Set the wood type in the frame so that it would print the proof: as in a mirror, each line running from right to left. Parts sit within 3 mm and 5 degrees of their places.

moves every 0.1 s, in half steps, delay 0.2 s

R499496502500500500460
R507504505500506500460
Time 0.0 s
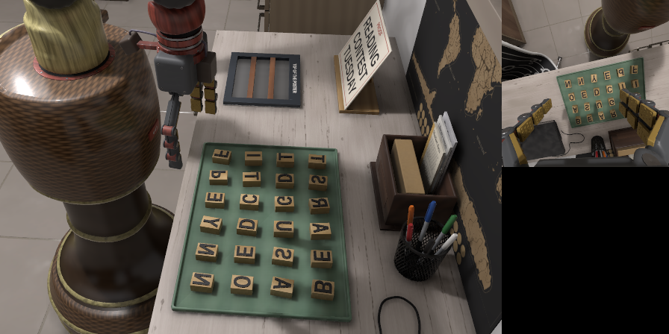C545 R473633403500600500524500597132e418502467

R517514511500516500460
R533530519500528500500
R548542525500536500500
R565558531500544500460
R578568536498550499460
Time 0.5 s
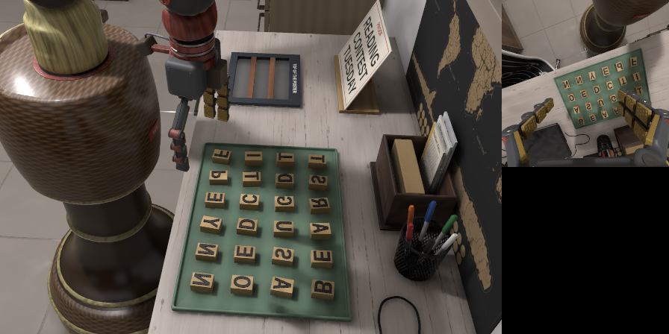C545 R478638405500600500537500593123e421504465

R588578539498552499460
R593584543501552498460
R596588545501552498464
R596588545499552497500
R596590545499554497500
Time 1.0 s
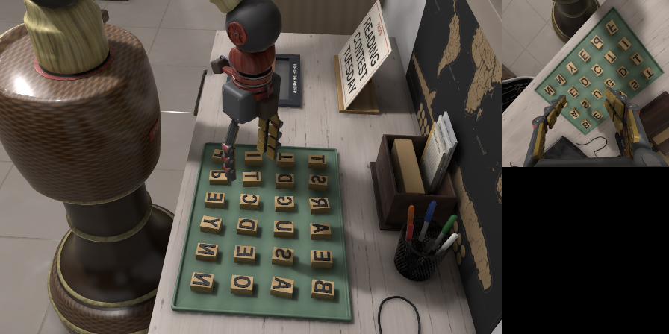C545 R500658414499600500574501567078e439513459

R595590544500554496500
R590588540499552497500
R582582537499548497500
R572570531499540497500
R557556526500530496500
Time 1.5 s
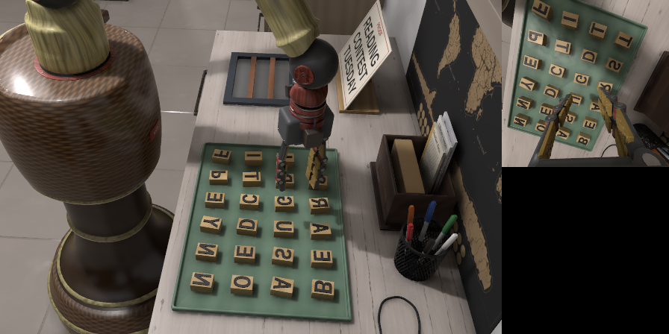C545 R525682424498600500597502526056e463531457

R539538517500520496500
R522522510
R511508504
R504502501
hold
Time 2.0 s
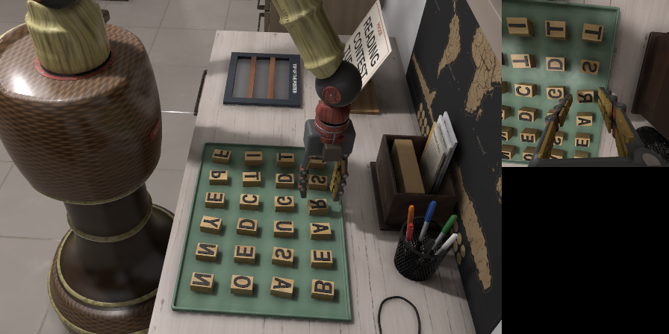C545 R536694430499600500600501507056e475543457

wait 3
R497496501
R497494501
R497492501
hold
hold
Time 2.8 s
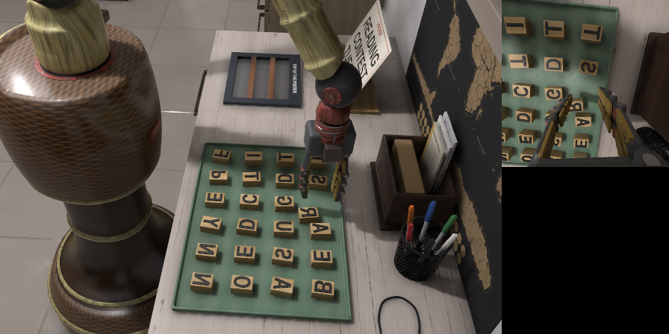C545 R537694430500600500600500507056e475544457

hold
R490498492
R480498484500498500500
R471498476
R467498473500498500500
R472498477500498500500
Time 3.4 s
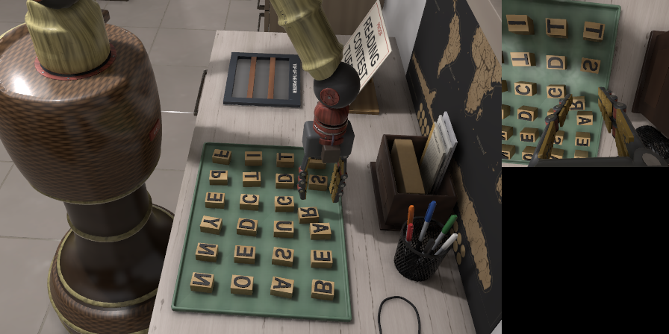C545 R535694428500600500600500507056e474543456

R482498485500498500500
hold
hold
hold
hold
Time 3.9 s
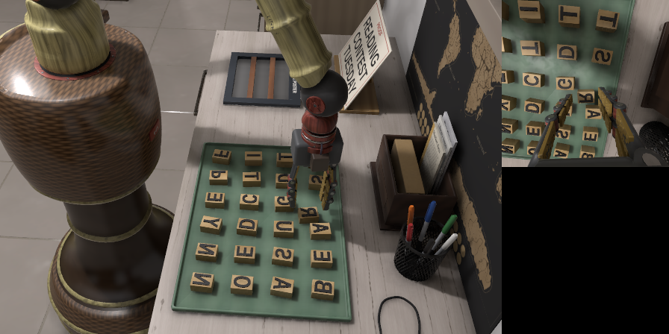C545 R530694423500600500600500509056e472542453

hold
R498508499500502500500
R499518497
R499520497500502500500
R500512500
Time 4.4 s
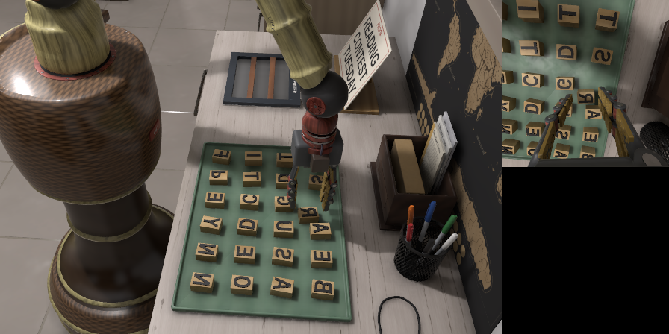C545 R530695423500600500600500508056e472543453

R499508502
R499508502
R497508501
R497506501
hold
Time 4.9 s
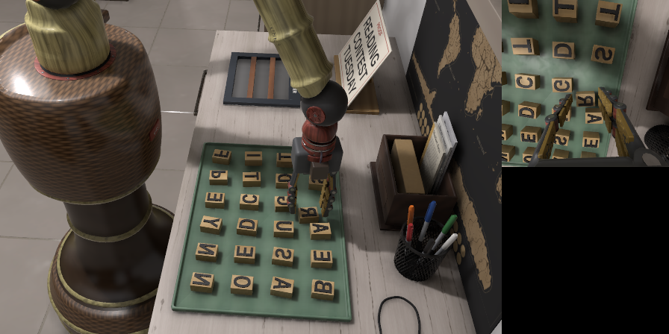C545 R530699423500600500600500508056e474546452

R500498500
R497498501500500500475
hold
R497496501
hold
hold
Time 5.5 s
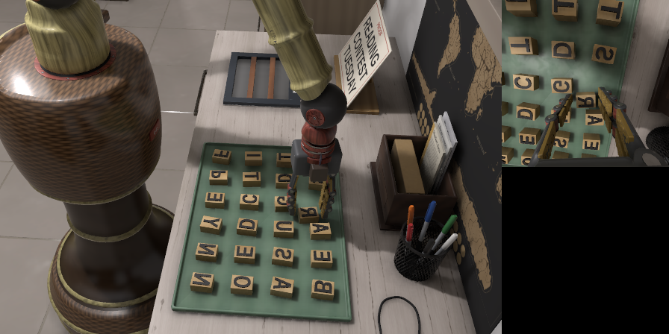C545 R530700423500600500600500508056e474547452

hold
hold
hold
hold
hold
hold
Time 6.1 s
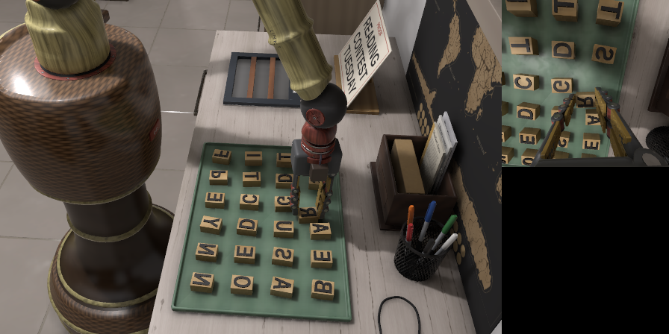C545 R530700423500600500600500508041e474547452

hold
hold
hold
R499480502
R498462506
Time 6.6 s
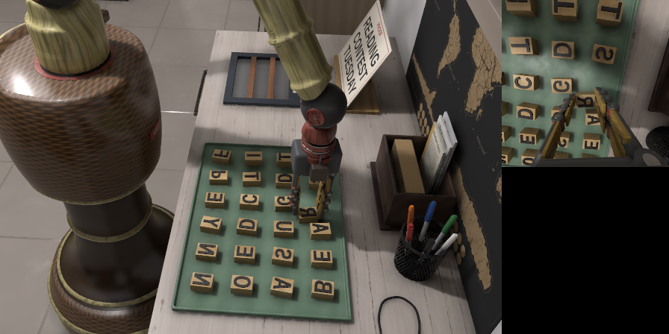C545 R530700423500600500600500508041e474547452

R498442523
R493438547500502500500
R491444580500504500500
R489462609500504500500
R486480629499504502500
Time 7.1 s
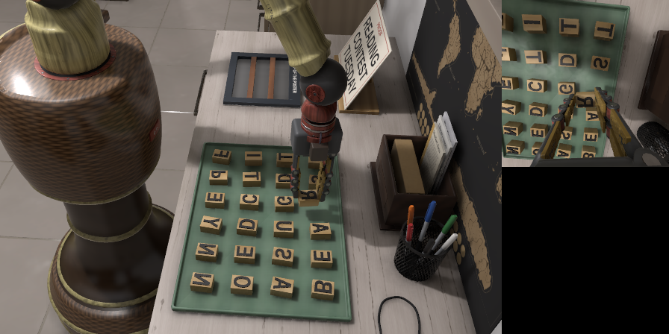C545 R529689429500600500600500507041e470539456

R487490638502504501500
R483496641502506501500
R484498639
R484498639502504501500
R484498639502506501500
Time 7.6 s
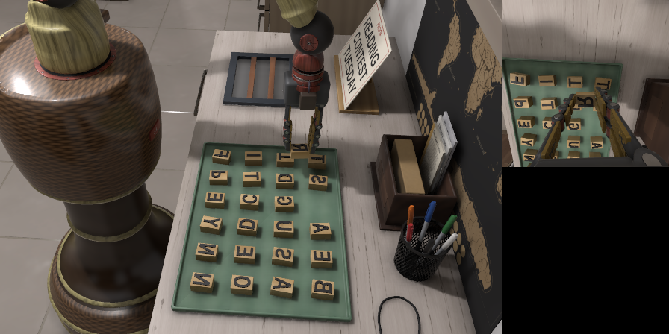C545 R526686463500600499600500502041e468531475

R486498640503506499500
R484498639503506499500
R484498639
R485498637502504501500
R486502629504506501500
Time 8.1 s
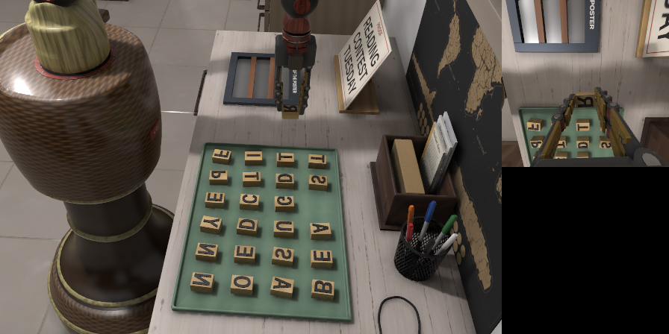C545 R523686499500600498600500498041e466528495

R488508617
R489518592503504499500
R492524567
R494524538
R497520518
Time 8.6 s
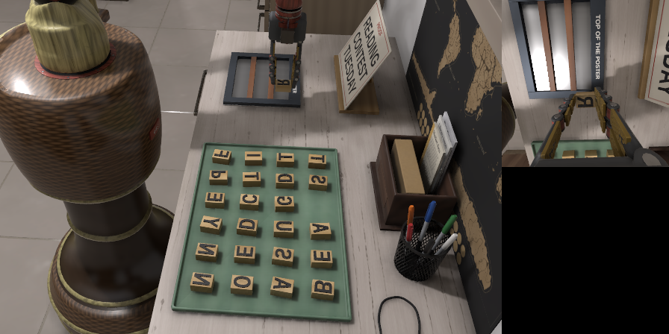C545 R520689529500600499600500494041e466530513

R499510504
hold
hold
hold
R498498499
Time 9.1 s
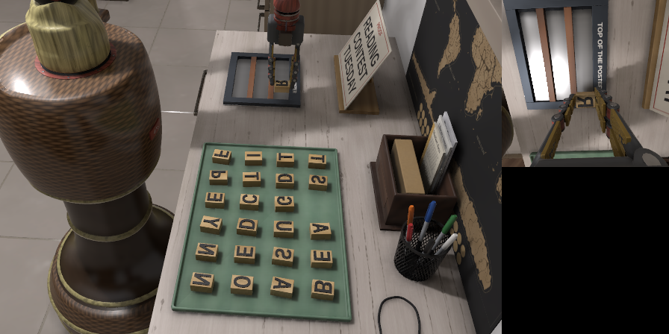C545 R520693533500600500600500494041e468534516

R498502499
R498506499
R496508499500502500500
R496510499
R498508499
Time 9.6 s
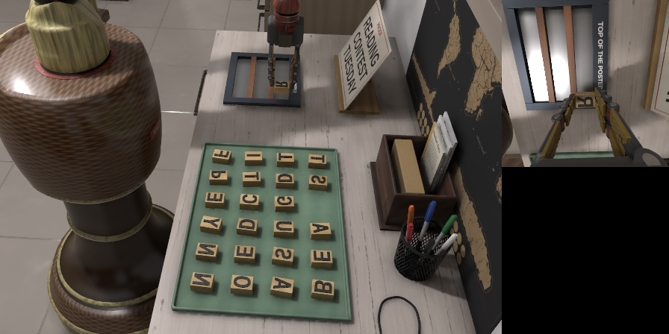C545 R520694533500600500600500494041e468534517

R498508499
R499508497
R499508497
R499508497
R497508497
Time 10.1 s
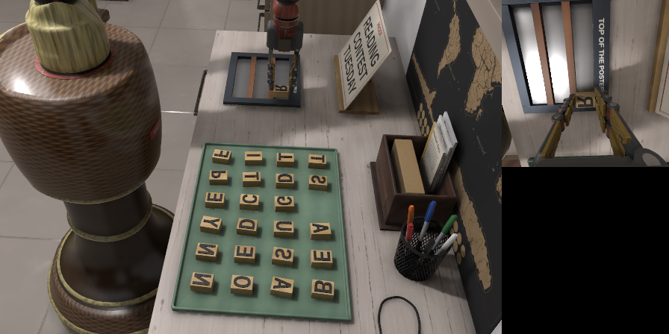C545 R520697533500600499600500493041e470537517

R497510497
R497512497
R498510499
R498502499
hold
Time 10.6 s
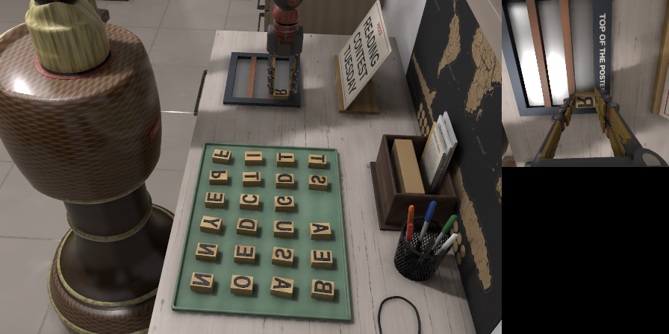C545 R520700532500600499600500493041e472539517

hold
R496500499500500500510
R496500499500500500506
hold
hold
hold
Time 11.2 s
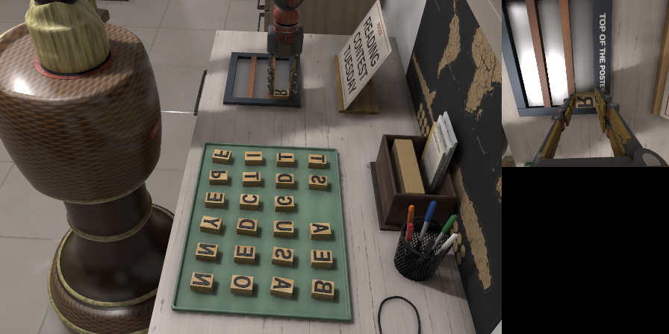C545 R520701532500600499600500493041e472539518

hold
R499490497
R499476497
R496460492500500500507
R488444476
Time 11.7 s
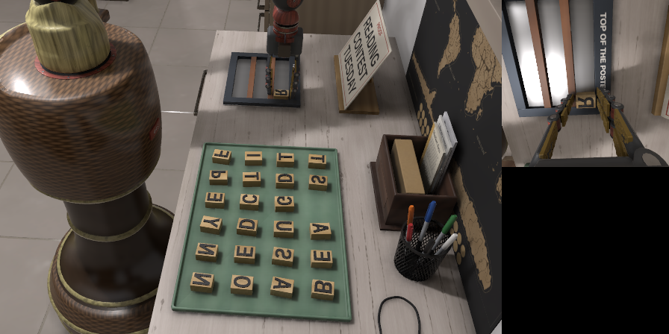C545 R520701532500600499600500493049e472539518

R478440451
R466450421
R455468398
R450484383
R448492376500500500500
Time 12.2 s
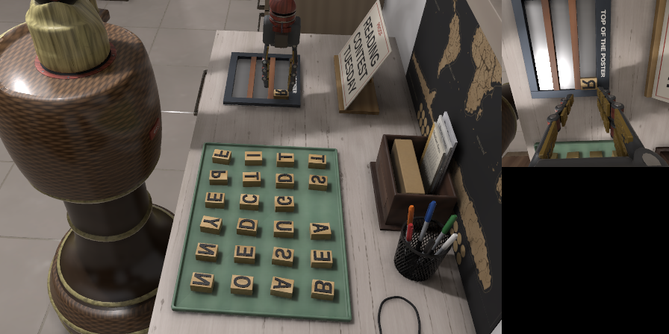C545 R516689523500600500600500493055e464529510

R445498373
R443498372
R445498373
R447496373
R445498373
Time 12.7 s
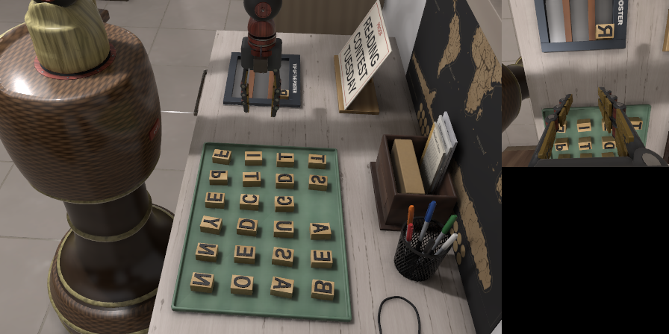C545 R501687489500600501600500493056e456523488

R445498373
R445500373
R446500375
R450504383
R458510397
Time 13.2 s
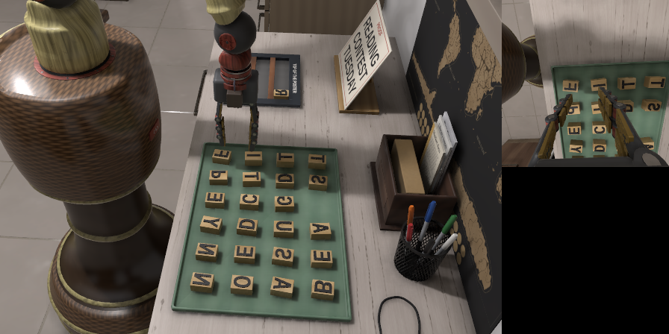C545 R489687459501600501600499493056e451522473

R466520419
R475524441
R485524467
R494518487
R499508497
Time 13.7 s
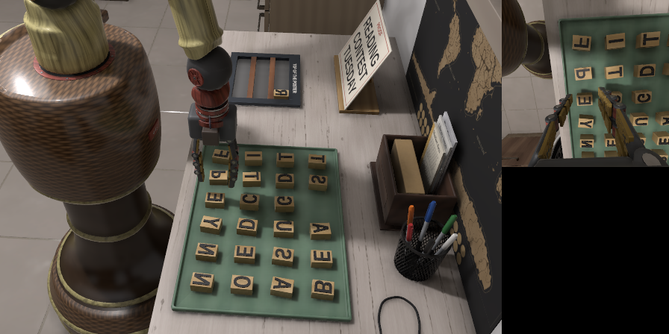C545 R479691436500600500600500493056e447525457

R499500502500498500500
hold
R497498501500500500500
R498502499
R500514500500506500500
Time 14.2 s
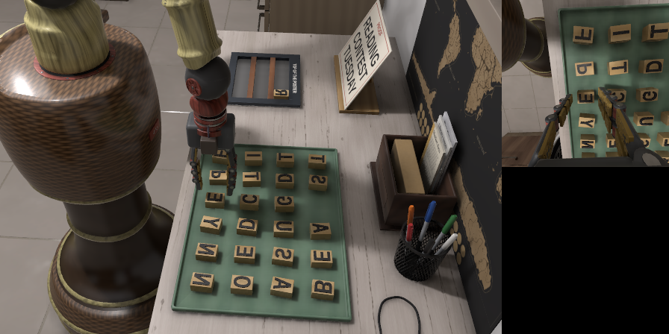C545 R478694434500600500600500494056e448527455

R500526500500508500496
R498528499
R498520499500502500488
R498510499
R499502502
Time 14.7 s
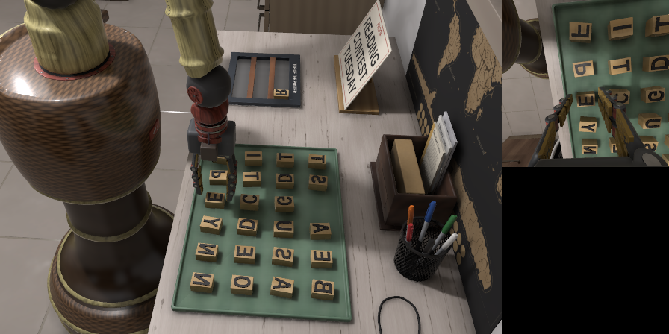C545 R479699433500600500600500490056e451531453

R499498502
hold
R497498501498500499488
Re509502493
hold
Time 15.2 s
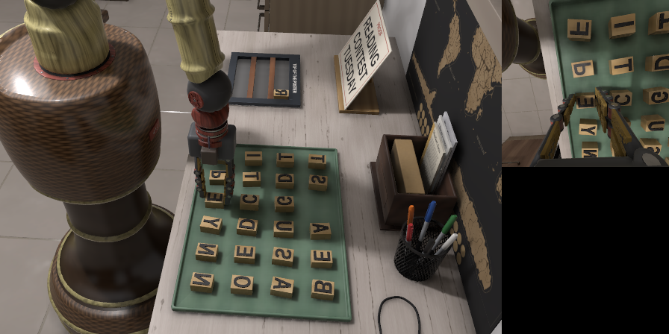C545 R479700433500600500599500490044e452532452

hold
hold
hold
hold
hold
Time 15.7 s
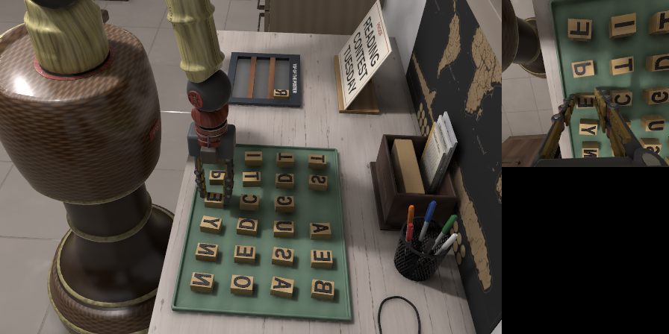C545 R478700433500600500599500490041e452532452

hold
R500482500
R500464504
R506446519
R511440538
R524448567500498500500
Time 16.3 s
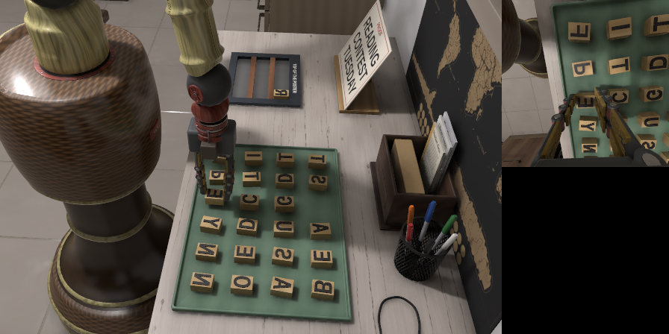C545 R479696434500600499599500490041e451529454

R535462594502498501500
R541480614
R544490621
R543498623503498499500
R545498624
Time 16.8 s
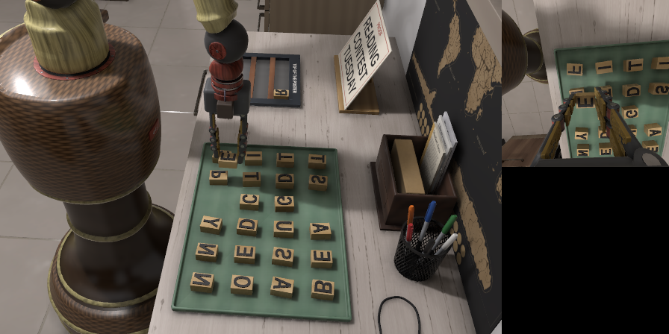C545 R487686455499600499600500491041e449521469

R543498623
R544498621
R544498621503498499500
R546498622
R546498622
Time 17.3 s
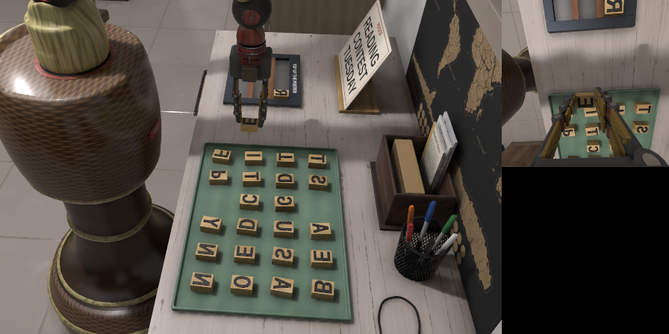C545 R500686490500600499600500492041e456522492

R546498622
R546498622
R545500619503498499500
R541504612
R537510601
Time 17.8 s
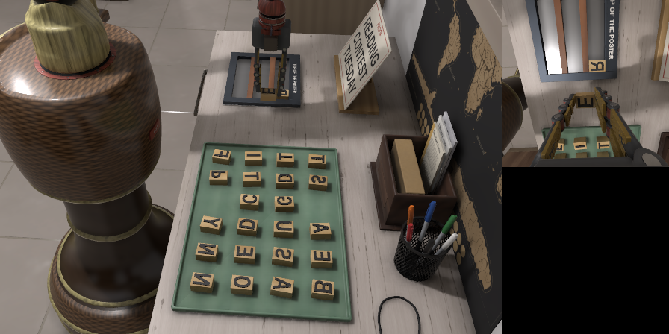C545 R511686518500600499600500493041e460525506

R529518581
R522524560
R511526532
R504520512
R499510502
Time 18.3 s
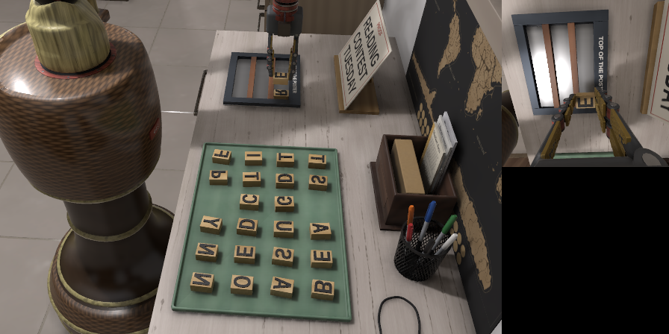C545 R520691540500600499600500494041e466533520

hold
hold
hold
R501498498
R501504498
R501508498
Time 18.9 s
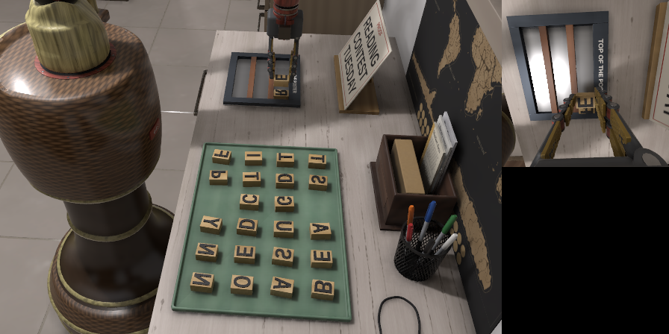C545 R520693541500600500600500494041e468535521

R499508497
R499508497
R497508497
R496508499
R498508499
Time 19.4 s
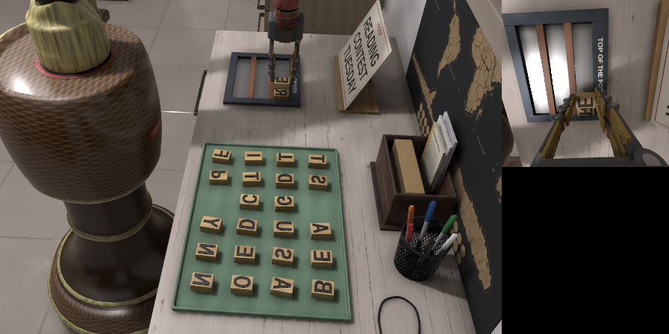C545 R520696541500600500600500494041e469537521

R499508497
R499508497
R499508497
R499508497
R499508497
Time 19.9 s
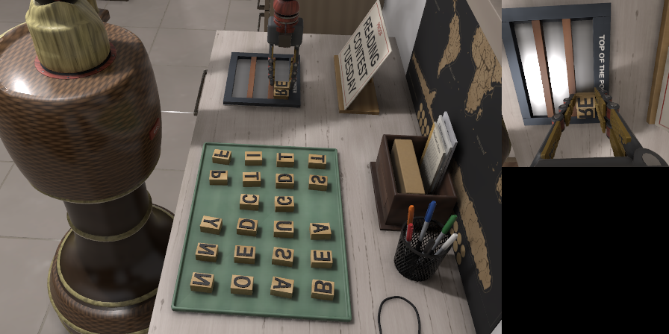C545 R520699541500600500600500494041e470539522

R499504497
hold
hold
R498496499
hold
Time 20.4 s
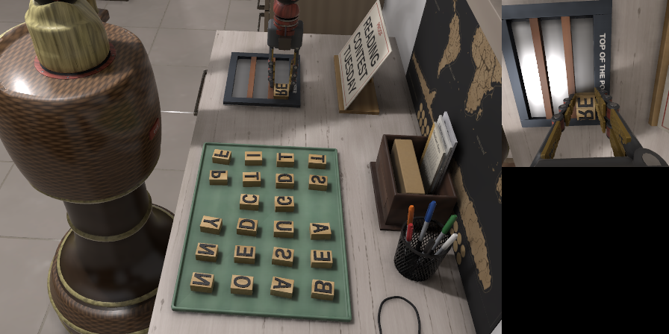C545 R520700540500600500600500494041e471540522

hold
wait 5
R498496499500500500510
R498496499500500500506
hold
hold
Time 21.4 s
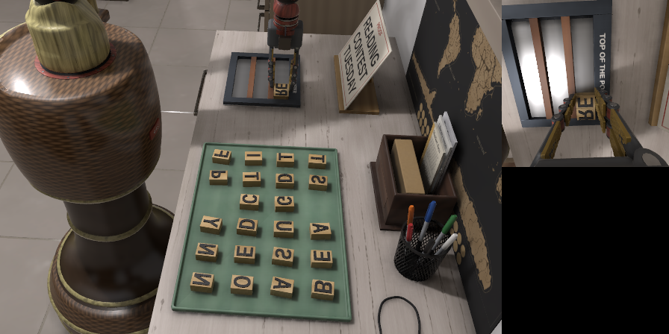C545 R520700540500600500600500494041e471540522

hold
hold
hold
R497484497
R498470495500500500509
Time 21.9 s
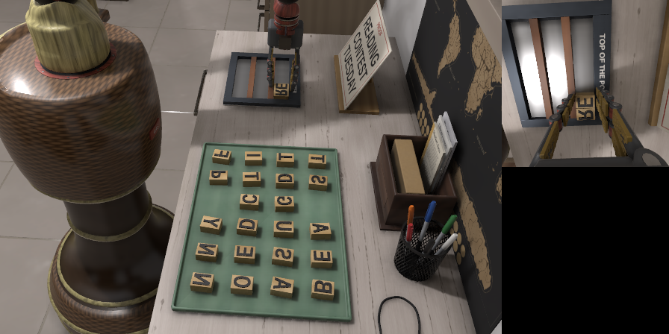C545 R520700540500600500600500494047e471540522

R502452477
R504440456
R508444422502498501500
R511460391
R515480369500498500500
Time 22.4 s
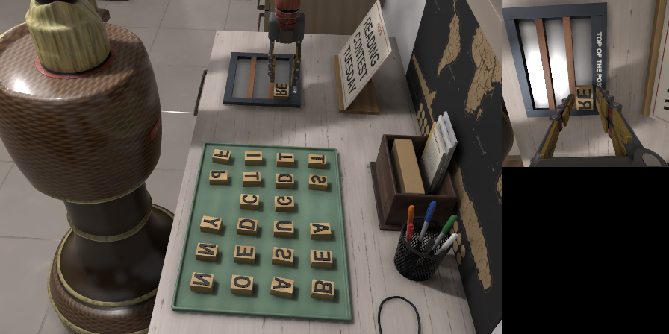C545 R521692536500600500600500494047e468534518

R516492361498496499500
R515498358
R514498356497496501500
R516498356497496501500
R516496354498496499500
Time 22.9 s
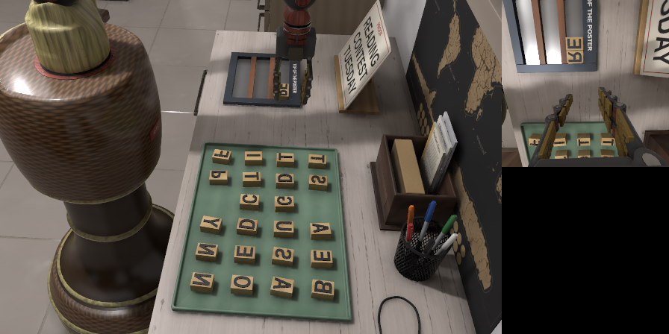C545 R525687504500600501600500496056e467530499

R516498354498496499500
R516498354
R516498354498496499500
R518498355
R516498356498496499500
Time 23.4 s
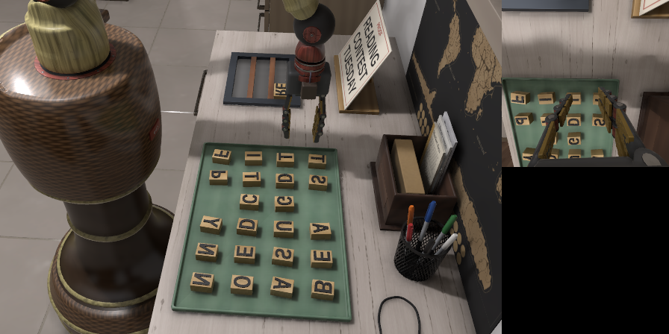C545 R529687467500600501600500499056e469532478

R516500356
R515502363497496501500
R515506375
R513514398496498499500
R510522423496498499500
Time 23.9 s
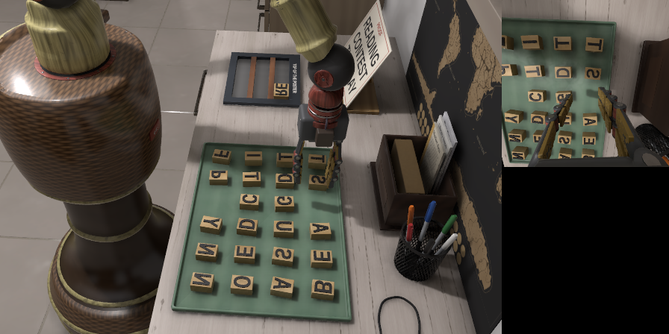C545 R533687430500600501600500502056e471539458

R502526454
R501522479
R501512496
hold
R499496502
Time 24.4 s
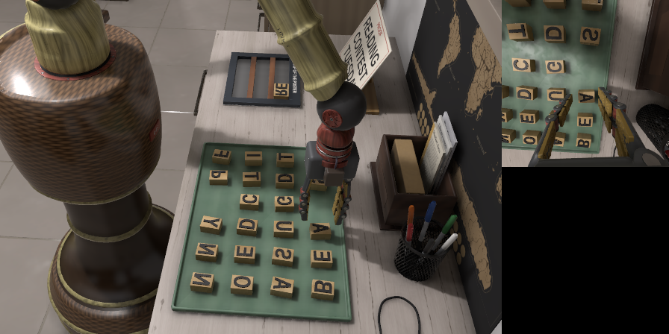C545 R535693412499600500600501504056e473547448

hold
R499498502
R500508500500502500500
R500522496500506500496
R500528496
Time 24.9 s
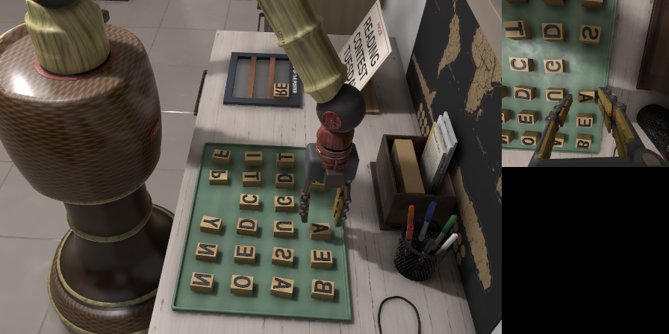C545 R535694412500600500600500504056e473548448

R498524499501502498488
R499514502
R497506503
hold
hold
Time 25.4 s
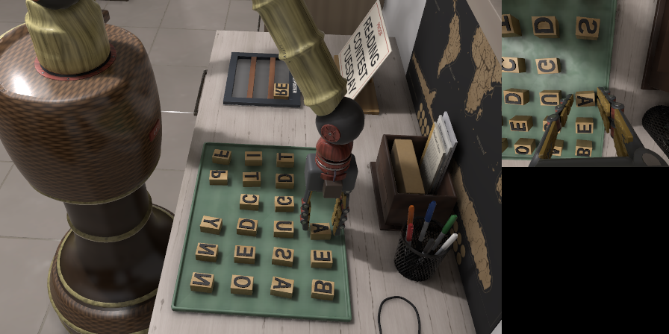C545 R536700411500600500600500501048e475552447

R499496502500500500488
hold
hold
hold
hold
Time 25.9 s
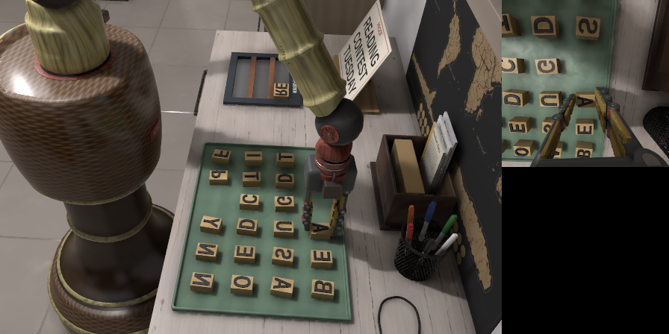C545 R536700412500600500600500501042e475552447

hold
hold
hold
R497480501
R498462506
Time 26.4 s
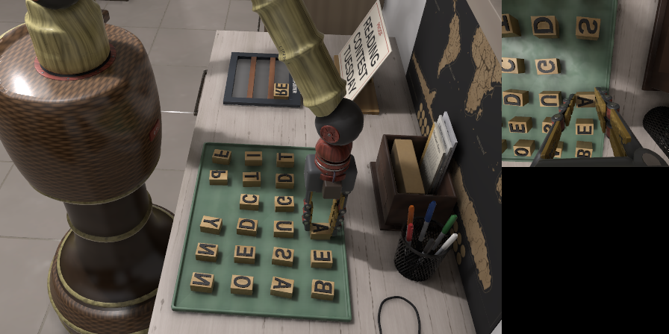C545 R536700412500600500600500501041e475552447

R496444522
R493438547499502502500
R489446581
R487462608
R484482629500502500500
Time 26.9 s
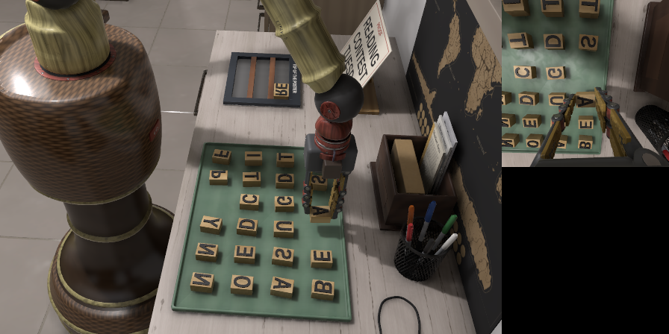C545 R535690418500600500600500500041e472545451

R484490635
R482496639502502501500
R482496639
R482498639502502501500
R482498639
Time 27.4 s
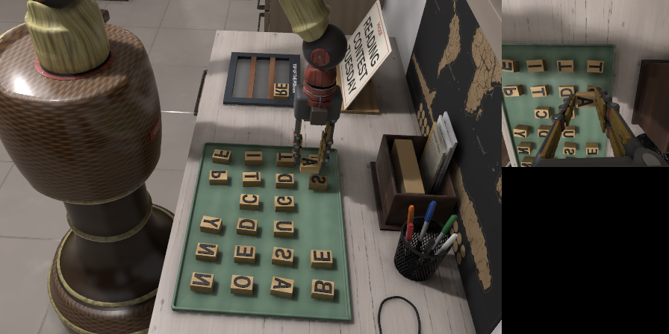C545 R531686451500600499600500499041e470535469

R482496639502502501500
R483496637
R483498637503502499500
R483498637503502499500
R483496637
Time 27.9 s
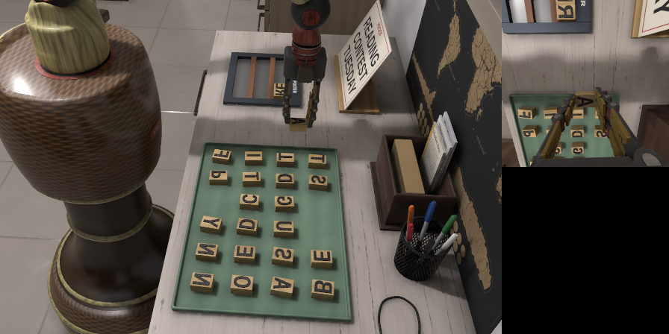C545 R527686487500600498600500497041e468531489

R483496637504502501500
R483498637504504501500
R484500635
R484504627503502499500
R487508615
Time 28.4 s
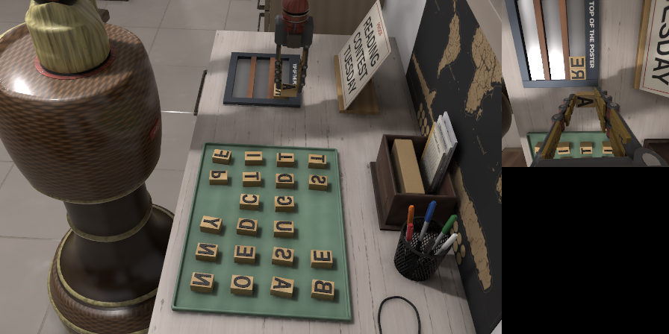C545 R523687523499600499600500495041e466530508

R489516592
R492522567
R496524539
R498518516502502501500
R499508504
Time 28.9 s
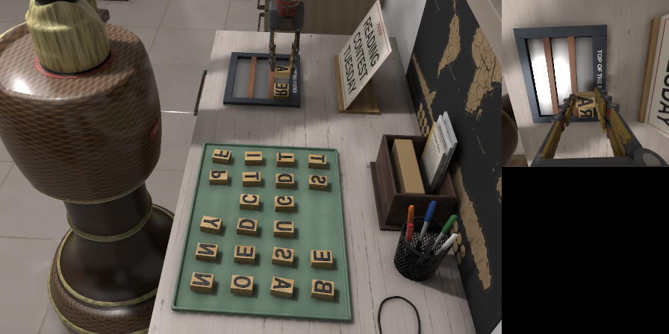C545 R521691547500600499600500495041e466535523

hold
hold
R498498499
R499502497
R499506497
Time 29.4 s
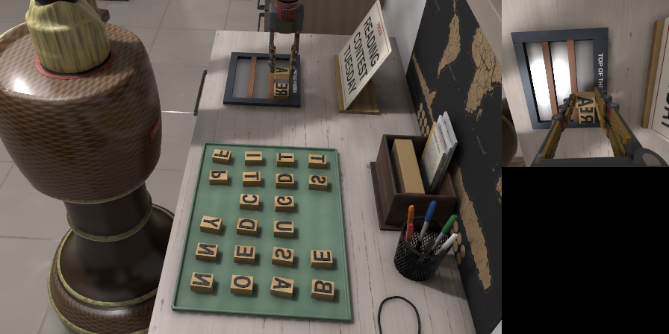C545 R521693549499600500600501494041e467537525

R500508496
R497510497
R497508497
R496508499
R499508497
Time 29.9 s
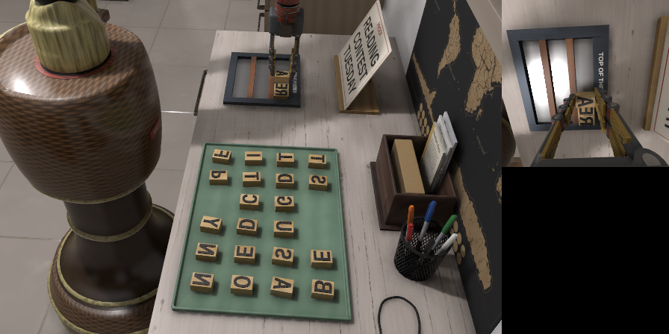C545 R521696548499600500600501494041e468538525

R497508497
R499508497
R497508497
R497508497
R499508497
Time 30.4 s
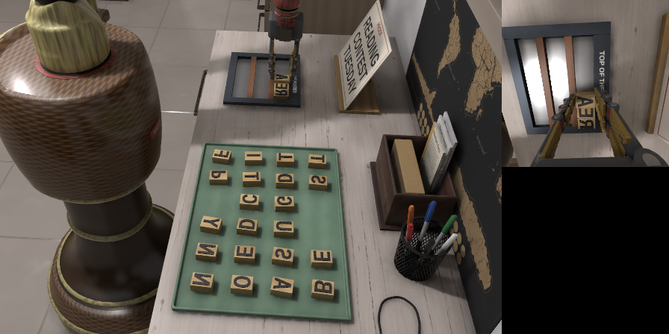C545 R521699548499600500600501494041e470540526

R499506497
hold
hold
R498496499
hold
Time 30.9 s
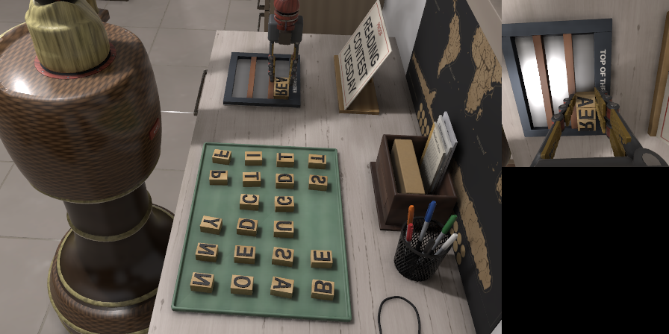C545 R521701548500600500600500494041e471542526

hold
hold
R498496499500500500510
R498496499500500500506
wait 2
R499494497
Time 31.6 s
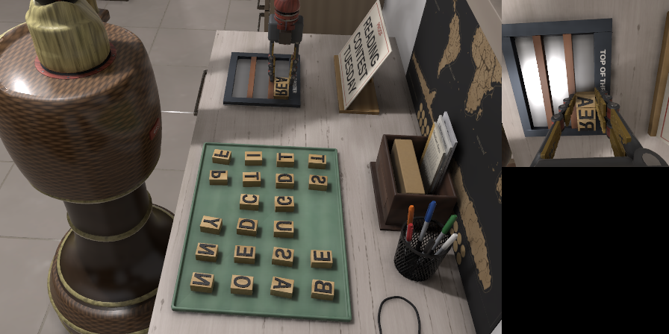C545 R521701548499600500600501494043e471542526

R497480497
R497462490501500498509
R497444473
R497440445
R497450411
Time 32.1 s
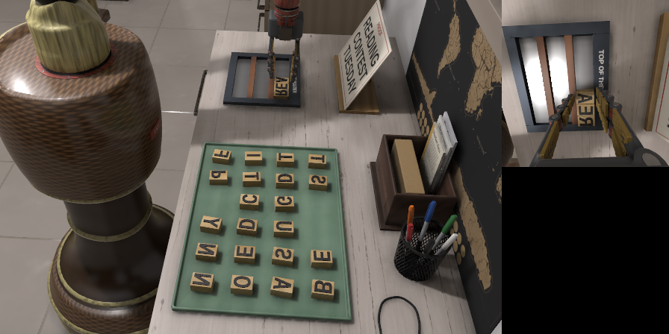C545 R521696547500600500600500494047e469539525

R495468383
R495484366499498502500
R496492357
R495498355
R495498355498498499500
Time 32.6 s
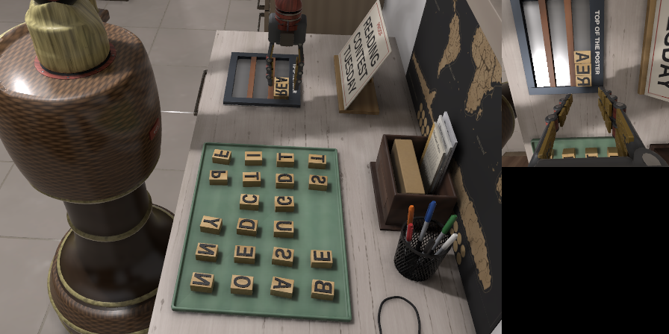C545 R520687520500600501600500494056e465530510

R495498355
R497496356
R495498355497498501500
R497500356
R498504364
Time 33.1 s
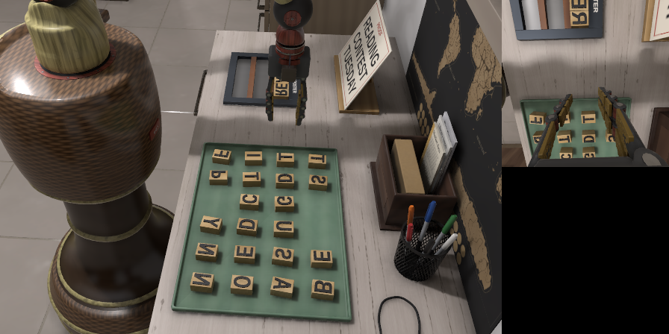C545 R519687483500600501600500495056e464529489

R498508380
R495518404498498499500
R497522428
R498524461
R500518483
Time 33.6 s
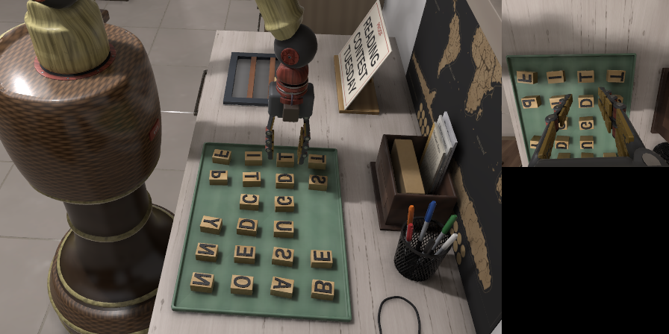C545 R518690453500600501600500497056e465532471

R500510496
hold
hold
R498500499
R501512498500504500500
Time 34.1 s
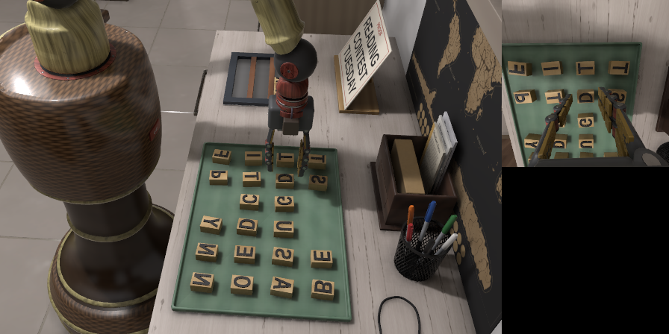C545 R519694449500600500600500497056e467535467

R501524498500508500496
R501528498
R498522499500502500488
R498512499
R498504499
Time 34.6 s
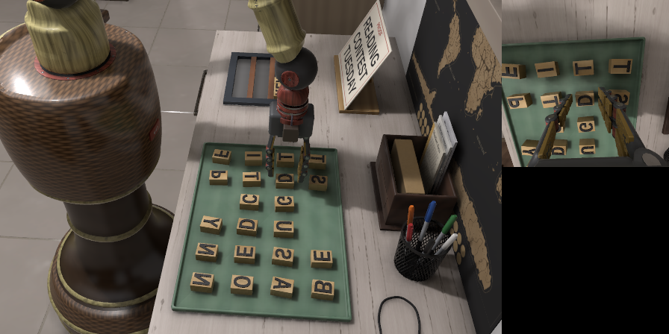C545 R519699449499600500600501493056e469538466

R498500499
hold
R498498499498500499488
hold
hold
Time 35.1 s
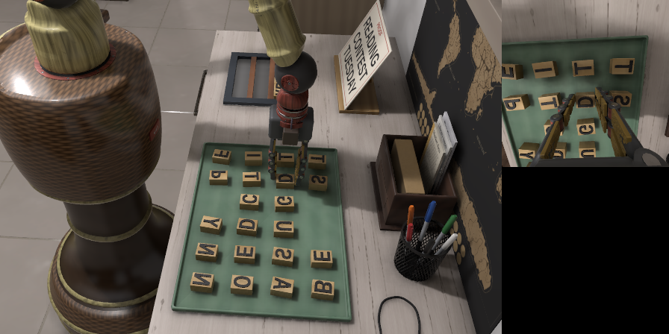C545 R519700448500600500600500493043e470540466

hold
hold
hold
hold
hold
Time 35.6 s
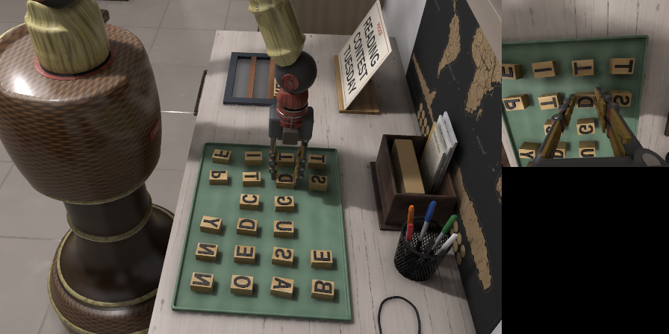C545 R519700448500600499600500493041e470540466

R497480501
R498462506
R499444521
R498440544
R501448577
R501462605
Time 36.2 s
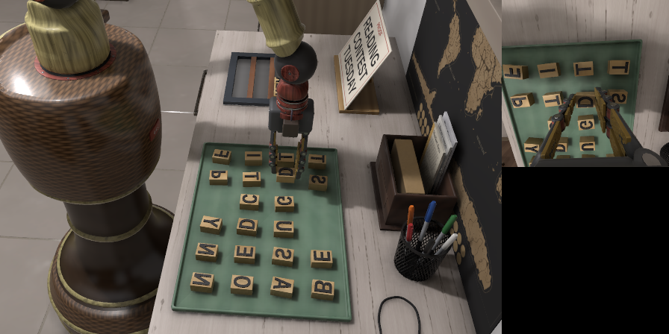C545 R519694450500600499600500493041e467535468

R500480626502500501500
R501490635
R500498637
R502498637
R500498637
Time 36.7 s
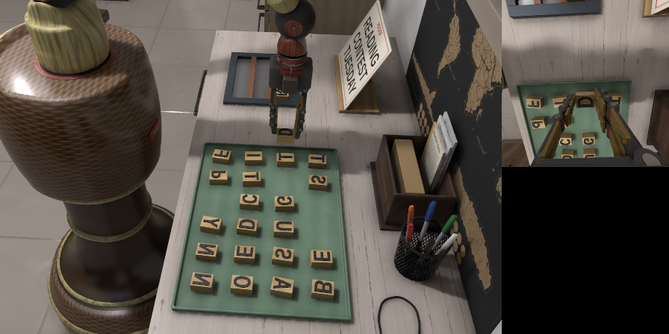C545 R519686477500600499600500494041e464528485

R500498637
R500498637
R502498637
R500498637
R500498637
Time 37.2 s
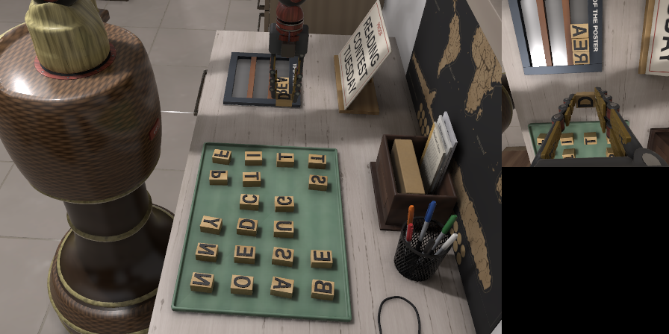C545 R520687513500600499600500494041e464529504

R501502629
R502508614
R500518590
R501524566
R500524539
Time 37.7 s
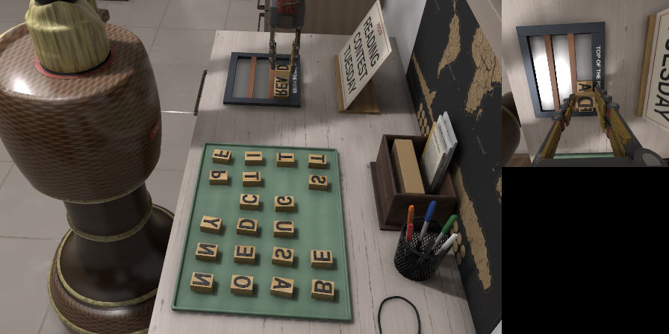C545 R521688546500600499600500493041e464533523

R498520516
R497510503
hold
hold
hold
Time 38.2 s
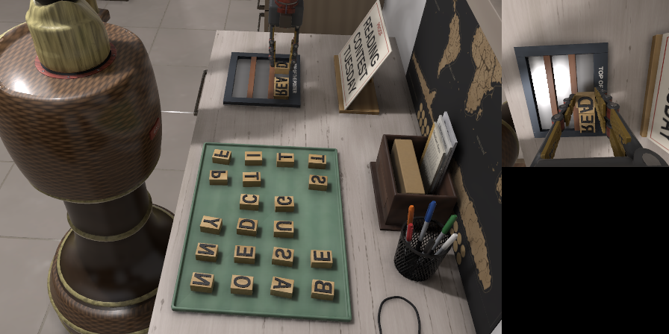C545 R521694556500600500600500493041e467538529

hold
R499500497
R500506496
R498508495
R497508497
R496508499
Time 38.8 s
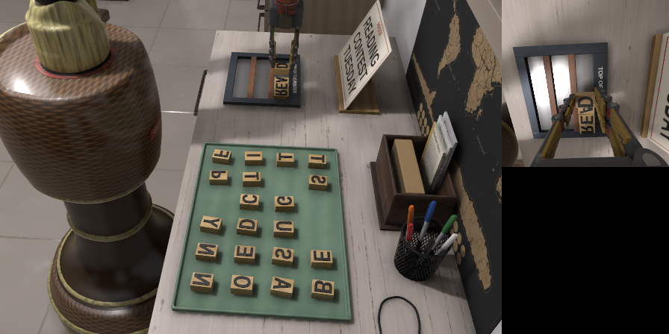C545 R521694556500600500600500493041e467539529

R496510499
R499508497
R499508497
R497508497
R497508497
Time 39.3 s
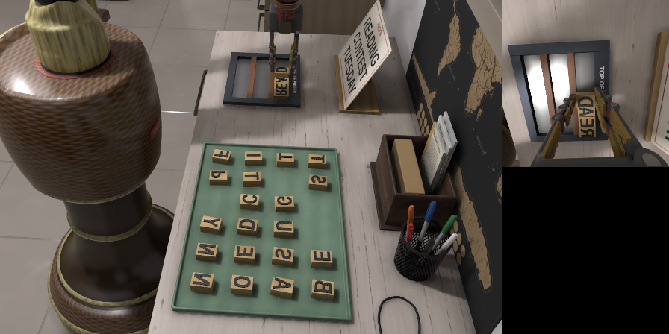C545 R521697556500600500600500493041e468541529

R497508497
R497508497
R497506497
hold
hold
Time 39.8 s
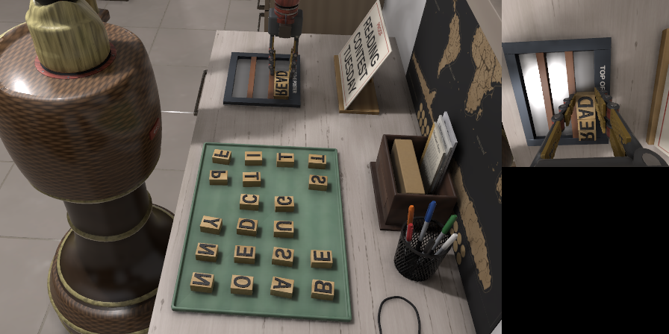C545 R521700555500600500600500493041e470543530

R498496499
hold
hold
hold
R496496499500500500510
R496496499500500500506
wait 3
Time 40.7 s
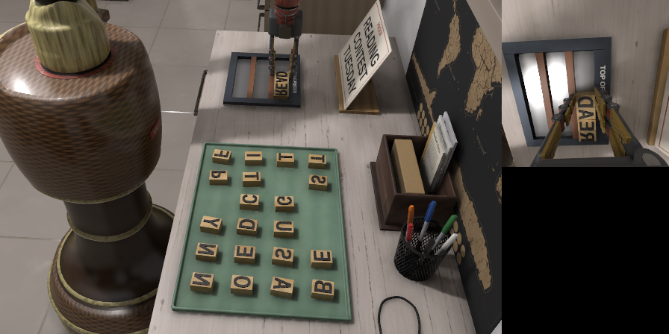C545 R521701555500600500600500493041e470543530

hold
R499492497
R499480497
R496464492500498500509
R494446476
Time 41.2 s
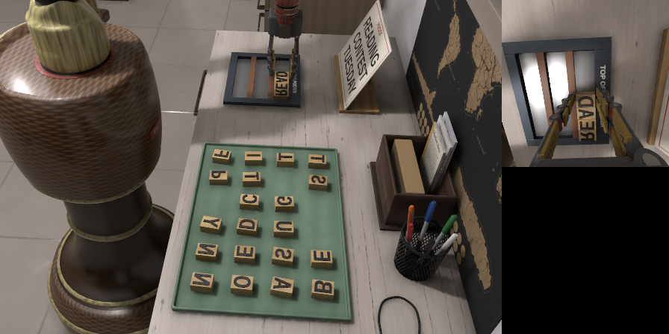C545 R521700555500600500600500493047e470543530

R488440453
R479450419500498500500
R474468394
R470484380500496500500
R471492374
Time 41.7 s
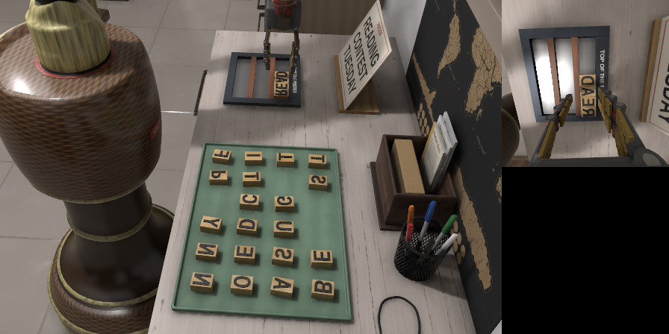C545 R518689543500600500600500495056e464533522

R468496370497496501500
R468496370497496501500
R468498370498496499500
R466498370498496499500
R468498368
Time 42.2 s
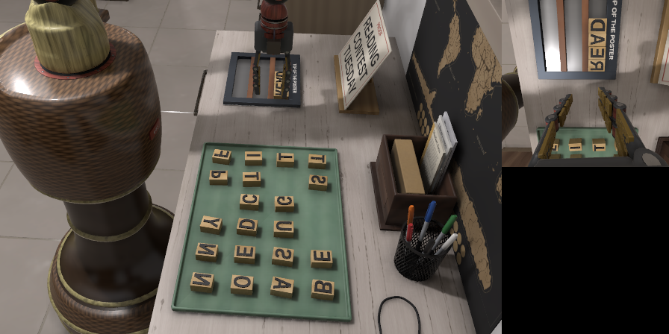C545 R511687511500600501600500498056e460527505

R469498373497496501500
R470504382
R475510397497496501500
R480520416
R485524439
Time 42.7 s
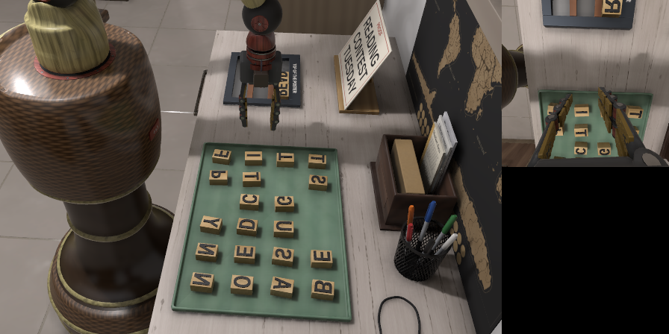C545 R503688479500600501600500501056e457525486

R489524466
R497518486
hold
hold
hold
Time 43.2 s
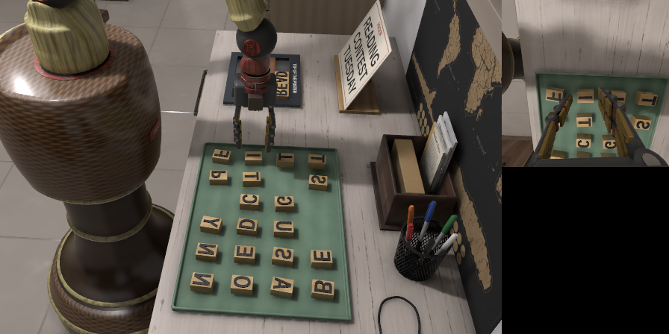C545 R500694468500600500600500502056e459528478

hold
hold
hold
R499498497
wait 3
R497512497501504498500
R497526497501510498496
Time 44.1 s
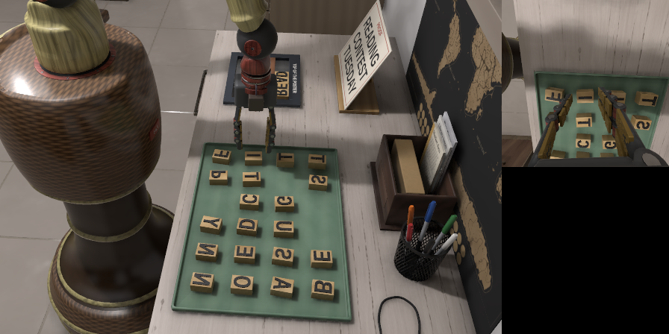C545 R500694468500600500600500502056e460529478

R497530497500508500500
R499520497500504500488
R498512499
R498504499
hold
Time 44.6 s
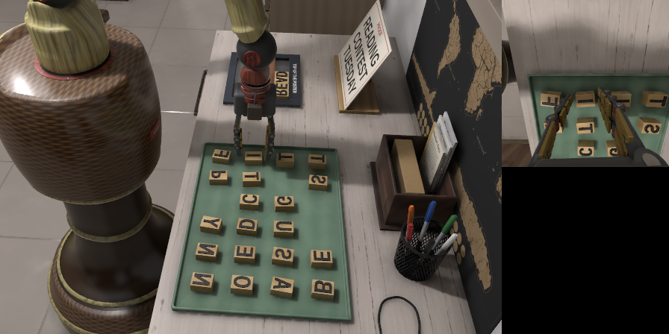C545 R500700467499600500600501497052e463533477

hold
R498498499500500500488
hold
hold
hold
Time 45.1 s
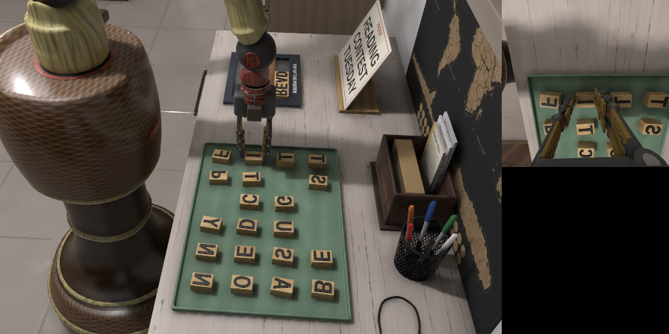C545 R500700468500600500600500497042e464534476

hold
hold
hold
hold
R498480499
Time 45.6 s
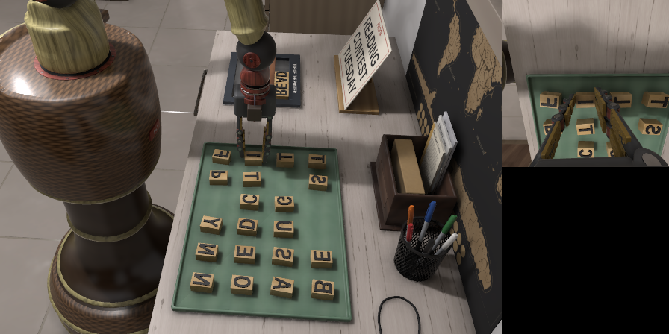C545 R500700468500600500600500497041e464534477

R499462504
R505442521
R508438548
R517448581
R521466608
R527484628
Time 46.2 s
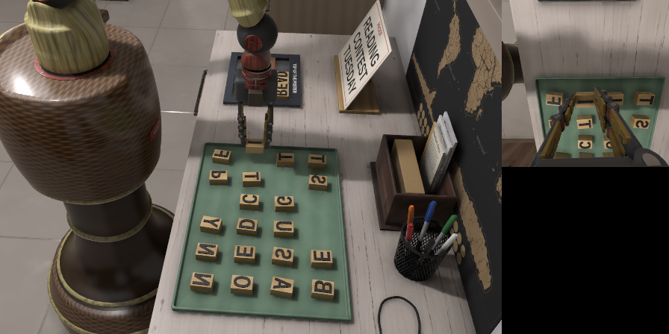C545 R501691472500600500600500497041e458527481

R530492637502502501500
R528498641
R528498641503502499500
R528498641
R528498641503502499500
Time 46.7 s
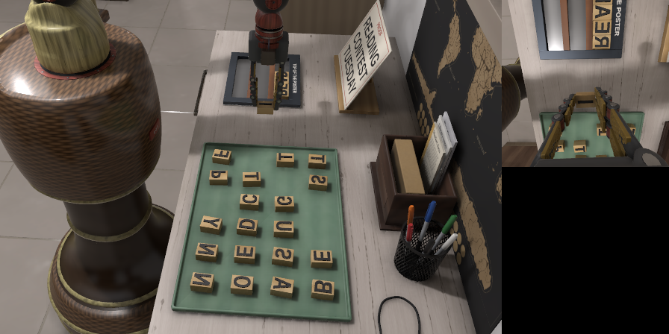C545 R509687504499600498600501497041e459526500

R528498641
R529498639504502500500
R528502630504502500500
R524508618503502499500
R520518595503502499500
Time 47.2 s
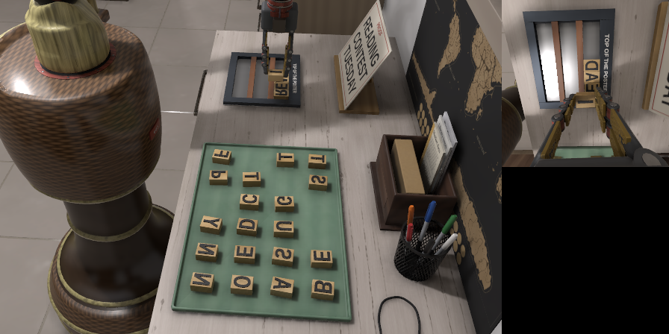C545 R516687541500600499600500495041e462531520

R513526569
R507526539
R504520517
hold
R498502499
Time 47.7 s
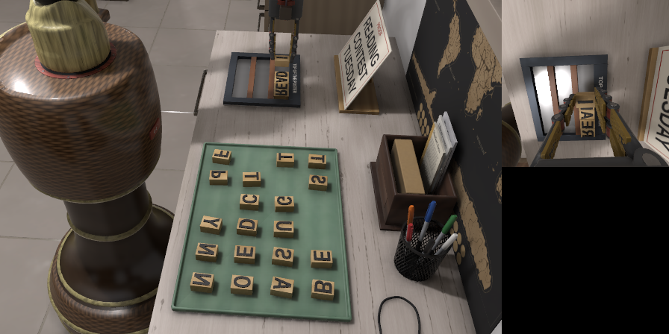C545 R521692563499600499600501494041e466539532

hold
hold
R499498497
R500500496
R500502496
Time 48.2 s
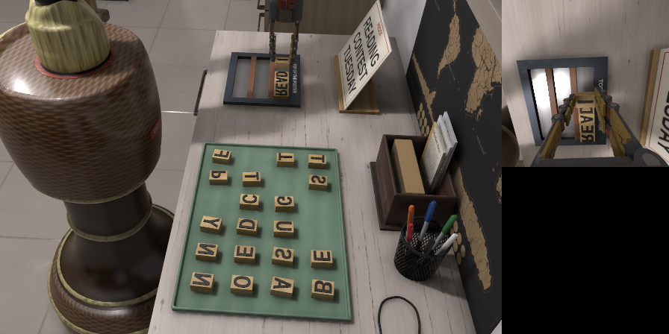C545 R521694564500600500600500494041e466540533

R497504497
R497506497
R496508499
R498508499
R499508497
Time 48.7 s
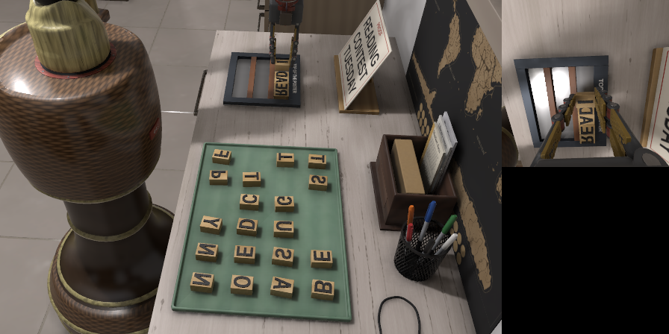C545 R522696563500600500600500494041e467541533

R497508497
R497508497
R497508497
R497508497
R497508497
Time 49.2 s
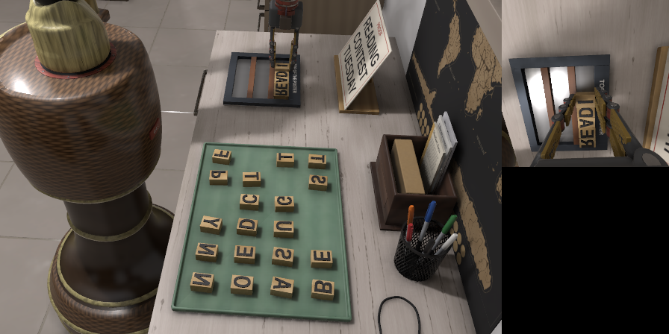C545 R522699563500600500600500494041e468543534

R499506497
R499504497
hold
hold
R498496499
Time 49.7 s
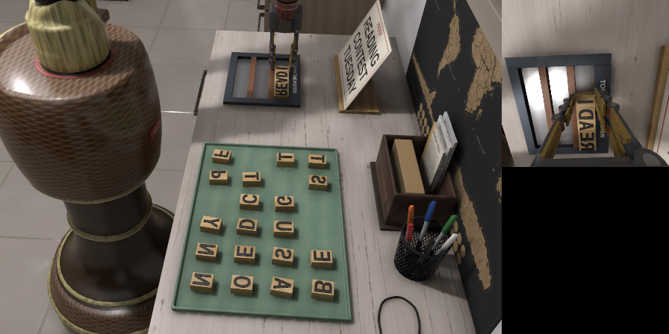C545 R521701563500600500600500494041e469545534

hold
hold
hold
R498496499500500500510
R498496499500500500506
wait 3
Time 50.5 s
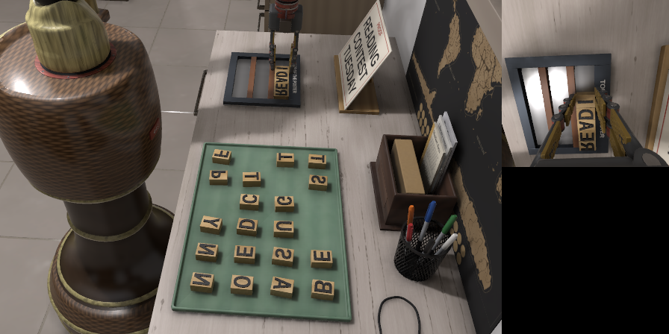C545 R522701563500600500600500494041e469545534

hold
R497492497
R497478497
R496460488500500500509
R492444471
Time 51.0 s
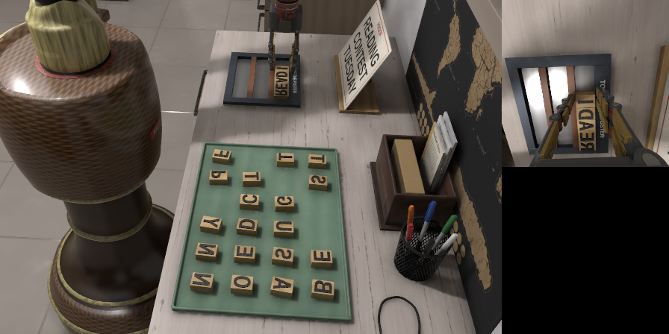C545 R522700563500600500600500494047e469545534

R481442442
R474452409500502500500
R466470385
R463486371
R461494366
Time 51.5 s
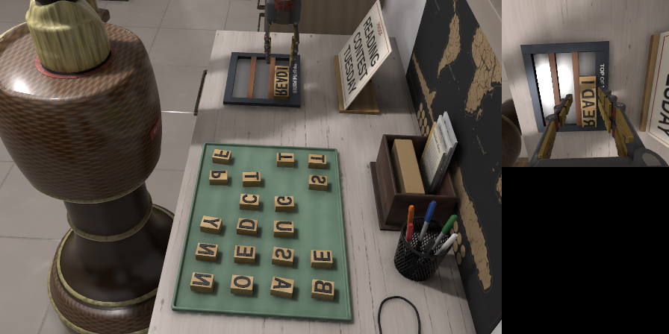C545 R519689552500600500600500494056e463534525

R460498361498502499500
R462496362498502499500
R460498361
R460498361497502501500
R460498361
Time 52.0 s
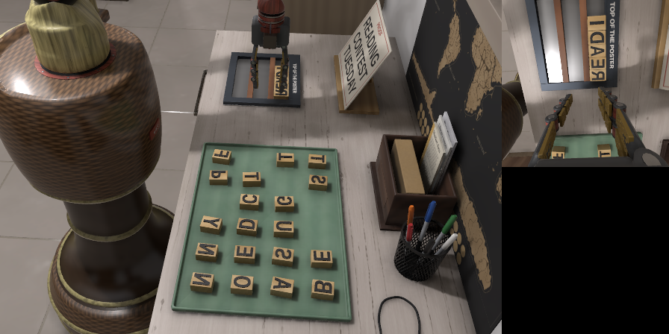C545 R509687517500600501600500492056e459527506

R460498361
R462496362498502499500
R460498361
R460498361497502501500
R460498361
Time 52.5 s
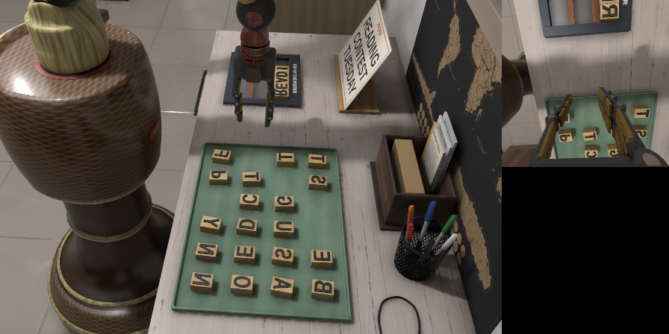C545 R499687482500600501600500491056e455524486

R462498362
R463498360497502501500
R463498360
R463498360
R463498360
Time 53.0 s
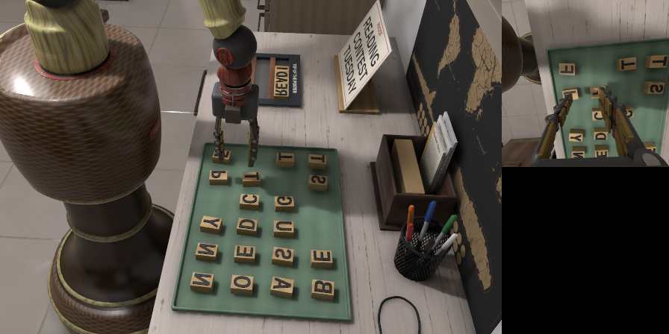C545 R489687447500600501599500489056e449524466

R463500364497502501500
R466504374
R471510391
R477518414
R482524440
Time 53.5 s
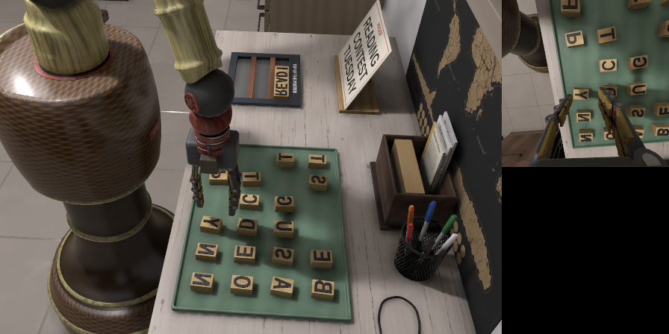C545 R480688412500600502599500488056e443528447

R491524467
R497516486
R501506498498502499500
R499500502
R499498502498500499500
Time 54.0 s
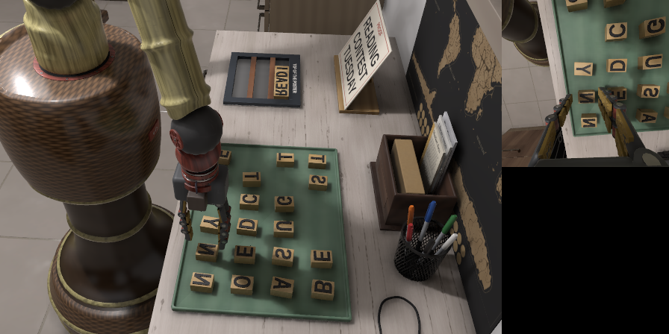C545 R476694398499600501599501488056e443534437

hold
R499496502
hold
hold
R499496504
R498494506
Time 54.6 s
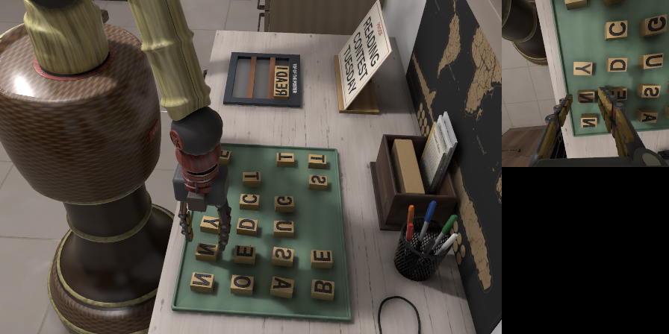C545 R476694398500600500599500487056e443534437

hold
R499496502
hold
hold
R500508500500502500500
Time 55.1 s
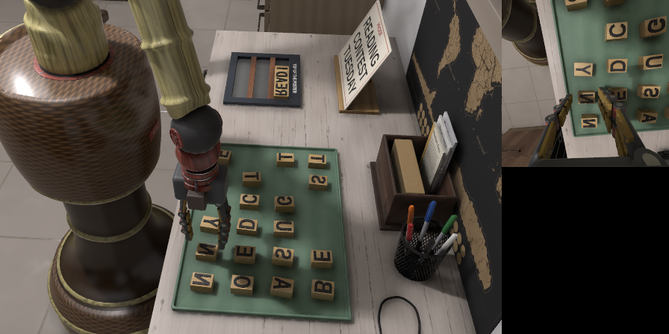C545 R476694399500600500599500487056e443533438

R501520496500504500496
R501526498
R500522500500502500488
R499514502
R499506502
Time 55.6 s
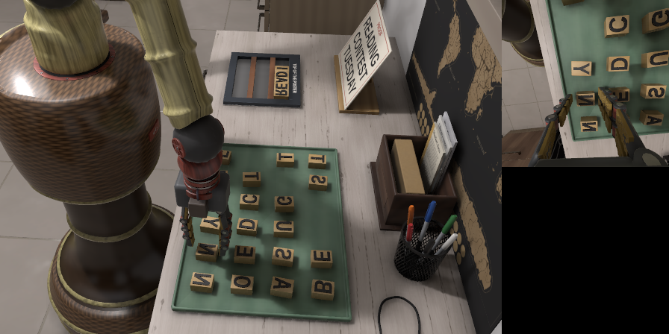C545 R476698398499600500599501485056e444537436

hold
R499498502
R497498501498500499488
hold
hold
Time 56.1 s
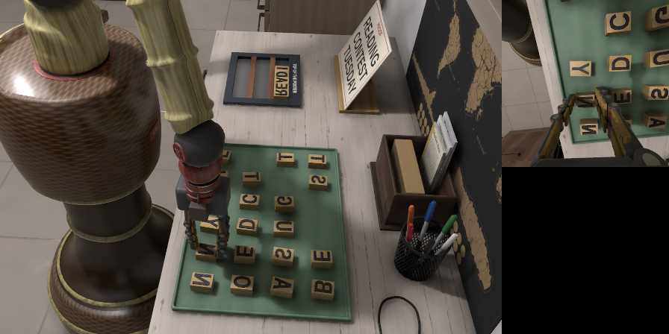C545 R477700398500600500599500485043e445538435

R499496504
hold
hold
hold
hold
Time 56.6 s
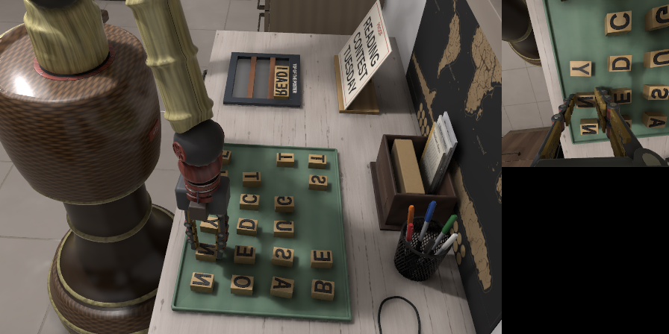C545 R477700398500600500599500485041e445538435

R499480502
R500462506
R504444523
R509438544500498500500
R518448577
R526464606502498501500
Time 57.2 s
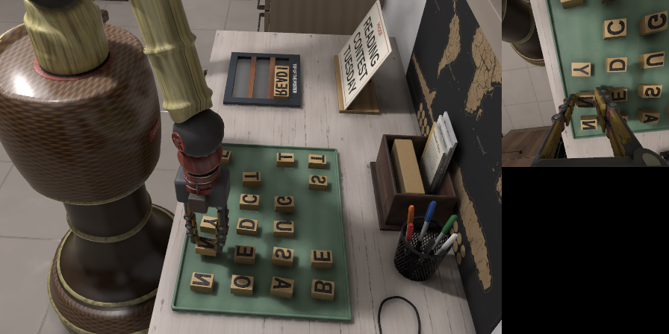C545 R477694399500600499599500485041e443534438

R530482625
R532490632
R532496636503498499500
R532498636
R532498636503498499500
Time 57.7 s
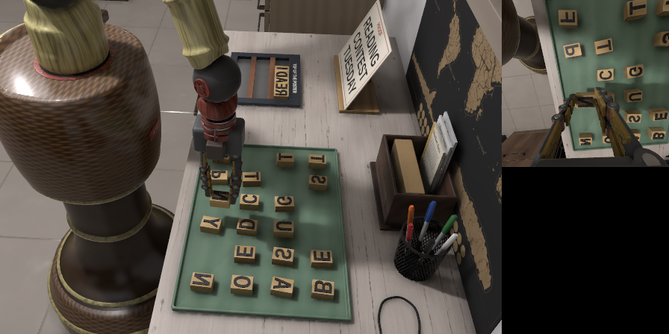C545 R484686425499600499599501486041e445525456

R532498636503498499500
R533498634
R532498636503498499500
R533498634
R533498634503498499500
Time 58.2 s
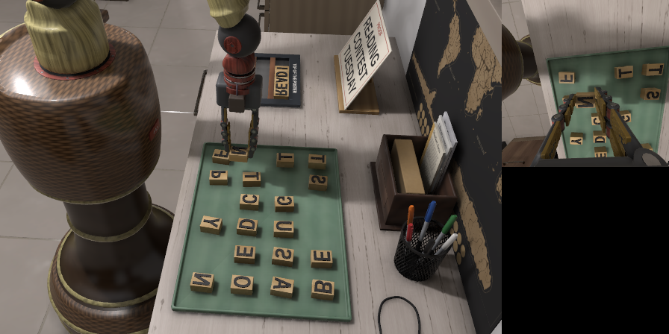C545 R493686460500600499599500488041e450523475

R533500634
R533500634504498500500
R533498634504498500500
R535496635
R533498634502498501500
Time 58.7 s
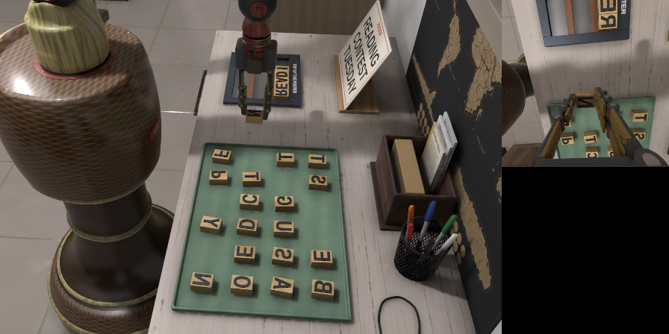C545 R502686495500600498599500490041e455524495

R535498635
R535498635503498499500
R535498635
R533498634504498500500
R534500632
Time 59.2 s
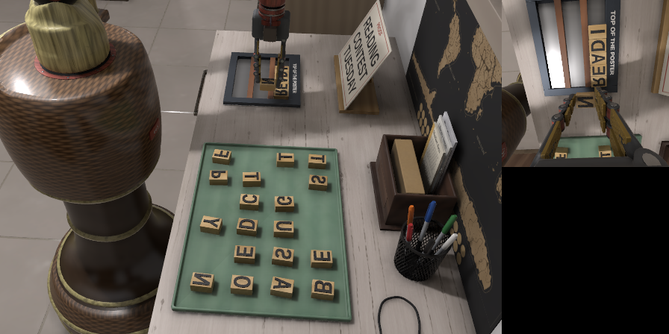C545 R511686530499600498600500492041e459528514

R533502623503498499500
R529510611
R522518589
R516524566
R509524538
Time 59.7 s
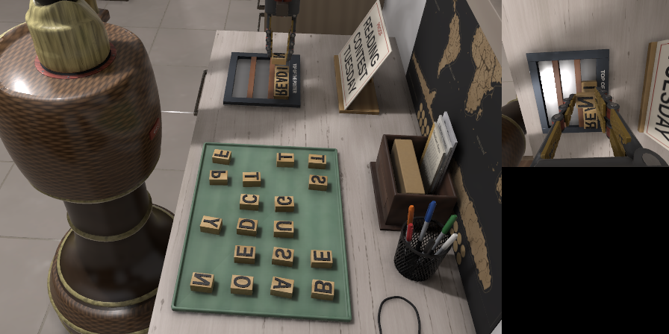C545 R519687562500600499600500493041e463536531

R504518517
R499510502
hold
hold
hold
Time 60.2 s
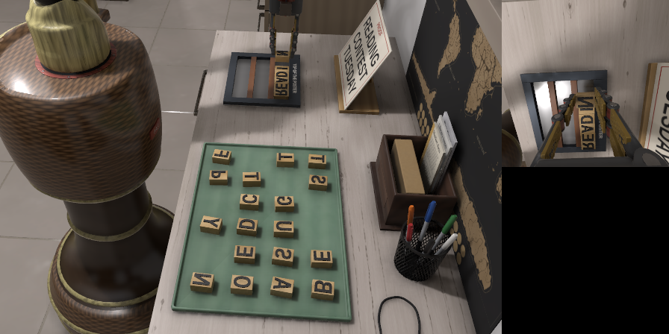C545 R522693572500600500600500493041e466542537

hold
hold
R499496497
R500496496
hold
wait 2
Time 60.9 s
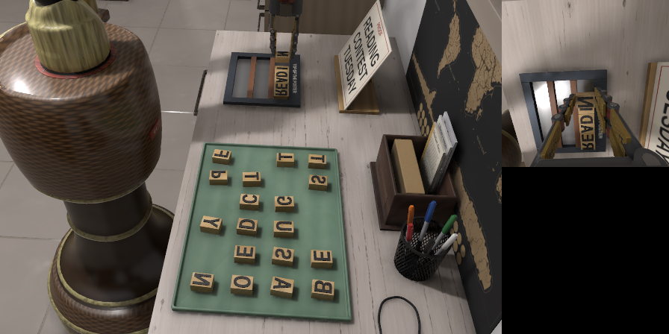C545 R522693571500600500600500493041e466542537

R497498497500498500500
R497504497
R498508495
R497508497
R499506497
R498508499
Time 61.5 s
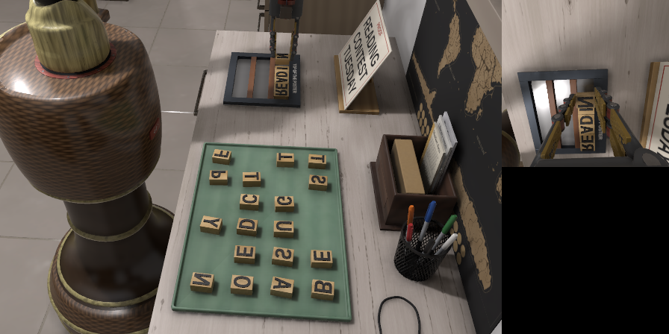C545 R522695571500600500600500494041e466543537

R497508497
R497508497
R497508497
R497508497
R497508497
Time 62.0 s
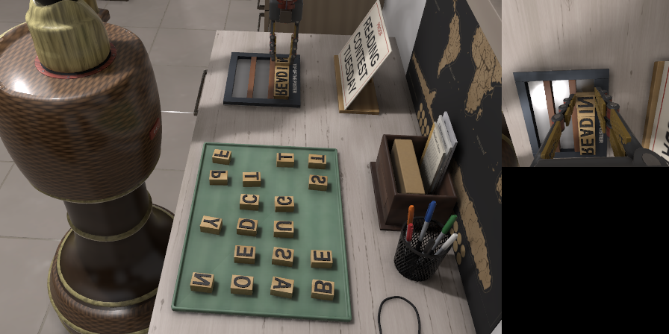C545 R522698571500600500600500494041e467545537

R499508497
R499508497
hold
R496500499
hold
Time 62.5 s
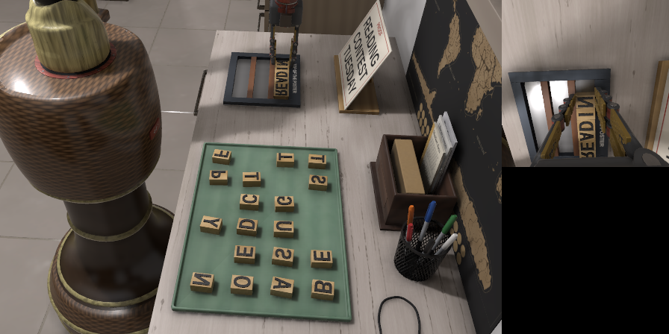C545 R522701570500600500600500494041e469547538

hold
R498496499
hold
hold
hold
R498496499500500500510
R498496499500500500506
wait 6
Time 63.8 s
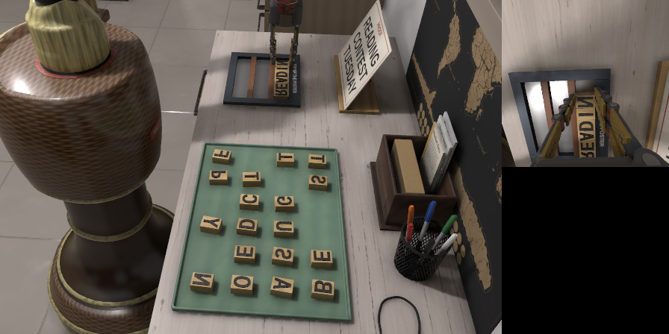C545 R522701570500600499600500494041e469547538

R497494497
R497480497
R496464492501500498509
R497446473
R496440447
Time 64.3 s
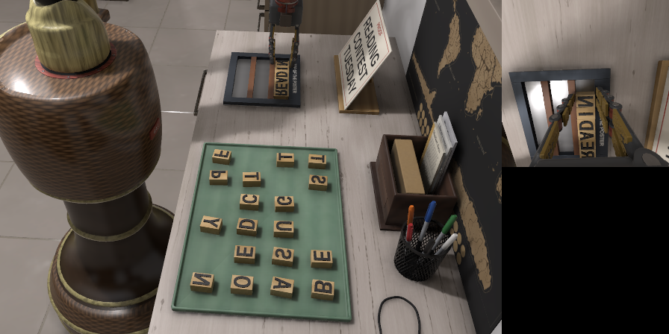C545 R522700570499600499600500494047e468546538

R496448415
R495466387499498502500
R494484368
R494492361
R493498360
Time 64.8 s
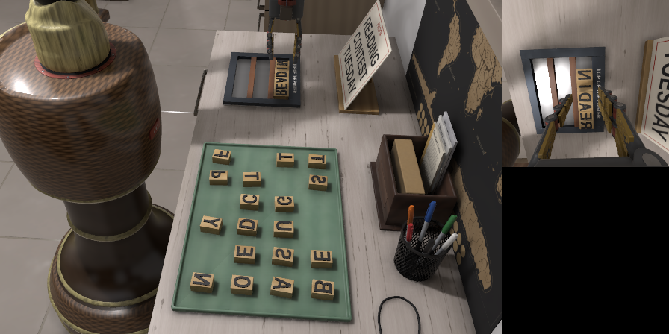C545 R521688554500600500600500495056e464535526

R493498359500498500500
R493498359
R494496357
R493496359
R493498359497498501500
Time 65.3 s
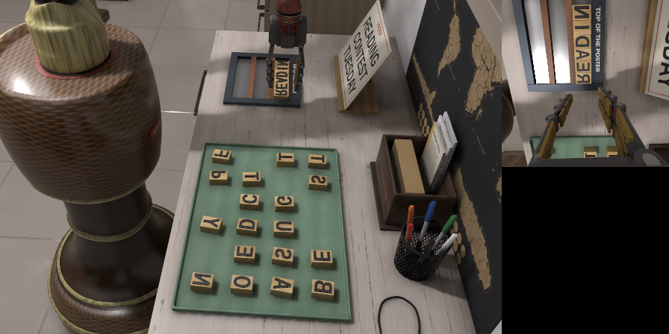C545 R520687518500600501600500496056e464530506

R495498359
R496498357
R496498357496498499500
R494498357
R494498357
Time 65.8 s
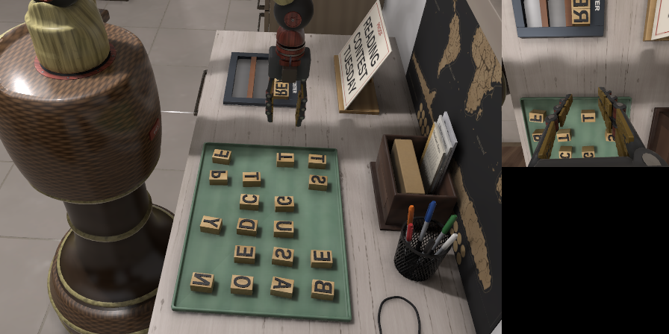C545 R519687482499600501600501497056e464529486

R495500359
R495504370497498501500
R497508383
R497516405498498499500
R498524431
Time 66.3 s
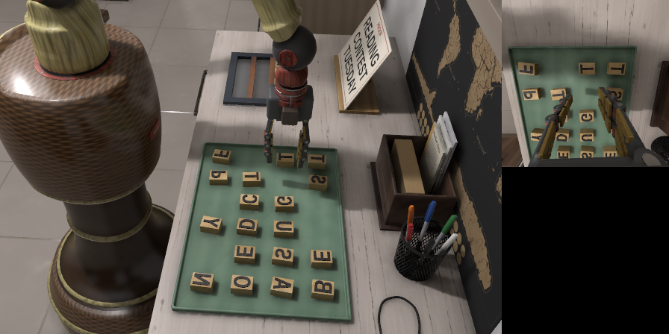C545 R518688446500600501600500498056e463532467

R498524461
R497520484
hold
hold
hold
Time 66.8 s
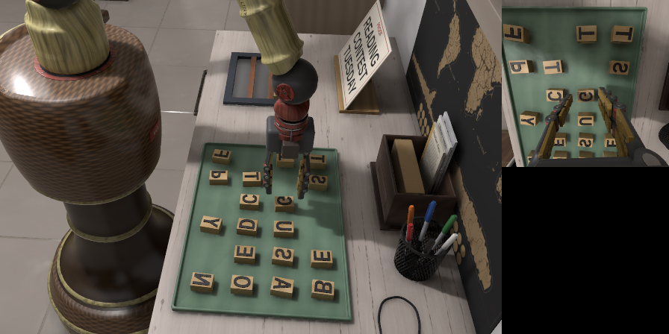C545 R517693431500600500600500499056e464537458

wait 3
R499498502
hold
R499498502
hold
hold
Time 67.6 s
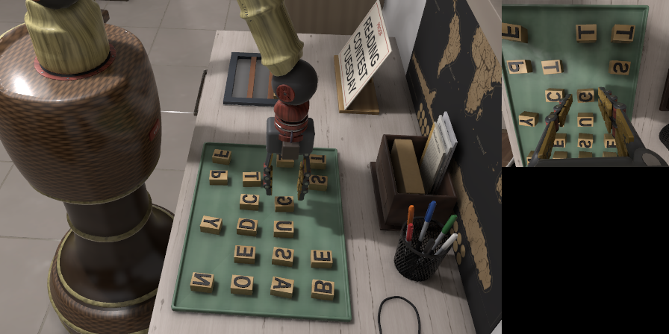C545 R517694431500600500600500499056e465538458

R498498499
R498510499500498500500
R500524500500496500496
R499528502
R500522500500500500488
R497512501
R497504501
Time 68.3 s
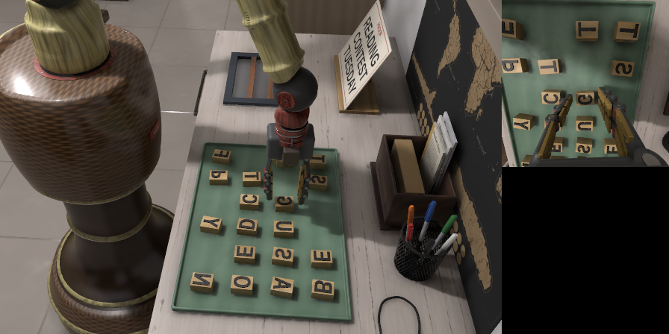C545 R518698431500600500600500501056e467541457

hold
hold
R498498499500500500488
hold
hold
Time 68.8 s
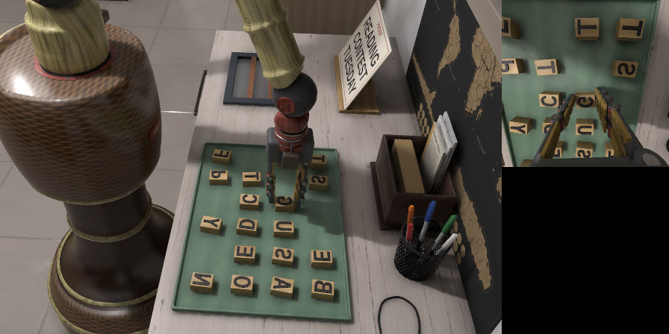C545 R517700431500600500600500500044e468542456

hold
hold
hold
hold
hold
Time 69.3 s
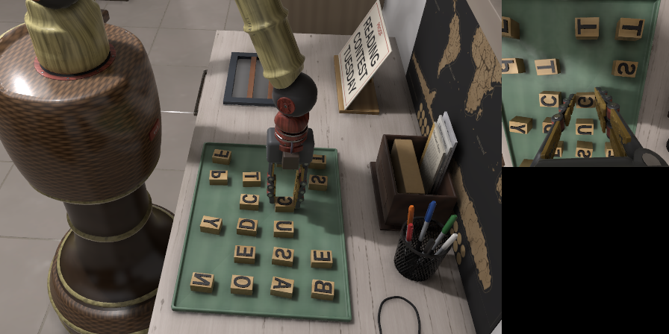C545 R518700431500600500600500500041e468542456

R499480502
R498464506
R500444522
R498440544
R502446575
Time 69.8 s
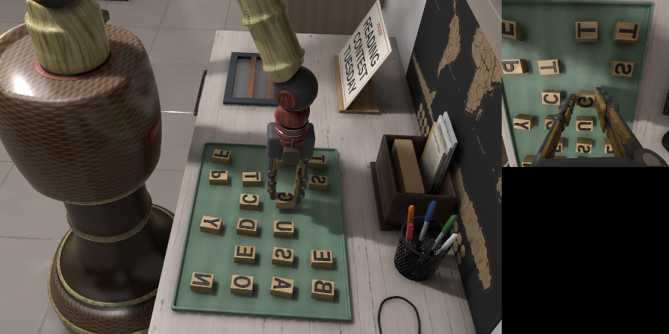C545 R518696431500600500600500500041e466540457

R501462605
R502480625500502500500
R503492634
R502498637502502501500
R502498636
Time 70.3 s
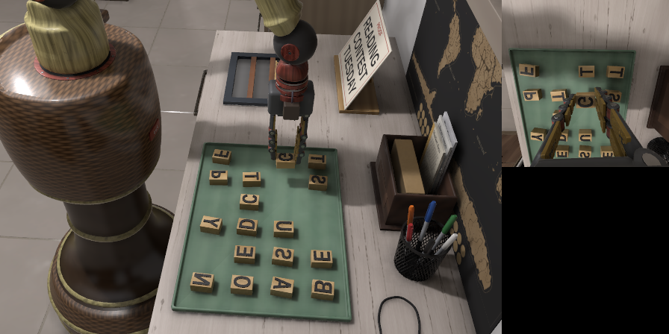C545 R519687459500600499600500499041e463530475

R501498635
R501498635503502499500
R502498636
R502498636503502499500
R502496636
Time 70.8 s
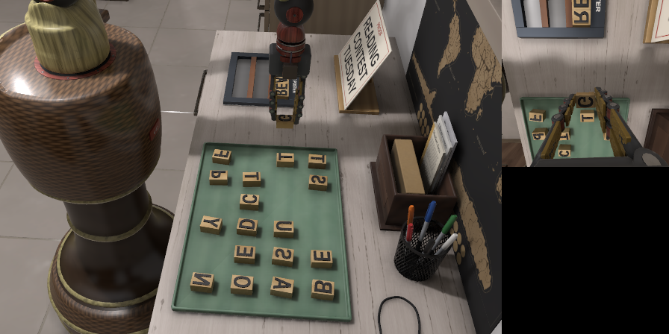C545 R520687490500600498600500498041e463529490

R502496636504502501500
R502498636504504501500
R502500636
R502498636503502499500
R502496636
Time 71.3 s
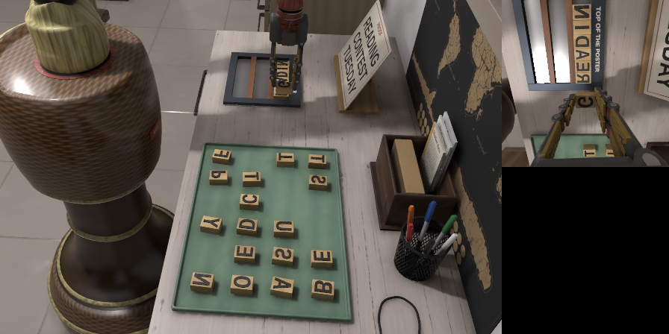C545 R521687529499600499600501496041e464531513

R502496636503502499500
R503500634
R504504625503502499500
R503510612
R503518589
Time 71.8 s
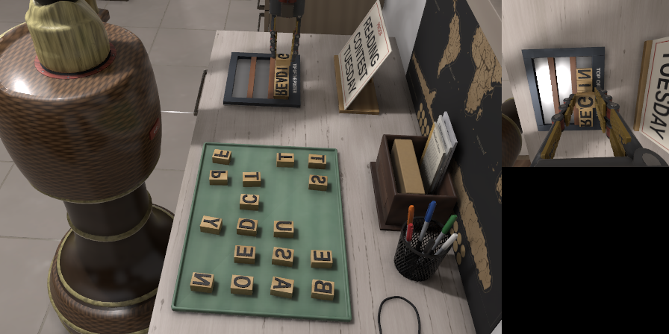C545 R522687564500600499600500494041e464537532

R503522565
R501524537
R498518516
R497510501
hold
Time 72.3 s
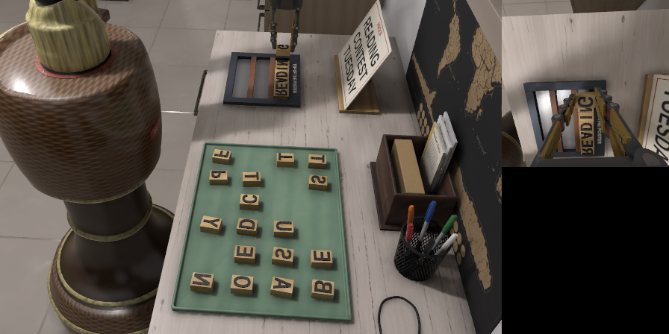C545 R523692579500600499600500494041e465543540

hold
R498496499
hold
hold
hold
R497494497
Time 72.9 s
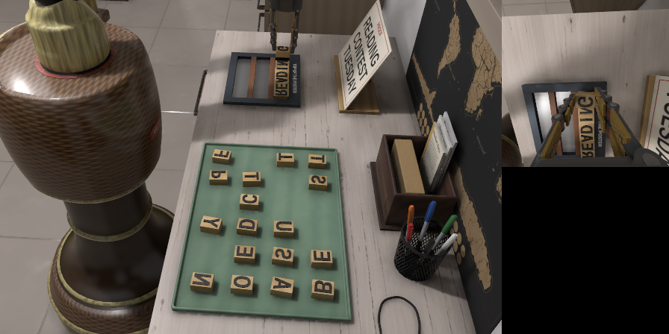C545 R523694579500600500600500494041e466544541

hold
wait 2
R498498499
R496502499500502500500
R497506497
R497508497
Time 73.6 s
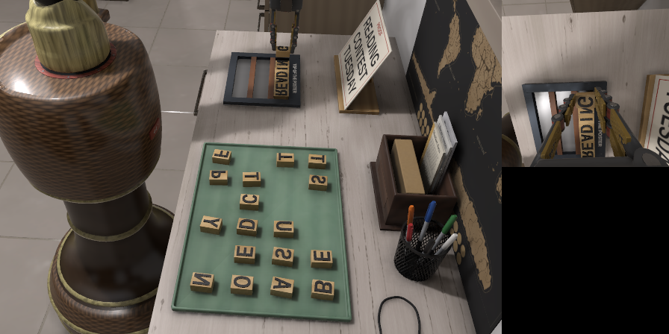C545 R523693579500600500600500494041e466544540

R498506495
R498506495
R498508495
R497508497
R499508497
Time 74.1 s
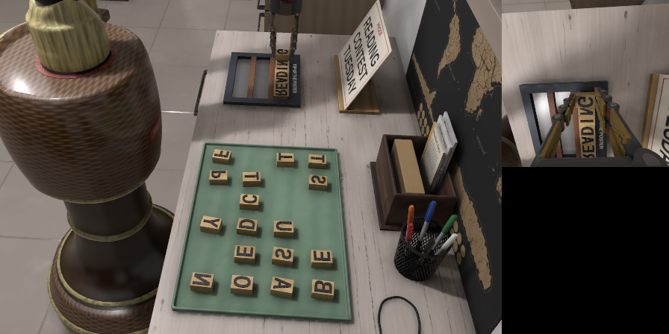C545 R522696578500600500600500493041e466546541

R498506499
R498508499
R496508499
R496508499
R496506499
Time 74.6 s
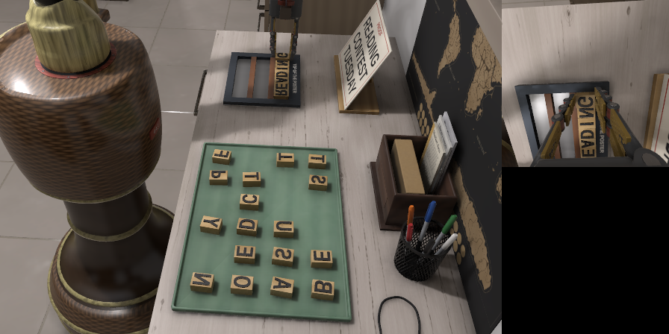C545 R522699578500600500600500493041e467548541

hold
hold
R498496499
hold
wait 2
R498496499500500500510
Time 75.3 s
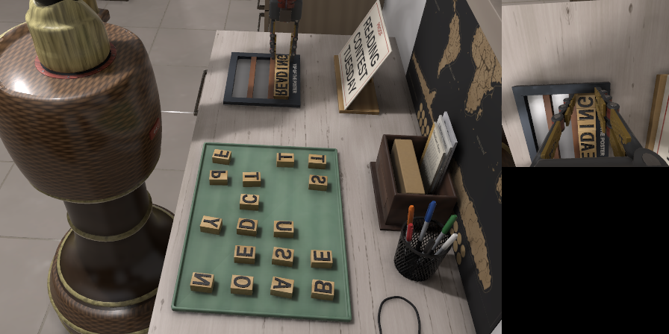C545 R522701578500600500600500493041e468549542

R498496499500500500506
hold
hold
R497494497
R497482497
R496466494500500500509
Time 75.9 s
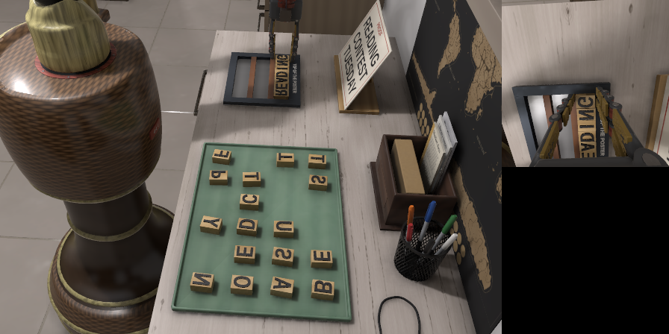C545 R522701578500600500600500493047e468549542

R495448479
R491440456
R486448422
R482464395500502500500
R478480376
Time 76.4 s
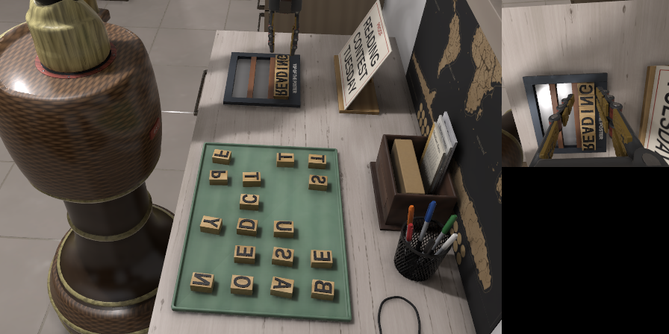C545 R521691572500600500600500493050e465541537

R476490369
R475496367
R475498367497502501500
R475496367
R476498365498502499500
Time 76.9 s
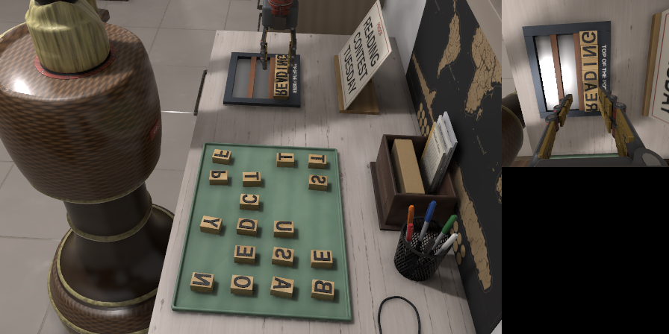C545 R516687540500600501600500492056e461531520

R476498365
R476498365498502499500
R478498366497502501500
R476498365497502501500
R478496366
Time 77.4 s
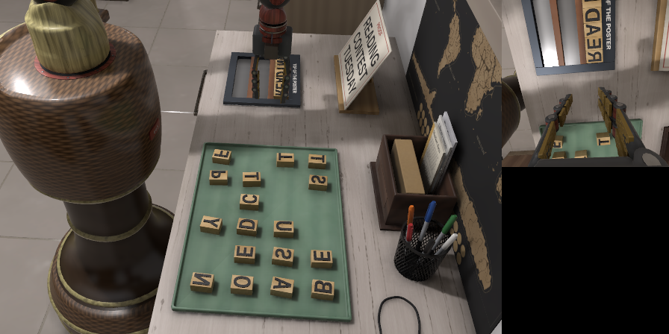C545 R510687505500600501600500490056e459527502

R476498365497502501500
R478498366
R478498366498502499500
R478498366498502499500
R478500366
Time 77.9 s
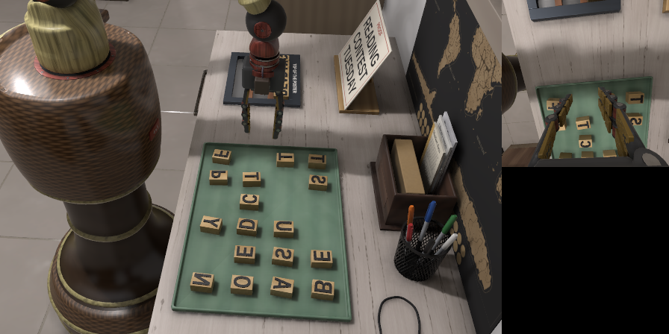C545 R504687471500600501599500489056e457526482

R481504373
R483508387497502501500
R485516409
R489522432
R493524461
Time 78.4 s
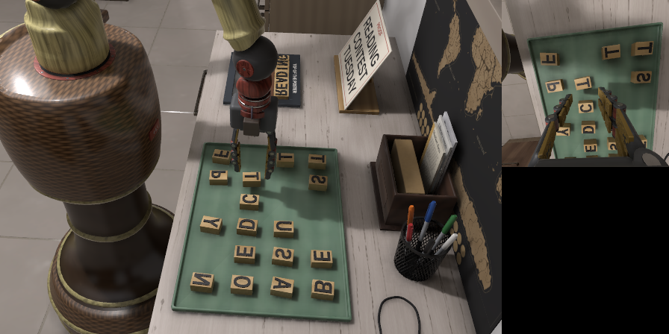C545 R499689440500600501599500487056e454528464

R496520483
R499510497
R500502500
hold
hold
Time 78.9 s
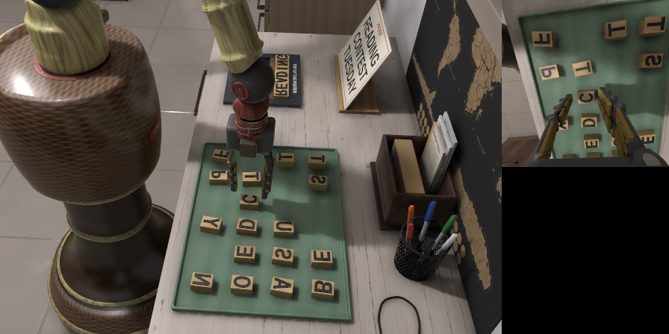C545 R498694432500600500599501487056e456532457

hold
hold
hold
R499498502
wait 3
R498510499
R499524497500502500496
R498528499
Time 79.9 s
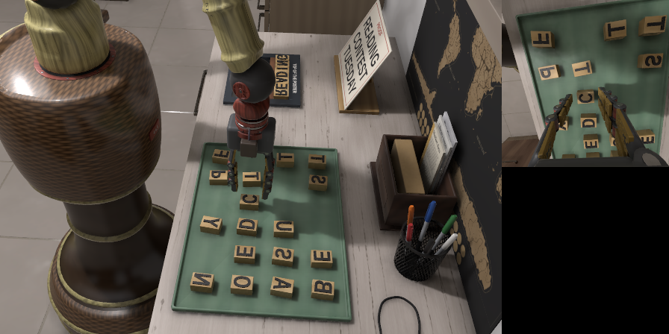C545 R498694432500600500599500487056e456532457

R500522500500502500488
R497512501
R497504501
hold
hold
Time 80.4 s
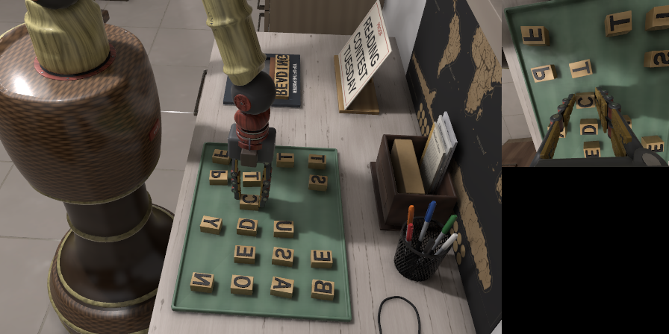C545 R498700432499600500599501486044e459537455

R500498500499500497488
hold
R497498501500500500500
hold
hold
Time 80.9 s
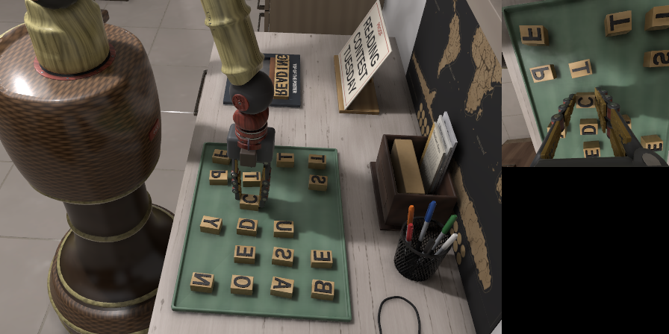C545 R498700432500600500599500486041e459537455

hold
hold
hold
R499482502
R499464504
R501446520
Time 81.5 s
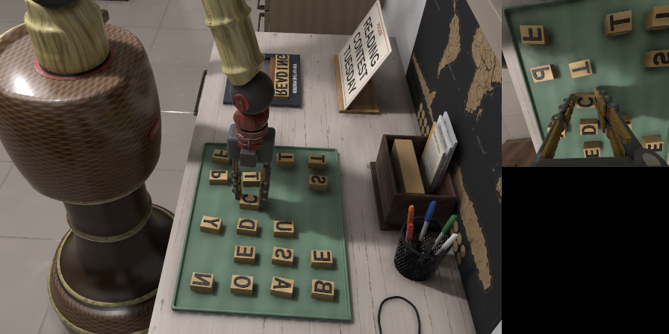C545 R498700432500600500599500486041e459537455

R499440542500498500500
R502446574
R505462600500498500500
R506480620502496501500
R507490629502496501500
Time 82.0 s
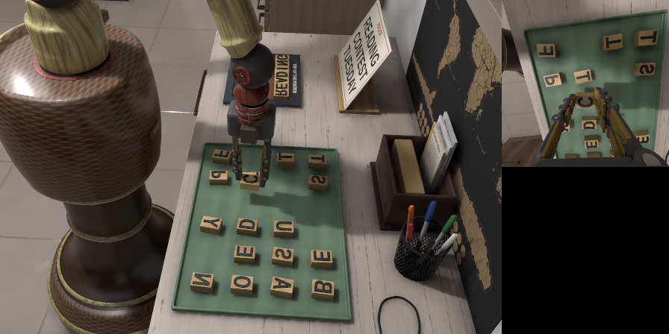C545 R499689440500600499599500486041e454528464

R506496632
R506498632502498501500
R506498632503496499500
R506498631503496499500
R505498630
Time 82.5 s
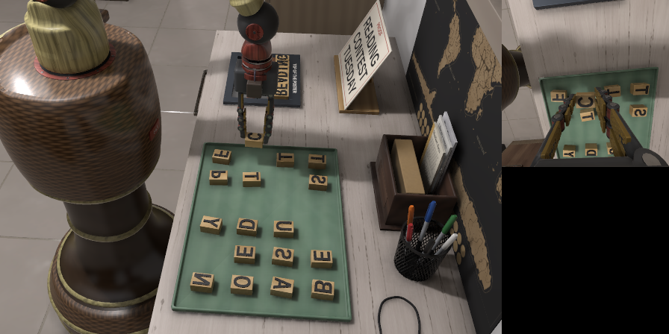C545 R501686473499600498599500489041e454524482

R506498631504498500500
R506498631504496500500
R507500629
R506504622502498501500
R504510608502498501500
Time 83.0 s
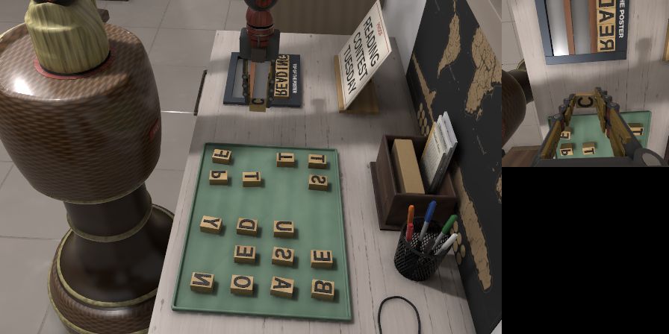C545 R503686507500600499600500492041e455524501

R504518587
R502524563504498500500
R501524537
R501520515
R499510504
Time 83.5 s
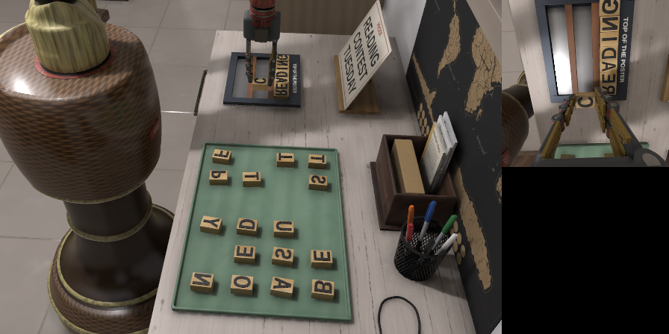C545 R505690532500600499600500494041e458529516

R498502499500500500500
hold
hold
hold
hold
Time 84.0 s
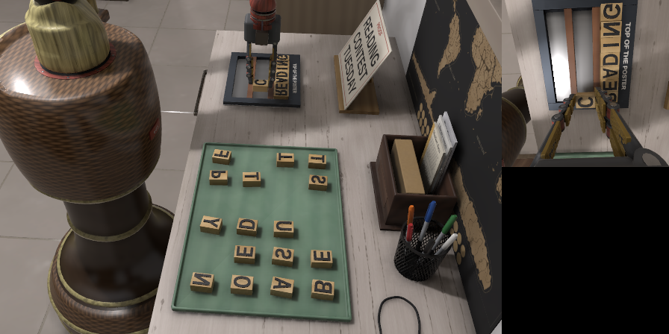C545 R505693534500600500600500494041e460531517

R497496497
hold
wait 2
R499500497
R497504497
R497508497
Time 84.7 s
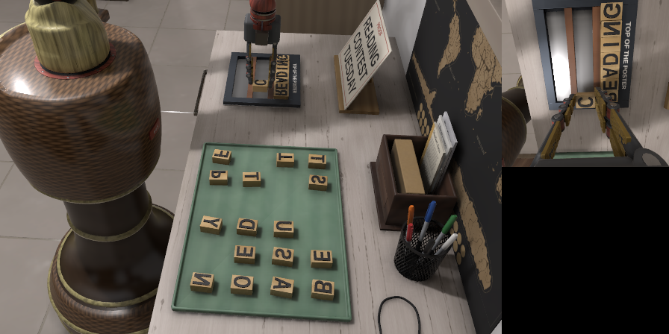C545 R505693534500600500600500494041e460531517

R497508497
R499508497
R499508497
R498508499
R498508499
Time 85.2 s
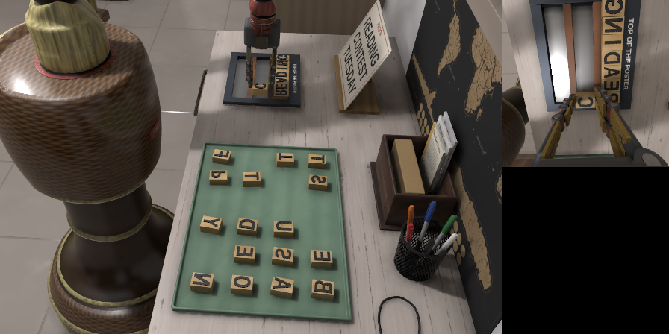C545 R505696534499600500600500494041e461533517

R499508497
R497508497
R497508497
R496508499
R496506499
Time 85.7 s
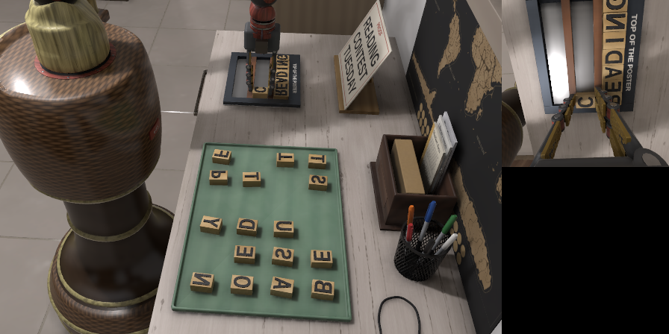C545 R505699533500600500600500494041e463535518

hold
R497500497
hold
hold
R498498499500500500510
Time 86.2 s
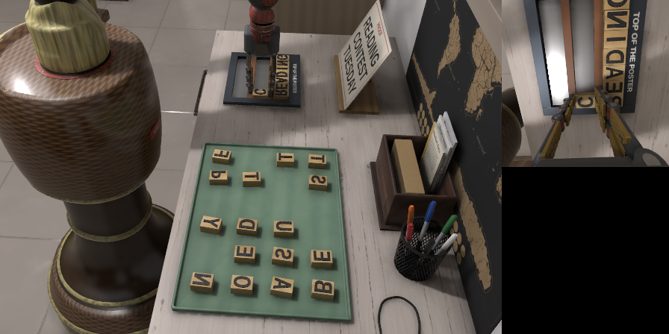C545 R505701533500600500600500494041e464536518

R498498499500500500506
hold
hold
R498492499
R497478497
R496460492500500500509
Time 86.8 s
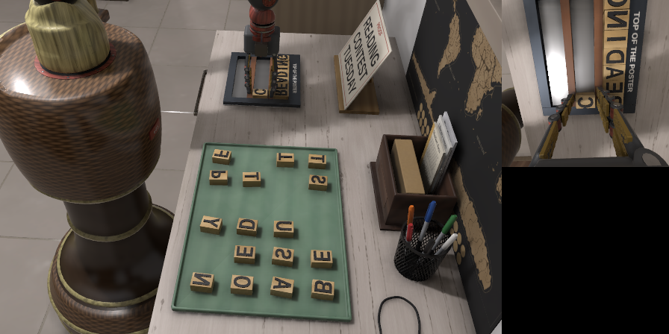C545 R505701533500600500600500494048e464536518

R497444473
R496440447
R494452412500502500500
R491468388
R489484370
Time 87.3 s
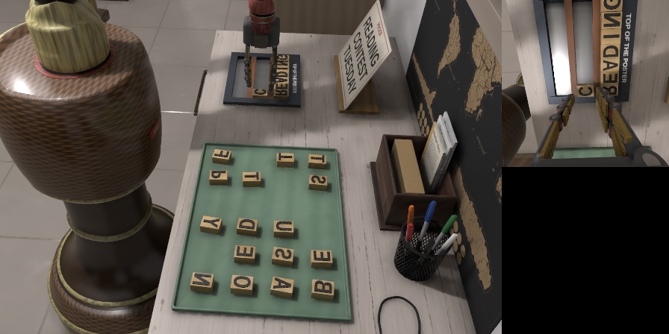C545 R505691528500600500600500494047e458529513

R490494362497502501500
R489498359
R490498357498502499500
R490498357498502499500
R490498357
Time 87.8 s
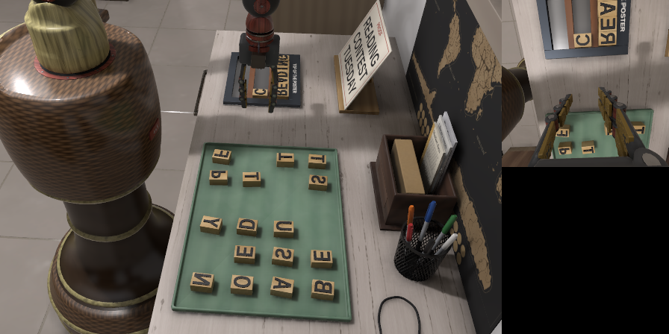C545 R503687496500600501600500492056e456525494

R490498357497502501500
R490498357
R490498357498502499500
R490498357498502499500
R491498358
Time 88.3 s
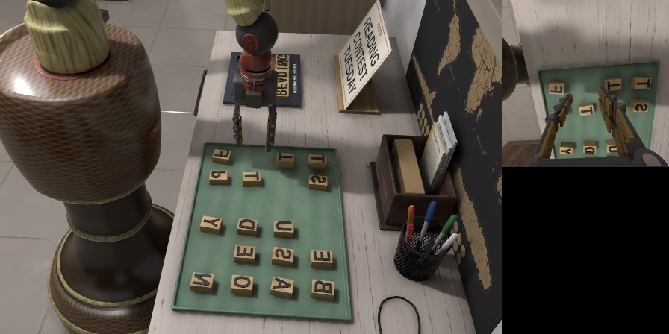C545 R500687459500600501600500491056e454525474

R491498358496502500500
R491498358496502500500
R490498357497502501500
R490498357497502501500
R491500360
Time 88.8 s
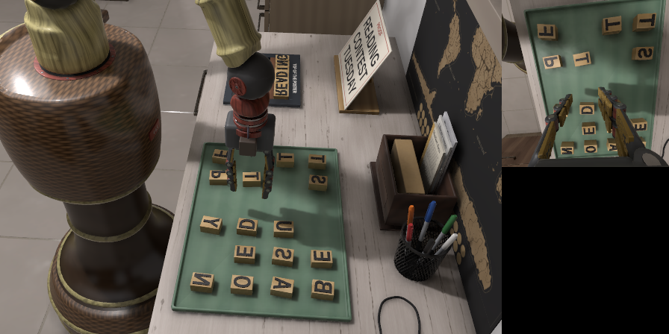C545 R498687423500600501599500489056e452529454

R494504369496502499500
R494510385
R494518408497502501500
R495524434497502501500
R497524463
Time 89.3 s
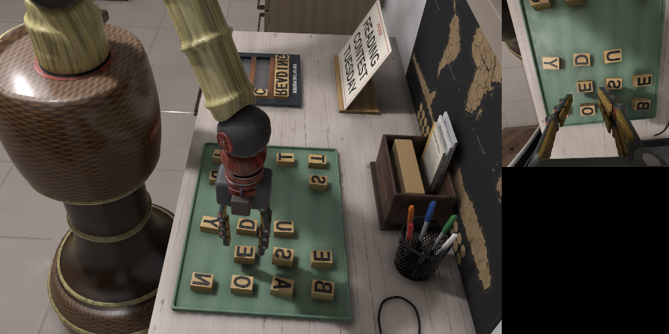C545 R495688389500600501599500487056e450537436

R499518485
R499508497
hold
hold
hold
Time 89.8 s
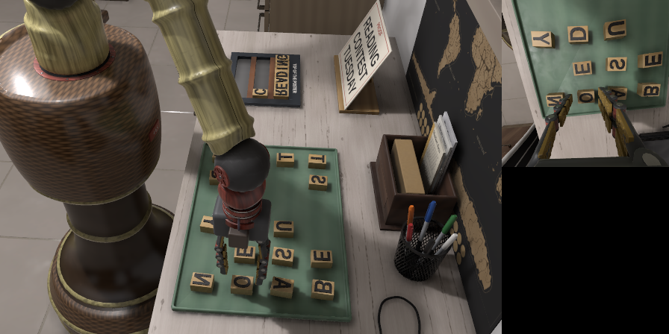C545 R494694379500600500599500486056e451544429

hold
hold
R500496504
hold
R500496504
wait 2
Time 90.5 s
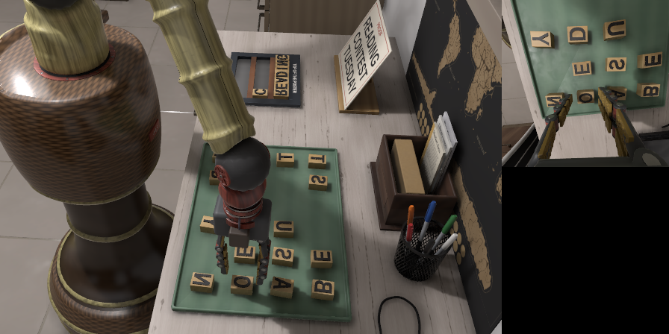C545 R495694379500600500599500486056e451544430

R497498501
R498510499500504500500
R499522497500508500496
R499526497
R500520500498502499488
R499510502
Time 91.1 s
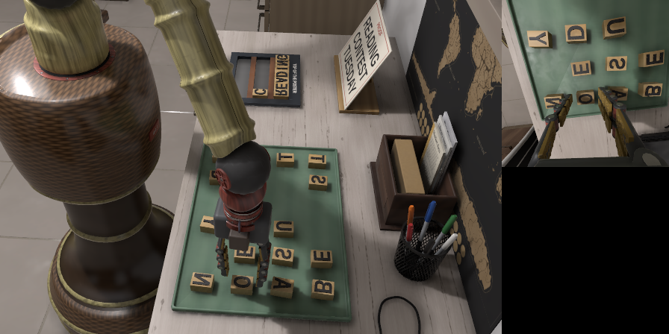C545 R495697379500600500599500484056e452546429

R499504504
R497500503500500500500
hold
hold
R499496502500500500488
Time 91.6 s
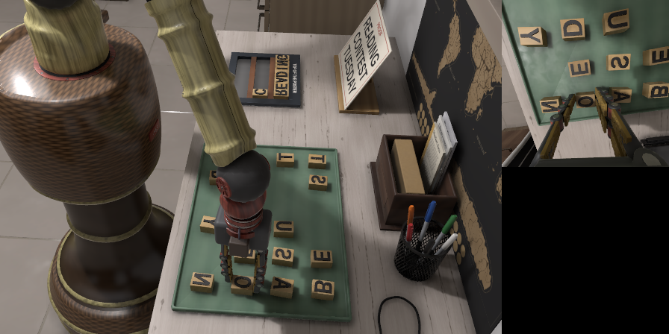C545 R495700379500600500598500483044e453548428

hold
hold
hold
hold
hold
hold
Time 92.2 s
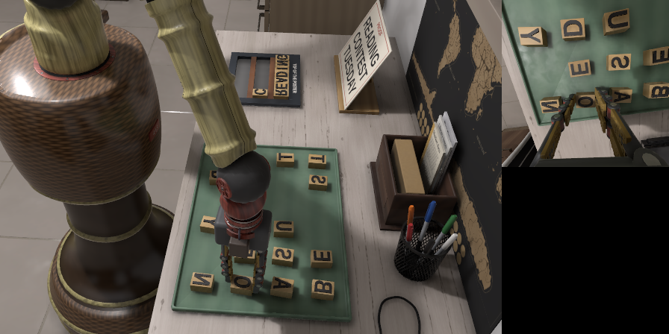C545 R495700379500600500598500483042e453548427

hold
hold
hold
R499480502
R500462506
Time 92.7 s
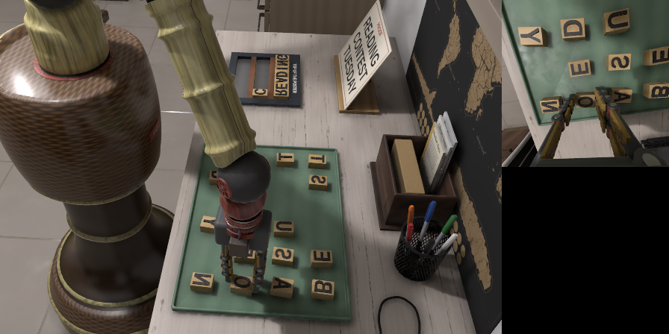C545 R495700379500600500598500483041e453548427

R500444523
R500440547
R505446579500498500500
R507462607
R505480628502496501500
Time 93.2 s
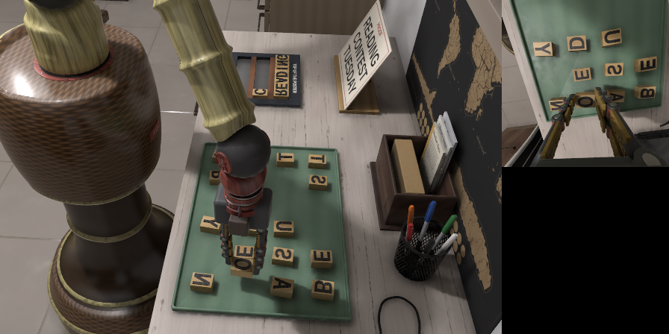C545 R495690385500600499598500483041e450541433

R505490634
R506496639502498501500
R507498640502498501500
R506498639502496501500
R506498639
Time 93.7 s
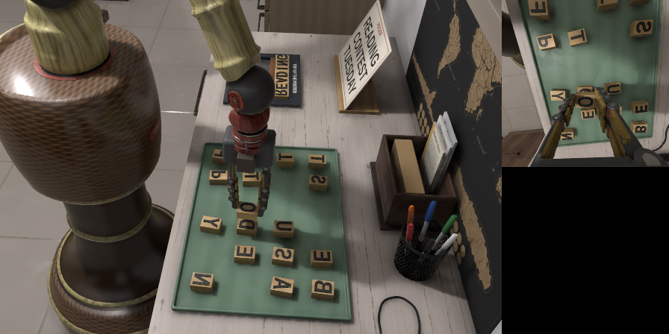C545 R497686418500600499599500485041e451530450

R506498639503498499500
R506498639503498499500
R508496638503496499500
R508498638
R508498638503498499500
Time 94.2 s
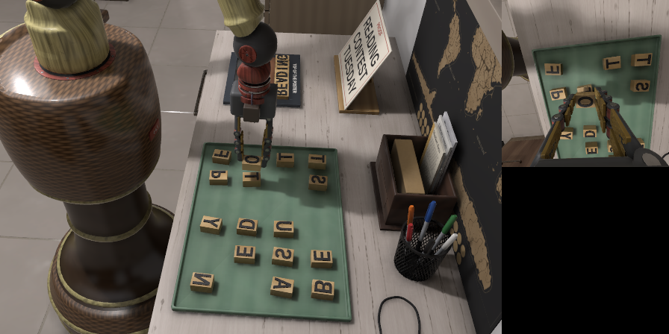C545 R500686453500600499599500488041e453525469

R506500637502498501500
R506498637
R506498637504496500500
R506496637
R509496636503496499500
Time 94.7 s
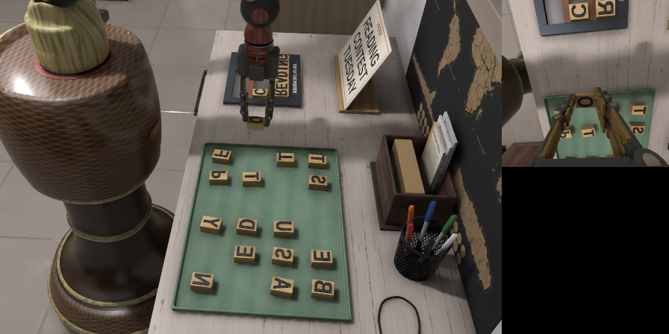C545 R502687488499600498599500490041e455524489

R509498636
R509500636
R506504626504498501500
R506508614
R504518591504498500500
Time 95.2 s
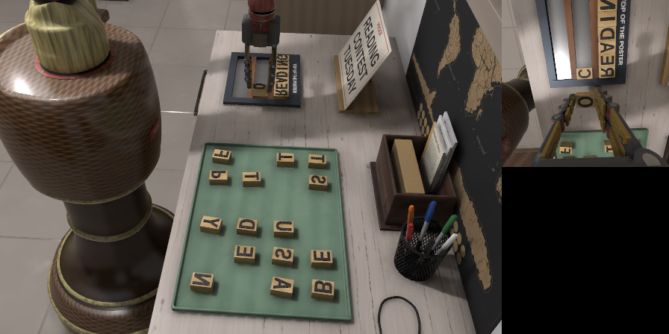C545 R504687523500600498600500492041e455525509

R504524568503498499500
R502524539
R502518518
R499508504
R498502499
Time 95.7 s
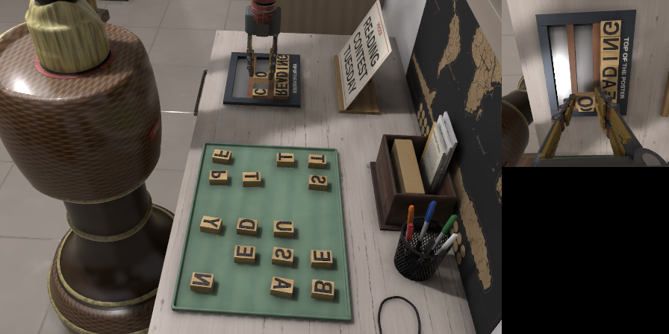C545 R506692542499600499600501494041e458531521

hold
hold
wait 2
R497496497
hold
R497496497
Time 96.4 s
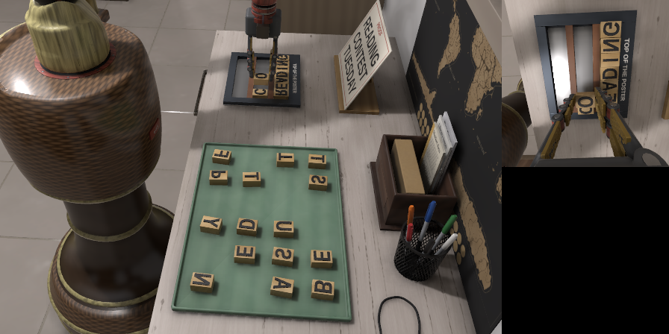C545 R506693542500600500600500494041e459532522

hold
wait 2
R497502497
R497506497
R497508497
R497508497
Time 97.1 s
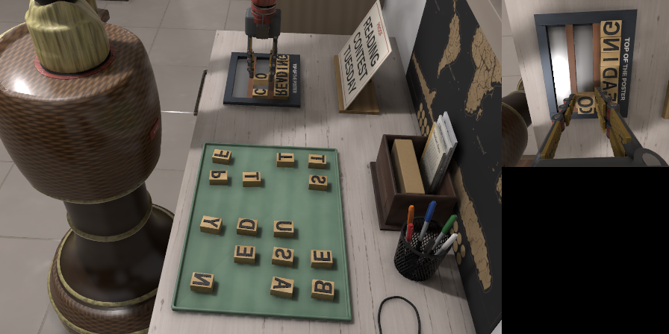C545 R506694542500600500600500494041e459532522

R497508497
R499508497
R499508497
R497508497
R497508497
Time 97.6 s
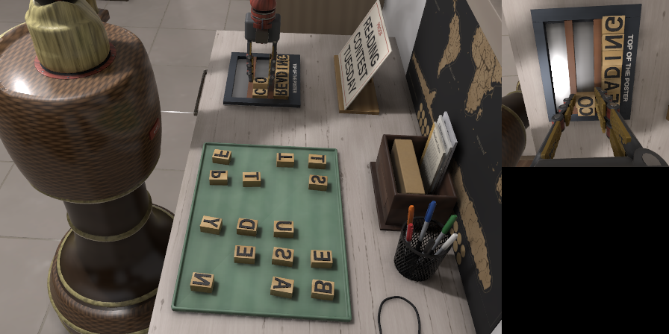C545 R505697541500600500600500494041e461534522

R497508497
R497510497
R497510497
R496506499
hold
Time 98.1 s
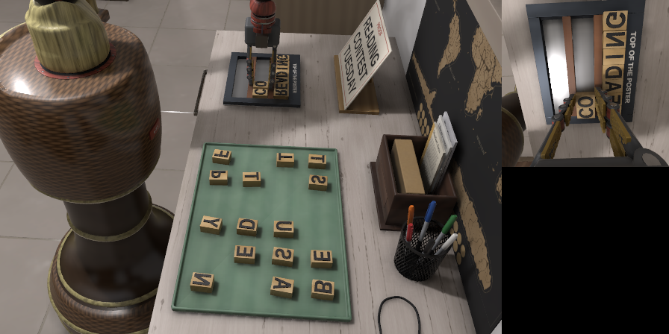C545 R505700541500600500600500494041e462536522

hold
R498496499
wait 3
R498496499500500500510
R498496499500500500506
hold
hold
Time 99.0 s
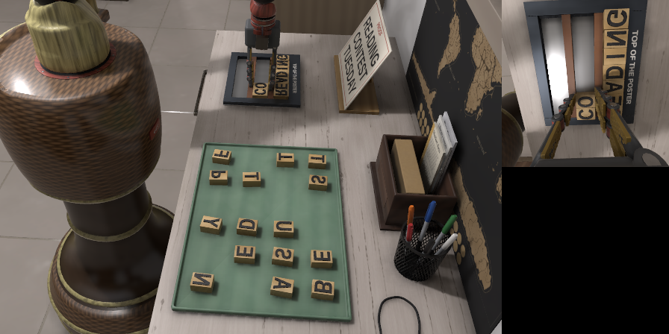C545 R505701541500600499600500494041e463537523

hold
hold
R497492497
R497476497
R495460490501500498509
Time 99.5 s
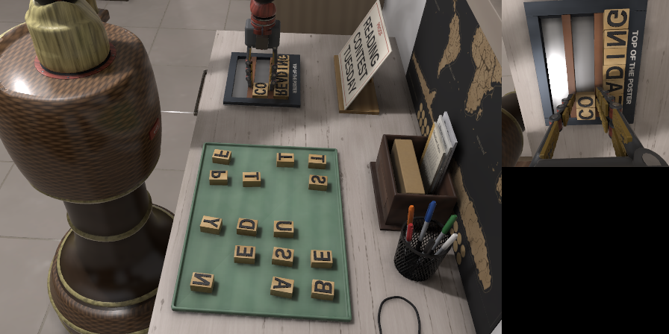C545 R505701541500600499600500494047e463537523

R493444472
R489444445
R484452413499502502500
R476470388499502502500
R475486373
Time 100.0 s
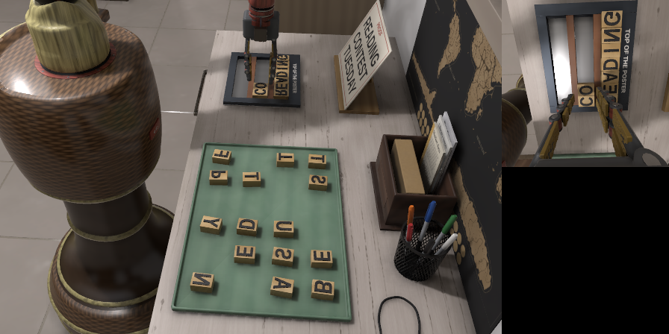C545 R504691535501600500600499494049e457529517

R473494368500502500500
R473498366
R473498366497502501500
R472498365497502501500
R472498364
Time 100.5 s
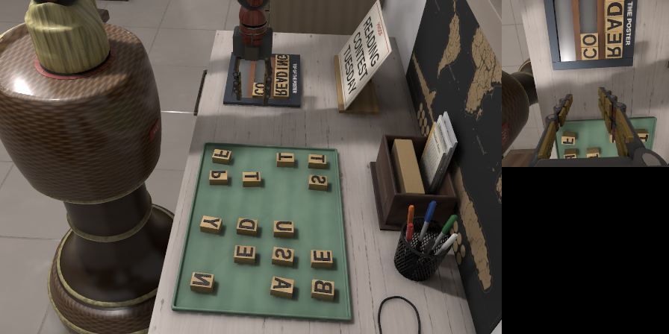C545 R499687504500600501600500493056e453524499

R474498364498502499500
R474498364
R474498364497502501500
R472498364497502501500
R474500364496502500500
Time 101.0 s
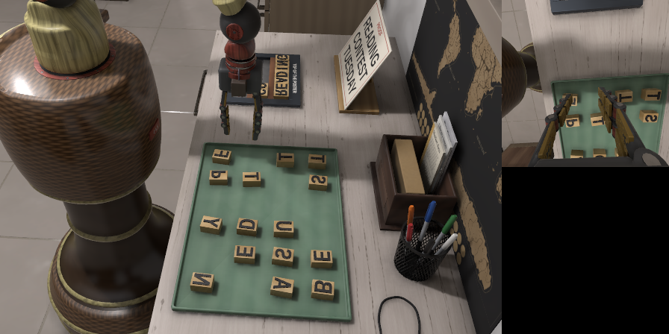C545 R492687469500600501600500491056e450523479

R475500362496502500500
R474498364497502501500
R474498364497502501500
R475498362497502501500
R474500364497502501500
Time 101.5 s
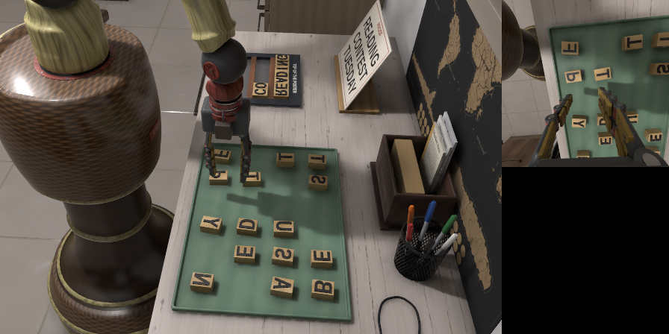C545 R485687435500600501599500489056e446525460

R476498365
R476500369496502500500
R477504378
R480512394497502501500
R485520415
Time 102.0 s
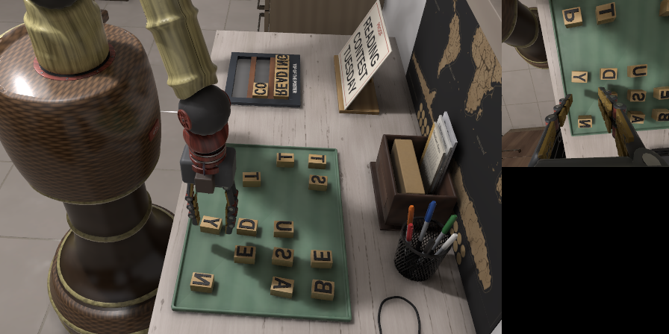C545 R479687400500600501599500487056e441530441

R490524443
R495522468
R498516489
hold
hold
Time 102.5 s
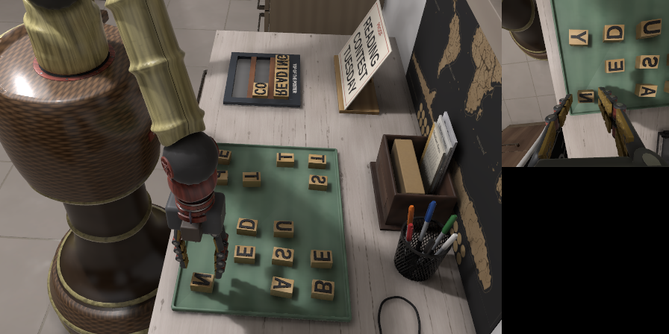C545 R475693380500600501599501487056e440538430

R499496502
hold
hold
hold
R499496504
hold
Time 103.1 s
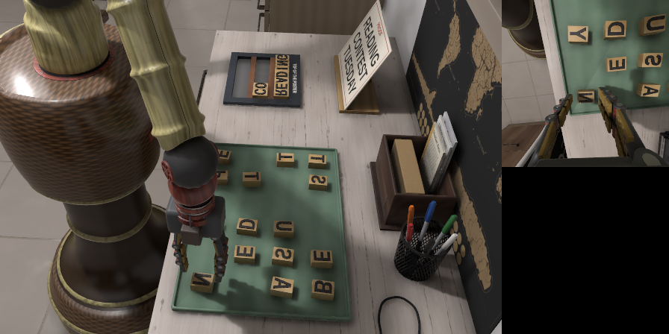C545 R475694380500600500599500487056e441539429

hold
hold
R500510500500498500500
R499522497500494500496
R498528499
R497522501498498499488
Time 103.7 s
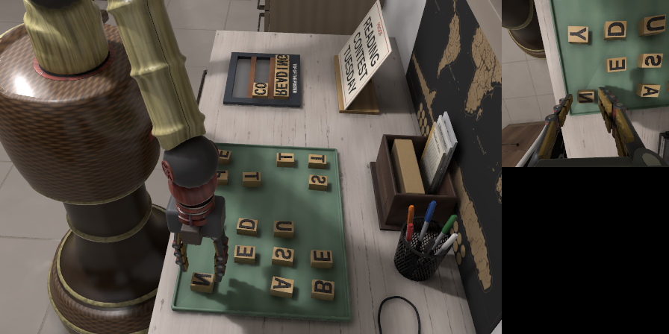C545 R475695380500600500599500487056e441539429

R497512503
R499504502
hold
hold
hold
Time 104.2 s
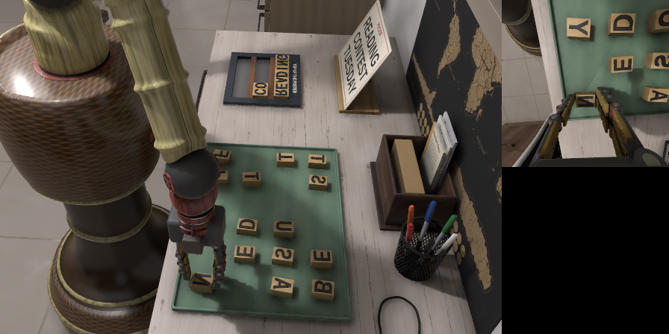C545 R475700380500600500599500489044e442543427

R497496503500500500488
hold
hold
R499496502
hold
hold
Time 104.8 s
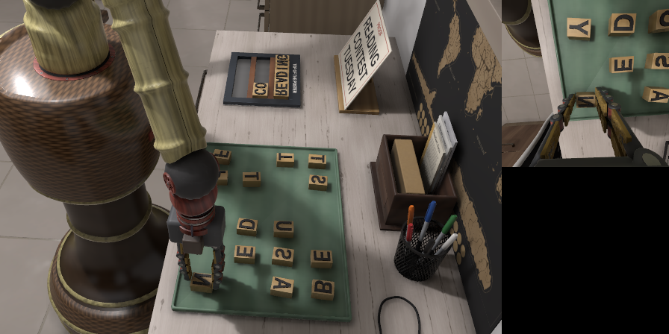C545 R475700380500600500599500489043e442543427

hold
hold
hold
hold
hold
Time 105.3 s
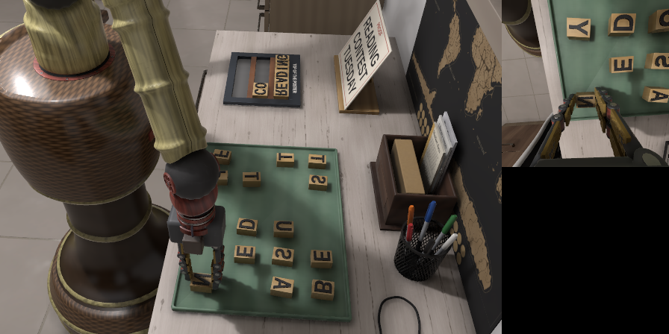C545 R475700380500600500599500489041e442543427

hold
R499480502
R500460506
R503442525
R506438552
R513448584500498500500
R518464611
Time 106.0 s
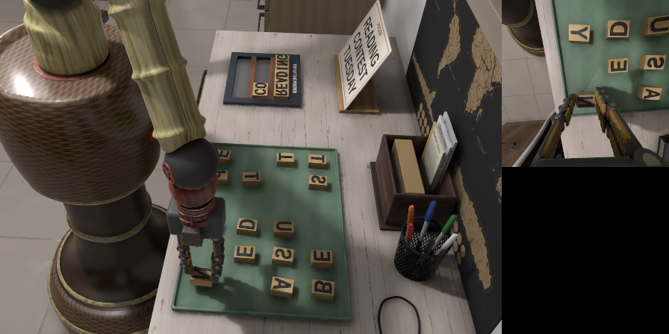C545 R475694382500600500599500489041e441538430

R521482632
R524492640
R523498643
R522498645503498499500
R523496643
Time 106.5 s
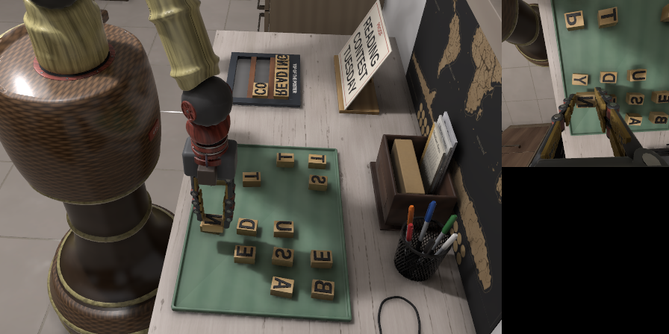C545 R481686409500600498600500490041e442527448

R522498645
R522498645
R525498644
R523498643
R523498643504498500500
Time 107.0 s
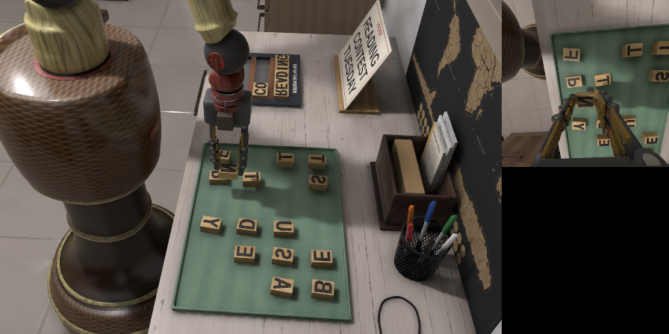C545 R487686446500600498600500491041e447523468

R524498641
R526498642
R524498641503500499500
R524498641503498499500
R524498641
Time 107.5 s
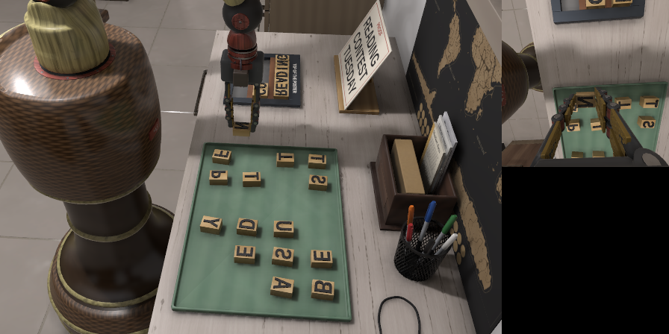C545 R494686483500600499600500492041e451522488

R526498642
R524498641
R524498641
R523502633
R521508619502498501500
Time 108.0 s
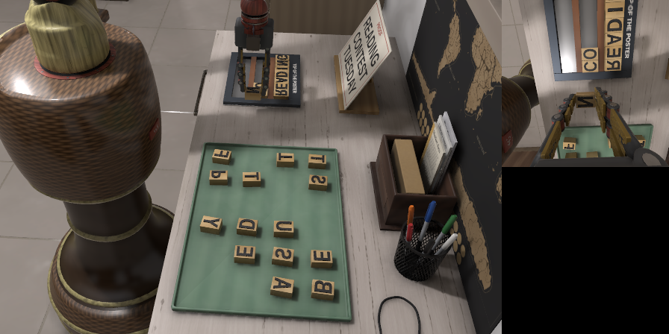C545 R500686519500600498600500493041e453524508

R517518596
R514524571
R506526541
R502520518
R499510504503500499500
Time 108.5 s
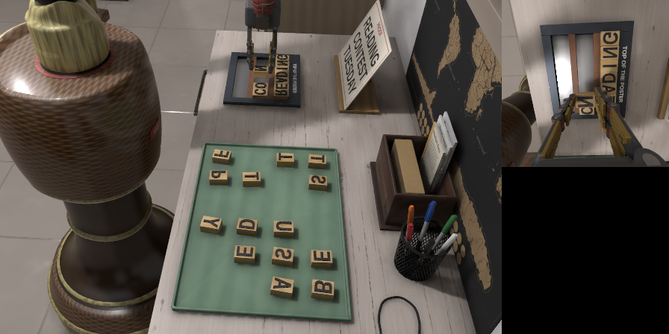C545 R505690547499600498600501494041e457531524

hold
hold
hold
hold
R499498497
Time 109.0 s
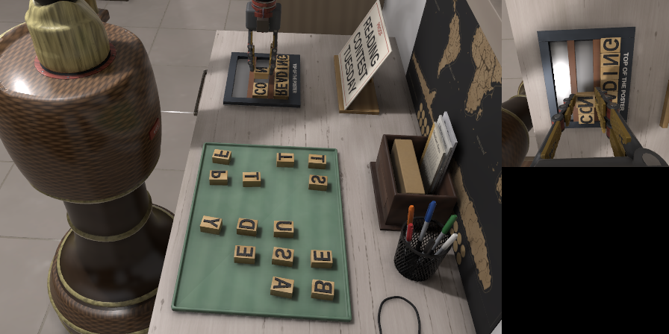C545 R506693550500600500600500494041e459533526

hold
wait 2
R497498497
R498500495
R498502495
R497504497
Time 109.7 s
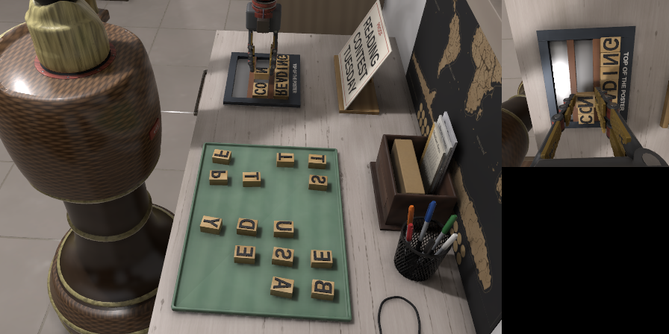C545 R506693549500600500600500494041e459533526

R496506499
R498508499
R499508497
R499508497
R497508497
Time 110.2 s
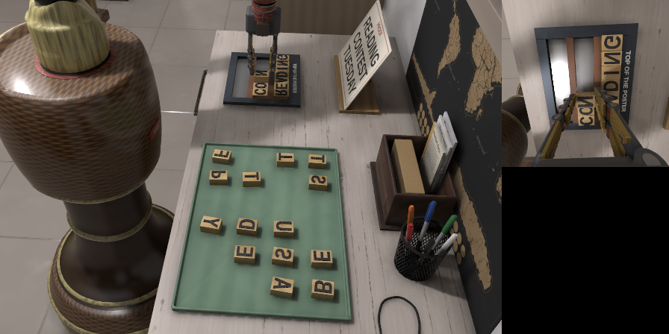C545 R506696549500600500600500494041e460535526

R497508497
R497508497
R499508497
R497508497
R497508497
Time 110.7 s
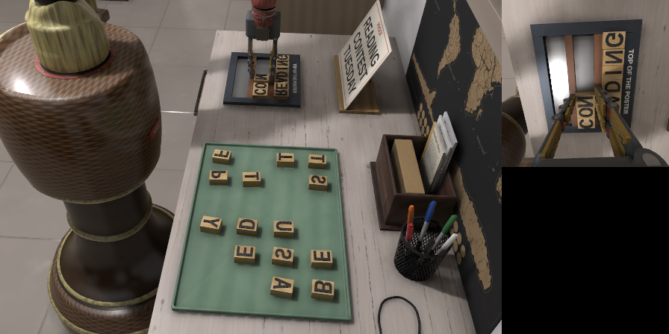C545 R506699549500600500600500494041e462537527

R497506497
hold
hold
R498496499
hold
hold
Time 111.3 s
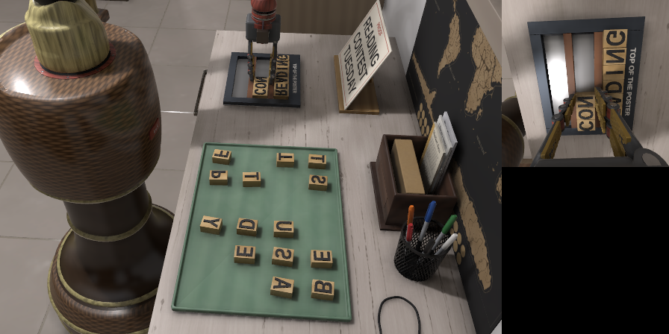C545 R506701548500600500600500494041e463538527

hold
R496496499500500500510
R496496499500500500506
hold
hold
hold
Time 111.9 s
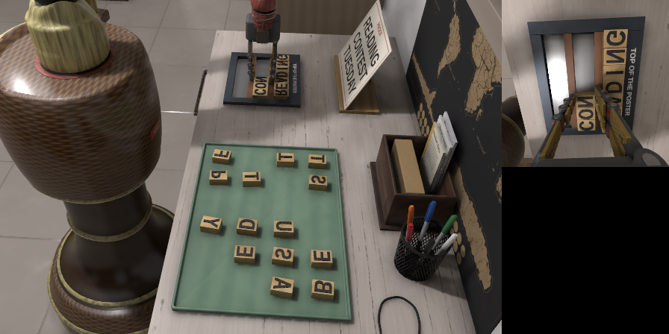C545 R506700548500600500600500494041e463538527

hold
hold
R499486497
R499472497500500500509
R504454484
R510444467
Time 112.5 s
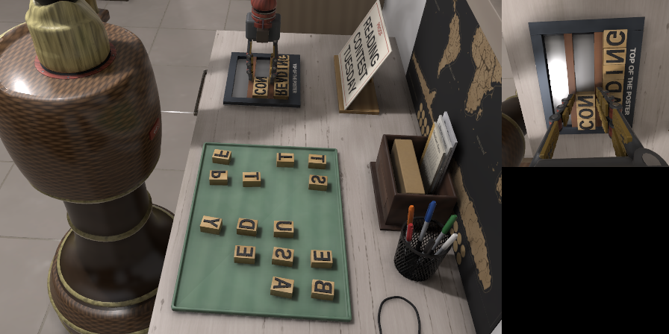C545 R506699548500600500600500494047e462538527

R525444439501502498500
R535458413
R543476392500502500500
R547488381499502502500
R546496376
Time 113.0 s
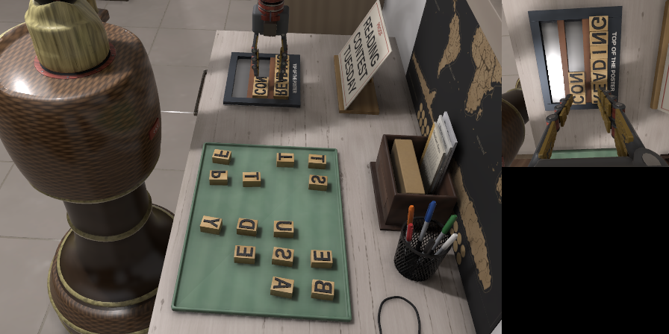C545 R512688534501600500600499493056e459530517

R548498377498502499500
R548498377
R547496375498502499500
R549498375
R549498375498502499500
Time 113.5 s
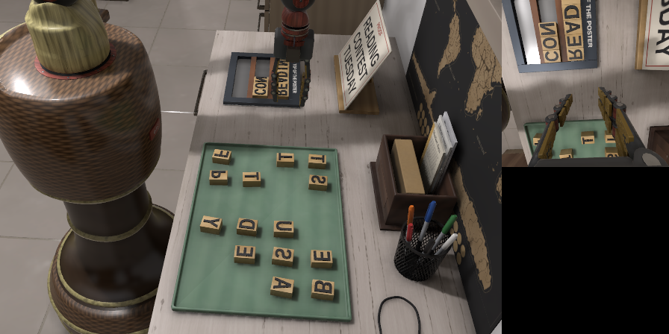C545 R524687503500600501600500491056e465531500

R546504383
R543506392
R534516410
R526522431498502499500
R516524457
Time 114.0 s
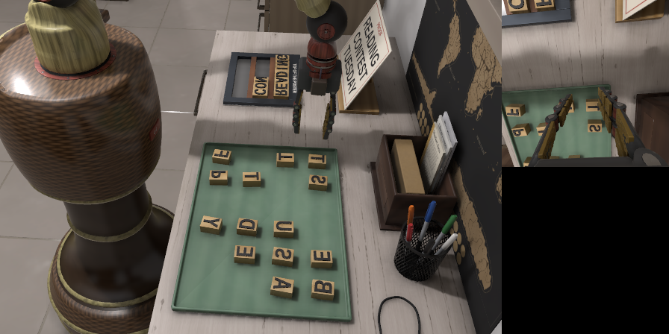C545 R536688473499600501600501490056e471536483

R508520479
R500512494
hold
hold
R498510499
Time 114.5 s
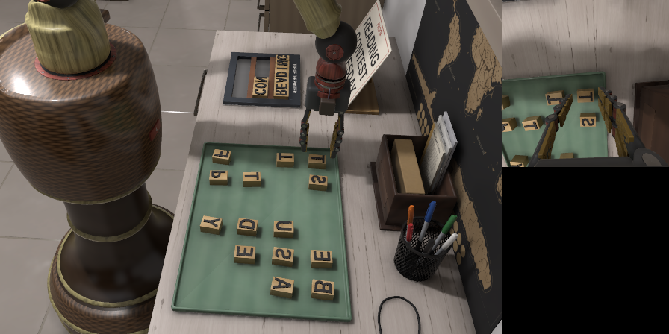C545 R539694465499600500599501489056e476542477

R500526500500498500496
R498530499
R501522498501498498488
R498512499
R496504499
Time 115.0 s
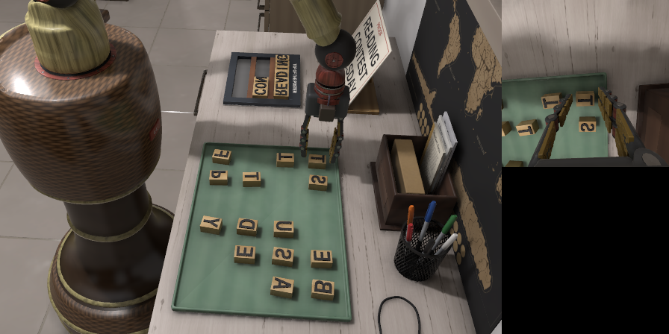C545 R540699465499600500600501490056e478545477

hold
R496498499500500500488
R498498499
hold
hold
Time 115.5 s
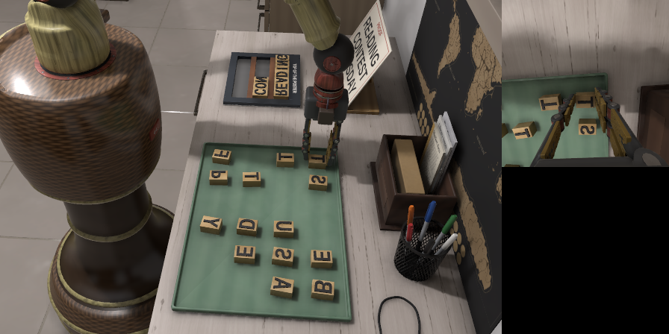C545 R539700465500600500600500491042e479546477

hold
hold
hold
hold
R498480499
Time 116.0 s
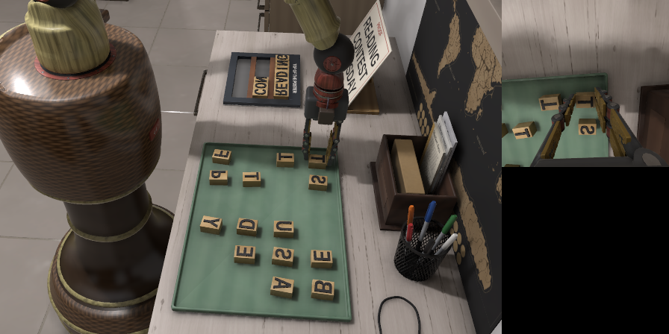C545 R539700465500600500600500491041e479546477

R497462503
R490442520
R481436544
R471444577
R461462603
R452482623499498502500
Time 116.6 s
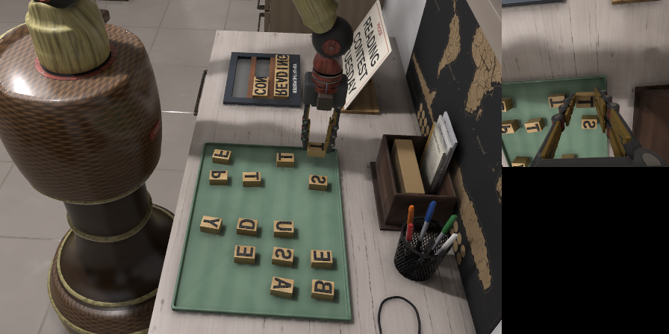C545 R538691470500600500600500491041e474539480

R451492629
R448498632502498501500
R448498632
R447496634
R447496634502498501500
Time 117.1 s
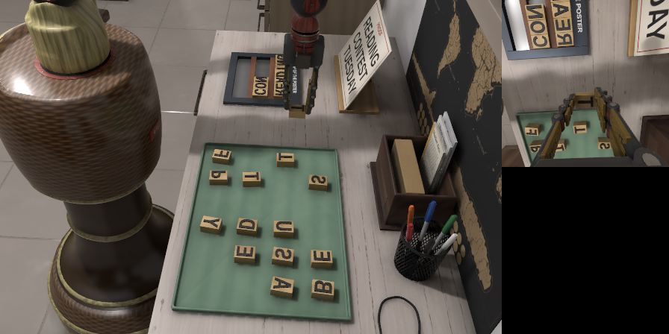C545 R527686500500600499600500492041e466531498

R450498633
R451500631
R454502624
R458508612502498501500
R466516590
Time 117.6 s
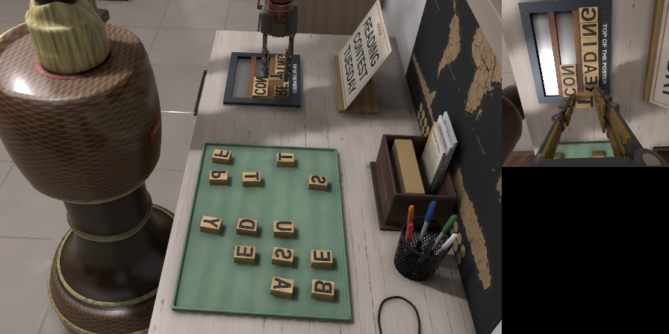C545 R514686535500600498600500493041e460530516

R475524567
R486524537504500500500
R492520516
R497510503
R498502499
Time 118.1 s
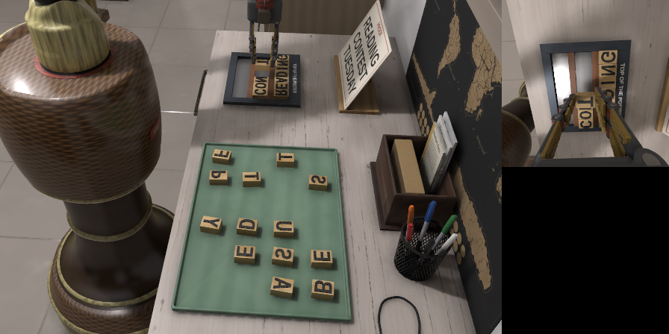C545 R507691556500600499600500494041e458533529

hold
hold
R498500499
R499504497
R497508497
R497508497
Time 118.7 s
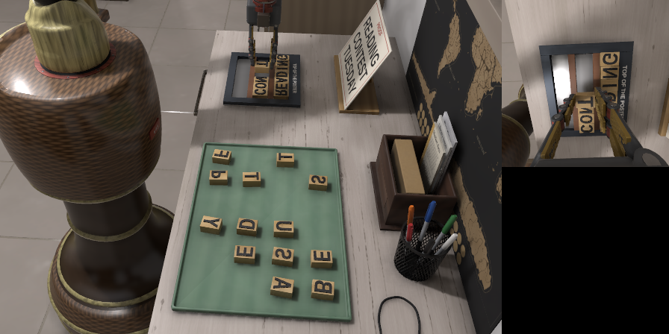C545 R506693557500600500600500494041e459535530

R497508497
R499508497
R499508497
R498508499
R497508497
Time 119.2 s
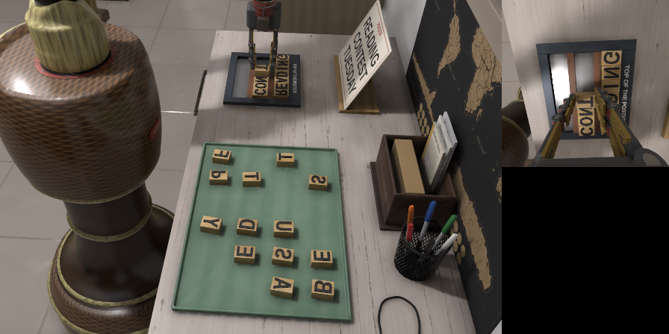C545 R506696557500600500600500494041e460537530

R497508497
R497508497
R497508497
R497506497
R498502499
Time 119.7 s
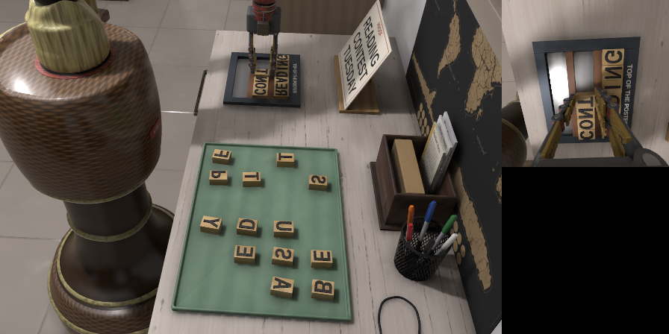C545 R506699556500600500600500494041e462539531

hold
hold
R498496499500500500510
R498496499500500500506
hold
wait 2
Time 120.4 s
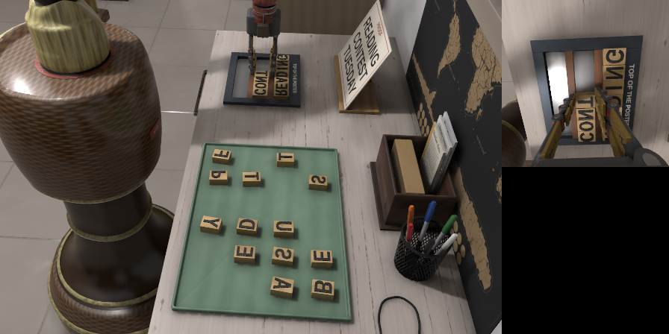C545 R506701556500600500600500494041e462540531

hold
hold
R499486497
R497470497500500500509
R496452482
R494440459
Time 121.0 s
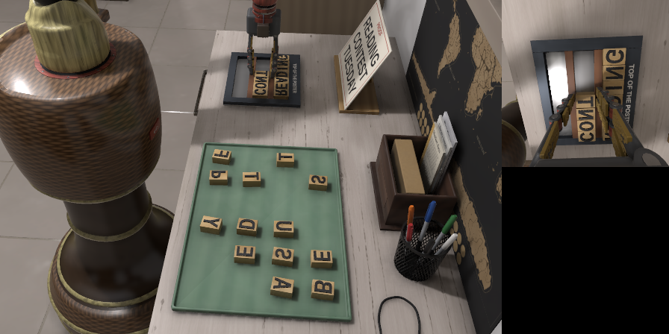C545 R506700556500600500600500494047e462539531

R496444426
R493460395
R489480370
R488490361
R490496357
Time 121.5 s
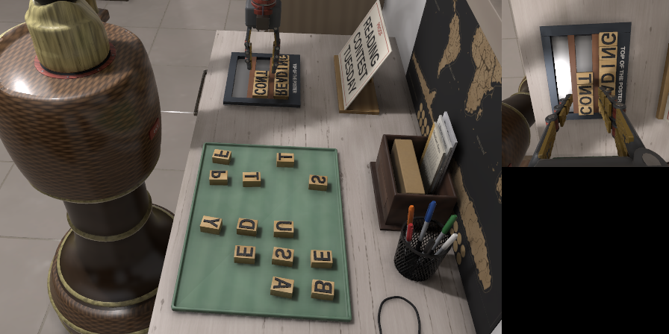C545 R506688542500600500600500494056e456529520

R488498355
R489500353498502499500
R489498353
R488498355
R490498355
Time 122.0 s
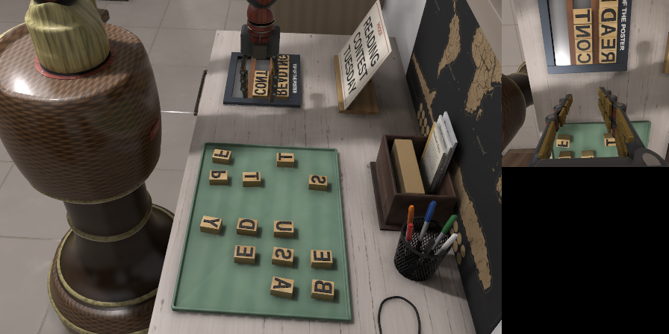C545 R503687506500600501600500493056e456525500

R489498353
R489498353
R491498353497502501500
R491498353
R491498353
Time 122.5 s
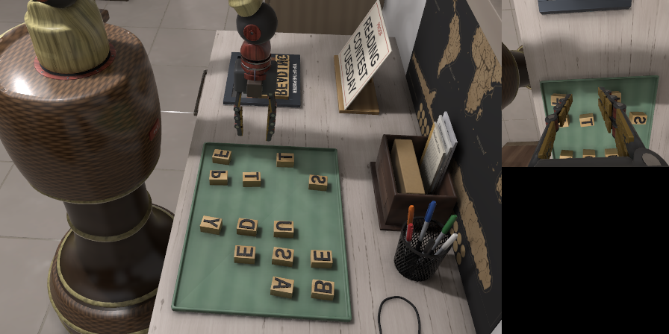C545 R500687469500600501600500493056e454525479

R491498353
R489498353
R490498351
R491502360
R491506371498502499500
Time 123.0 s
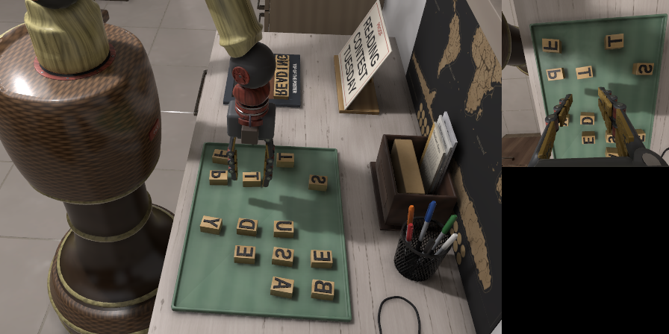C545 R498687431500600501600500492056e452528459

R493514393
R495522417
R496526447496500500500
R500522472
R499514491
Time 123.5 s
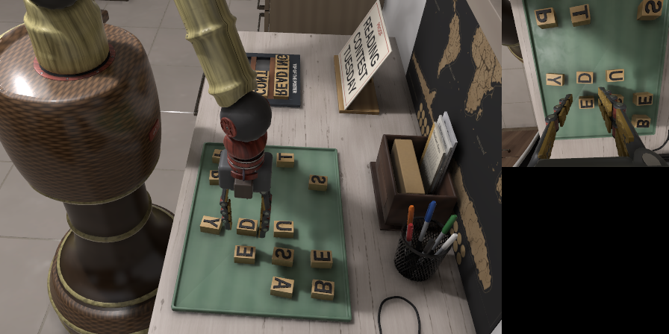C545 R496690401500600502600500491056e451536441

hold
hold
hold
hold
hold
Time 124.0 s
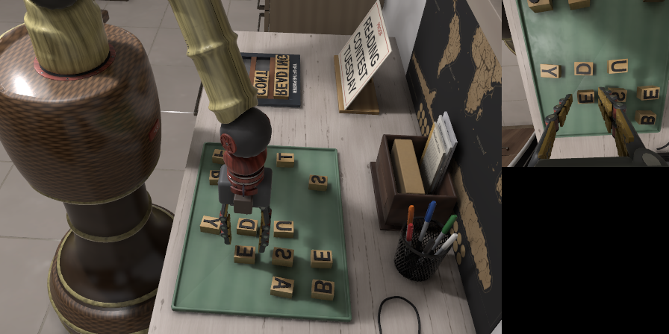C545 R496694397500600500600500491056e452539439

R499496504
hold
R499496504
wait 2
R499510497500502500500
R500522496500502500496
R499528497500502500500
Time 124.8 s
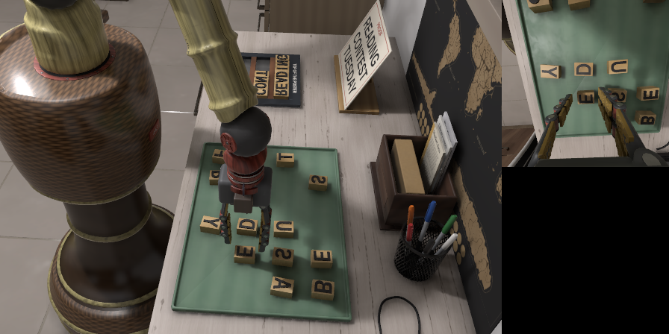C545 R496694397500600500600500491056e453539439

R500520500500502500488
R499510502
R499504502
hold
hold
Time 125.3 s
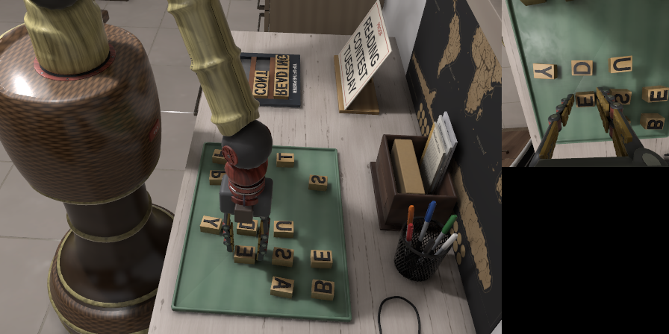C545 R496700396499600500599501489045e454543436

R497496501498498499488
hold
R499496504500500500500
hold
hold
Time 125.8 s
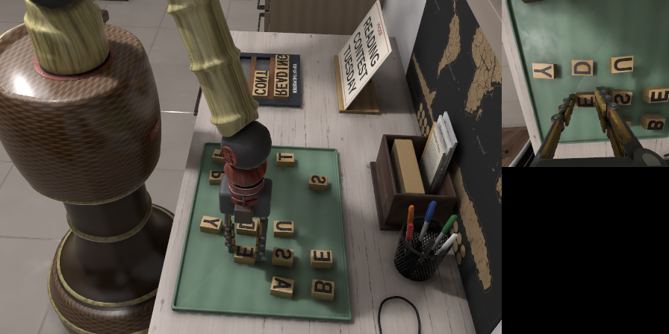C545 R496700396500600500599500490042e454543437

hold
hold
hold
R497480501
R498462506
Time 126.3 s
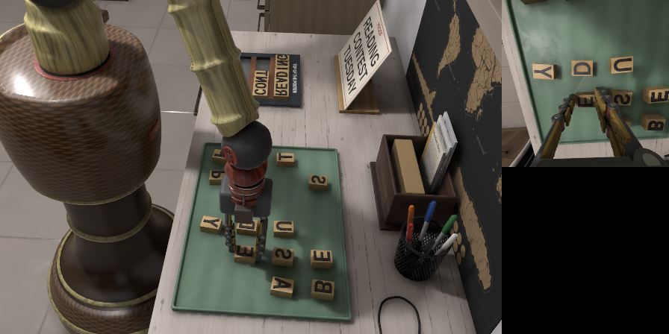C545 R496700396500600500599500490041e454543436

R500442523
R503438550
R505446583
R505462611
R506480631502498501500
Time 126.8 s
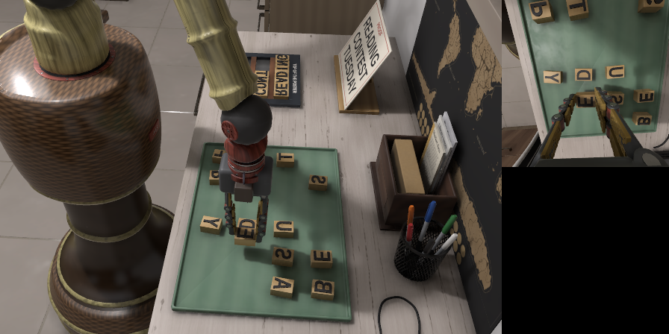C545 R496690403500600499599500489041e451536442

R506492639
R507498641
R507498641
R507498641
R509496642503498499500
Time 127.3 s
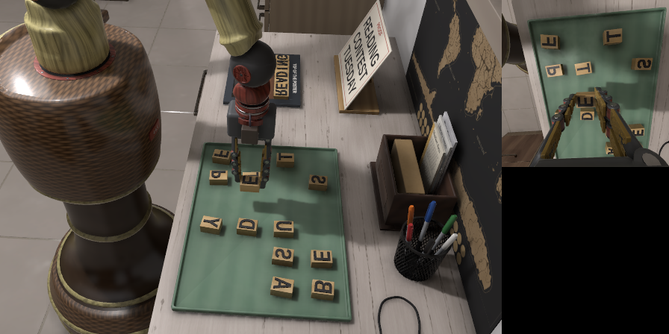C545 R499686437500600499600500490041e452527461

R506498643
R507498641
R507498641
R509498642503498499500
R507498641
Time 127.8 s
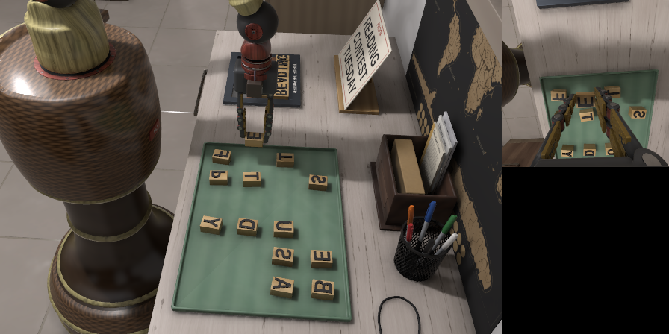C545 R501686473500600499600500491041e454524480

R507498640
R507498640
R509498640
R509498642
R509498642502498501500
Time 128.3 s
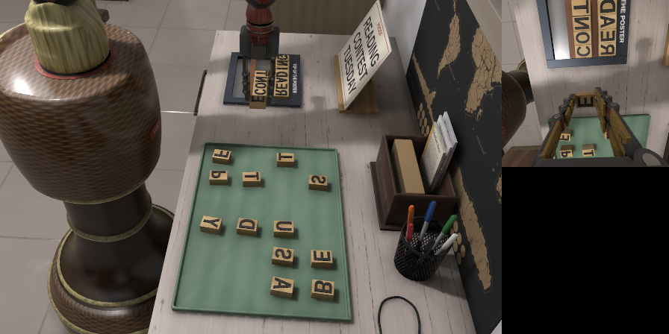C545 R503686510500600499600500492041e455524501

R507498641
R507498640
R506502631
R507508618
R505518594
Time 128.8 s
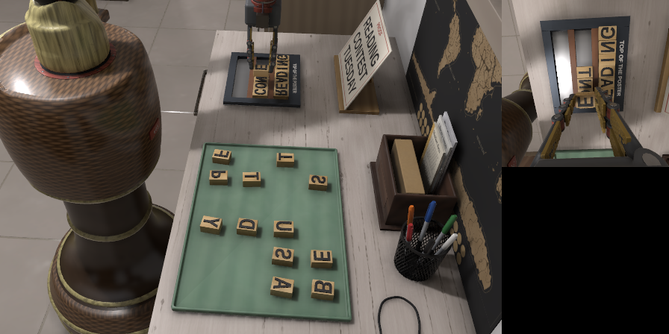C545 R506686546500600498600500493041e455528521

R506524570
R502526539
R500520517503498499500
R499510502
hold
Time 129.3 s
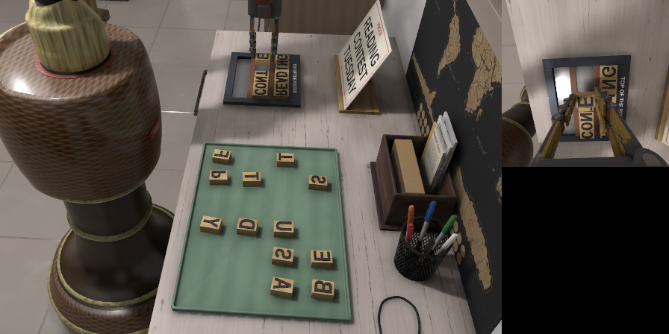C545 R507693565499600499600500494041e458536534

hold
hold
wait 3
R497496497
hold
hold
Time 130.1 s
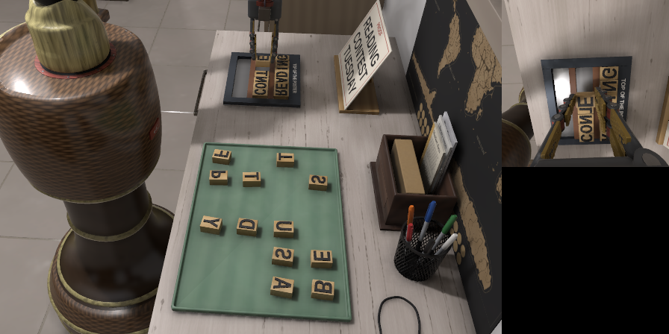C545 R507693565500600500600500494041e459536534

hold
R497498497
R496500494
R494502493
R495504496
R496506499
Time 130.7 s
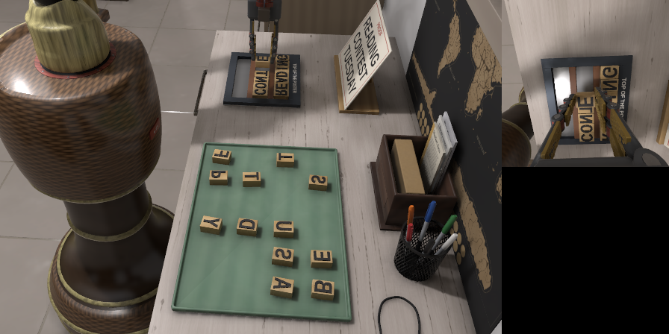C545 R507693564500600500600500494041e459536534

R498506499
R499508497
R499508497
R497510497
R497508497
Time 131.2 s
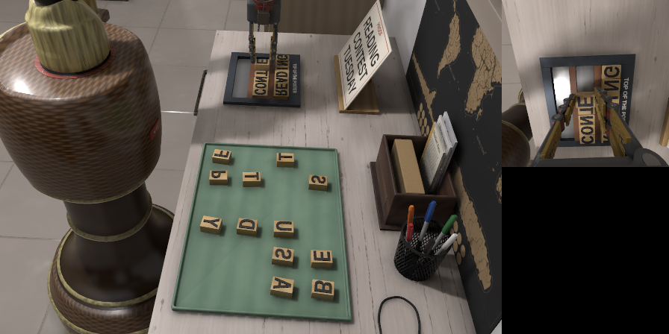C545 R507696564500600500600500494041e459538534

R497508497
R499508497
R497510497500502500500
R497508497
R497504497
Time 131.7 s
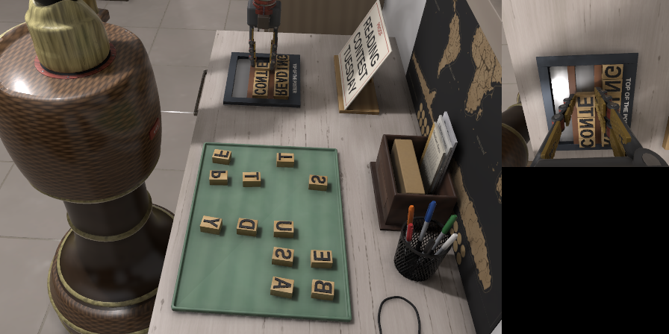C545 R507699564500600500600500494041e461540535

hold
R496498499
hold
hold
R496498499500500500510
R496498499500500500506
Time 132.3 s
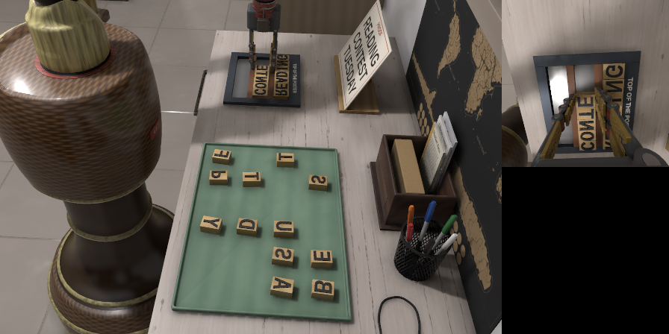C545 R507701563500600500600500493041e461541535

hold
hold
hold
hold
R498486499
R499472497
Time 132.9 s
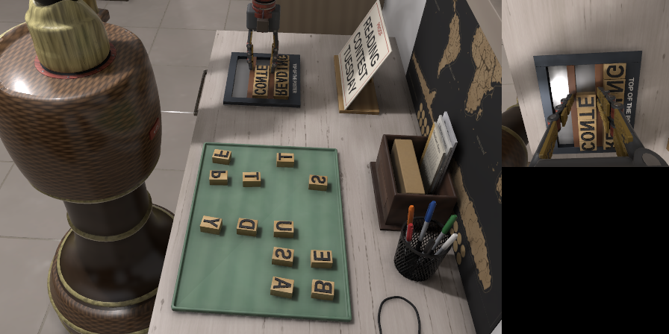C545 R506701563500600500600500493047e462541535

R502454488500500500509
R506442468
R514444439
R525456411
R530474387500502500500
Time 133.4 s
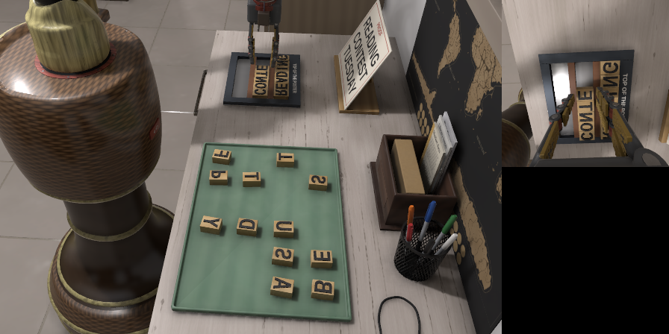C545 R507693561500600500600500493047e459535531

R534486376
R534494370500502500500
R535498368498502499500
R533498367498502499500
R532498369498502499500
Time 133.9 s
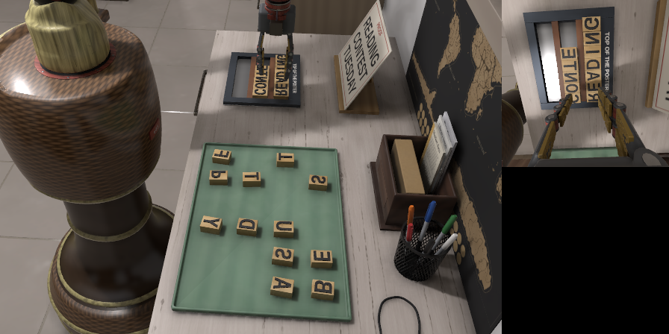C545 R515687533500600501600500492056e461530514

R534496370
R535498368497502501500
R537498368
R535498368498502499500
R535498368
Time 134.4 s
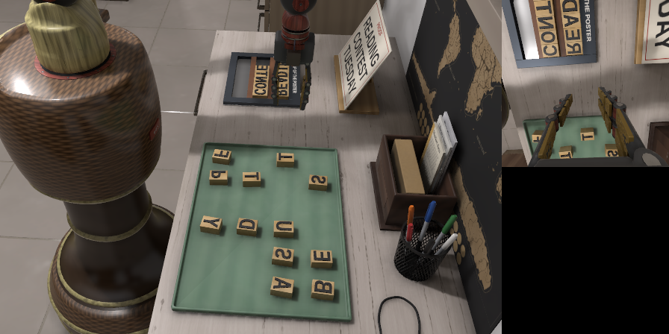C545 R524687499500600501600501491056e466531496

R535498368496502499500
R534500374496504499500
R534504382
R527514401
R521520420498500499500
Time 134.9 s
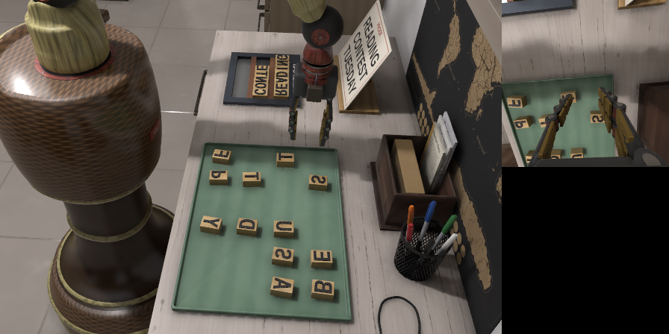C545 R534688462500600501599500488056e471537475

R511524449
R505522474
R501514492
hold
hold
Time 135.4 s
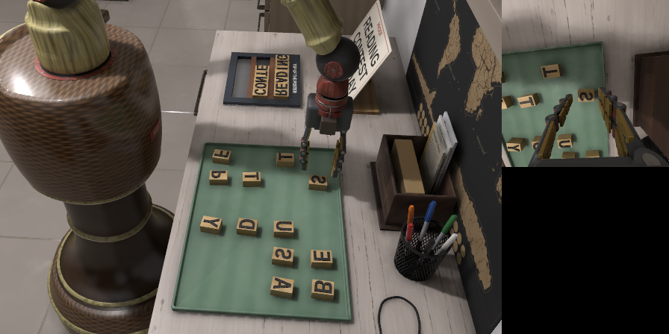C545 R538693447499600501599501488056e474542468

hold
hold
R498514499500502500500
R498526499500504500496
R497530501
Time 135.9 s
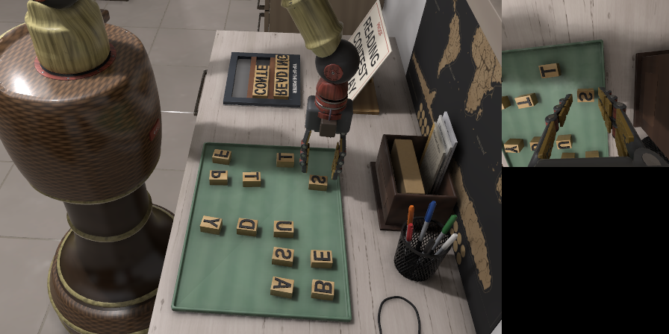C545 R538694447500600500599500488056e475543468

R500520500501500498488
R497512501
R498504499
R498498499
hold
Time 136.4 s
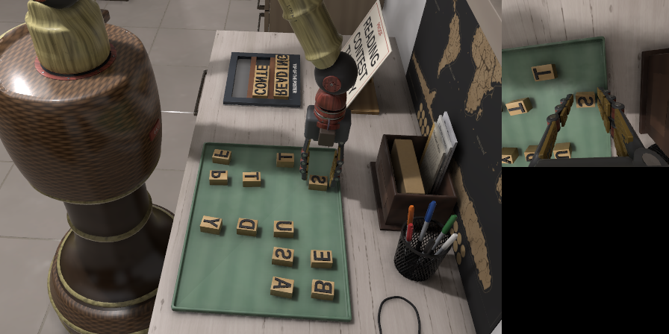C545 R538700447500600500599500486045e477547467

R498498499500500500488
hold
hold
hold
hold
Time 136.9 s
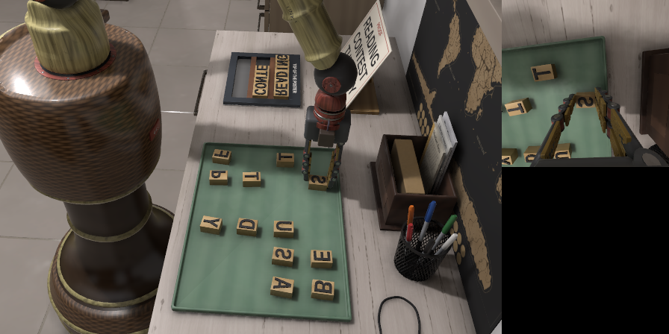C545 R538700447500600500599500486042e477548467

hold
hold
hold
R498480499
R496460505
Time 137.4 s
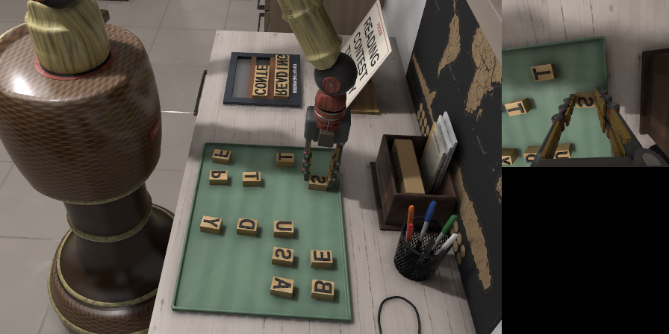C545 R538700447500600500599500486041e477548467

R494440521
R484438548
R478446581
R470464608499498502500
R467482628
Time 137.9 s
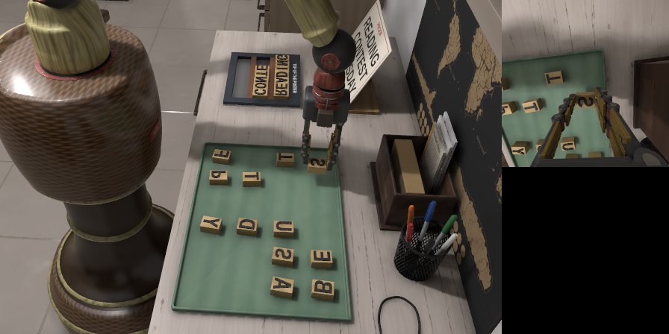C545 R537689454500600500599500486041e473540471

R464492636500496500500
R462496640
R461496639
R463496638504498501500
R461498637504496501500
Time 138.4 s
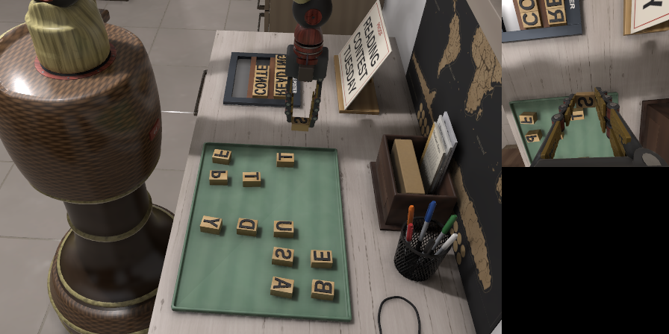C545 R528686488500600498599500489041e467532489

R462498640
R461498639502498501500
R462498640
R464498640502498501500
R464498640
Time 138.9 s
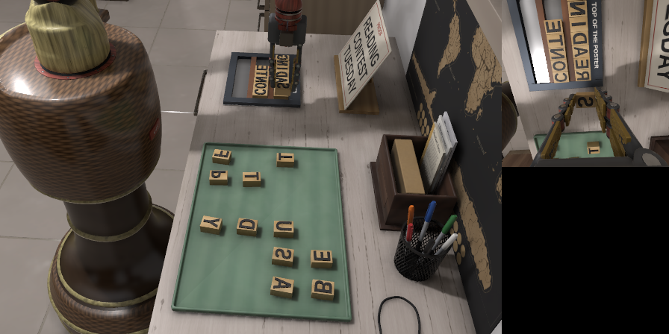C545 R519686524500600498600500491041e463530508

R463498638504498500500
R465502628504498500500
R469508617
R476518593502498501500
R482524570
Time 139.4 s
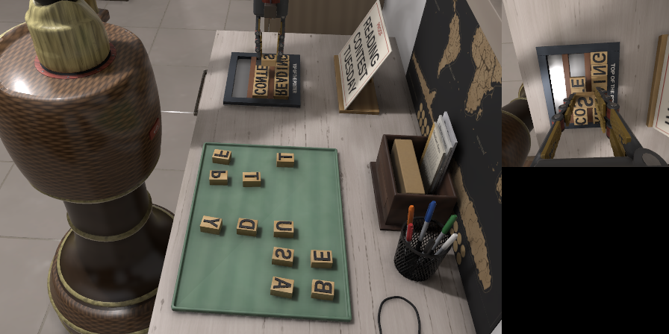C545 R510687559500600499600500493041e458531527

R489524541
R496520518
hold
hold
R498496499
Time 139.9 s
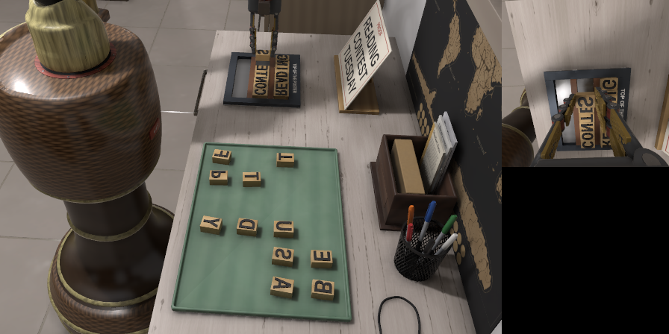C545 R507693572500600499600500493041e458537537

hold
hold
hold
R497498497
R497504497500498500500
R497508497
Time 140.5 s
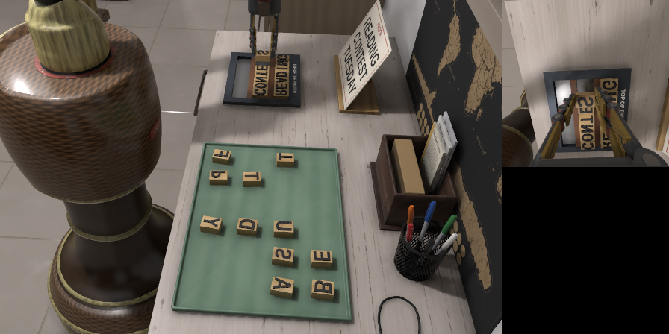C545 R507693572500600500600500493041e458538538

R497508497
R499508497
R499508497
R497508497
R497508497
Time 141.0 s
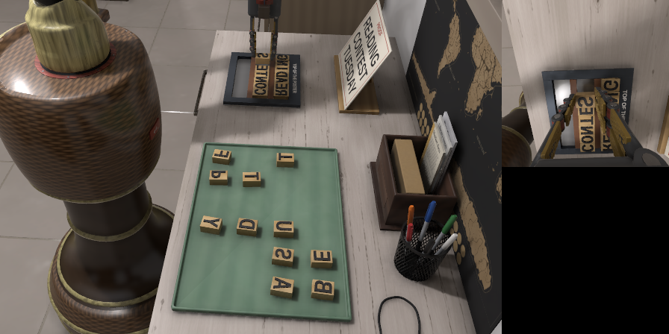C545 R507695572500600500600500494041e459539538

R497508497
R499508497
R499508497
R497510497
R496506499
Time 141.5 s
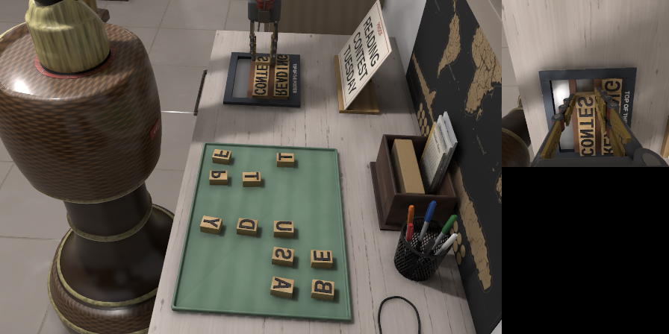C545 R507698571500600500600500494041e460541539

R496502499
hold
hold
R496498499500500500510
R496498499500500500506
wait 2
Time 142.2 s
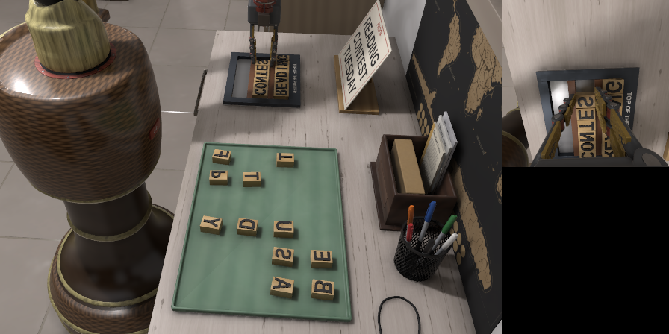C545 R507701571500600500600500494041e461542539

hold
hold
R501494498
R501480498
R500464496500500500509
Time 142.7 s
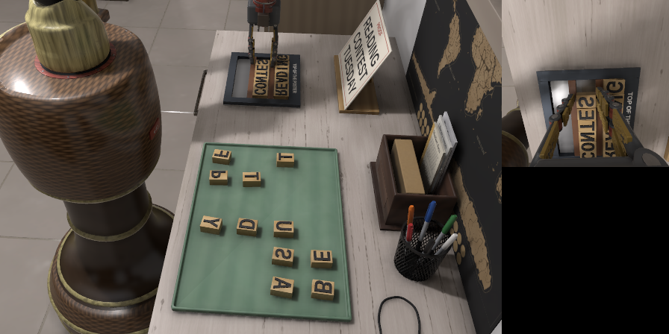C545 R507701571500600500600500494047e461543539

R497448480
R493442455
R493448423500498500500
R493464395
R491480375500496500500
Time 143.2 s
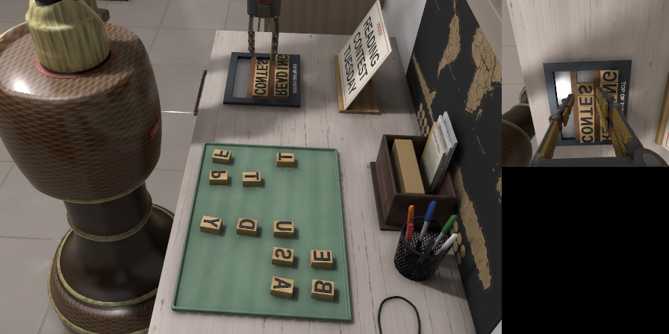C545 R507691565500600500600500494048e458536535

R490490368
R487496363499496502500
R487498363
R489498364498496499500
R487498363
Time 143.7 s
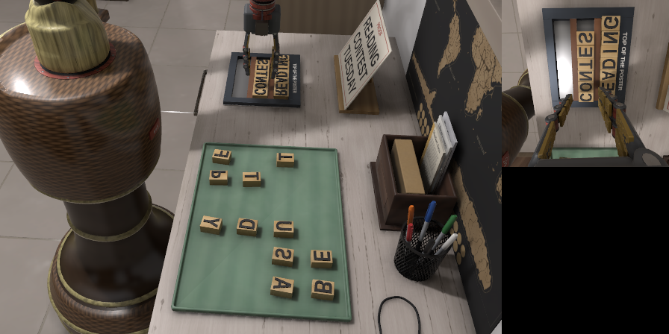C545 R504687533500600501600500497056e456527517

R487498363498496499500
R490498362
R490498362497498501500
R492498362497496501500
R489498364
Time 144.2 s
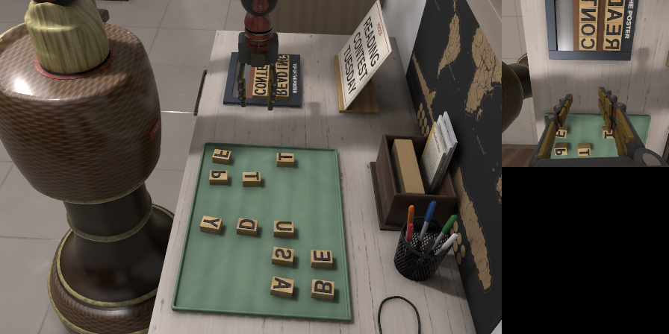C545 R502687498500600501600500500056e455525497

R489498364496496499500
R491502371
R493508382
R494516404497498501500
R495524428
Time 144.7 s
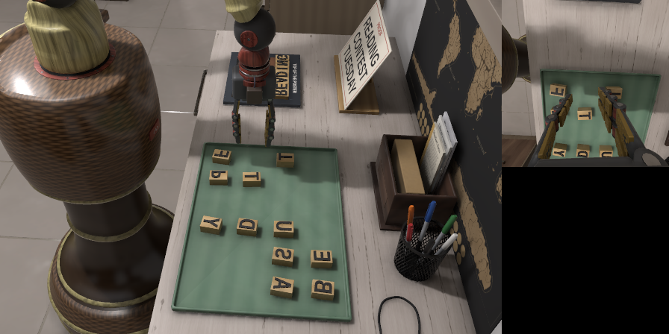C545 R500688464500600501600500503056e454525478

R497524456
R497520480
R498510495
hold
hold
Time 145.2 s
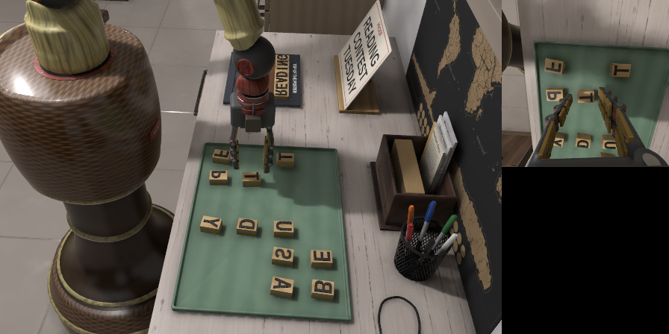C545 R499693450500600500600500503056e456530468

R500498500
R500500500
R499510497
R498522495500500500496
R497526497
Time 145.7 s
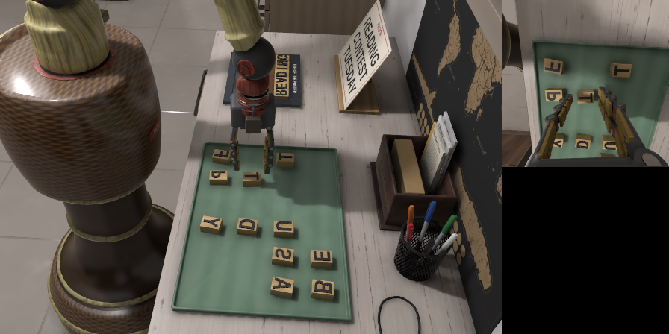C545 R499694450500600500600500504056e457530468

R499522497500500500488
R498512499
R498506499
hold
hold
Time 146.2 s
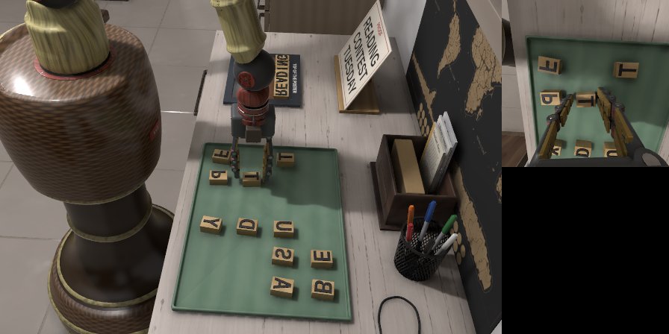C545 R499700450499600500600501504049e460535466

R500496500501500498488
hold
hold
hold
hold
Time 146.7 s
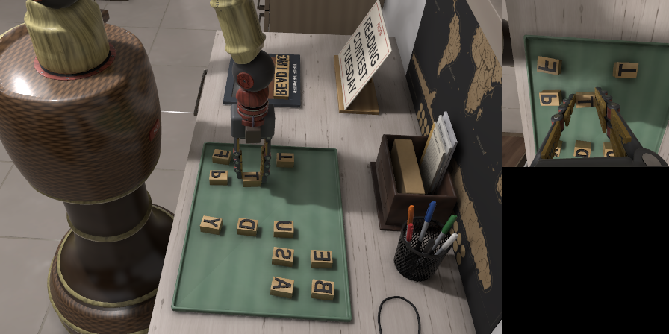C545 R499700450500600500600500504041e460535466

hold
hold
hold
R497482501
R497464503
R499446519
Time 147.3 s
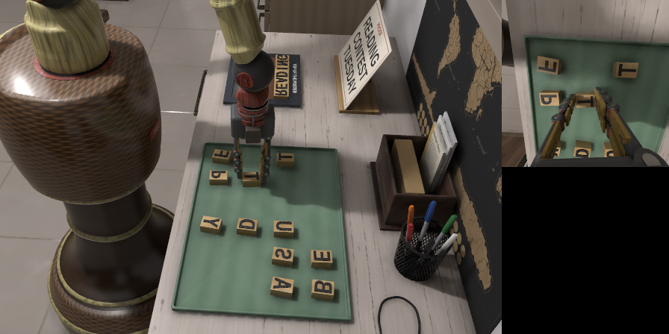C545 R499700450500600500600500504041e460535466

R500440540500502500500
R503446572
R505462600499502502500
R508478621
R507490629502502501500
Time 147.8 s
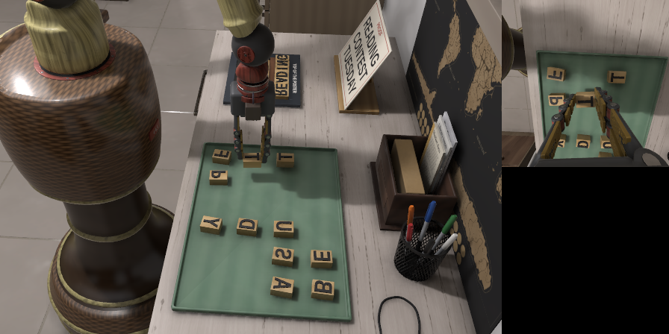C545 R499689458501600500600499503041e454526473

R506496632503504499500
R506498632
R506498632
R506498631504502501500
R506500631504504501500
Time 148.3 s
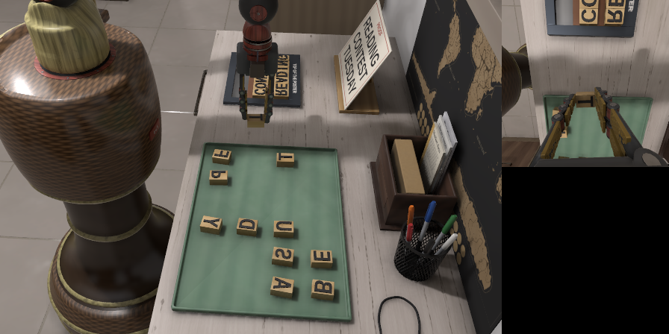C545 R502686490500600498600500500041e454524492

R508498631
R506498632503504499500
R506498632
R506498631503504499500
R508498631
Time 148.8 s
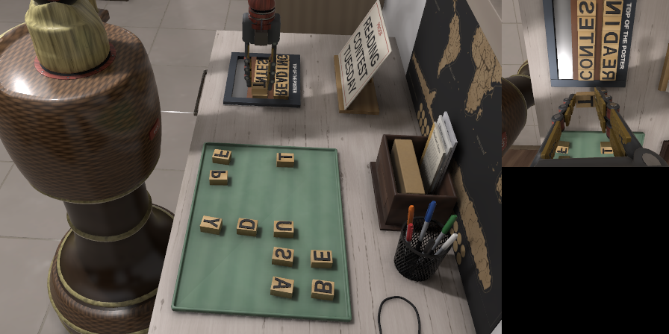C545 R504686524500600498600500498041e455525511

R508498631
R506500631504502501500
R507504624504504501500
R505510611503504499500
R504518587
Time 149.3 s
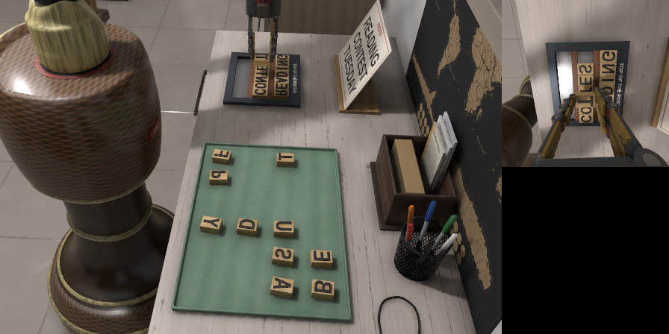C545 R506686558500600499600500496041e455530529

R504524563503502499500
R502524535
R501520515
R499510502
hold
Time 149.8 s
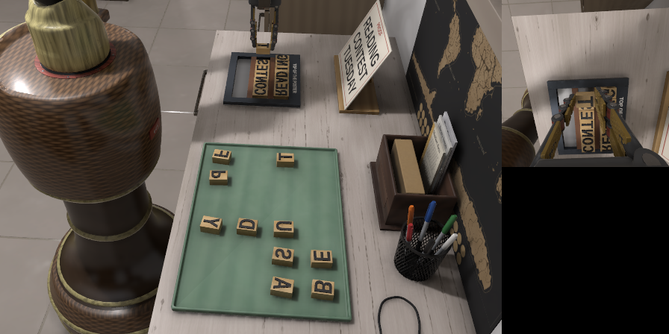C545 R507691579500600499600500494041e457538541

hold
hold
hold
R499500497
R500502496
R498504495
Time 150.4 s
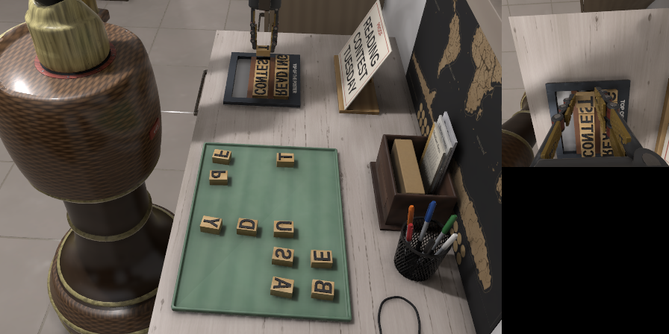C545 R508693580500600500600500494041e458539541

R497504497
R497506497
R497508497
R497508497
R497508497
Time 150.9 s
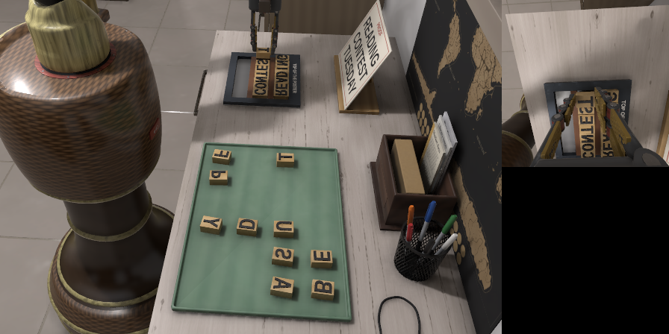C545 R508695579500600500600500494041e459540542

R499506497
R499508497
R499508497
R497508497
R498506499
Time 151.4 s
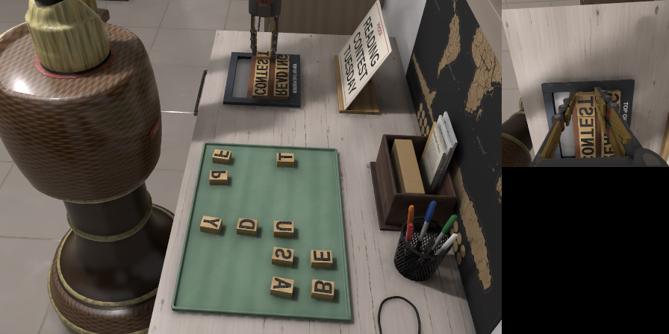C545 R508698579500600500600500494041e460542542

R498506499
R498504499
hold
hold
R498498499500500500510
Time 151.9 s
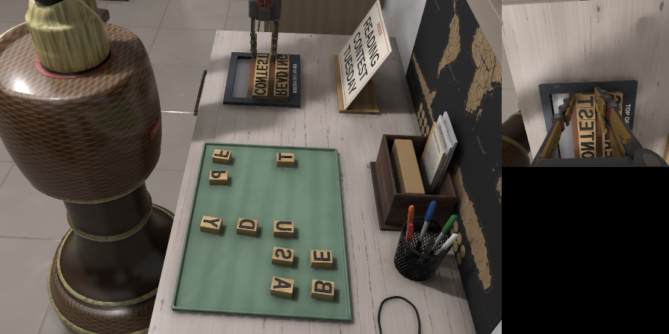C545 R508700579500600500600500494041e461544543

R498498499500498500506
hold
hold
hold
hold
R497490497
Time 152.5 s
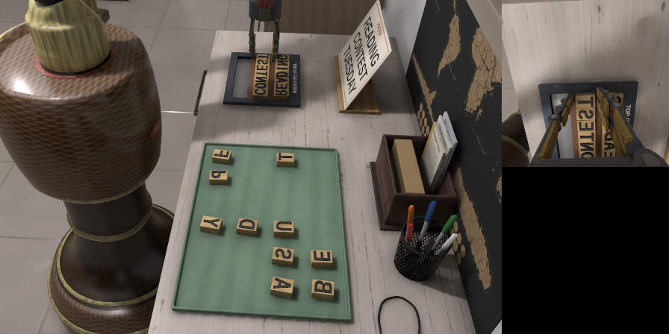C545 R508701579499600500600501494051e461544543

R497480497
R498464493500496500509
R500452483500482500500
R503446465500464500500
R504452438500446500500
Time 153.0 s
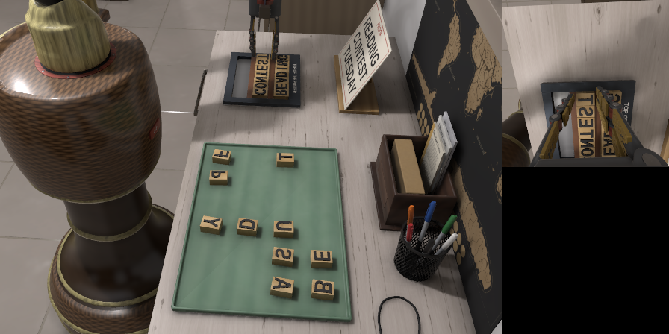C545 R508697578500600500600500495047e460542542

R507464413500432500500
R508478398500422500500
R510488395500418500500
R508494392499416502500
R508498392499416502500
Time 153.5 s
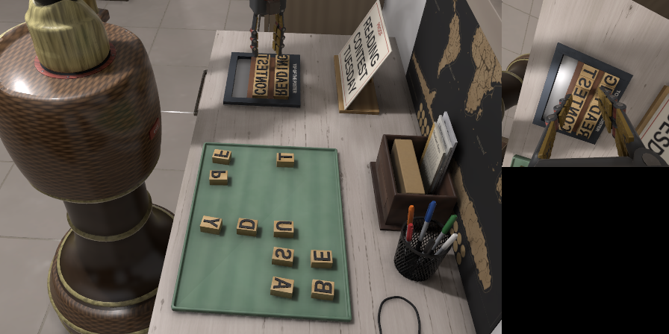C545 R509688561500600500590500543056e457532530

R510496393498416499500
R508498392498416499500
R508496392498416499500
R509498390500416500500
R509498390500416500500
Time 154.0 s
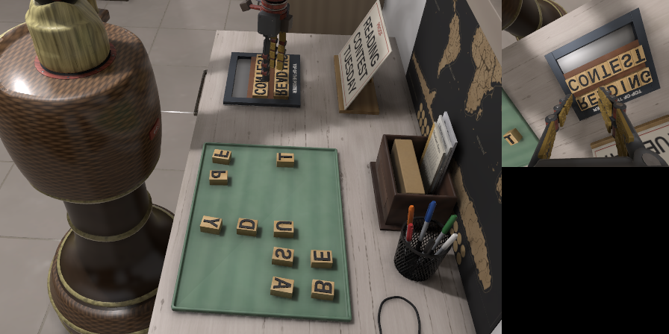C545 R512687534500600500537500593056e459529515

R508498392498416499500
R510496393498416499500
R510496393498416499500
R511496391498416499500
R510496393499416497500
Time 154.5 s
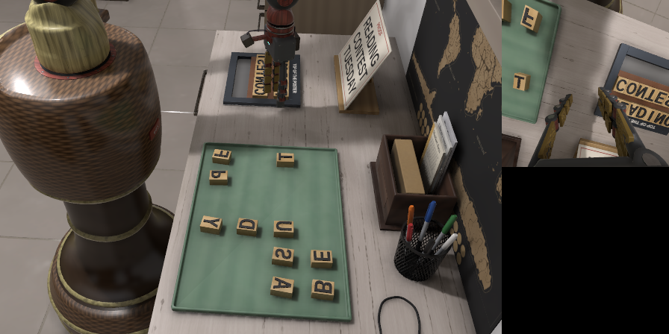C545 R515687503500600501457499590056e462528497

R510498393499416497500
R510502395498418499500
R509506401498422499500
R508512416498430499500
R508518434498444499500
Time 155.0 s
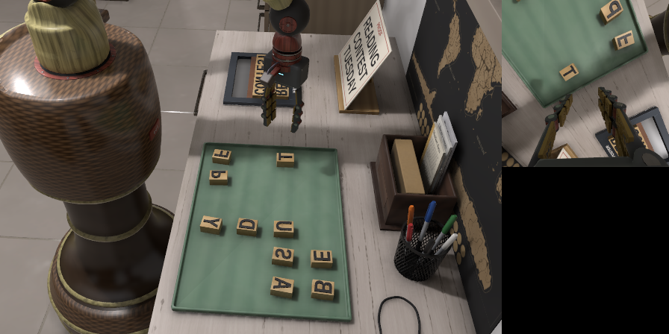C545 R518688478500600501410500545056e463529484

R504524456498462499500
R502520477498482499500
R499514491
hold
hold
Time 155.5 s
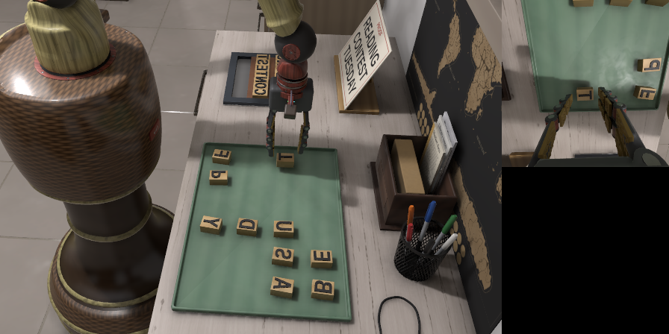C545 R519693463500600501400500503056e466534476

hold
R499512497
R499526497500498500496
R497530497
R499520497500500500488
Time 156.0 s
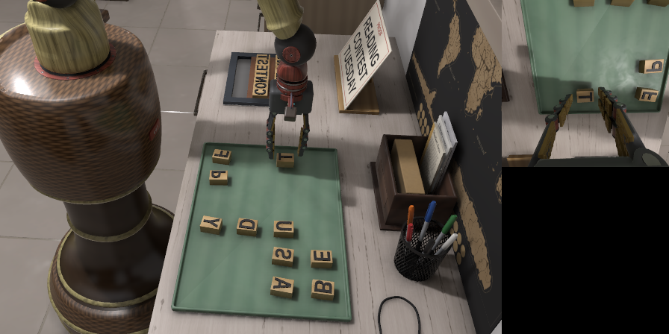C545 R520695463500600500400500504056e467535475

R498510499
R498504499
R498500499
hold
R498498499501500498488
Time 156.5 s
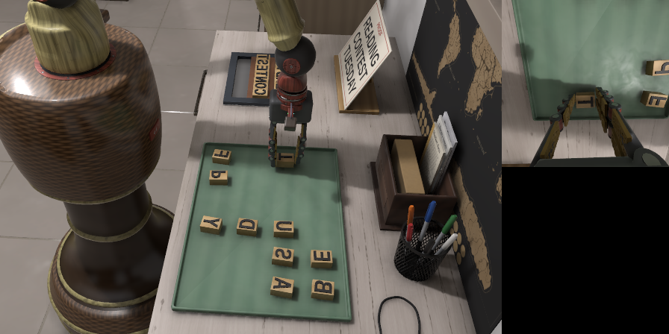C545 R520700462500600500400499503044e470539475

hold
hold
hold
hold
hold
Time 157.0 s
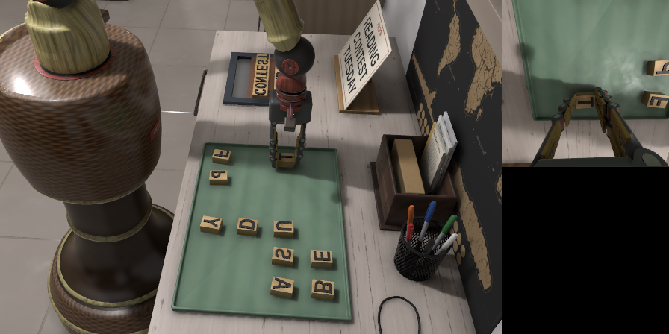C545 R520700462500600500400500503041e470539475

hold
hold
R498488499
R498476499500502500500
R497464503500514500500
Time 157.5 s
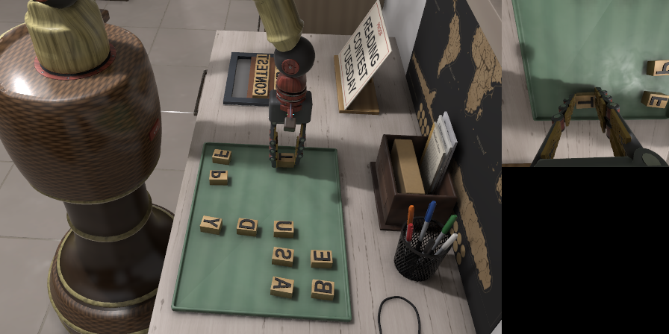C545 R520700462500600500400500503041e470539475

R492456510500530500500
R489452524500550500500
R483454540500564500500
R475464555499574502500
R470474563499580502500
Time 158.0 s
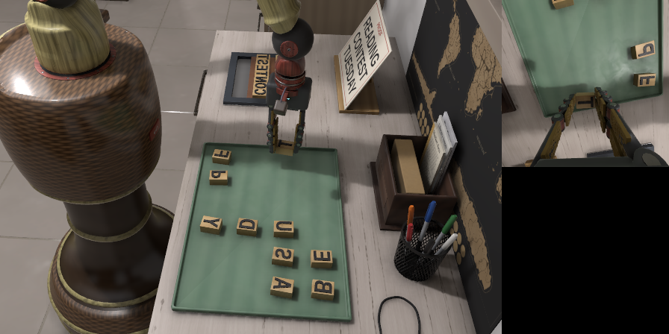C545 R518691466501600500404501529041e465533477

R468484567502584501500
R468490567502584501500
R470494568502584501500
R472496569500584500500
R470498570500584500500
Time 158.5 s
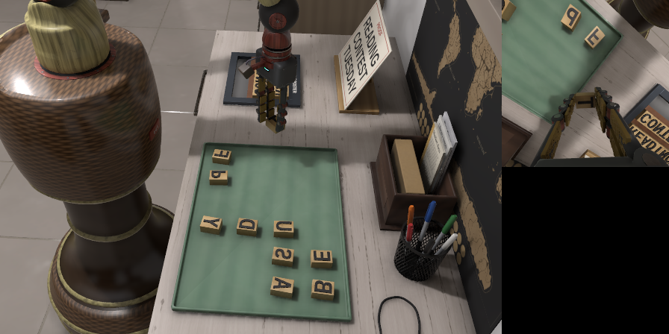C545 R511686483500600499447500585041e459527487

R468498569500584500500
R468496569503584499500
R470496568503584499500
R470496568502584501500
R470498568500584500500
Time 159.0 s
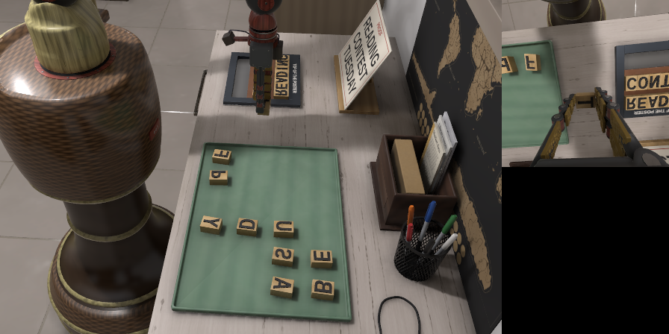C545 R504686501500600499519501598041e456525497

R470498570500584500500
R468498569503586499500
R468500569503586499500
R469504565502584501500
R472508562502578501500
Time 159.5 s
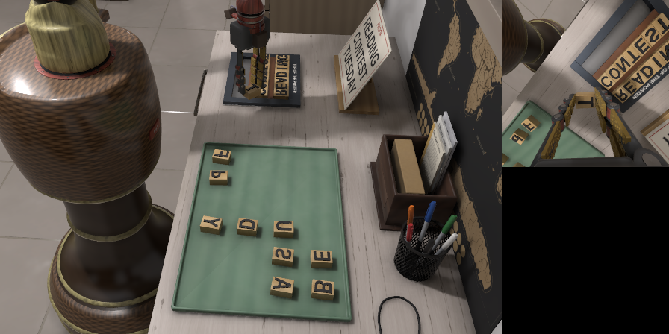C545 R497687519500600499581500559041e452524507

R477514555502572501500
R480518542500558500500
R486520527500544500500
R491516514503524499500
R496510505503510499500
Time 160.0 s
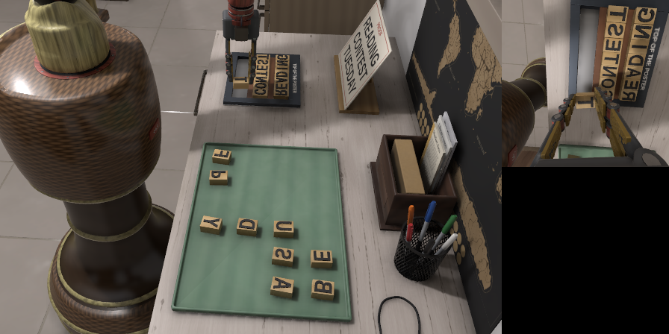C545 R491691534499600499600501501041e451526517

R498504499
hold
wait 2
R498498499
R499504497
R497508497500498500500
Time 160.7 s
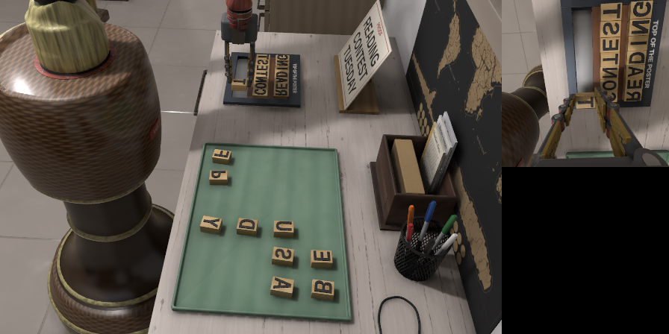C545 R490693535500600500600500494041e453528518

R499510497
R498508499
R498508499
R497508497
R497508497
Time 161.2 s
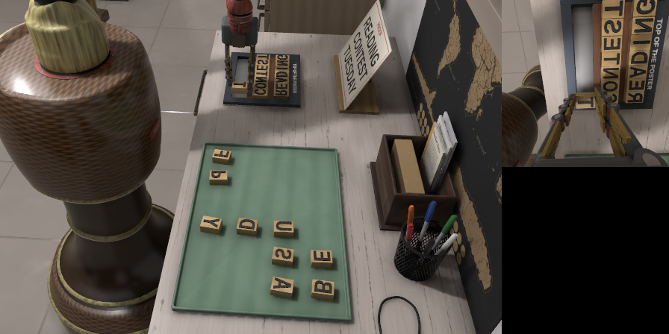C545 R491696535500600500600500495041e454530519

R497510497
R497508497
R499508497
R498508499
R498506499
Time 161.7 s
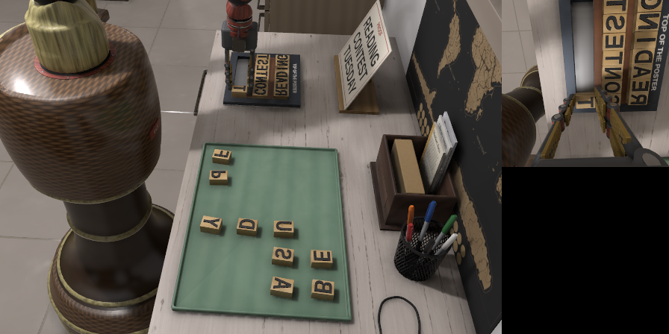C545 R490699534500600500600500495041e456532520

R498502499
hold
hold
R497498497500500500510
R499498497500500500506
hold
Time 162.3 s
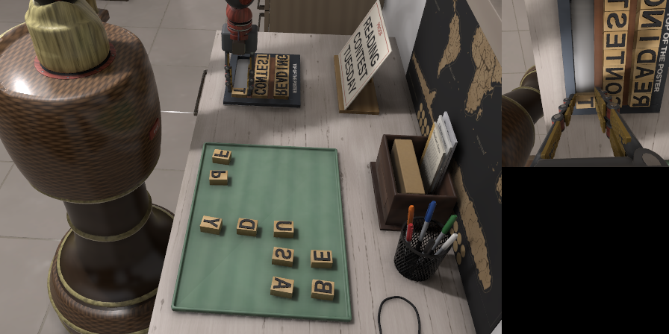C545 R490701534500600500600500495041e457533520

R498496499
hold
hold
R496494499
R497480497
R500462494500500500509
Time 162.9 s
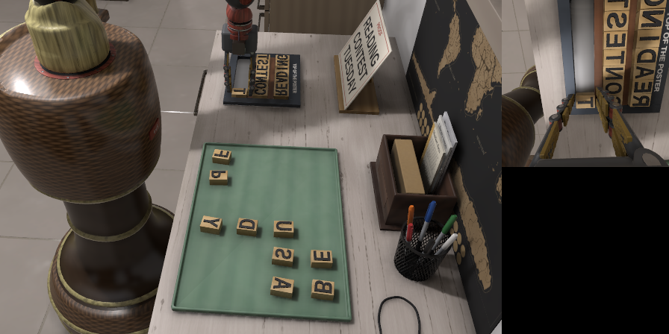C545 R490701534500600500600500495047e457533520

R505446474
R508442450
R515452416
R522468391
R526484373
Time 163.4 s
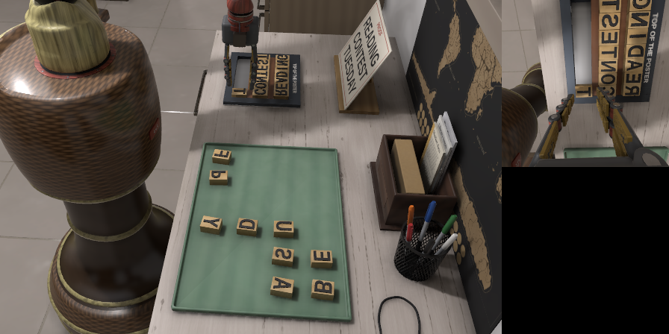C545 R491691530500600500600500495051e452526514

R529492366
R528496363498500499500
R528498363
R526498362
R528498363
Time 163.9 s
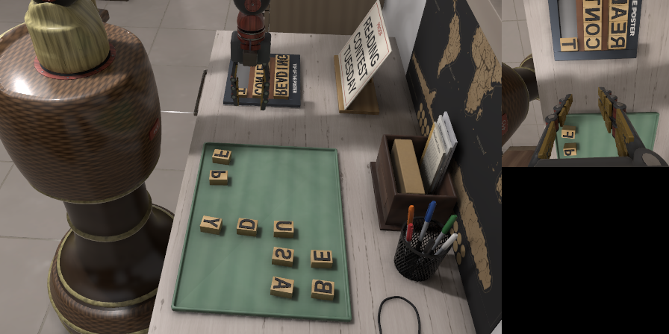C545 R498687498500600501600501495056e453524495

R528498363
R529498361
R529500361
R529500361
R529498361
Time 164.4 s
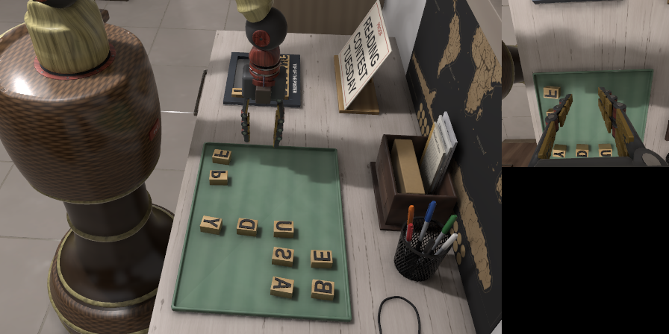C545 R506687463500600501600500495056e457527476

R527500365
R526504373498500499500
R523510387
R519518409
R514524435
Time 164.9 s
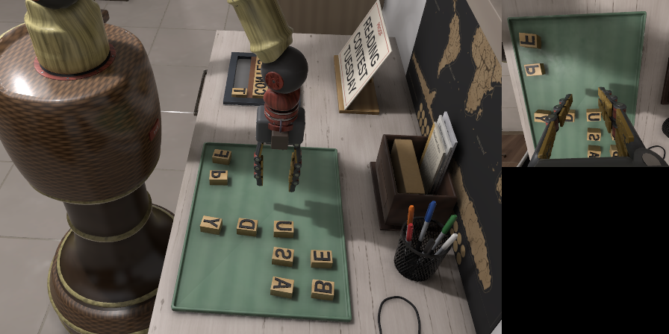C545 R513688428500600501600500494056e460533457

R506524466
R503518486
hold
hold
R499498502
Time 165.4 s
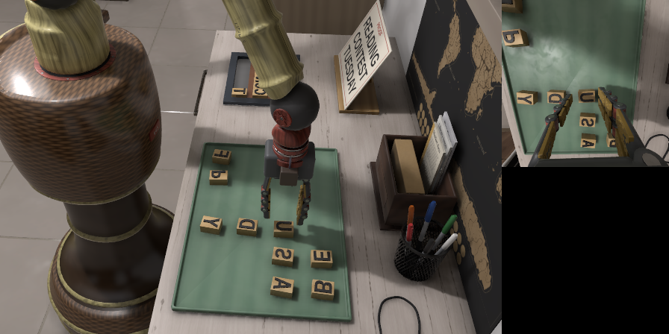C545 R516694413499600501600501495056e463541448

hold
R499498502
hold
R499496504
R500496506
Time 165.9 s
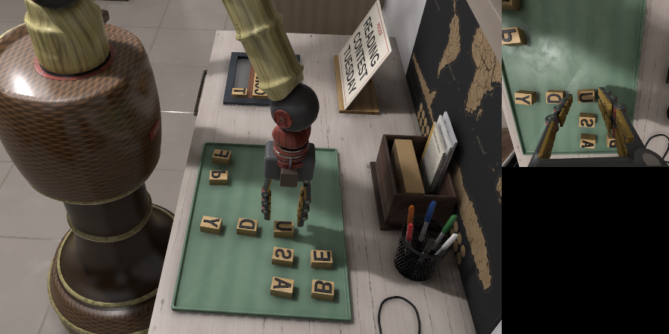C545 R516694413500600500600500495056e463541448

hold
hold
hold
R499510497
R501524498500500500496
R500528500
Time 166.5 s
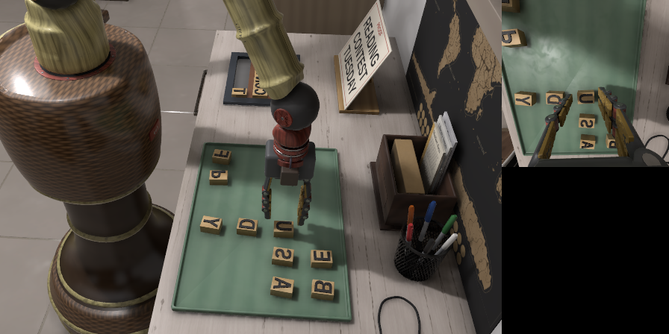C545 R516694414500600500600500495056e463541449

R499522502500500500488
R497512501
hold
R499498502
R499498502498500499488
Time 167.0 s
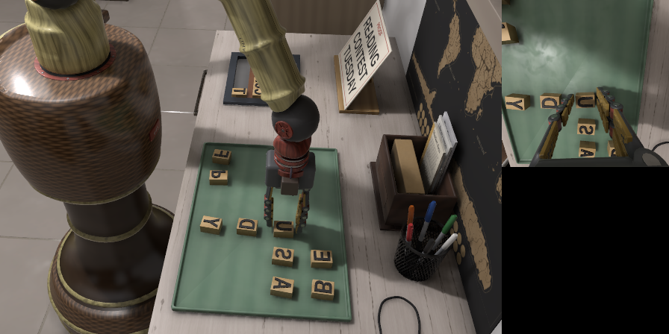C545 R516700413499600500600501495045e466545447

hold
hold
hold
hold
hold
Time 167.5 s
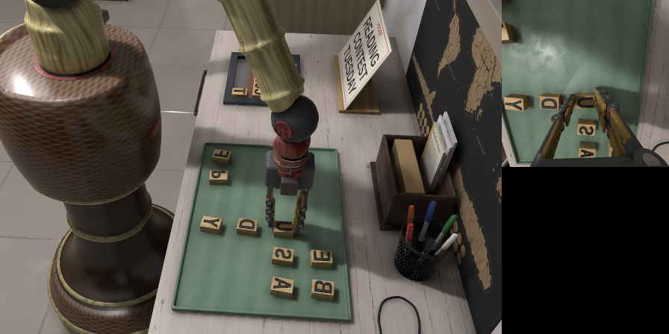C545 R516700413500600500600500495041e466546447

hold
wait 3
R498496499
hold
hold
hold
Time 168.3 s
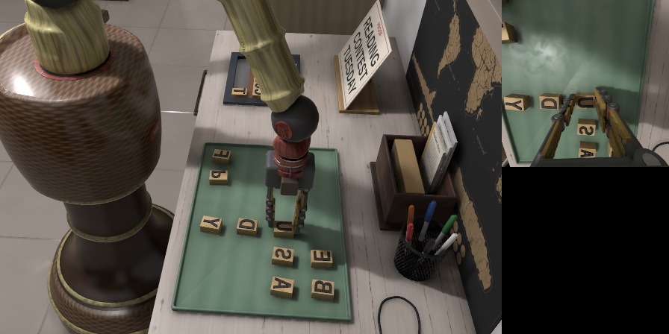C545 R516700413500600500600500495041e466546447

R497482503
R498464506
R495444519
R490438543
R483446575
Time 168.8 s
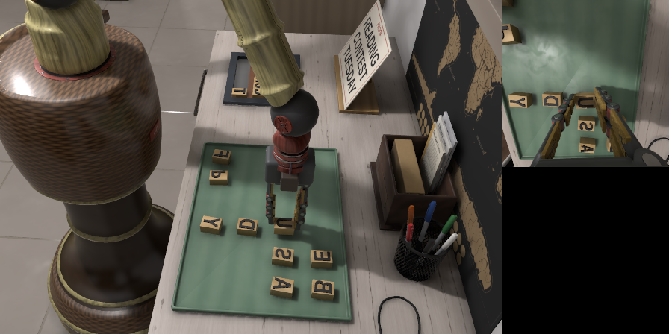C545 R516696413500600499600500495041e464543448

R478462603
R473480622
R475488629
R472496632
R472498632
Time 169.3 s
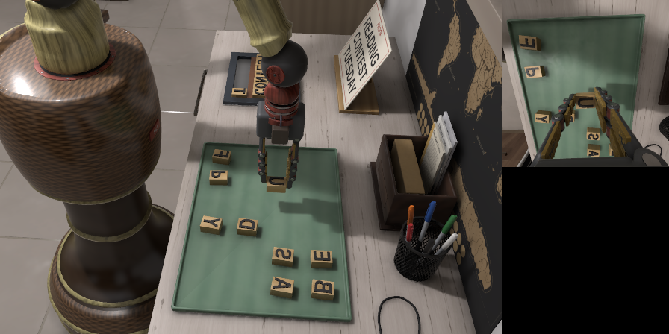C545 R512686437500600499600500495041e459531461

R470498632
R470498632
R472496631
R472498631
R472498631
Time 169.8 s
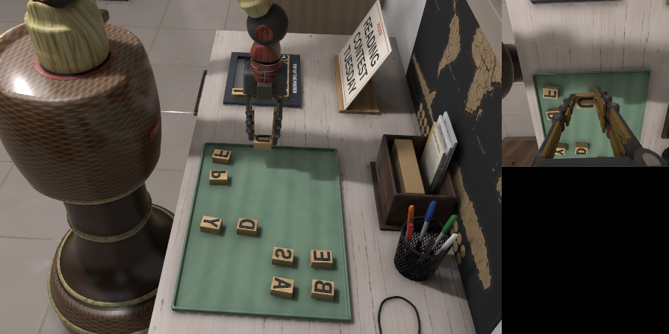C545 R505686471500600498600500495041e456526480

R472498631
R472498631
R472498631
R472498631
R473498629
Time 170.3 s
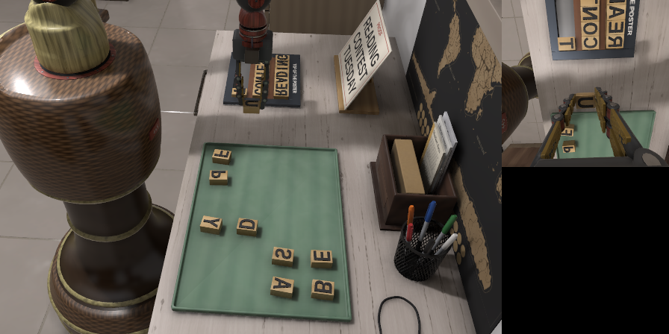C545 R498686505500600498600500495041e453523498

R474502621
R476508609
R482518587
R486526565
R492526538
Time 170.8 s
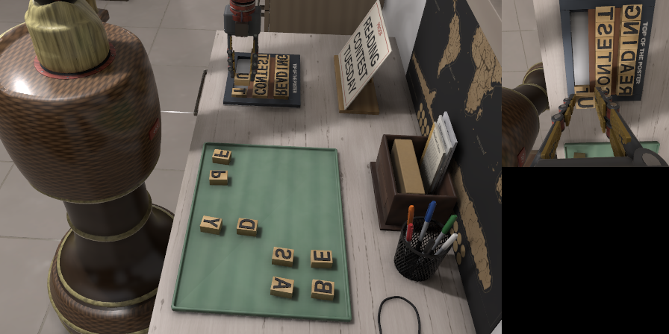C545 R492688536500600499600500495041e450524516

R496520516
hold
R498500499
hold
hold
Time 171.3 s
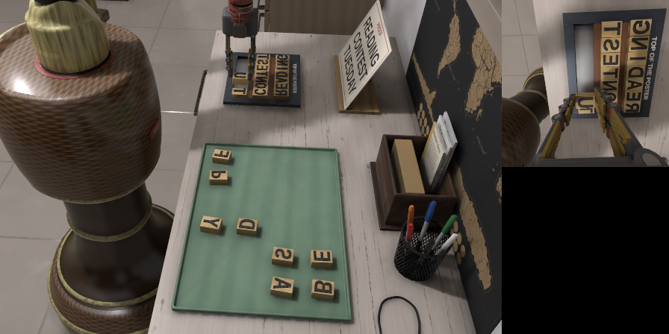C545 R491693543500600500600500495041e452529523

hold
R500502500
R498506499
R498508499
R498508499
R498508499
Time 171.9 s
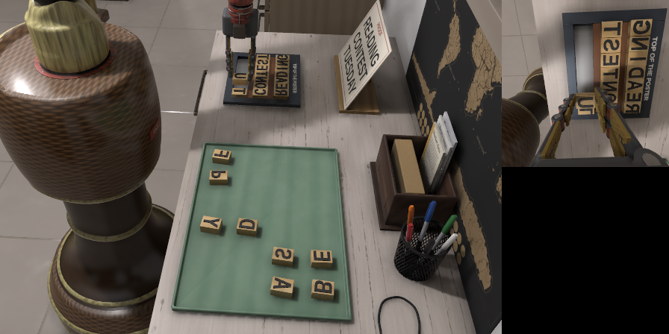C545 R491694543500600500600500495041e453529523

R497510497
R497508497
R497508497
R497508497
R497510497
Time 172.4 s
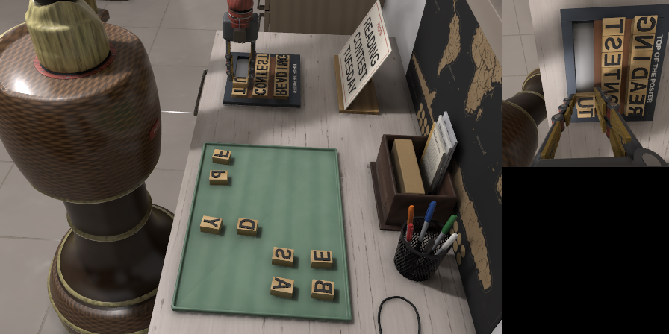C545 R491697543500600500600500495041e455532524

R497508497
R497508497
R499504497
hold
R498498499
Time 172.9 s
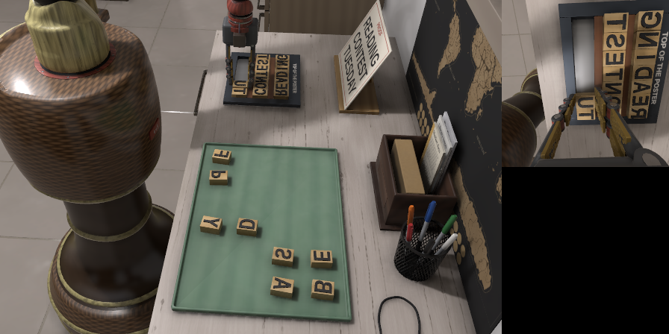C545 R491700542500600500600500495041e456534524

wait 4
R497496497
hold
hold
hold
R498496499500500500510
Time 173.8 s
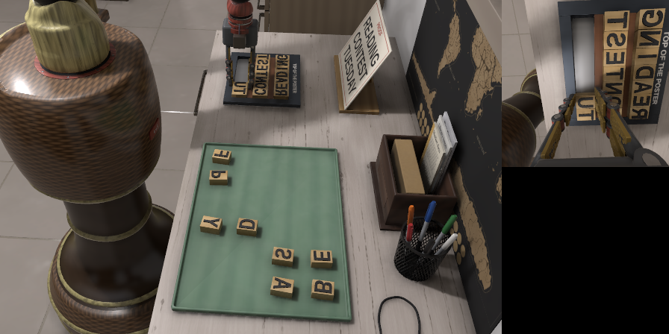C545 R491701542500600500600500494041e456534524

R498496499500500500506
hold
hold
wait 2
R499488497
R499472497
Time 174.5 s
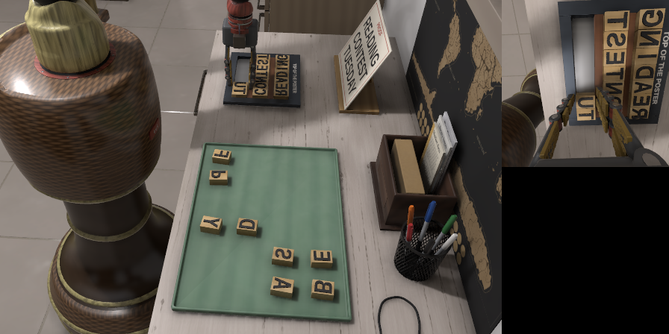C545 R491701542500600500600500494047e456534525

R501454485500500500509
R506442466
R516446435
R527458405
R534476382
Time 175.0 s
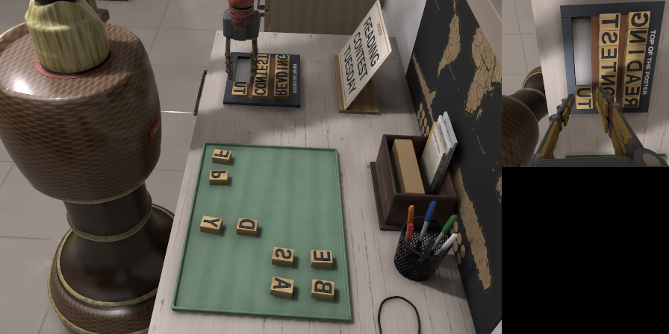C545 R492691538500600500600500494049e453528520

R538488371
R537496367
R538498365
R538498365
R539498363
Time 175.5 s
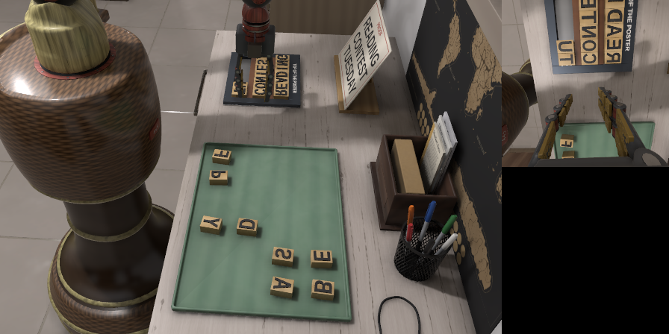C545 R501687507499600501600501494056e454524502

R539498363
R541500364
R539500363498498499500
R539498363
R539498363
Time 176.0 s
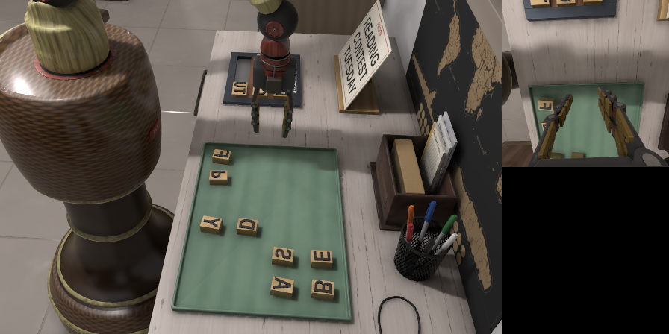C545 R511687472499600501600501494056e459527483

R541498364
R541498364
R541498364
R539500363
R541500364
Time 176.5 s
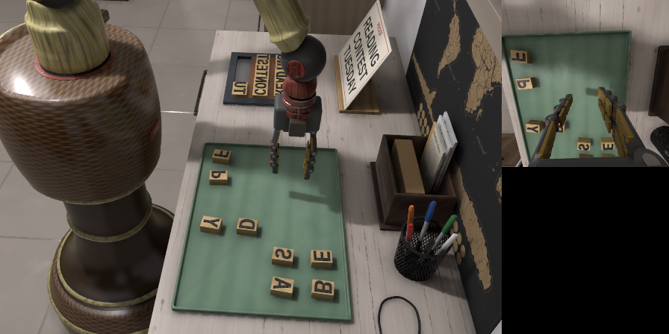C545 R522687437499600501600501495056e464534464

R538502369
R535506379
R529512400
R523520421
R515524450
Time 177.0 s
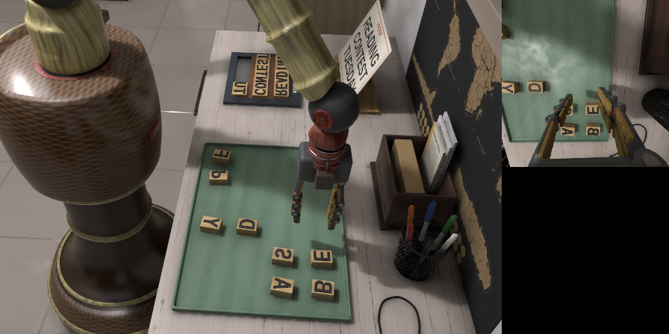C545 R531688404499600501600501495056e468545446

R507524475
R505514493
R502504501
hold
hold
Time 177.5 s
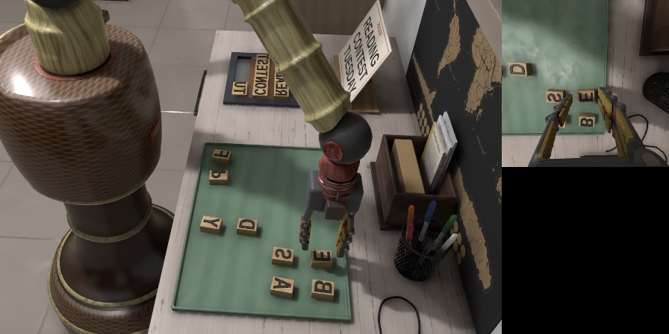C545 R534694394499600500600501495056e471554439

hold
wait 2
R498496506
hold
hold
R499496502
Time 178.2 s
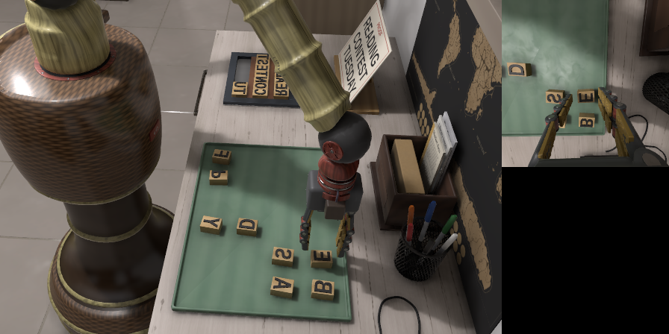C545 R534694394500600500600500495056e471554439

hold
R499498502
R499510502
R500522500500500500496
R498528499
R500520500500500500488
R497512503
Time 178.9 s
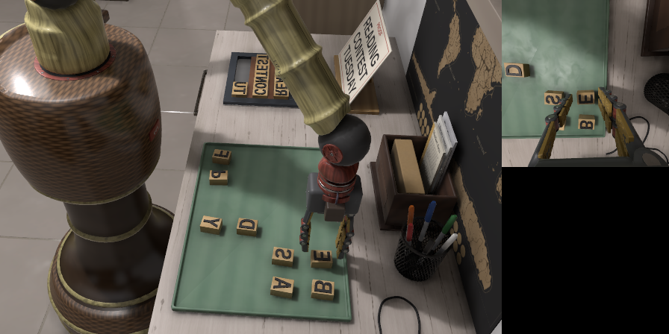C545 R535697394499600500600501495056e472556439

R499504504
hold
R499496502
R499496502499500497488
hold
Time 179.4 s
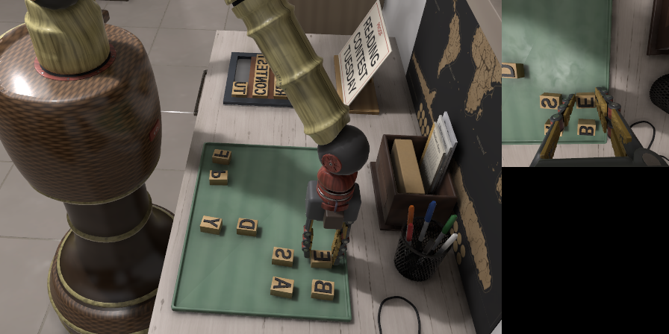C545 R535701394499600500600501495044e473558438

hold
hold
hold
hold
hold
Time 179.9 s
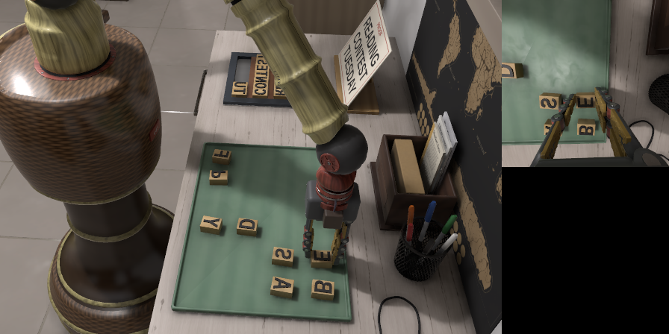C545 R535700394500600500600500495041e473558438

hold
R497480503
R496462505
R494442521
R486438544
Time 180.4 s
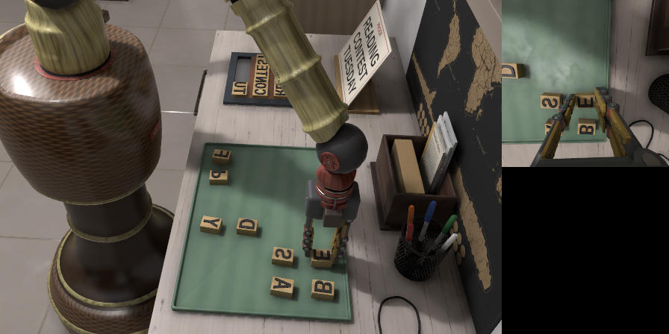C545 R535699394500600500600500495041e472557438

R478444575
R470462602
R465480621501502503500
R462490629
R462494631
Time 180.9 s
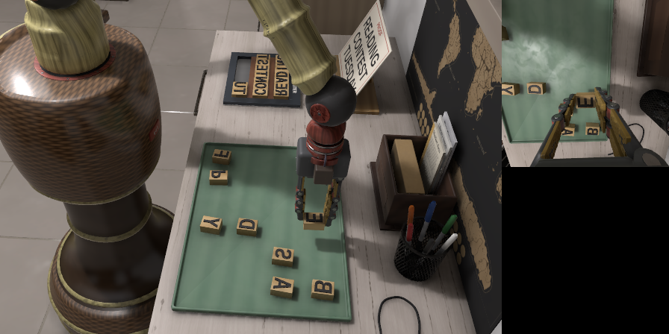C545 R530687411501600499600499495041e467543448

R462496631
R462496631
R461498633
R462498631
R460498630
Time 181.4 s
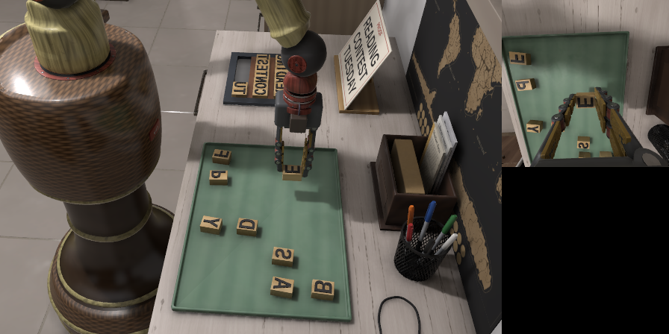C545 R521686445500600499600500494041e463533466

R462496631
R460496630
R462498629502500501500
R462498629
R462498631
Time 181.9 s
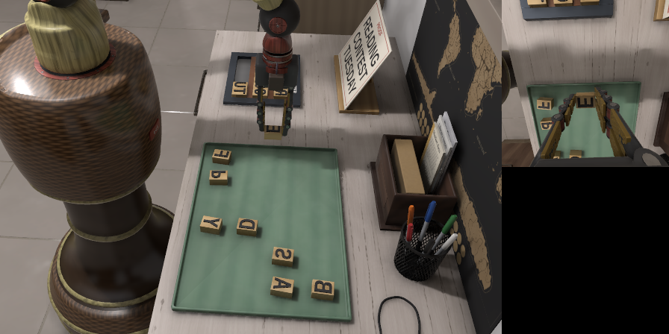C545 R511686479500600499600500494041e459527484

R462496631
R462498629
R462496629
R462498629
R462498629
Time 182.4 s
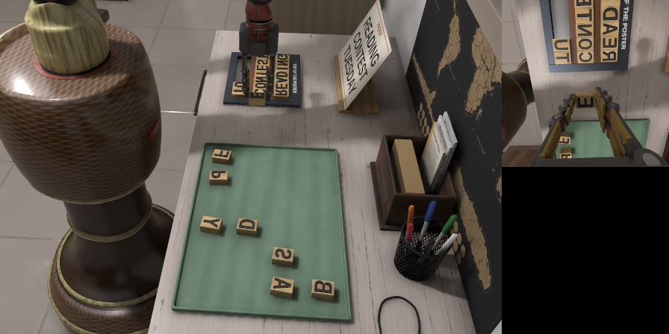C545 R502686513500600499600500494041e454524503

R465502621
R469508610
R476518587
R482524564
R490524537
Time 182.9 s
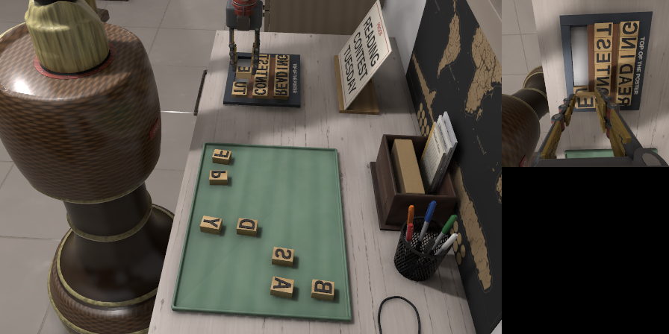C545 R493688544500600499600500494041e450525520

R496518516
R499510504
hold
hold
hold
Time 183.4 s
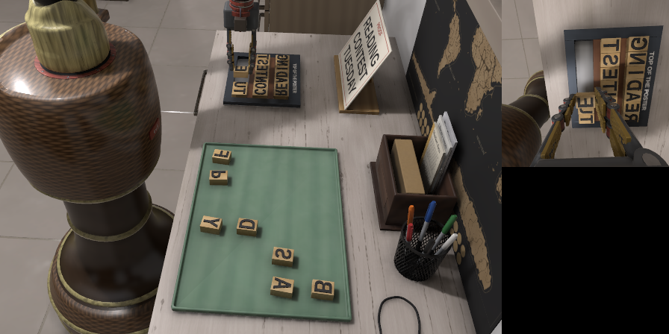C545 R491693551499600500600501494041e452530527

hold
hold
R498496495
hold
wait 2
R498498499
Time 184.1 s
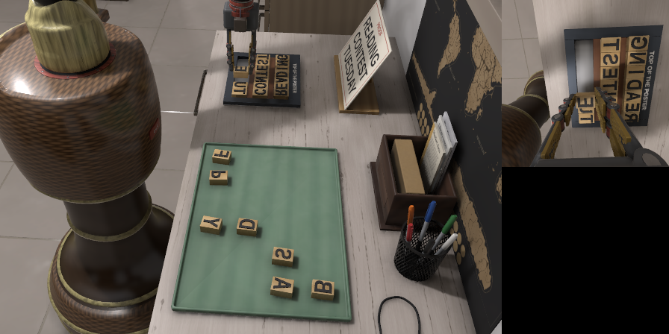C545 R491693550500600500600500494041e452530527

R498502499
R499506497
R499508497
R499508497
R497508497
R497508497
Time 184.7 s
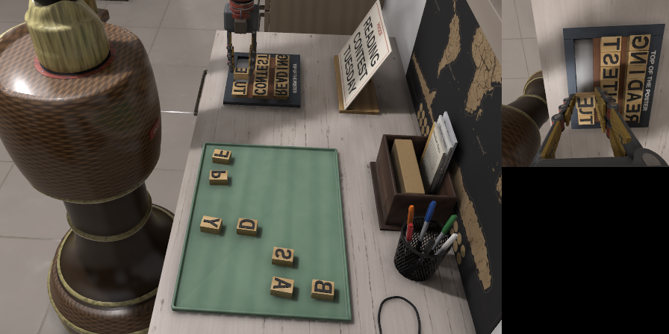C545 R491695550500600500600500494041e453531527

R499508497
R499508497
R499508497
R497508497
R497508497
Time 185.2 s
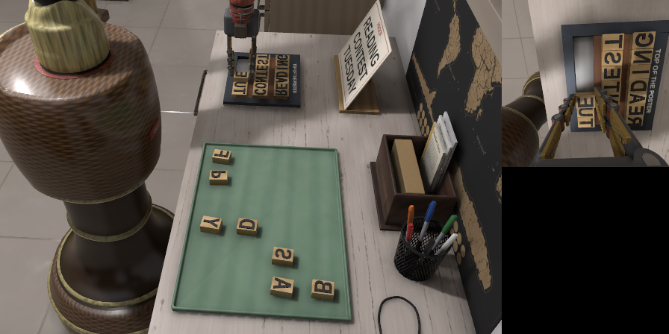C545 R491698550499600500600501494041e454533528

R497510497
R499506497
hold
hold
R498496499
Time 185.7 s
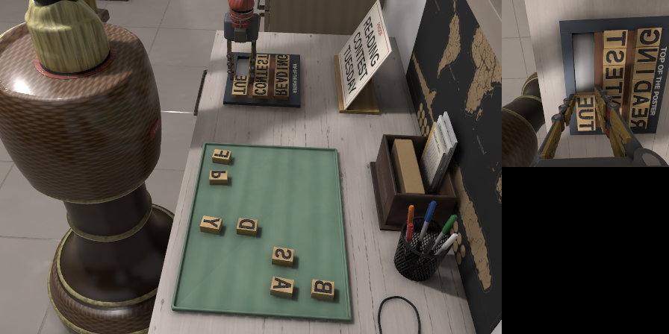C545 R491701549499600500600501494041e456535529

hold
R498496499500500500510
R498496499500500500506
hold
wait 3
R498490499
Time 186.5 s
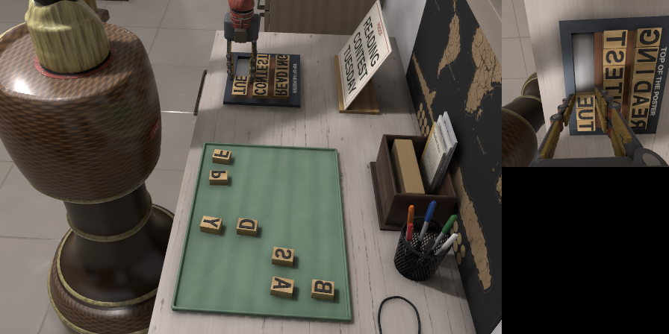C545 R491701549499600500600501494047e456535529

R499474497
R499454487500494500509
R503442465500482500500
R508444434500464500500
R513456402500448500500
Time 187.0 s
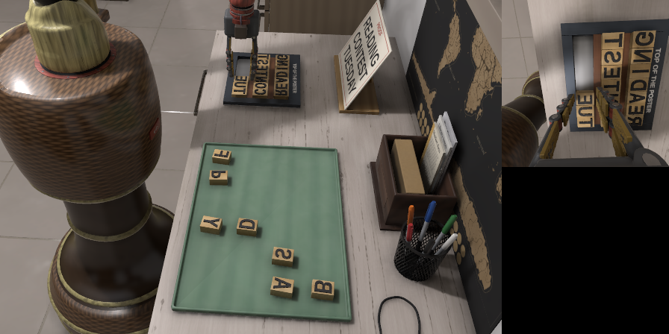C545 R491696549500600500600500496047e454532527

R516474378500434500500
R519488364500426500500
R519496358498422499500
R518498355498420499500
R518498355498420499500
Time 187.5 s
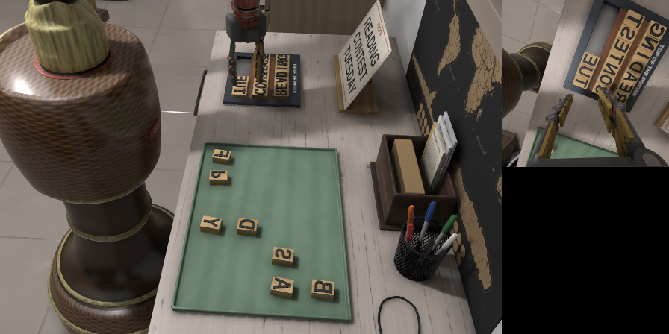C545 R495687523500600501591499542056e451524510

R521498354498420499500
R521498354498420499500
R521498354496420499500
R519500353496420499500
R521500354496420499500
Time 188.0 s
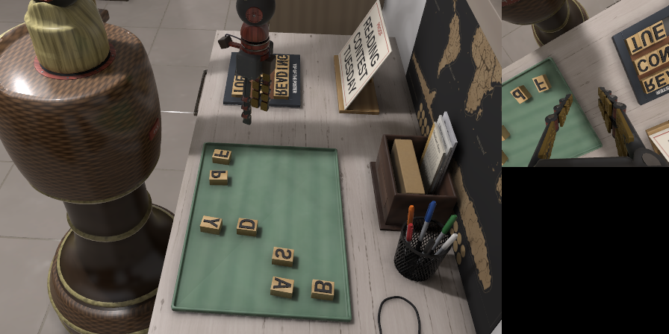C545 R501687486500600502541498591056e454524489

R521498354498422499500
R523498355498422499500
R521498354496420499500
R521498354496420499500
R521498354496420499500
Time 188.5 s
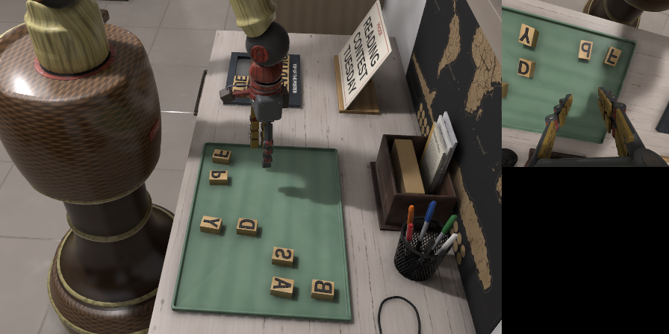C545 R506687449500600502473498596056e456528468

R523500355498420499500
R520502360498422499500
R519506370498428499500
R516512389496436499500
R513520413496450499500
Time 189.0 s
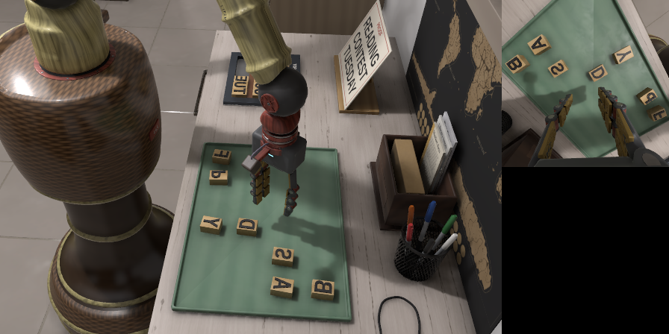C545 R511687412500600502417499555056e458536449

R509524441498466499500
R505524470498484499500
R502516490
R500506500
hold
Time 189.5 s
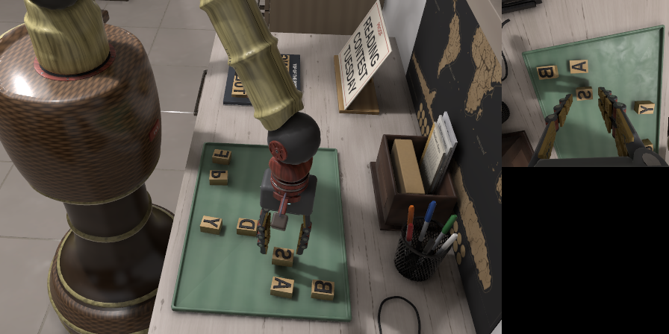C545 R514693392500600501402499519056e461545437

hold
hold
hold
R500498506
hold
hold
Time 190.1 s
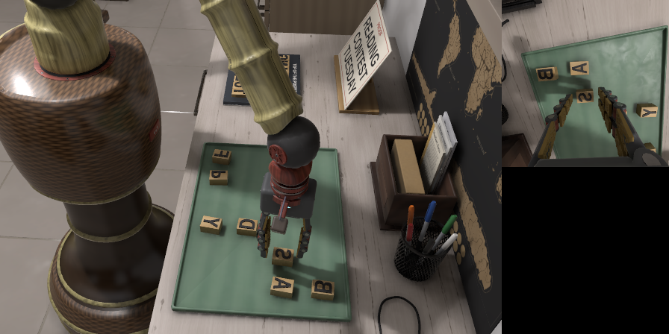C545 R514694391500600500402500520056e461546437

hold
R498510499500498500500
R500524496500496500496
R501528498
R500520500498500499488
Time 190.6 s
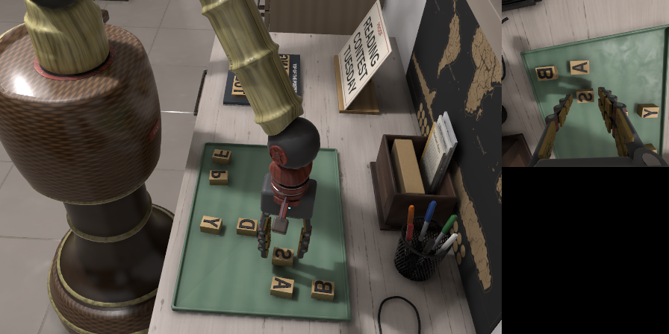C545 R515696392500600500402500519056e461547437

R499510504498500499500
R499504504
R499498502
hold
R499496502500500500488
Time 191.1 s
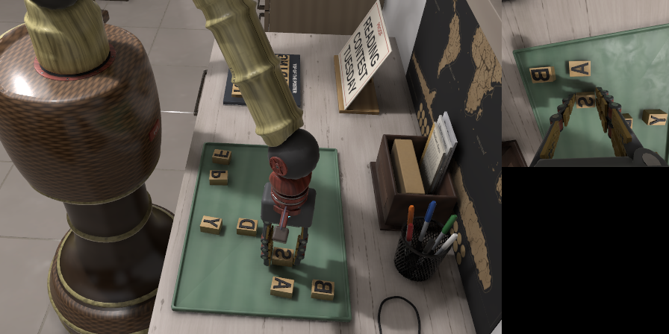C545 R515700391500600500402500518044e463551435

R499496502
hold
hold
hold
hold
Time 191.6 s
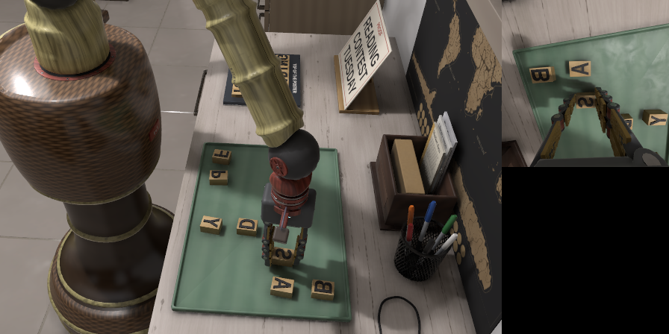C545 R515700391500600500402500518041e463551435

hold
hold
R499480502
R498462506500502500500
R495442524500514500500
R490438550500526500500
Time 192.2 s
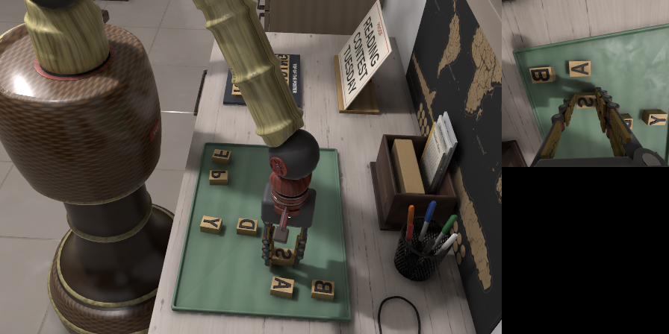C545 R515700391500600500402500518041e463550436

R486446582500542500500
R483462609500556500500
R481480630500566500500
R480492638502570501500
R477496641502572501500
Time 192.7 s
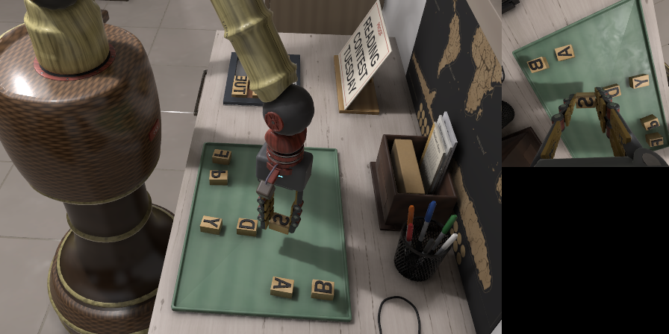C545 R512687410501600499413501550041e458535451

R477498641502572501500
R477498641502572501500
R478498639502572501500
R478498639502574501500
R480498640502574501500
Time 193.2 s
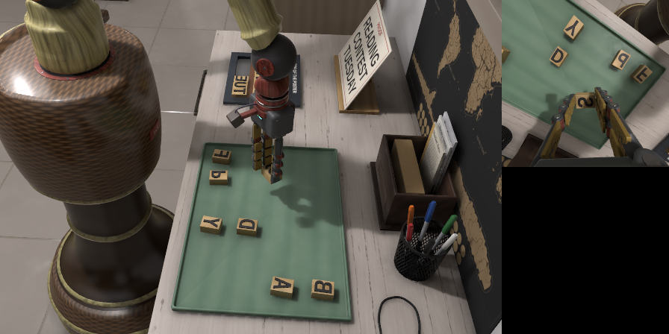C545 R508686442501600499455501589041e456528466

R480498640503572499500
R478498639503572499500
R478498639503572499500
R478498639504574500500
R478498639504574500500
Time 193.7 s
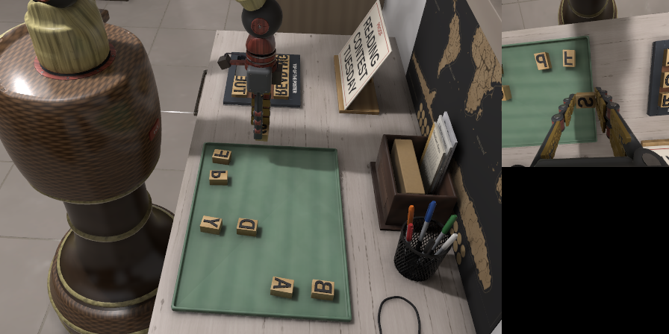C545 R503686478500600498518502598041e454524486

R478498639504572501500
R478498639502572501500
R480498640503574499500
R480498640503574499500
R478498637504572500500
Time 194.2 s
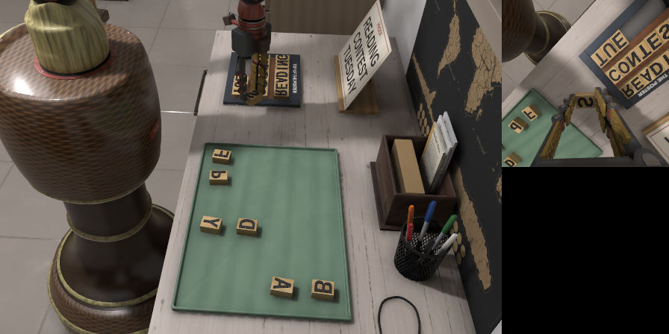C545 R498686514500600498574501567041e452524505

R479502629504568500500
R482508615502562501500
R486518593502552501500
R490524571502538501500
R493524540503520499500
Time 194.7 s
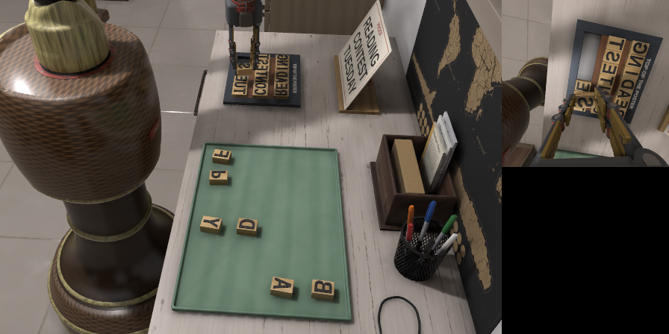C545 R493687548500600499599500512041e449526524

R497518518503508499500
R499510504
R500502500
hold
hold
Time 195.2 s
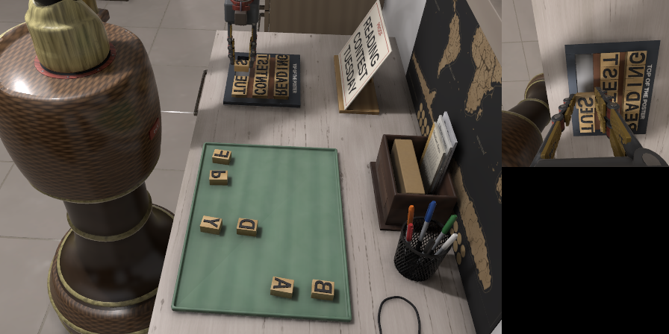C545 R492693558500600500600500493041e451531531

hold
hold
R497496497
R498496495
hold
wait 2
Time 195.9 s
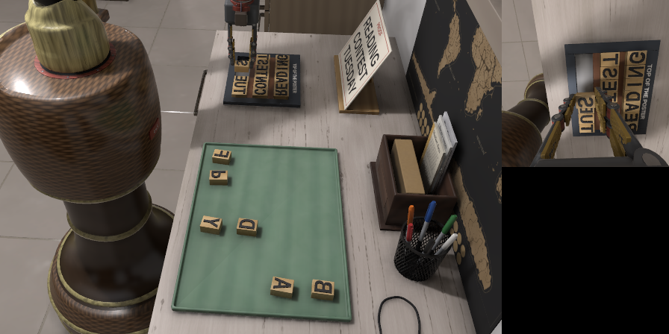C545 R492693558500600500600500494041e451531531

R496498499
R499502497
R499508497
R499510497
R497510497
R497508497
R499508497
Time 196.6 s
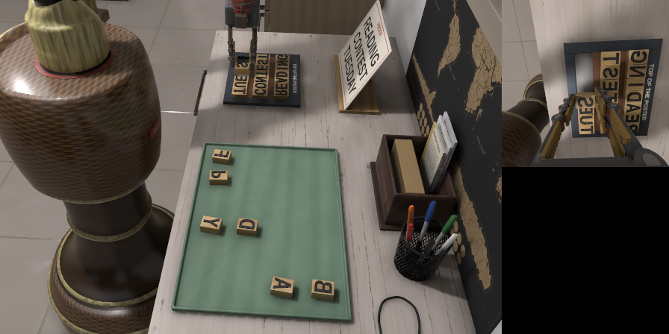C545 R492695558500600500600500494041e452532531

R499508497
R499508497
R497508497
R497508497
R497510497
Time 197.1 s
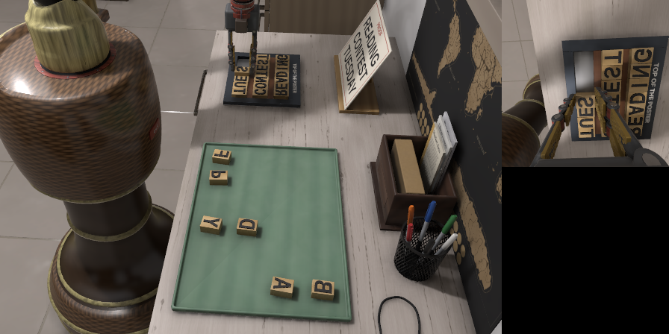C545 R492698557500600500600500494041e454535532

R499508497
hold
hold
R498496499
hold
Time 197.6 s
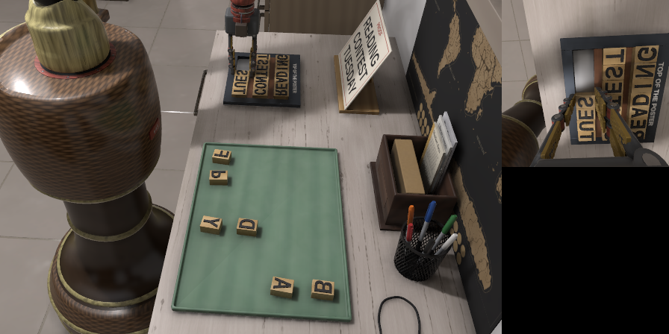C545 R492701557500600500600500494041e455536533

R498498499500500500510
R498496499500498500506
hold
hold
R498494499
R499480497
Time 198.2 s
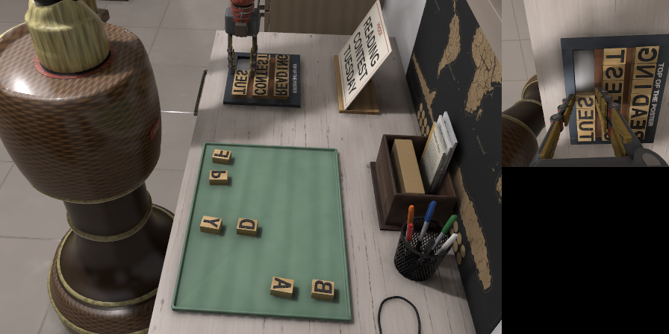C545 R492701557500600500600500495047e455536533

R498462493500502500507
R499446474
R500440449
R500450415
R502466387500502500500
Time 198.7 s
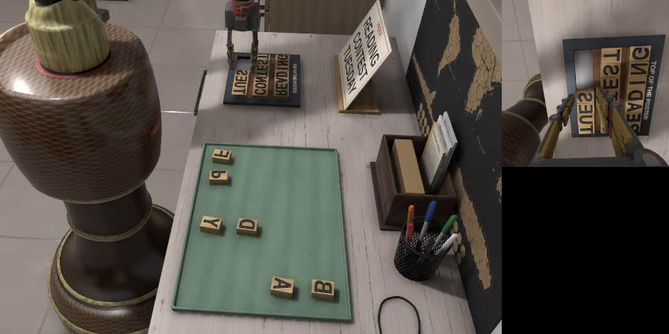C545 R492695555500600500600500494047e452532530

R503484367
R504494358500502500500
R503498356
R503498356498502499500
R503498356
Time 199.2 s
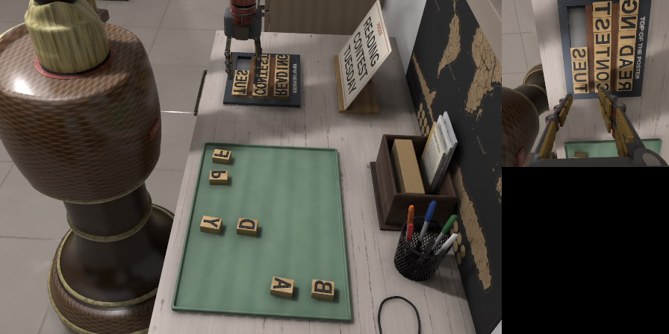C545 R493687523500600501600500492056e450523507

R505498357496504500500
R504498354
R504498354
R505498355498502499500
R505498355
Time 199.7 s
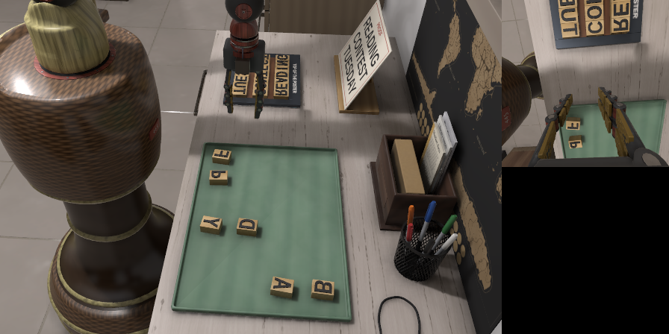C545 R494687486500600501600501490056e451523486

R505498355
R504498354496502500500
R505498355
R505500357497502501500
R506504364498502499500
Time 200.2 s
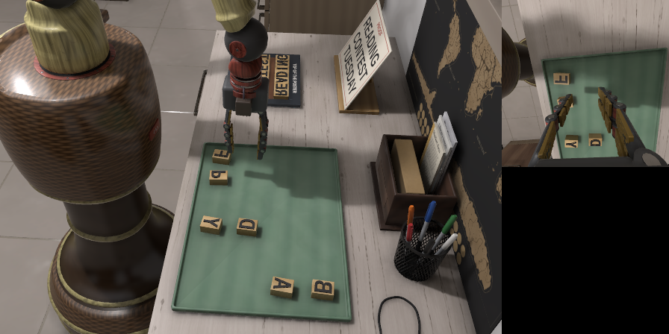C545 R495687453500600501599500489056e451525470

R503510377
R502516403496502500500
R503522429496502500500
R503524458
R501522481
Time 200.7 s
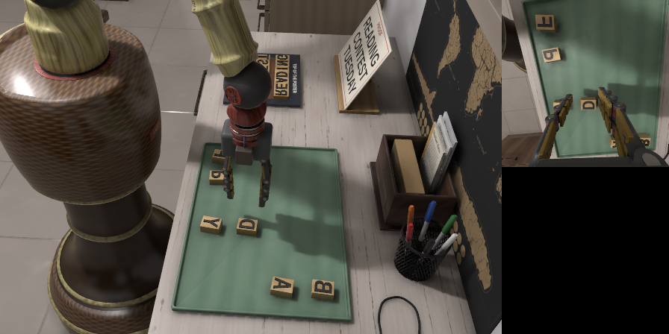C545 R496689420500600501599500487056e452531452

hold
R499502502
hold
hold
hold
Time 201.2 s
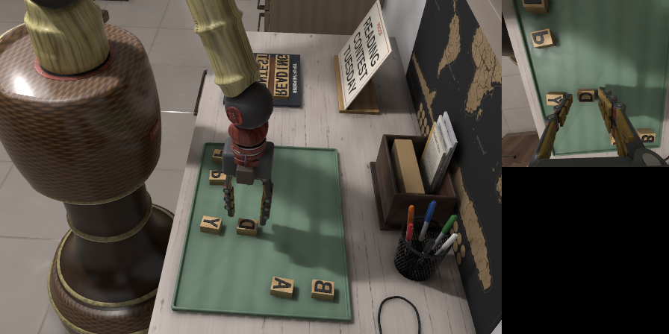C545 R497694414500600500599500486056e454535448

hold
hold
R499496504
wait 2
R499498502
hold
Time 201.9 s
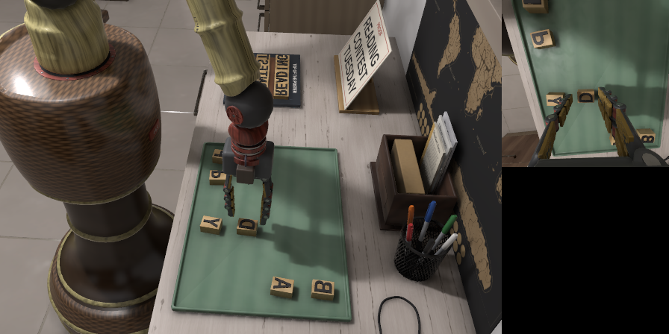C545 R497694414500600500599500486056e454535448

R499504502500502500500
R500516500500506500500
R500526500500508500496
R500526500
R500516500501502498488
R499508502
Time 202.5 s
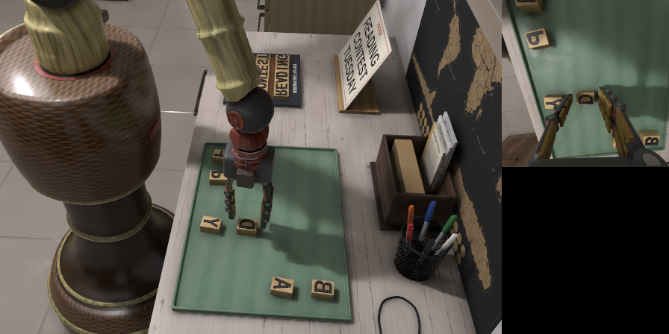C545 R497697414499600500599501483056e455538447

R497502501
hold
hold
R499496502498498499488
hold
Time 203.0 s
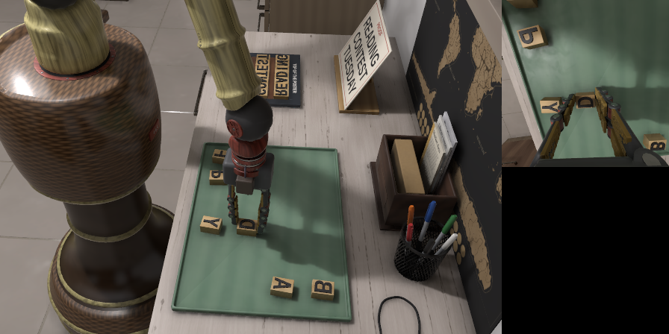C545 R497700414500600500598500482044e456540446

R499496502500500500500
hold
hold
hold
hold
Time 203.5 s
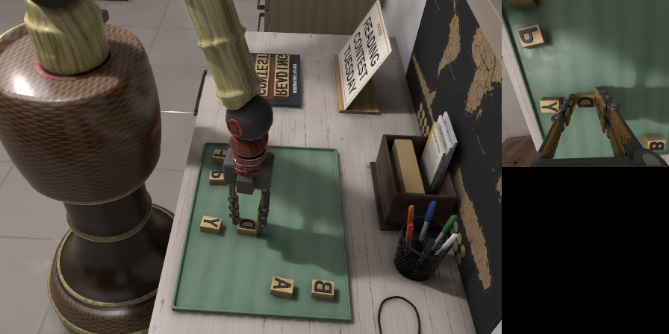C545 R497700414500600500598500483041e456540446

hold
R497480503
R497462507
R498444523
R498438546
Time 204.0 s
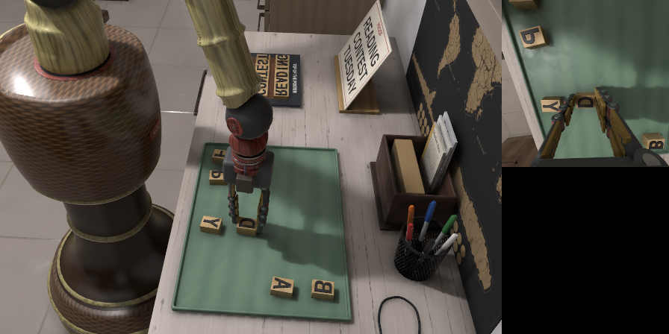C545 R497698414500600500598500483041e456539446

R498446580499498502500
R495462609
R492480629502496501500
R494490636
R493498638502496501500
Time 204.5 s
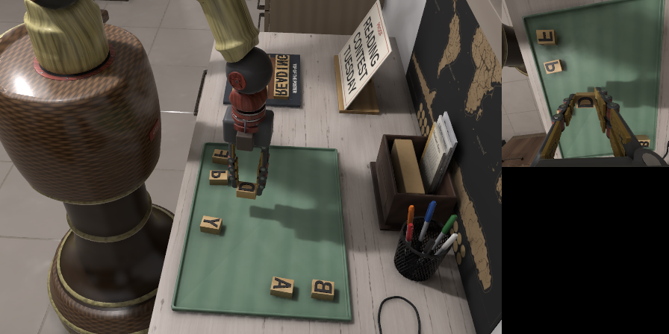C545 R497687432500600499599500484041e451528458

R492500640
R492498640503498499500
R492498640503498499500
R491498638503496499500
R491498638
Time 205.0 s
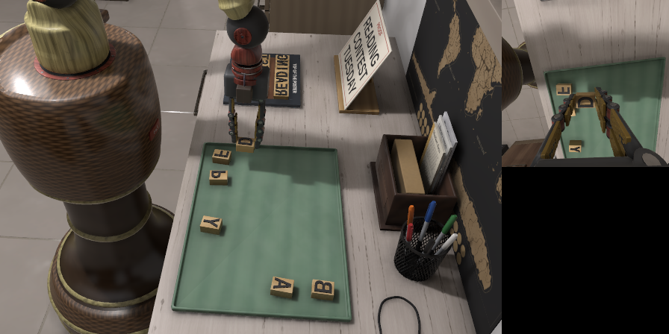C545 R496686468500600498599500486041e451523478

R493498638504496500500
R495498639
R493498638504498501500
R494498636502498501500
R495498639503496499500
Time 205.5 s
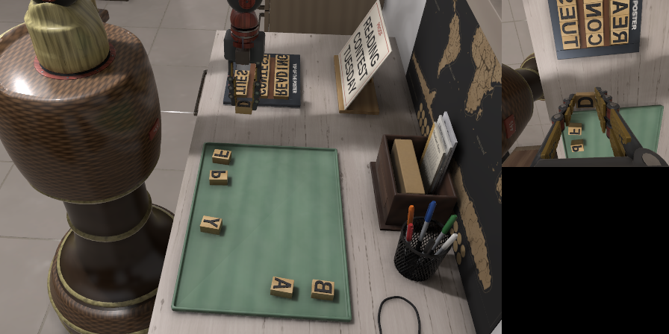C545 R494686504500600499599500489041e450522498

R495498639504496500500
R493498638
R494500636504498501500
R495504628
R495508616503498499500
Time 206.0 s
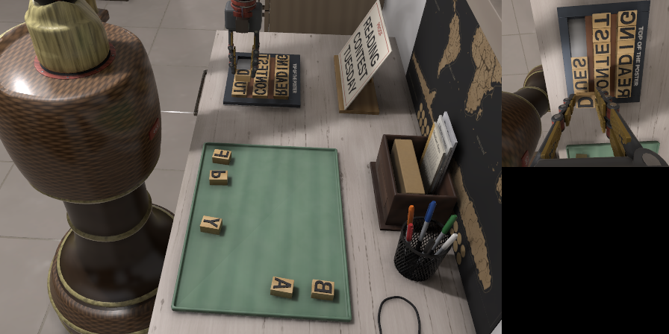C545 R493686540500600499600500492041e449524517

R495518592503498499500
R496524569
R498524540504498501500
R500520517
R499512504
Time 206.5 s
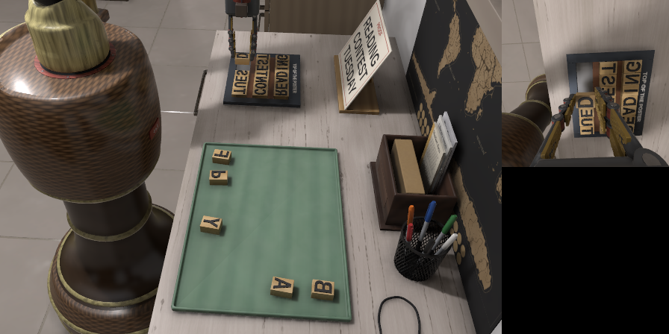C545 R492691564500600499600500493041e450530533

hold
R498496499
hold
hold
hold
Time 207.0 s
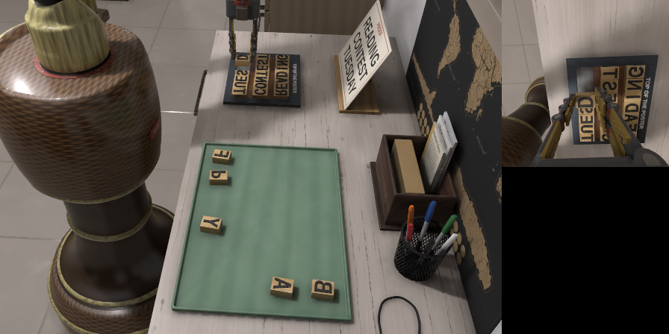C545 R492693566500600500600500494041e451532535

R499496497
R497496497
R497496497
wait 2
R499500497
R499504497
R498508495
R497508497
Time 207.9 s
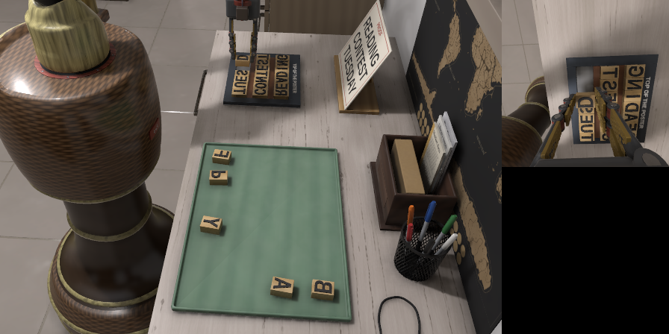C545 R492693565499600500600501494041e451532535

R497508497
R498508499
R499508497
R499508497
R499508497
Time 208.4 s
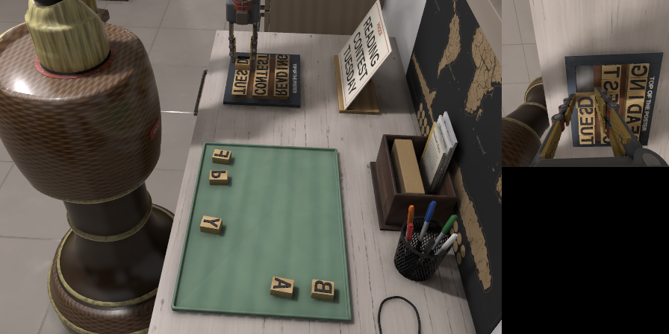C545 R492696565499600500600501494041e453534536

R497508497
R497508497
R497512497
R499510497
R499502497
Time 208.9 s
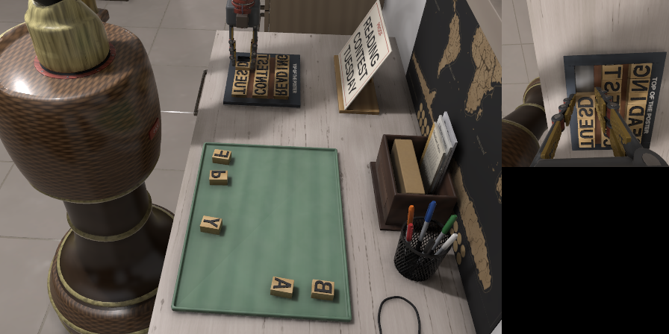C545 R492699564500600500600500494041e454536536

hold
hold
hold
R498498499500502500510
R498496499500502500506
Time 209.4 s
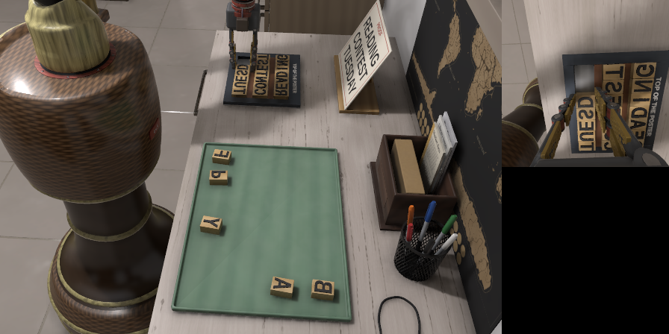C545 R492701564500600500600500494041e455537537

hold
hold
hold
hold
hold
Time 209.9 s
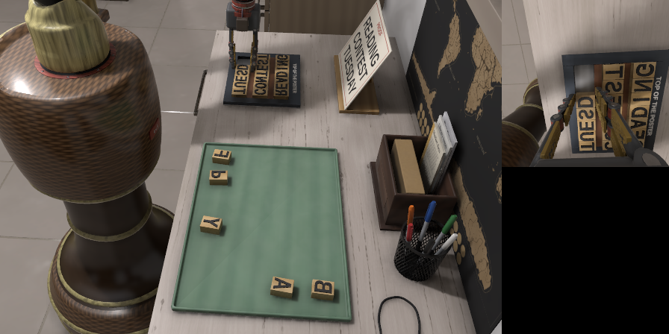C545 R492701564499600500600501493046e455537537

R499482497
R498464495501500498509
R500446477
R501440451
R509448418
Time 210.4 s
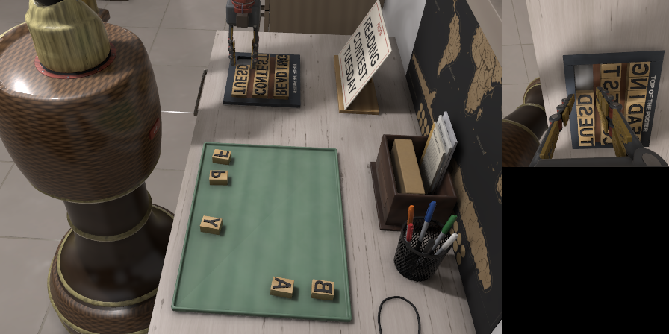C545 R492696564500600500600500493047e453535535

R514466390
R515484369499502502500
R514492360
R514496356497502501500
R514498356
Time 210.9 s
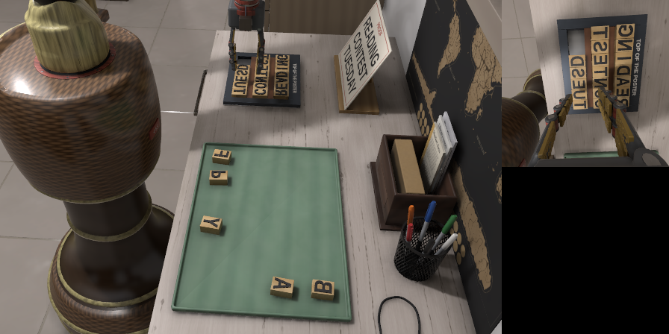C545 R495687538500600501600500493056e451526520

R516498356498502499500
R516498356
R514498354496502499500
R514500354496502499500
R516500354
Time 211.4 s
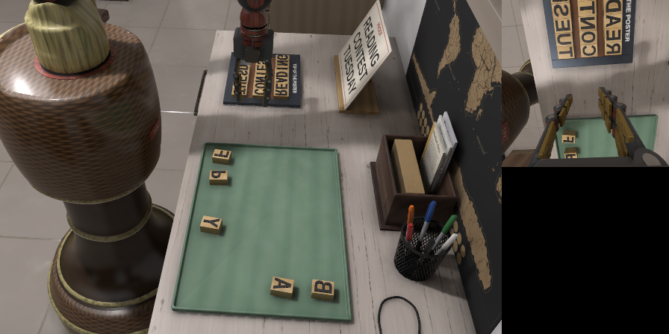C545 R500687498500600501600500491056e454524495

R516498354497502501500
R516498354
R516498354496504500500
R516498354
R516498354498502499500
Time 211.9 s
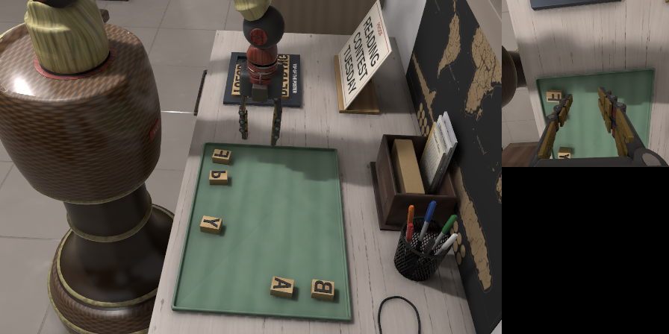C545 R504687465500600501599501489056e455526479

R516500354
R516500354498502499500
R516500354
R518498355496502499500
R518498355496502500500
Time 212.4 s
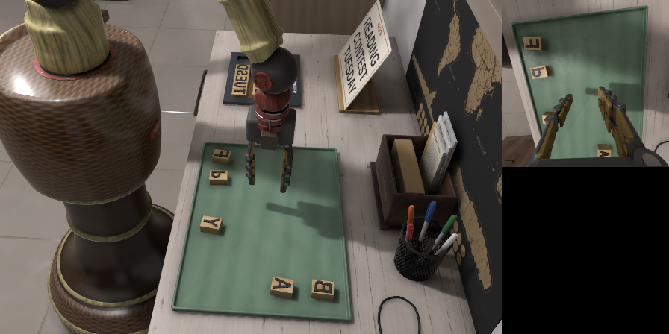C545 R508687428500600502599500487056e457531459

R517498357
R516504365498502499500
R514508377498502499500
R511516402
R508522426
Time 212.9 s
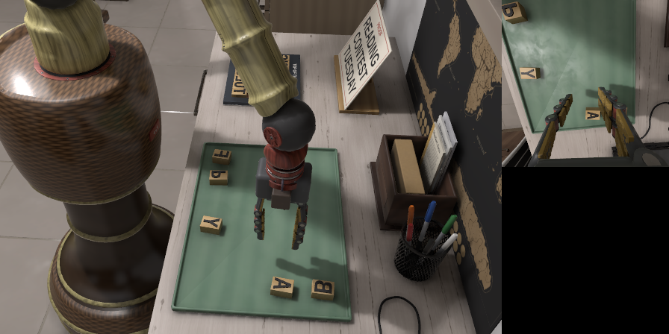C545 R513688391500600501599500485056e458541440

R505524459
R503520482
R501510496
hold
R499498502498502499500
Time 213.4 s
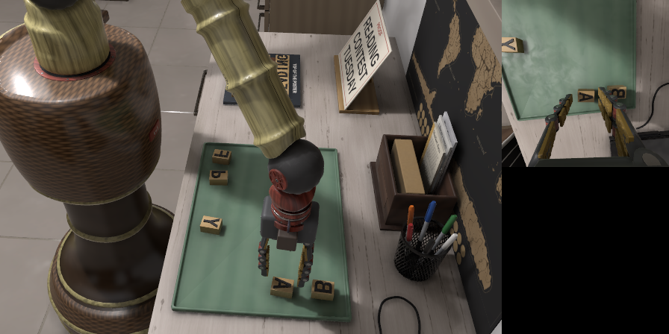C545 R514694378499600501599501485056e460550430

hold
hold
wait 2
R499494504
R500494506
hold
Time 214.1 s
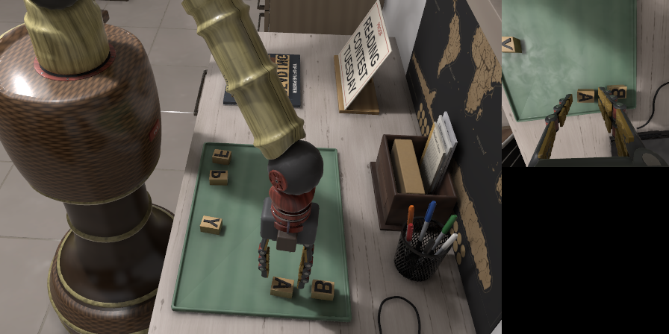C545 R514694377500600500599500484056e460551430

hold
R497496501
hold
R497502501500502500500
R500516500500510500500
R500526500500514500496
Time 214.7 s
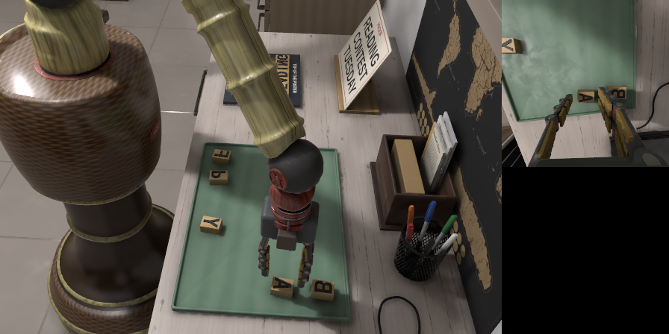C545 R514694378500600500599500484056e460551430

R500526500
R497516501498502499488
R497506501
R499500504
R499498502
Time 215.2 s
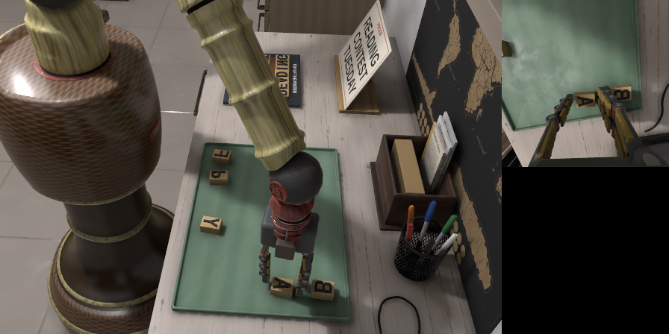C545 R514700377499600500598500478051e462555429

R499498502500500500488
hold
hold
hold
hold
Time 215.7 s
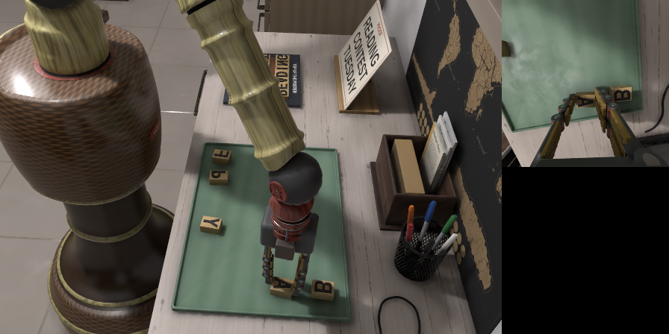C545 R514700377500600500598500478041e462555429

hold
hold
hold
R499480504
R497462507
R496440522
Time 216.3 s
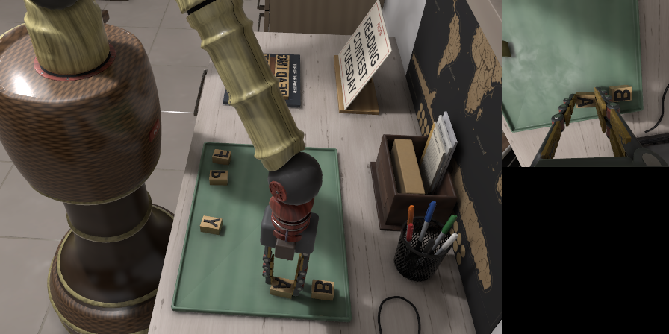C545 R514700377500600500598500478041e462555429

R493436547
R491444580500498500500
R487462608502496501500
R483478630502496501500
R482490639
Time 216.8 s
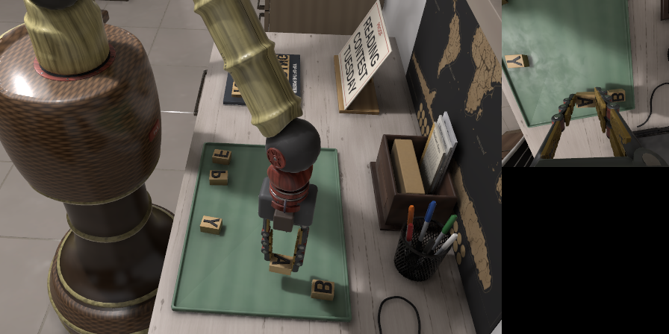C545 R513688386500600499598500478041e459544436

R481496640502496501500
R481498640
R481496640502496501500
R481496640
R483498643502496501500
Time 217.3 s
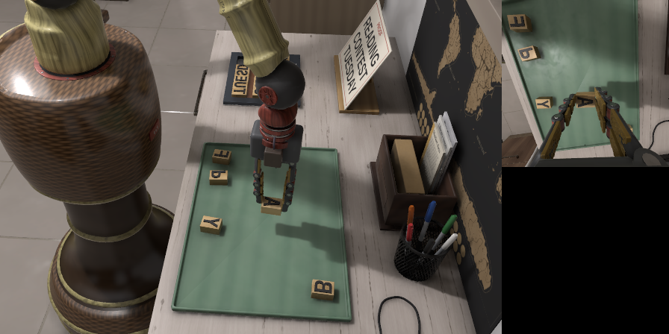C545 R510686421500600499598500482041e457532455

R483498641
R481498640502496501500
R481496640
R481498640503496499500
R484498639
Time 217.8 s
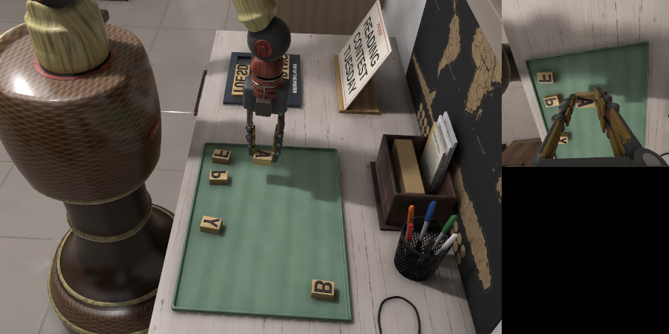C545 R505686457500600499599500484041e455526474

R484498639504496500500
R484496639
R482498639504496501500
R482498639
R481498640502498501500
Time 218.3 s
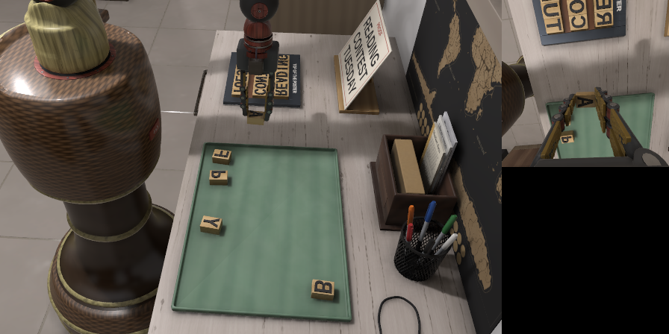C545 R502686493500600499599500487041e453524494

R481496640503498499500
R482496639503496499500
R484498639
R486498640504496501500
R484498639504496501500
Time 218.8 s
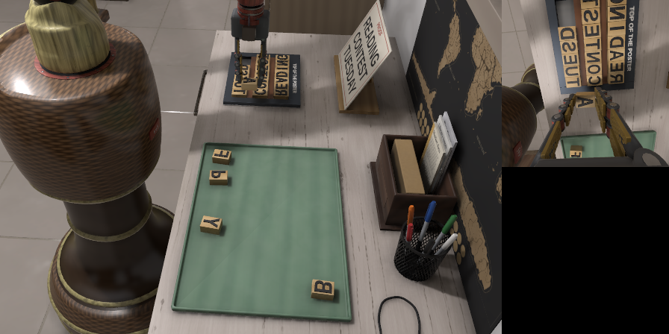C545 R497686529500600498600499490041e451524513

R485502631
R485508618503498499500
R488518594
R491524569504498501500
R496524539504498501500
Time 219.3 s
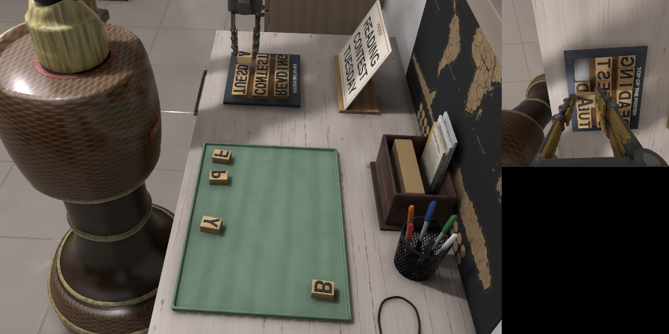C545 R493687563500600498600500493041e449528532

R499518519
R500510504
hold
R498496499
hold
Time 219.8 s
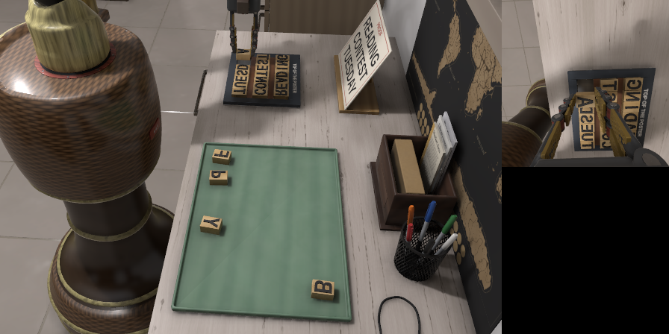C545 R493693573500600500600500494041e451534539

hold
hold
R497498497
R498498495
hold
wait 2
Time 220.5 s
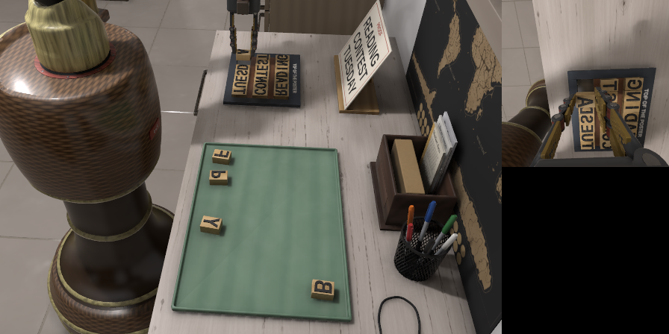C545 R492693573500600500600500494041e451534539

R499498497
R500500496
R500502496
R499504497
R499506497
R497508497
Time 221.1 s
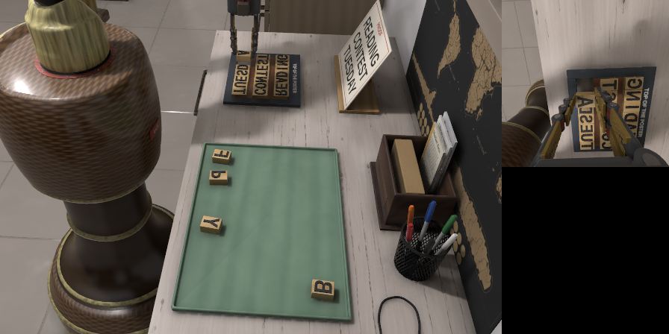C545 R493694573500600500600500494041e451534539

R497508497
R498508499
R498508499
R499508497
R497508497
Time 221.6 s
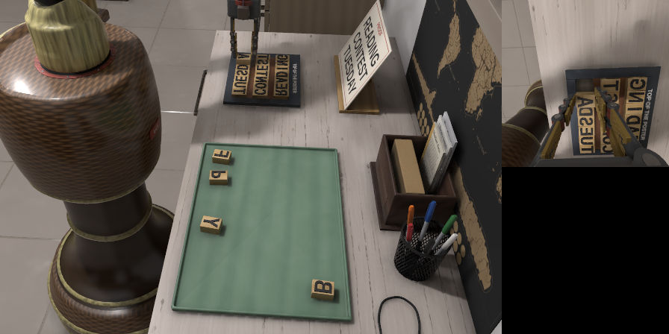C545 R493697572500600500600500494041e452536539

R497508497
R497510497
R498514495
hold
R501496498
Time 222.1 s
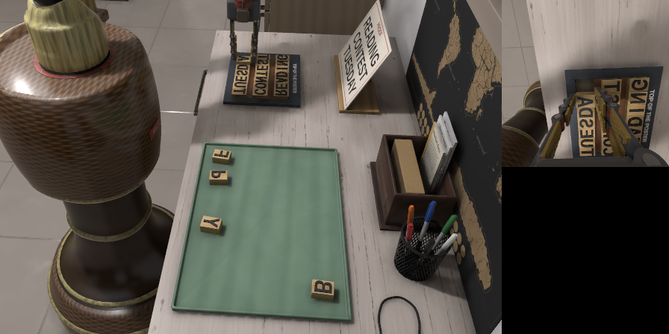C545 R493698572500600500600500494041e453537540

hold
R499482502
hold
hold
hold
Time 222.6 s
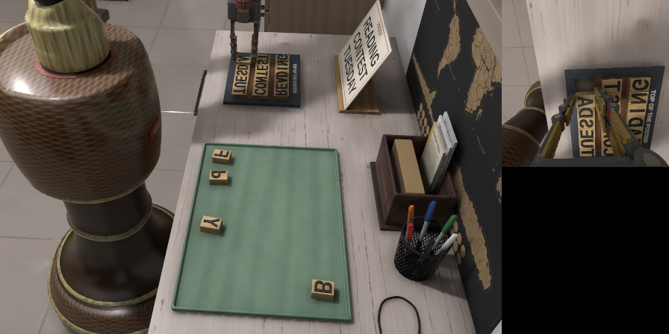C545 R493698572499600500600501494041e453538540

R499498497
R499502497
R499506497
R499508497
R499506497
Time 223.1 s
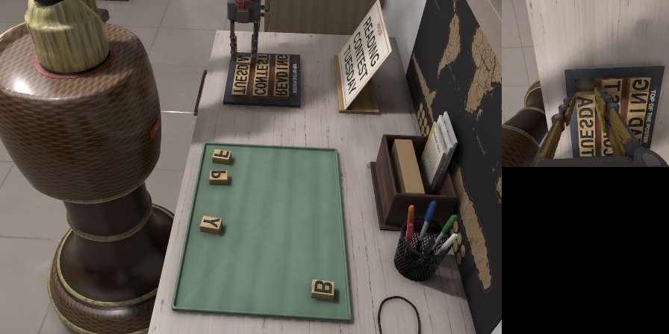C545 R493699572499600500600501494041e453538540

hold
R499498497
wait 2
R498498499501500498510
R498498499501500498506
hold
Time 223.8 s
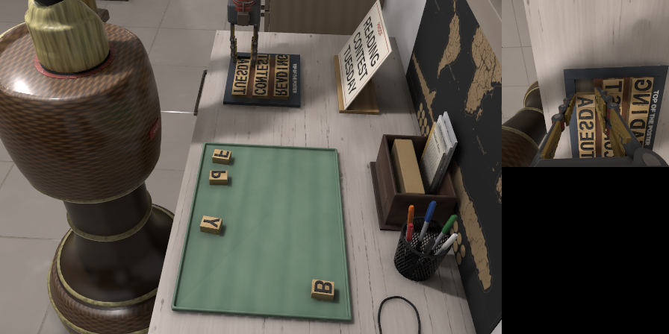C545 R493701572499600500600501494041e454539541

hold
hold
R498496499
R496486499
R497470497
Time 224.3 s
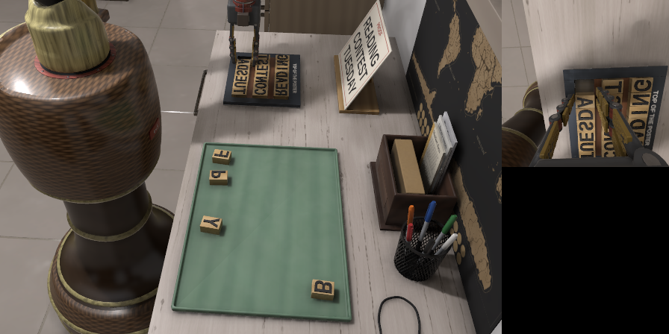C545 R493701572500600500600500494047e454539541

R497454484500500500509
R495444462500502500500
R491446428
R489460398499502502500
R487478375499504502500
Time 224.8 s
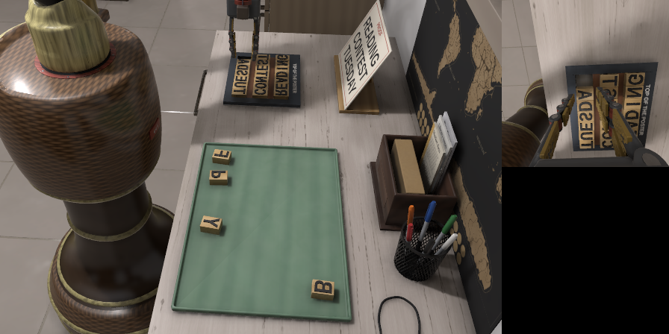C545 R492693569500600500600500494048e451533536

R485490364
R484496360498504499500
R483498357
R483498357497504501500
R484498355
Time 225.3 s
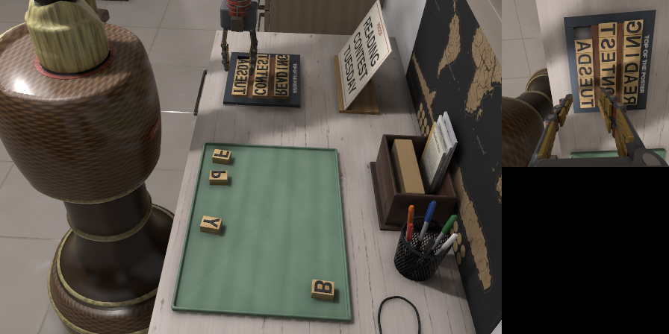C545 R490688538500600501600500491056e448524518

R484498355498504499500
R484498355
R485498358496504499500
R485498358
R486498356496504500500
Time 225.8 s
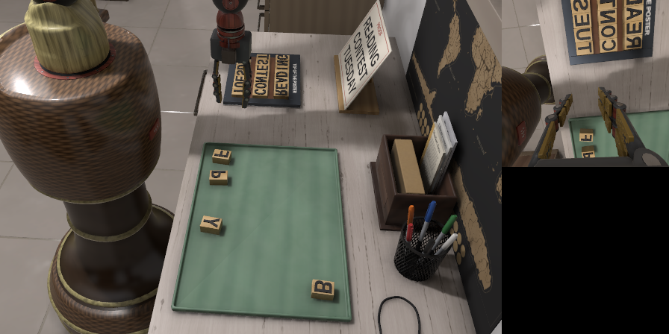C545 R486688501500600502599500488056e447521497

R487498354
R487498354497502501500
R487498354497504501500
R486498356
R486498356496504500500
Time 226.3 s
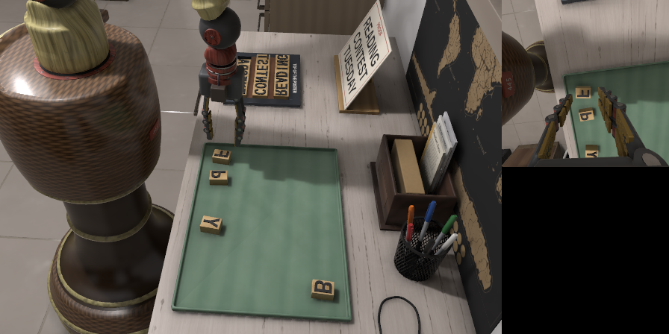C545 R482688464500600501599500485056e445521476

R486502362
R487506369496502499500
R490512390497502501500
R492520414497502501500
R494526442
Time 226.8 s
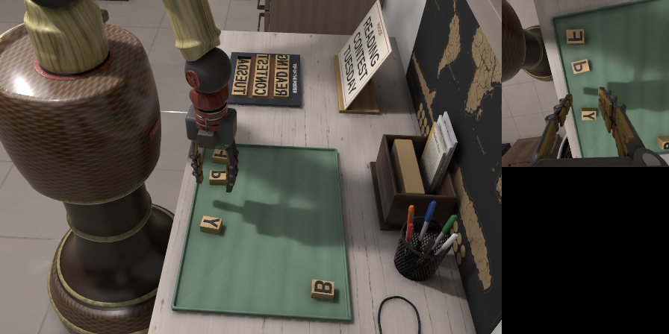C545 R479688429500600501598500482056e443525456

R496524471
R499514491
R498506499
hold
hold
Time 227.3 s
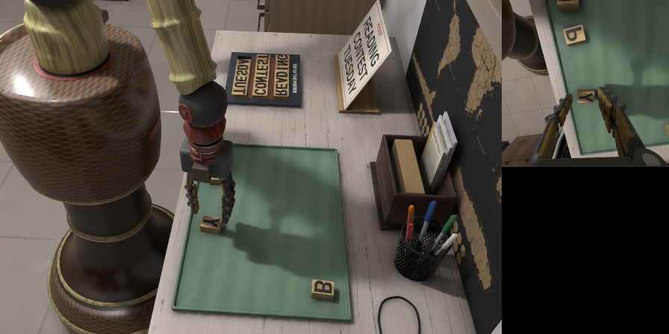C545 R477694415500600501598501481056e444531447

hold
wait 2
R500496504
R500496506
hold
hold
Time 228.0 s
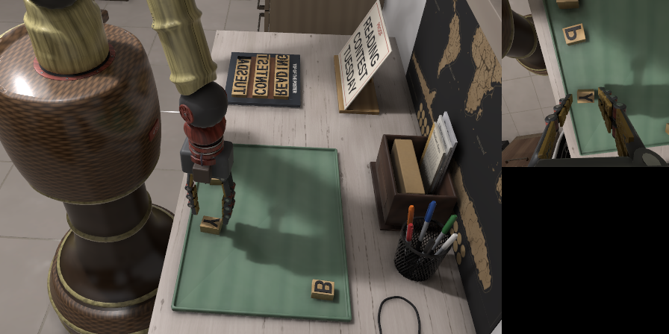C545 R478694415500600500598500481056e444531447

hold
R498510499500502500500
R500520500500502500496
R500526500500502500500
R500520500498500499488
R497512501
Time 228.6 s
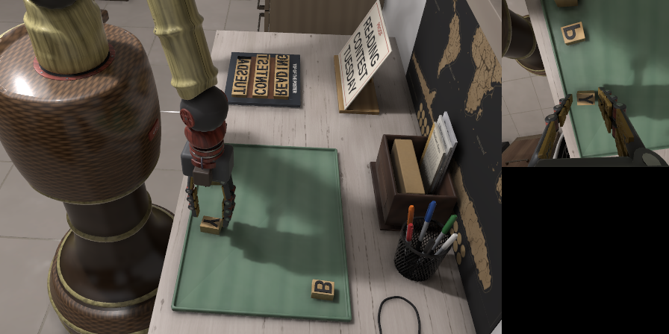C545 R478697416500600500598500480056e446533446

R497504501
hold
hold
R499496502500500500488
hold
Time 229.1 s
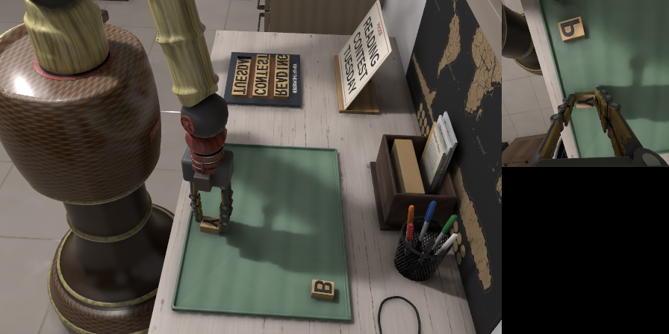C545 R478700415500600500598500480044e447535444

hold
hold
hold
hold
hold
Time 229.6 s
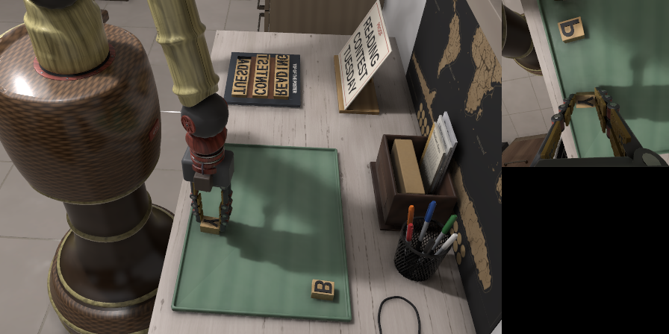C545 R478700415500600500598500480041e447535444

hold
R499480504
R500462506
R502444524
R502440546
R506448581500498500500
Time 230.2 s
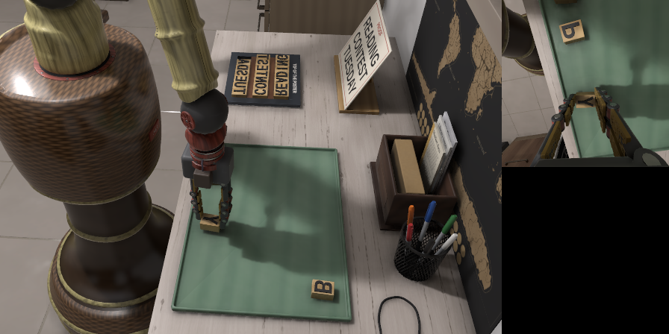C545 R478696416500600500598500480041e444531448

R508464610
R509482629502496501500
R511492636
R510498638503496499500
R510498638503496499500
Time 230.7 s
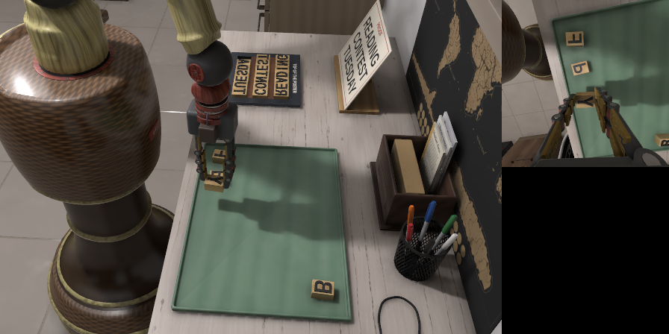C545 R480686437500600499598500482041e443523462

R509498640
R511498641504498500500
R509498640504496500500
R510498638
R510498638503496499500
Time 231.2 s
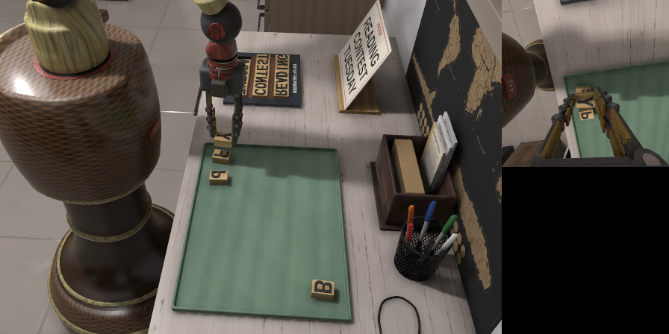C545 R483686473500600498599500484041e445520482

R512498639
R512498639504496500500
R513498637
R511498636504496501500
R512498639
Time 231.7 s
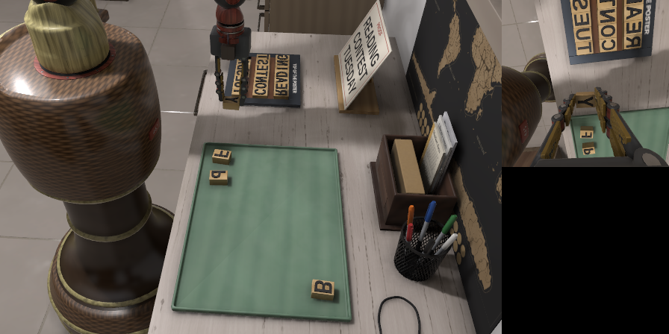C545 R487686509500600498599500488041e447521503

R512498639502496501500
R512498639
R510498638504496500500
R511498636
R511504630504498500500
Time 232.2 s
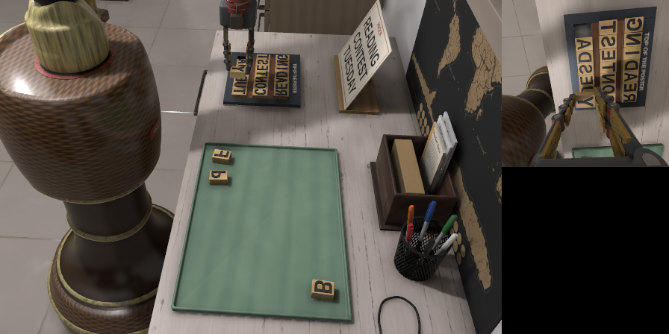C545 R490686544500600498600500491041e448524522

R510510617503498499500
R508518593
R504524568502498501500
R502526539
R502520518
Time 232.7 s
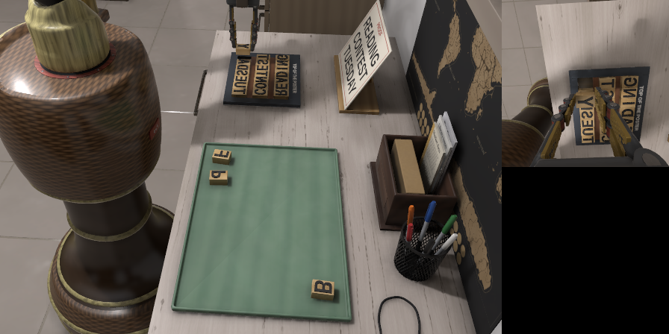C545 R492689575500600499600500493041e449531539

R500510504503500499500
hold
hold
hold
hold
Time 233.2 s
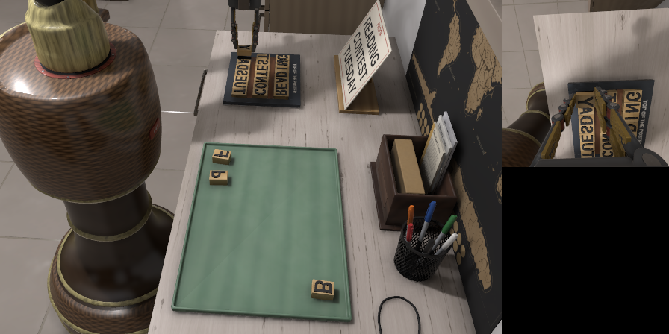C545 R493694581500600500600500494041e451536543

hold
R497496497
hold
R497496497
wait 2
R499498497
R498502495
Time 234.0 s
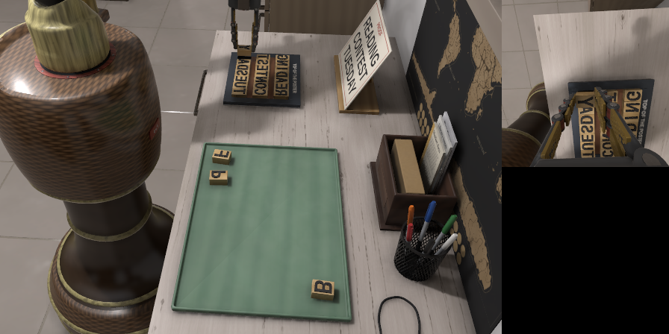C545 R493693581500600500600500494041e451536543

R498506495
R498508495
R500508496
R498508495
R498508495
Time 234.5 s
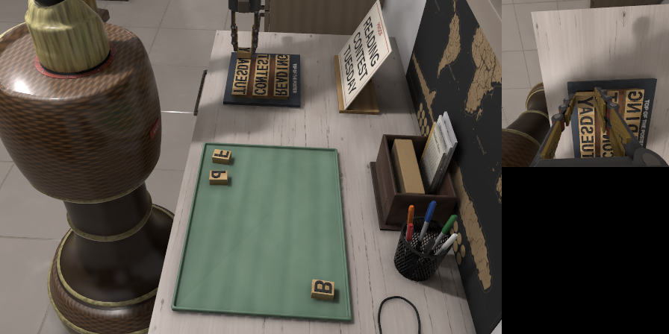C545 R493695580500600500600500494041e452537543

R497508497
R496508499
R496510499
R498510499
R499510497
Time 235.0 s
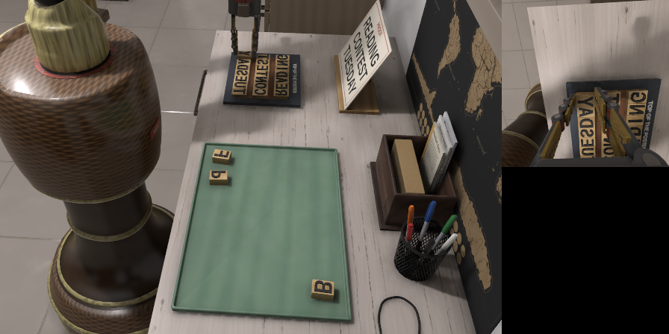C545 R493698579500600500600500494041e453539544

R498504499
hold
R498498499
hold
hold
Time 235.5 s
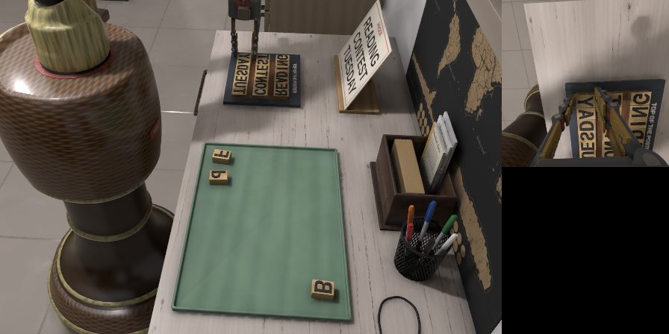C545 R493701579500600500600500494041e454540545

R498498499500500500510
R498498499500500500506
hold
hold
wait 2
R499490497
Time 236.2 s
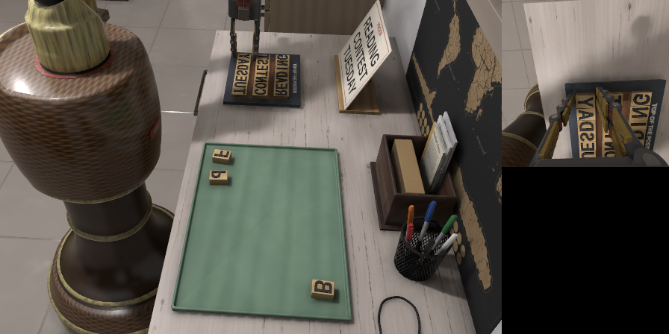C545 R493701580499600500600501494047e454541545

R499480497
R499464497501500498540
R497448497501500498540
R498432495500500500540
R501416492500500500540
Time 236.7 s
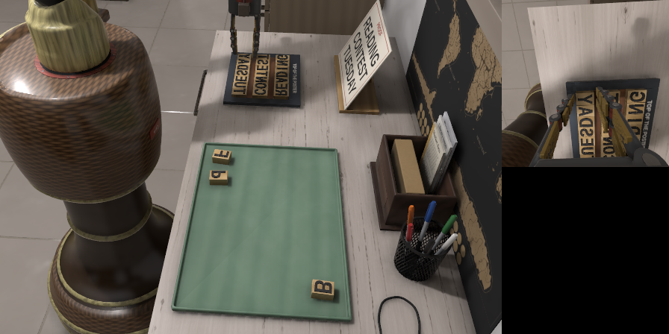C545 R493696579500600500600500494047e452538544

R504406484500500500540
R507400477500500500540
R508404469499500502540
R511412464499500502540
R510424461497500501540
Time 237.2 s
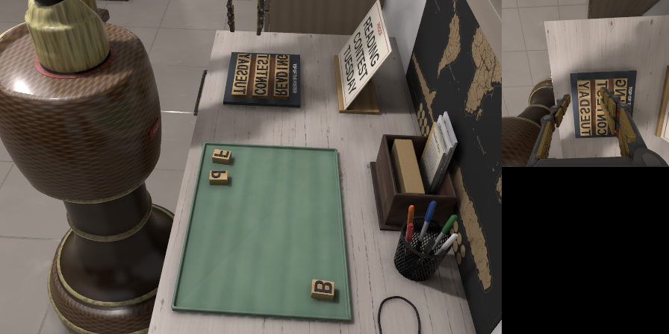C545 R494674575501600501600499494070e444525534

R509440465497500501540
R507456471500500500540
R506472479
R502482488
hold
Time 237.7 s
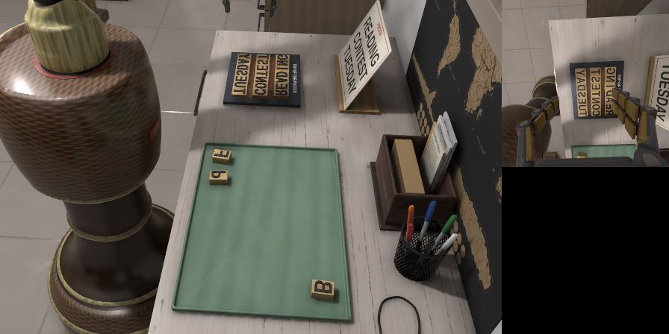C545 R497659567500600501600500494114e438515524

hold
hold
R497496497
hold
hold
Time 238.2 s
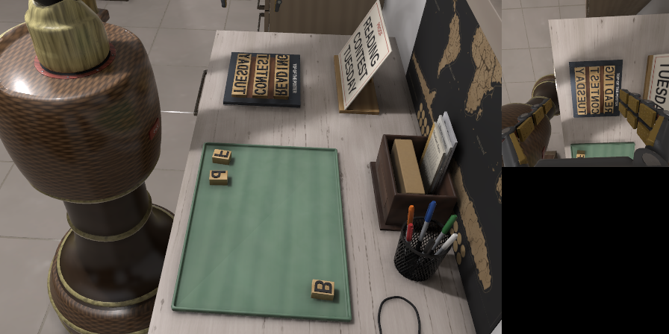C545 R497658566500600500600500494132e437514523

R498496499
hold
hold
hold
hold
hold
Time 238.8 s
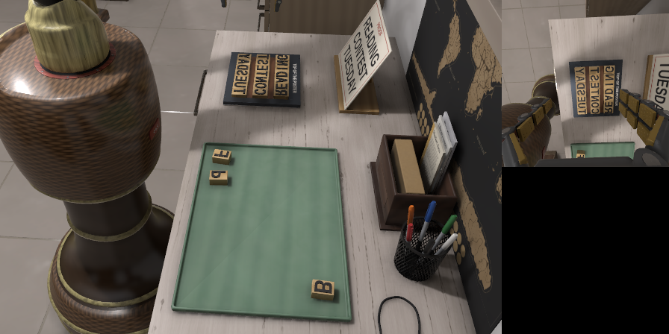C545 R497658566500600500600500494132e437514523

hold
hold
hold
hold
hold
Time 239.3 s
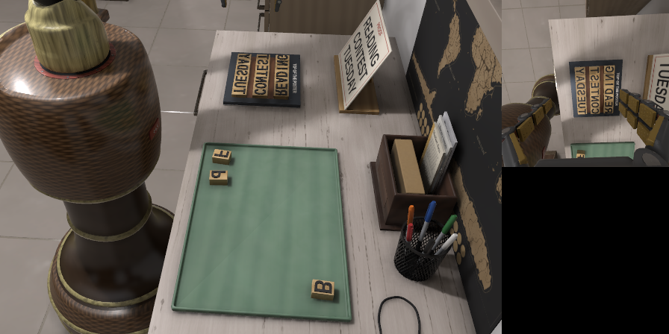C545 R497658566500600500600500494132e437514523

done
